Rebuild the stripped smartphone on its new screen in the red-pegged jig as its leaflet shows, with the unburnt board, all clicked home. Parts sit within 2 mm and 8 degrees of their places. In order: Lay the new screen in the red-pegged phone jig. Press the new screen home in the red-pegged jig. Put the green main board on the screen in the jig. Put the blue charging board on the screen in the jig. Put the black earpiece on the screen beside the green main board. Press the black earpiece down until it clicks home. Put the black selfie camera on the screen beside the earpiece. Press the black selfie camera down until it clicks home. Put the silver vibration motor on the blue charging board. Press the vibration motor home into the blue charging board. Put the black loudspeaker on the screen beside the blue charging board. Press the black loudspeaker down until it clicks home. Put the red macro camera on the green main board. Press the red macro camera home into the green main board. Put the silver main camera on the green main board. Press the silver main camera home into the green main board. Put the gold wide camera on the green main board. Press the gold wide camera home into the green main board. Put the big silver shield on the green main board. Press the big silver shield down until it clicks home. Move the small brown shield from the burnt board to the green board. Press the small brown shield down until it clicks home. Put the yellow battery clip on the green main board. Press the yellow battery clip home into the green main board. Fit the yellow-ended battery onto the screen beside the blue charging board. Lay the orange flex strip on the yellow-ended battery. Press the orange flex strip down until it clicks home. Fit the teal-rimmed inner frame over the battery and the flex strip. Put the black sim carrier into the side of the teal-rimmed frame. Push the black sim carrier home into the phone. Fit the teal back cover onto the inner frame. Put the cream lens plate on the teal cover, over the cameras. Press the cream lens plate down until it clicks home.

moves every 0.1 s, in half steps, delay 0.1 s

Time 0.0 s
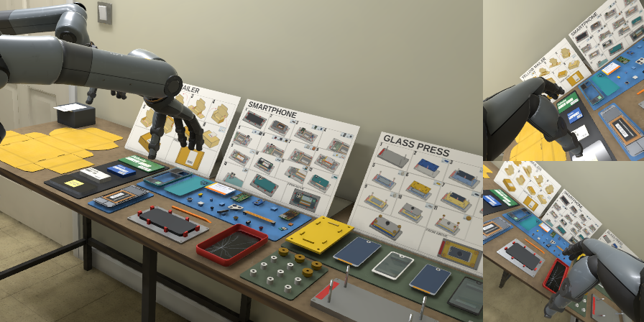C519 R467601547500600500559500581096t517487622i529606624m506607625r482607621e403540457 L410596640501600500442500419096t517513622i529394623m506393625r482393621e306558635

hold
R500496500 L500496500
R500486500e500486500 L500486500e500486500
R500474500e500472500 L500472500e500472500
R498460500e500462500 L498460500e500462500
R498452500e498458500 L498452500e500458500
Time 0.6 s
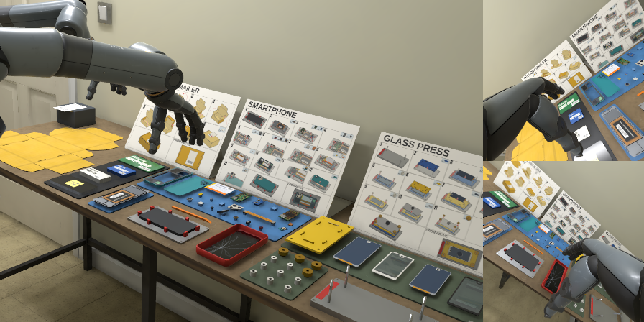C519 R467595547500600500559501581096t517487622i529606624m506607625r482607621e403535457 L410591640501600500442500419096t517513622i529394623m506393625r482393621e306553635

R500448500e498456500 L500448500e500454498
R500454500e500458500 L500454498e500456498
R500458500e500460500 L500460498e500458500
R500460500e500460500 L500460500e500460500
R500460500e500460500 L500458500e500460500
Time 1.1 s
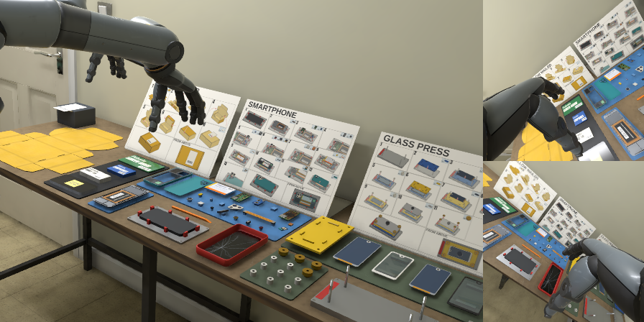C519 R467583546500600500559501581096t517487622i529606624m506607625r482607621e403524457 L410578640501600500442500419096t517513622i529394623m506393625r482393621e306541634

R500462500e500460500 L500462500e500460500
R500462500e500460500 L500462500e500462500
R498460500e500460500 L498460500e500460500
R498458500e500460500 L498458500e500460500
R500460500e500460500 L500460500e500460500
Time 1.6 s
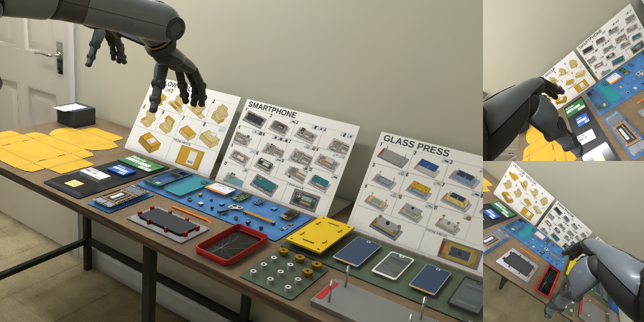C519 R467572546500600500559501581096t517487622i529606624m506607625r482607621e402513456 L410567640501600500442500419096t517513622i529394623m506393625r482393621e306530634

R500462500e502460500 L500462500e500462500
R500466500e502460500 L500466500e500462502
R500474500e502462500 L500474500e500466502
R500486500e502478500 L500486500e500480502
hold
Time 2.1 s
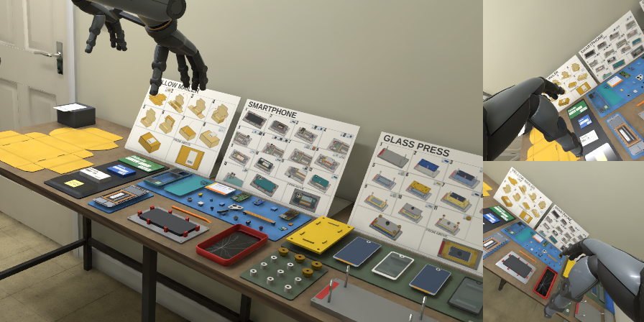C519 R467564546500600500559500581096t517487622i529606623m506607625r482607621e403504457 L410560640501600500442500419096t517513622i529394623m506393625r482393621e306521635

hold
hold
hold
hold
B500500497
B500500490
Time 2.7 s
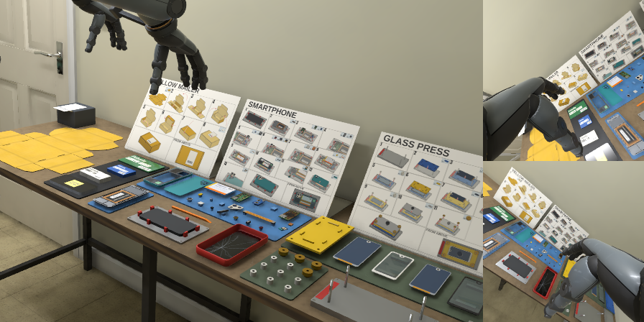C519 R467564546500600500559500581096t517487622i529606623m506607625r482607621e403504456 L410560640501600500442500419096t517513622i529394623m506393625r482393621e306521635

L500500500 B500500480
R500500498 B500500470
R501500496 L503500496 B500500462
B500500454
R501500496 B500500447
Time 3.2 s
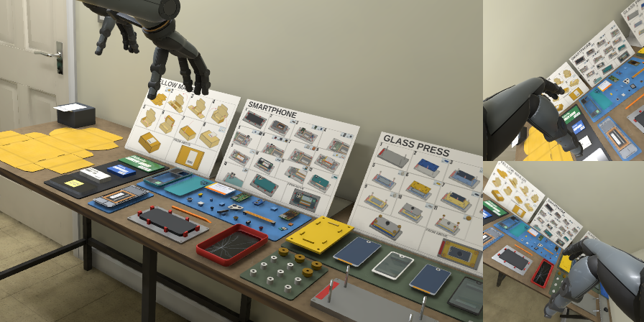C519 R469564529500600500568501574096t517487622i529606623m506607625r482607621e395504447 L423560628501600500433500426096t517513622i529394623m506393625r482393621e320521635

B500500440
L500498498 B500500434
B500500429
R498500498 B500500425
B500500421
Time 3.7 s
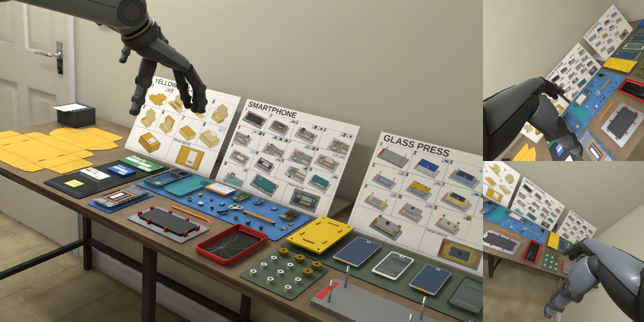C519 R467564491499600500584501555096t517487622i529606623m506607625r482607621e375504430 L447560599500600499417500445096t517513622i529394623m506393625r482393621e349521631

B500500418
B500500417
B500500417
B500500417
B500500419
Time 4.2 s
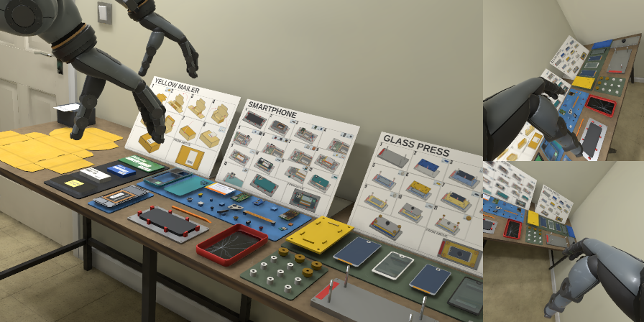C519 R451565447499600500596501527096t517487622i529606623m506607625r482607621e345504418 L465560556500600499404500473096t517513622i529394623m506393625r482393621e381521617

L498500500 B500500422
B500500426
B500500430
B500500436
B500500443
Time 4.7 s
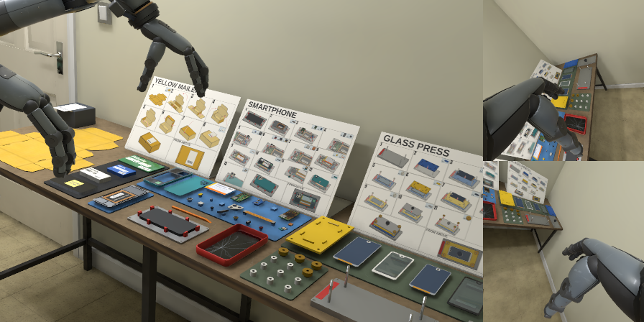C519 R427565414500600500600500500096t517487622i529606623m506607625r482607621e317504414 L469560515500600499400500500096t517513622i529394623m506393625r482393621e405521597

B500500451
R502498502 B500500459
L501500504 B500500467
B500500475
R502500502 B500500484
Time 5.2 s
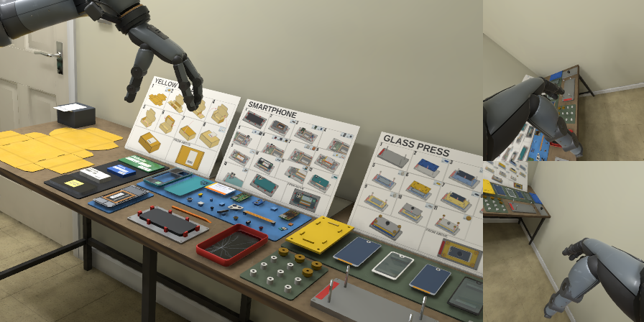C519 R411564400500600500599500485096t517487622i529606623m506607625r482607621e301504416 L467560494500600499401500514096t517513622i529394623m506393625r482393621e415521583

R501500504 L501500504
R502500502 B505500498
B514500498
B524500495
L509504498 B534500492
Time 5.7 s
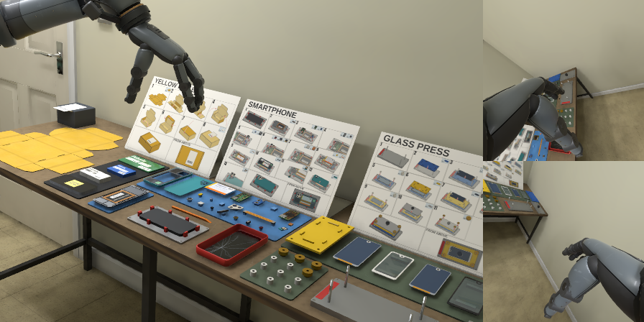C519 R413564398500600500599500483096t517487622i529606623m506607625r482607621e305504415 L471559491501600499401501516096t517513622i529394623m506393625r482393621e422521581

B543500490
B551499488
B558499486
R502500500 B562499485
B565499487
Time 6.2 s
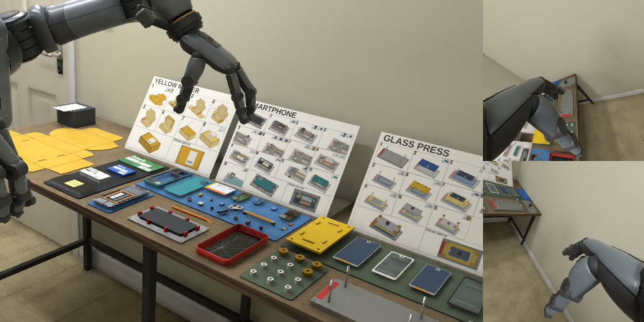C519 R436564388500600500598500479096t517487622i529606623m506607625r482607621e328504411 L498559479500600499402500521096t517513622i529394623m506393625r482393621e452521571

B566499485
B566499485
B563499486
B559499487
B553499489
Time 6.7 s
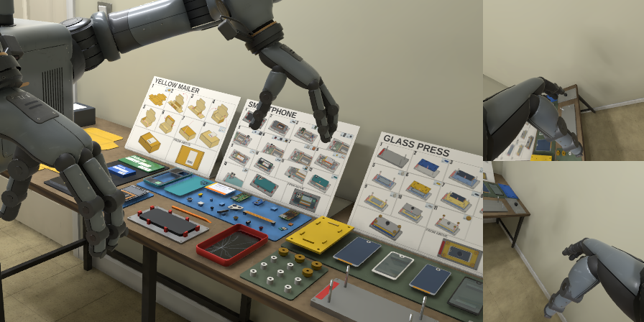C519 R463565375499600500596501473096t517487622i529606623m506607625r482607621e356504404 L530560462500600499403500526096t517513622i529394623m506393625r482393621e489521558

B546499490
B538500493
B528500495
B517500496
B507500498
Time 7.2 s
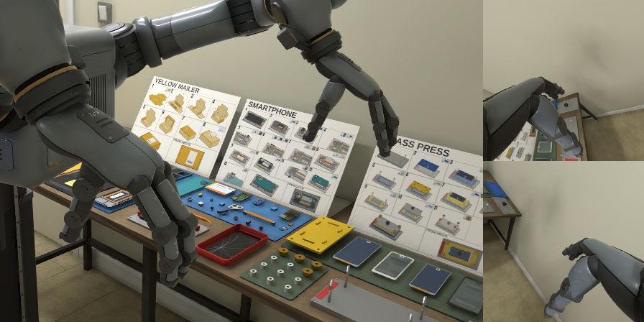C519 R478565368499600500596501471096t517487622i529606623m506607625r482607621e371504400 L547560453499600499404500529096t517513622i529394623m506393625r482393621e508521550

B502500505
B502500514
B504500526
R508502502 L508504502 B506500537
L509504504 B507500546
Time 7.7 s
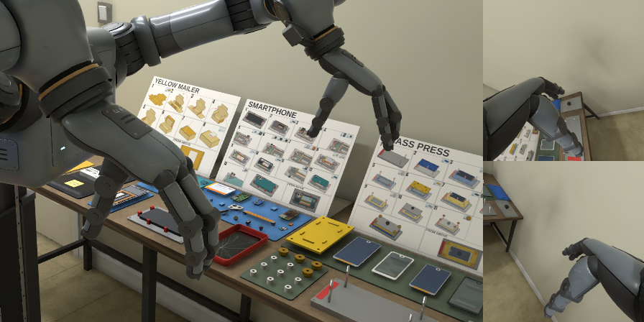C519 R487564373500600500597500477096t517487622i529606623m506607625r482607621e379504398 L550559462500600499403500522096t517513622i529394623m506393625r482393621e506521556

R505500503 L505502505 B509500554
B510501561
R497498504 B511501568
L500500502 B512501574
R504500503 B513501577
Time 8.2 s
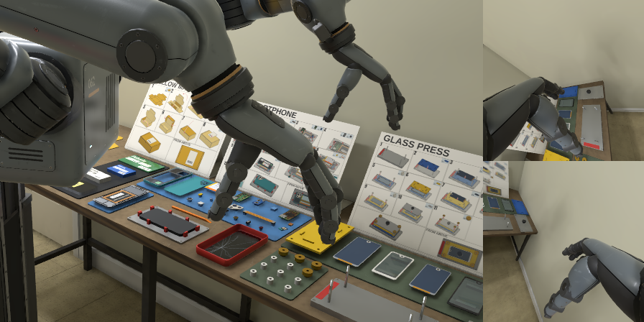C519 R519564395500600500600500500096t517487622i529606623m506607625r482607621e409504394 L561560497500600499400500499096t517513622i529394623m506393625r482393621e496521577

B513501580
L501500504 B513501582
L497498504 B514501582
B514501580
B513501577
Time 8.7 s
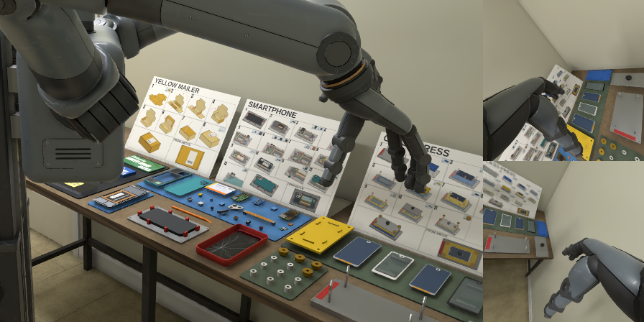C519 R553564434499600500595501530096t517487622i529606623m506607625r482607621e448504399 L562560543500600499405500470096t517513622i529394623m506393625r482393621e476521601

B512501573
B511501567
L498498498 B510501559
R496498497 B508501551
B507501542
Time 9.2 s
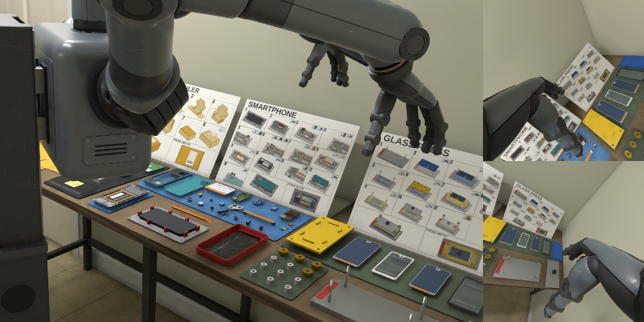C519 R570564471499600500586501552096t517487622i529606623m506607625r482607621e476504412 L553560579500600499415500448096t517513622i529394623m506393625r482393621e455521614

B506501533
L501500496 B504500523
R501500496 L501500496 B502500512
R499500494 L501498496
hold
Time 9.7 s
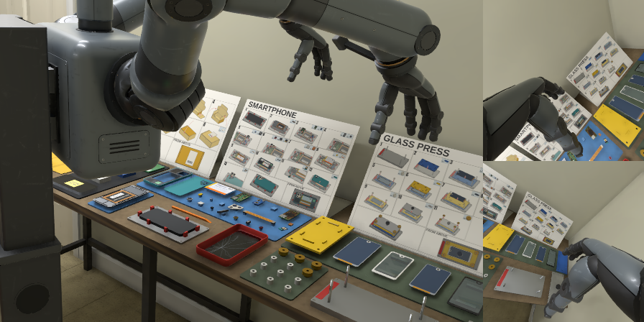C519 R574564482499600500581501558096t517487622i529606623m506607625r482607621e484504417 L549560589501600499419500441096t517513622i529394623m506393625r482393621e449521617

hold
hold
hold
hold
Lr500501500
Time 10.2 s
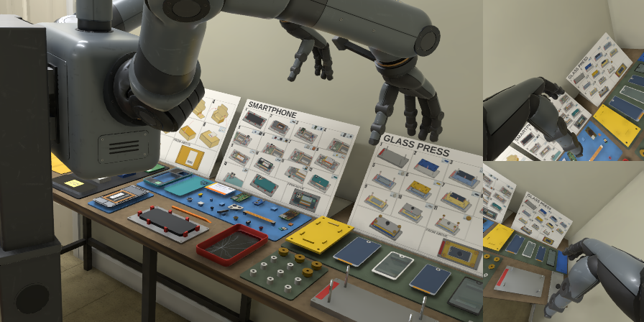C519 R574564482500600500581500558096t517487622i529606623m506607625r482607621e484504417 L549560589501600499419500442096t517513622i529394623m506393625r482393621e449521617

Lr502518501
Lr504547491
Lr505562462
Lr503546447
hold
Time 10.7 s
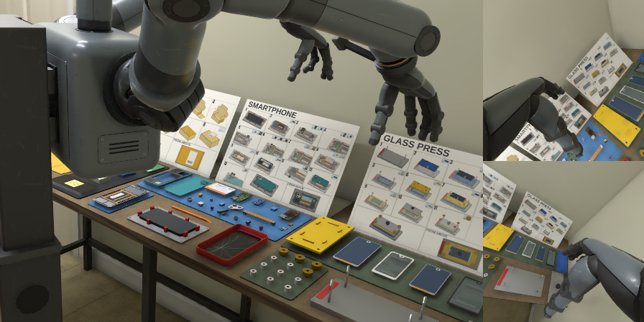C519 R574564482500600500581500558096t517487622i529606623m506607625r482607621e484504417 L549560589501600500419500442096t517513622i529394623m506393625r487458587e449521617

hold
Lr500500494
hold
L500500498498500500500
L502504492494502499500
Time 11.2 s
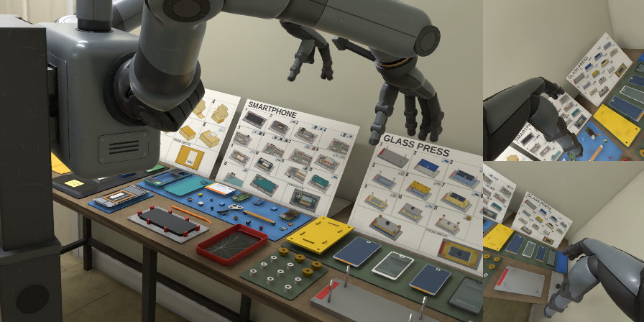C519 R574564482500600500581500558096t517487622i529606623m506607625r482607621e484504417 L549560589501600499419500442096t517513622i529394623m506393625r487460567e449521617

L501510484488504500500
L503514474480504498500
L505516464472504496500
L505518456466506495500e498522510
L507516448458506494500e493526513
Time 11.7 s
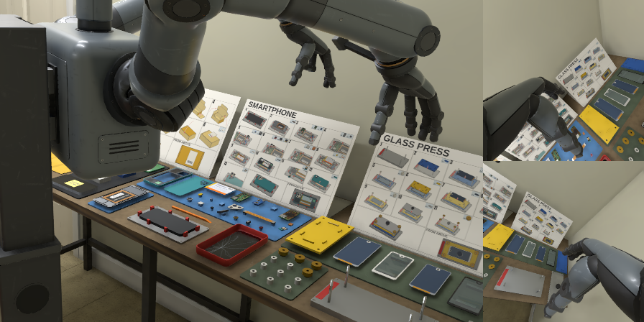C519 R574564482500600500581500558096t517487622i529606623m506607625r482607621e484504417 L550563580502598479416490446096t517513622i529394623m506393625r487460567e449526619

L507510444451504492500e495536515
L508500440442502492500e492546517
L508488440435500491500e488548518
L511476447427496489500e488556518
L513462458421490488500e480560520
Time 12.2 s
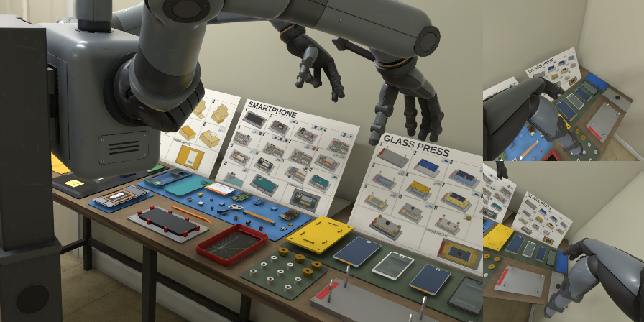C519 R574564482500600500581500558096t517487622i529606623m506607625r482607621e484504417 L552561563508572431414470458096t517513622i529394623m506393625r487460567e447538623

L515450468415484489500e478564518
Re500500500 L512436474409480494500e481562514
L509426477402478500500e482560511
L507424485396476507500e480554508
L507430504390474516500e478558506
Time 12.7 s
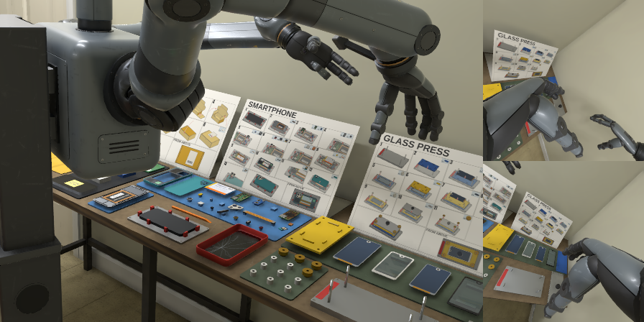C519 R574564482500600500581500558096t517487622i529606623m506607625r482607621e484504417 L556541555526496404420443481096t517513622i529394623m506393625r487460567e442553626

L512440531385470523500e474558505
L519460559381466531500e477558501
L522490584379464541500e476560499
L522526601380464549500e472564496
L521568606380464555500e468560496
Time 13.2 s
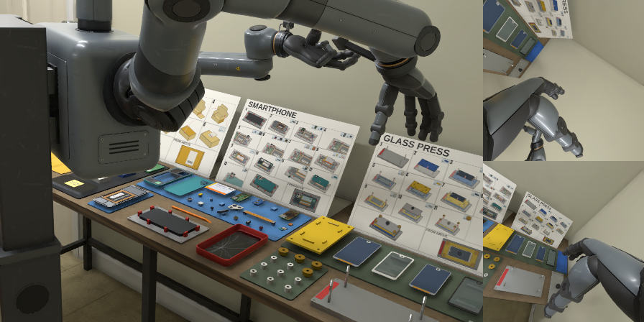C519 R574564482499600500581501558096t517487622i529606623m506607625r482607621e484504417 L562533574565433463443425534096t517513622i529394623m506393625r487460567e435568627

L512608600381462561500e464558495
L498652589386460570500e461556492
L475676581395456574500e456550493
L447690569406454579500e452540494
L418696551417456585500e448536495
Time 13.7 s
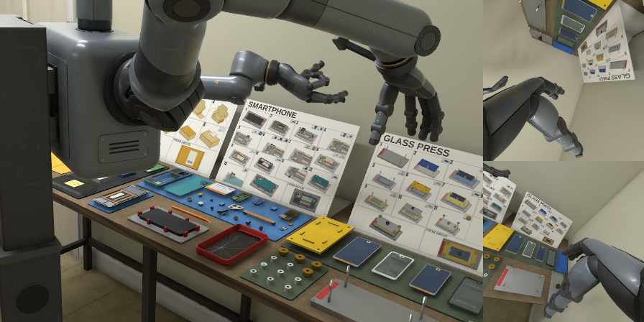C519 R574564482499600500581501558096t517487622i529606623m506607625r482607621e484504417 L560575601591494542460455580096t517513622i529394623m506393625r487460567e424581625

L392680537424460580500e443542488
L387636542436464562500e435556479
L395592556446466542500e433562468
L397570563453468531500e430560461
L392566559458472528500e427552456
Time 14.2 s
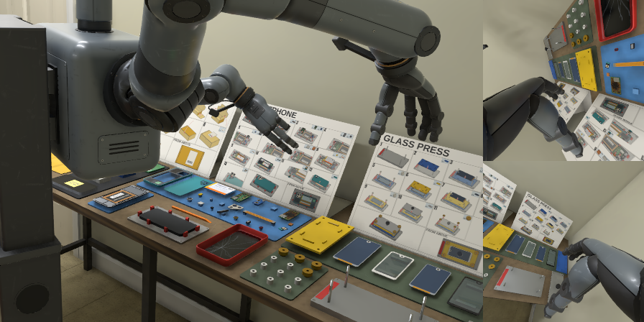C519 R574564482499600500581500558096t517487622i529606623m506607625r482607621e484504417 L531611614560563549450481585096t517513622i529394623m506393625r487460567e406595619

L384564556460474526500e426546452
L378558548462476525500e427538450
L371554541464476525500e427532450
L368550534467478524500e427524448
L368544528469480522500e429516449
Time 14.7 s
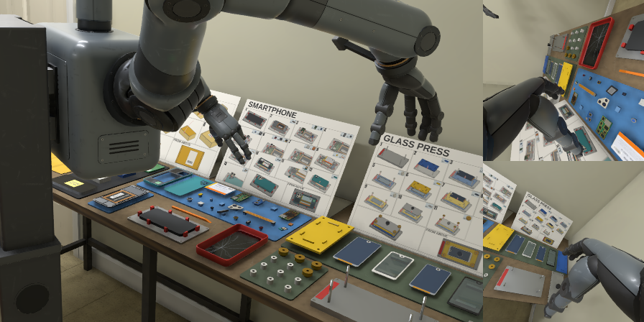C519 R574565482499600500581501558096t517487622i529606623m506607625r482607621e484504417 L497628626533589532435497576096t517513622i529394623m506393625r487460567e385605606

L369536522473482521500e433508449
L372530517476484519500e437504450
L377524512476486516500e441498451
L383516505479488514500e444494454
L390510500483490515500e449490459
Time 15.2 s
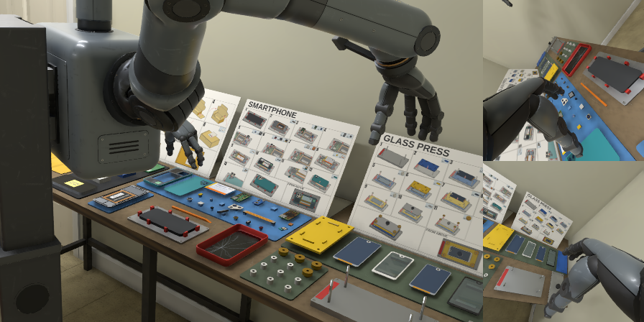C519 R574564482499600500581500558096t517487622i529606623m506607625r482607621e484504417 L462635629515598514425503566096t517513622i529394623m506393625r487460567e368606592

L398508498485490513500e455488462
L409504498487492512500e460486465
L419500496488494510500e467486471
L432498494490494510500e473486474
L442498494492494509500
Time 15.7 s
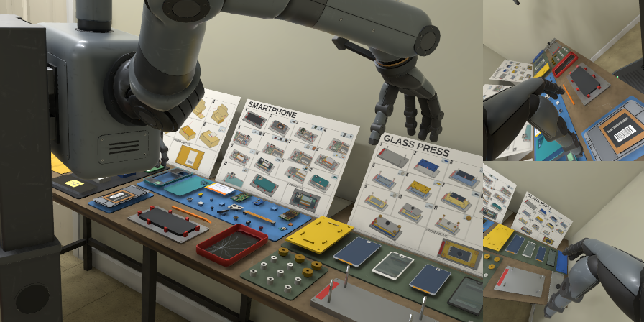C519 R573564482500600500581500558096t517487622i529606623m506607625r482607621e484504417 L438636628505600502420502560096t517513622i529394623m506393625r487460567e357603582

L454496497494496507500
L466496497495498505500
L476498497
L488500500
hold
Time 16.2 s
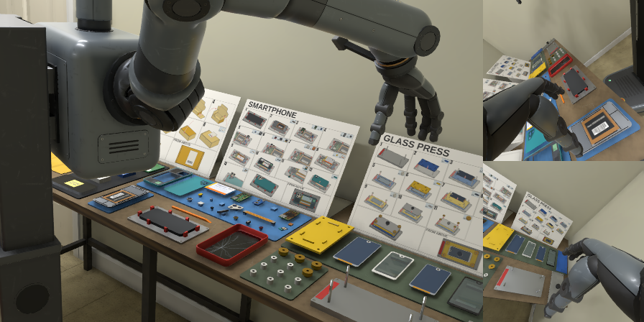C519 R573564482500600500581501558096t517487622i529606623m506607625r482607621e484504417 L430636627501600499419502558096t517513622i529394623m506393625r487460567e354600579

hold
L496510497t500498501i500501501m500502500
L493524496t500495501i500504501m500505500
L489542496
L485556493t500496501i499506501m500505500
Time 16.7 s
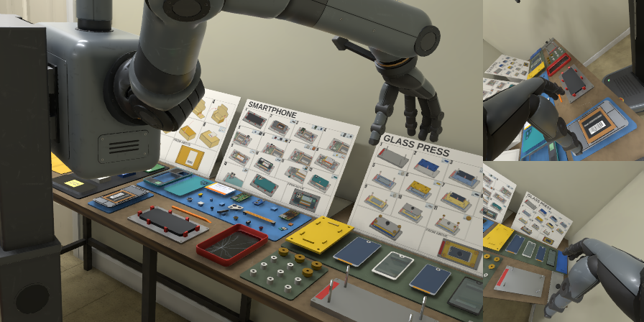C519 R574564482500600500581500558096t517487622i529606623m506607625r482607621e484504417 L428641626501600499419502558095t517509623i529397624m506397625r487460567e353601577

L481560492500498500500t500496501i500502501m500501500
L483558492t500491502i500504501m500503501r500500499
L485550495t500498500i500502500m500502500r500499500
L489538496500500502500t500495501m500503500
L493526496t500489501i500504501m500506500r500500498
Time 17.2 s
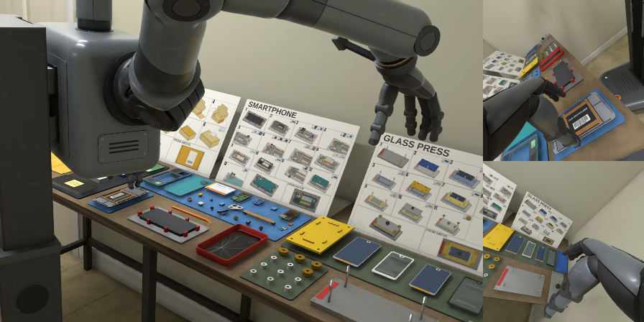C519 R573564482500600500581500558096t517487622i529606623m506607625r482607621e484504417 L424655624501600498418502557084t517503624i528403625m506401625r487459567e353602572

L496516497500500500500t500502500i500500499m500501500r500501500
L498508500t500505499i500499499
Lr500500501
hold
hold
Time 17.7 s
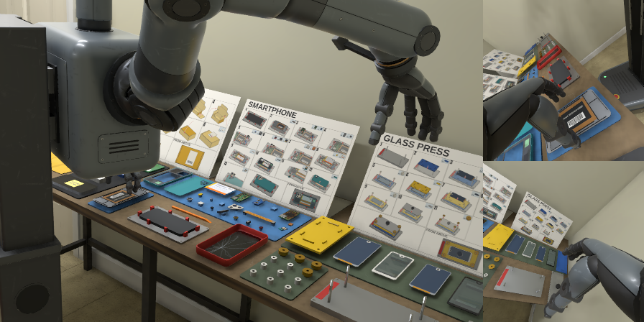C519 R574564482500600500581500558096t517487622i529606623m506607625r482607621e484504417 L424657624501600498418502557086t517504624i528402624m506402625r487460567e353602572

hold
L500502502
L499504504
L499508506
L499510504
L500512500
L500512500
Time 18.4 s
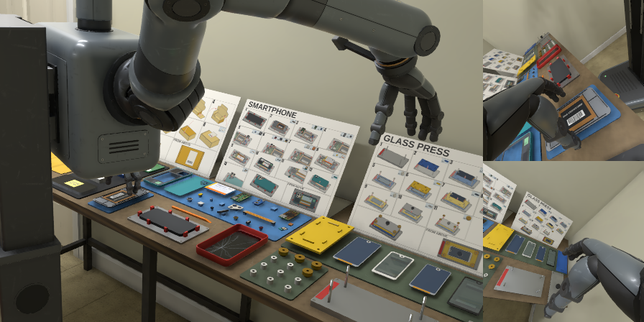C519 R574564482500600500581500558096t517487622i529606623m506607625r482607621e484504417 L424659625501600498418502557086t517504624i528402624m506402625r487460567e354603572

L500510500
L500510500
L500510500
L500510500
L500512500
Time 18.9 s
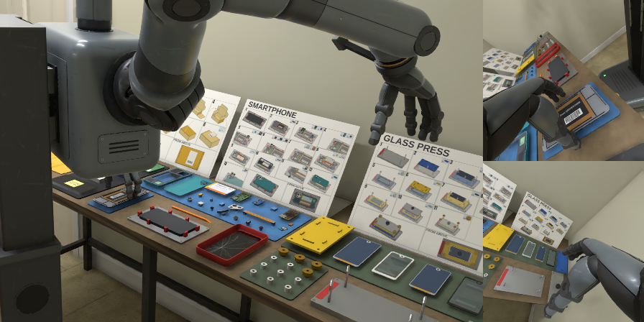C519 R574564482500600500581500558096t517487622i529606623m506607625r482607621e484504417 L424662625501600498418502557086t517504624i528402624m506402625r487460567e354603572

L500512500
L500510500
L500510500
L500510500
L500510500
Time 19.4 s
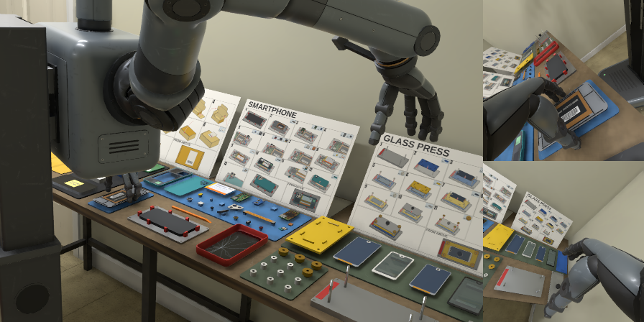C519 R574564482500600500581500558096t517487622i529606623m506607625r482607621e484504417 L424665625501600498418502557086t517504624i528402624m506402625r487460567e355604572

L500512500
L500500500
hold
Lm500499500
hold
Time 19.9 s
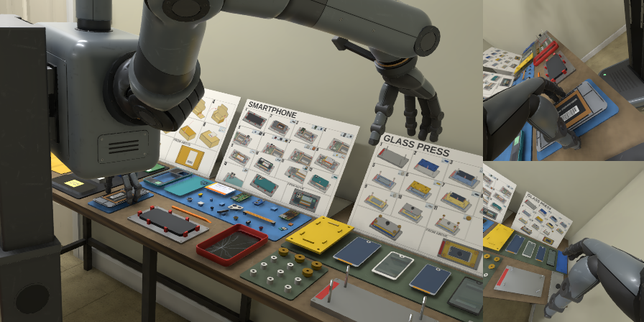C519 R574564482500600500581500558096t517487622i529606623m506607625r482607621e484504417 L424666625501600498418502557086t517504624i528402624m506402625r487460567e355604572

hold
hold
L504498499
L509498498
L509498498500500498500
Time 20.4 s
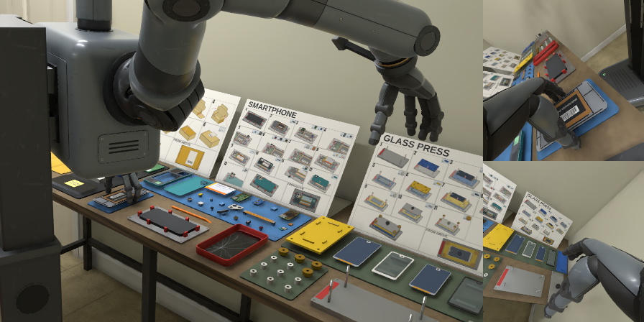C519 R573564482500600500581500558096t517487622i529606623m506607625r482607621e484504417 L425666625501600498418502557086t517504624i528402624m506402625r487460567e355604572

hold
L502500498
hold
L500500500
hold
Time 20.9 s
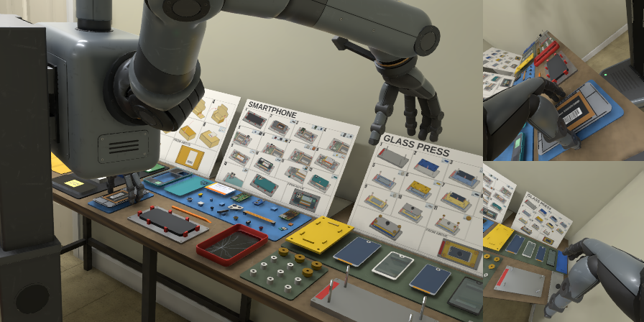C519 R574564482500600500581500558096t517487622i529606623m506607625r482607621e484504417 L426666625502600499418502557086t517504624i528402624m506402625r487460567e355604572

hold
Lt500496500i499506500m500505500
hold
Lt500496500i499506500m500505500
Lt500496500i500503500m500505500
Lt500496500i500502500
Lt500498500i500503500m500501500
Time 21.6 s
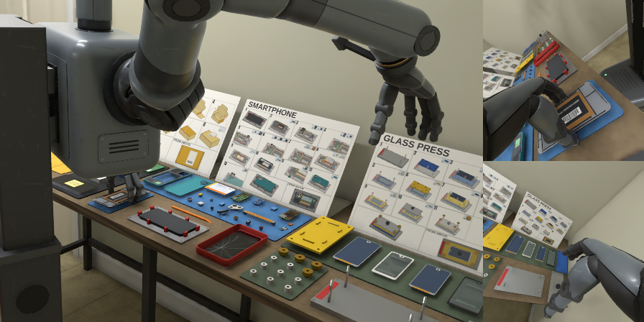C519 R574564482500600500581500558096t517487622i529606623m506607625r482607621e484504417 L426666625502600499418502557074t517499624i528409624m506408625r487460567e355604572

Lt500494501i500505501m500502500r500500498
Lt500490501i500506501m500504500r500500497
hold
Lt500490500i500506500m500504500r500500497
Lr500500497
Lm500504500
Lt501490501r500500497
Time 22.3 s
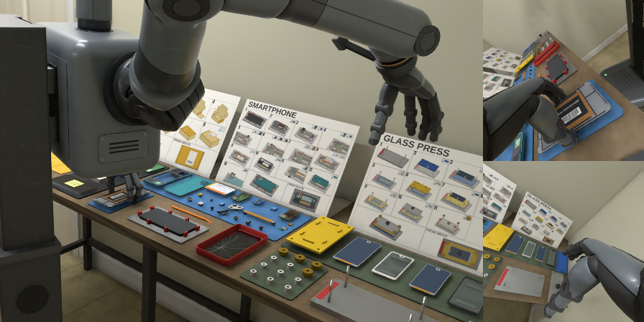C519 R574564482500600500581500558096t517487622i529606623m506607625r482607621e484504417 L426666625502600499418502557072t517498624i527410625m506409625r487460562e355604572

L500492500500498500500
L502480498
L507476495500492500500r500499498
L515476489500482500500
L521482478500472500500
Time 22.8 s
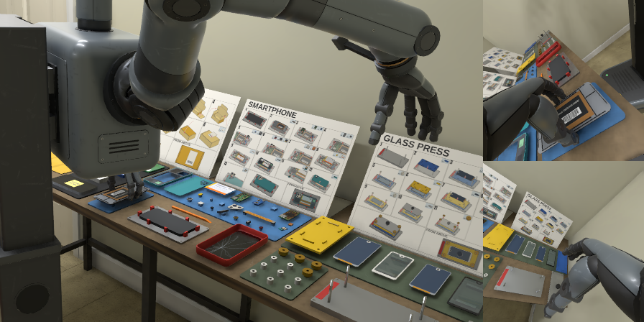C519 R574564482500600500581500558096t517487622i529606623m506607625r482607621e484504417 L427662624502600499415502553072t517498624i527410625m506409625r487459558e354604570

L526484473500466500500r500499499
L533486470500464500500
L533490470500462500500
L533494468500462498500
L533494468500462498500
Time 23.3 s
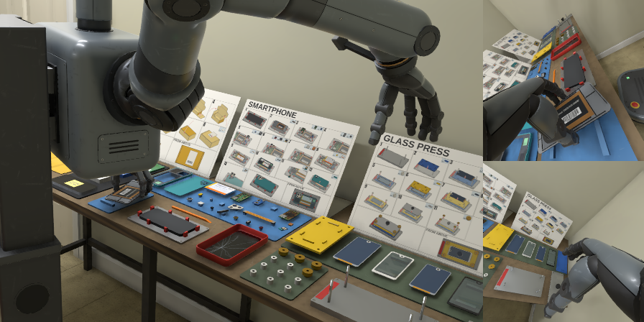C519 R574564482500600500581501558096t517487622i529606623m506607625r482607621e484504417 L434658616502600499403502523072t517498624i527410625m506409625r487458557e355606556

L535494466500464500500
L535496466500464500500e525512436
L535498468500462500500
L535498468500462500500e519500445
L534498466500464500500e502490460
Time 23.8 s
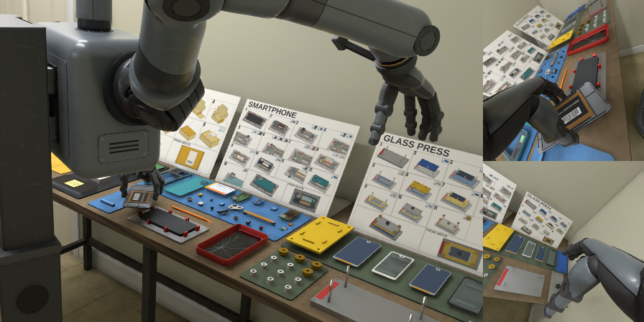C519 R574564482500600500581500558096t517487622i529606623m506607625r482607621e484504417 L444657608502600499401502488072t517498624i527410625m506409625r487458557e360608540

L534500466502464498500e499488465
L533502468502462498500e505492466
L535500468500462500500e515496466
L535502468500464500500t502490500r500499499e522498464
L535504468500464500500e524500462
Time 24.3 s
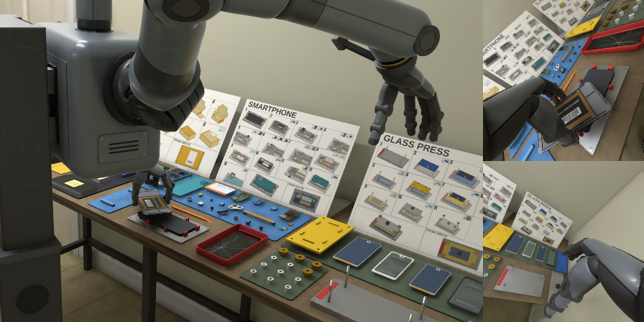C519 R573564482500600500581500558096t517487622i529606623m506607625r482607621e484504417 L453657599502600499411502454072t517498624i527410625m506409625r487458557e363606531

L533506470500464500500e528500463
L530506472500464500500e535500460
L528506473502466500500e534500464
L525506477502470500500t501492501e526500475
L520506482500476500500m500503500e520502484
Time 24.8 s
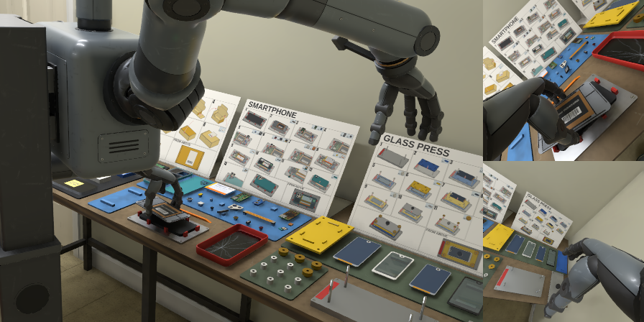C519 R574565482500600500581501558096t517487622i529606623m506607625r482607621e484504417 L461659591502600501431502428072t518498624i528410625m506410625r486457556e371606521

L515508487500482500500t500492501i500505500e515502489
L510508492500488498500t500491501e507502495
L505508495500492498500t500490500i500506500e499504506
L503508496t500489500m500504499e494504511
L500504500
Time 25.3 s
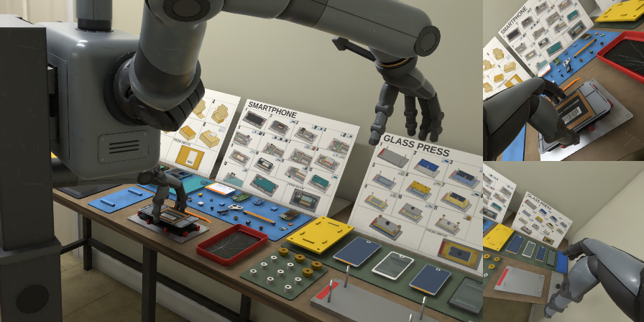C519 R574564482500600500581500558096t517487622i529606623m506607625r482607621e484504417 L465661588503600501442502419072t517498624i527410625m506410625r486457556e373607521

Lm500504500
Lt501491500
Lt501492500i500505500m500503500
Lt501493501
Lt501494501i500504501m500502500r500500501
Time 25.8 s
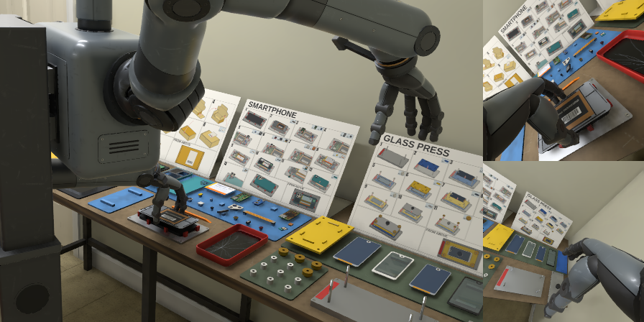C519 R574564482500600500581500558096t517487622i529606623m506607625r482607621e484504417 L465661588503600501441502419072t517499623i527410624m506410625r486457556e373607521

Lt501496501i500503501m500501500r500501502
Li500503500r500501503
L500504502500500502500t500491501i500505500m500503500
L501512506502500502500t500488501i500506500m500504500r500500499e499508516
L500516508504500503500e493510525
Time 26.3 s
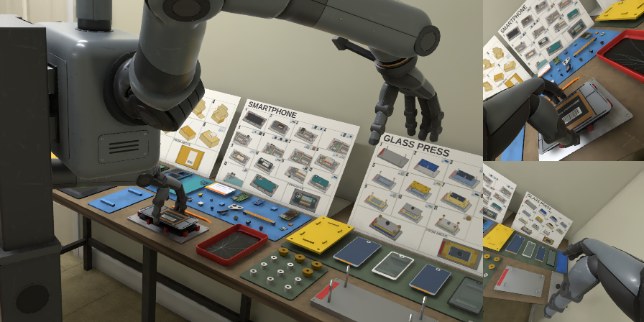C519 R574564482500600500581500558096t517487622i529606623m506607625r482607621e484504417 L465662589502600501441502419072t518499624i527410625m506410625r487458559e373608523

L499514504r500499498e489508524
L500510502e492504517
hold
hold
hold
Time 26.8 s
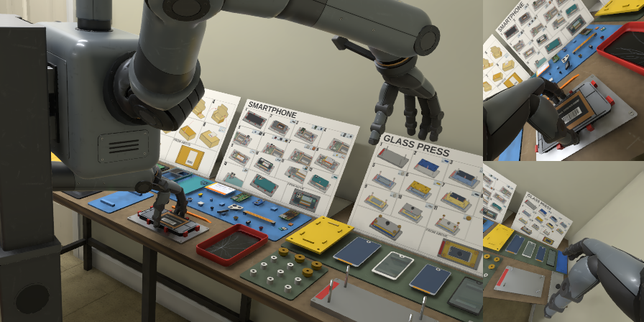C519 R573564482500600500581500558096t517487622i529606623m506607625r482607621e484504417 L465664590501600502441502419072t517498624i527410625m506410625r486457557e371609526

hold
Lt500494500i500503500m500502500
Lt500499500i500499500m500500501
Lt500501500m500499500
Lt500502500i500498500m500498500
Lt500502500i500498500m500498499
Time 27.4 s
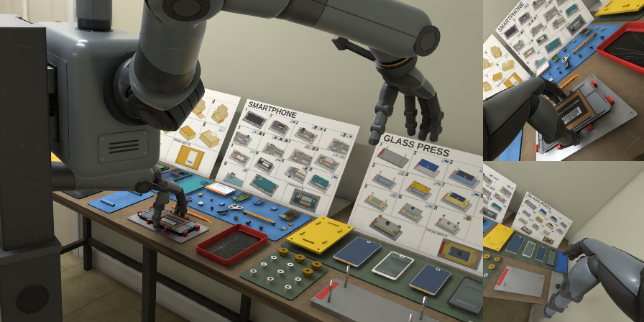C519 R574564482500600500581500558096t517487622i529606623m506607625r482607621e484504417 L465664590501600502441502419075t517500624i528409625m506409625r486457557e371609526

Lt500502500i500497500m500497500
Lt500504500i501494500m500494500r500501503
Lt500502500r500501505
Lr500501505
Lr500501505
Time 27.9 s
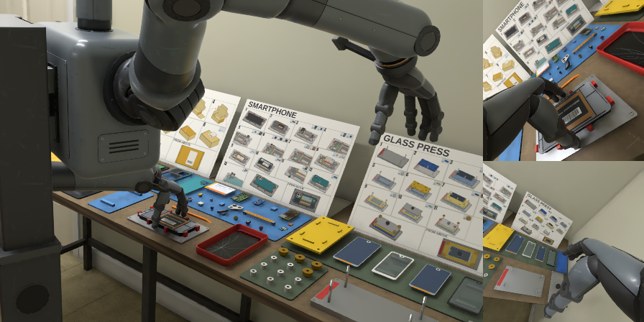C519 R574564482500600500581500558096t517487622i529606623m506607625r482607621e484504417 L465664590501600502441502419085t517504624i528403625m506402625r487458561e371609526

L500494500t500501500r500501505e494502509
L500482500t500501500r500501504e485504523
L500476500e482504529
L500478500e485504525
L500486500e490502518
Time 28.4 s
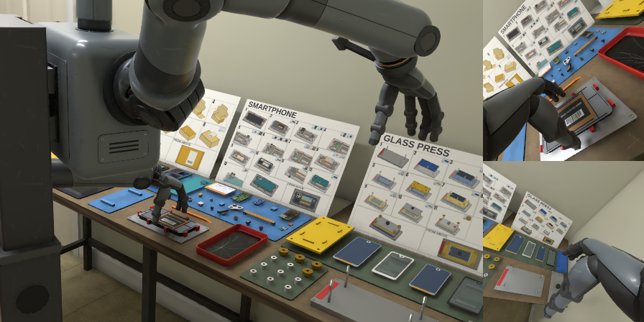C519 R573564482500600500581500558096t517487622i529606623m506607625r482607621e484504417 L464660589501600502441502419086t517505624i528402625m506402625r487460566e368610531

L500494500e496500509
Le500500502
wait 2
Lm500501500
Lt500502500i500497500m500514498
Lt500505499i500495500m500540483
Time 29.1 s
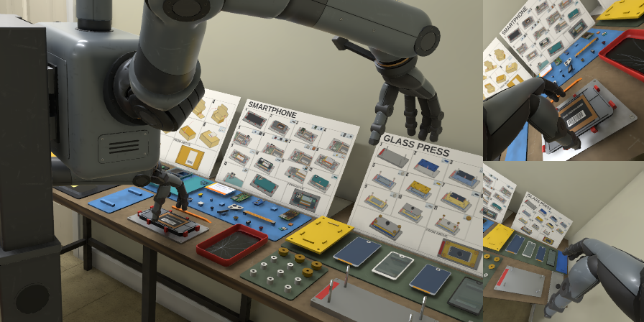C519 R574564482500600500581500558096t517487622i529606623m506607625r482607621e484504417 L464660589501600502441502419086t517505624i528402625m506403625r487460566e367610532

Lt500507498i500494499m500547465
Lt500506498i500496499m500537454
hold
hold
hold
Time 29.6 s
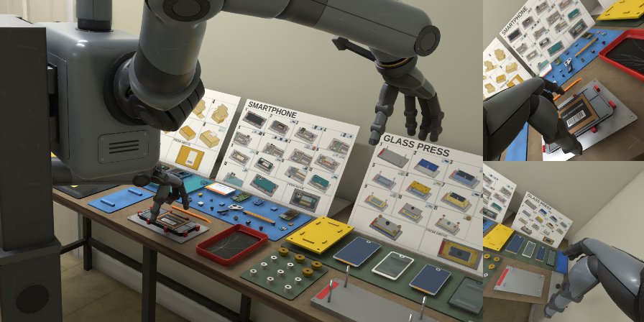C519 R574564482500600500581500558096t517487622i529606623m506607625r482607621e484504417 L464660589501600502441502419070t516512622i529395624m506456577r487460566e367610532

Lm500500499
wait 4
Lt500489502i499508501
Lt501484501i499514501
Lt501483496i499515498
Lt500486491i499512493
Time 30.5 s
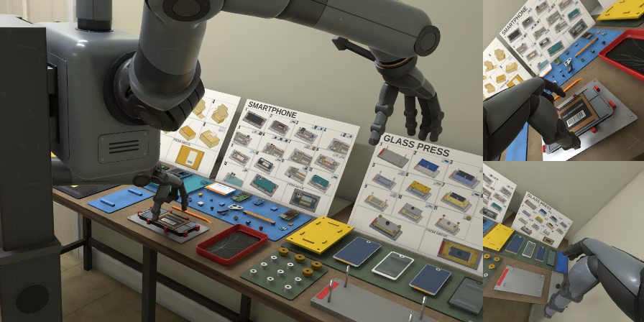C519 R574564482500600500581500558096t517487622i529606623m506607625r482607621e484504417 L465660589501600502441502419049t517498622i528409624m506456575r487460566e367610532

Lt500487485i499512485
Lt500489489i499511487
Lt500489493i499510492
Lt500498500i500502500m500500499
Lt500499499i500501499m500499500
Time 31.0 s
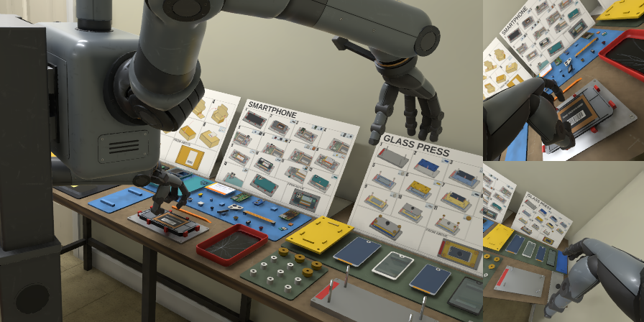C519 R574564482500600500581500558096t517487622i529606623m506607625r482607621e484504417 L465660589501600502441502419024t517481608i526425610m506456575r487460566e367610532

Lt500499499i500502499m500499500
Lt500490497i499511496m500500498r500500498
Lt501483495i499517493m500500497r500500497
Lt500499500i500501500m500501500r500500501
hold
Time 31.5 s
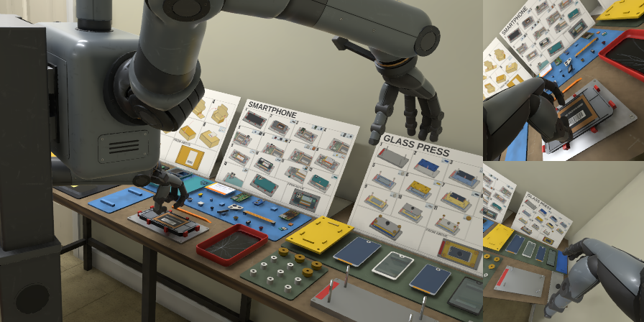C519 R574564482500600500581500558096t517487622i529606623m506607625r482607621e484504417 L464660589501600502441502419007t518470605i525438605m506456573r487460565e367610532

L500502502m500500502
L499512504e495502513
L499520506498500500500i500499501e490504527
L498526508496500499500e486506540
L498526508494500499500e487506542
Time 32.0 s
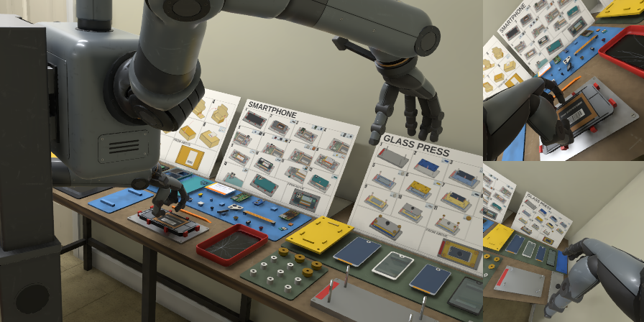C519 R574564482500600500581500558096t517487622i529606623m506607625r482607621e484504417 L464663590501600501441501419019t517478607i526429609m506456575r487459567e366611537

L499522506e492504527
L499514504e498502510
hold
hold
hold
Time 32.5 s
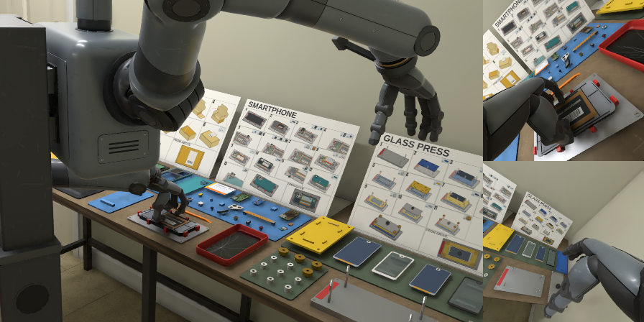C519 R574564482500600500581500558096t517487622i529606623m506607625r482607621e484504417 L464666591502600499441501419019t517478607i526430608m506456575r487459567e365611541

Li500499500
Li500498501
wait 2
L498510500
L498518500
L498522500
L498526498i500497503
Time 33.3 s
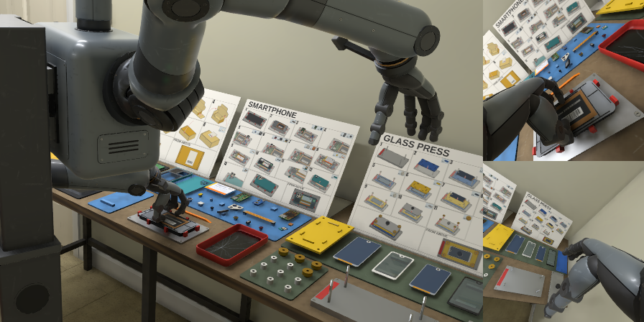C519 R573564481500600500581500558096t517487622i529606623m506607625r482607621e484504417 L465667591503600500441502419018t517478607i526430607m506456575r487459567e365611541

L498528500t500501501
L498528500
Lt500501502i500496504
hold
Li500495505
Lt500501502
Lt500503502i500493505
L496516499i500492505
L496504499t500504502i500491505
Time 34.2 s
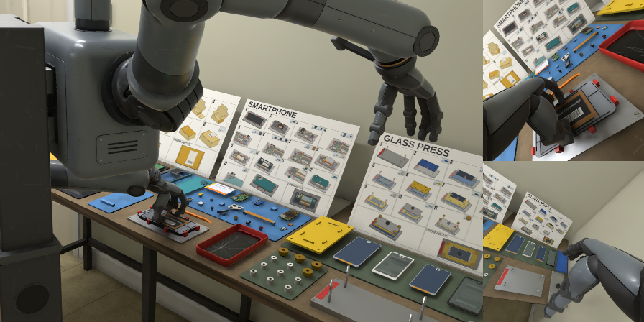C519 R573564481500600500581500558096t517487622i529606623m506607625r482607621e484504417 L465667591503600500442502419018t517478607i526431608m506456575r487459567e365611541

L498494500i501491505
L500486502i501491504
L507484507500506502500t500499499
L515486515500514500500i500499499
L523488525500522500500i499505497
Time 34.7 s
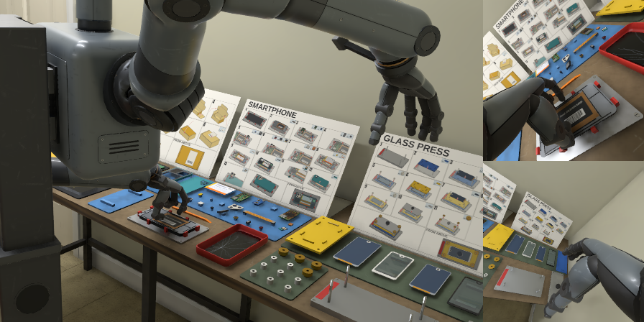C519 R574564482500600500581500558096t517487622i529606623m506607625r482607621e484504417 L465664592502600499439500421026t517481608i527421613m506456575r487459567e365612543

L532488533500528500500i499506496
L539488541500532500500
L544490546500534500500
L546492546500536500500
L546494546500536500500
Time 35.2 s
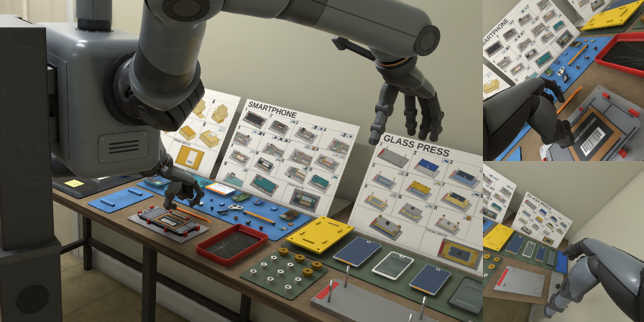C519 R574564482500600500581500558096t517487622i529606623m506607625r482607621e484504417 L475661602501600499419501441022t517481608i526427609m506456575r487459567e369616565

L545496548500536500500
L547496548500536500500
L547496548500536498500
L548498547498536498500
L547500548498534500500
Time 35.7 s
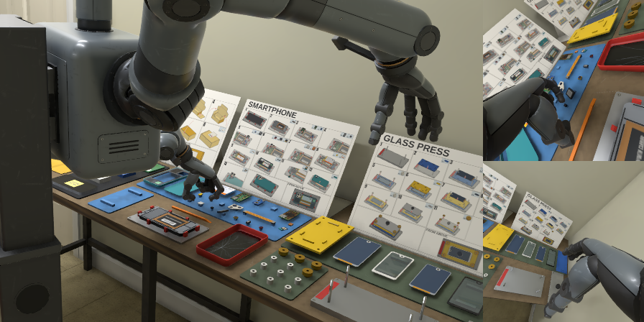C519 R574564482500600500581500558096t517487622i529606623m506607625r482607621e484504417 L488660614501600500404501472022t517480608i526427609m506456575r487459567e378613589

L547500548500534500500
L546502546500536500500
L546504546500536500500
L545504548500536498500
L545504548500536498500
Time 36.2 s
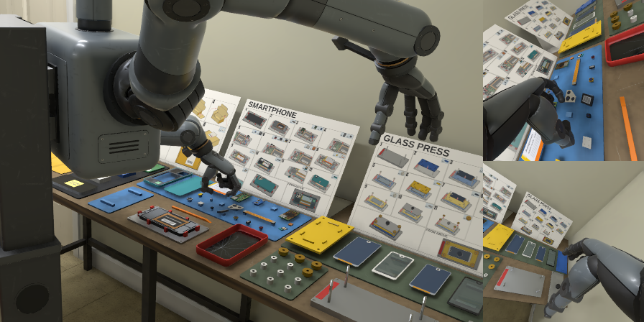C519 R574564482500600500581500558096t517487622i529606623m506607625r482607621e484504417 L501661627500600499400500505022t517480608i526427609m506456575r487459567e392605608

L544506546498534500500
L540508543500532500500
L534510534500528500500
L529510528500524500500
L522508523500520500500
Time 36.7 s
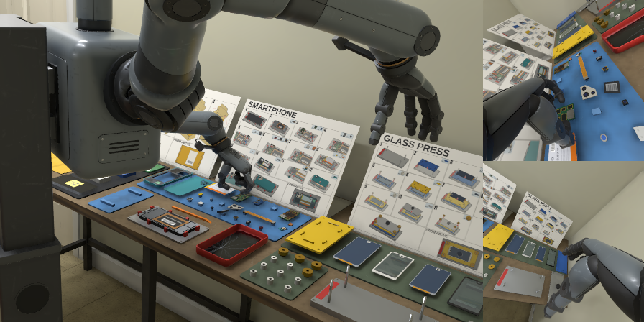C519 R574564482500600500581500558096t517487622i529606623m506607625r482607621e484504417 L512663638500600499406501535022t517480608i526427609m506456575r487459567e410600615

L517508518500516500500
L511508508500510500500
L503508505500506498500
L500506500
hold
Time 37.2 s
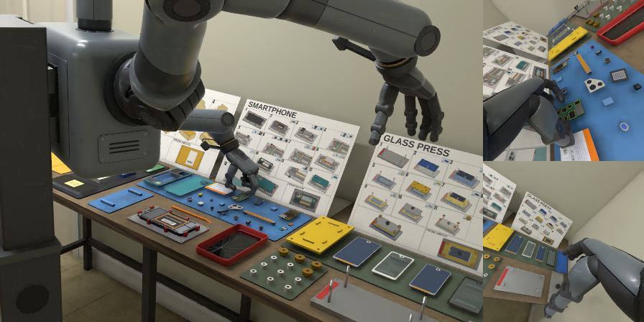C519 R574564482500600500581500558096t517487622i529606623m506607625r482607621e484504417 L515665641501600499411501545022t517480608i526427609m506456575r487459567e417599615

L500500500
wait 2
L501506496
L504512491502500502500
L502514492
L501510496
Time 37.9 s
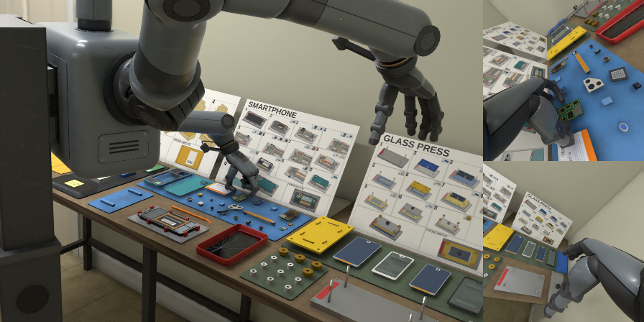C519 R573564482500600500581500558096t517487622i529606623m506607625r482607621e484504417 L515667640500600499411500545022t517480608i526427609m506456575r487459567e418599615

L500508498
hold
hold
hold
Lt500499500i500503500
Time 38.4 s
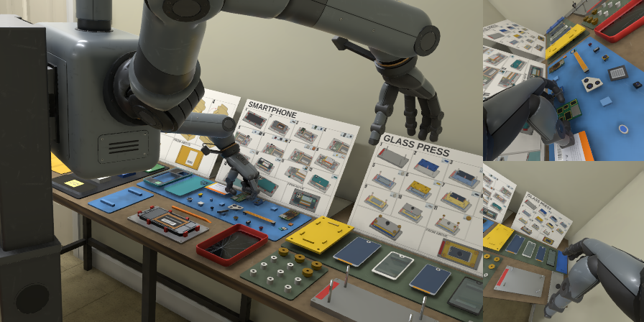C519 R573564482500600500581500558096t517487622i529606623m506607625r482607621e484504417 L515668640500600500411500545022t517481608i526427609m506456575r487459567e418600615

Lt500497500i499505500
hold
Lt500496500i499505500
hold
Lt500498500i500501500
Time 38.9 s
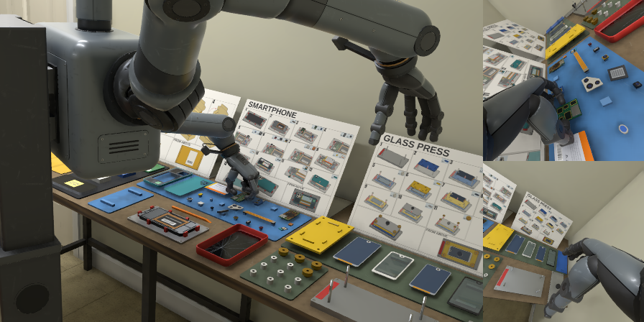C519 R574564482500600500581500558096t517487622i529606623m506607625r482607621e484504417 L515668640500600500411500545017t517478608i526432609m506456575r487459567e418600615

Lt500499499i500502499m500500499r500500499
Lt501498498i500503498m500500497r500500497
hold
Lt501497499i500505499m500500497r500500497
Lt500497499m500500497r500500497
Lm500500497r500500497
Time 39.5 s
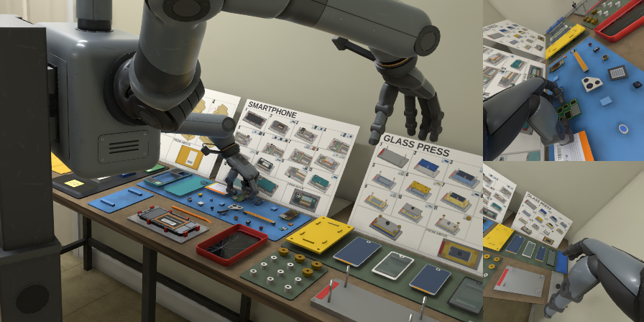C519 R574564482500600500581500558096t517487622i529606623m506607625r482607621e484504417 L515668640500600500411500545017t517477608i526432609m506456571r487459563e418600615

Lm500500497r500500497
L498500500
L495492497m500500497r500499498
L487482491
L470478479
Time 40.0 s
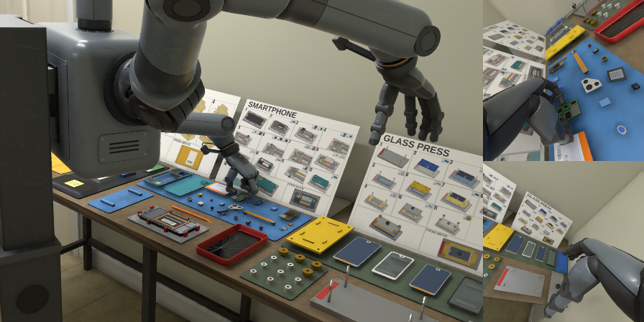C519 R574565482499600500581501558096t517487622i529606623m506607625r482607621e484504417 L514666639500600499411500545016t517477608i526432610m506456566r487459559e415600615

L452478466
L434482454
L423484445
L418490442
L418494440498502500500
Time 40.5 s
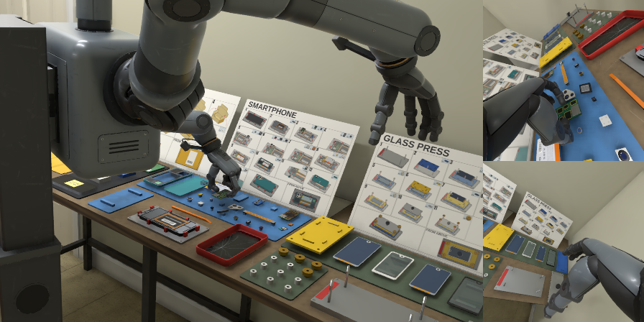C519 R573564482499600500581501558096t517487622i529606623m506607625r482607621e484504417 L496661627500600500411500545016t517477608i526432610m506456566r487458559e392600613

L418498440
L418498440
L418500440
L418502440
L422504443500502500500
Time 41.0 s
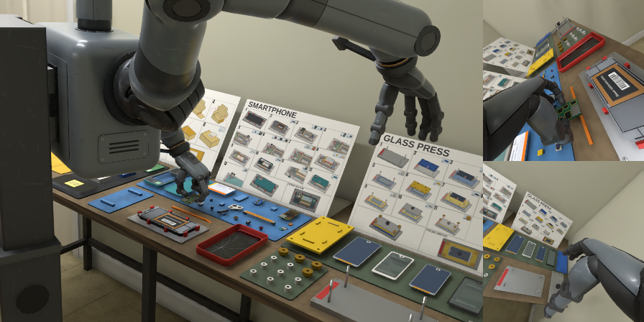C519 R574564482499600500581501558096t517487622i529606623m506607625r482607621e484504417 L474661611501600499411501545016t517477608i526432610m506456566r487458559e368594606

L427506446
L436508454
L445508460
L455510468
L466510475
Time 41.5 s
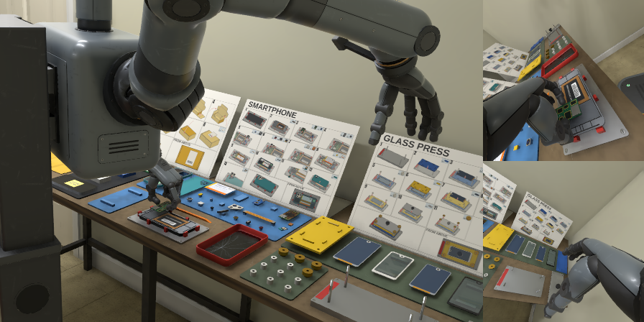C519 R573564482499600500581500558096t517487622i529606623m506607625r482607621e484504417 L457663599501600500411501546016t517477608i526432610m506456566r487458559e354586598

L480510486
L491510494
L496508499500500502500
hold
hold
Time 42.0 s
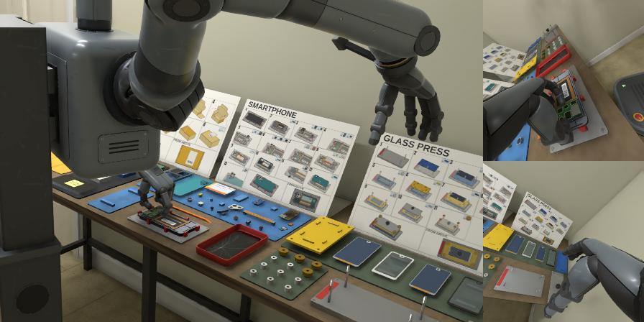C519 R574564482500600500581501558096t517487622i529606623m506607625r482607621e484504417 L454665597500600500411500546016t517477608i526432610m506456566r487458559e352585596

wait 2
L500500500498500500500
L500502500
L498504500498500498500
hold
Lt500498499i500506497
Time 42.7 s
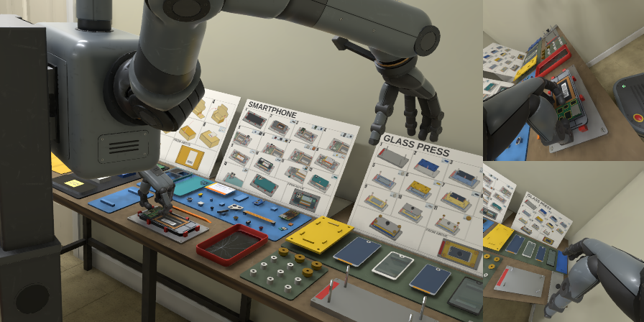C519 R574564482500600500581500558096t517487622i529606623m506607625r482607621e484504417 L454666597501600498411502545016t517477608i526432610m506456566r487458559e352585596

L500500500
hold
hold
hold
hold
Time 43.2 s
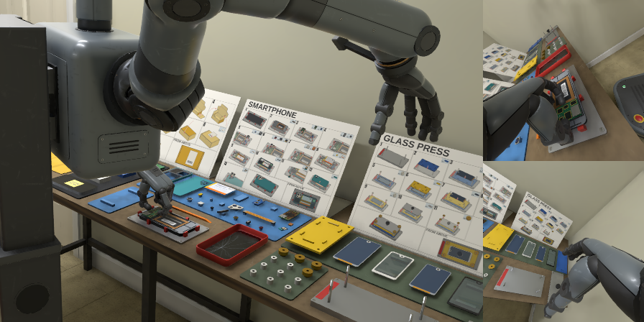C519 R574564482500600500581500558096t517487622i529606623m506607625r482607621e484504417 L454666597501600498411502545017t517477608i526432609m506456566r487458559e352585596

L500502500
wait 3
Lt500499500i500503499
Lt501500500i500501500
Lt500501500i500499500
Lt500502500i500498500
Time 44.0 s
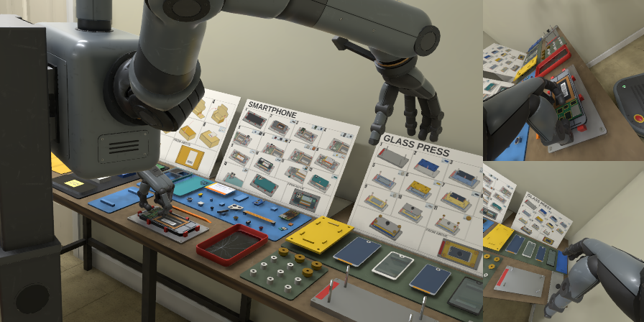C519 R574564482500600500581500558096t517487622i529606623m506607625r482607621e484504417 L454666597501600498411502546017t517477608i526432610m506456566r487458559e352585596

Lt499503500i500497500
Lt500505500i501493500m500500504r500501503
Lt500503499m500500506r500501505
Li500496499m500500506r500501505
Lm500500505r500500504
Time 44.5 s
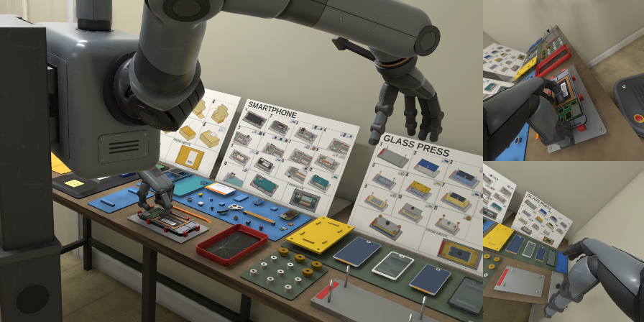C519 R574564482500600500581500558096t517487622i529606623m506607625r482607621e484504417 L454666597501600498411502546025t517482608i526425610m506456570r487460563e352585596

Lr500500503
L500496500m500500502
L500490500
L500488500
L500488500
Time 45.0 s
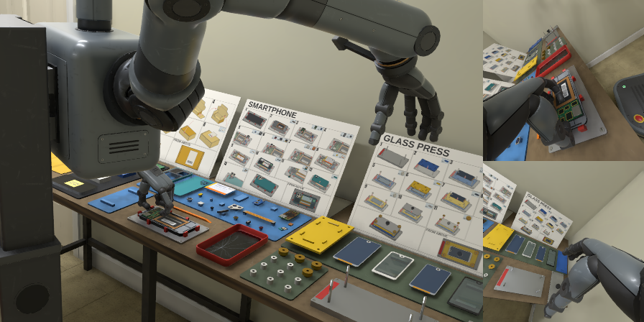C519 R574564482500600500581500558096t517487622i529606623m506607625r482607621e484504417 L454665597501600498411502546025t517482607i527425609m506456574r487460566e352584596

L500492500
hold
hold
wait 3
L507504504498500498500
L513506505497500493500
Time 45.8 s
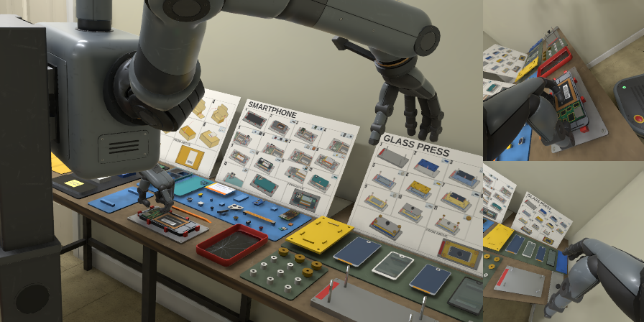C519 R573564482500600500581500558096t517487622i529606623m506607625r482607621e484504417 L455664597502600498411503545025t517482607i527425609m506456575r487460566e352584597

L511510504
L505510503498500498500
L502506500
L502502498
L505500497
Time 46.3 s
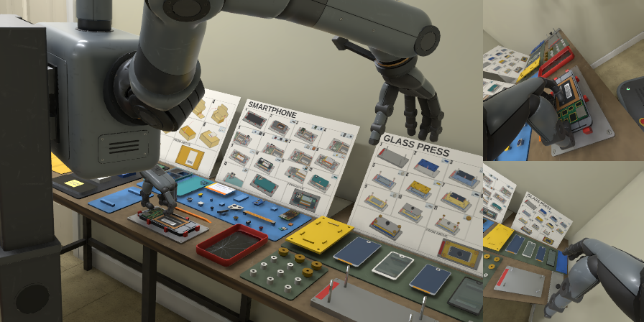C519 R574564482500600500581500558096t517487622i529606623m506607625r482607621e484504417 L457666598505600497411506545025t517482607i527425609m506456575r487460566e353586597

hold
hold
hold
L500498500
L500494500
L500490500
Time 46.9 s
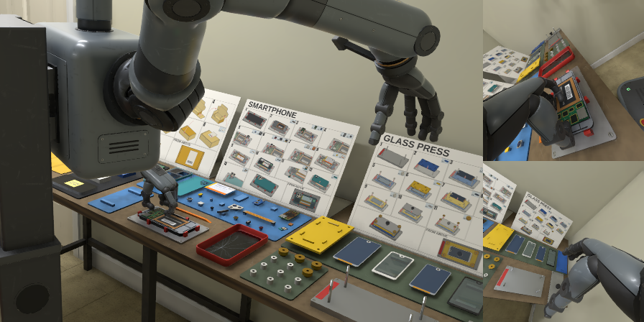C519 R574564482500600500581500558096t517487622i529606623m506607625r482607621e484504417 L457665597505600497411506545025t517482607i527425609m506456575r487460566e353586597

L500488500
L500492500
hold
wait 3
L507492504t500495500i499505500
L520486510
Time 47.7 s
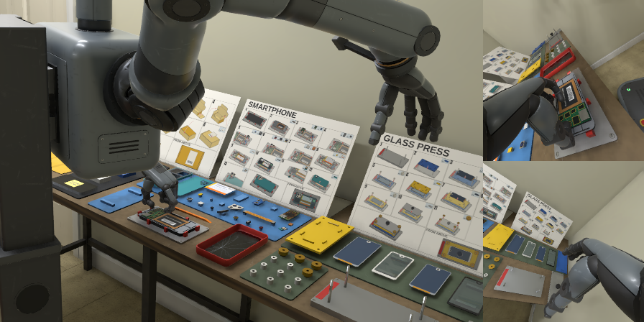C519 R574564482500600500581500558096t517487622i529606623m506607625r482607621e484504417 L457663597504600497411506545025t517482607i527425609m506456575r487460566e353585598

L542486523e530526514
L563490533500500502500t500498500i499505500
L579492541
L590492547502498502500t500499500
L596494550t500497500
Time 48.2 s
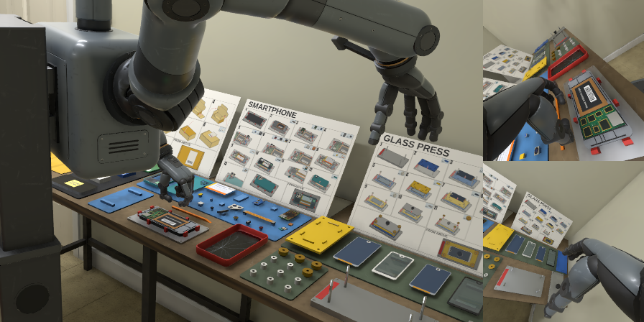C519 R573564482500600500581500558096t517487622i529606623m506607625r482607621e484504417 L473660605503600497411505546016t517477608i526433609m506456575r487460566e368594605

L596496550t500500499i500501500
L594498548502500500500t500497499i499505499m500500498r500500498
L594500548t500501500i500501500m500500501r500500501
L594502550t500496500i500503499m500500499r500500499
L594502550502500500500t500500501i500497501m500500501r500500501
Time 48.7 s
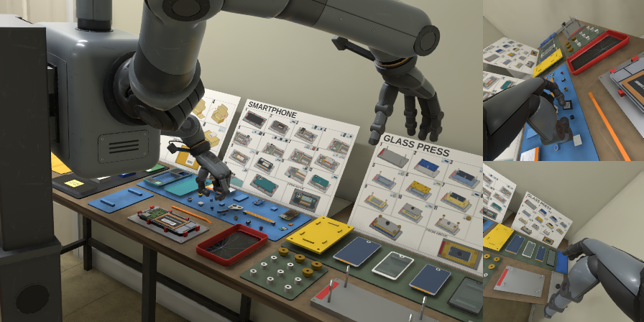C519 R573564482500600500581500558096t517487622i529606623m506607625r482607621e484504417 L499660618502600497411503546012t517475607i526436608m506456574r487460566e394601613

L590504547
L587506544502498500500
L577510540
L566510536
L552512527502500500500
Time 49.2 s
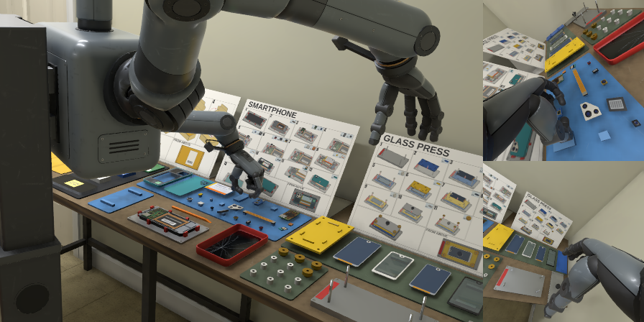C519 R574564482500600500581500558096t517487622i529606623m506607625r482607621e484504417 L522662630500600498411501545013t517474608i526434609m506456575r487460567e421599614

L539512520
L524512513
L511510506
L504506503
hold
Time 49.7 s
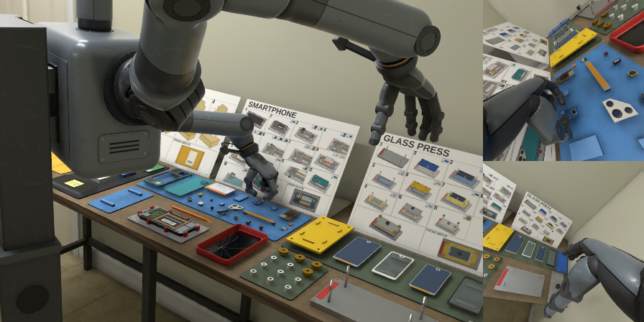C519 R574564482500600500581500558096t517487622i529606623m506607625r482607621e484504417 L530665634500600499411501545013t517474608i526434609m506456575r487460567e430597613

L500500500
hold
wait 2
L500508500
L500514500
L500514500
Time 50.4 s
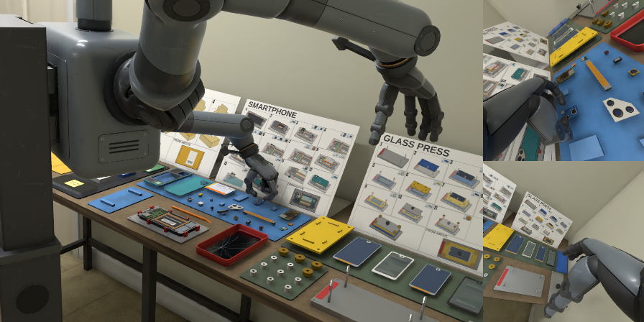C519 R574564482500600500581500558096t517487622i529606623m506607625r482607621e484504417 L530666634500600499411501545013t517474608i526434609m506456575r487460567e431598612

L500512502
hold
hold
hold
Lt500495500i500505500
hold
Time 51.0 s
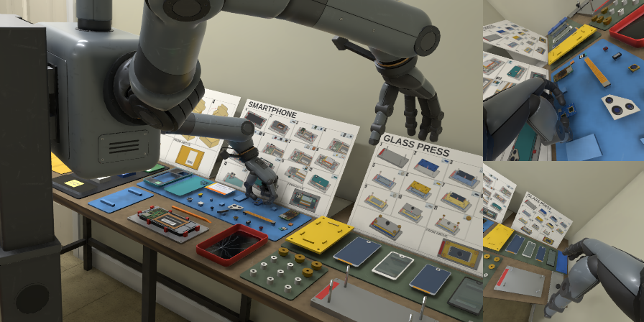C519 R574564482500600500581500558096t517487622i529606623m506607625r482607621e484504417 L530668634500600499411501545013t517474608i526434609m506456575r487460567e431598612

Li500505500
Lt500498500i500503500
Lt500501499i500502499
Lt501500498i500503498m500500497r500500497
Lt501498498i500504498
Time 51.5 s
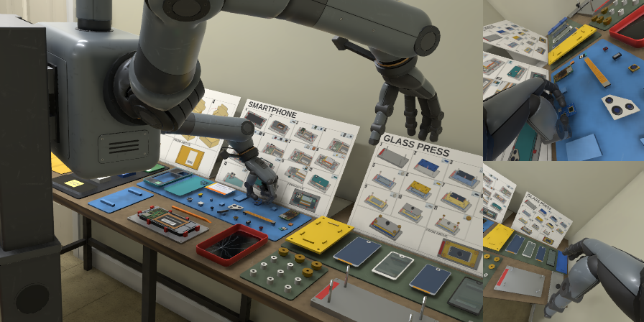C519 R574564482500600500581500558096t517487622i529606623m506607625r482607621e484504417 L530668634500600499411501545008t517471608i525438609m506456575r487460566e431598612

Li500503499m500500497r500500497
Lm500500497r500500497
Lm500500497
Lt500498499m500500497r500499498
L498496498
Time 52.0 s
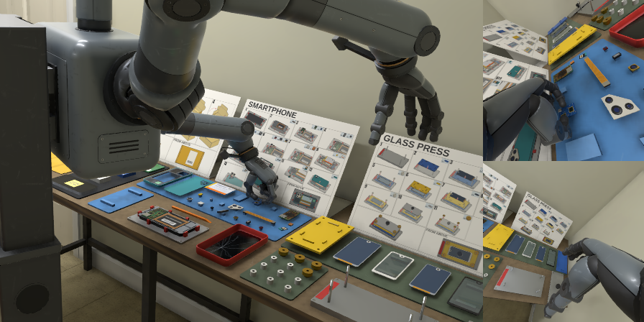C519 R574564482500600500581500558096t517487622i529606623m506607625r482607621e484504417 L530668634500600499411501545008t517471607i525439609m506456569r487459562e431598612

L493486493
L482480480
L465480462
L448482444
L436484432500500500500
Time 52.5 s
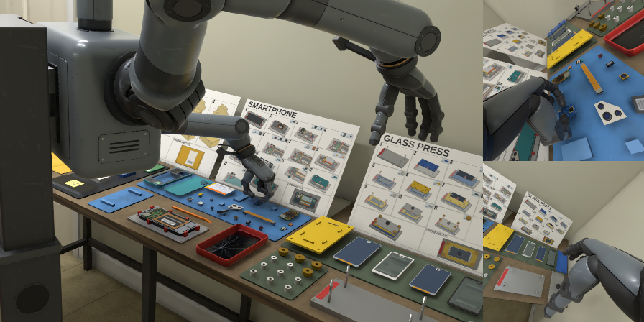C519 R574565482499600500581501558096t517487622i529606623m506607625r482607621e484504417 L524664628500600499411501545008t517471607i525439609m506456568r487459561e418601613

L430490424
L430494424
L430496424
L430498422
L430500422
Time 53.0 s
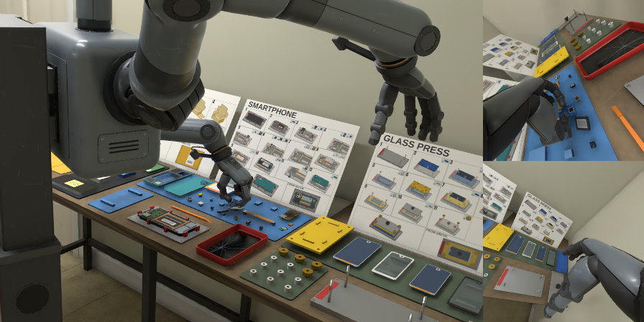C519 R574564482499600500581501558096t517487622i529606623m506607625r482607621e484504417 L505662608501600500411501545008t517471607i525439609m506456568r487459561e394604609

L430500422
L430502424
L433504427
L440506435
L447506442
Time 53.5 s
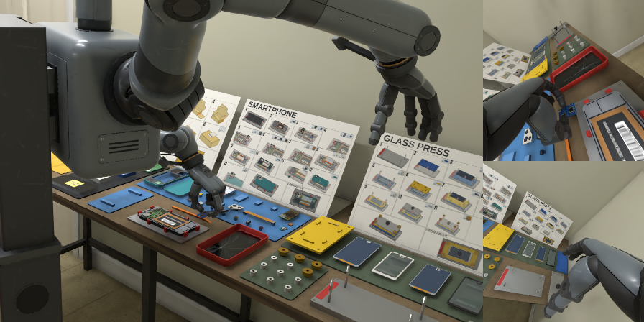C519 R573564482499600500581501558096t517487622i529606623m506607625r482607621e484504417 L486662588501600499411501545008t517471607i525439609m506456568r487459561e375604601

L457508452
L465508462
L475510474
L487510485
L495508495
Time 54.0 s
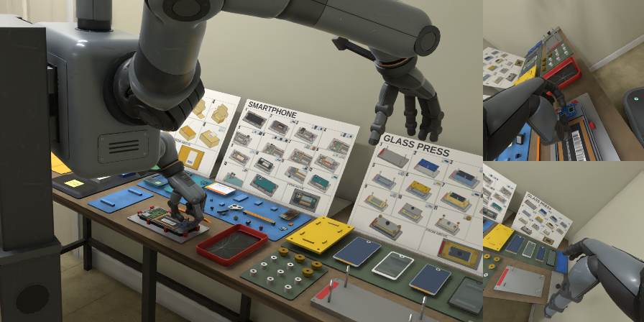C519 R573564482500600500581500558096t517487622i529606623m506607625r482607621e484504417 L477664578500600499411501545008t517471607i525439609m506456568r487459561e368603596

hold
L500502500
hold
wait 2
L500502500500498500500
L500504500
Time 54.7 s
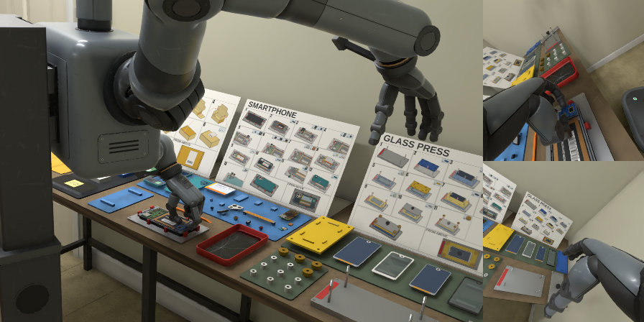C519 R574564482500600500581500558096t517487622i529606623m506607625r482607621e484504417 L476665578500600499411501545008t517471607i525439609m506456568r487459561e368603596

L500504500500498500500
L500504500
hold
hold
hold
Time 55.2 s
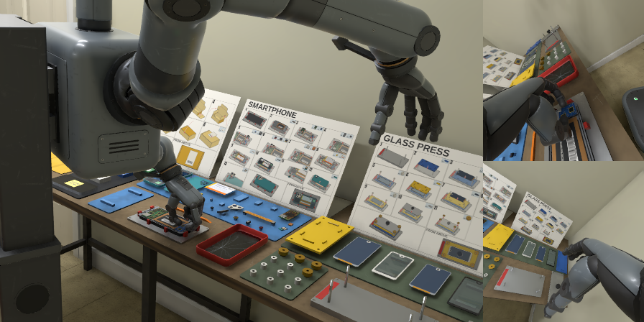C519 R574564482500600500581500558096t517487622i529606623m506607625r482607621e484504417 L476666578500600499410501544008t517471607i525439609m506456568r487459561e368603595

hold
hold
hold
L500502500
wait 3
Lt501499500i500502499
Lt500500501i500501500
Lt500501500i500499500
Lt500502500i500498500
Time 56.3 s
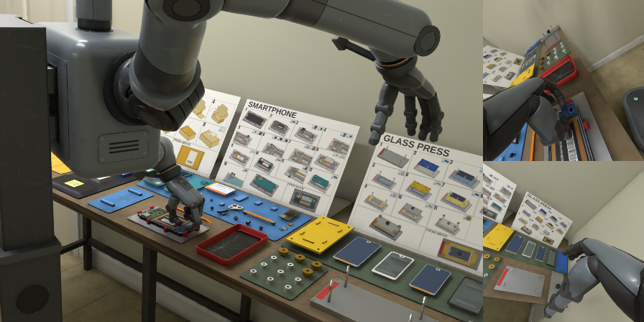C519 R574564482500600500581500558096t517487622i529606623m506607625r482607621e484504417 L476666578500600499410501544008t517472608i525439609m506456568r487459561e368603595

Lt500503500i500497500
Lt500504501i500496500
Lt500506500i501493500m500500503r500501502
Li500495500m500500505r500501504
Lt500501500m500500505r500501504
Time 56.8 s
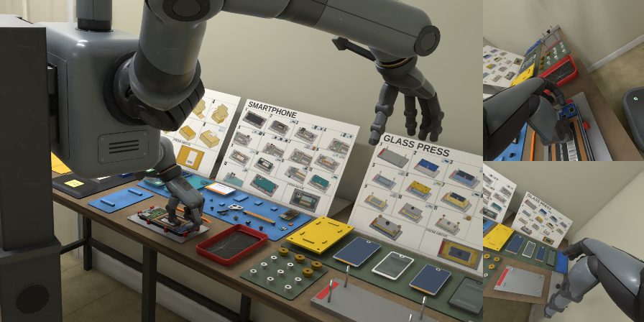C519 R574564482500600500581500558096t517487622i529606623m506607625r482607621e484504417 L476666578500600499410501544016t517477608i526433609m506456570r487459562e368603595

Lt500498500m500500504r500500503
L500496500r500500502
L500490500
L500488500r500500501
L500490500
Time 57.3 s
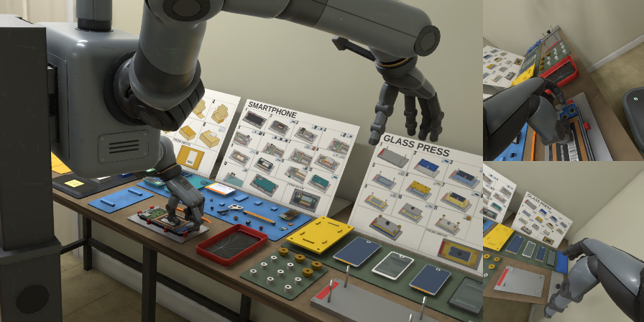C519 R574564482500600500581500558096t517487622i529606623m506607625r482607621e484504417 L476665578500600499410501544016t517476608i526431609m506456574r487460566e367603595

L500494500
hold
L500498502
hold
hold
hold
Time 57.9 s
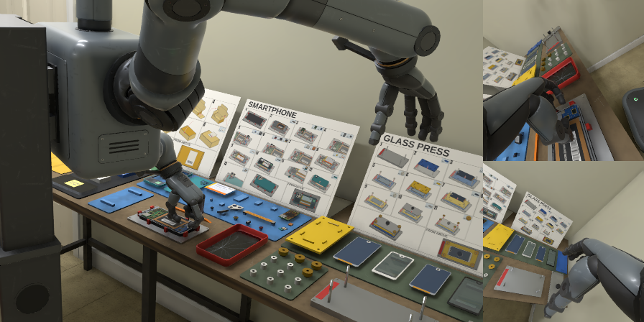C519 R574564482500600500581500558096t517487622i529606623m506607625r482607621e484504417 L476664578500600499410501544016t517476608i526431609m506456575r487460567e367602596

L509492504t500495500i499505500
L521484508t500491500
L543484519t500496500i499505500e540518512
L566486528t500499500i499505500
L586490538t500501500i499505500
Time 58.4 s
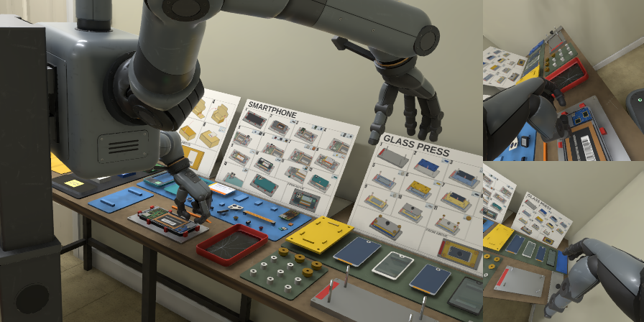C519 R573564482500600500581500558096t517487622i529606623m506607625r482607621e484504417 L485661581500600499410501544007t517470608i525437609m506456575r487460567e375606599

L596494542t500499500
L597498542500502500500t500498500
L594504540t500497500
L583508535t500500499i500502499
L571510531t501497498i500504498m500500498r500500498
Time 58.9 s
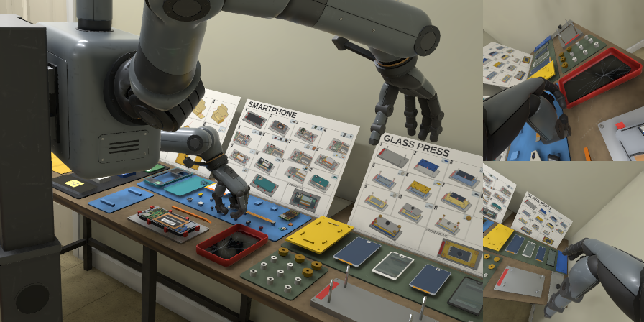C519 R574564482500600500581500558096t517487622i529606623m506607625r482607621e484504417 L510661592499600499411500545003t517468608i525441609m506456575r487460567e401609605

L556512526t500500499i500501500m500500501r500500501
L541516519t500498501i500498501m500500501r500500501
L524516511r500500501
L511512506t500499501
L504506503
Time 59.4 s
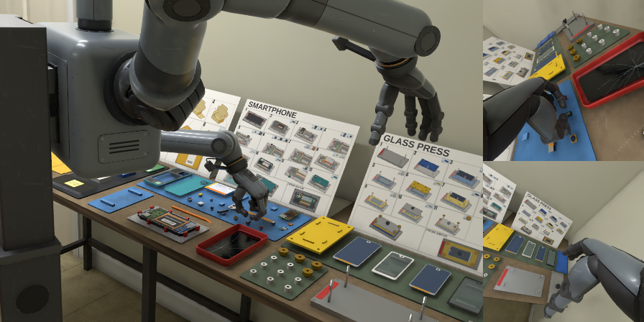C519 R574564482500600500581500558096t517487622i529606623m506607625r482607621e484504417 L520665596500600499411500545001t517466608i525441609m506456575r487460567e411609606

L500502500
hold
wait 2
L500506500
L498510500
L498510500
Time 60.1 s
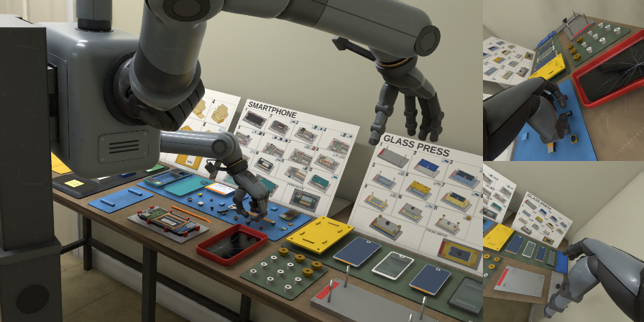C519 R574564482500600500581500558096t517487622i529606623m506607625r482607621e484504417 L520666596500600499411500545001t517466608i525441609m506456575r487460567e411609605

L500508500
hold
hold
hold
Lt500495500i500505500
hold
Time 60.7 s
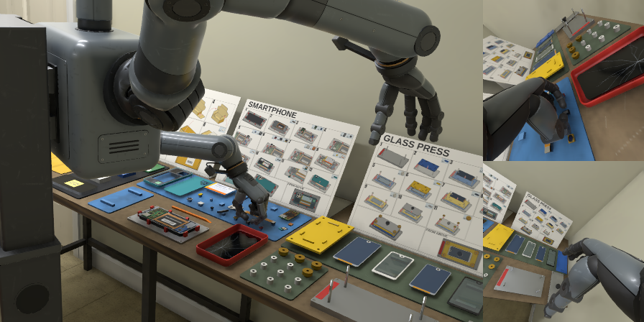C519 R574564482500600500581500558096t517487622i529606623m506607625r482607621e484504417 L520667596500600499411500545000t517466608i525442609m506456575r487460567e411610605

Lt500495500i500506500
Lt500496500i500506500
Lt500500499i500502499
Lt501497497i500504496m500500497r500500497
hold
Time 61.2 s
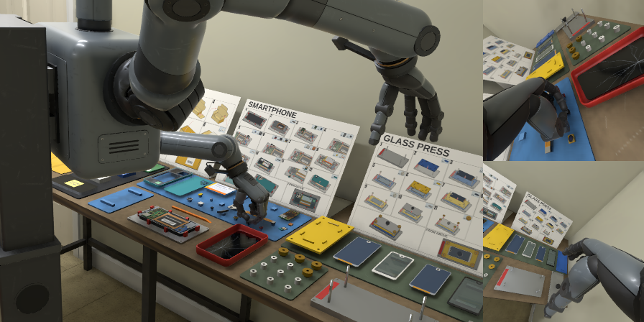C519 R574564482500600500581500558096t517487622i529606623m506607625r482607621e484504417 L520667596500600499411500545000t517463608i525446610m506456575r487460566e411609605

Lt501494497i499505497m500500497r500500497
Lm500500497r500500497
L496494499m500500497r500500497
L488486500m500500497r500500497
L469480502
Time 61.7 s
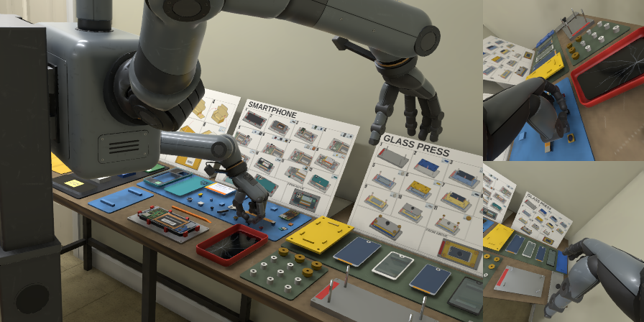C519 R574564482499600500581501558096t517487622i529606623m506607625r482607621e484504417 L519666596500600499411500545000t517463608i525446609m506456569r487460561e410609605

L444478503t501495498m500500497r500499498
L418480504
L401486504e403486496
L393490505m500499498r500499498
L391494504
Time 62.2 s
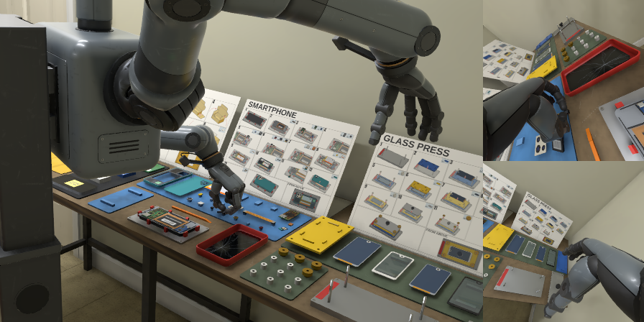C519 R573564482499600500581501558096t517487622i529606623m506607625r482607621e484504417 L497661597501600500410501544000t517463608i525446609m506456566r487458559e388606606

L391496504
L391498504
L391502502
L393504503
L403506505
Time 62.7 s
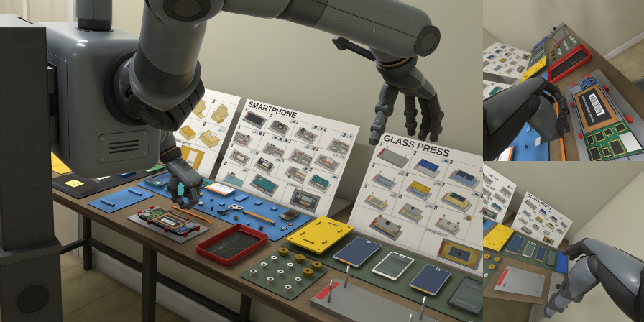C519 R573564482499600500581501558096t517487622i529606623m506607625r482607621e484504417 L468661599501600499410501544000t517463608i525446609m506455565r487458557e361591602

L415506505
L430508504e455454481
L444510503e465464483
L461510502
L477510501
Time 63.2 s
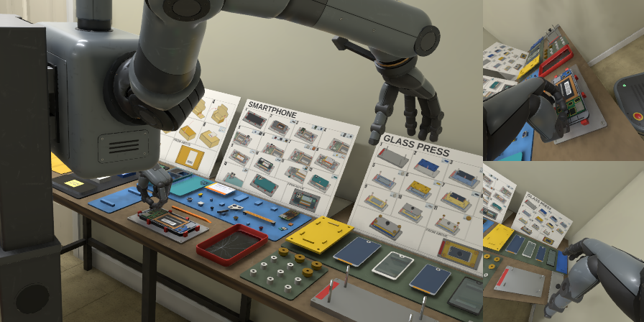C519 R573564482500600500581500558096t517487622i529606623m506607625r482607621e484504417 L450663600501600499410501544000t517463608i525446609m506455565r487458557e350578598

L490510500500498502500
hold
hold
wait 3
L500504500
L498508500
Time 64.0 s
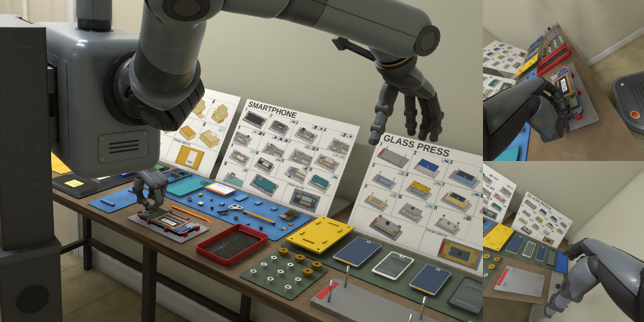C519 R574564482500600500581500558096t517487622i529606623m506607625r482607621e484504417 L449664600500600499410500543000t517463608i525446609m506455565r487458557e349579598

L498508500
hold
hold
hold
hold
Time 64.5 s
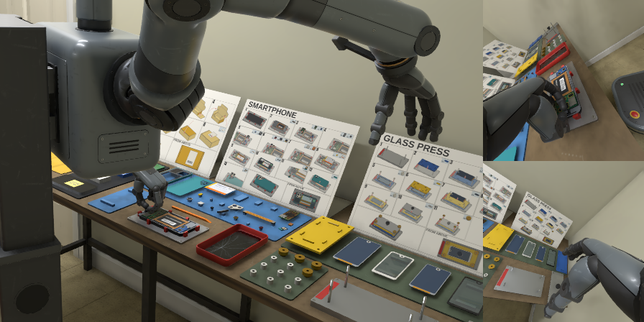C519 R574564482500600500581500558096t517487622i529606623m506607625r482607621e484504417 L449666600500600499410500543000t517463608i525446609m506455565r487458557e350579598

Lt501497499i500502499
Lt499500500i500501500
Lt500501500i500499500
Lt500502500i500498500
Lt500503500i500497500
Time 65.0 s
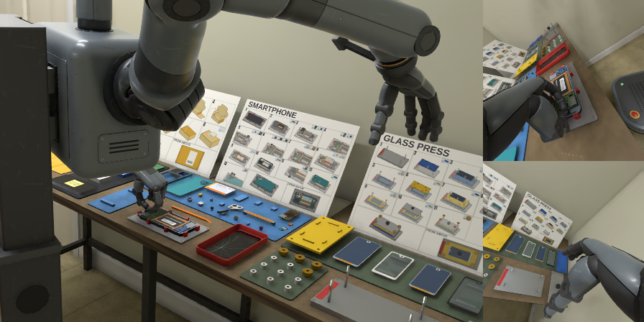C519 R574564482500600500581500558096t517487622i529606623m506607625r482607621e484504417 L449666600500600499410500543000t517464608i525446610m506455565r487458557e350579598

Lt501505500i501493500m500501504r500501504
Lm500500506r500502506
Lt500502499i500496499m500500506r500502506
Lm500500505r500501505
Lm500501504
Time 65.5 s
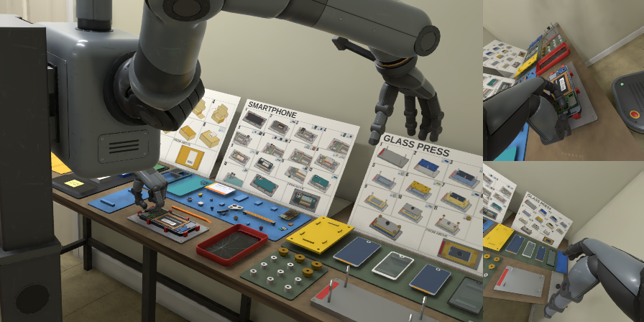C519 R574564482500600500581500558096t517487622i529606623m506607625r482607621e484504417 L449666600500600499410500543005t517469608i525439609m506456571r487460563e350579598

L500498500r500500502
L500494500
L502492498498500498500m500500501r500500501
L507494493499500496500
L512498490497500493500
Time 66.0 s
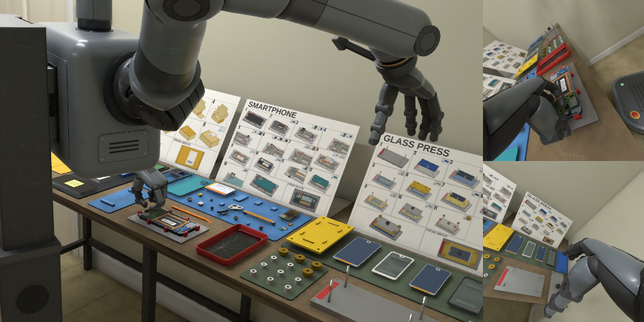C519 R574564482500600500581500558096t517487622i529606623m506607625r482607621e484504417 L449664600501600499410501543004t517469607i525439609m506457575r487460566e349579598

L513500488497500493500
L510504492497500495500
L505508497
L502510500
L500510500
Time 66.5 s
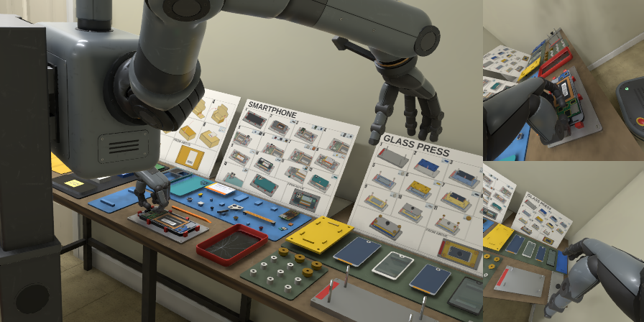C519 R574564482500600500581500558096t517487622i529606623m506607625r482607621e484504417 L452665598505600497410506543004t517468607i525439609m506457575r487460567e350581597

L498514500t500500501
L498516500
L500518500
Lt500501503
L500518498
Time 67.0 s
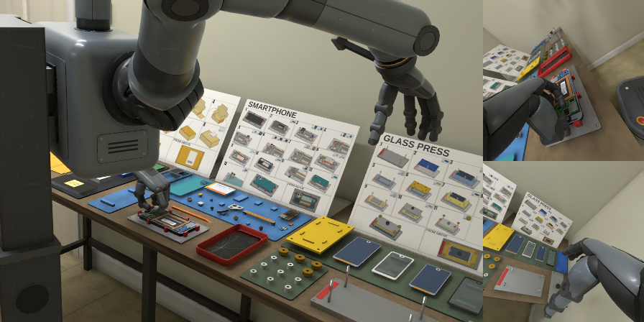C519 R573564481500600500581500558096t517487622i529606623m506607625r482607621e484504417 L452666598505600497410506543004t517468605i525439609m506457575r487460567e350581597

Lt500501504
hold
hold
L500506498t500501503
L500496498t501498501i500504498m500500499r500500499
L500490498t501492497i499510495m500500497r500500497
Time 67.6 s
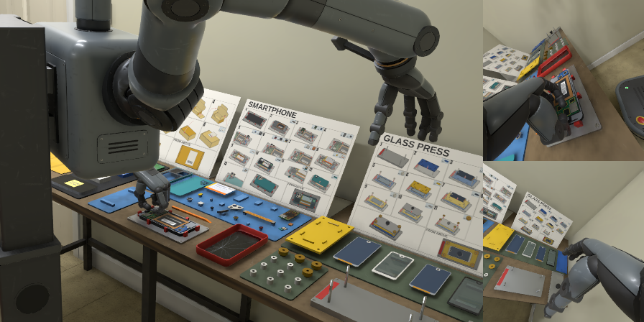C519 R573565482500600500581500558096t517487622i529606623m506607625r482607621e484504417 L452666598504600497410505543004t517468607i525439608m506456575r487460566e350581597

L502482500t502485493i499515492
L513480507t501487495i499511495m500500497r500500497
L530482514t499505503i500493505m500500502r500500503
L552486523502500502500m500500503r500500503
L571488533t499507504
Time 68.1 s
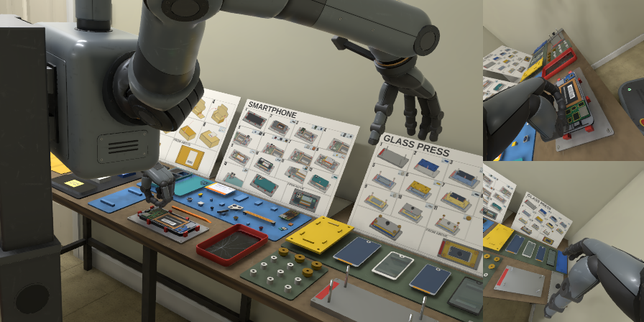C519 R573564482500600500581500558096t517487622i529606623m506607625r482607621e484504417 L458661600504600497410505543000t517463606i525444608m506457574r487460566e354583601

L584492540502502502500t500503502
L590496541502502502500
L590500541502500502500
L584504538502500502500
L573508533
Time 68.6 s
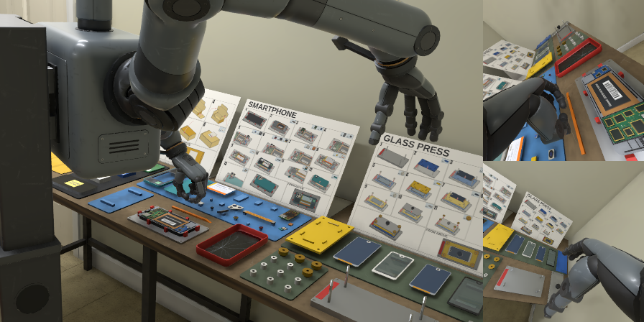C519 R574564482500600500581500558096t517487622i529606623m506607625r482607621e484504417 L481661611501600498411502545001t517466608i525441609m506456575r487460566e374594610

L561510529502500500500
L549514522
L536514515502502500500
L520514510
L509510506
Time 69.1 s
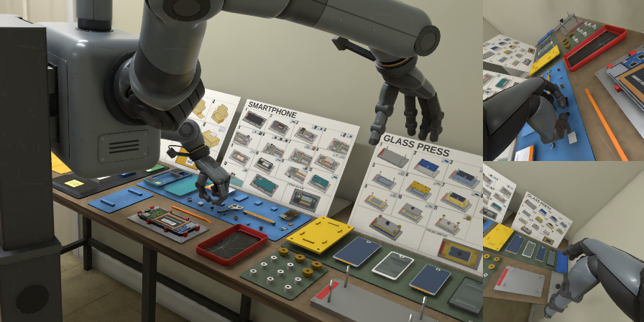C519 R574564482500600500581500558096t517487622i529606623m506607625r482607621e484504417 L494664616500600499411501546001t517466608i525441609m506456575r487460566e387599612

L504506501
L500502500
hold
hold
hold
L500506500
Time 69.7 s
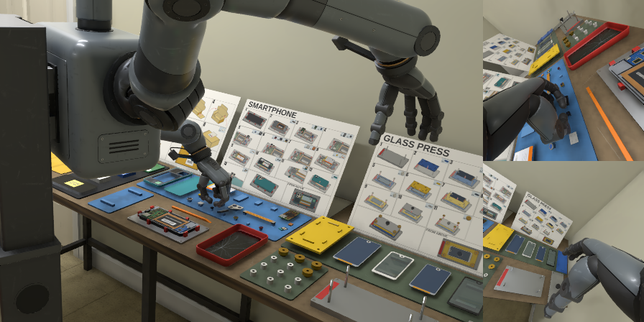C519 R574564482500600500581500558096t517487622i529606623m506607625r482607621e484504417 L494665616500600499411501546001t517466608i525441609m506456575r487460566e388599612

L500512500
L500512500
L500508500
hold
L500502500
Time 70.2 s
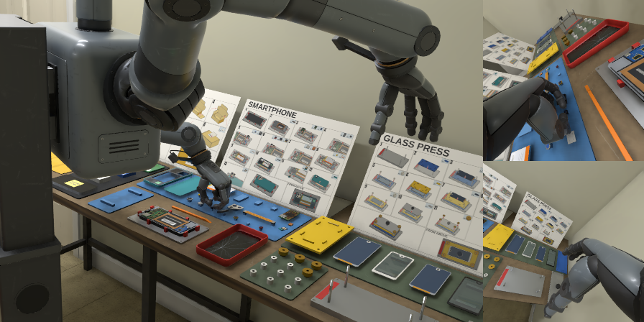C519 R574564482500600500581500558096t517487622i529606623m506607625r482607621e484504417 L494667616500600499411501546001t517466608i525441609m506456575r487460566e388600612

hold
hold
Lt500496500i500503500
Lt500494500i500505500
hold
Lt500496500i500505500
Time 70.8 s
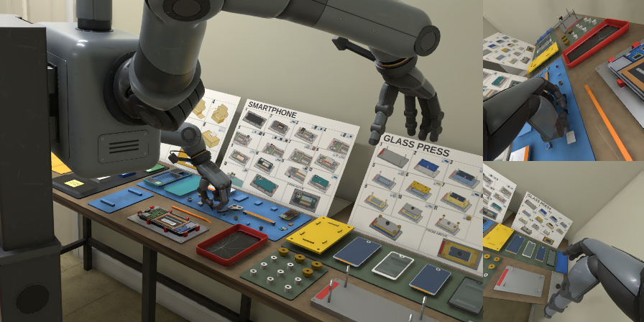C519 R574564482500600500581500558096t517487622i529606623m506607625r482607621e484504417 L494667616500600499411501546000t517462608i525444609m506456575r487460566e388600612

Lt501499499i500502499
Lt501497497i500504497m500500497r500500498
Lr500500497
Lt501495497i500505497m500500497
Lt501495498m500500497r500500497
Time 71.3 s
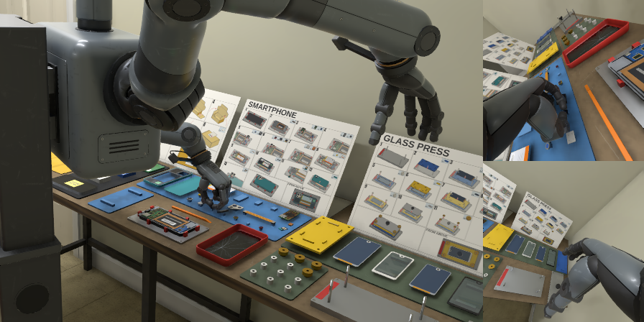C519 R574564482500600500581500558096t517487622i529606623m506607625r482607621e484504417 L494668616500600499411501546000t517463607i525445609m506456572r487460564e388600612

Lm500500497r500500497
Lm500500497
L498498500m500500497r500500497
L494490499500498500500
L485480495m500500497r500499498
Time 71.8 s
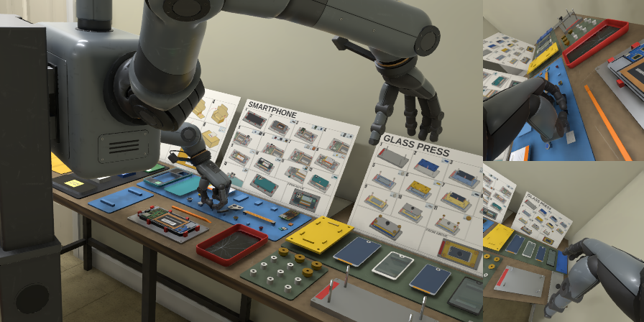C519 R574564482500600500581501558096t517487622i529606623m506607625r482607621e484504417 L493667616500600499411501545000t517463608i525445609m506456567r487460560e388600612

L464474488
L439476481e437480489
L417482475500498500500m500499499r500499499
L406490471
L402496470498498502500
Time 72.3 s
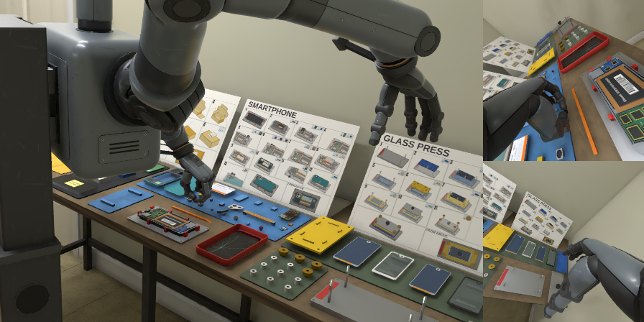C519 R574564482499600500581501558096t517487622i529606623m506607625r482607621e484504417 L476661611501600500410501544000t517463608i525445609m506456565r487458558e370593608

L406500471498496502500
L420504473
L431508478
L444510482
L458510487500498500500
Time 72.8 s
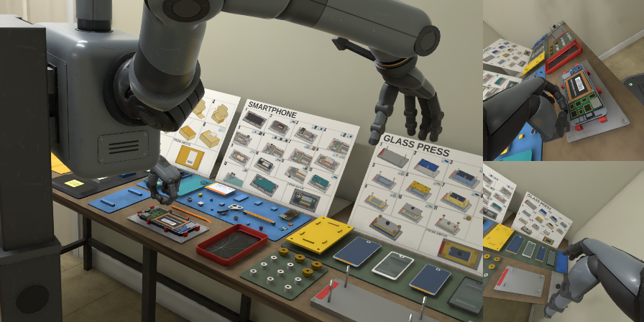C519 R573564482499600500581500558096t517487622i529606623m506607625r482607621e484504417 L455662605500600499409501542000t517463608i525445609m506455565r487458558e353580602

L473512492
L486512497500500502500
L496508499
hold
hold
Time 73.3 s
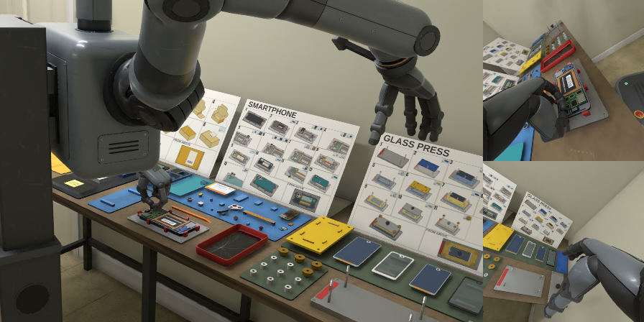C519 R574564482500600500581501558096t517487622i529606623m506607625r482607621e484504417 L452665604500600499409501541000t517463608i525445609m506455565r487458558e351579600

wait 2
L500502500500502500500
L500504500500506500500
L500506500500506500500
L500506500
L500504500500502500500
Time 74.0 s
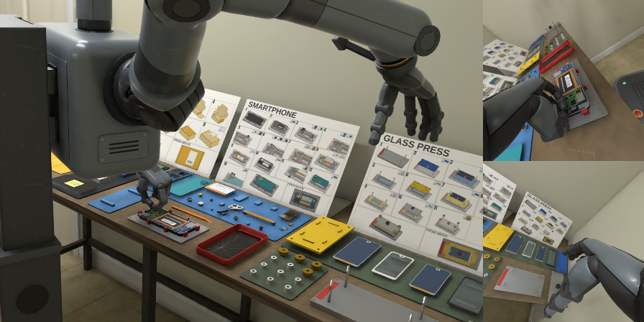C519 R574564482500600500581500558096t517487622i529606623m506607625r482607621e484504417 L452666604500600499410500544000t517463608i525445609m506455565r487458558e352579601

hold
hold
hold
hold
Lt500498499i500503499
Lt500501500i500501500
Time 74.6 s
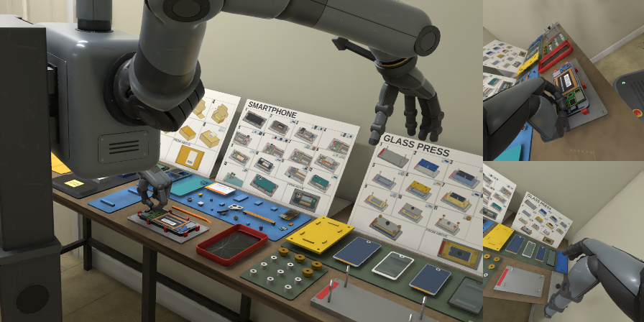C519 R574564482500600500581500558096t517487622i529606623m506607625r482607621e484504417 L452666604500600499411500545000t517463608i525445609m506455565r487458558e352579601

Li500499500
Lt500502500i500498500
Lt500503500i500497500
Lt500504500i500496500m500500501r500500501
Lt500504500i500496500m500501505r500501504
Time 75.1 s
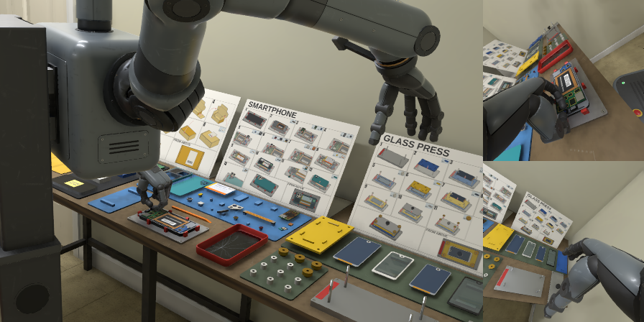C519 R574564482500600500581500558096t517487622i529606623m506607625r482607621e484504417 L452666604500600499411500545001t517466608i525442609m506455565r487458558e352579601

Lm500501507r500501505
Lm500501507r500501506
Lm500500505r500501505
L500498500
L500494500m500500502
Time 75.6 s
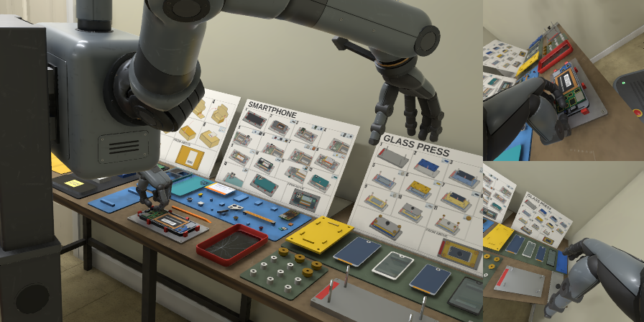C519 R574564482500600500581500558096t517487622i529606623m506607625r482607621e484504417 L452666604500600499411501545004t517469608i525439609m506457574r487460566e352579601

L503492496498500498500m500500501
L508492491499500496500
L513496488497500493500
L513500488497500493500
L510504492497500495500
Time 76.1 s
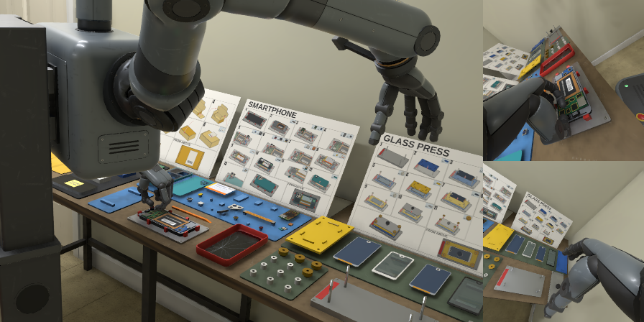C519 R574564482500600500581500558096t517487622i529606623m506607625r482607621e484504417 L454665602504600497411505545004t517469608i525439609m506457575r487460566e352580601

L505508495
L500510498
L500512500
L500514500
L500516500
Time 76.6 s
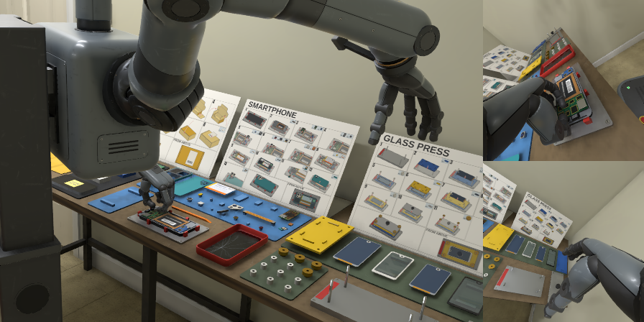C519 R573564482500600500581500558096t517487622i529606623m506607625r482607621e484504417 L455666601505600497411506545004t517469606i525439609m506457575r487460566e353581600

L500516500t500500502
L500518500
Lt500500503
hold
Lt500500504
hold
Lt500500505
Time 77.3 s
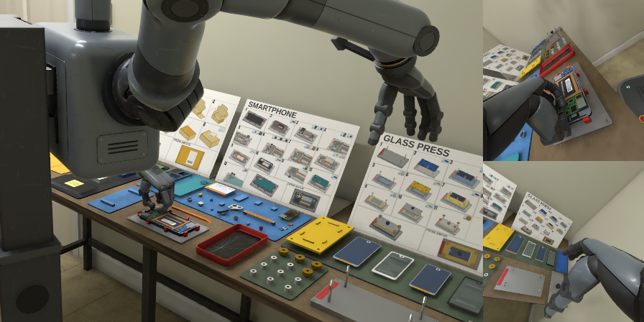C519 R573564482500600500581500558096t517487622i529606623m506607625r482607621e484504417 L454666601505600497411506545004t518468605i525439609m506457575r487460566e353582600

L500512500t500502503i500501499
L500504500t500499501i500504498m500500499
L500496498t500496499i499507497m500500497r500500497
L500488498t501493498i500508496
L507482506t500500501i500497501m500500501r500500501
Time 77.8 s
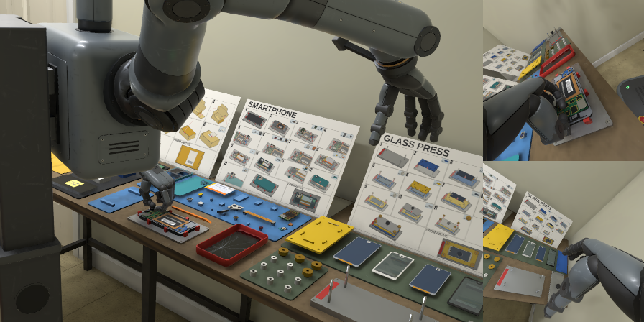C519 R574565482499600500581501558096t517487622i529606623m506607625r482607621e484504417 L455665601505600496411506545000t518465606i525446606m506456572r487460564e353581601

L519480516500500500500m500500503
L538482532502500502500
L557486549502502502500i500498501
L570490559502502502500e561538533
L578492567502502502500
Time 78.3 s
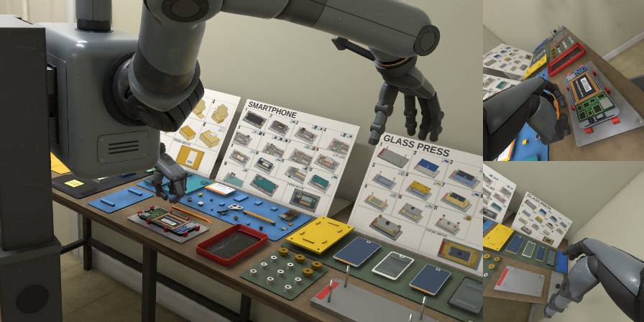C519 R574564482500600500581500558096t517487622i529606623m506607625r482607621e484504417 L466660611503600497411504546003t517467607i525440609m506457575r487460567e362585607

L578498567502502502500
L577502565502502502500
L571506560502502502500
L562510554
L550514543502502500500
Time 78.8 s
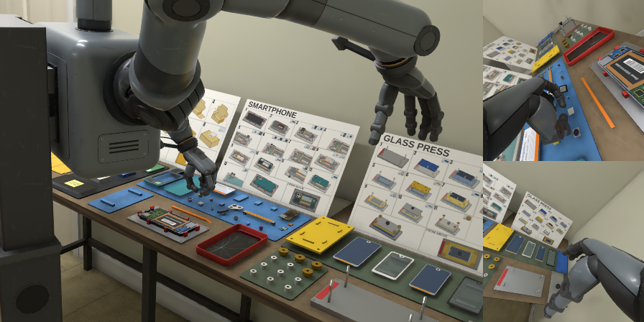C519 R574564482500600500581500558096t517487622i529606623m506607625r482607621e484504417 L486661627501600498412502548003t517467607i525440609m506457575r487460567e384594615

L538516532
L526514524502500500500
L514514513
L505510505
hold
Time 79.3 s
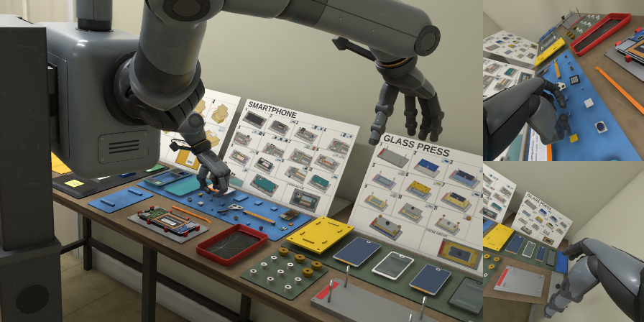C519 R574564482500600500581500558096t517487622i529606623m506607625r482607621e484504417 L493665632500600498413501548003t517467607i525440609m506457575r487460567e392596616

hold
L500500500
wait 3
L500506500
L500510500
L502510500
L502508500
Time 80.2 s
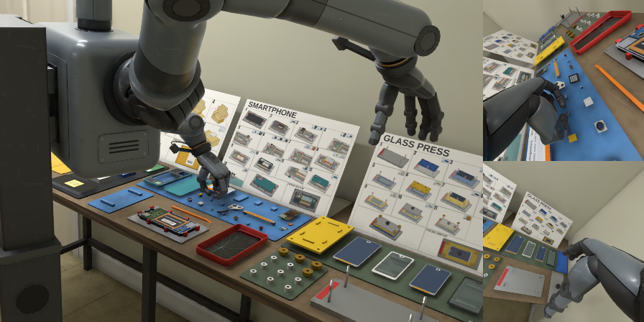C519 R574564482500600500581500558096t517487622i529606623m506607625r482607621e484504417 L493667633500600499412501548003t517467607i525440609m506457575r487460567e393597616

hold
hold
hold
Lt500494500i500505500
hold
Li500505500
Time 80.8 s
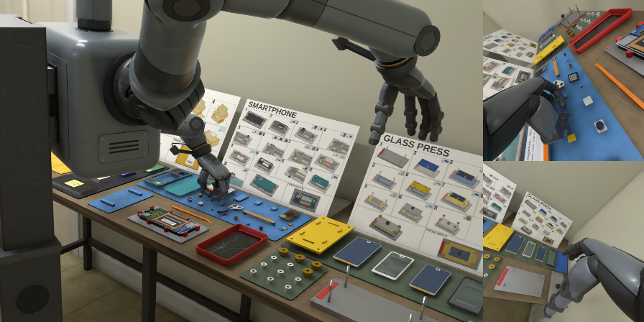C519 R574564482500600500581500558096t517487622i529606623m506607625r482607621e484504417 L493667633500600499412501548000t517464607i525443609m506457575r487460567e393597616

Lt500499500
Lt501499499i500502499m500500499
Lt501497498i500504498m500500497r500500497
hold
Lt501496498i500504498m500500497r500500497
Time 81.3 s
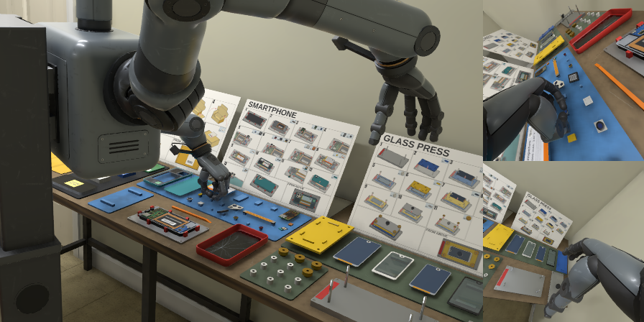C519 R574564482500600500581500558096t517487622i529606623m506607625r482607621e484504417 L493667633500600499412501548000t517464608i525444609m506456573r487460564e393597616

Lm500500497r500500497
Lm500500497r500500497
Lm500500497r500500497
L498496498
L496484491m500500497r500499498
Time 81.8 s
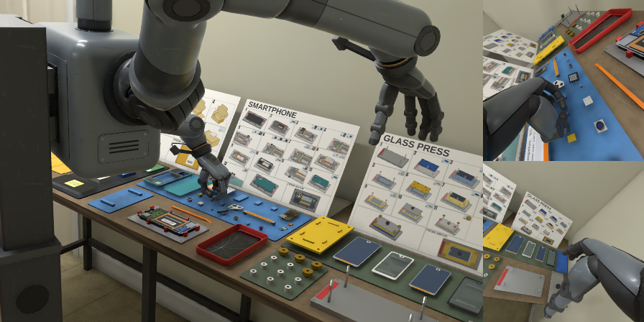C519 R574564482500600500581500558096t517487622i529606623m506607625r482607621e484504417 L493667632500600499412501548000t517464608i525444609m506456568r487460560e393597616

L492476472
L483476443
L476480419500498500500m500499498r500499499
L471482404
L468488397500498500500
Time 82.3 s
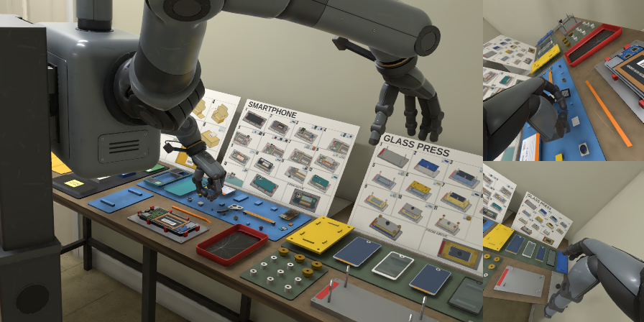C519 R574564482499600500581501558096t517487622i529606623m506607625r482607621e484504417 L488661616500600499412501547000t517464608i525444609m506456565r487458558e382595613

L466494395500498500500
L466498395500498500500
L468502397500498500500
L471504402498498500500
L475506415498498500500
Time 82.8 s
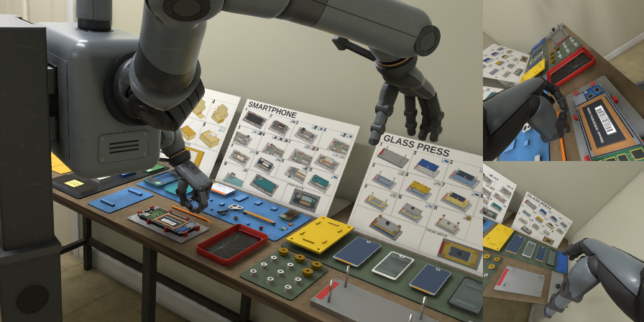C519 R574564482499600500581501558096t517487622i529606623m506607625r482607621e484504417 L479661589500600499411501545000t517464608i525444609m506455565r487458558e370598604

L480508430
L483510443
L488510461500498500500
L492512480
L498510491
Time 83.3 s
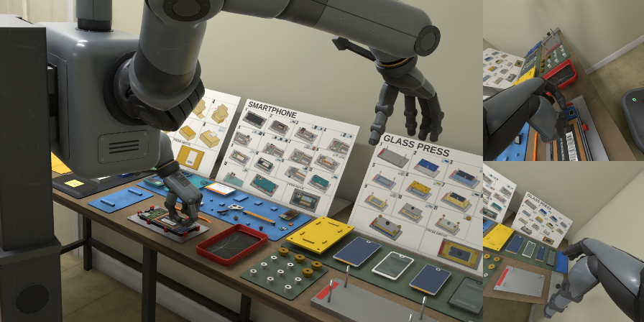C519 R574564482500600500581500558096t517487622i529606623m506607625r482607621e484504417 L474663576501600499410501544000t517464608i525444609m506455565r487458558e366601596

hold
hold
hold
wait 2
L498504500
L498508500500500502500
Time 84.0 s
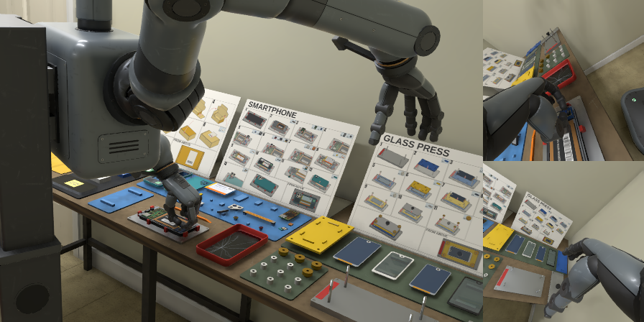C519 R574564482500600500581500558096t517487622i529606623m506607625r482607621e484504417 L474664575501600499410501544000t517464608i525444609m506455565r487458558e366601595

L500508500
hold
hold
hold
Lt500498499i500502499
Lt500501500i500501500
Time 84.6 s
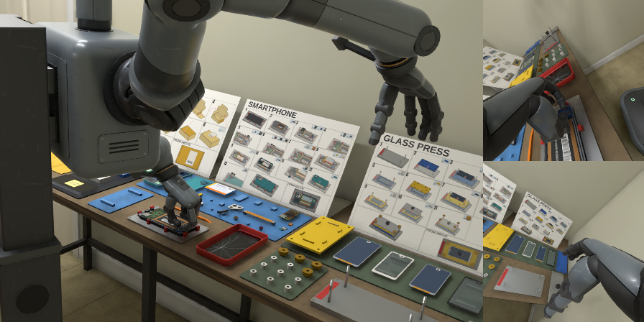C519 R574564482500600500581500558096t517487622i529606623m506607625r482607621e484504417 L474665575500600499410500544000t517464608i525444609m506455565r487458558e366602596

Li500499500
Lt500502500i500498500
Lt500504500i500495500m500500502r500500501
Lt500504500i501494500m500501505r500501504
Lm500501507r500501505
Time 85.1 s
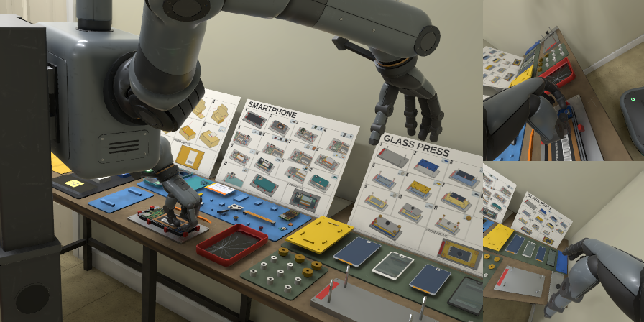C519 R574564482500600500581500558096t517487622i529606623m506607625r482607621e484504417 L474665575500600499410500544003t517468608i525440609m506456567r487459560e366602596

Lm500501507r500501506
Lt500501500m500500505
Lr500500503
L500498500
L500494500r500500501
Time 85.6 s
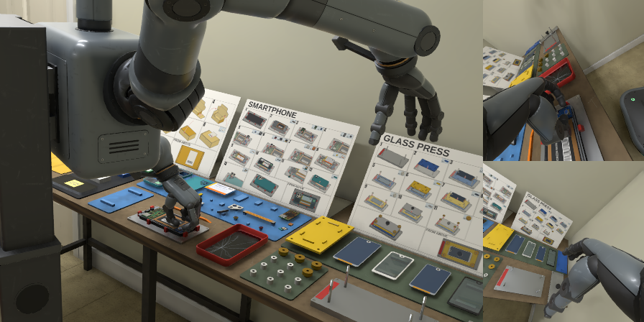C519 R574564482500600500581500558096t517487622i529606623m506607625r482607621e484504417 L474665575500600499410500544006t517469608i525438609m506456574r487459566e366602596

L502492498500500498500
L507494493499500496500
L511498488497500493500
L513500486497500493500
L510504490497500495500m500500501
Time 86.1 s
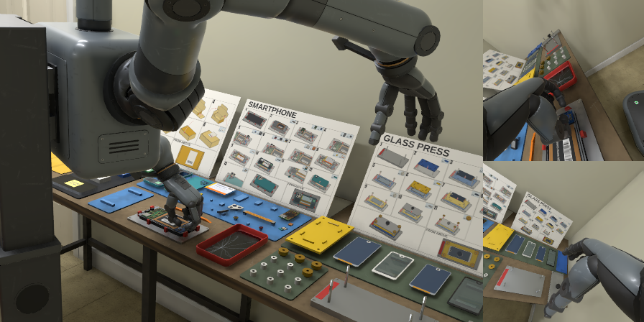C519 R574564482500600500581500558096t517487622i529606623m506607625r482607621e484504417 L477664573504600498410504544006t517469608i525438609m506456574r487460566e366603594

L505508495
L500510498
L500510500
L500514500
L500516500
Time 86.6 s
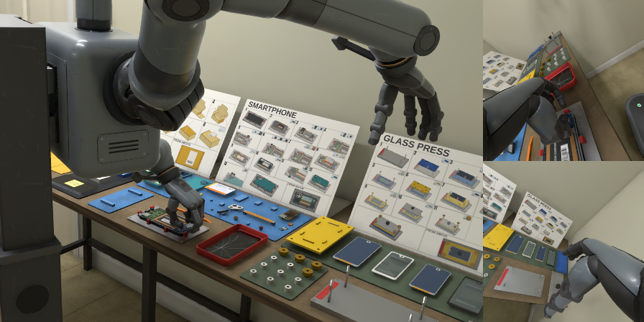C519 R573564482500600500581500558096t517487622i529606623m506607625r482607621e484504417 L477665573505600497410506544006t517469606i525438609m506456575r487460566e367603594

L500516500
L500516500t500500502
L500516500
Lt500500503
hold
Lt500500504
hold
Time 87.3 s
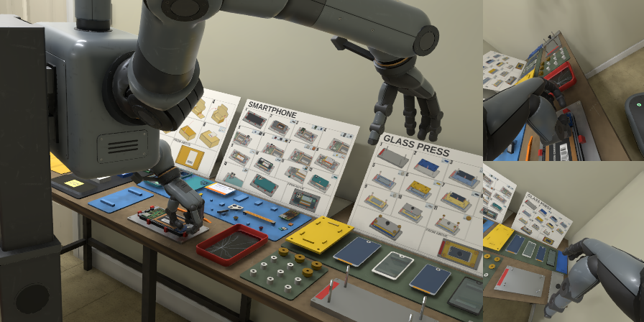C519 R573564482500600500581500558096t517487622i529606623m506607625r482607621e484504417 L477666573504600497410505544006t517469606i525438609m506456575r487460566e367604594

L500512500t500508505i501494499
L500504500t500509505i501494500
L500496500t500510505
L498490502t500510503
L497486505498496500500t500508502e493498494
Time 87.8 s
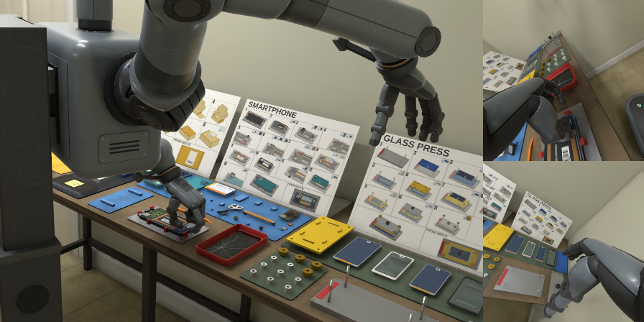C519 R574565482499600500581501558096t517487622i529606623m506607625r482607621e484504417 L478664572504600497410505544016t517477611i526432609m506456575r487460566e367603594

L502486511496492499500t500503499e496502491
L509490516494484501500t500497498
L517490526492478500500t500496497
L520492533487472502500
L521492539487470502500
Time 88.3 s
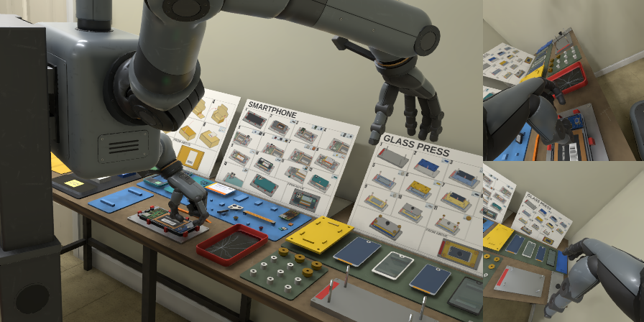C519 R574564482500600500581500558096t517487622i529606623m506607625r482607621e484504417 L481661578504599490404507528017t517477608i526432609m506456575r487460566e367605591

L522494541487468502500
L524496544487466502500t500499500
L524498544487466502500
L524498542487468502500
L524498542488468500500
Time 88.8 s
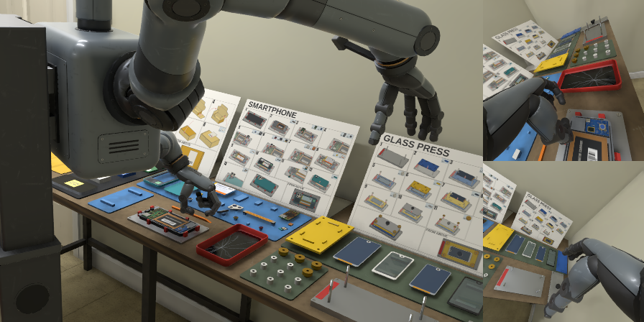C519 R574564482500600500581500558096t517487622i529606623m506607625r482607621e484504417 L487660589507598480400507497015t517476608i526432609m506456575r487460566e371610587

L524500544488468500500
L522504543487468502500
L522504543487466502500
L522504541487466502500
L524506542487468502500
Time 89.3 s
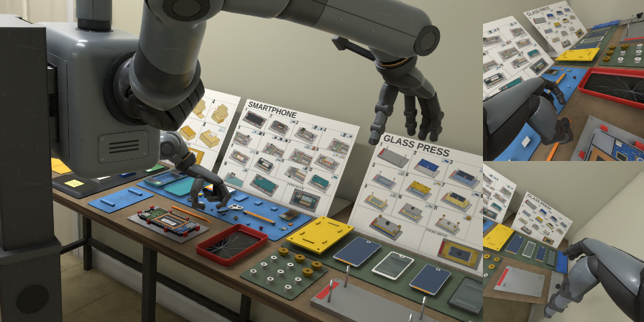C519 R574564482500600500581500558096t517487622i529606623m506607625r482607621e484504417 L494660600514595470406503466015t517476608i526432609m506456575r487460566e377615582

L523508539487468502500
L521510539487470502500
L517510534490472500500
L515510528492476500500
L512510523494480501500
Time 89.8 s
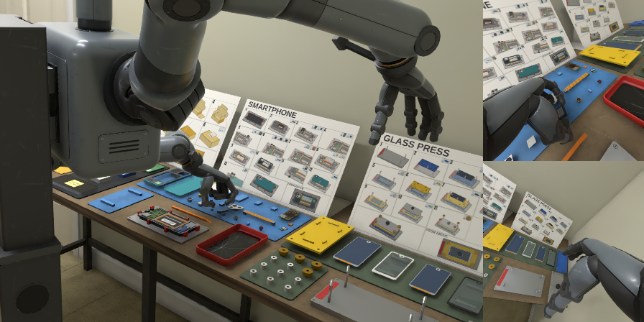C519 R574564482500600500581500558096t517487622i529606623m506607625r482607621e484504417 L500663609521591464418497443015t517476608i526432609m506456575r487460566e385620579

L509512518494484501500
L506512511496488501500
L503510507498492502500
L502506502
hold
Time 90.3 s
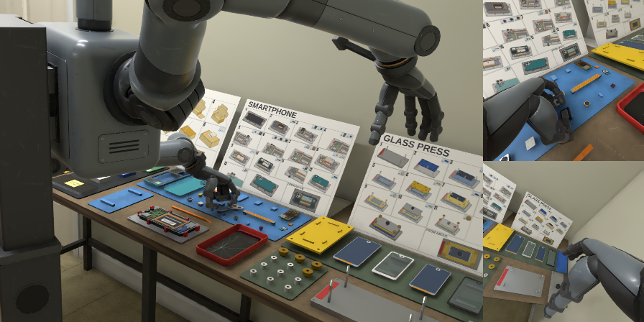C519 R574564482500600500581500558096t517487622i529606623m506607625r482607621e484504417 L501665612524590463424493435015t517476608i526432609m506456575r487460566e388621577

hold
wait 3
L500506500
L500510498
L500510498
L500508500
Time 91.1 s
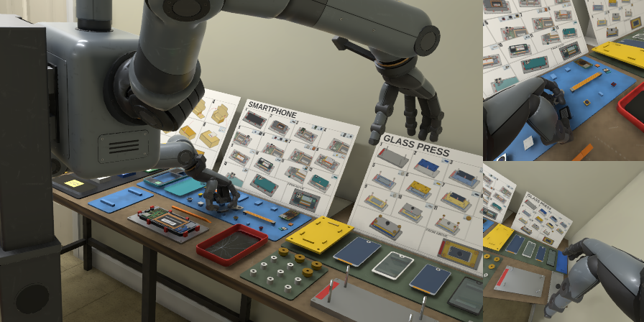C519 R574564482500600500581500558096t517487622i529606623m506607625r482607621e484504417 L501667612524590463424494435015t517476608i526432609m506456575r487460566e389621576

hold
L500502500
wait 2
Lt500498500i500503500
Lt500495500i500505500
Li500505500
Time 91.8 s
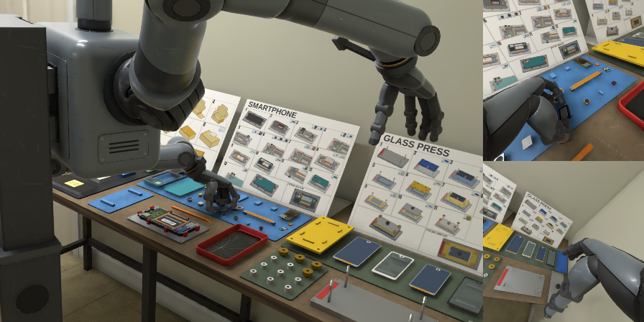C519 R574564482500600500581500558096t517487622i529606623m506607625r482607621e484504417 L501668612524590463424494435012t517474608i526434609m506456575r487460566e389621576

Li500504500
Lt500502499i500501499
Lt500499498i500504498m500500498r500500499
Lm500500497r500500497
Lt501496499
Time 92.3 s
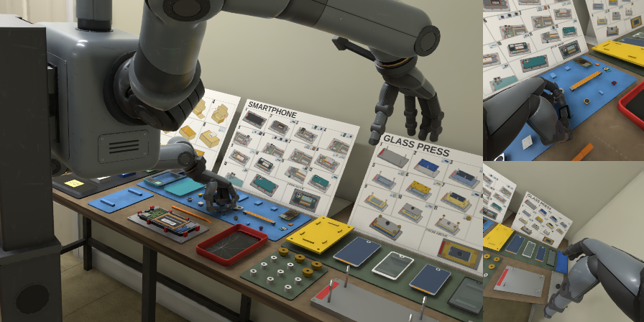C519 R574564482500600500581500558096t517487622i529606623m506607625r482607621e484504417 L501668612524590463424493435011t517474607i525436609m506456574r487460565e389621576

Li500504498m500500497r500500497
Lm500500497r500500497
Lm500500497
L500498498m500500497r500500497
L497488495502498500500
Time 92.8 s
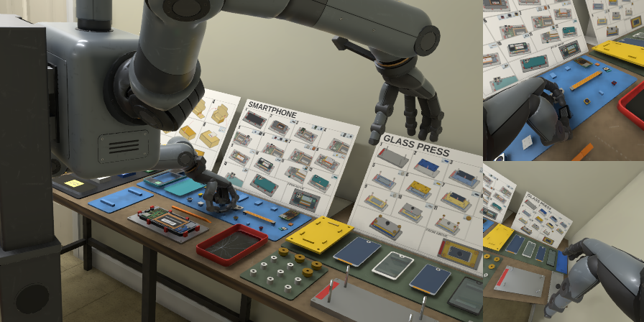C519 R574564482500600500581500558096t517487622i529606623m506607625r482607621e484504417 L501668612524590463424494435011t517473608i525436609m506456569r487459561e389621576

L492478488505496503500m500500497r500499498
L481472472509490508500
L470474455514484513500
L461480441517480518500
L454486433520476520500m500499499r500499499
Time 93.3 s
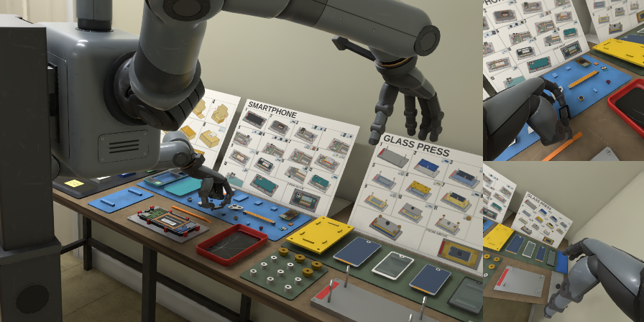C519 R574564482500600500581501558096t517487622i529606623m506607625r482607621e484504417 L495662603519595475432494427011t517473608i525436609m506456566r487459559e385622565

L455492432520476520500e478496430
L457498432518478520500e474492460
L461504441517480518500e477490471
L465506450515482515500e486492471
L474508460512486513500e493496486
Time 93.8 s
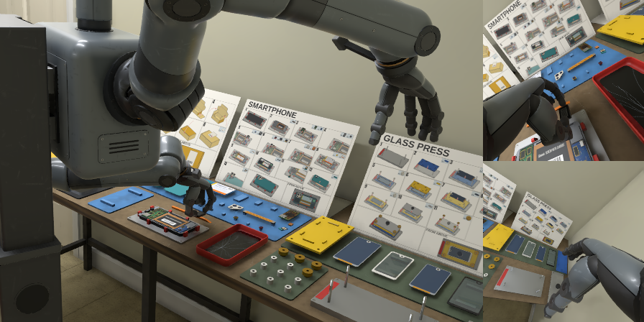C519 R574564482500600500581501558096t517487622i529606623m506607625r482607621e484504417 L483661588506600494449498414011t517473608i525436609m506455565r487458558e379620552

L482510470510488510500e494500509
L489512483e498500512
L495512493501498504500e499500504
L498508498
hold
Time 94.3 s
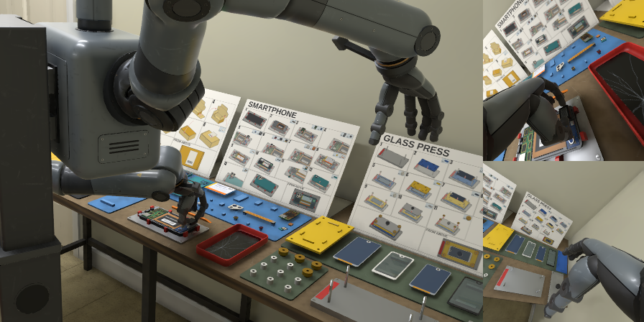C519 R574564482500600500581500558096t517487622i529606623m506607625r482607621e484504417 L480664584501600499455500411011t517473608i525436609m506455565r487458558e378620553

hold
hold
hold
L498506502
L498510500
L498508500
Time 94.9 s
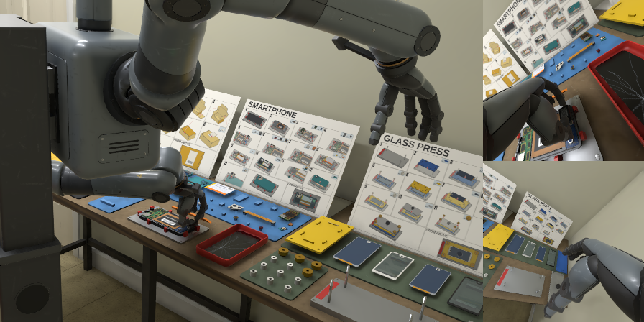C519 R574564482500600500581500558096t517487622i529606623m506607625r482607621e484504417 L480665584501600499454499411011t518473608i525436609m506455565r487458558e378620553

hold
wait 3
Lt500498499i500502499
Lt499500500i500501500
Lt500501500i500499500
Lt500502500i500498500
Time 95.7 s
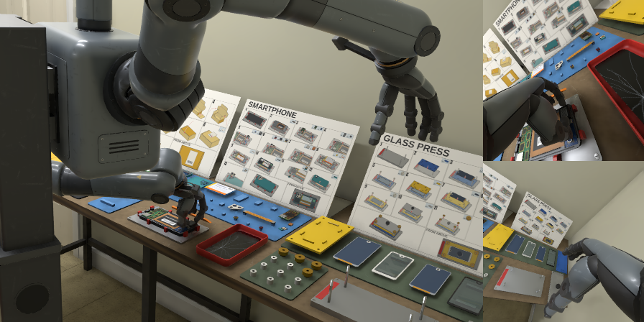C519 R574564482500600500581500558096t517487622i529606623m506607625r482607621e484504417 L480665584501600499454499411011t517473608i526436609m506455565r487458558e378620553

Lt500503501i500497500
Lt500504501i500496500
Lt500506501i500495500m500501504r500501503
Lt500506501m500500506r500501505
Lt500505500m500501507r500501505
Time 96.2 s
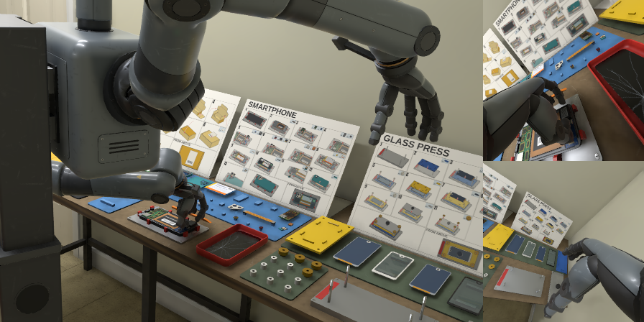C519 R574564482500600500581500558096t517487622i529606623m506607625r482607621e484504417 L480665584501600499454499411019t517478608i526430609m506456569r487459561e378620553

Lm500500505r500501505
L500498500m500500503r500501504
L500492500m500500502
L503490505502500498500t500499500
L509492514505500497500t500497500
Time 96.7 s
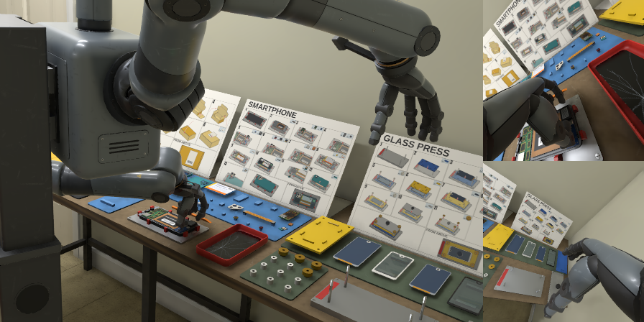C519 R574564482500600500581500558096t517487622i529606623m506607625r482607621e484504417 L480664584501600499454500411022t517481608i526429609m506456574r487460566e378620553

L514496523507500497500
L513500525507500497500
L510504520
L504506509502500498500
L500510502
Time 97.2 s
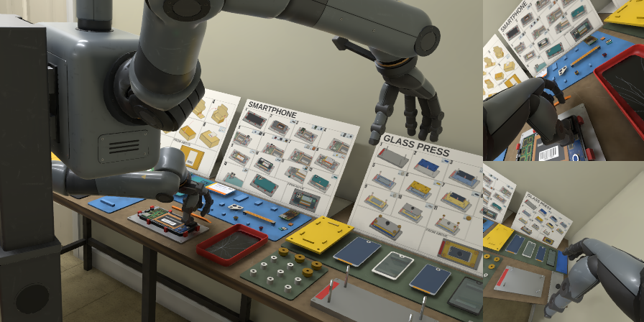C519 R574564482500600500581500558096t517487622i529606623m506607625r482607621e484504417 L483664589503600504455505411019t517478608i526429609m506456574r487460566e380621555

L498512500
L498514500
L500518500
L500520502t500500501
hold
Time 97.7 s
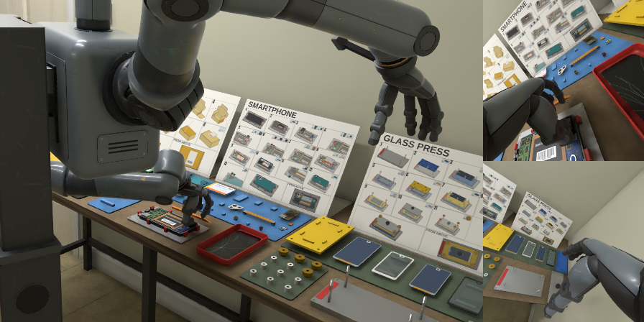C519 R573564481500600500581500558096t517487622i529606623m506607625r482607621e484504417 L483665589504600504454505411019t517478606i526429609m506456574r487460566e380621555

L498518502
hold
Lt500501503
Lt501502504
hold
L499512504t500497503i499506500
L499502504t500491502i499511500
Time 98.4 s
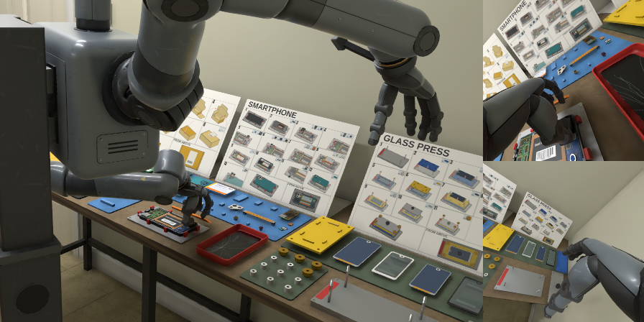C519 R573564481500600500581500558096t517487622i529606623m506607625r482607621e484504417 L483665589504600503454505411017t517477606i526430609m506456574r487460566e380621555

L499494504t500498501i500502499
L499486504t501490498i499507496m500500498r500500498
L502482500502504500500t502484493i499513492m500500497r500500497
L507486497500510500500t503479491i499519490m500500497r500500497
L515490499500518500500t499505502i500498503m500500502r500500502
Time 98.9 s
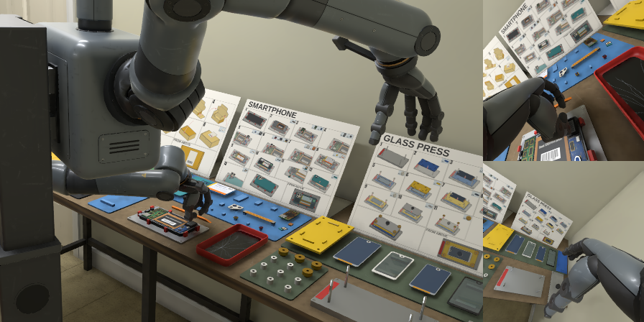C519 R574564482500600500581500558096t517487622i529606623m506607625r482607621e484504417 L484662589503600504451505413000t519460603i525447603m506456572r487460564e380621556

L524492501500524500500t499507505i501493506e503502535
L532494503500530502500t499509504i500495505m500500501r500500501
L534494503500534502500t499503502i500498502m500500501r500500501
L536494501500536500500t500500501
L538494502500536500500
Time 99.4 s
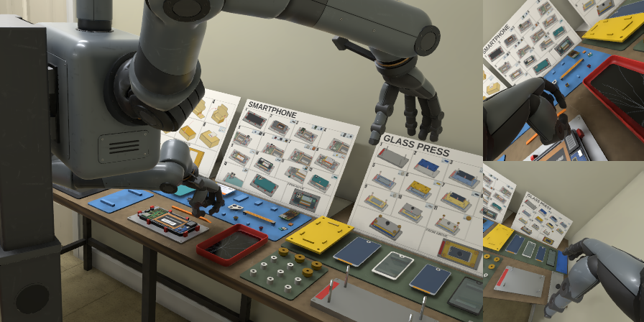C519 R574564482500600500581500558096t517487622i529606623m506607625r482607621e484504417 L492661589503600503429504430003t517468608i525441609m506456574r487460566e382621566

L538496502500536502500t500499500i500499500
L538498502498536502500
L538498502498538500500
L538498502500536500500
L538498502500536500500
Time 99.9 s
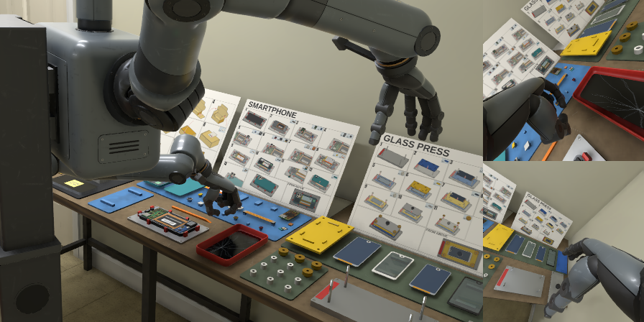C519 R574564482500600500581500558096t517487622i529606623m506607625r482607621e484504417 L502660589503600502409503458002t517467608i525440609m506456575r487460567e389621579

L540500502498536502500
L540502502498536502500
L541502500498536500500
L538502502500536500500
L538502502500536502500
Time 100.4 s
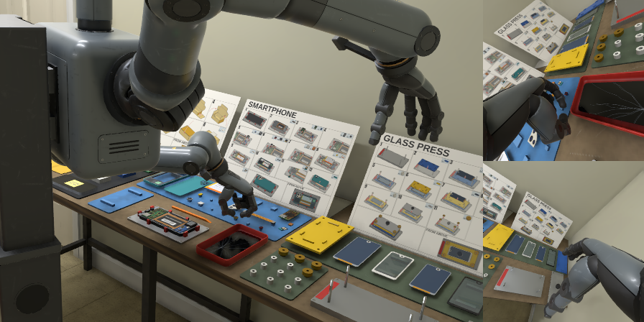C519 R574564482500600500581500558096t517487622i529606623m506607625r482607621e484504417 L513660589502600501400502491002t517467608i525440609m506456575r487460567e398617593

L538502502500536502500
L538504502498536500500
L536506501498536500500
L536508501498534500500
L533508501500532500500
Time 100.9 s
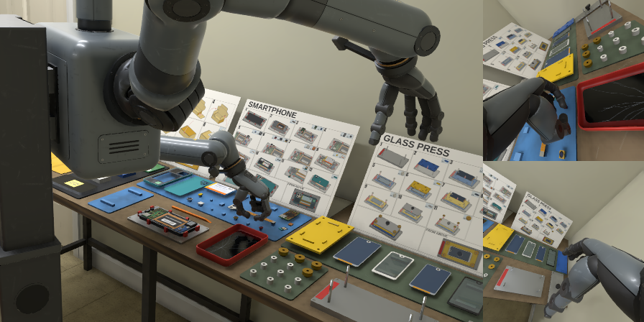C519 R574564482500600500581500558096t517487622i529606623m506607625r482607621e484504417 L523662589501600500403501525002t517467608i525440609m506456575r487460567e410611604

L526508501500528502500
L520508502500522502500
L516508501500518500500
L512508500498512500500
L506508499498508500500
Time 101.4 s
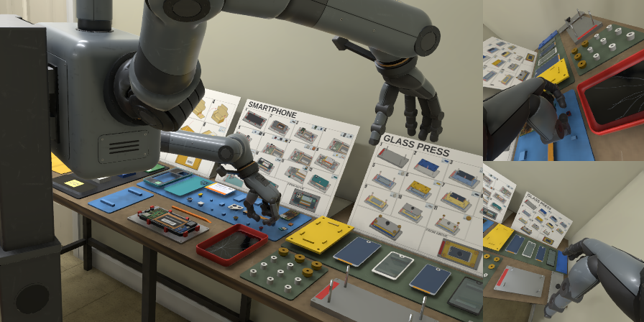C519 R574564482500600500581500558096t517487622i529606623m506607625r482607621e484504417 L529664590500600499410500543002t517467608i525440609m506456575r487460567e419607607

L502506498
hold
hold
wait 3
L500506500
L500512500
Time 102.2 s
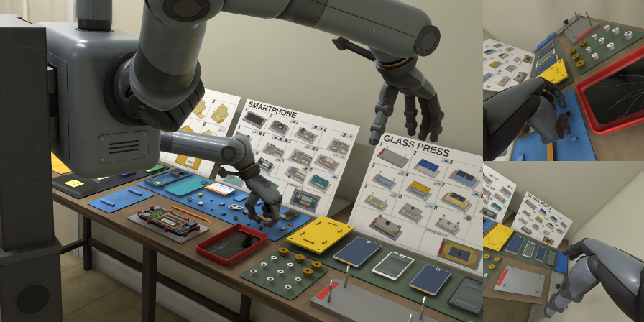C519 R574564482500600500581500558096t517487622i529606623m506607625r482607621e484504417 L529665589500600499411501545002t517467608i525440609m506456575r487460567e420607607

L500512500
L500508500
hold
L500502502
hold
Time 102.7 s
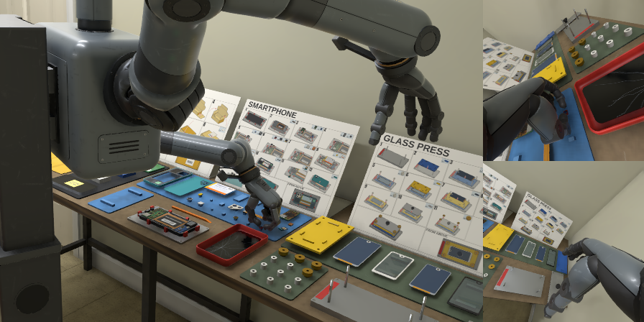C519 R574564482500600500581500558096t517487622i529606623m506607625r482607621e484504417 L529667589500600499411501545002t517467608i525440609m506456575r487460567e420607607

L500500500
Lt500497500i500503500
Lt500495500i499505500
hold
Lt500496500i499505500
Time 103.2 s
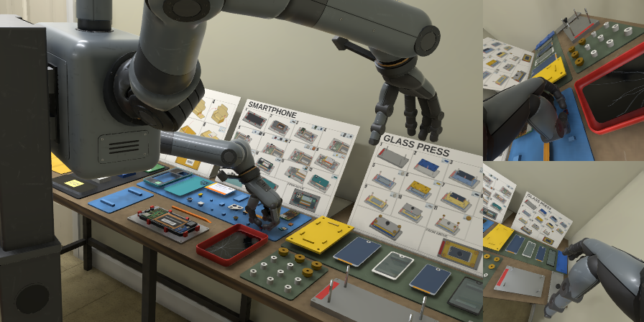C519 R574564482500600500581500558096t517487622i529606623m506607625r482607621e484504417 L529667589500600499411501545000t517463608i525444609m506456575r487460567e420607607

Lt500500499i500501499
Lt501498498i500503498m500500498r500500498
Lt501497497i500503497m500500497r500500497
Lt501496498i500504498
Lm500500497r500500497
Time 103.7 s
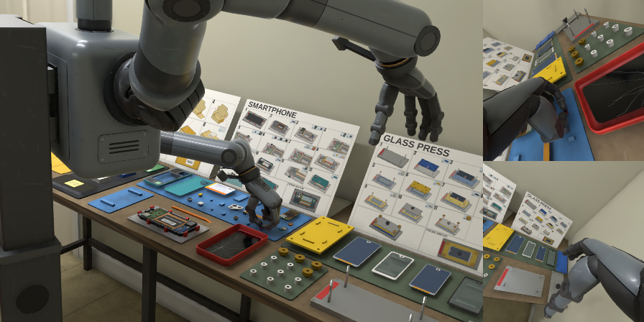C519 R574564482500600500581500558096t517487622i529606623m506607625r482607621e484504417 L529668589500600499411501545000t517464607i525444609m506456572r487460564e420607607

Lm500500497r500500497
Lm500500497
L498498500m500500497r500500497
L496492501502498500500
L489484502502492500500m500500497r500499498
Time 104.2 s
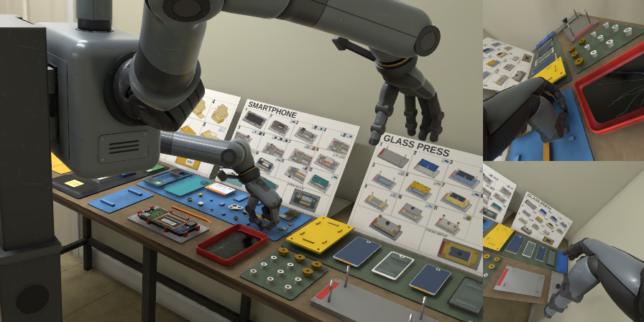C519 R574564482500600500581501558096t517487622i529606623m506607625r482607621e484504417 L529667590500600500410500544000t517464607i525444609m506456568r487460560e419607607

L477482503500484500500
L462484505498476500500
L447486508500468500500m500499499r500499499
L439488508500462500500
L435490507500462500500
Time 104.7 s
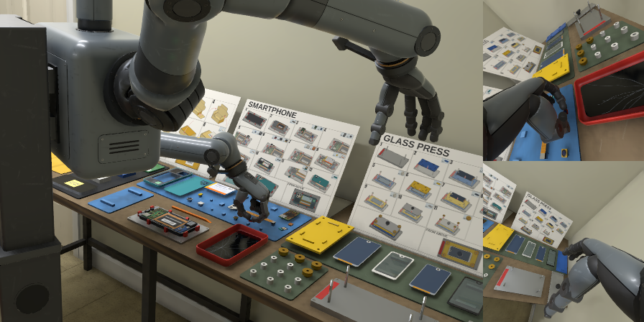C519 R574564482499600500581501558096t517487622i529606623m506607625r482607621e484504417 L518663591501600499402501521000t517464607i525444609m506456565r487458558e405610604

L435492507500462500500
L435494509500462500500
L432496511500462502500
L433498509500462502500
L433498509502462502500
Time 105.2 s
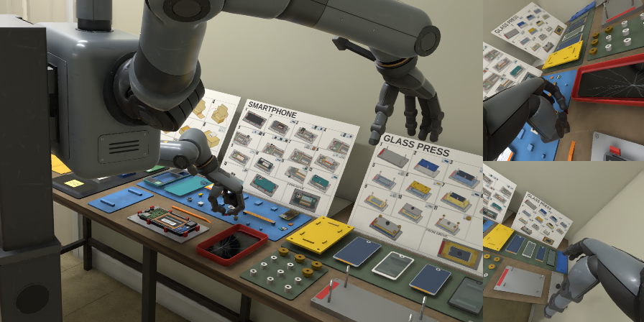C519 R574564482499600500581501558096t517487622i529606623m506607625r482607621e484504417 L500661594501600499401500485000t517464607i525444609m506455565r487458558e385614593

L431500508502462500500
L431500508500462500500
L433500509500462502500
L433502507502462502500e452492447
L433502509502462500500e452490443
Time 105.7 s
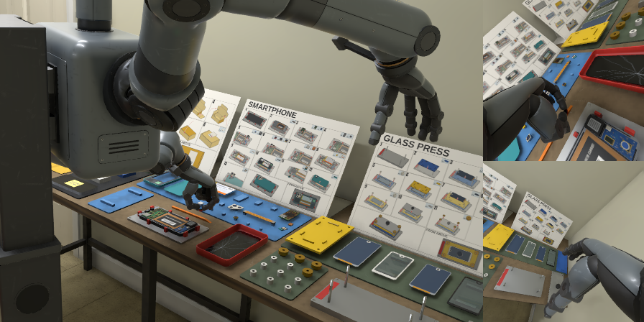C519 R574564482499600500581500558096t517487622i529606623m506607625r482607621e484504417 L482661597501600499413500451000t517464607i525444609m506455565r487458558e370613578

L433502509500462500500
L433504509500462502500
L435504507500464502500
L437506508500464500500
L441506508502464500500
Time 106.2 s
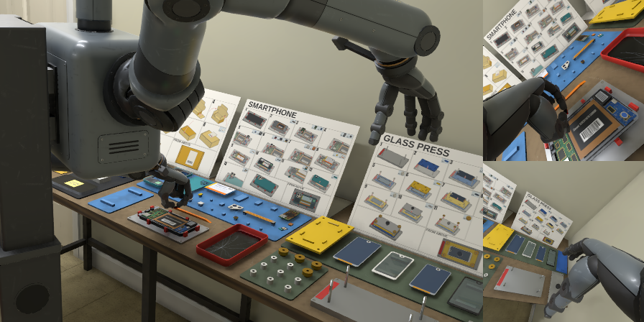C519 R574564482500600500581501558096t517487622i529606623m506607625r482607621e484504417 L464662599501600499435500424000t517464607i525444609m506455565r487458558e359609561

L447506508502468502500
L456506505500472502500
L467506503500476500500
L475506503500482500500
L485508503500490500500
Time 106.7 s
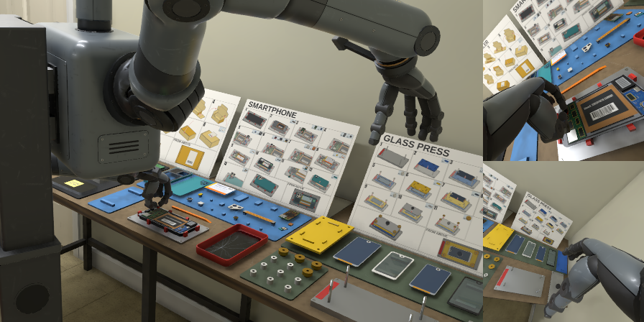C519 R574564482500600500581500558096t517487622i529606623m506607625r482607621e484504417 L453663601501600499456500410000t517464607i525444609m506455565r487458558e356607550

L494510501
L498506500502498502500
L498502500
L500500500500500500500
hold
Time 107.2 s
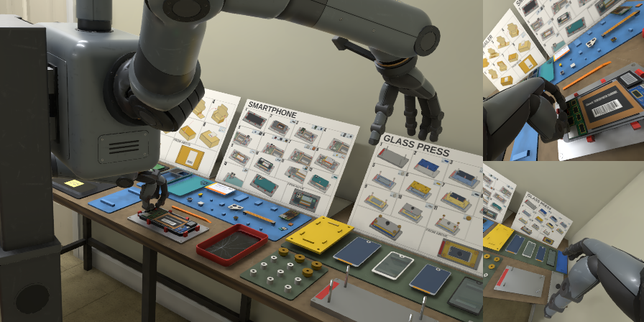C519 R574564482500600500581500558096t517487622i529606623m506607625r482607621e484504417 L452664601501600499458500409000t517464607i525444609m506455565r487458558e356607549

hold
L500504500
L500508500e499498506
L500506500
L498504500498498500500
hold
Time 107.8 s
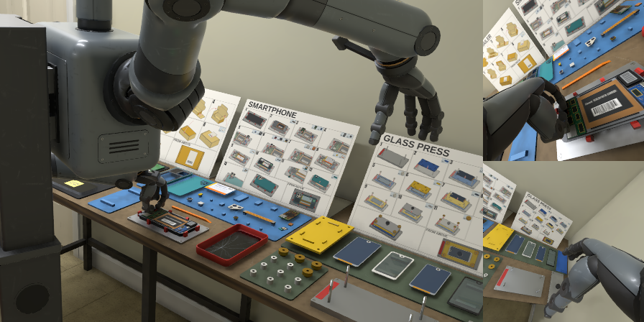C519 R574564482500600500581500558096t517487622i529606623m506607625r482607621e484504417 L452665601501600499458500409000t517464607i525444609m506455565r487458558e356606550

L500500500500500500500
Lt501497499i500503498
Lt500499500i500501500
Lt500501500i500499500
Lt500502500i500498500
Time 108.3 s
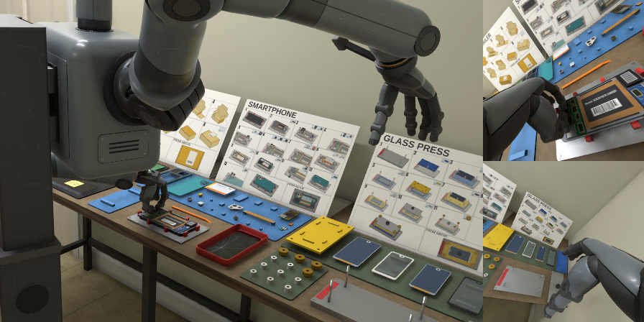C519 R574564482500600500581500558096t517487622i529606623m506607625r482607621e484504417 L452666601501600499458499409000t517464608i525444609m506455565r487458558e356606550

Lt500503500i500497500
Lt500505500i500495500m500501504r500501503
Lm500500506r500501505
Lt500502500m500500506r500501506
Lm500500505r500501505
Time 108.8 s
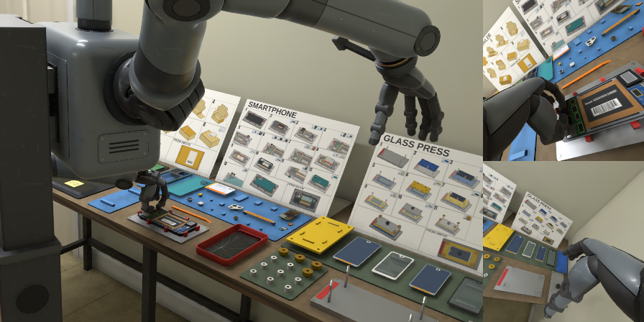C519 R574564482500600500581500558096t517487622i529606623m506607625r482607621e484504417 L452666601501600499458499409005t517469607i525439609m506456570r487459562e356606550

Lm500500504r500501504
hold
L500496500r500500501
L500492502
L503492507502500498500
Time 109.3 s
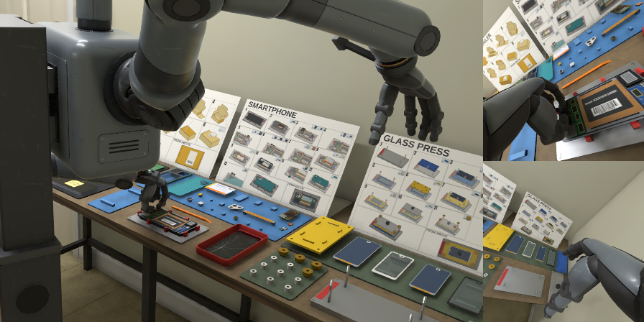C519 R574564482500600500581500558096t517487622i529606623m506607625r482607621e484504417 L452665601501600499458499409005t517469607i525439609m506456574r487460566e356606550

L508496510505500497500
L512500513507500497500
L512502513507500497500
L508506510
L503510505
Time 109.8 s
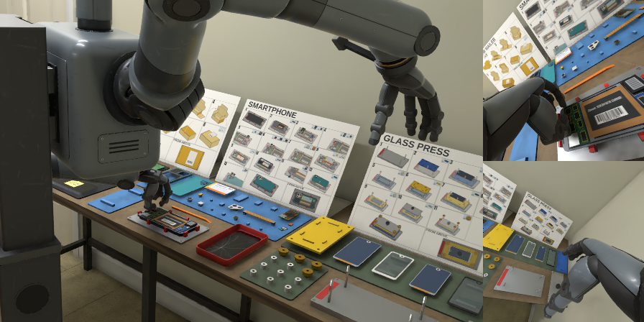C519 R574564482500600500581500558096t517487622i529606623m506607625r482607621e484504417 L455665604503600503458504409005t517469607i525439609m506456574r487460566e358608550

L500510500
L498512500
L498516500t500501501
L498518500
L500518502t500502503
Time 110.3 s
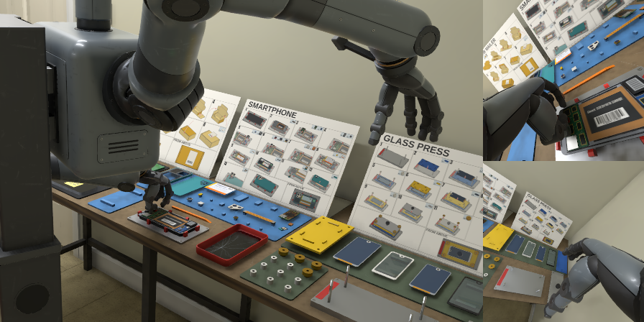C519 R573564481500600500581500558096t517487622i529606623m506607625r482607621e484504417 L455666604504600504458505409004t517468605i525439609m506456574r487460566e358608550

L500518502
Lt501502504
Lt501502505
hold
hold
L498510502t501503505i500499500
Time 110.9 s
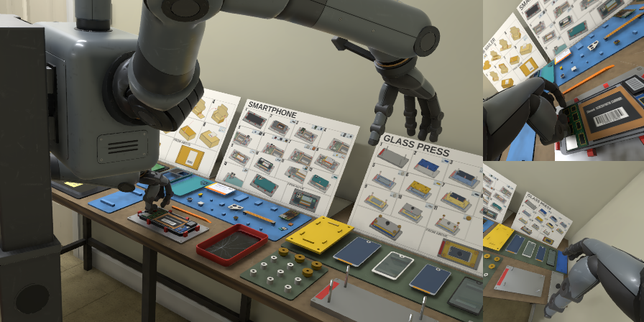C519 R573564481500600500581500558096t517487622i529606623m506607625r482607621e484504417 L455666604504600503458505409004t517468606i525439609m506456574r487460566e358608550

L498500502
L500492502t501504505
L500488500t501504504
L502486500502506500500t501503502
L505488505502514500500t500500498
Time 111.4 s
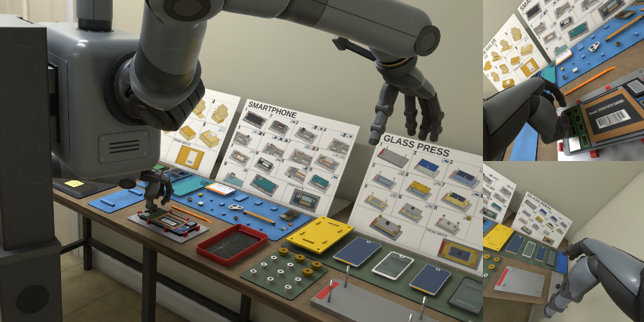C519 R574564482500600500581500558096t517487622i529606623m506607625r482607621e484504417 L455663604503600504457505410008t518472612i525438609m506456574r487460566e357608551

L510490512500522500500t499498497
L513492517500530500500t499498497e482486558
L514492519500534500500t499499498
L516492522500536502500
L518494520498538502500
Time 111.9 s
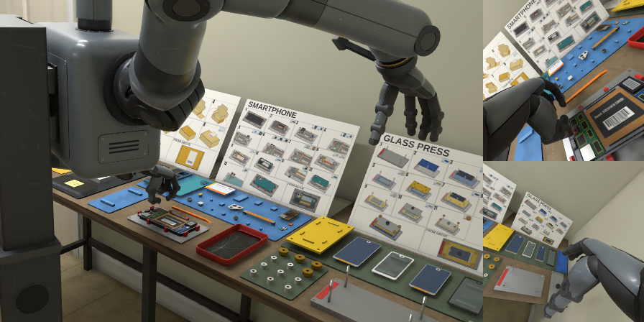C519 R574564482500600500581500558096t517487622i529606623m506607625r482607621e484504417 L458661609503600503434504425006t517470608i525438609m506456574r487460566e354604565

L520494522498538500500
L518496522500536500500
L518498522500536502500
L518498522500538502500
L518498522500538500500
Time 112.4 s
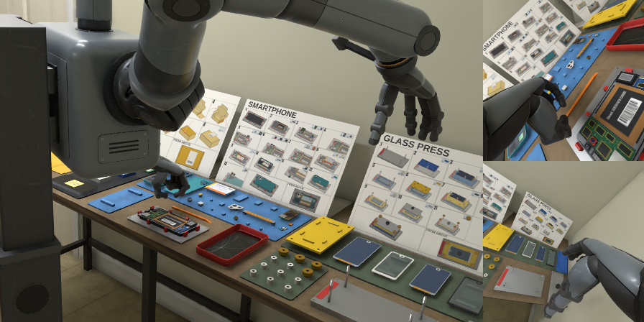C519 R574564482500600500581500558096t517487622i529606623m506607625r482607621e484504417 L463660614502600502412503453007t517470608i525438609m506456574r487460566e353596586

L518498522498536500500
L518500522498536502500
L520500522500538502500
L520502520500538500500
L518502522498538500500
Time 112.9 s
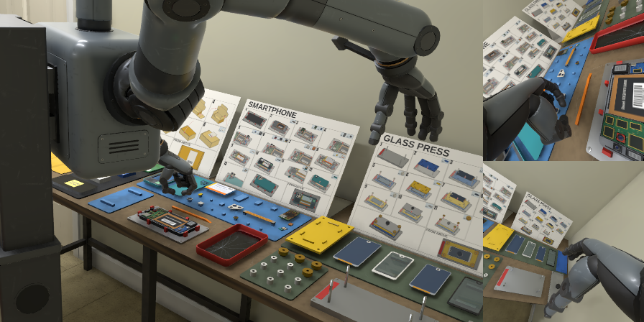C519 R574564482500600500581500558096t517487622i529606623m506607625r482607621e484504417 L469660620502600501401502486007t517470608i525438609m506456574r487460566e359583607

L518504522498536502500
L518504522500536502500
L516506522500536500500
L516506524500536500500
L516508522500534502500
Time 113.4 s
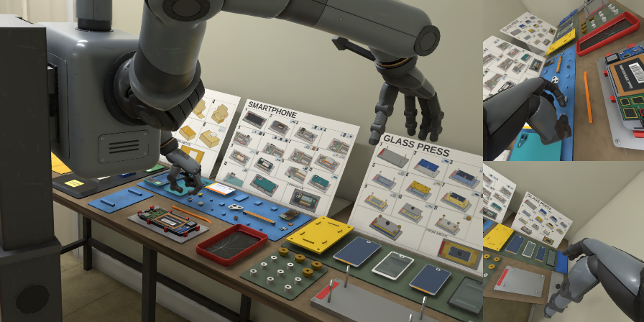C519 R574564482500600500581500558096t517487622i529606623m506607625r482607621e484504417 L473662626501600500402501520007t517470608i525438609m506456574r487460566e372569622

L513508517498530502500
L510508512498526502500
L509508508500522502500
L507508506500518500500
L505510505500512500500
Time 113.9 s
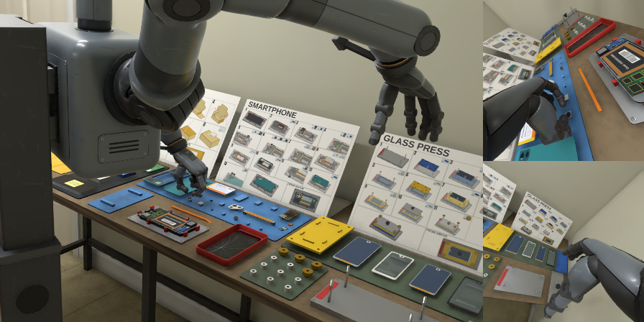C519 R574564482500600500581500558096t517487622i529606623m506607625r482607621e484504417 L476664629501600499409501542007t517470608i525438609m506456574r487460566e380572625

L502510502
hold
hold
hold
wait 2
L500500500500502500500e497512495
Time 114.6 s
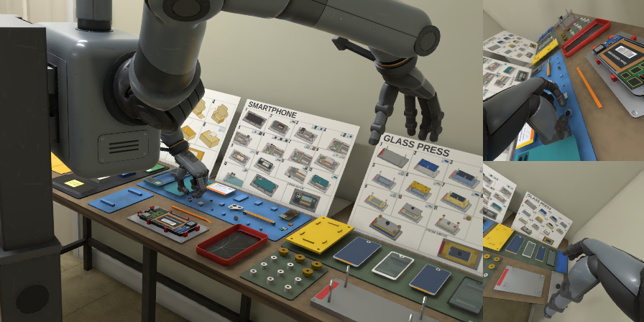C519 R574564482500600500581500558096t517487622i529606623m506607625r482607621e484504417 L476665629500600499410501544007t517470608i525438609m506456574r487460566e381573625

Le489534483
Le483552472
L500500500e483560464
Le488564461
Le491566455
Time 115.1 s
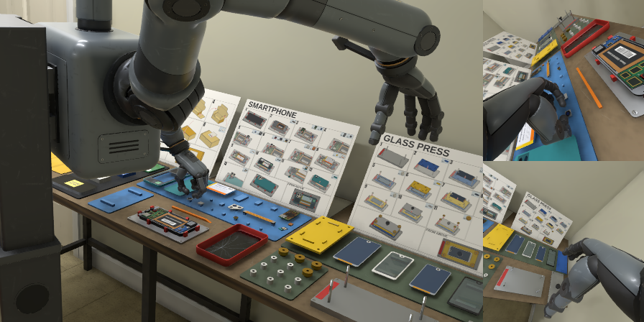C519 R573564482500600500581500558096t517487622i529606623m506607625r482607621e484504417 L477665629501600499411501545007t517470608i525438609m506456574r487460566e377586617

Le497566453
Le502566449
Le509568445
L498500502500498502500e518566442
Le524558444
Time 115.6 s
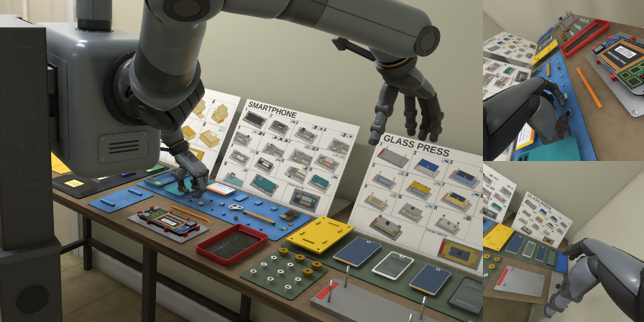C519 R574564482500600500581501558096t517487622i529606623m506607625r482607621e484504417 L476665629501600499411501545007t517470608i525438609m506456574r487460566e378604603

L498502500e518536463
hold
hold
L502506500
L502512498
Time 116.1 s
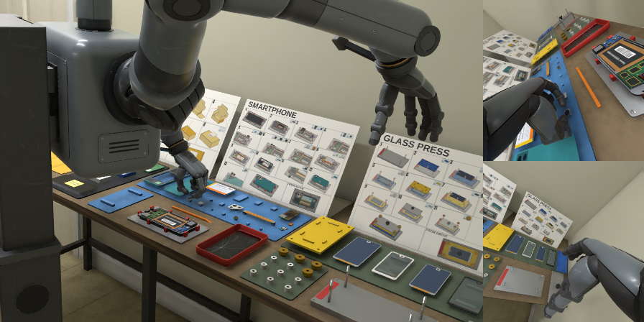C519 R574564482500600500581500558096t517487622i529606623m506607625r482607621e484504417 L476666629500600499411501545007t517470608i525438609m506456574r487460566e380608598

L502512498
L500508498
L500504500
hold
L500500500
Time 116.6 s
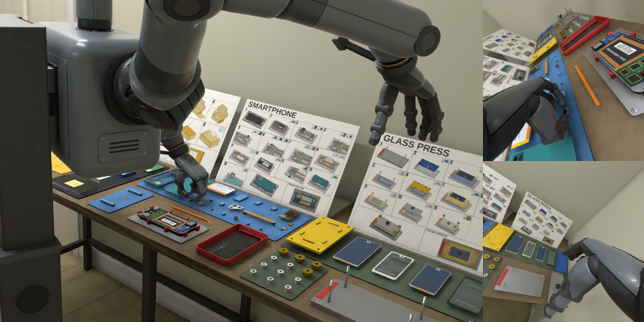C519 R574564482500600500581500558096t517487622i529606623m506607625r482607621e484504417 L477668629500600499411501545007t517470608i525438609m506456574r487460566e381609598

hold
Lt500498500i500503500
Lt500496500i499505500
Lt500496500i499505500
Lt500496500i499505500
Lt500501499i500501499
Lt501498498i500503498m500500499r500500499
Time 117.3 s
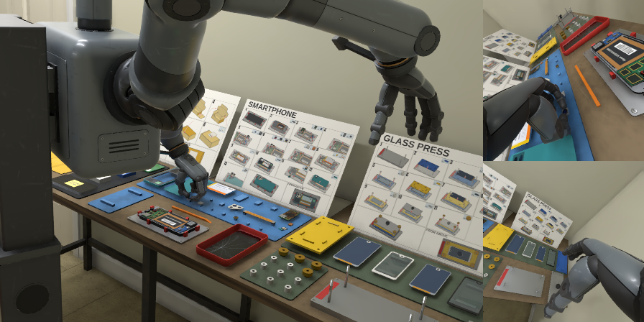C519 R574564482500600500581500558096t517487622i529606623m506607625r482607621e484504417 L477668629500600499411501545002t517467608i525442610m506456574r487460566e381609598

Li500503497m500500497r500500497
Lt501496498i500504498
Lt501496499m500500497r500500497
Lm500500497r500500497
Lm500500497r500500497
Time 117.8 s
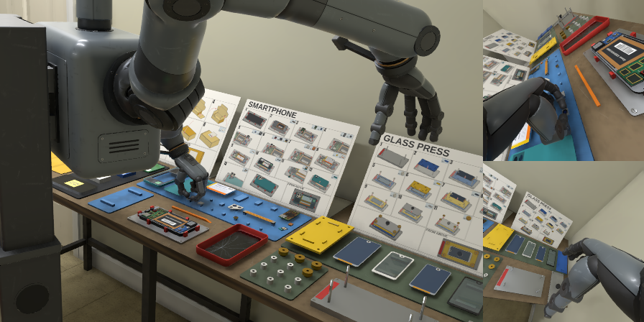C519 R574564482500600500581500558096t517487622i529606623m506607625r482607621e484504417 L477668629500600499411501545002t517467607i525443609m506456570r487460562e381609598

L500498500m500500497r500500497
L497490495
L492478490m500500497r500499498
L477472471
L463472452500498500500
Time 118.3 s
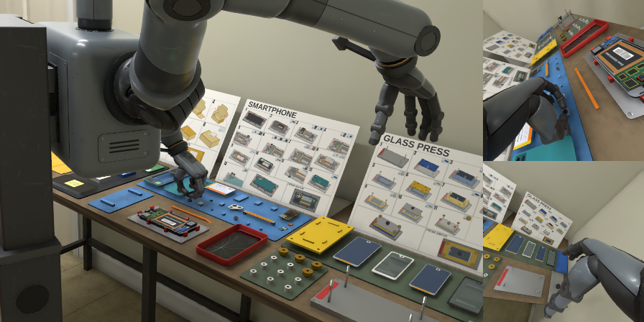C519 R574564482499600500581501558096t517487622i529606623m506607625r482607621e484504417 L474664626500600499411501545002t517467608i525443609m506456566r487459559e377608596

L450480435500496500500m500500499r500499499
L445490428
L449498432500498500500
L455504440
L465510452498498502500
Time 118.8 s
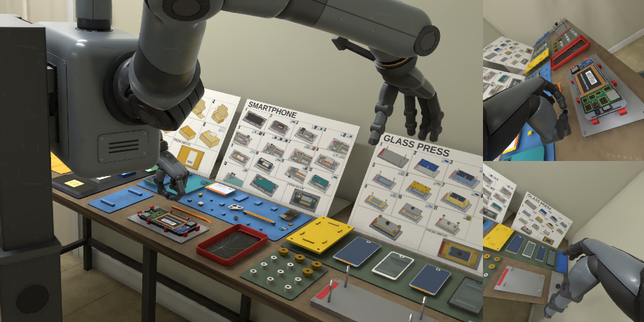C519 R573564482500600500581500558096t517487622i529606623m506607625r482607621e484504417 L461661609500600500409500542002t517467608i525443609m506456565r487458558e360604584

L475514464e477496465
L484514478500498500500
L492512490
L496508497
hold
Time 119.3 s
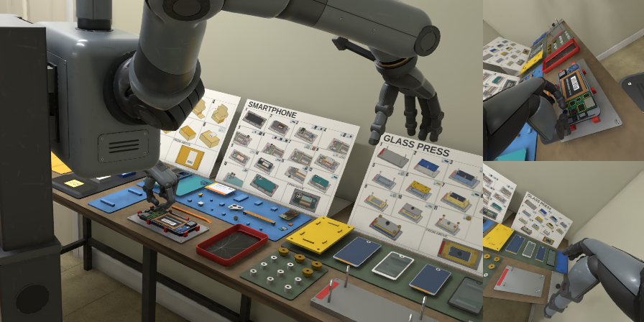C519 R574564482500600500581500558096t517487622i529606623m506607625r482607621e484503417 L457665604500600499409501541002t517467608i525443609m506456565r487458558e357603578

hold
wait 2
L502500500500502500500
L502502500500504500500
L502504500500504500500
L500504500500504500500
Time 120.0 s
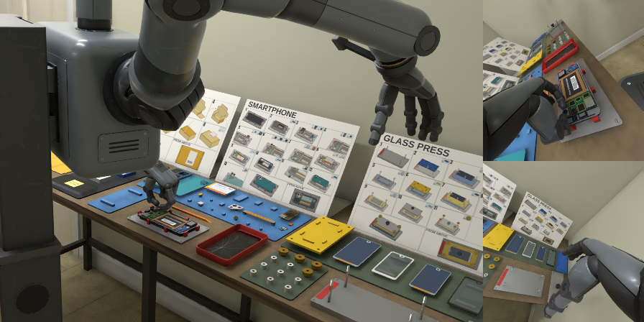C519 R574564482500600500581500558096t517487622i529606623m506607625r482607621e484503417 L457665604500600499410501543002t517467608i525443609m506456565r487458558e357604579

hold
L500502500
hold
hold
Lt500497499i500503499
Lt500499500i500501500
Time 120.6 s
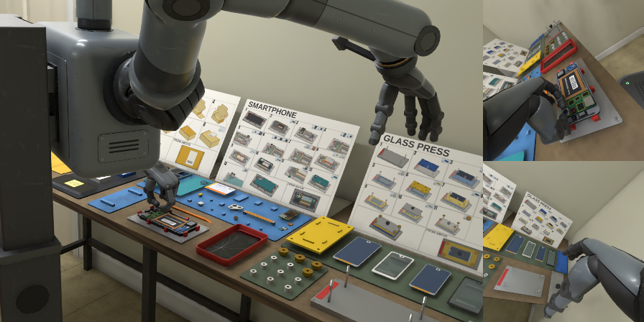C519 R574564482500600500581500558096t517487622i529606623m506607625r482607621e484503417 L457665604500600499410500544001t517467608i525443609m506456565r487458558e358604579

Lt500501500i500499500
Lt500502500i500498500
Lt500503500i500497500
Lt500505500i501494500m500501504r500501503
Lt500503500m500500506r500501505
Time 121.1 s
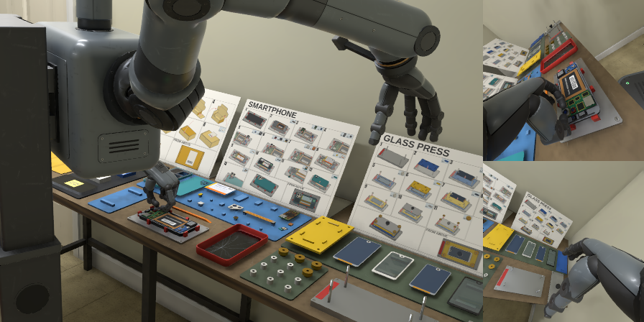C519 R574564482500600500581500558096t517487622i529606623m506607625r482607621e484503417 L457666604500600499410501544005t517469608i525441609m506456565r487458558e358604579

Lm500500506r500501506
L500498500m500500505r500501505
L500496500m500500504r500500504
L500492500
L505492495498500498500
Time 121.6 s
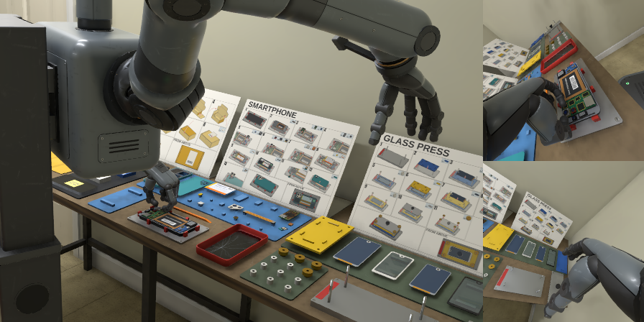C519 R574564482500600500581500558096t517487622i529606623m506607625r482607621e484503417 L457665604500600499410501544009t517472608i525436609m506456574r487460566e357603579

L512494490497500495500
L515498489497500493500
L515502489497500493500
L508508491
L502510498
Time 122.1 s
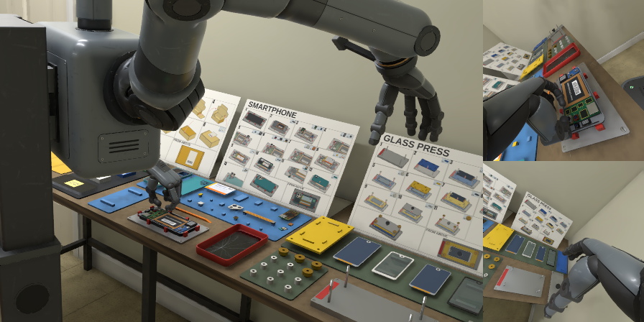C519 R574564482500600500581500558096t517487622i529606623m506607625r482607621e484503417 L460664601505600497410506544009t517472608i525436609m506456574r487459566e358605578

L500510502
L500514500
L500516500
L500518500
L502518500
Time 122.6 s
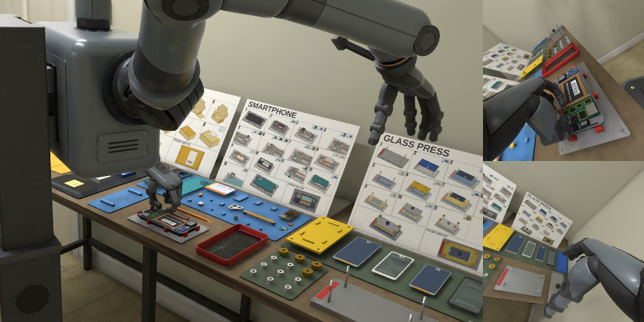C519 R573564482500600500581500558096t517487622i529606623m506607625r482607621e484503417 L460666601505600497410505544008t518471606i525436609m506456574r487459566e358605578

hold
Lt499501503
hold
Lt499501504
Lt499502504
Lt499500504i500503500
L502508498t500500502i500502499
L500500498t500494500i499507497m500500498r500500498
L500492500t501486495i499512493m500500497r500500497
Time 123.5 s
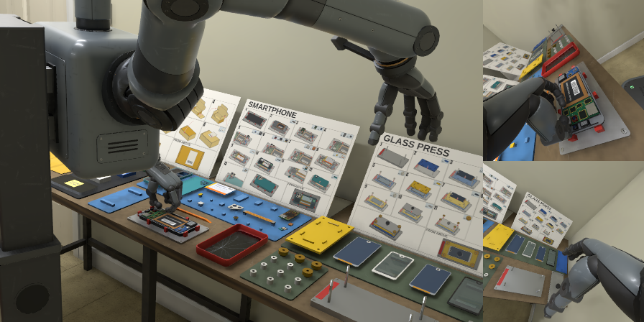C519 R573564481500600500581500558096t517487622i529606623m506607625r482607621e484504417 L460665601504600497410505544008t517471607i525438609m506456574r487459566e358605579

L502486500t502484494i499513493m500500497
L506484501500494498500t501489496i499508496m500500497r500500497
L512488500500486500500t499508504i501491505m500500503r500501503
L520490500500478500500t499508504
L528492502500472500500
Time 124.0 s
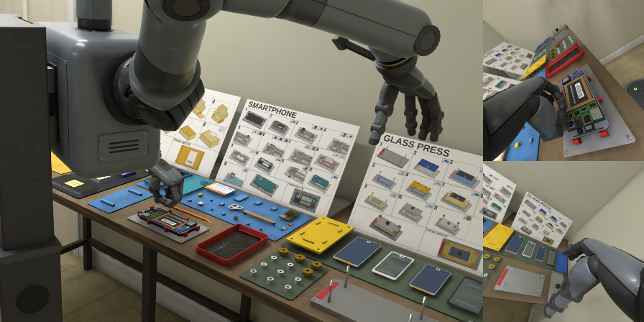C519 R573564482500600500581500558096t517487622i529606623m506607625r482607621e484504417 L462662601505600497407505537000t518462605i525444606m506456573r487460565e359606577

L535492501500468502500
L539492500500464502500
L540494502500464500500i500500501
L540496502500464500500
L540498502500464502500
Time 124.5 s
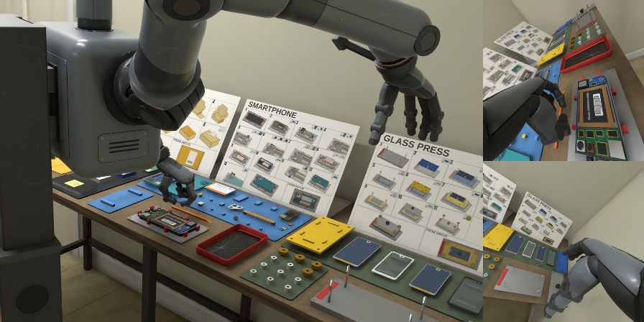C519 R574564482500600500581500558096t517487622i529606623m506607625r482607621e484503417 L472660602504600498400504507004t517468607i525439609m506456575r487460567e367613568

L543498501502464502500
L543500501502464500500
L542498503502464500500
L540500502500464502500e552522466
L543502501500464502500e544518483
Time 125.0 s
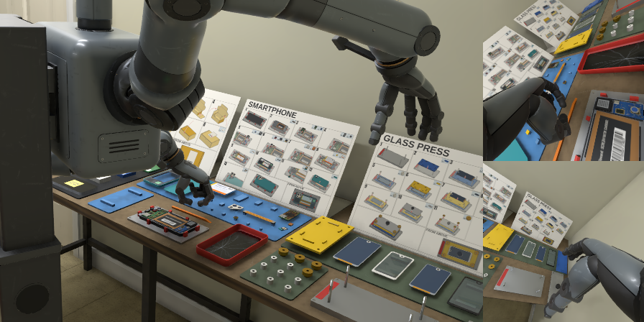C519 R574564482500600500581500558096t517487622i529606623m506607625r482607621e484503417 L483660602503600499404503473004t517468607i525439609m506456575r487460567e380621558

L543502501500462500500e540514496
L542502503502464500500e541512500
L542504503502464500500e542510503
L543504501500464500500e545510507
L541504500500464502500e547508510
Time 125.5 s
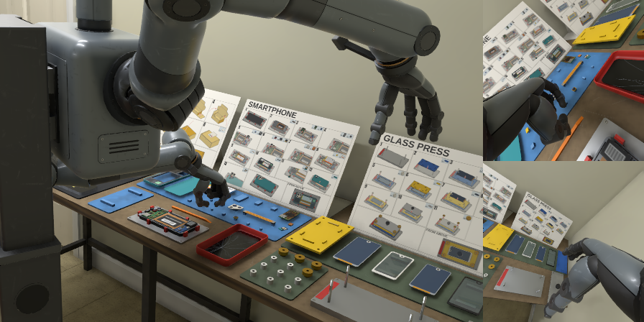C519 R574564482500600500581500558096t517487622i529606623m506607625r482607621e484504417 L495660603502600499419502442004t517468607i525439609m506456575r487460567e392624558

L540506502500464502500e548506514
L540508502500464500500e545504517
L536508501500466500500e545504519
L531508500500472500500e538502522
L526508501500476500500e534500525
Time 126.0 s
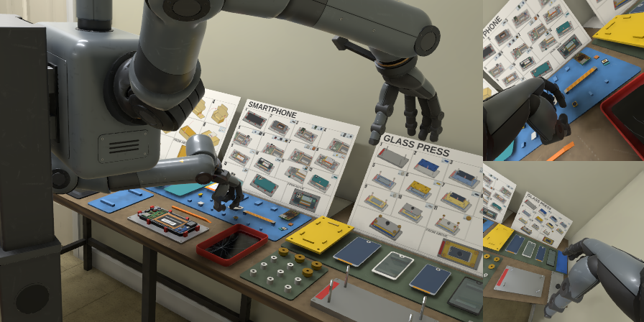C519 R574565482500600500581500558096t517487622i529606623m506607625r482607621e484504417 L505662603501600499442500419004t517468607i525439609m506456575r487460567e404625563

L520510502500480500500e528498522
L514508501500484500500e522498515
L508508500500490500500e513498515
L504508501500494500500e505498515
L502506502
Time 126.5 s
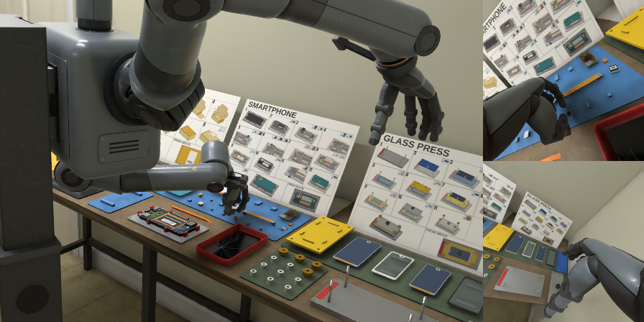C519 R574564482500600500581500558096t517487622i529606623m506607625r482607621e484504417 L510665603501600499455500411004t517468607i525439609m506456575r487460567e408625567

hold
hold
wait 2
L500506500e498500508
L500512500e497498516
L500510500e498498520
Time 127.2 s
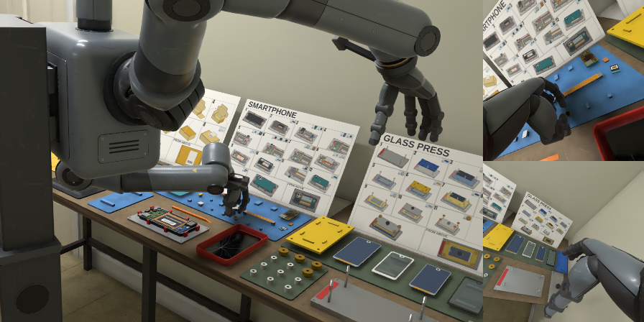C519 R574565482500600500581500558096t517487622i529606623m506607625r482607621e484504417 L510666603501600499455500411004t517468607i525439609m506456575r487460567e408625569

L500508500e498498518
Le500498512
hold
hold
hold
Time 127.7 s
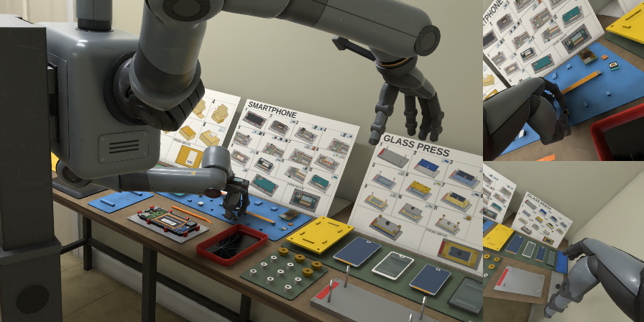C519 R574564482500600500581500558096t517487622i529606623m506607625r482607621e484504417 L510667603501600499455500411004t517468607i525439609m506456575r487460567e408624572

Lt500495501i499505500
hold
Lt500496500i499506499
Lt500501500
Lt501499498i500503498r500499499
Lt501497498i500504498m500500497r500500497
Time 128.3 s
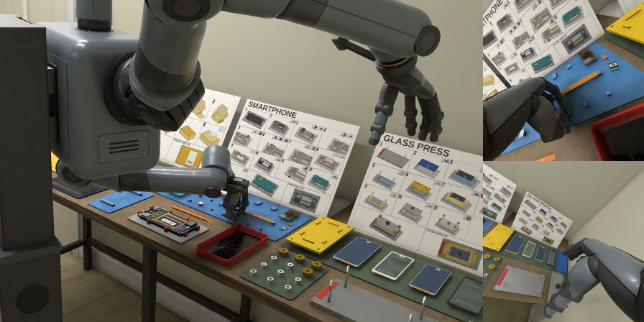C519 R574564482500600500581500558096t517487622i529606623m506607625r482607621e484504417 L510667603501600499455500411000t517466608i525444609m506456575r487460567e408624572

Lt501496498i500503498
Lt501495498m500500497r500500497
Lm500500497r500500497
Lm500500497r500500497
Li500504498m500500497r500500497
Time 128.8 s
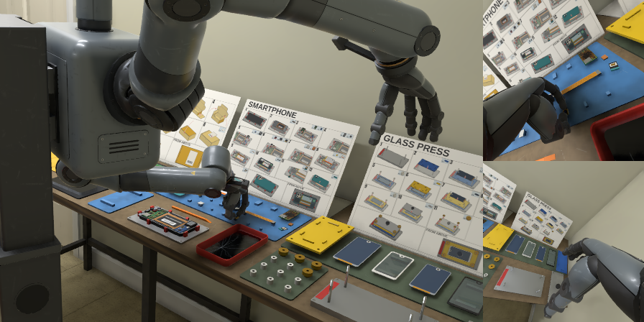C519 R574564482500600500581500558096t517487622i529606623m506607625r482607621e484504417 L510667603501600499455500411000t517465608i525444609m506456570r487460562e408624572

L498494502
L492484500m500500497r500499498e494498511
L476478499e477498512
L453476499500498500500e457498501
L431480498m500500498r500499499e437498491
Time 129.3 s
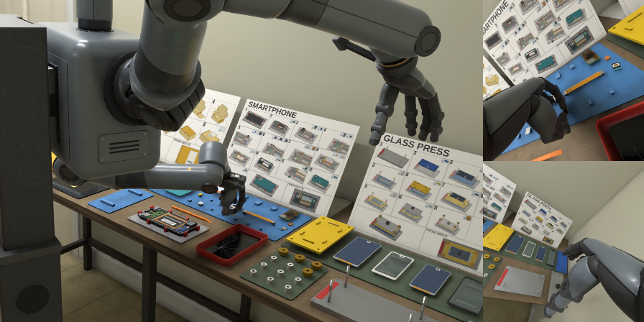C519 R574565482499600500581501558096t517487622i529606623m506607625r482607621e484504417 L505663603501600499455500410000t517465608i525444609m506456566r487459559e403624573

L413484496e419494487
L403488496500498502500e408486483
L399492496e404478480
L403498496500498500500e406472481
L407502495500498500500
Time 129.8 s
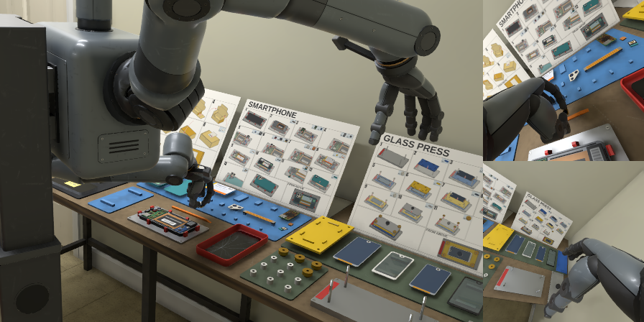C519 R574564482499600500581501558096t517487622i529606623m506607625r482607621e484504417 L479661602501600499457500410000t517465608i525444609m506456565r487458558e378619568

L417504497
L427506497
L441508498
L453508499
L467510499500498502500
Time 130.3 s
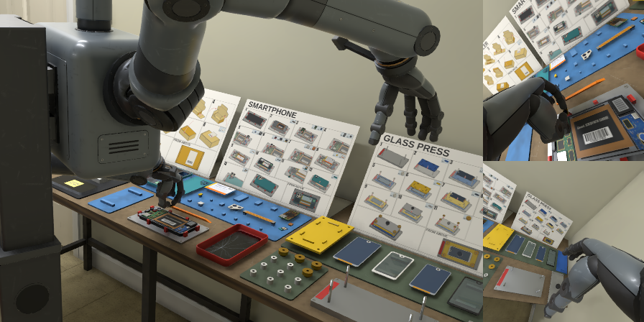C519 R573564482500600500581500558096t517487622i529606623m506607625r482607621e484504417 L461662602501600499458500409000t517465608i525444609m506456565r487458558e360610564

L482512498
L494510501
hold
L500500500
hold
hold
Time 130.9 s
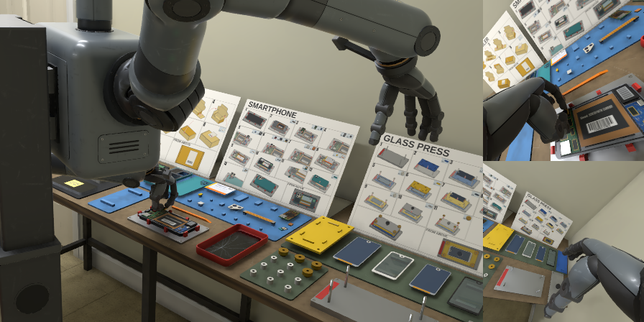C519 R574564482500600500581500558096t517487622i529606623m506607625r482607621e484504417 L459664602500600499458499409000t517465608i525444609m506456565r487458558e359609563

hold
L500502500500502498500
L500504498500504498500
L498506498
L498504500500502500500
L500502500
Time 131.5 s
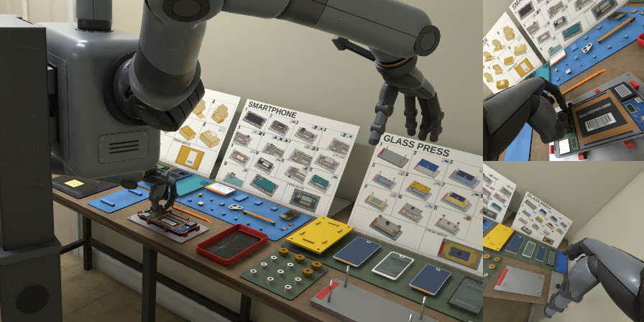C519 R574564482500600500581500558096t517487622i529606623m506607625r482607621e484504417 L458665602501600499457500410000t517465608i525444609m506456565r487458558e358608563

L500502500
hold
hold
Lt500497499i500503498
Lt500499500i500501500
Lt500501500i500499500
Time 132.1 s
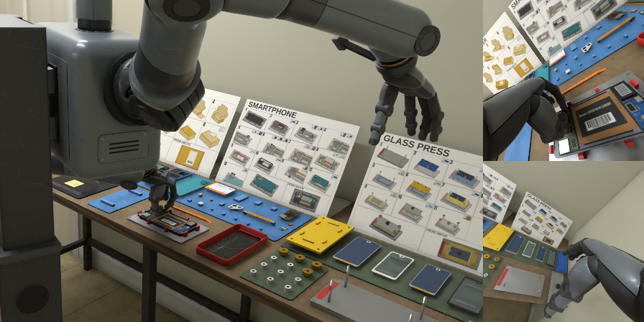C519 R574564482500600500581500558096t517487622i529606623m506607625r482607621e484504417 L458665602501600499456500410000t517465608i525443609m506456565r487458558e358608563

Lt500502500
Lt500503500i500498500
Lt500505500i500494500m500501504r500501503
Lm500500506r500501505
Lm500501507r500501506
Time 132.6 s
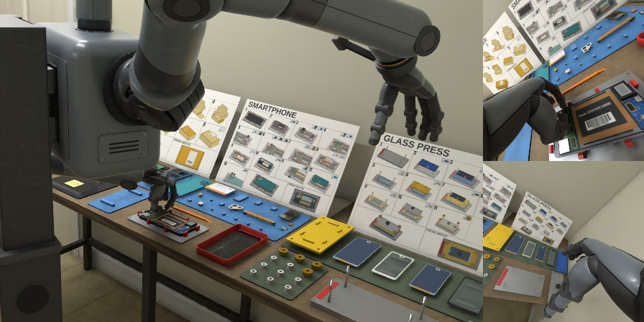C519 R574564482500600500581500558096t517487622i529606623m506607625r482607621e484504417 L458665601501600499456500410004t517469608i525440609m506457567r487459560e358608563

Lt500501500m500500506r500501505
hold
L500498500r500500502
L500496500m500499501
L502494502
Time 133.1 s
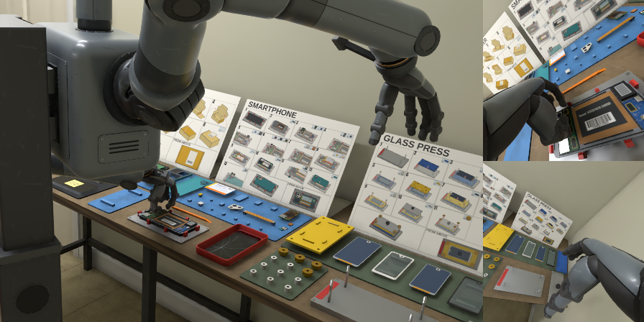C519 R574564482500600500581500558096t517487622i529606623m506607625r482607621e484504417 L458665601501600499456500410007t517470608i525437609m506457574r487460566e358608563

L505494507502500498500
L510496512505500497500e504502511
L511498515507500497500
L509502514506500499500
L507508507
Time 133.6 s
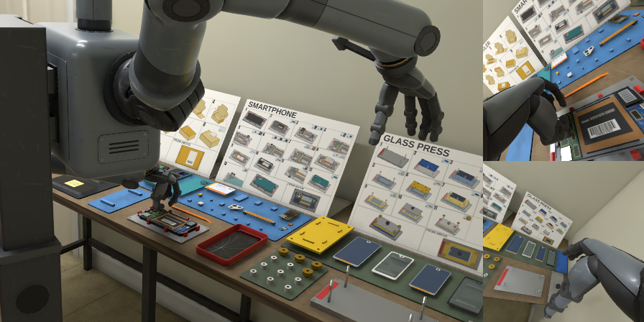C519 R574564482500600500581500558096t517487622i529606623m506607625r482607621e484504417 L460664604503600503456504410007t517470608i525437609m506456574r487460566e359609565

L504510503
L500510500500500498500
L498512500
L498516502
L500518502
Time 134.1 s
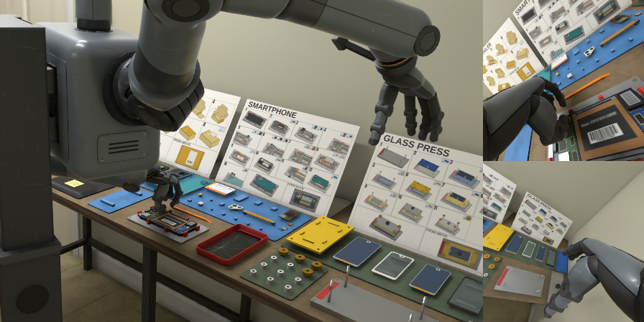C519 R573564481500600500581500558096t517487622i529606623m506607625r482607621e484504417 L461665605504600504457505410007t517470606i525437609m506456574r487460566e360609564

L500518502t501500502
Lt501500503
hold
Lt502501504
hold
Lt502501505
hold
L500510502
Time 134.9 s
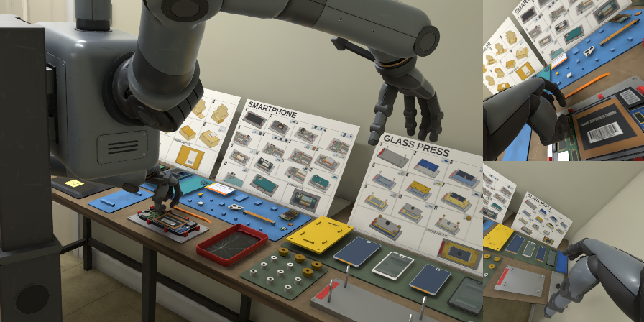C519 R573564481500600500581500558096t517487622i529606623m506607625r482607621e484504417 L461666605504600504456505410006t517469606i525437609m506456574r487460566e360609564

L500500502t502502505
L502494502
L502488502
L504486501502506500500t501502501
L505488503502514500500t499500498
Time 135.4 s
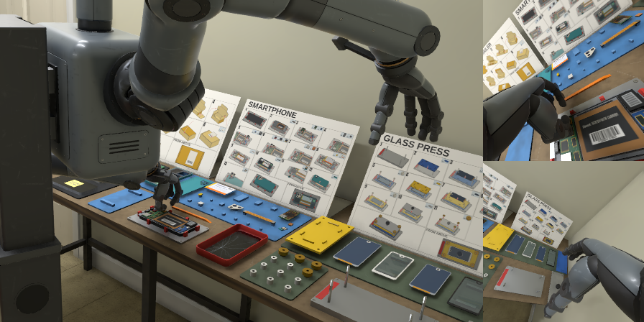C519 R574564482500600500581501558096t517487622i529606623m506607625r482607621e484504417 L461663605503600504456505410008t519471611i525437609m506456574r487460566e359609565

L511492508500524500500t499499497
L514492513500530502500t499499497
L518492514500534502500e492478558
L520492514498536500500
L520492514498536500500
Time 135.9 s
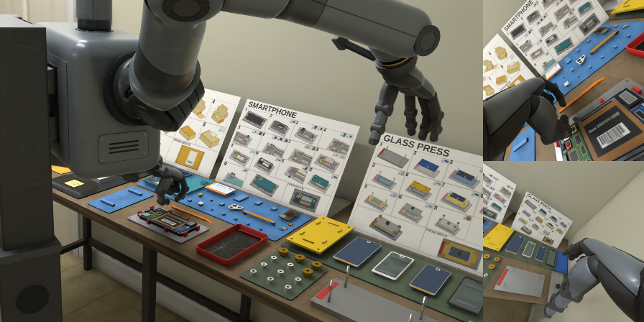C519 R574564482500600500581500558096t517487622i529606623m506607625r482607621e484504417 L465661608503600503435504424007t518470608i525437609m506456574r487460566e357604577

L520494514500536502500
L519496516500536502500
L519500516500538502500
L521500517498538500500
L521498517498536500500
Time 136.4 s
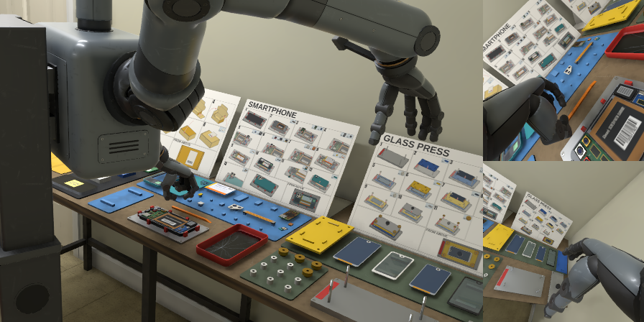C519 R574564482500600500581500558096t517487622i529606623m506607625r482607621e484504417 L470660612502600502413503451007t518470608i525437609m506456574r487460566e359596594

L522498515500536500500
L522500515500536502500
L519502516498538502500
L521500517498538500500
L519502516500536500500
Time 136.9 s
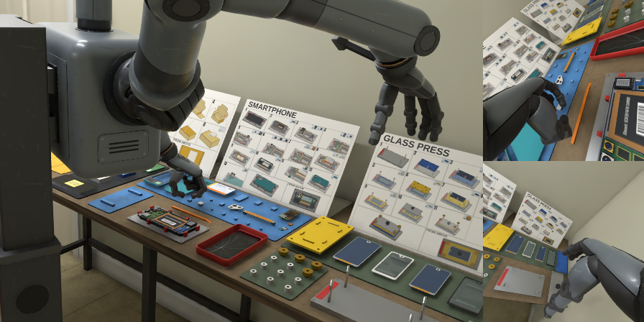C519 R574564482500600500581500558096t517487622i529606623m506607625r482607621e484504417 L476660616502600500401502484007t518470608i525437609m506456574r487460566e366585611

L519504516500536502500
L519504516498536502500
L521504517498536502500
L519506516500534502500
L517508516500534500500
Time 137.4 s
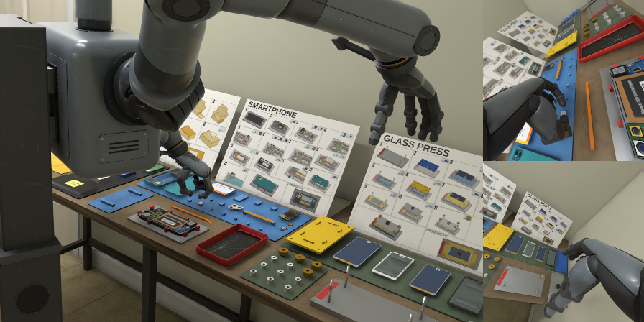C519 R574564482500600500581500558096t517487622i529606623m506607625r482607621e484504417 L481662620501600500402501518007t518470608i525437609m506456574r487460566e378574623

L514510511500530500500
L513508509500526502500
L509510506500522502500
L507508506498518500500
L504510503498510500500
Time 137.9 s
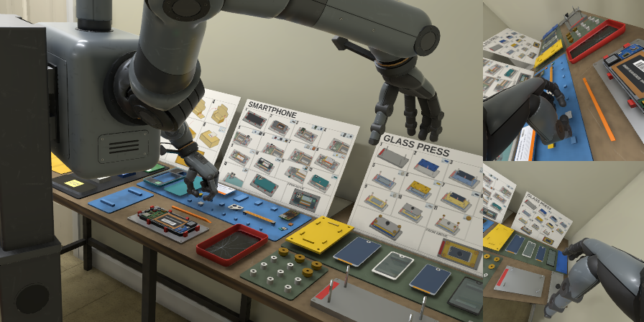C519 R574564482500600500581500558096t517487622i529606623m506607625r482607621e484504417 L485664622500600499409500542007t518470608i525437609m506456574r487460566e386573627

L504508501500504500500
hold
hold
hold
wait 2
Le498506498
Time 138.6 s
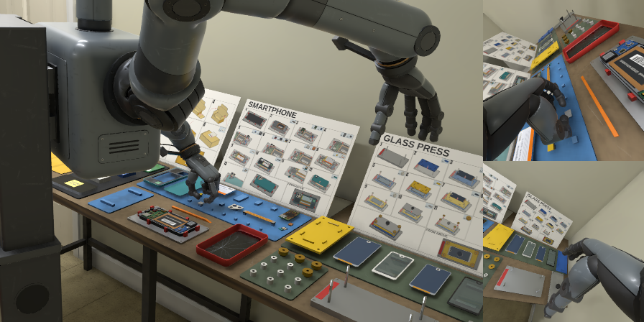C519 R574564482500600500581500558096t517487622i529606623m506607625r482607621e484504417 L485665623500600499411501545007t518470608i525437609m506456574r487460566e387574627

Le489528485
Le481550474
Le480560467
Le485562464
Le488564459
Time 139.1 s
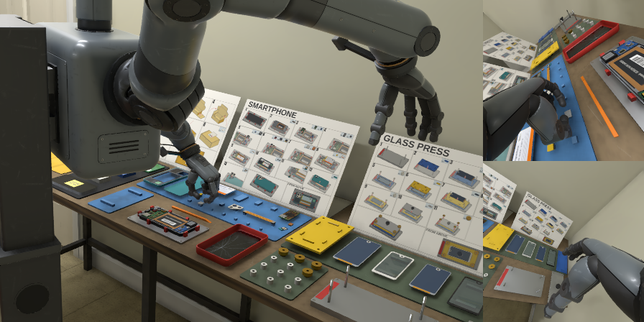C519 R573564482500600500581501558096t517487622i529606623m506607625r482607621e484504417 L485665623501600499411501545007t518470608i525437609m506456574r487460566e383586620

Le493566454
L500502502e498566449
Le505566446
Le512564443
L498500500502500502500e516558442
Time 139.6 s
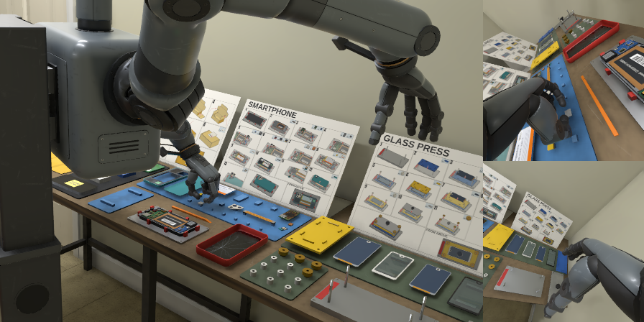C519 R574564482500600500581500558096t517487622i529606623m506607625r482607621e484504417 L485665623501600499411501545007t518470608i525437609m506456574r487460566e383603606

Le514536462
hold
hold
hold
L500506500
L502510500500502500500
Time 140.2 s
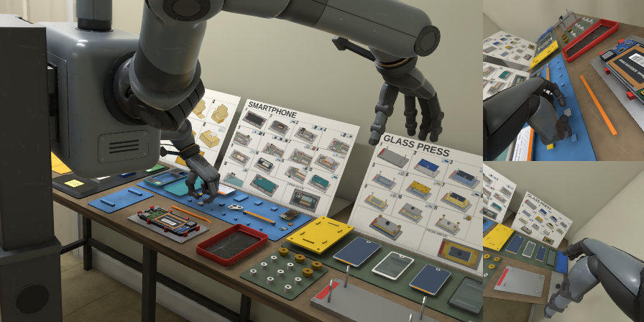C519 R574564482500600500581501558096t517487622i529606623m506607625r482607621e484504417 L485666623500600499411500545007t518470608i525437609m506456574r487460566e384608601

L502510498
L500508498
hold
hold
hold
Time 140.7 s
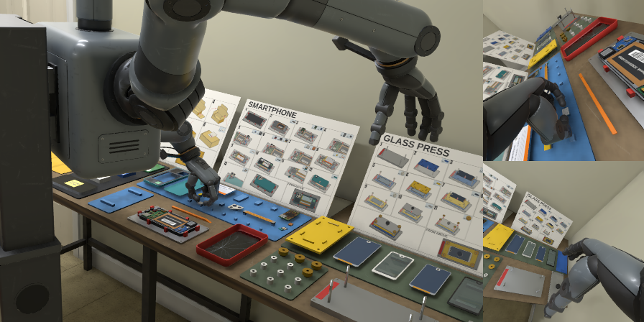C519 R574564482500600500581500558096t517487622i529606623m506607625r482607621e484504417 L485668623500600499411500546007t518470608i525437609m506456574r487460566e385608601

Lt500496500i500506500
hold
Li500506499
Lt500497500
Lt500501499
Lt500498498i499504498m500500498r500500498
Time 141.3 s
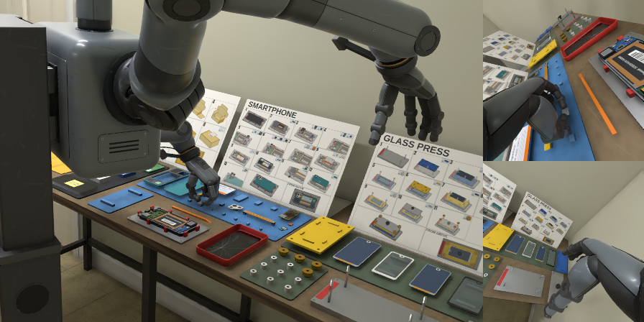C519 R574564482500600500581500558096t517487622i529606623m506607625r482607621e484504417 L485668623500600499411500546002t517467608i525442610m506456574r487460566e385608601

Lm500500497r500500497
Lt501496498i500505498m500500497
Lm500500497r500500497
Lm500500497r500500497
Lm500500497
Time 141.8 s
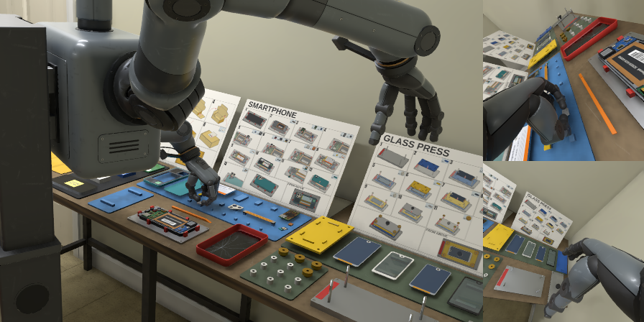C519 R574564482500600500581500558096t517487622i529606623m506607625r482607621e484504417 L485668623500600499411500546002t517468608i525443609m506456571r487460563e385608601

L498494500m500500497r500500497
L495484497
L480476486m500500497r500499498
L463474470500498500500
L444478456
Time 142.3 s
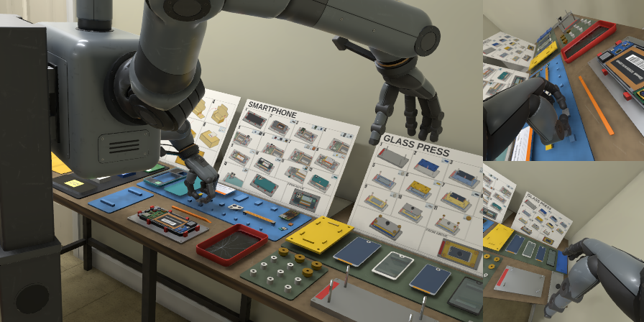C519 R574565482499600500581501558096t517487622i529606623m506607625r482607621e484504417 L483664621500600499411500546002t517469608i525443609m506456566r487459559e379607599

L430484445
L423490439500498500500
L425496440e423478445
L432502445498498502500e436478446
L440506453
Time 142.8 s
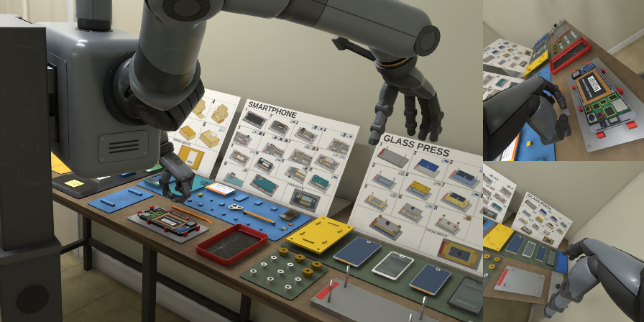C519 R573564482499600500581501558096t517487622i529606623m506607625r482607621e484504417 L463661606500600500410500544002t517469608i525443609m506456565r487459559e359601587

L451508461
L461510470500500500500
L473512480
L486512489
L495510495
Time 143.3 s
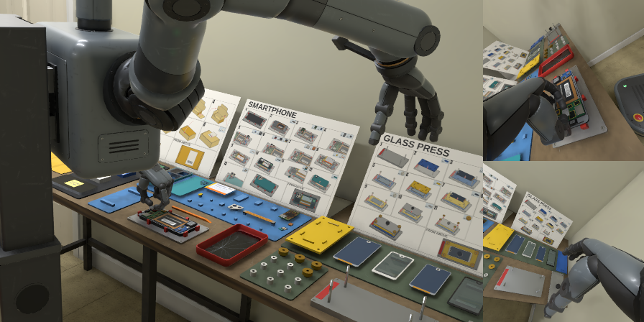C519 R573564482500600500581500558096t517487622i529606623m506607625r482607621e484504417 L452663598500600499410501543002t517469608i525443609m506456565r487459559e351597579

hold
hold
hold
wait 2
L500504500
L502506500
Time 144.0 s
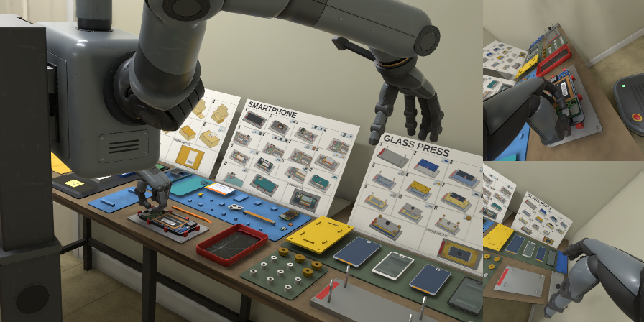C519 R574564482500600500581500558096t517487622i529606623m506607625r482607621e484504417 L452664597500600499410501543002t517469608i525443609m506456565r487459559e351597579

hold
L500502500
hold
hold
Lt501496499i500503498r500499499
Lt500499500i500501500r500499500
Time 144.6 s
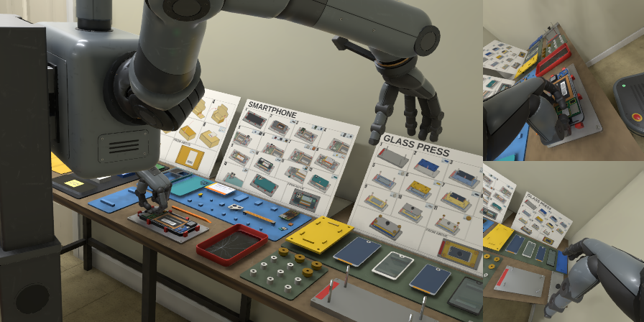C519 R574564482500600500581500558096t517487622i529606623m506607625r482607621e484504417 L452665597500600499410501543002t517469608i525443609m506456565r487459559e351597579

Lt500501500i500499500r500501500
Lt500502500i500498500r500501501
Lt500503500i500497500
Lt500505500i501492500m500501504r500501503
Lt500503500m500500506r500501505
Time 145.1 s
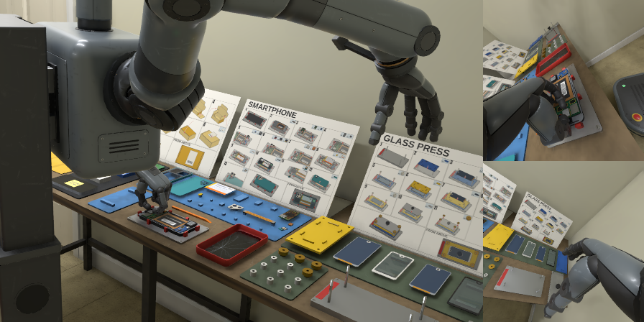C519 R574564482500600500581500558096t517487622i529606623m506607625r482607621e484504417 L452665597500600499410501543006t517471608i525441610m506456565r487459559e351597579

Lt500501500m500500506r500501506
Li500499500m500500505r500500505
L500496500m500500504
L500492498
L505492495498500498500
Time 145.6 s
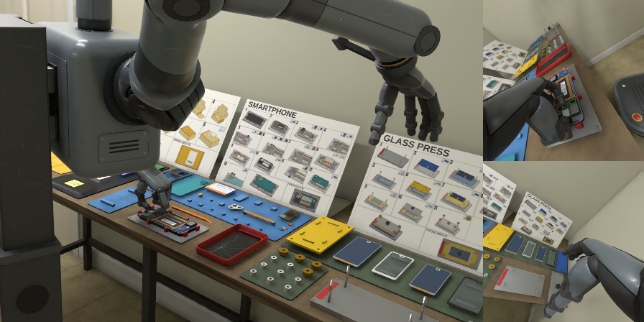C519 R574564482500600500581500558096t517487622i529606623m506607625r482607621e484504417 L452665597500600499410501543010t517472608i526435609m506456574r487460566e351597579

L512496492497500493500
L517500489497500493500
L515502489497500493500
L507506493
L502510498
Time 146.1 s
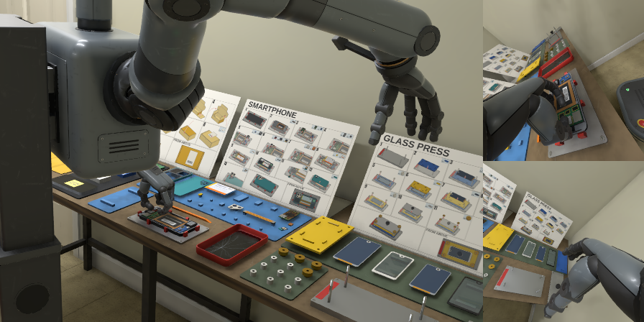C519 R574564482500600500581500558096t517487622i529606623m506607625r482607621e484504417 L456664595505600497410506543010t517473608i526435609m506456574r487460566e352598578

L500510500
L500510500
L500514500
L500516500
L500516500
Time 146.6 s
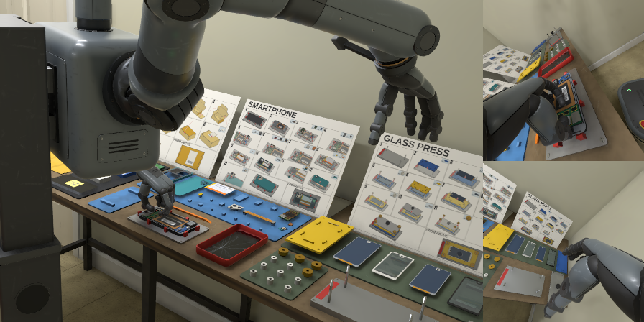C519 R573564482500600500581500558096t517487622i529606623m506607625r482607621e484504417 L456666595505600497410506543010t518472606i526435609m506456574r487460566e352598578

L500516500t499500502
Lt499500503
Lt499501504
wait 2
L502506498t499501502i500501499
L502498498t500498501i500504498m500500499
L502490500t501493498i499509496m500500497r500500497
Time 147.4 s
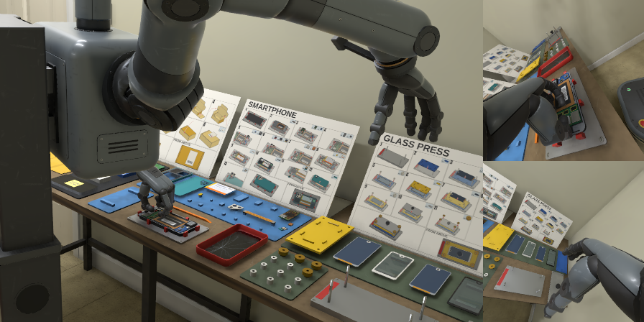C519 R573564482500600500581500558096t517487622i529606623m506607625r482607621e484504417 L456665595505600497410505543009t517472607i526436609m506456574r487460566e352598578

L502482500t501487495i499512494
L510482500500494500500t501489496i499509496m500500497r500500497
L522488501500486500500t499504503i500494504m500500503r500500503
L540490502500478500500t499508503
L556490505500472500500t499508504e538546475
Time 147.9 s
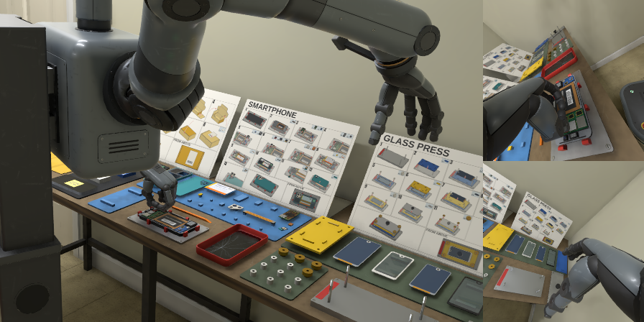C519 R573564482500600500581500558096t517487622i529606623m506607625r482607621e484504417 L459662595505600497407506537000t518464605i525443607m506456573r487460565e354601577

L566492505500466500500i500497501
L573494505500464502500
L576494505500464502500
L578494508500464500500
L578496508500464500500
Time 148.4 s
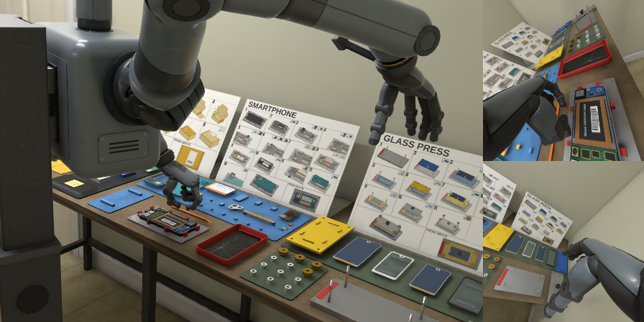C519 R574564482500600500581500558096t517487622i529606623m506607625r482607621e484504417 L478660596504600497400504506006t517469608i525438609m506456575r487460567e370616570

L578498506502464500500
L578500506502464500500
L581500504500464500500e583528482
L581500504500464502500e576518507
L580502506502462502500e572510525
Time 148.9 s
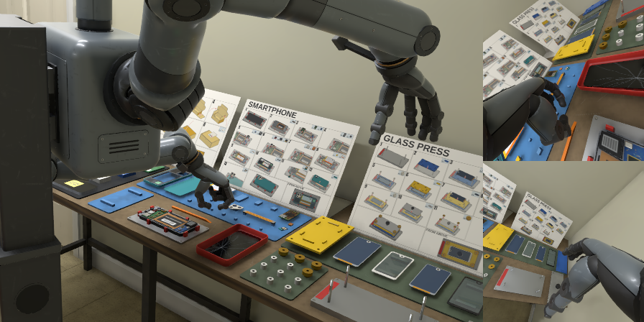C519 R574564482500600500581500558096t517487622i529606623m506607625r482607621e484504417 L500659597504600498404503472006t517469608i525438609m506456575r487460567e392624565

L580504508502462500500e571504533
L580504506500464500500e574500536
L580504506500464500500e578494536
L580506506500464500500e582490537
L578506506500464500500e585484536
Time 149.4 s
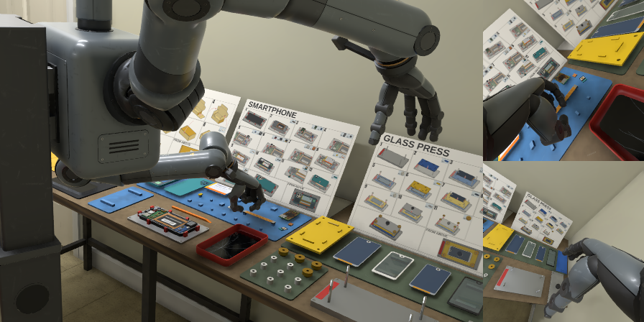C519 R574564482500600500581500558096t517487622i529606623m506607625r482607621e484504417 L522660599502600499419501441006t517469608i525438609m506456575r487460567e414623575

L576508505500464500500e587476534
L575510505500466500500e588470530
L570512506500468500500e587466526
L560512506500470500500e576464518
L550510504500474500500e565466509
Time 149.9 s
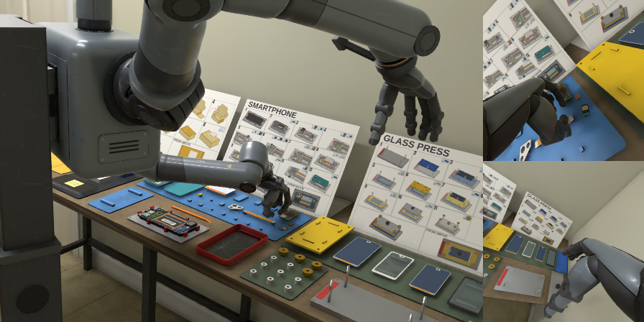C519 R574564482500600500581500558096t517487622i529606623m506607625r482607621e484504417 L541663601501600500442500419006t517469608i525438609m506456575r487460567e437615582

L538510504500480500500e553472499
L526512501500484500500
L516512499
L508510500500496498500
hold
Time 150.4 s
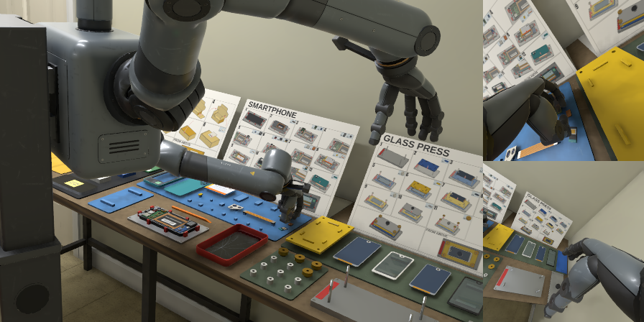C519 R574564482500600500581500558096t517487622i529606623m506607625r482607621e484504417 L549666601500600500454500411006t517469608i525438609m506456575r487460567e447610580

hold
hold
hold
hold
L498506500
L498510500500500502500
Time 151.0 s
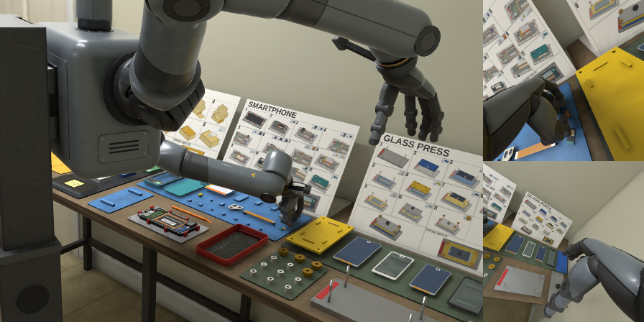C519 R574564482500600500581500558096t517487622i529606623m506607625r482607621e484504417 L550667601501600500455501411006t517469608i525438609m506456575r487460567e447610580

L498510500
L500506500
hold
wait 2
Lt500493500i499505500
hold
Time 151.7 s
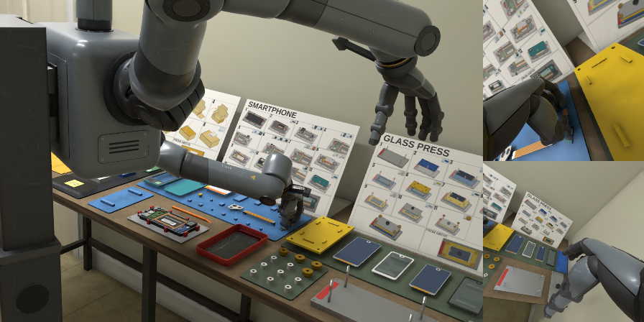C519 R574564482500600500581500558096t517487622i529606623m506607625r482607621e484504417 L549669601500600500455500411006t517469608i525438609m506456575r487460567e447610580

Li499505500
Lt500501499i500501499
Lt501499498i500503498m500500499r500500499
Lt501497497i500504497m500500497r500500497
hold
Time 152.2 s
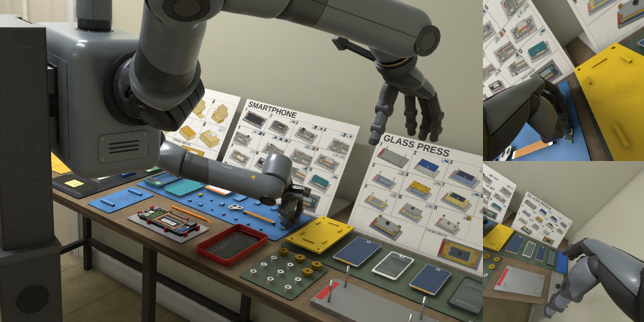C519 R574564482500600500581500558096t517487622i529606623m506607625r482607621e484504417 L549669601500600500455500411001t517466608i525442609m506456574r487460566e447610580

Lm500500497r500500497
Lm500500497r500500497
Lm500500497r500500497
Lm500500497r500500497
L496494499
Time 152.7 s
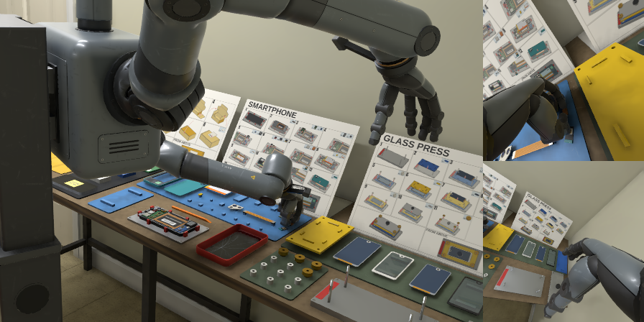C519 R574564482500600500581500558096t517487622i529606623m506607625r482607621e484504417 L549669601500600500455500411001t517466607i525442609m506456569r487460561e447610580

L490484500m500500497r500499498
L471478500e467512520
L445476499e442524525
L419480498m500499498r500499499e419534518
L403482496e404534511
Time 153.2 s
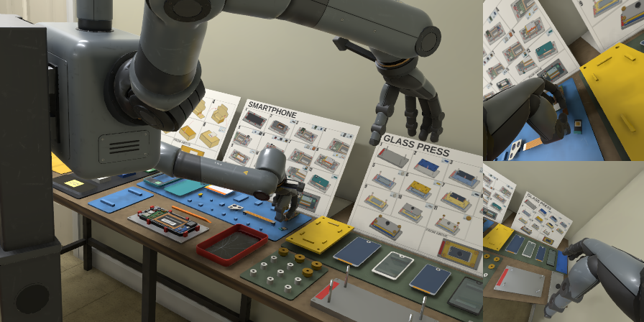C519 R574565482499600500581501558096t517487622i529606623m506607625r482607621e484504417 L541664601501600500455500411001t517466607i525442609m506456566r487459559e435615584

L393484494500498500500e398530508
L391488494
L391492496
L393496496
L391498496
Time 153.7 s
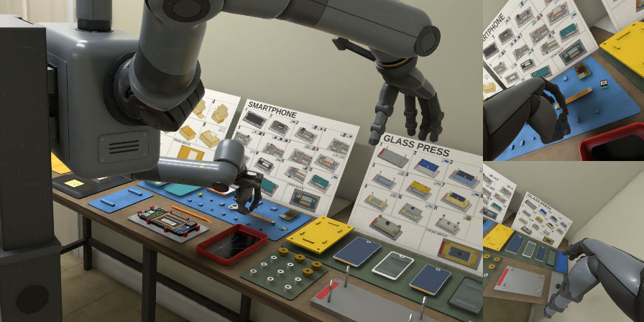C519 R574564482499600500581501558096t517487622i529606623m506607625r482607621e484504417 L512661600502600500456501410001t517466607i525442609m506455565r487458558e407621585

L391498496e393490496
L391498496e393482496
L391502494e393474492
L393504494e394466489
L397504495e398458487
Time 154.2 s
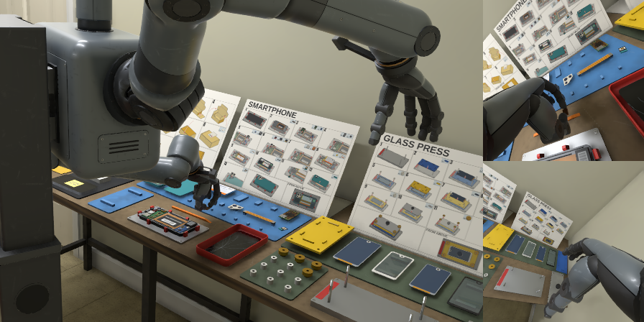C519 R574564482499600500581501558096t517487622i529606623m506607625r482607621e484504417 L483661599501600500456500410001t517466607i525442609m506455565r487458558e377615583

L405504497e406452489
L415506497
L431508496
L445508497
L462508498
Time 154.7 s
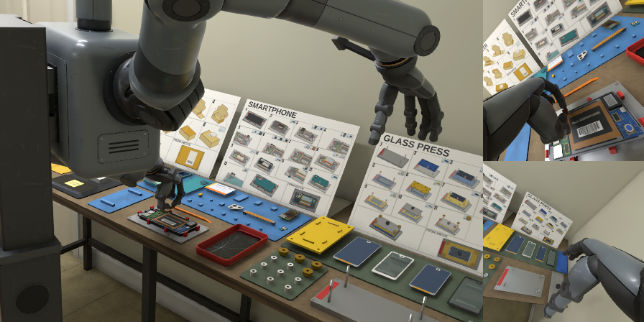C519 R573564482500600500581500558096t517487622i529606623m506607625r482607621e484504417 L460662598501600500456500410001t517466607i525442609m506455565r487458558e357603580

L480510500
L492508500
L498504502498498500500
hold
L500500500500500500500
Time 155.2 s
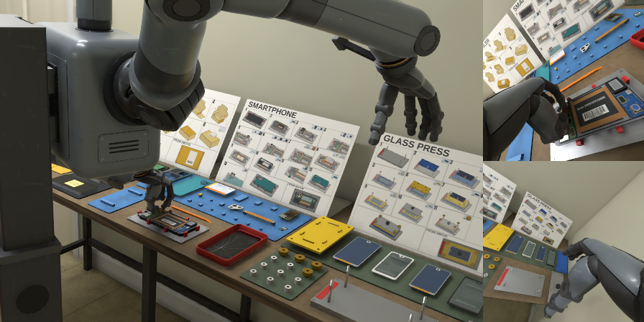C519 R574564482500600500581500558096t517487622i529606623m506607625r482607621e484504417 L456664598501600499457500410001t517466607i525442609m506455565r487458558e355601579

hold
hold
hold
L500504500
L498508500
hold
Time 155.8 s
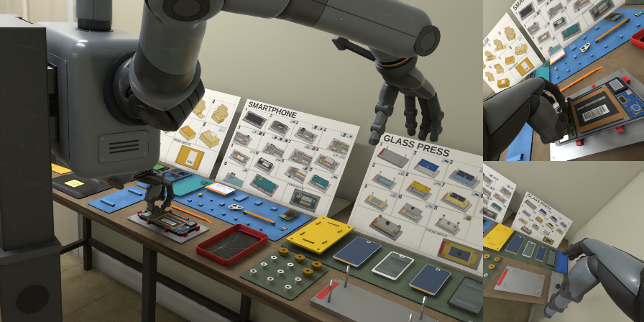C519 R574564482500600500581500558096t517487622i529606623m506607625r482607621e484504417 L456665598501600499457500410001t517466607i525442609m506455565r487458558e355601579

hold
hold
Lt501498499i500502499
Lt501500500i500501500
Lt500501500i500499500
Lt500502500i500498500
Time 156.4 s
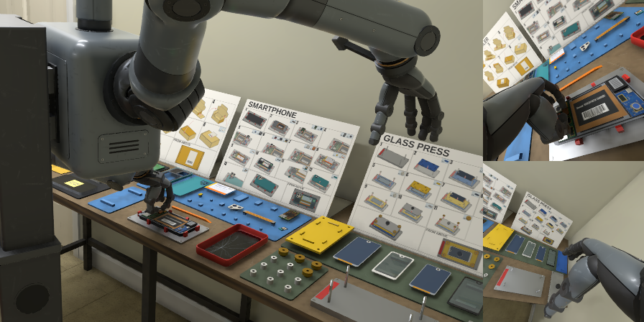C519 R574564482500600500581500558096t517487622i529606623m506607625r482607621e484504417 L456665598501600499457500410001t517466607i525442609m506455565r487458558e355601579

Lt499503500i500497500
Lt500504500i501495500m500501504r500501503
Lt500504500m500501507r500501505
Lm500501507r500501506
Lm500500506r500501505
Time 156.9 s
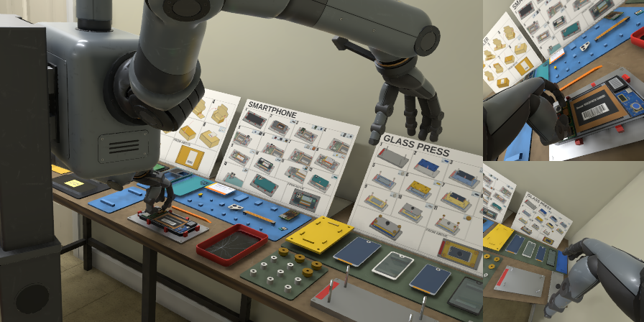C519 R574564482500600500581500558096t517487622i529606623m506607625r482607621e484504417 L456665598501600499457500410008t517471607i525437609m506456570r487459562e355601579

hold
hold
L500496500m500500501r500500501
L504494503502500500500
L508494510504500499500
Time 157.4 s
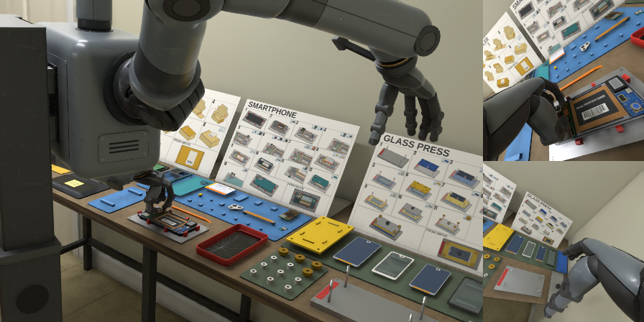C519 R574564482500600500581500558096t517487622i529606623m506607625r482607621e484504417 L456665598501600499457500410009t517472607i526436609m506456574r487460566e355601579

L511498517507500497500
L511500518507500497500
L507504514
L505508507502500498500e505502507
L502510500e503500507
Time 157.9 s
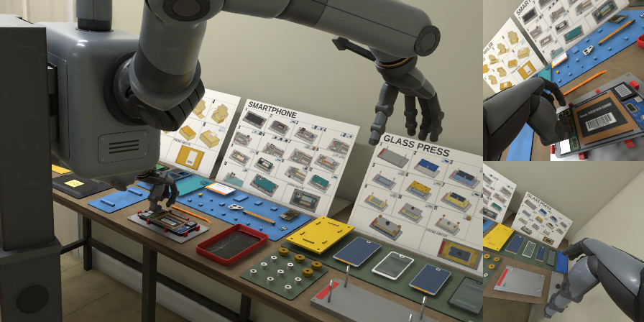C519 R574564482500600500581500558096t517487622i529606623m506607625r482607621e484504417 L459665602503600504457504410009t517472607i526436609m506456575r487460566e357603580

L500510500
L498512500
L498516500
L498518500
L500516502t501501503
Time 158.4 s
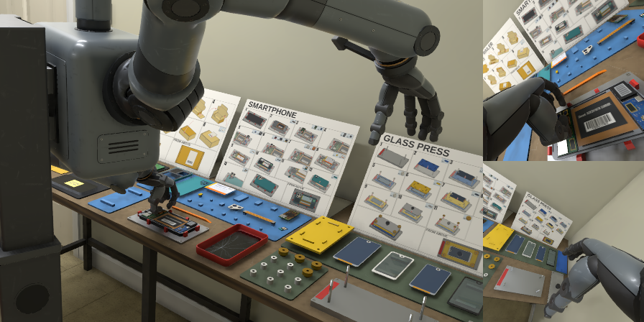C519 R573564481500600500581500558096t517487622i529606623m506607625r482607621e484504417 L459666602504600504456505410008t517471606i526436609m506456575r487460566e357603580

hold
hold
L500506502t501501502i500501500
L500498502t501498501i500504499m500500499r500500499
L500488502t501494499i499507497m500500497r500500497
L501482504t502490497i499510495
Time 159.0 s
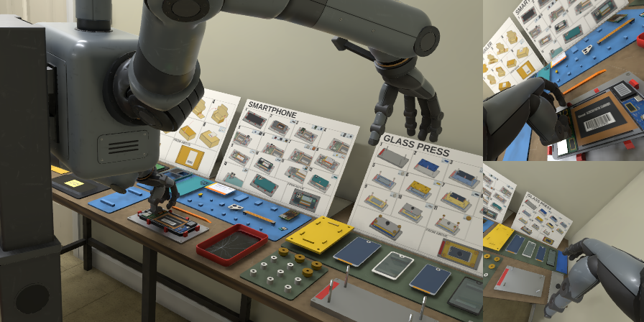C519 R574565482500600500581501558096t517487622i529606623m506607625r482607621e484504417 L459665602503600504456505410006t517470607i525438608m506456574r487460566e357603580

L507480514500500500500i499507497m500500497r500500497
L517482528t499504502i500495503m500500503r500500503
L529486549498500502500t499507503
L540490565r500500503e537510540
L546492577498500502500e545510548
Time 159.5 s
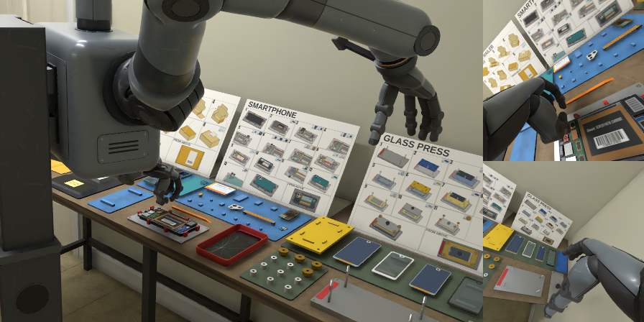C519 R573564482500600500581500558096t517487622i529606623m506607625r482607621e484504417 L463661610503600503456504410003t517468607i525439609m506456575r487460566e362604586

L549496581498502502500
L549500581498502502500
L546502577
L540508565498500500500
L533512556498500500500
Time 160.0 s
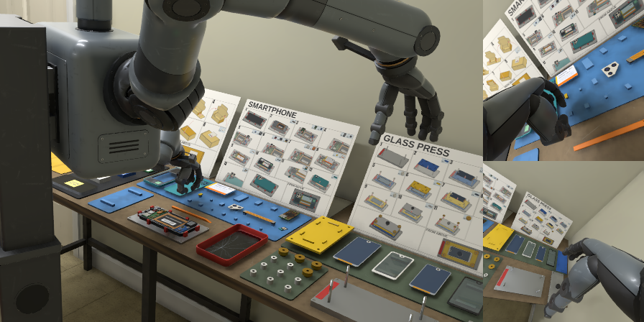C519 R574564482500600500581500558096t517487622i529606623m506607625r482607621e484504417 L476661630501600501455501411006t517469607i525438609m506456575r487460567e375607596

L526514544
L520514533500500500500e523500519
L512514519e514498513
L504512509e507500504
Le502502498
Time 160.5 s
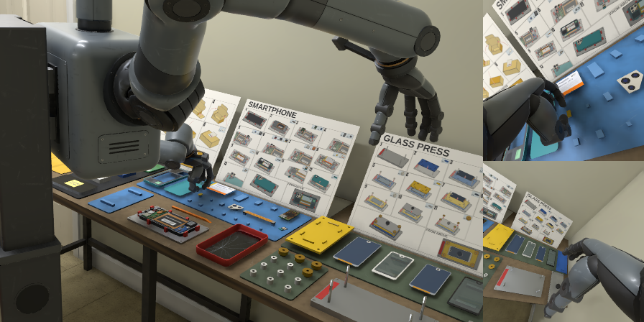C519 R574564482500600500581500558096t517487622i529606623m506607625r482607621e484504417 L482665639501600499455500411006t517469607i525438609m506456575r487460567e381608600

L500502500
hold
hold
hold
L500506500
L498512500
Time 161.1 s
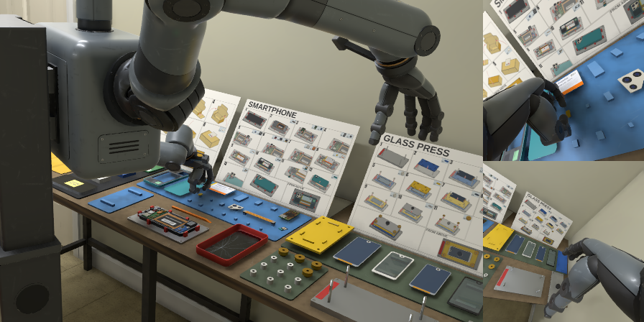C519 R574564482500600500581500558096t517487622i529606623m506607625r482607621e484504417 L482666640501600500455500411006t517469607i525438609m506456575r487460567e381608600

L498512500
L500508500
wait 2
L500500500
hold
Lt500496500i500503500
Lt500494500i500505500
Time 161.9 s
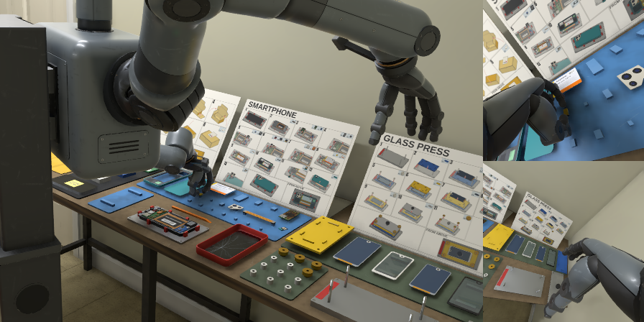C519 R574564482500600500581500558096t517487622i529606623m506607625r482607621e484504417 L482668640501600500455500411005t517469607i525438609m506456575r487460567e382608599

hold
Li500505500
Lt500501499i500502499
Lt501498498i500504497m500500497r500500498
Lr500500497
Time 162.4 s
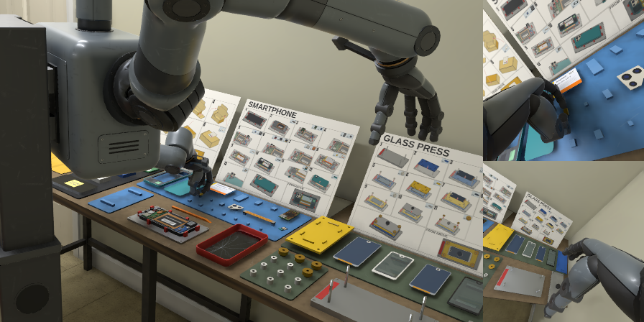C519 R574564482500600500581500558096t517487622i529606623m506607625r482607621e484504417 L482668640501600500455500411001t517466608i525442610m506456575r487460567e381608599

Lt501495498i500504498m500500497
Lm500500497r500500497
Lm500500497r500500497
Lm500500497
L500498500m500500497r500500497
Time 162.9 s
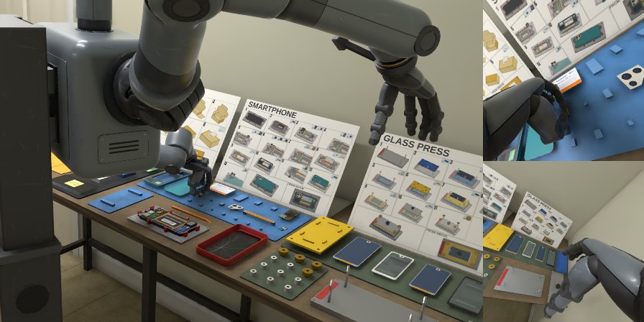C519 R574564482500600500581500558096t517487622i529606623m506607625r482607621e484504417 L482668640501600500455500411001t517466608i525442609m506456570r487460562e381608599

L497490495
L491480486m500500497r500499498
L479474465
L465476444500502500500
L452482425r500499499
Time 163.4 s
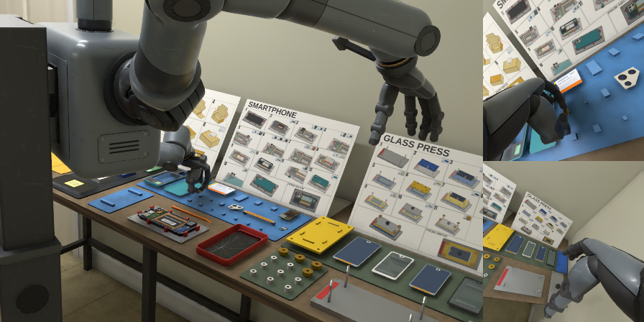C519 R574564482499600500581501558096t517487622i529606623m506607625r482607621e484504417 L479663634501600500455500411001t517466608i525442609m506456566r487459559e376607597

L446486413498502502500e441484468
L446492407498502502500e440482463
L445496409500504500500e443480458
L445502411e444480456
L448504414e450478457
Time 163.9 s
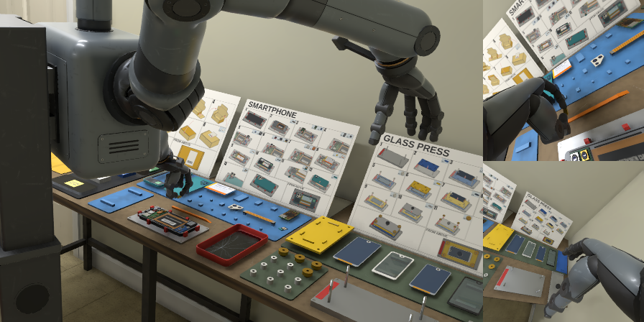C519 R574564482499600500581501558096t517487622i529606623m506607625r482607621e484504417 L464661611501600500453500412001t517466608i525442609m506456566r487458558e360602586

L453506423498502502500e459480461
L460508435e466480466
L468510447e473484474
L476510458
L484512476
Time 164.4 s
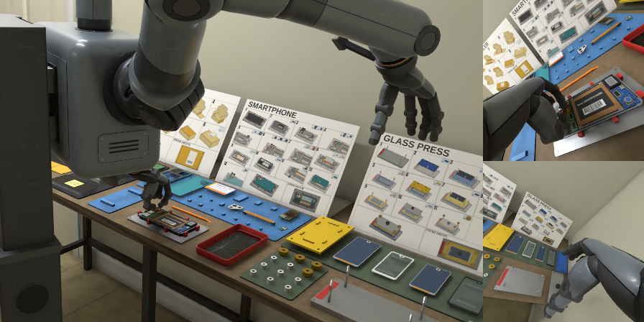C519 R574564482499600500581501558096t517487622i529606623m506607625r482607621e484504417 L453662594501600499452500412001t517466608i525442609m506456566r487458558e351598578

L494512489
hold
L498502500500502500500
hold
hold
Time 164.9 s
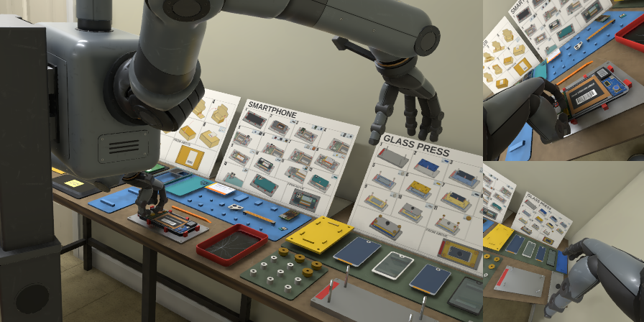C519 R574564482500600500581500558096t517487622i529606623m506607625r482607621e484504417 L451664591501600499451500413001t517466608i525442609m506456566r487458558e350597577

hold
L500502500500498500500
L500504500500496500500
L498506500
L498506500
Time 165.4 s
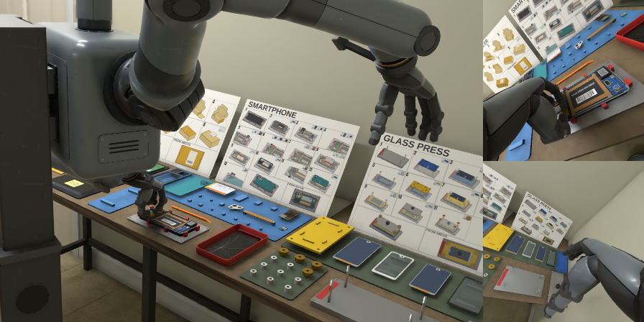C519 R574564482500600500581500558096t517487622i529606623m506607625r482607621e484504417 L451665591501600499453500412001t517466608i525442609m506456566r487458558e350598576

hold
L500500500
hold
hold
Lt501498499i500502499
Lt501500500i500501500
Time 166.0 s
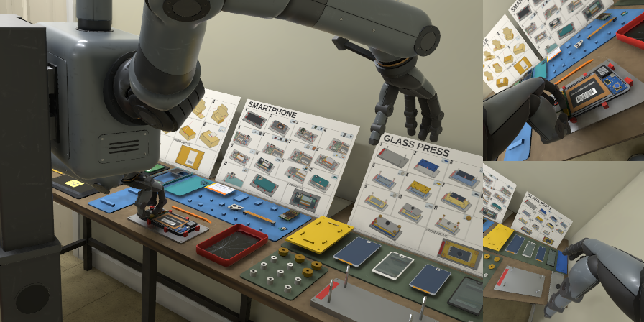C519 R574564482500600500581500558096t517487622i529606623m506607625r482607621e484504417 L451665591501600499453500412001t517466608i525442609m506456566r487458558e350598576

Lt500501500i500499500
Lt500502500i500498500
Lt499503500i500497500
Lt500505500i501494500m500500504r500501503
Lm500500506r500501505
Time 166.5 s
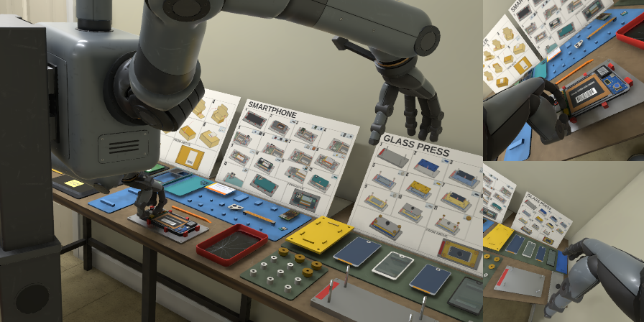C519 R574564482500600500581500558096t517487622i529606623m506607625r482607621e484504417 L451665591501600499453500412004t517469608i525440609m506456566r487458558e350598576

Lt500502500m500500506r500501505
Lm500500505r500501505
Lr500501504
L500498500m500500502
L500494500
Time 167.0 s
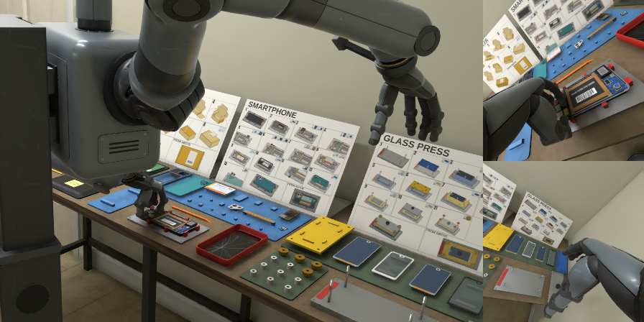C519 R574564482500600500581500558096t517487622i529606623m506607625r482607621e484504417 L451665591501600499453500412009t517471608i526435609m506456574r487460566e350598576

L503494505502500500500m500500501
L508494510504500499500
L511498515507500497500
L513500517507500497500
L510504512505500497500
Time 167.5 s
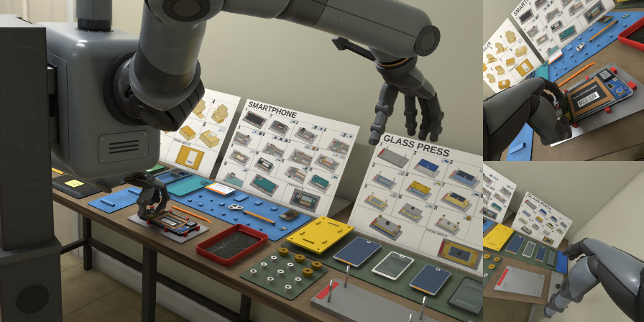C519 R574564482500600500581500558096t517487622i529606623m506607625r482607621e484504417 L453664593502600503453503412009t517471608i526435609m506456575r487460566e352599576

L505508505
L502510500
L500510500
L498514500
L498516502
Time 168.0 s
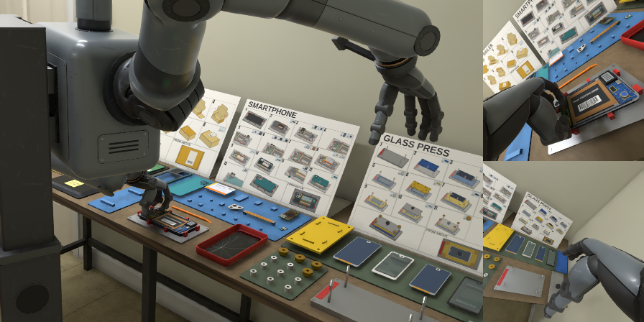C519 R573564482500600500581500558096t517487622i529606623m506607625r482607621e484504417 L454665595503600504453505412009t517471606i526435609m506456575r487460566e352600576

L500518502t501501502
hold
L498516502
Lt501501503
Lt502501503i500501500
Lt502501504
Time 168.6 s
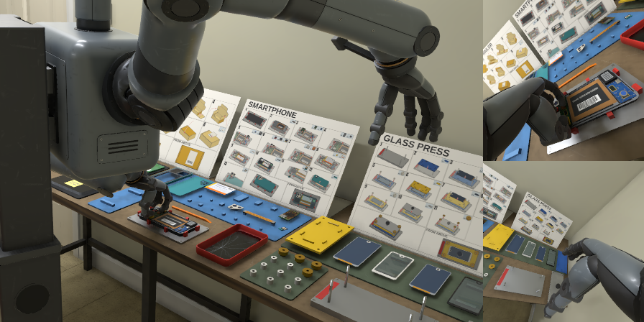C519 R573564481500600500581500558096t517487622i529606623m506607625r482607621e484504417 L454666595504600504453505412009t517471606i526436609m506456575r487460566e352600576

hold
L500512502t502509504i501493500
L500504502t502517504i501487500
L500496500t503522506i502483505e499496506
L498488498t502524508i501487507
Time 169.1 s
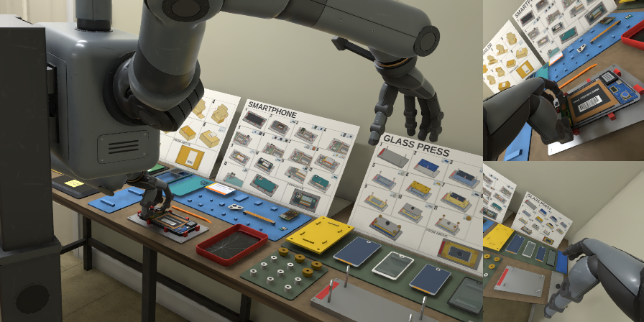C519 R574564482500600500581501558096t517487622i529606623m506607625r482607621e484504417 L454665595503600504453505412025t519482609i527424610m506456575r487460566e352599577

L503482505t501522506
L512478519t499509503
L527478538t498497500
L541476557498500500500t498491499
L552480574498498502500t498492499e546524544
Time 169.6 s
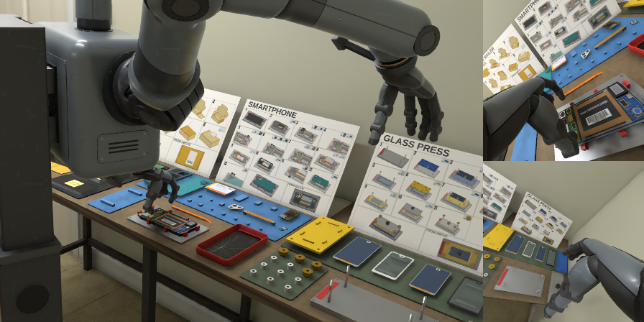C519 R573564482500600500581500558096t517487622i529606623m506607625r482607621e484504417 L460659602503600503453504412042t518495615i527417616m506456575r487460566e356601581

L559484581e557526550
L562488586e561522551
L562492586498500500500
L562496586
L560498588498498502500
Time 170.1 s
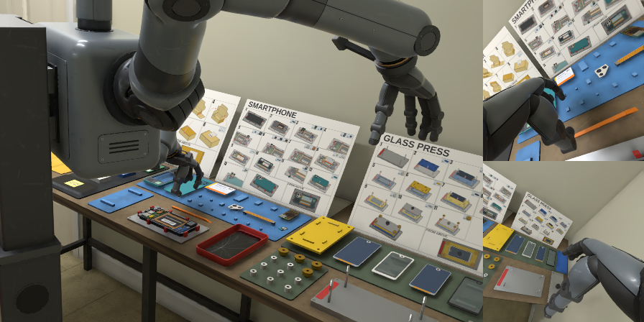C519 R574564482500600500581500558096t517487622i529606623m506607625r482607621e484504417 L476657625502600501453502412038t517491614i527417616m506456575r487460566e373607594

L560502586
L559506581e567502540
L554510576500500500500e560498537
L545512568e555496530
L538514555
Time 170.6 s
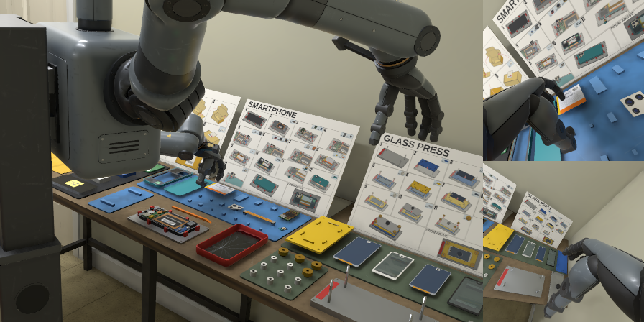C519 R574564482500600500581500558096t517487622i529606623m506607625r482607621e484504417 L492659646500600500454500411038t517491614i527417616m506456575r487460566e390608604

L528514541500500500500
L519514526
L511514517
L505510507500500498500
hold
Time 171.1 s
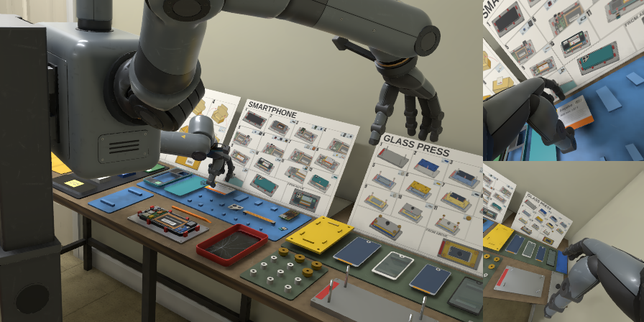C519 R574564482500600500581500558096t517487622i529606623m506607625r482607621e484504417 L497662653501600499454500411038t517491614i527417616m506456575r487460566e397608606

L498502500
hold
hold
hold
L500510500
L498518500
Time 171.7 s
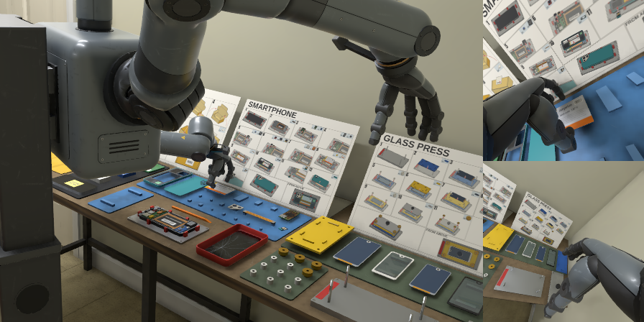C519 R574564482500600500581500558096t517487622i529606623m506607625r482607621e484504417 L497663653501600499454500411038t517491614i527417616m506456575r487460566e397608606

L498518500
L500514500
L500510500500498500500
hold
L500500500
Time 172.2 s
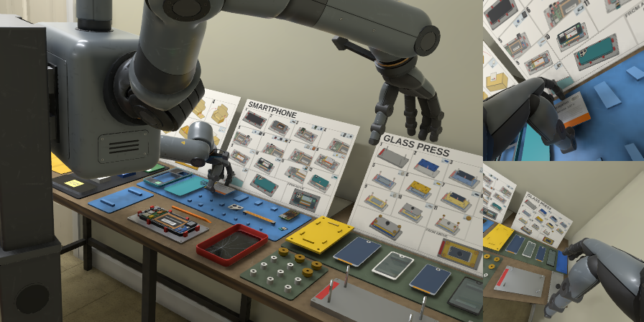C519 R574564482500600500581500558096t517487622i529606623m506607625r482607621e484504417 L497667653501600499455500411036t517489613i527417616m506456575r487460566e398609605

hold
Lt500497496
Lt500498500i500502500
Lt500495500i499505499m500500498r500500498
Lt500495502i499507499m500500497r500500497
Lt501497501i500504500
Lt501497499i500504499m500500497r500500497
Lm500500497
Lt500497499m500500497r500499498
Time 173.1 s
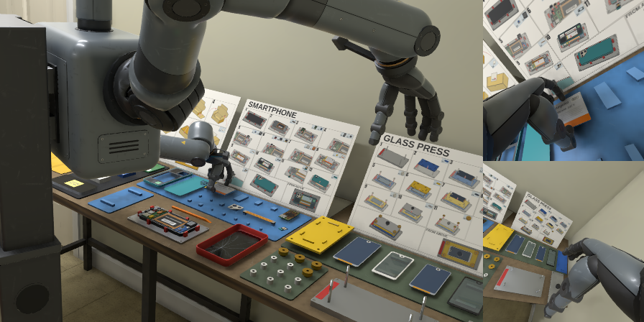C519 R574564482500600500581500558096t517487622i529606623m506607625r482607621e484504417 L497666653501600499455500411033t517488614i527419615m506456571r487460563e398609605

hold
L498498498
L497490493
L493480484m500500499r500499499
L481474461t500498499i500502499
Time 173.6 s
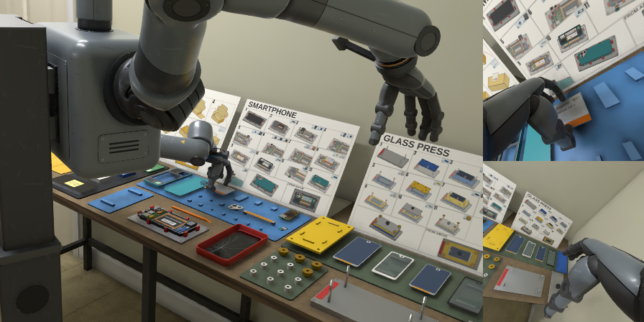C519 R574564482500600500581501558096t517487622i529606623m506607625r482607621e484504417 L496664651501600499455500411031t517486613i527421615m506456568r487459561e396609604

L470474437t501497499i500503499m500500498r500499498
L460480418t501496499i500504499e448502477
L456484407t501495499i500505498m500499498r500500498e444502472
L453488401t500495499m500499498r500500498e444504466
L453492401m500499498r500499498e447504461
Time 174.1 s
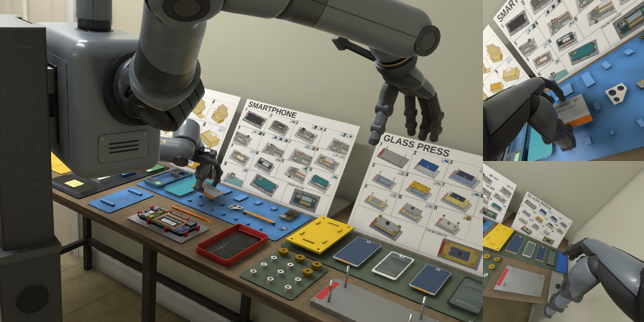C519 R573564482499600500581501558096t517487622i529606623m506607625r482607621e484504417 L485659630501600500455500411032t517486613i527421614m506455566r487458558e382610597

L453498399m500500498e449502459
L453500399498500502500e454500458
L453504401r500500499e456498456
L454506405e458496457
L460508416e465496462
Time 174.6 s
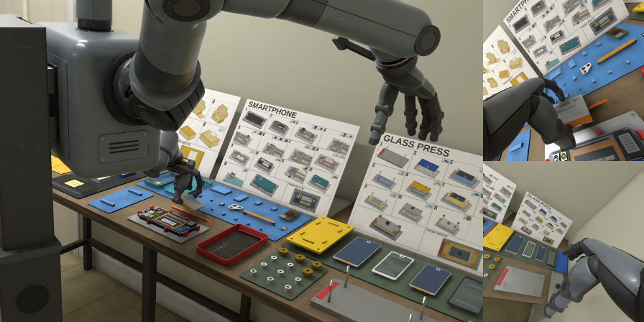C519 R574564482500600500581501558096t517487622i529606623m506607625r482607621e484504417 L472659603501600499455500411032t517486612i527421614m506455564r486457557e369610586

L466508428e472496468
L473508441
L478510457
L487512473
L493512486
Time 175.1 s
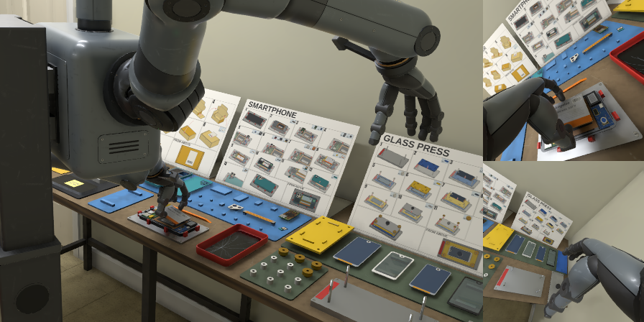C519 R574564482500600500581500558096t517487622i529606623m506607625r482607621e484504417 L465662589501600499455500411032t517486612i527421614m506455564r486457556e363609579

L499508496
hold
L500500500
hold
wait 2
L500502502496500497500
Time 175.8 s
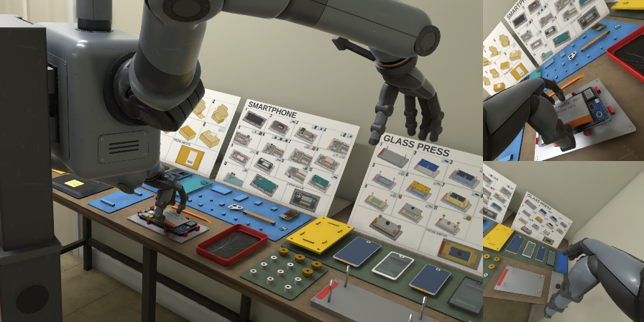C519 R574564482500600500581500558096t517487622i529606623m506607625r482607621e484504417 L465663588501600499455499411032t517486612i527421614m506455564r486457556e363609579

L500502502495500495500
L498502502495500495500
L498502502495500493500
L498504502493500493500
L500504502493500493500
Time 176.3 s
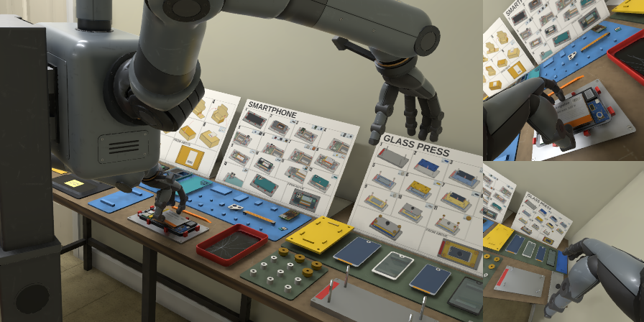C519 R574564482500600500581500558096t517487622i529606623m506607625r482607621e484504417 L465664589505600494455497411032t517486612i527421614m506455564r486457556e360606579

L500504500
L498506500498500498500
hold
hold
hold
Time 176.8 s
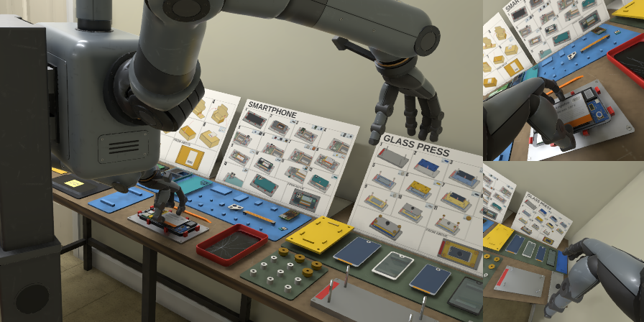C519 R574564482500600500581500558096t517487622i529606623m506607625r482607621e484504417 L465664589509599492455497411032t517487612i527421613m506455564r486457556e359605579

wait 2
L500504502
L500508502
L500512500
L500518500
L498522500t501493499
L498524500
L498524500
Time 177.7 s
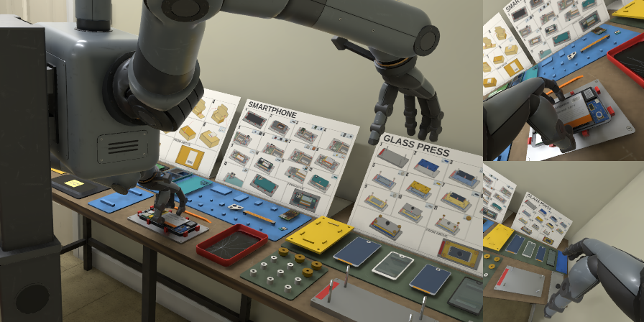C519 R573564481500600500581500558096t517487622i529606623m506607625r482607621e484504417 L465665589510599492455497411033t517488611i527422612m506455564r486457556e359605578

L498526500
Lt501494500
Li500503501
Lt501495501
Li500502501
L498522500t501496501i500501501
L498514500t500499500
L498506500t500501501i500500501e500496508
L498498500t500502502i500499502e500496508
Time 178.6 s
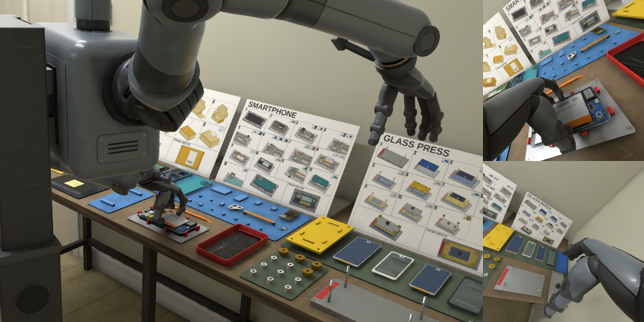C519 R573564481500600500581500558096t517487622i529606623m506607625r482607621e484504417 L465665589509599492455497411033t516488611i527422611m506455564r486457556e359605579

L498490500t500502502i500498504
L498486500t500502503
L500484500i500498502m500501503r500501502
Li500498501m500500506r500502506
L500498500m500500506r500502508
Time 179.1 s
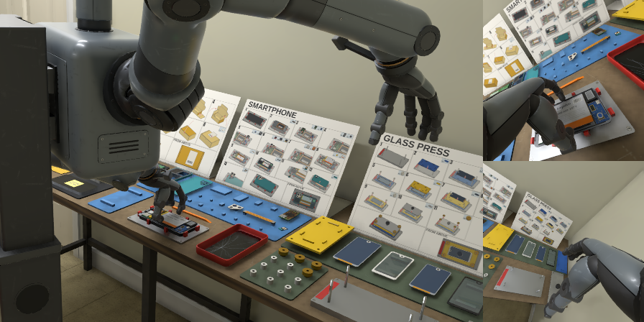C519 R573564482500600500581500558096t517487622i529606623m506607625r482607621e484504417 L465662589509599492455496411037t516491614i527419615m506456565r487458557e359605579

Lt501499500m500500506r500502506
Li500499500m500500505r500500504
L502498500t501497496i500502496m500500505r500500503
L507490504t500492493i499507493m500500503
L519482508t500488494i499511494
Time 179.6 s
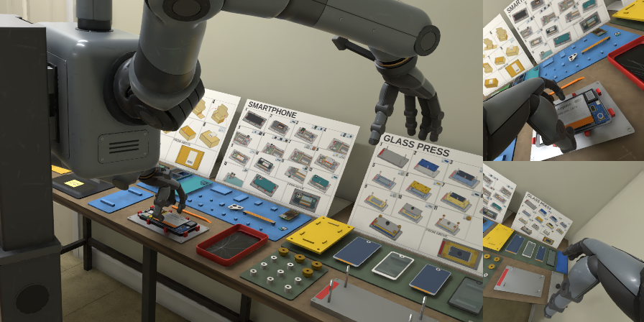C519 R573564482500600500581500558096t517487622i529606623m506607625r482607621e484504417 L465662589508599492455496411034t517489612i527419614m506456574r487460566e359605580

L541478521502500502500t500489497i499511497
L563478531504500503500t500490499i499510499
L582482539504500503500t500491500i499511500e586542530
L593488546503500505500i500505500e599540535
L598494549505500505500t500495500i500504500e606532532
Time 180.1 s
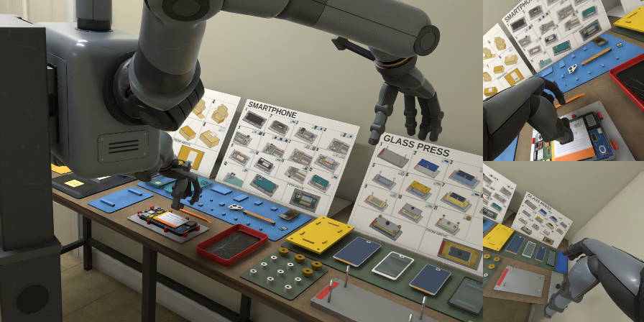C519 R573564482500600500581500558096t517487622i529606623m506607625r482607621e484504417 L480657596506600494455497411010t517473608i525436609m506456575r487460567e378614586

L598500549505500503500t500504499i500503499e605522528
L595506546504498503500t501497497i499511495m500500497r500500498e599514524
L589512543504498503500t500500499i500501500m500500499r500500501e594508521
L580518539504500503500t500498500m500500501r500500501e582500517
L567522534504500503500t500501501i500497502m500500501r500500501e567496512
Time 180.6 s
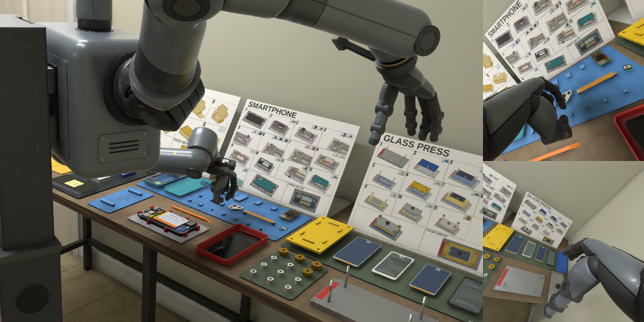C519 R574564482500600500581500558096t517487622i529606623m506607625r482607621e484504417 L506658608502600497455498411004t518470606i525443607m506456573r487460566e404618592

L550524527504500501500t500499501i500498501m500500501
L535526517
L520524510
L509518504
hold
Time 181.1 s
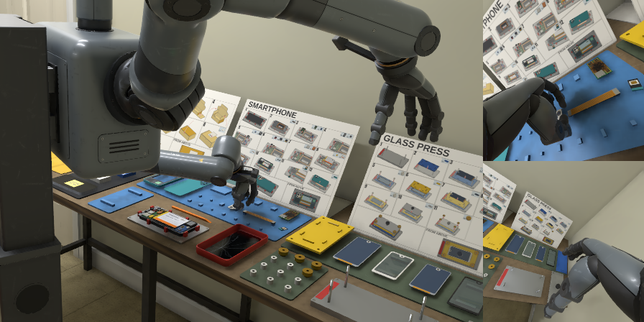C519 R574564482500600500581500558096t517487622i529606623m506607625r482607621e484504417 L516665614501600499455499411005t518469608i525439609m506456575r487460567e413617592

hold
hold
hold
hold
L498506502
L498512502502500502500
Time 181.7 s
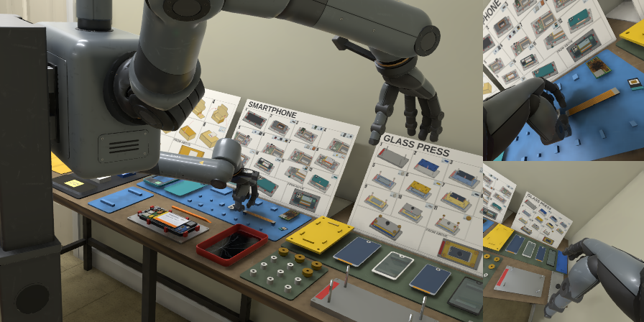C519 R574564482500600500581500558096t517487622i529606623m506607625r482607621e484504417 L516666614501600499455500411005t518469608i525439609m506456575r487460567e413617592

L498512500
L500508500500500500500
L500504500
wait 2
Lt500495500i500505500
hold
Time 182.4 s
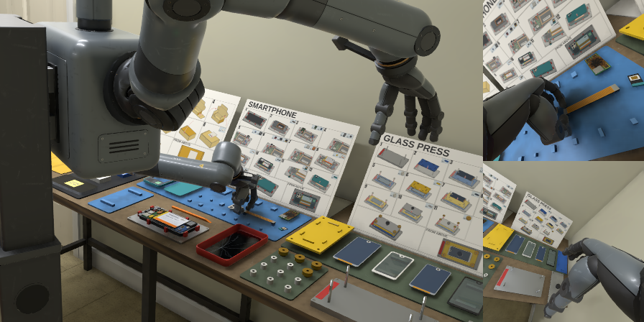C519 R574564482500600500581500558096t517487622i529606623m506607625r482607621e484504417 L516668614500600500455500411005t518469608i525439609m506456575r487460567e413617592

Lt500495500i500505500
Lt499500500i500503500
Lt500499498i500502498m500500499r500500499
Li500503498m500500497r500500497
Lt501496498i500503498
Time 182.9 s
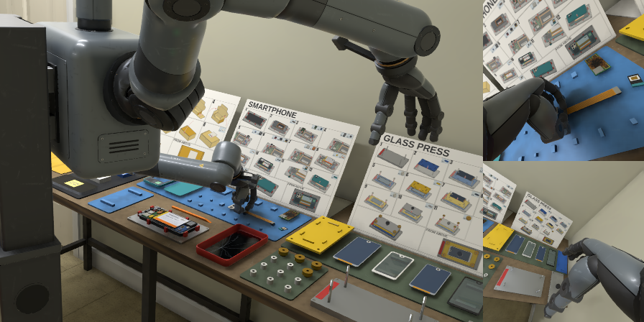C519 R574564482500600500581500558096t517487622i529606623m506607625r482607621e484504417 L516667614500600500455500411000t517466608i525444609m506456574r487460566e413617592

Lm500500497r500500497
Lm500500497r500500497
Lt501497499m500500497
hold
L498494500m500500498r500499498
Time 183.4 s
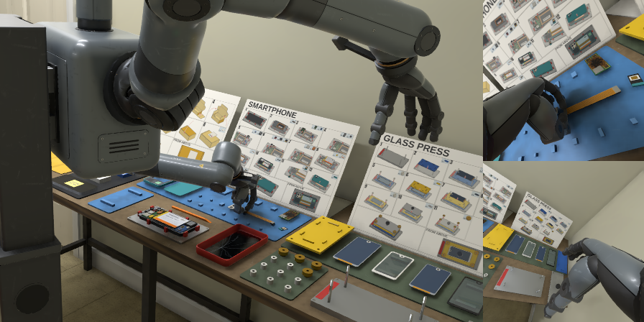C519 R574564482500600500581500558096t517487622i529606623m506607625r482607621e484504417 L516668614500600500455500411000t517466607i525444609m506456569r487460562e413617592

L492484498
L475476493
L452474484500498500500
L431476478e435502497
L413480474e419498496
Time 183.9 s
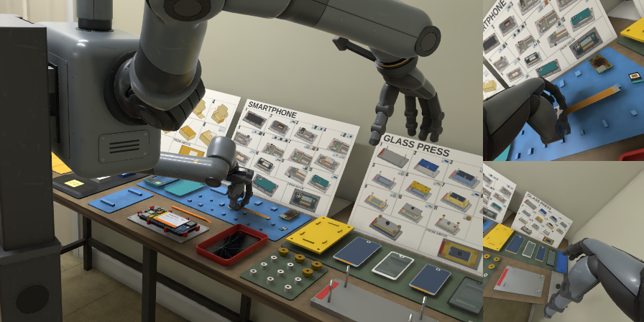C519 R574565482499600500581501558096t517487622i529606623m506607625r482607621e484504417 L509662611501600500456500410000t517466607i525444609m506456568r487459560e404618591

L406486471500498502500e410494490
L402490470
L400494469
L400498469
L402502470500498502500e408466481
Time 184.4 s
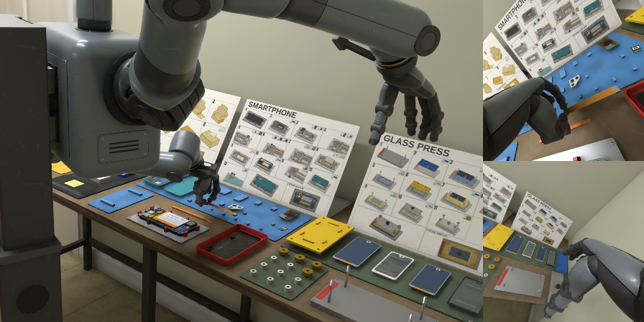C519 R574564482499600500581501558096t517487622i529606623m506607625r482607621e484504417 L483659604501600500457500410000t517466607i525444609m506456568r487459560e378614587

L408504471e412460482
L416506473e420458482
L427508477e432458482
L439510481e446462485
L452512484498498500500e460468488
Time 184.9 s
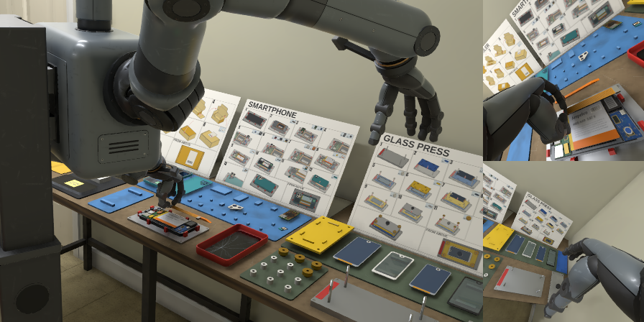C519 R573564482499600500581501558096t517487622i529606623m506607625r482607621e484504417 L460661597500600500458500409000t517466607i525444609m506456568r487459560e358603582

L467512489
L482512496
L492510498500500502500
hold
hold
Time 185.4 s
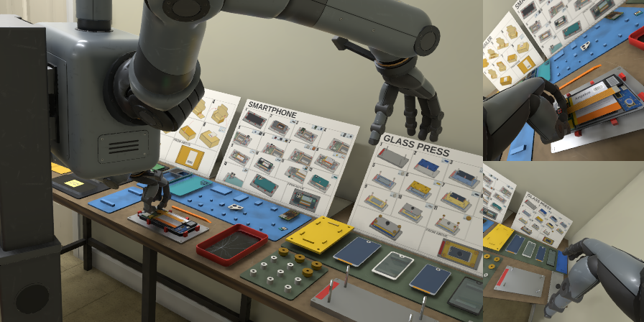C519 R574564482500600500581500558096t517487622i529606623m506607625r482607621e484504417 L454664595500600499458499409000t517466607i525444609m506456568r487459560e354600581

hold
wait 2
L500504500500502498500
L500508502498504498500
L500508502
L500508500
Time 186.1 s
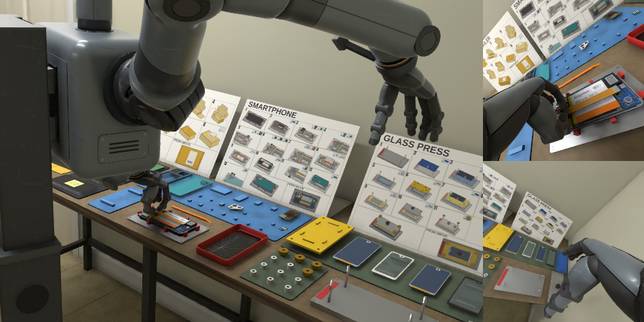C519 R574564482500600500581500558096t517487622i529606623m506607625r482607621e484504417 L454665595501600498457499410000t517466607i525444609m506456568r487459560e354599581

hold
L500502500
hold
hold
Lt500498499i500502499
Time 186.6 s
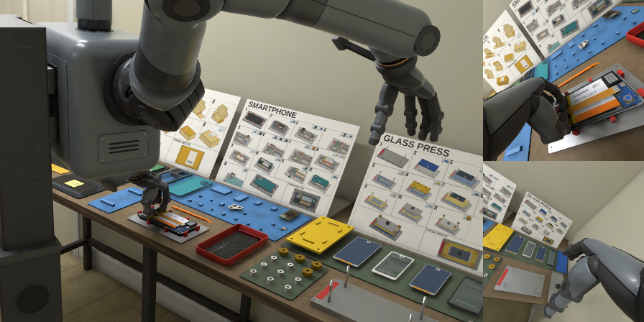C519 R574564482500600500581500558096t517487622i529606623m506607625r482607621e484504417 L454665595501600498457499410000t517466607i525444609m506456568r487459560e354599581

Lt499500500i500501500
Lt500501500i500499500
Lt500502500i500498500
Lt500503500i500497500
Lt500504500i500494500m500500503r500501503
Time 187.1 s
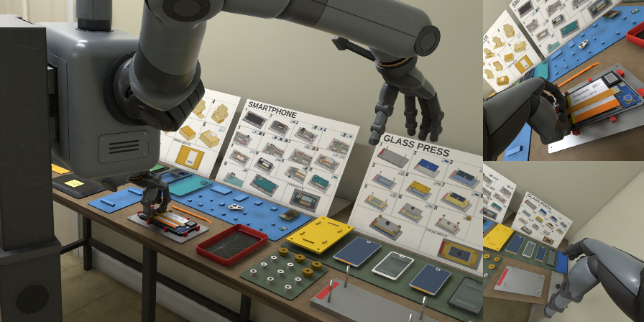C519 R574564482500600500581500558096t517487622i529606623m506607625r482607621e484504417 L454665595501600498457499410002t517468608i525442609m506456568r487459560e354599581

Lm500500505r500501505
hold
Lm500500503r500500503
hold
L500498500m500500501
L500492500
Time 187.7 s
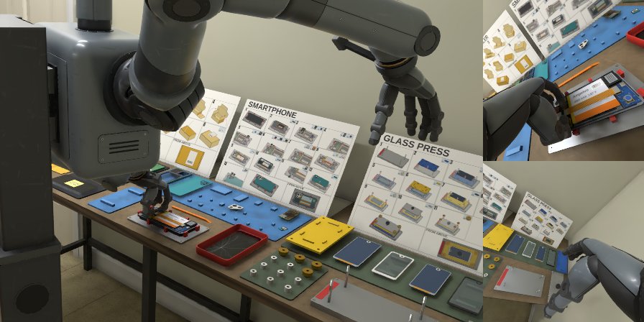C519 R574564482500600500581500558096t517487622i529606623m506607625r482607621e484504417 L454665595501600498457499410007t517471607i525437609m506456573r487460565e354599581

L507490497m500500501
L518492493502500498500r500500501
L533494488505500497500m500500501
L548498483507500497500
L550502484507500497500
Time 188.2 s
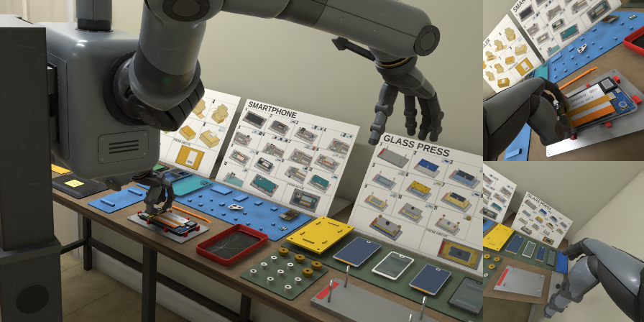C519 R573564482500600500581500558096t517487622i529606623m506607625r482607621e484504417 L459663594502600500457501410008t517471607i525437609m506456574r487460566e359605580

L542504486506500499500
L524506491e526518501
L511508496
L500510498
L498512500
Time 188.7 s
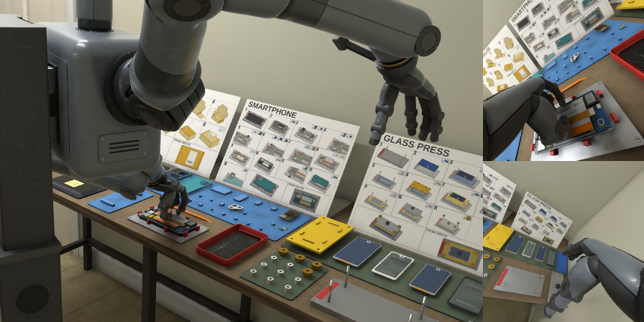C519 R574564482500600500581500558096t517487622i529606623m506607625r482607621e484504417 L467665591503600504457505410008t517471607i525437609m506456575r487460566e365610579

L498516500
L500520502
L500522502
L500522502t501501503
hold
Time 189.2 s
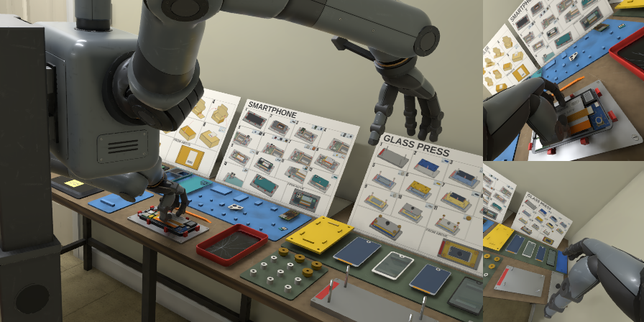C519 R573564481500600500581500558096t517487622i529606623m506607625r482607621e484504417 L467666590503600504457505410006t516470605i525437609m506456575r487460566e365610579

Lt502502505
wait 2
L499510504t503510507i501492500
L499498504t503517506i501485500
L500490502t503523507i501483503
L498486500t503529510i501483511
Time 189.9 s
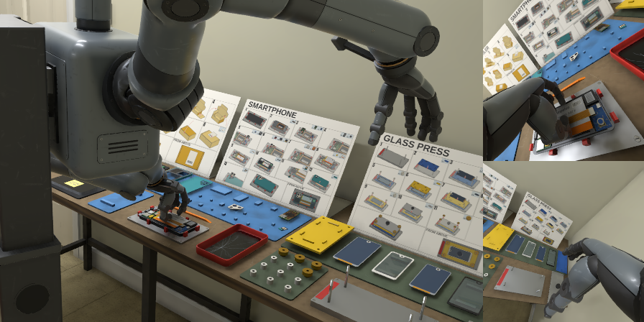C519 R574565482500600500581501558096t517487622i529606623m506607625r482607621e484504417 L467665591503600503457504410019t519477609i526427609m506456575r487460566e365610579

L496484507502506500500t502528510i501492510
L494486517502514500500t499516507i500496507
L491488533500524500500i500499503
L492484549500532500500t497493500i500498501e471446559
L492486558500536500500t497490499e472434568
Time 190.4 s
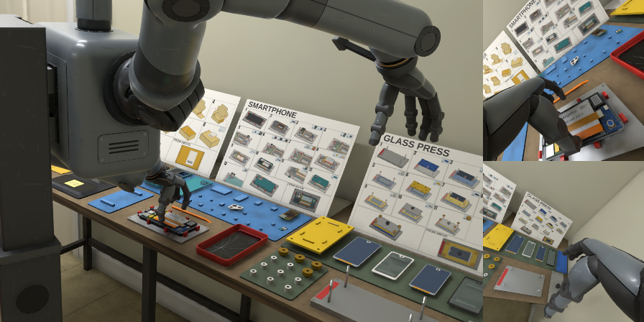C519 R574564481500600500581500558096t517487622i529606623m506607625r482607621e484504417 L466661596503600503445505416054t519505621i527414621m506456575r487460566e360602587

L492486560500536500500t498491499e474426566
L490488561500538500500
L489490563500538500500
L489492565500538502500
L491494565500538502500
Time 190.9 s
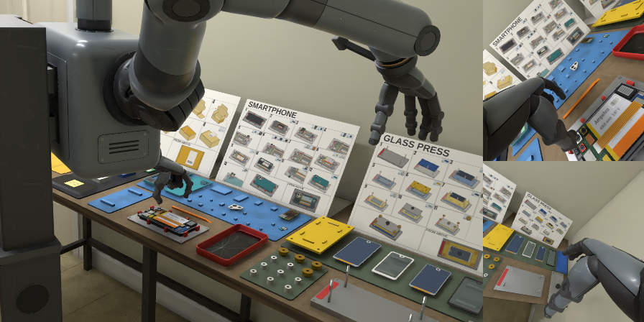C519 R574564482500600500581500558096t517487622i529606623m506607625r482607621e484504417 L463658613503600503420504440044t517495620i527413621m506456575r487460566e356581604

L491496565498538500500
L491498565498538500500
L491498565500538500500
L491498563500536500500
L491498555500530502500
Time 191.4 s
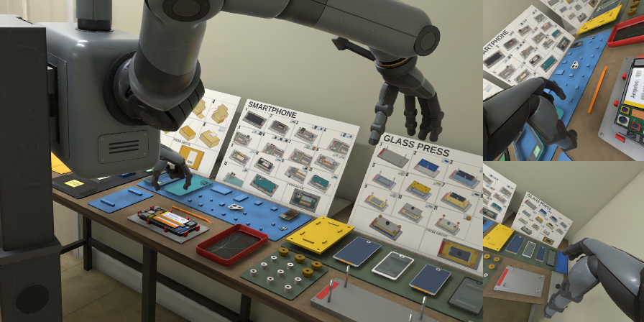C519 R573564482500600500581500558096t517487622i529606623m506607625r482607621e484504417 L461657630503600501404503472044t517495620i527413621m506456575r487460566e362560616

L492500547500524502500
L494502540500522500500
L496500532498518500500
L496500522498514500500
L496500518500510500500
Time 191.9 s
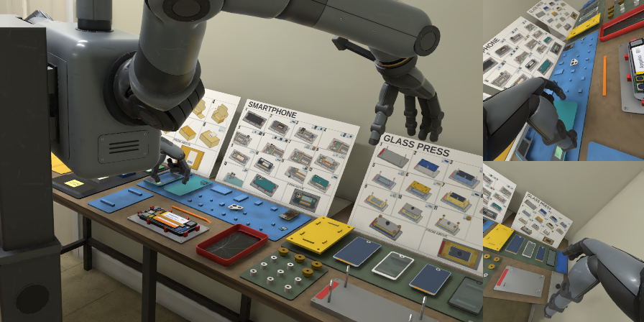C519 R574564482500600500581500558096t517487622i529606623m506607625r482607621e484504417 L459657641503600500400503494044t517495620i527413621m506456575r487460566e372548624

L498502512500508500500
L500502512500508500500
L497500514500508502500e534470513
L495500515500506502500e536474514
L497500516500506500500
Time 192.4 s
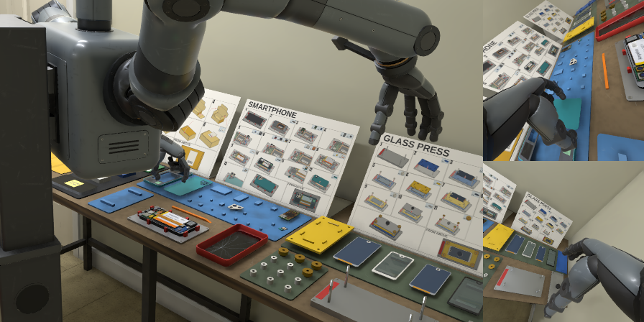C519 R573564482500600500581500558096t517487622i529606623m506607625r482607621e484504417 L459657646503600500400503502044t517495620i527413621m506456575r487460566e380542627

L495502515500508500500
L494504527500518500500
L492506549500530502500e549502518
L490508559500536502500e549516518
L488510559497538504500e544528515
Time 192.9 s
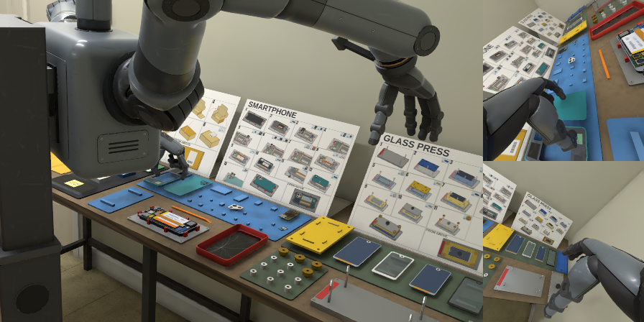C519 R573564482500600500581500558096t517487622i529606623m506607625r482607621e484504417 L457658655502600500402502519044t517495620i527413621m506456575r487460566e390542631

L489510553498534502500e536534512
L491510545500528502500e531540510
L493510535500524500500e527536508
L494510527500518500500e524532505
L498508518500512500500e516526503
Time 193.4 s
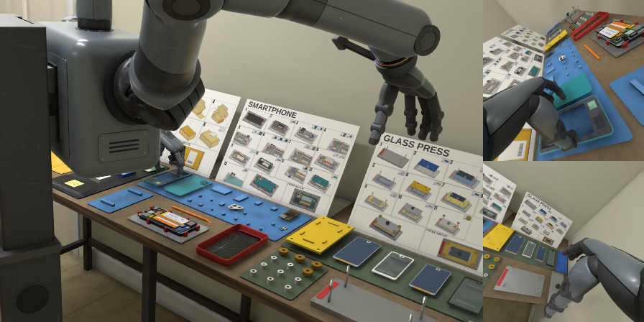C519 R573564482500600500581500558096t517487622i529606623m506607625r482607621e484504417 L455660667501600499411502545044t517495620i527413621m506456575r487460566e399551633

L498508510500508500500e508520502
L499506504e504512501
hold
hold
hold
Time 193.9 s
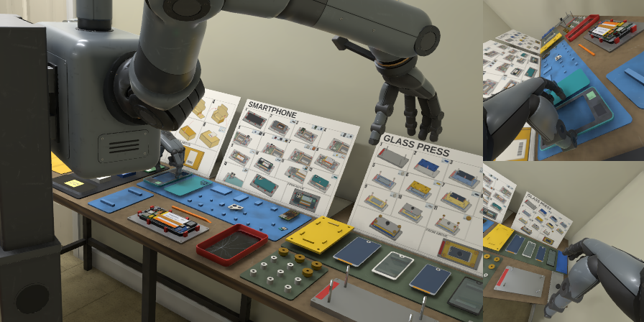C519 R574564482500600500581500558096t517487622i529606623m506607625r482607621e484503417 L455662669501600498413502550044t517495620i527413621m506456575r487460566e400554633

hold
hold
Le488508498
Le480516496
Le478520496
Le477522493
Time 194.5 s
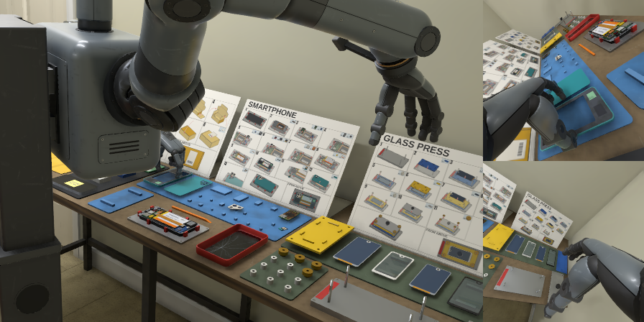C519 R574564482499600500581501558096t517487622i529606623m506607625r482607621e484504417 L455662669501600499413502550044t517495620i527413621m506456575r487460566e396556632

Le473526490
Le477526491
L500500500500500502500e480526490
L500500500e482528490
L500500500500500500500e482528490
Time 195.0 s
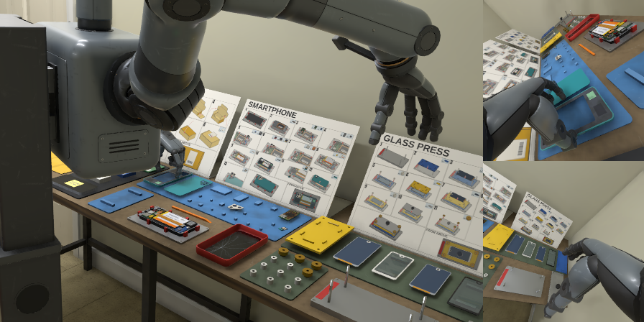C519 R574564482500600500581500558096t517487622i529606623m506607625r482607621e484504417 L455662669501600498413501549044t517495620i527413621m506456575r487460566e391564630

Le482528488
Le486528489
Le488530489
L500500500e488532487
Le489534485
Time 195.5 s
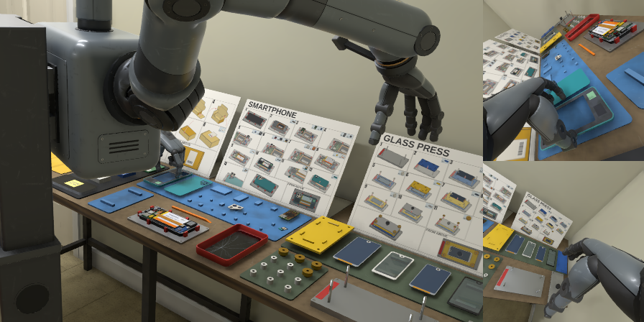C519 R573565482500600500581501558096t517487622i529606623m506607625r482607621e484504417 L455662669501600498413502549044t517495620i527413621m506456575r487460566e387572627

Le493534486
Le493534484
Le495536485
Le497536483
L500500500e501536484
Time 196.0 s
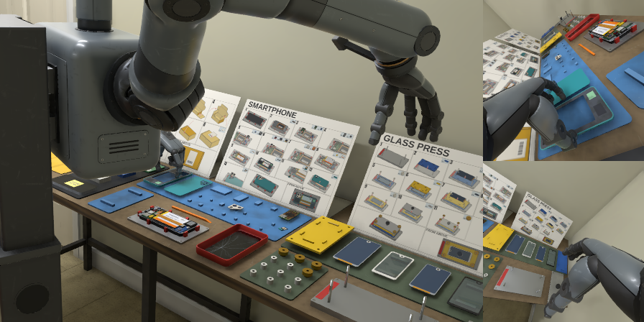C519 R574565482499600500581501558096t517487622i529606623m506607625r482607621e484504417 L455662669501600498413502549044t517495620i527413621m506456575r487460566e385581623

Le504536482
Le506538481
L500500500e508538481
L500500500502500502500e510536482
Le512536480
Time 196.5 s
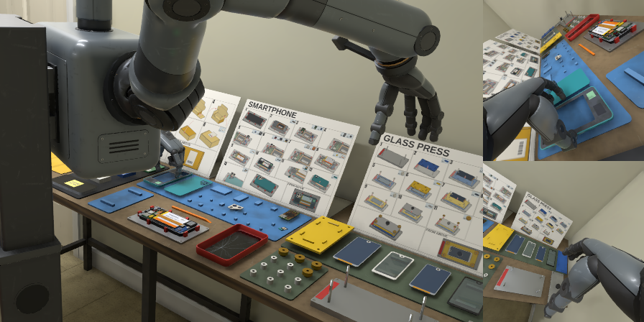C519 R573565482500600500581501558096t517487622i529606623m506607625r482607621e484504417 L455662669502600498413502550044t517495620i527413621m506456575r487460566e386591618

L500500500e511528484
Le507514493
hold
hold
L502504502
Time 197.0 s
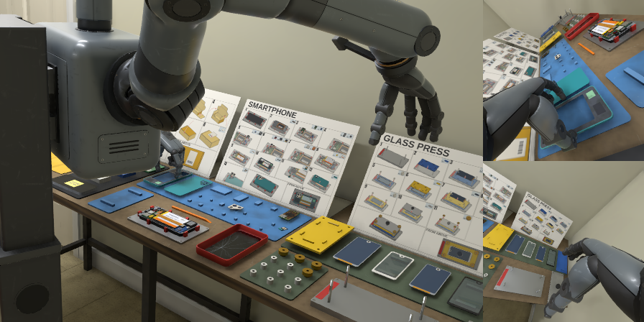C519 R574564482500600500581500558096t517487622i529606623m506607625r482607621e484504417 L455662669501600499413501550044t517495620i527413621m506456575r487460566e388595616

L503508505500498498500
L504508503
L502506500500500500500
L500504500
hold
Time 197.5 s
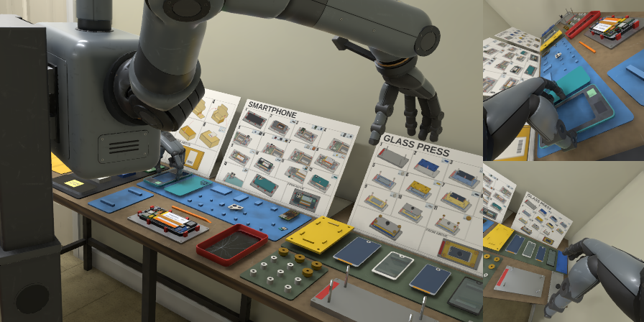C519 R574564482500600500581500558096t517487622i529606623m506607625r482607621e484504417 L456664669501600499413502549044t517495620i527413621m506456575r487460566e389595616

hold
Lt500498497i500503496
Lt500497499i500503500
Lt500494500i500506500m500500498r500500499
Lt500492500i499507500m500500497r500500497
Lt500492499i499507498
Lm500500497r500500497
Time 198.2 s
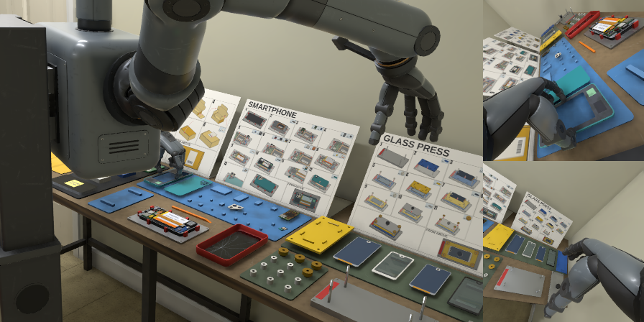C519 R574564482500600500581500558096t517487622i529606623m506607625r482607621e484504417 L456663669501600499413501549038t517491619i527416620m506456572r487459565e389595616

Lm500500497r500500497
Lt501494499m500500497
Li499508499m500500497r500500497
hold
Lm500500497r500500497
hold
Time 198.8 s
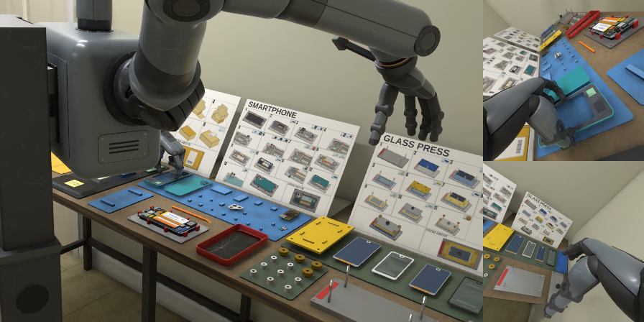C519 R574564482500600500581500558096t517487622i529606623m506607625r482607621e484504417 L455664669501600499413501549039t517491618i527415619m506456567r487459559e389595616

Lm500500497r500499498e494488507
Le489474514
Le488468518
Lm500499499r500499499e490466518
Le492466519
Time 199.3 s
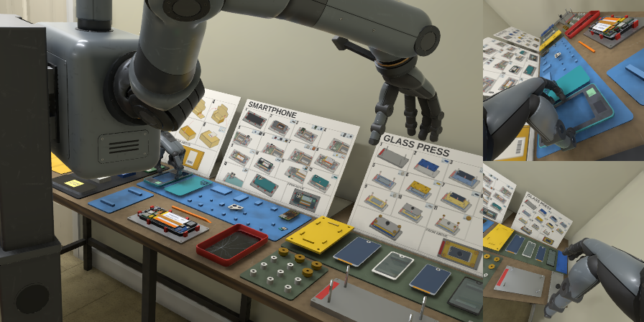C519 R574564482500600500581500558096t517487622i529606623m506607625r482607621e484504417 L456664669501600499413501549039t517491618i527416619m506456564r487458557e387589620

L500500500e494466517
Le497468516
Le499468516
Le501468516
Le501468515
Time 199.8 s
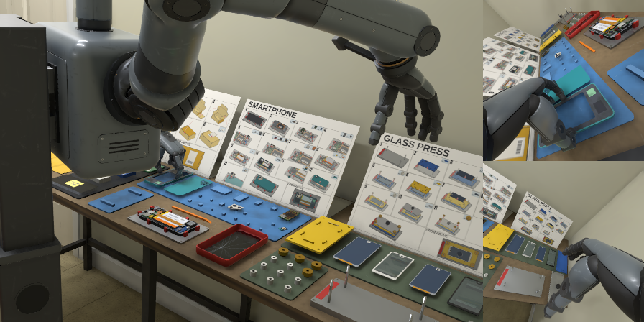C519 R574565482500600500581501558096t517487622i529606623m506607625r482607621e484504417 L455664669501600499413501549039t517491618i527416619m506455564r486458557e387580624

Le505468515
Le507468514
Le509468514
Le511470515
L500500498500500498500e511472515
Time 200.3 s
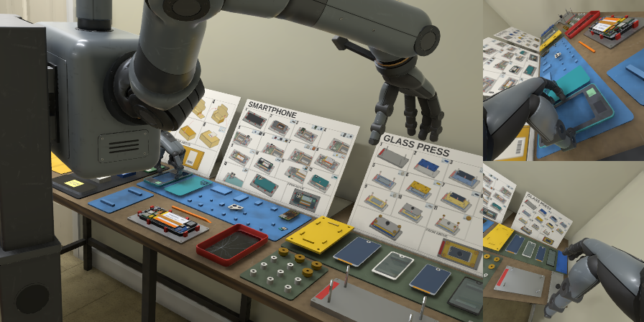C519 R574564482500600500581500558096t517487622i529606623m506607625r482607621e484504417 L455664670501600499413501549039t517491618i527416619m506455564r486458557e389571628

Le512472513
Le512476511
L500498500e513476509
L500490498500498500500e505476507
L502480492500494500500
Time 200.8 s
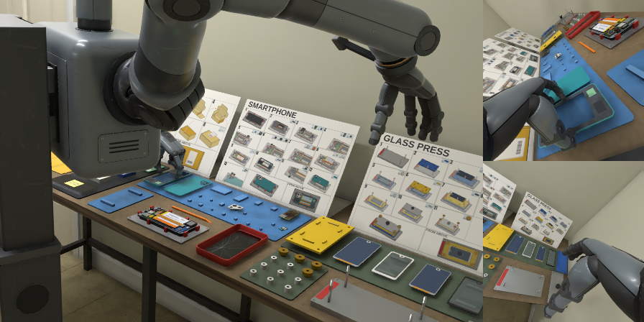C519 R574564482500600500581500558096t517487622i529606623m506607625r482607621e484504417 L456663669501600499413502549039t517491618i527416619m506455564r486458557e391564630

L503476476500486500500
L504474460500476500500
L505476446500468500500
L509478438500464500500
L508484432500462500500
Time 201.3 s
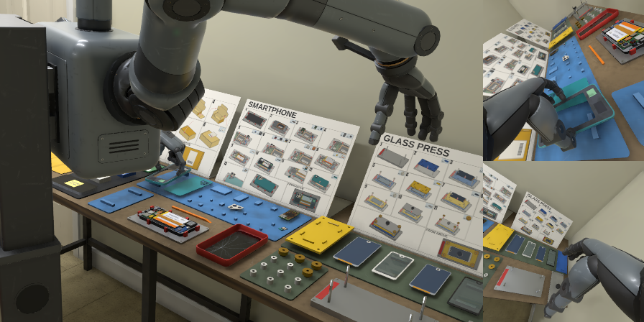C519 R573564482500600500581501558096t517487622i529606623m506607625r482607621e484504417 L457657658501600500404501527039t517491618i527416619m506455564r486458557e380553628

L508488430498462500500
L510490431498462500500
L510492431500464500500
L508494430500464500500
L507496428500462500500
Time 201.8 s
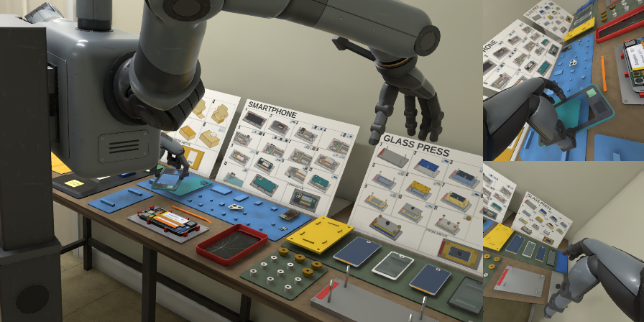C519 R574564482499600500581501558096t517487622i529606623m506607625r482607621e484504417 L459654639501600499400501491039t517491618i527416619m506455564r486458557e372546623

L507498428500462500500
L508500430500462500500
L510500431502462500500t502493499r500499500e495522497
L510500431502462500500e496532501
L510500431500464500500
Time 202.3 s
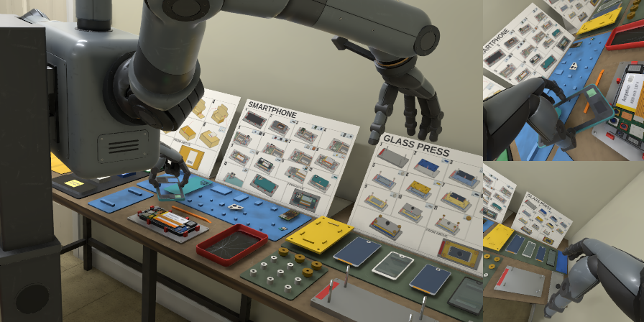C519 R574564482500600500581501558096t517487622i529606623m506607625r482607621e484504417 L461654620501600499410501456039t517491618i527416619m506455564r486457557e367552620

L506504430500464500500
L506506432500462500500
L507506434500462502500
L507508434500462502500
L507510438500464502500
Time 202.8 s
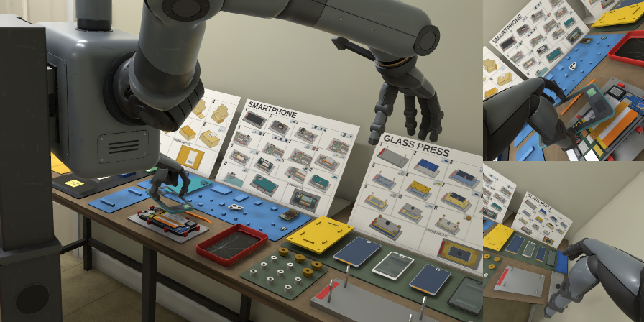C519 R573564482500600500581500558096t517487622i529606623m506607625r482607621e484504417 L462655602501600499431500428039t518491618i527416619m506455564r486457557e366574616

L505512446500468502500e518588471
L505510454500472500500e522574472
L505510464502478500500
L503512474502484502500
L501512486500490502500
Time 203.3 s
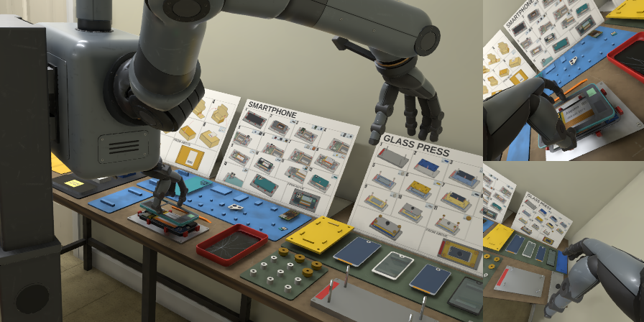C519 R574564482500600500581500558096t517487622i529606623m506607625r482607621e484504417 L463658590500600499450499413039t518491618i527416619m506455564r486457557e371592609

L501512494
hold
L500502500
hold
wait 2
L498506502498500498500
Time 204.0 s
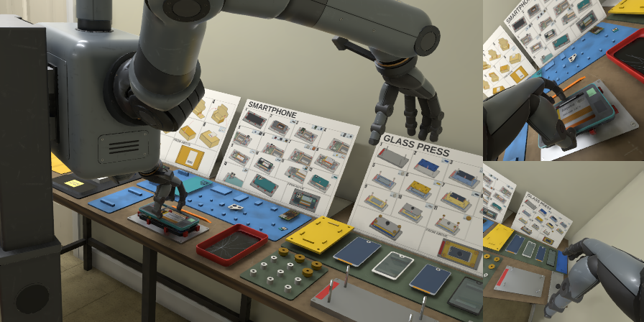C519 R574564482500600500581500558096t517487622i529606623m506607625r482607621e484504417 L463660589500600499451499413039t518491618i527416619m506455564r486457557e371594608

L495510503499502496500
L498512502
L498510502
L500506500
hold
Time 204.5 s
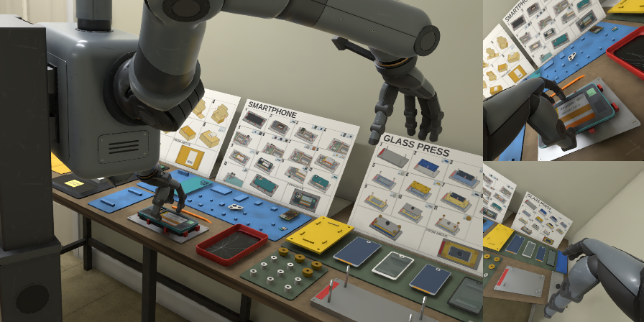C519 R574564482500600500581500558096t517487622i529606623m506607625r482607621e484504417 L463662590502600498451499413039t517491618i527416619m506455564r486457557e370593608

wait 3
L500504500
L500506500
L500512500
L500520500
L498524502
L498528502t500493500
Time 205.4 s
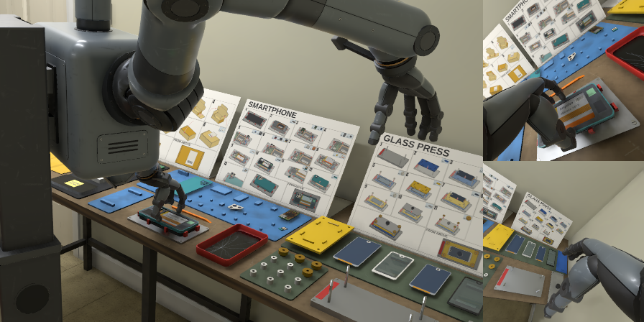C519 R573564481500600500581500558096t517487622i529606623m506607625r482607621e484504417 L463663590503600498451500413040t517491617i527415618m506455564r486457557e370594607

L500530502500500500500
hold
L498530502
hold
L498530502
hold
L498528502t501494500i500505500
L498518502t500498500i500502500
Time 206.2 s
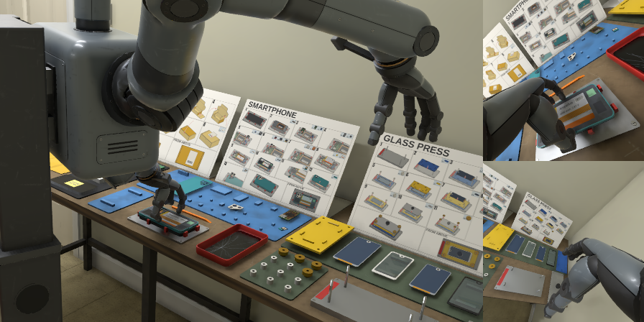C519 R573564481500600500581500558096t517487622i529606623m506607625r482607621e484504417 L463663590503600498451500413040t516492617i527416618m506455564r486457557e370594607

L498508502t500501501i500500501
L500498502t500501502i500499502
L500490500t499503504i500498504e503492507
L498486500t499503505i500496505
L500486500t500502504i500497504m500501503r500501503
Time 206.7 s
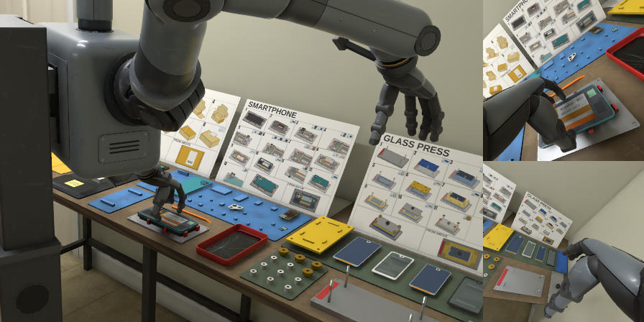C519 R574564482500600500581500558096t517487622i529606623m506607625r482607621e484504417 L463661590503600498451500413044t516495621i527413622m506455564r486457557e370592608

L500492500m500500506r500502506
Lt501501501i500499501m500500506r500503507
Lm500500506r500502506
Lm500500505r500501504
Lt501499498i500503496m500501505r500500503
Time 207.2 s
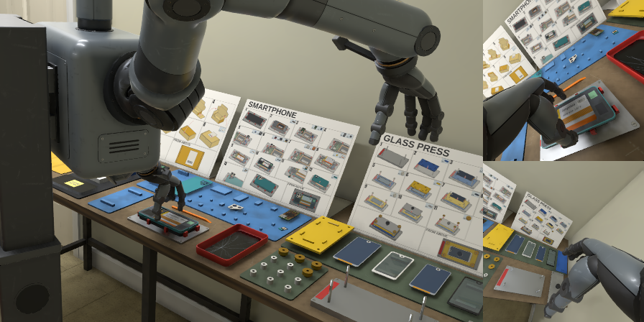C519 R574564482500600500581501558096t517487622i529606623m506607625r482607621e484504417 L463660590503600498451500413047t516496623i527411624m506456572r487460565e370592608

L504496501500504500500t501494493i500509489
L510490500500510500500t500489485i499511485
L522490501502518500500t500490487i499510489
L533492501504524501500t500491491i499510495
L545492501504530501500t500490497i499510499
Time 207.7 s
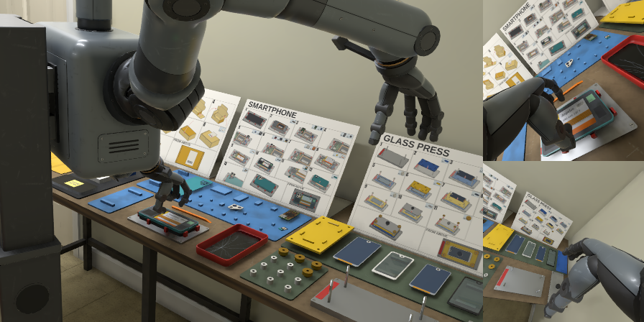C519 R573564482500600500581500558096t517487622i529606623m506607625r482607621e484504417 L467658590502600500440501420026t517484608i526426609m506457575r487460567e372591611

L551492502504536499500t500489499i499512500
L555494501502538498500t500490500i499505500
L555496501502538498500t500493500i499505500
L557496501504538499500t500495500i500504500e538492526
L556496503504538499500t500504500i500503499e542490525
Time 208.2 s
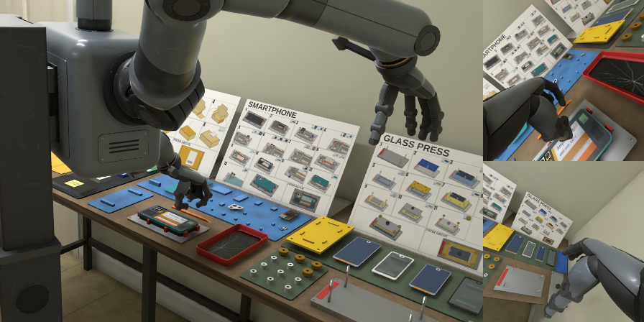C519 R573564482500600500581500558096t517487622i529606623m506607625r482607621e484504417 L482657590503600503417504445007t517470608i525437609m506457575r487460567e381590616

L558496504504536499500t501497497i499510495m500500498r500500498e540490523
L559498502504536499500t500499500i500501500m500499500r500499500
L559498500502538498500r500500501
L557500501502538500500t500499500i500499501r500500501
L556500503504536501500t500499501i500498501
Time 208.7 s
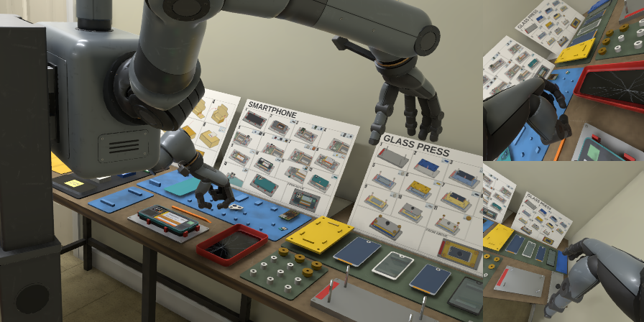C519 R574564482500600500581500558096t517487622i529606623m506607625r482607621e484504417 L498656590504600505403505478005t517469607i525441609m506456575r487460567e393588622

L558500504504536499500t500499500
L559502502504538499500
L559504502502538498500
L559504502502538498500
L558504504504536499500
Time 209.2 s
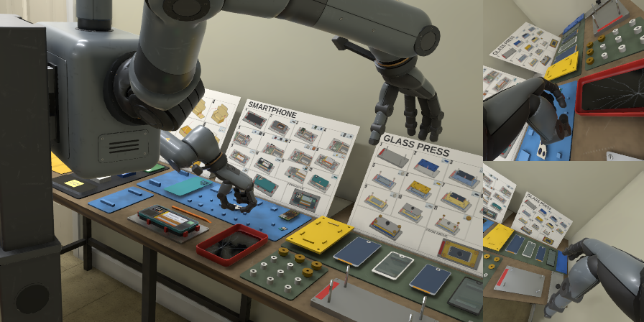C519 R574564482500600500581500558096t517487622i529606623m506607625r482607621e484504417 L514657591507600507401506513004t517468607i525439609m506456575r487460567e408584626

L559506502504536499500
L557508501504538501500
L557508499502538500500
L557510499502536498500
L553514501504536499500e595440493
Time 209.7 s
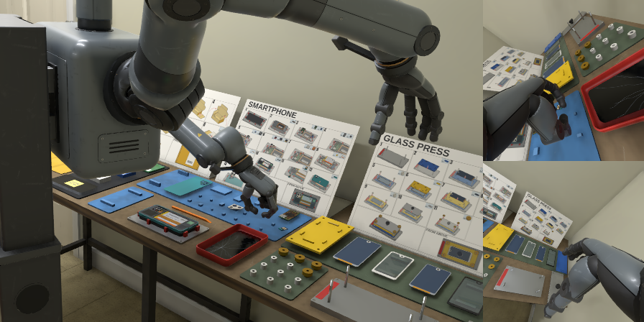C519 R574564482500600500581500558096t517487622i529606623m506607625r482607621e484504417 L530660591510599508412505546004t517468607i525439609m506456575r487460567e428574627

L549516500504536499500e608424483
L542514503502528498500e599426473
L535512507504520499500e560474476
L527512508504518501500e522524482
L516518501502518502500e511538484
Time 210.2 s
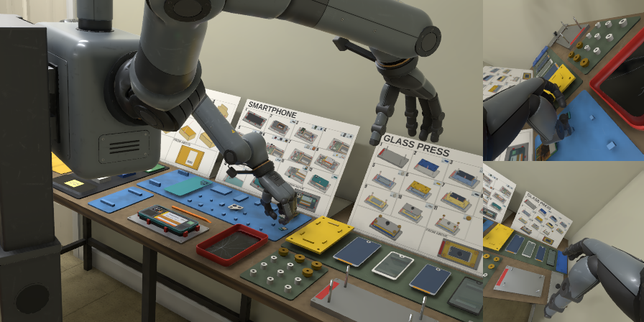C519 R574565481499600500581501558096t517487622i529606623m506607625r482607621e484504417 L541664592513599509426503567004t517468607i525439609m506456575r487460567e447565622

L512516500500514500500e513526484
L509514498500510500500
L504510499
hold
L500500500
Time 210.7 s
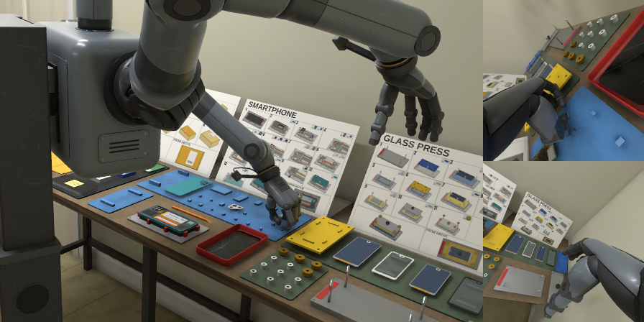C519 R574565482499600500581501558096t517487622i529606623m506607625r482607621e484503417 L543667592513599508431503573004t517468607i525439609m506456575r487460567e449570619

hold
hold
hold
hold
Le487520502
Le473544501
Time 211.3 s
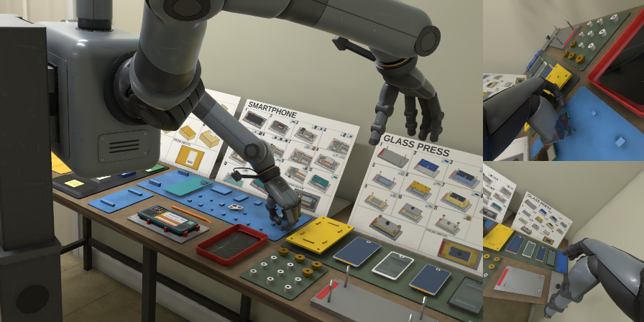C519 R574565482499600500581501558096t517487622i529606623m506607625r482607621e484504417 L543667591513599508432503573004t517468607i525439609m506456575r487460567e448571619

Le466558497
Le463560492
L500500502502500500500e468562485
Le472562478
Le473562472
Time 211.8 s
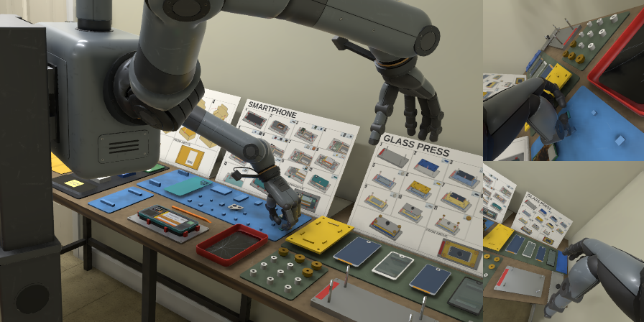C519 R574564482500600500581500558096t517487622i529606623m506607625r482607621e484504417 L543666592513599508432503573004t517468607i525439609m506456575r487460567e440587616

Le476562467
L500502500e482560460
L500502502e485556454
Le490554449
Le493550445
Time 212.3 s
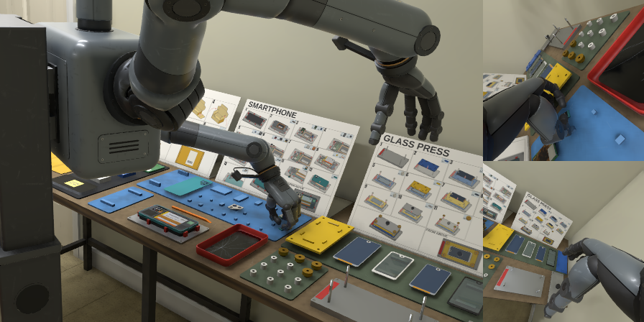C519 R574564482500600500581500558096t517487622i529606623m506607625r482607621e484504417 L543667592513599508432503573004t517468607i525439609m506456575r487460567e435603605

L498502500e498540451
Le500520471
hold
hold
hold
L500504500
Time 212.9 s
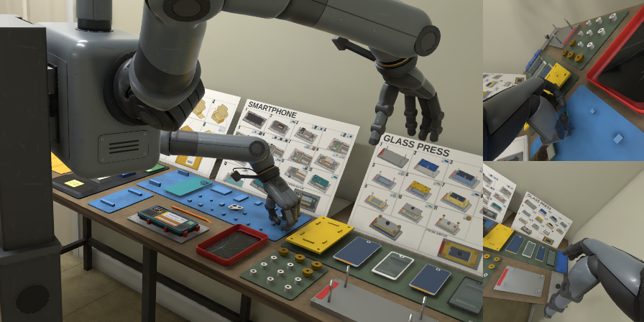C519 R574564482500600500581500558096t517487622i529606623m506607625r482607621e484504417 L543667592513599508432503573004t517468607i525439609m506456575r487460567e435608598

L500510500500498500500
L500510500
L500508500
hold
hold
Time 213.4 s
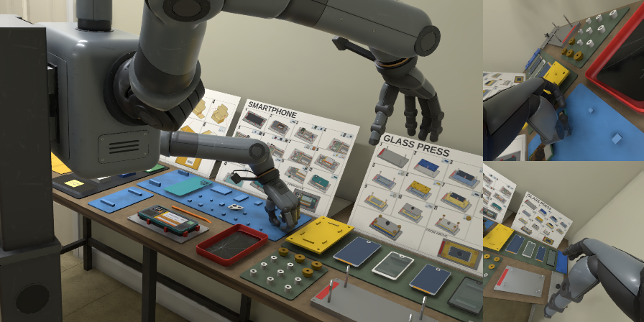C519 R573564482500600500581500558096t517487622i529606623m506607625r482607621e484504417 L543669592513599508431503572004t517468607i525439609m506456575r487460567e435608598

Lt500498501i500503500
Lt500495501i500505500
hold
Lt500499499i500502499
Lt501498497i500503497m500501497r500500497
hold
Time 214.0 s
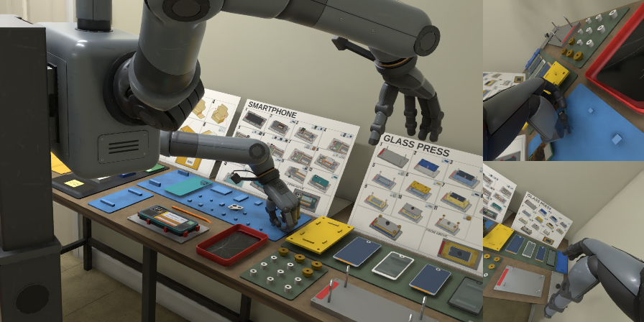C519 R574564482500600500581500558096t517487622i529606623m506607625r482607621e484504417 L543669592513599508431503572001t517467608i525442609m506456574r487460566e435608598

L500502500t501496498i500504498m500500497r500500497
Lt501496499m500500497r500500497
hold
Lt501495499i499505498m500500497r500500497
L500498500t501493497i499507496m500500497
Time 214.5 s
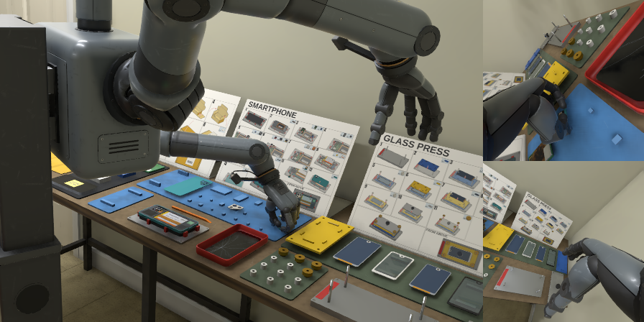C519 R574564482500600500581500558096t517487622i529606623m506607625r482607621e484504417 L543669592513599508431503572001t517467608i525442609m506456570r487460561e435608598

L498494500t502492497i500508496m500500497r500500497
L492486500m500500497
L482476500500498500500m500500497r500499498
L460470498500494500500t502491496r500499498
L438468493498490500500
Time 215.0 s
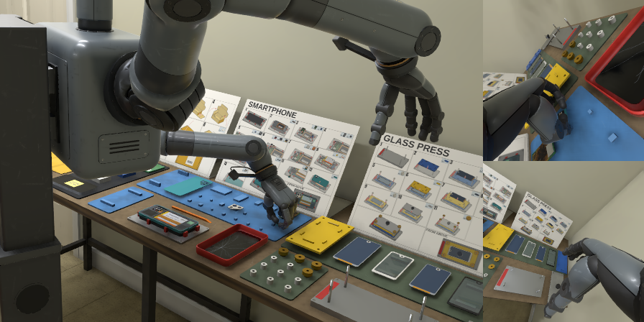C519 R574565482499600500581501558096t517487622i529606623m506607625r482607621e484504417 L539664591513599509430503571001t517467608i525442609m506456565r487459558e429610600

L418470493498488500500m500499498r500499499
L404474492498486500500
L395480493498486502500
L395486493498486502500
L396490491498486502500
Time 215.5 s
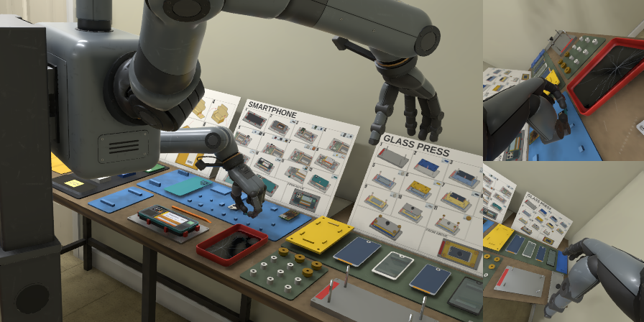C519 R574564482499600500581501558096t517487622i529606623m506607625r482607621e484504417 L513658590512599508421504561002t517467608i525442609m506455563r487458557e401613599

L394492490498488502500e391494474
L393496492498488502500
L393498492498486502500
L395500493498486502500
L395502493498486502500
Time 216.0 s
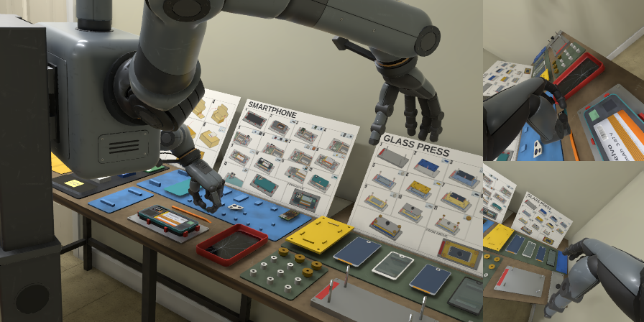C519 R574564482499600500581501558096t517487622i529606623m506607625r482607621e484504417 L485657588511599508414505551002t517467608i525442609m506455563r487458557e371608591

L394504490498488502500e400452449
L396508491498488502500
L399510494498486502500
L403512494500486502500
L414516493500488502500
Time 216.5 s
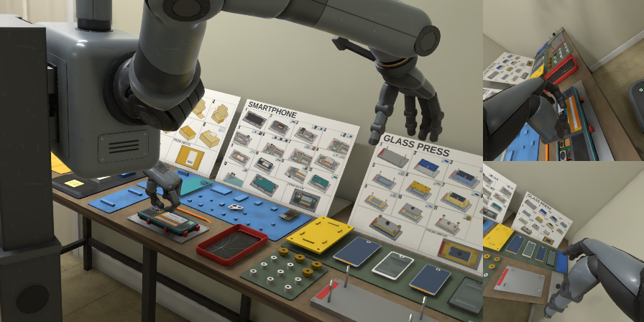C519 R573564482499600500581501558096t517487622i529606623m506607625r482607621e484504417 L457659587509599507408506539002t517467608i525442609m506455563r487458557e347592577

L428518493498490502500
L445520497498492500500
L464524499500496500500
L482524498500498502500
L494518499
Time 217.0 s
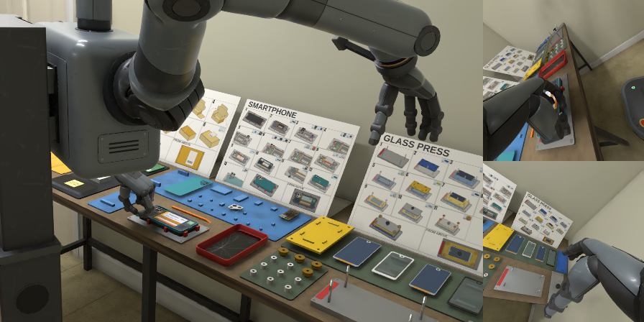C519 R573564482500600500581500558096t517487622i529606623m506607625r482607621e484504417 L444664586509599506406506533002t517467608i525442609m506455563r487458557e339583571

L500510500
hold
hold
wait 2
L502500502
L504500503499500504500e505512495
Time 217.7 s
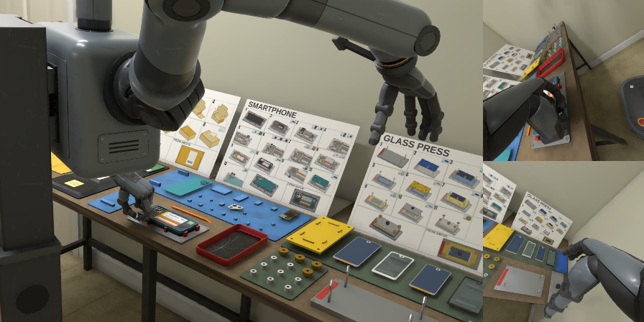C519 R574564482500600500581500558096t517487622i529606623m506607625r482607621e484504417 L444666586508599506406506533002t517467608i525442609m506455563r487458557e340584571

L503500505501500506500e505514495
L502500502
hold
L500500500
L500498500
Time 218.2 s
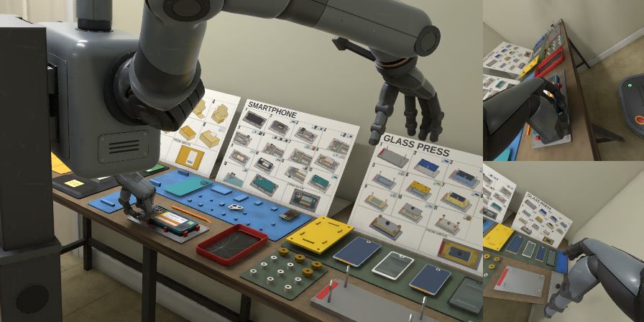C519 R574564482500600500581500558096t517487622i529606623m506607625r482607621e484504417 L444666586506600507406503533002t517467608i525442609m506455563r487458557e340585570

hold
L500498502
L502500502
L502502500
hold
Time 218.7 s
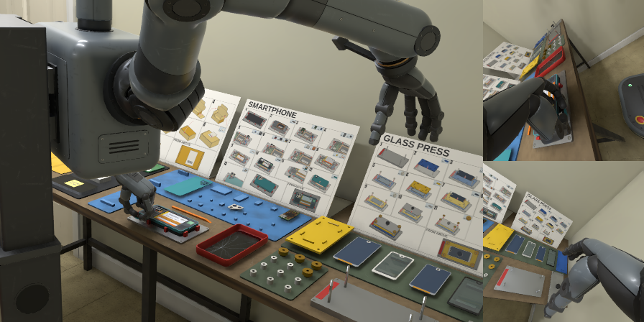C519 R574564482500600500581500558096t517487622i529606623m506607625r482607621e484504417 L445666586506600507406503533002t517467608i525442609m506455563r487458557e340586571

hold
hold
L500498500
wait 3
L500502502
hold
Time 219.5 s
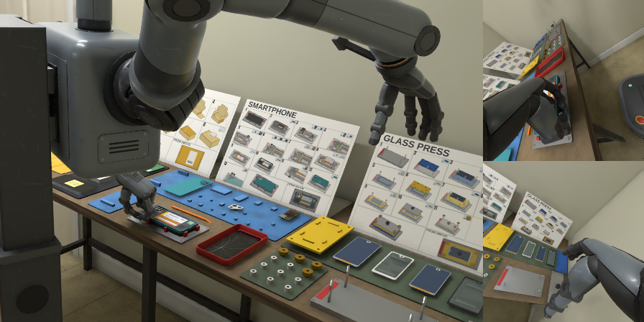C519 R574564482500600500581500558096t517487622i529606623m506607625r482607621e484504417 L445666586506600507406503533002t517467608i525442609m506455563r487458557e340585571

L502500500
hold
L502498498
hold
hold
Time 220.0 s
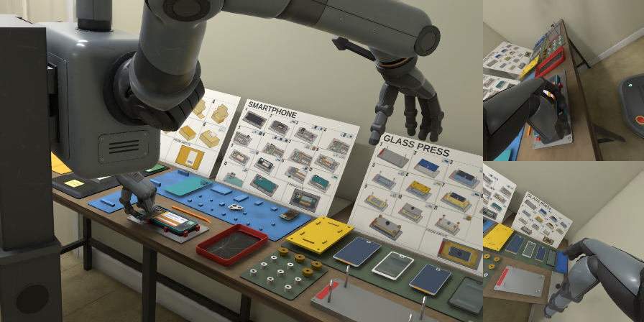C519 R574564482500600500581500558096t517487622i529606623m506607625r482607621e484504417 L445665586506600507406503533002t517467608i525442609m506455563r487458557e341586571

L502500500
hold
L500500502500502500500
L500500502500504500500
L502500502500506500500
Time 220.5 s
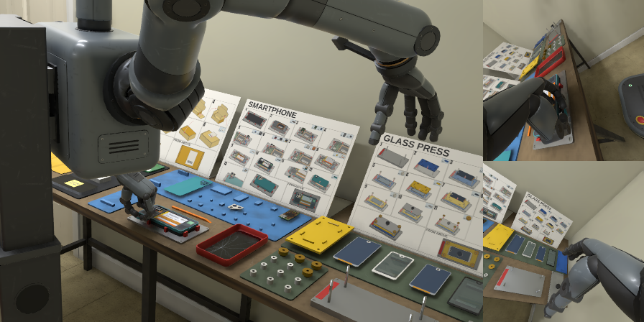C519 R574564482500600500581500558096t517487622i529606623m506607625r482607621e484504417 L445665587506600507406503534002t517467608i525442609m506455563r487458557e341586572

L502500502498506500500
L500498502500506500500
L500498502500504500500
L502500502500504500500
L502500502500504500500
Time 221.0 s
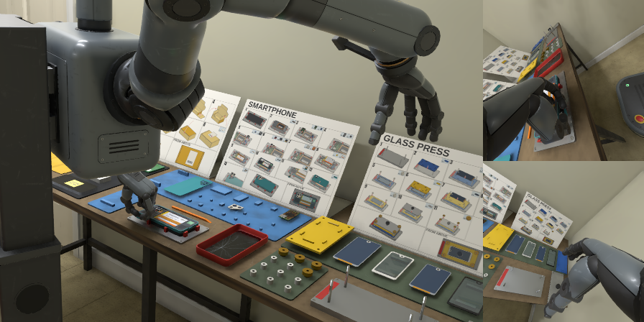C519 R574564482500600500581500558096t517487622i529606623m506607625r482607621e484504417 L445665587506600506408503539002t517467608i525442609m506455563r487458557e341585576

L500500502500504500500
L502500502500504500500
L501500504500504498500
L502500502502506498500
L500500502502506498500
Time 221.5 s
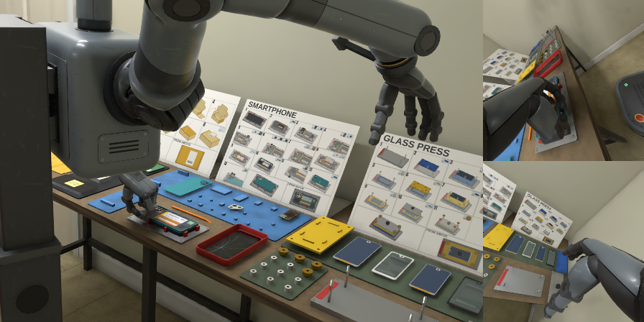C519 R574564482500600500581500558096t517487622i529606623m506607625r482607621e484504417 L446665588507600507410504543002t517467608i525442609m506455563r487458557e342584579

L501500504502506498500
L501500504502508498500
hold
L500500502500502500500
hold
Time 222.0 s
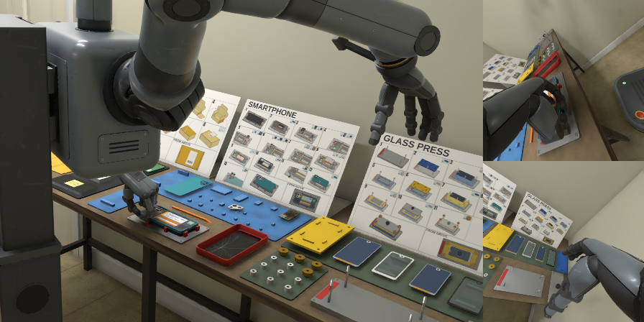C519 R574564482500600500581500558096t517487622i529606623m506607625r482607621e484504417 L446666589508599508412504547002t517467608i525442609m506455563r487458557e342582581

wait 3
Lt501495498i500504498
Lt500501500i500501500
Li500499500
Lt500502500i500498500
Lt500503500i500497500
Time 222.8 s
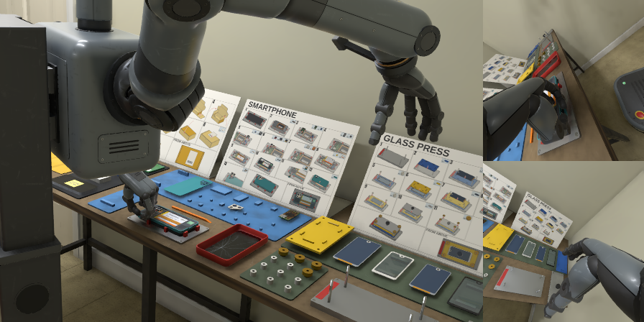C519 R574564482500600500581500558096t517487622i529606623m506607625r482607621e484504417 L446665589508599508412504547002t517467608i525442609m506455563r487458557e342582582

Lt500504500i500495500m500501505r500501504
Lm500500506r500502506
Lm500500506r500502507
Lm500500506r500501506
Lm500500505
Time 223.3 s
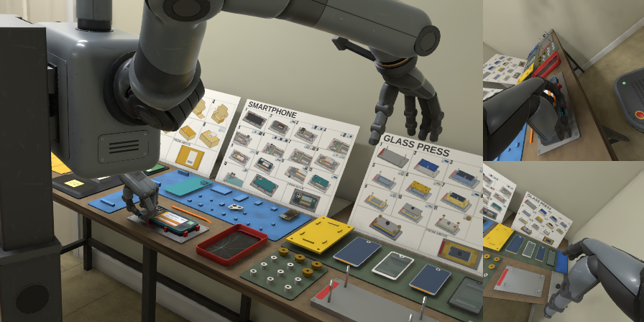C519 R574564482500600500581500558096t517487622i529606623m506607625r482607621e484504417 L446665589508599508412504547009t517471608i525436609m506456569r487460563e342582582

L497500495m500500504
L494500491
L493500486
L493500484498500502500m500500501
L499500485494500501500
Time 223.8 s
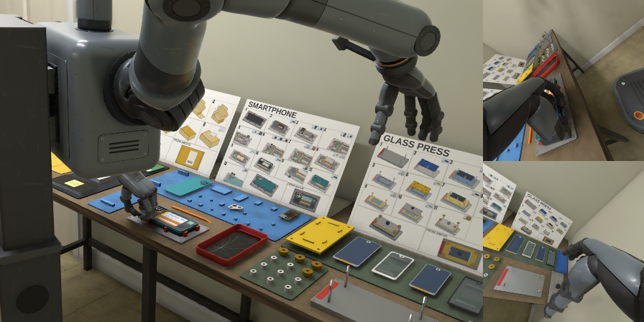C519 R574564482500600500581500558096t517487622i529606623m506607625r482607621e484504417 L444666587508599507412504547009t517472608i525436609m506456574r487460566e341582580

L509500487489498502500r500500501
L514502491487496503500
L516504493487498505500
L515504497491498504500
L511502504496498501500
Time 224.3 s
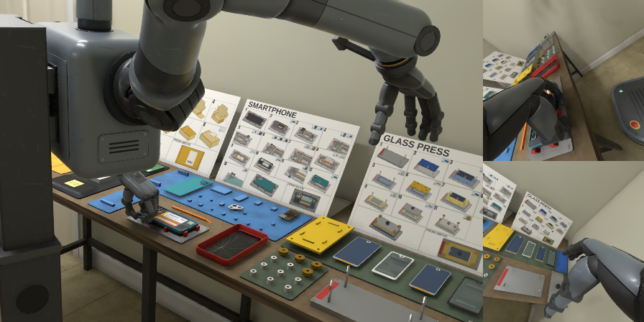C519 R574564482500600500581500558096t517487622i529606623m506607625r482607621e484504417 L447666583505600498411505545009t517472608i525436609m506456575r487460567e344585583

L509500508
L506498511
L508498512
L508498512
L506500509
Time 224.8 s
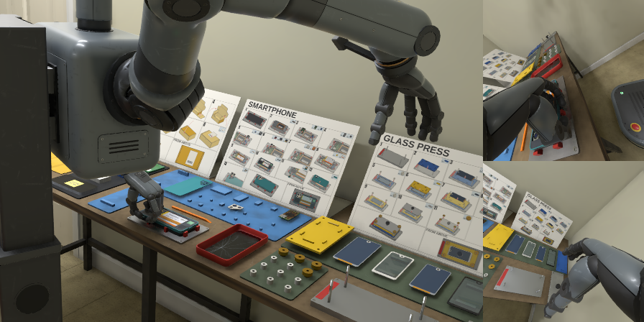C519 R574564482500600500581500558096t517487622i529606623m506607625r482607621e484504417 L449666586505600497411506544009t517472608i525436609m506456575r487460567e346586585

L506500509
L506500509t499499500
L506500509
L506502509t497499499
L506502509t496499499e504506499
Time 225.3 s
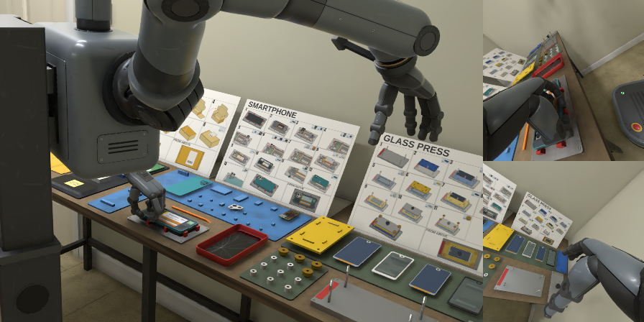C519 R573564482500600500581500558096t517487622i529606623m506607625r482607621e484504417 L450666587505600496410506544009t521472608i525436609m506456575r487460567e346586586

Lt494499499e502506498
hold
Lt493498500
Lt493498500
Lt492498500
L505500507t492504500i501494499
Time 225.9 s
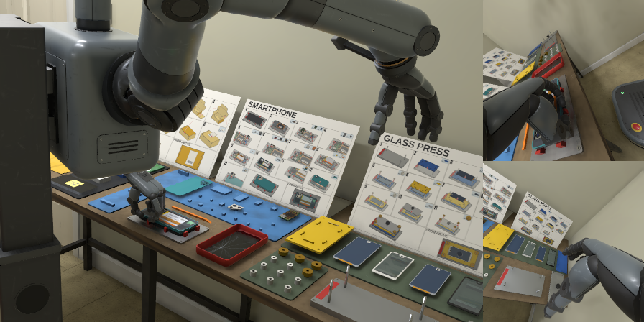C519 R573564481500600500581500558096t517487622i529606623m506607625r482607621e484504417 L450666586504600496410506544009t520471607i525436609m506456575r487460567e346587585

L502500502t491512500i501489500
L498496500t491518503i501484503
L496492499t492523509i501483511
L496486499t494524510i501490509
L498480498t500515507i501494506
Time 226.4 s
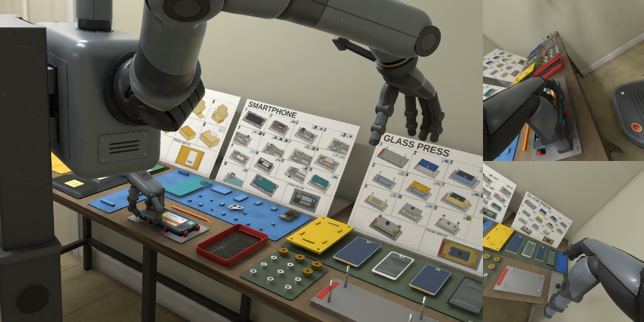C519 R574564482500600500581500558096t517487622i529606623m506607625r482607621e484504417 L449664586505600497411506544043t510495616i527415618m506456575r487460567e345585584

L503476507t505502503i500498502
L509478524t506494501
L517480548500502502500t505493501
L524482570
L529484588502502500500e533506548
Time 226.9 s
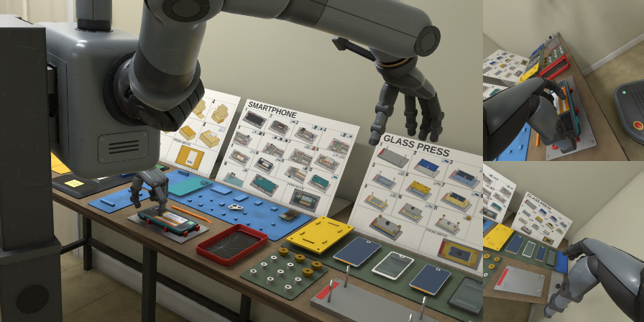C519 R574564482500600500581500558096t517487622i529606623m506607625r482607621e484504417 L453659595504600497411505545043t517494619i527413620m506456575r487460567e348583592

L533488599502502500500e541512549
L534492603502502502500e546514552
L534494603
L534498603500502502500
L534502603
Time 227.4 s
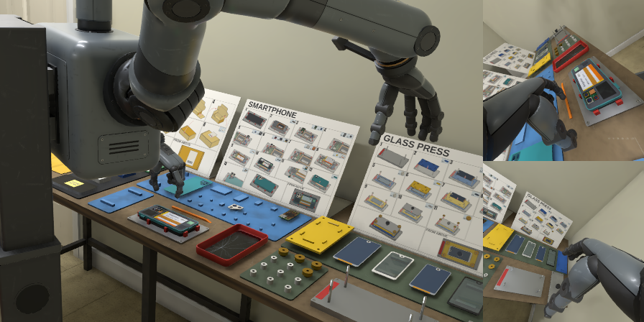C519 R574564482500600500581500558096t517487622i529606623m506607625r482607621e484504417 L462657622503600497412504547043t517494620i527413620m506456575r487460567e361587605

L532504601502502500500
L531508598
L529510590502502502500
L527512579
L521516566
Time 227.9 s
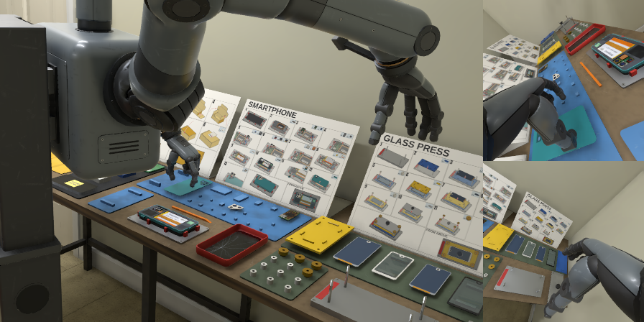C519 R574564482500600500581500558096t517487622i529606623m506607625r482607621e484504417 L470659647502600497413503549043t517494620i527413620m506456575r487460567e379592614

L514518550502500500500
L509516535504500501500
L506512520
L503510507
hold
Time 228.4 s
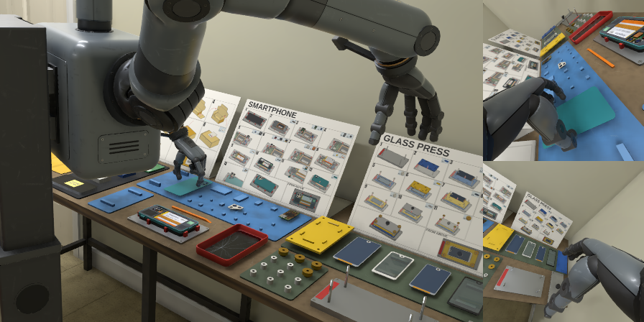C519 R574564482500600500581500558096t517487622i529606623m506607625r482607621e484504417 L473663655501600499413502549043t517494620i527413620m506456575r487460567e387594616

L500500500500500500500
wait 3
L500504500
L500510500
L500510500
L500508502
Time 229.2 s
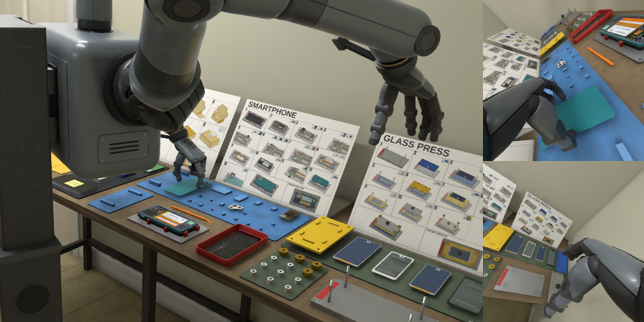C519 R574564482500600500581500558096t517487622i529606623m506607625r482607621e484504417 L473664655501600499413502549043t517494620i527413620m506456575r487460567e387594616

hold
hold
Lt500500499
hold
Lt500498496i500503496
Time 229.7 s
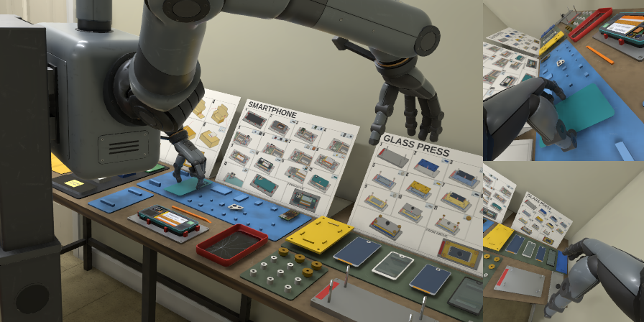C519 R574564482500600500581500558096t517487622i529606623m506607625r482607621e484504417 L473665656501600499413501549042t517493618i527414620m506456575r487460567e388594616

Lt500497500i500502500
Lt500494500i500506500m500501498r500500498
Lt500492499i499508499m500500497r500500497
Lt500500499i500500499m500500501r500499500
Lt500497500i500503500m500500501r500499500
Lt501494500i500507500m500500497r500499498
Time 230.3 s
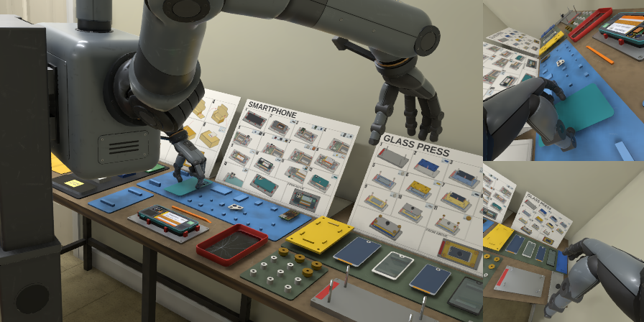C519 R574564482500600500581500558096t517487622i529606623m506607625r482607621e484504417 L473665656501600499413502549039t517491617i527416619m506456574r487459566e388594616

Lm500500497
Lm500500497r500500497
Lt501493499m500500497r500500497
hold
Lm500500497r500500497
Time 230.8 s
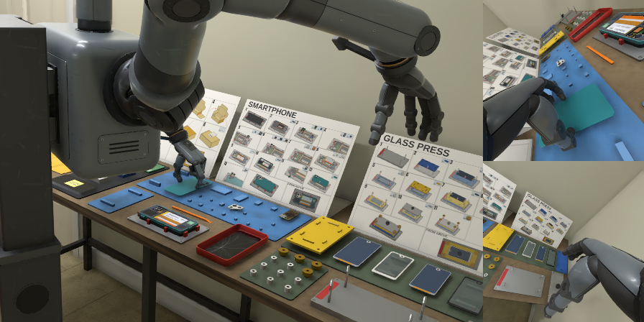C519 R574564482500600500581500558096t517487622i529606623m506607625r482607621e484504417 L473665656501600499413502549038t517491618i527416619m506456569r487459561e388594616

hold
L498500498m500500497r500499497
L499492496500498500500
L500482492500494500500
L498476481500484500500m500499498r500499498
L494476468500474500500
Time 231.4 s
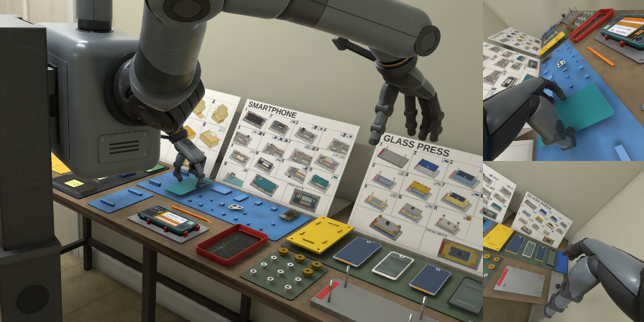C519 R574564482500600500581501558096t517487622i529606623m506607625r482607621e484504417 L473663654501600499411502546038t517490618i527416620m506456565r487458558e383593615

L493478456500468500500
L492480449500464500500
L493486443500462500500
L493488443500462500500
L494490442500464498500
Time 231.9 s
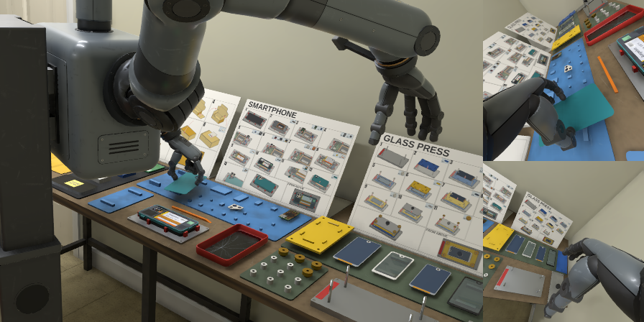C519 R574564482499600500581501558096t517487622i529606623m506607625r482607621e484504417 L471658641500600499401501516038t517490618i527416620m506455564r486457556e368591608

L494494442498464498500
L492496441498462500500
L492496441500462500500
L492496441500462500500
L492498441500462500500
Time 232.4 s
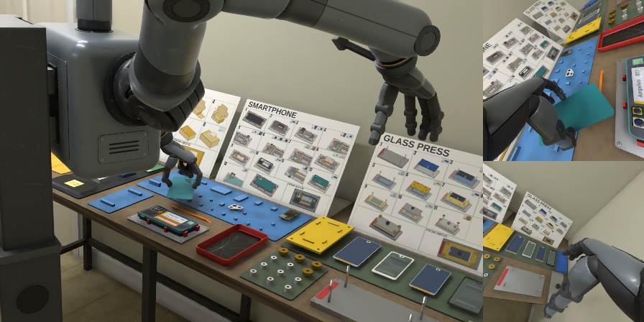C519 R574564482499600500581501558096t517487622i529606623m506607625r482607621e484504417 L469656626501600499402501481038t517490618i527416620m506455564r486457556e359599591

L492500441502462500500
L491502443502462500500
L493502443500462500500
L493502443500462502500
L491504443502464502500
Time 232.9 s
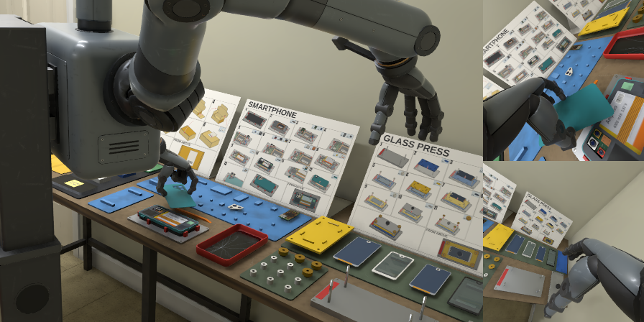C519 R574564482500600500581501558096t517487622i529606623m506607625r482607621e484504417 L466656610502600499415501447038t517490618i527416620m506455564r486457556e360610566

L491506443502464500500
L493506445500464500500
L492506449500464500500
L493506456502468502500
L495508462502474502500
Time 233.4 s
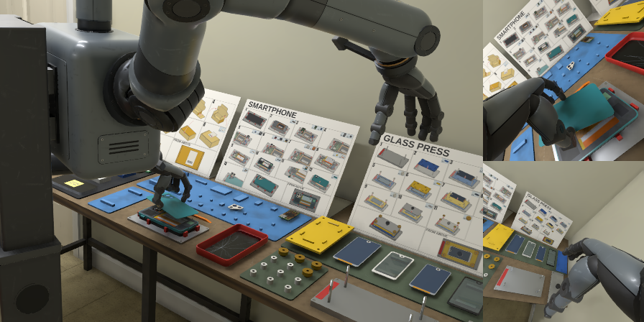C519 R574564482500600500581500558096t517487622i529606623m506607625r482607621e484504417 L464657596502600500438501422038t517490618i527416620m506455564r486457556e364612543

L498508471500478500500e509494465
L496508479500482500500e503496484
L497510487500490500500e497498504
L499510496e495500513
Le498500512
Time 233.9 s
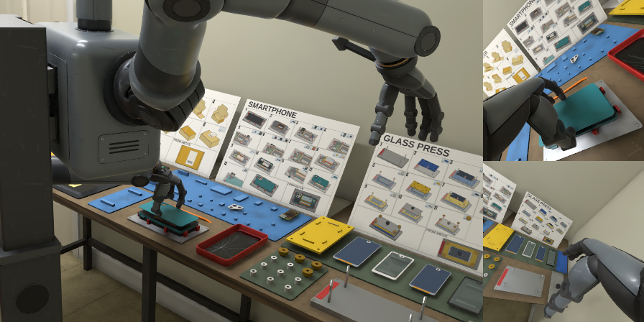C519 R574564482500600500581501558096t517487622i529606623m506607625r482607621e484504417 L463659590501600501451501413038t517490618i527416620m506455564r486457556e365611539

L500502500
hold
hold
hold
L500504500498498500500
L500510500
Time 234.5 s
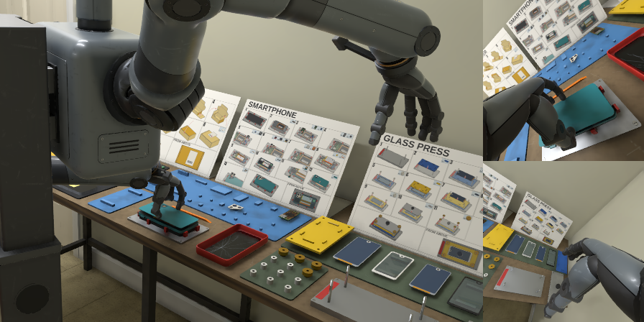C519 R574564482500600500581500558096t517487622i529606623m506607625r482607621e484504417 L463660590501600501451501413038t517490618i527416620m506455564r486457556e365611540

L500510500
L500508500
L500504500498500498500
hold
L500502500500500500500
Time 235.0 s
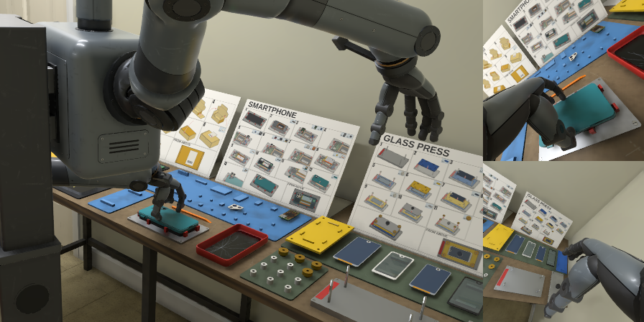C519 R574564482500600500581500558096t517487622i529606623m506607625r482607621e484504417 L463662590502600499452501412038t517490618i527416620m506455564r486457556e365611539

hold
hold
L500504500
L500508500
L500514500
L500520500
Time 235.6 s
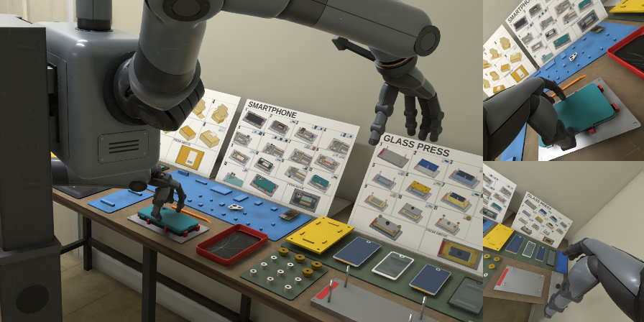C519 R573564482500600500581500558096t517487622i529606623m506607625r482607621e484504417 L463662590502600500452501412038t517490617i527415619m506455564r486457556e365611539

L500526500t502495500m500500499
L500530500t500494500
L500532500
L500534500
hold
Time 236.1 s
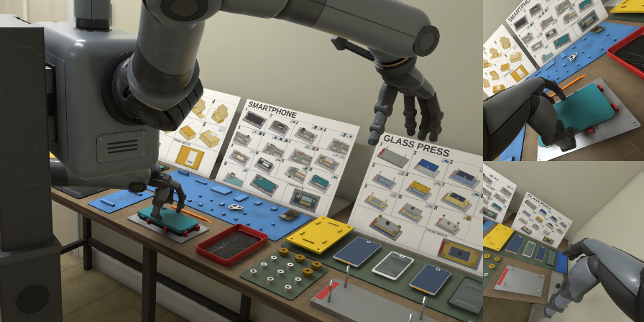C519 R573564481500600500581500558096t517487622i529606623m506607625r482607621e484504417 L463662590503600499452501412039t516491617i527416619m506455563r486457556e365611539

hold
L498520500t501495501i500505500
L498510500t500498500i500502500
L500500500t500501501i500500501
L500492500t500501502i500498502
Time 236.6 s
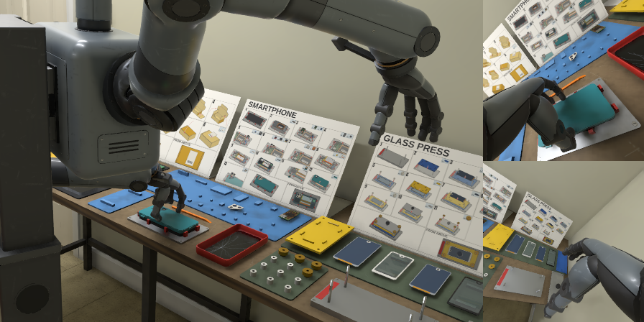C519 R574565482500600500581501558096t517487622i529606623m506607625r482607621e484504417 L464662590502600499452500412039t516491617i527416619m506455563r486457556e365611539

L500488500t500502503i500497504
L498486500t500503504i500497504m500501503r500501503
L500490500i500498503m500501507r500502506
Lt501502502i500499501m500501508r500502507
Lt501502501m500501507r500502506
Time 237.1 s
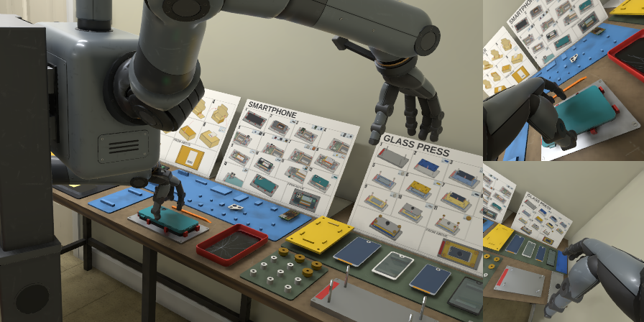C519 R574564482500600500581500558096t517487622i529606623m506607625r482607621e484504417 L463659590502600500452501412044t516495622i527412624m506456569r487459561e365611539

Lm500500505r500501505
Lt500500498i500502496m500500504
L507494504t500494492i499508489
L516488511t500488486i499511486e516516520
L535486528t500489488i499510490e528530553
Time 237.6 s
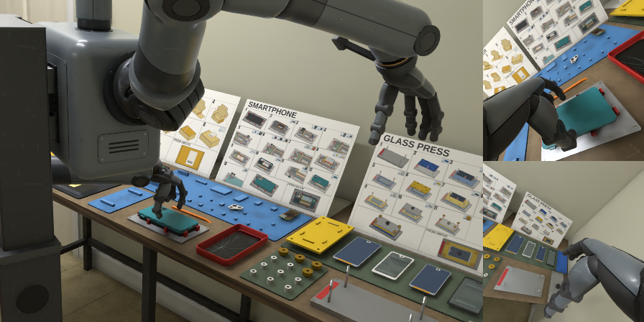C519 R573564482500600500581500558096t517487622i529606623m506607625r482607621e484504417 L465658591502600500452501412034t517489615i527420614m506457575r487460566e366612541

L555490542500498500500t500490493e550540565
L571492553t500498498e575544564
L580496559500498502500t500497499e583542572
L586498560500498502500t501497499i500504498m500500499e586532581
L585502562500496500500t500499500i500503500m500499500e588522569
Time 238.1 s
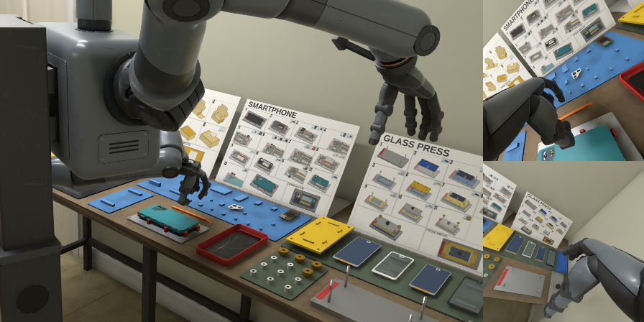C519 R574564482500600500581500558096t517487622i529606623m506607625r482607621e484504417 L484657604501600499453500412022t517480607i526427609m506457575r487460566e385623560

L582508560t500498500i500503499m500500499e582514556
L576514556t500493499i499507498m500500497r500499498e571504560
L566520548t500500499i500501500m500501500r500500501e559496563
L555524542502498500500t500501500i500498501m500500501r500500501e548494547
L541526531
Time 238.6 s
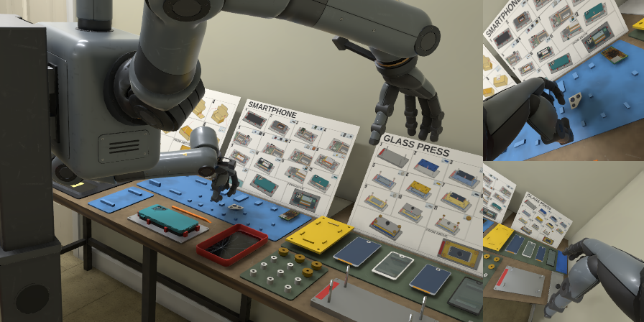C519 R574564482500600500581500558096t517487622i529606623m506607625r482607621e484504417 L504661618500600499455500411018t517478607i526431608m506457574r487460567e404624575

L528524522
L514522513
L507516506
L502510500
hold
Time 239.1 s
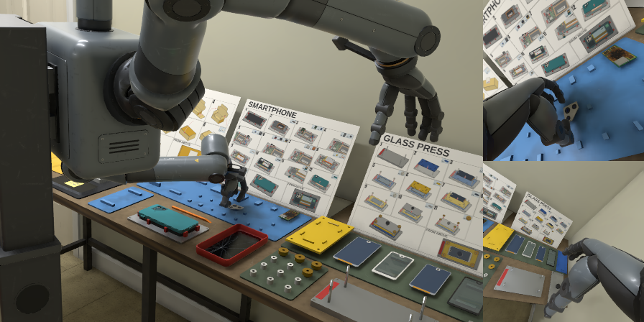C519 R574564482500600500581500558096t517487622i529606623m506607625r482607621e484504417 L508666621500600500455500411020t517479607i526429609m506456575r487460567e409623577

hold
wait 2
L500504500
L500510500
L500510500
L500508500
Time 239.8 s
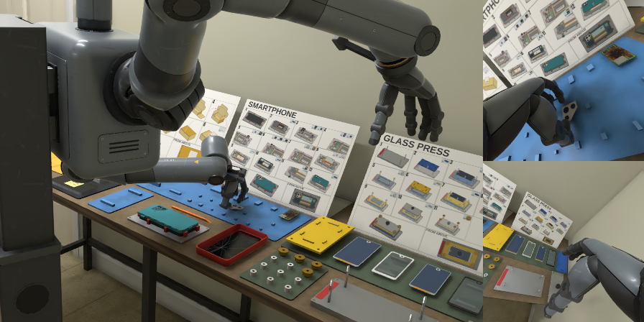C519 R574564482500600500581500558096t517487622i529606623m506607625r482607621e484504417 L508667621501600500455500411020t517479607i526429609m506456575r487460567e409623576

hold
hold
hold
Lt500495500i500505500
hold
Li500505500
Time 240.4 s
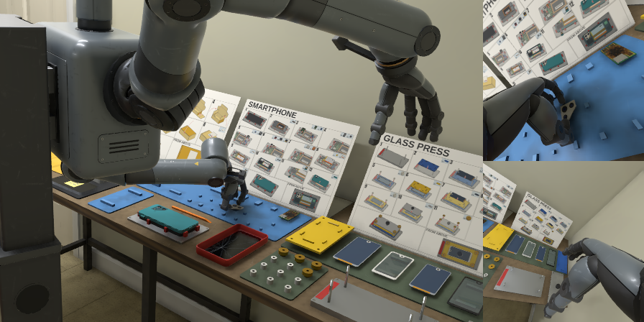C519 R574564482500600500581500558096t517487622i529606623m506607625r482607621e484504417 L508668621501600500455500411015t517476607i526432609m506456575r487460567e409623576

Li500503500
Lt500501499i500502499r500500499
Lt501499499i500503498m500500497r500500497
hold
Lt501496499i500504499m500500497r500500497
Lt500497499m500500497r500500497
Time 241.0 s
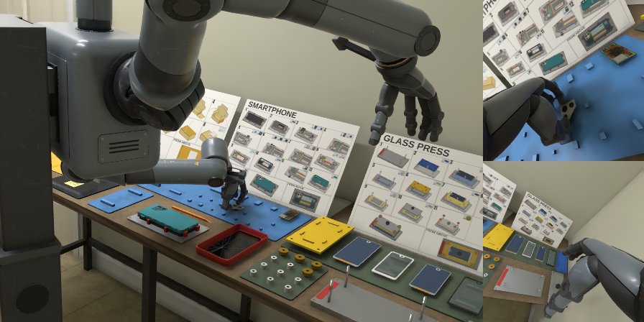C519 R574564482500600500581500558096t517487622i529606623m506607625r482607621e484504417 L508668621501600500455500411015t518476608i526433609m506456572r487460564e409623576

Lm500500497r500500497
Lm500500497r500500497
L496494499
L490484498m500500497r500499498
L475474491
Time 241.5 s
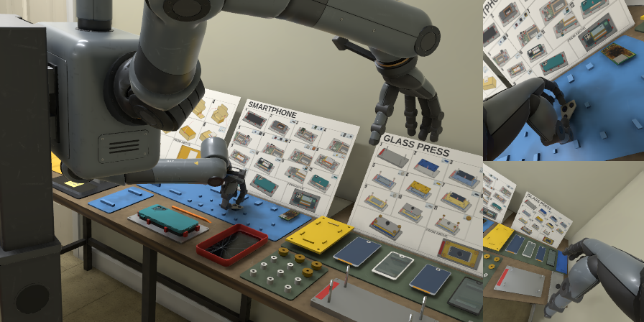C519 R574564482500600500581501558096t517487622i529606623m506607625r482607621e484504417 L507666621501600500455500411015t517476608i526433609m506456568r487460560e408623576

L451470482
L428472475
L408478469498502500500e411496474
L401484465e400488469
L399490463e399480463
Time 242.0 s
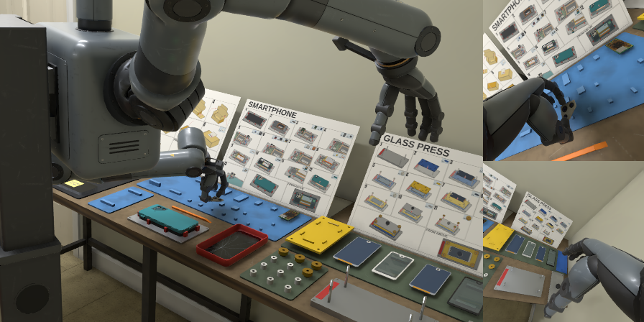C519 R574564482499600500581501558096t517487622i529606623m506607625r482607621e484504417 L487660614501600499454500411015t517476608i526433609m506456566r487459559e388623570

L401496463
L403500464500502502500
L409504467
L420506471
L433508478500502500500
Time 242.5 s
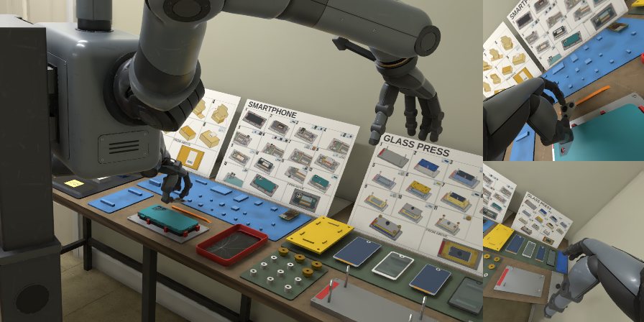C519 R573564482499600500581500558096t517487622i529606623m506607625r482607621e484504417 L462660605501600499454500411015t517476608i526433609m506456566r487459559e363613558

L448510483e449462479
L464512486e467472489
L481512492
L493510496
hold
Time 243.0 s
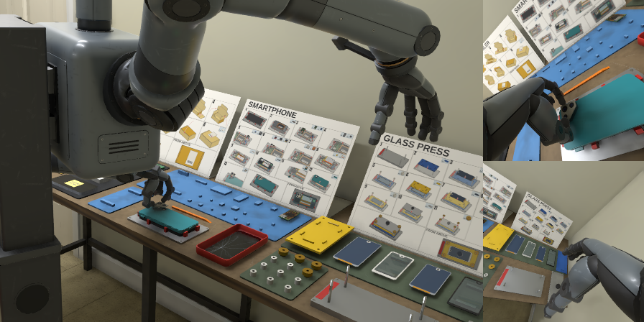C519 R574564482500600500581500558096t517487622i529606623m506607625r482607621e484504417 L454662603501600499453500412015t517476608i526433609m506456566r487459559e355606555

hold
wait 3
L500502500500498500500
L500504500500496500500
L500506500
hold
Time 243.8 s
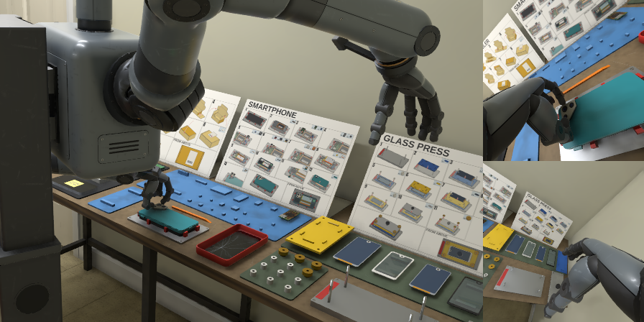C519 R574564482500600500581500558096t517487622i529606623m506607625r482607621e484504417 L454663602501600499455500411015t517476608i526433609m506456566r487459559e356607554

L500502500
hold
hold
L500500500
Lt500498499i500503498
Lt500499500i500501500
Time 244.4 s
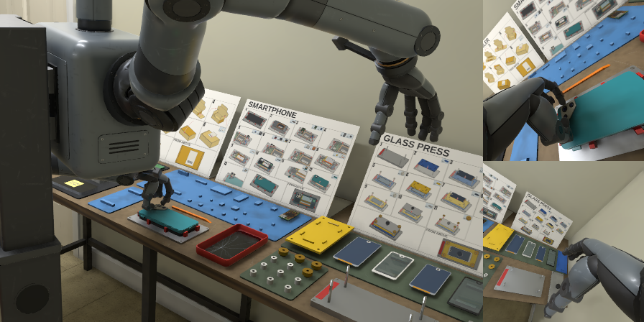C519 R574564482500600500581500558096t517487622i529606623m506607625r482607621e484504417 L454664603501600499455500411015t517476608i526433609m506456566r487459559e356607554

Lt500501500i500499500
Lt500502500
Lt500503500i500497500
Lt500505500i500494500m500500504r500501503
Lm500500506r500501505
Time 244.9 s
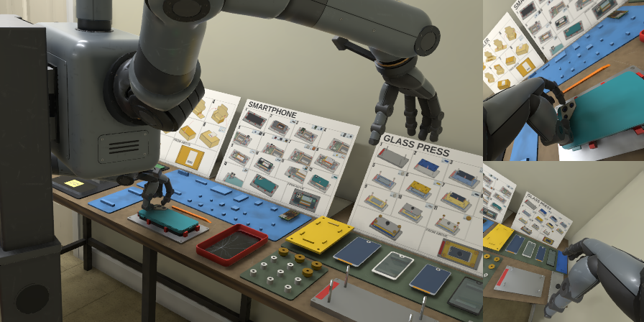C519 R574564482500600500581500558096t517487622i529606623m506607625r482607621e484504417 L454664603501600499455500411019t517479608i526430609m506456567r487459560e356607554

Lm500500506r500501506
Lm500500505
L500496500r500500503
L502492502
L505492505
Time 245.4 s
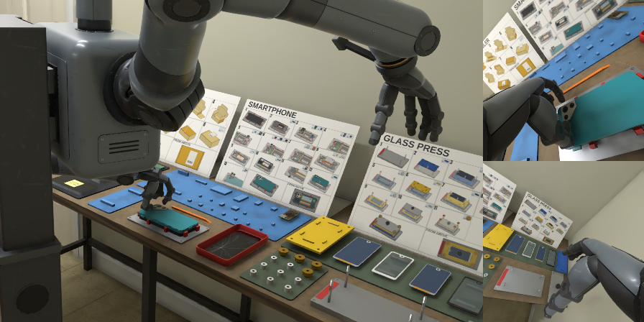C519 R574564482500600500581500558096t517487622i529606623m506607625r482607621e484504417 L454663603501600499455500411023t517481608i526426609m506457574r487460566e356607554

L510494510502500498500
L517498518504500499500
L522500523507500497500
L518502520
L513504515502500498500
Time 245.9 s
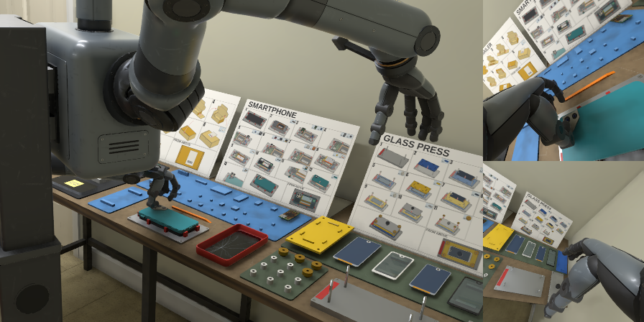C519 R574564482500600500581500558096t517487622i529606623m506607625r482607621e484504417 L458662607503600503455504411023t517481608i526426609m506456574r487460566e359610556

L507506507502500498500
L502508502
L500510500
L500512500
L500516500
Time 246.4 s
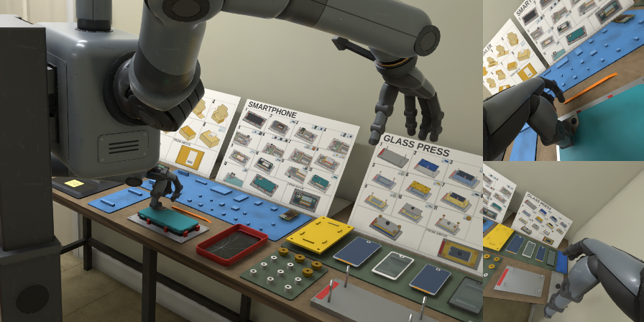C519 R573564481500600500581500558096t517487622i529606623m506607625r482607621e484504417 L459664608504600504454505411023t517481607i526426609m506456574r487460566e360610557

L500520502t501500501
L500520502
L500518502
Lt502501503
hold
Lt502502503
Lt502502504
Lt502505504i500497500
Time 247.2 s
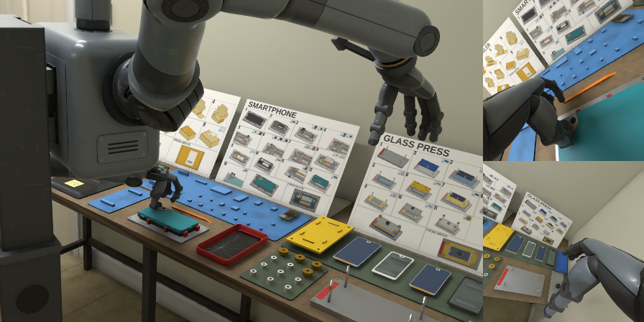C519 R573564481500600500581500558096t517487622i529606623m506607625r482607621e484504417 L459664608504600503454504411022t517480606i526426609m506456574r487460566e360611557

L500508502t503513509i501492505
L498500502t503516511i501491507
L498494498t503518510i501493506
L497492495t502518506
L491488496t501518504
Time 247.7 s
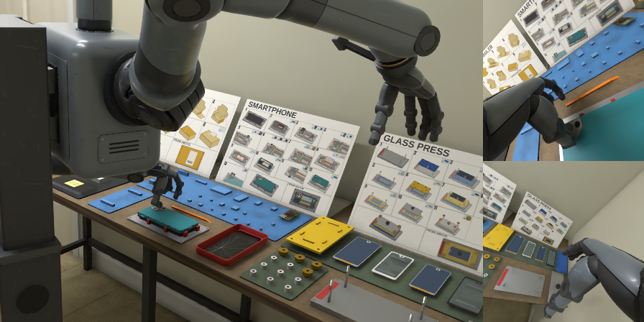C519 R574564482500600500581501558096t517487622i529606623m506607625r482607621e484504417 L460661609504600503454504411037t519490617i527416617m506456574r487460566e360610557

L481480504t500514501e483484505
L464466517t498501499
L447460528t498492498
L438458532t498490498
L438458532
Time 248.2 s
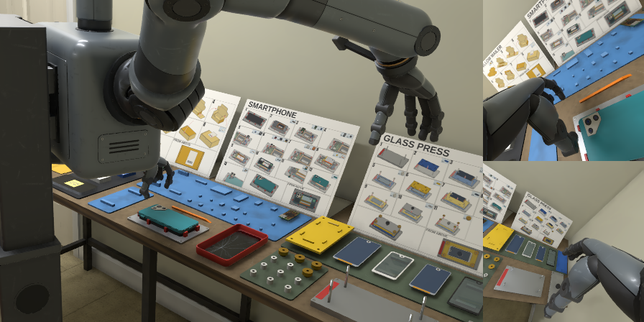C519 R574564482500600500581500558096t517487622i529606623m506607625r482607621e484504417 L449653614504600504455505411042t518495617i527416617m506456574r487460566e351602557

L443460529498500500500
L452466525
L468476518
L479486512e479472512
L483490511502500500500e459428571
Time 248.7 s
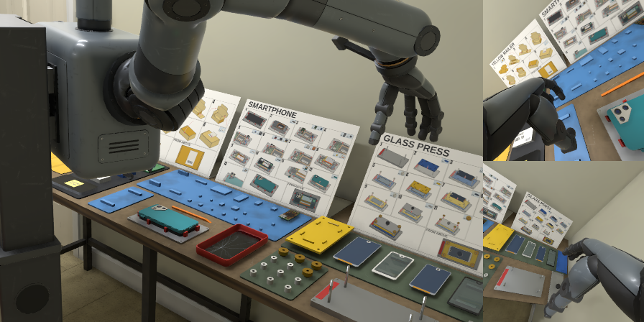C519 R574564482500600500581500558096t517487622i529606623m506607625r482607621e484504417 L438645620504600503455504411039t517492616i527416617m506456574r487460566e343592557

L484492509e454380625
L486492507500502500500e472368629
L491494504498502500500e493386603
Le502432560
hold
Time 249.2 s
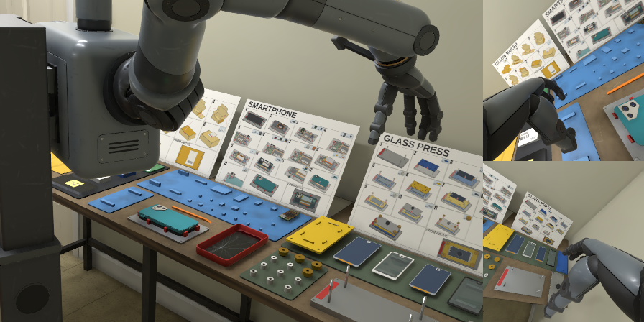C519 R574564482500600500581500558096t517487622i529606623m506607625r482607621e484504417 L434643621504600503454504411039t517492616i527416617m506456574r487460566e337564584

hold
hold
hold
hold
hold
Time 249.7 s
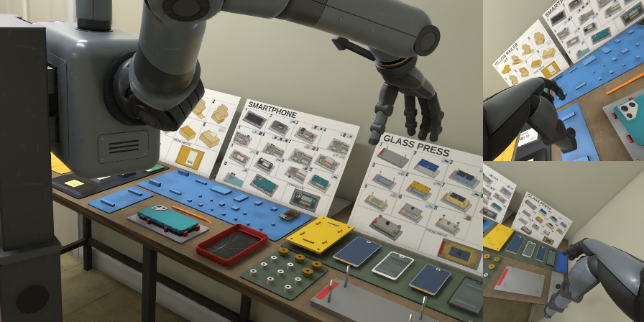C519 R573564482500600500581500558096t517487622i529606623m506607625r482607621e484504417 L434643621504600503454504411039t517492616i527416617m506456574r487460566e337564585

hold
hold
hold
L500500500
hold
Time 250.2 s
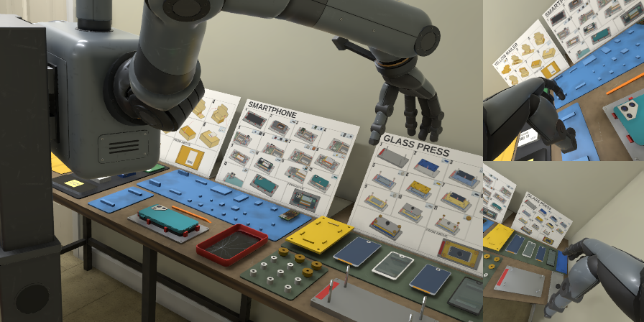C519 R574564482500600500581500558096t517487622i529606623m506607625r482607621e484504417 L434643621504600503454504411039t517492616i527416617m506456574r487460566e337564584

hold
hold
hold
hold
hold
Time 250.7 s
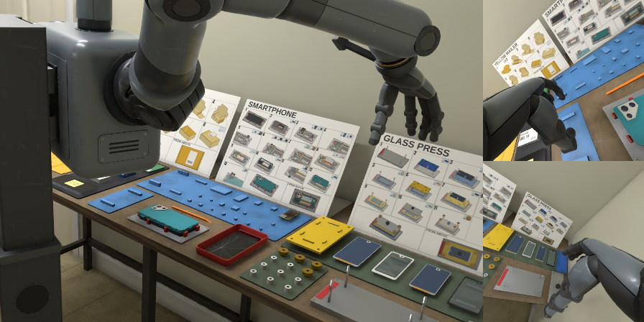C519 R574564482500600500581500558096t517487622i529606623m506607625r482607621e484504417 L434643621504600503454504411039t517492616i527416617m506456574r487460566e337564585

done
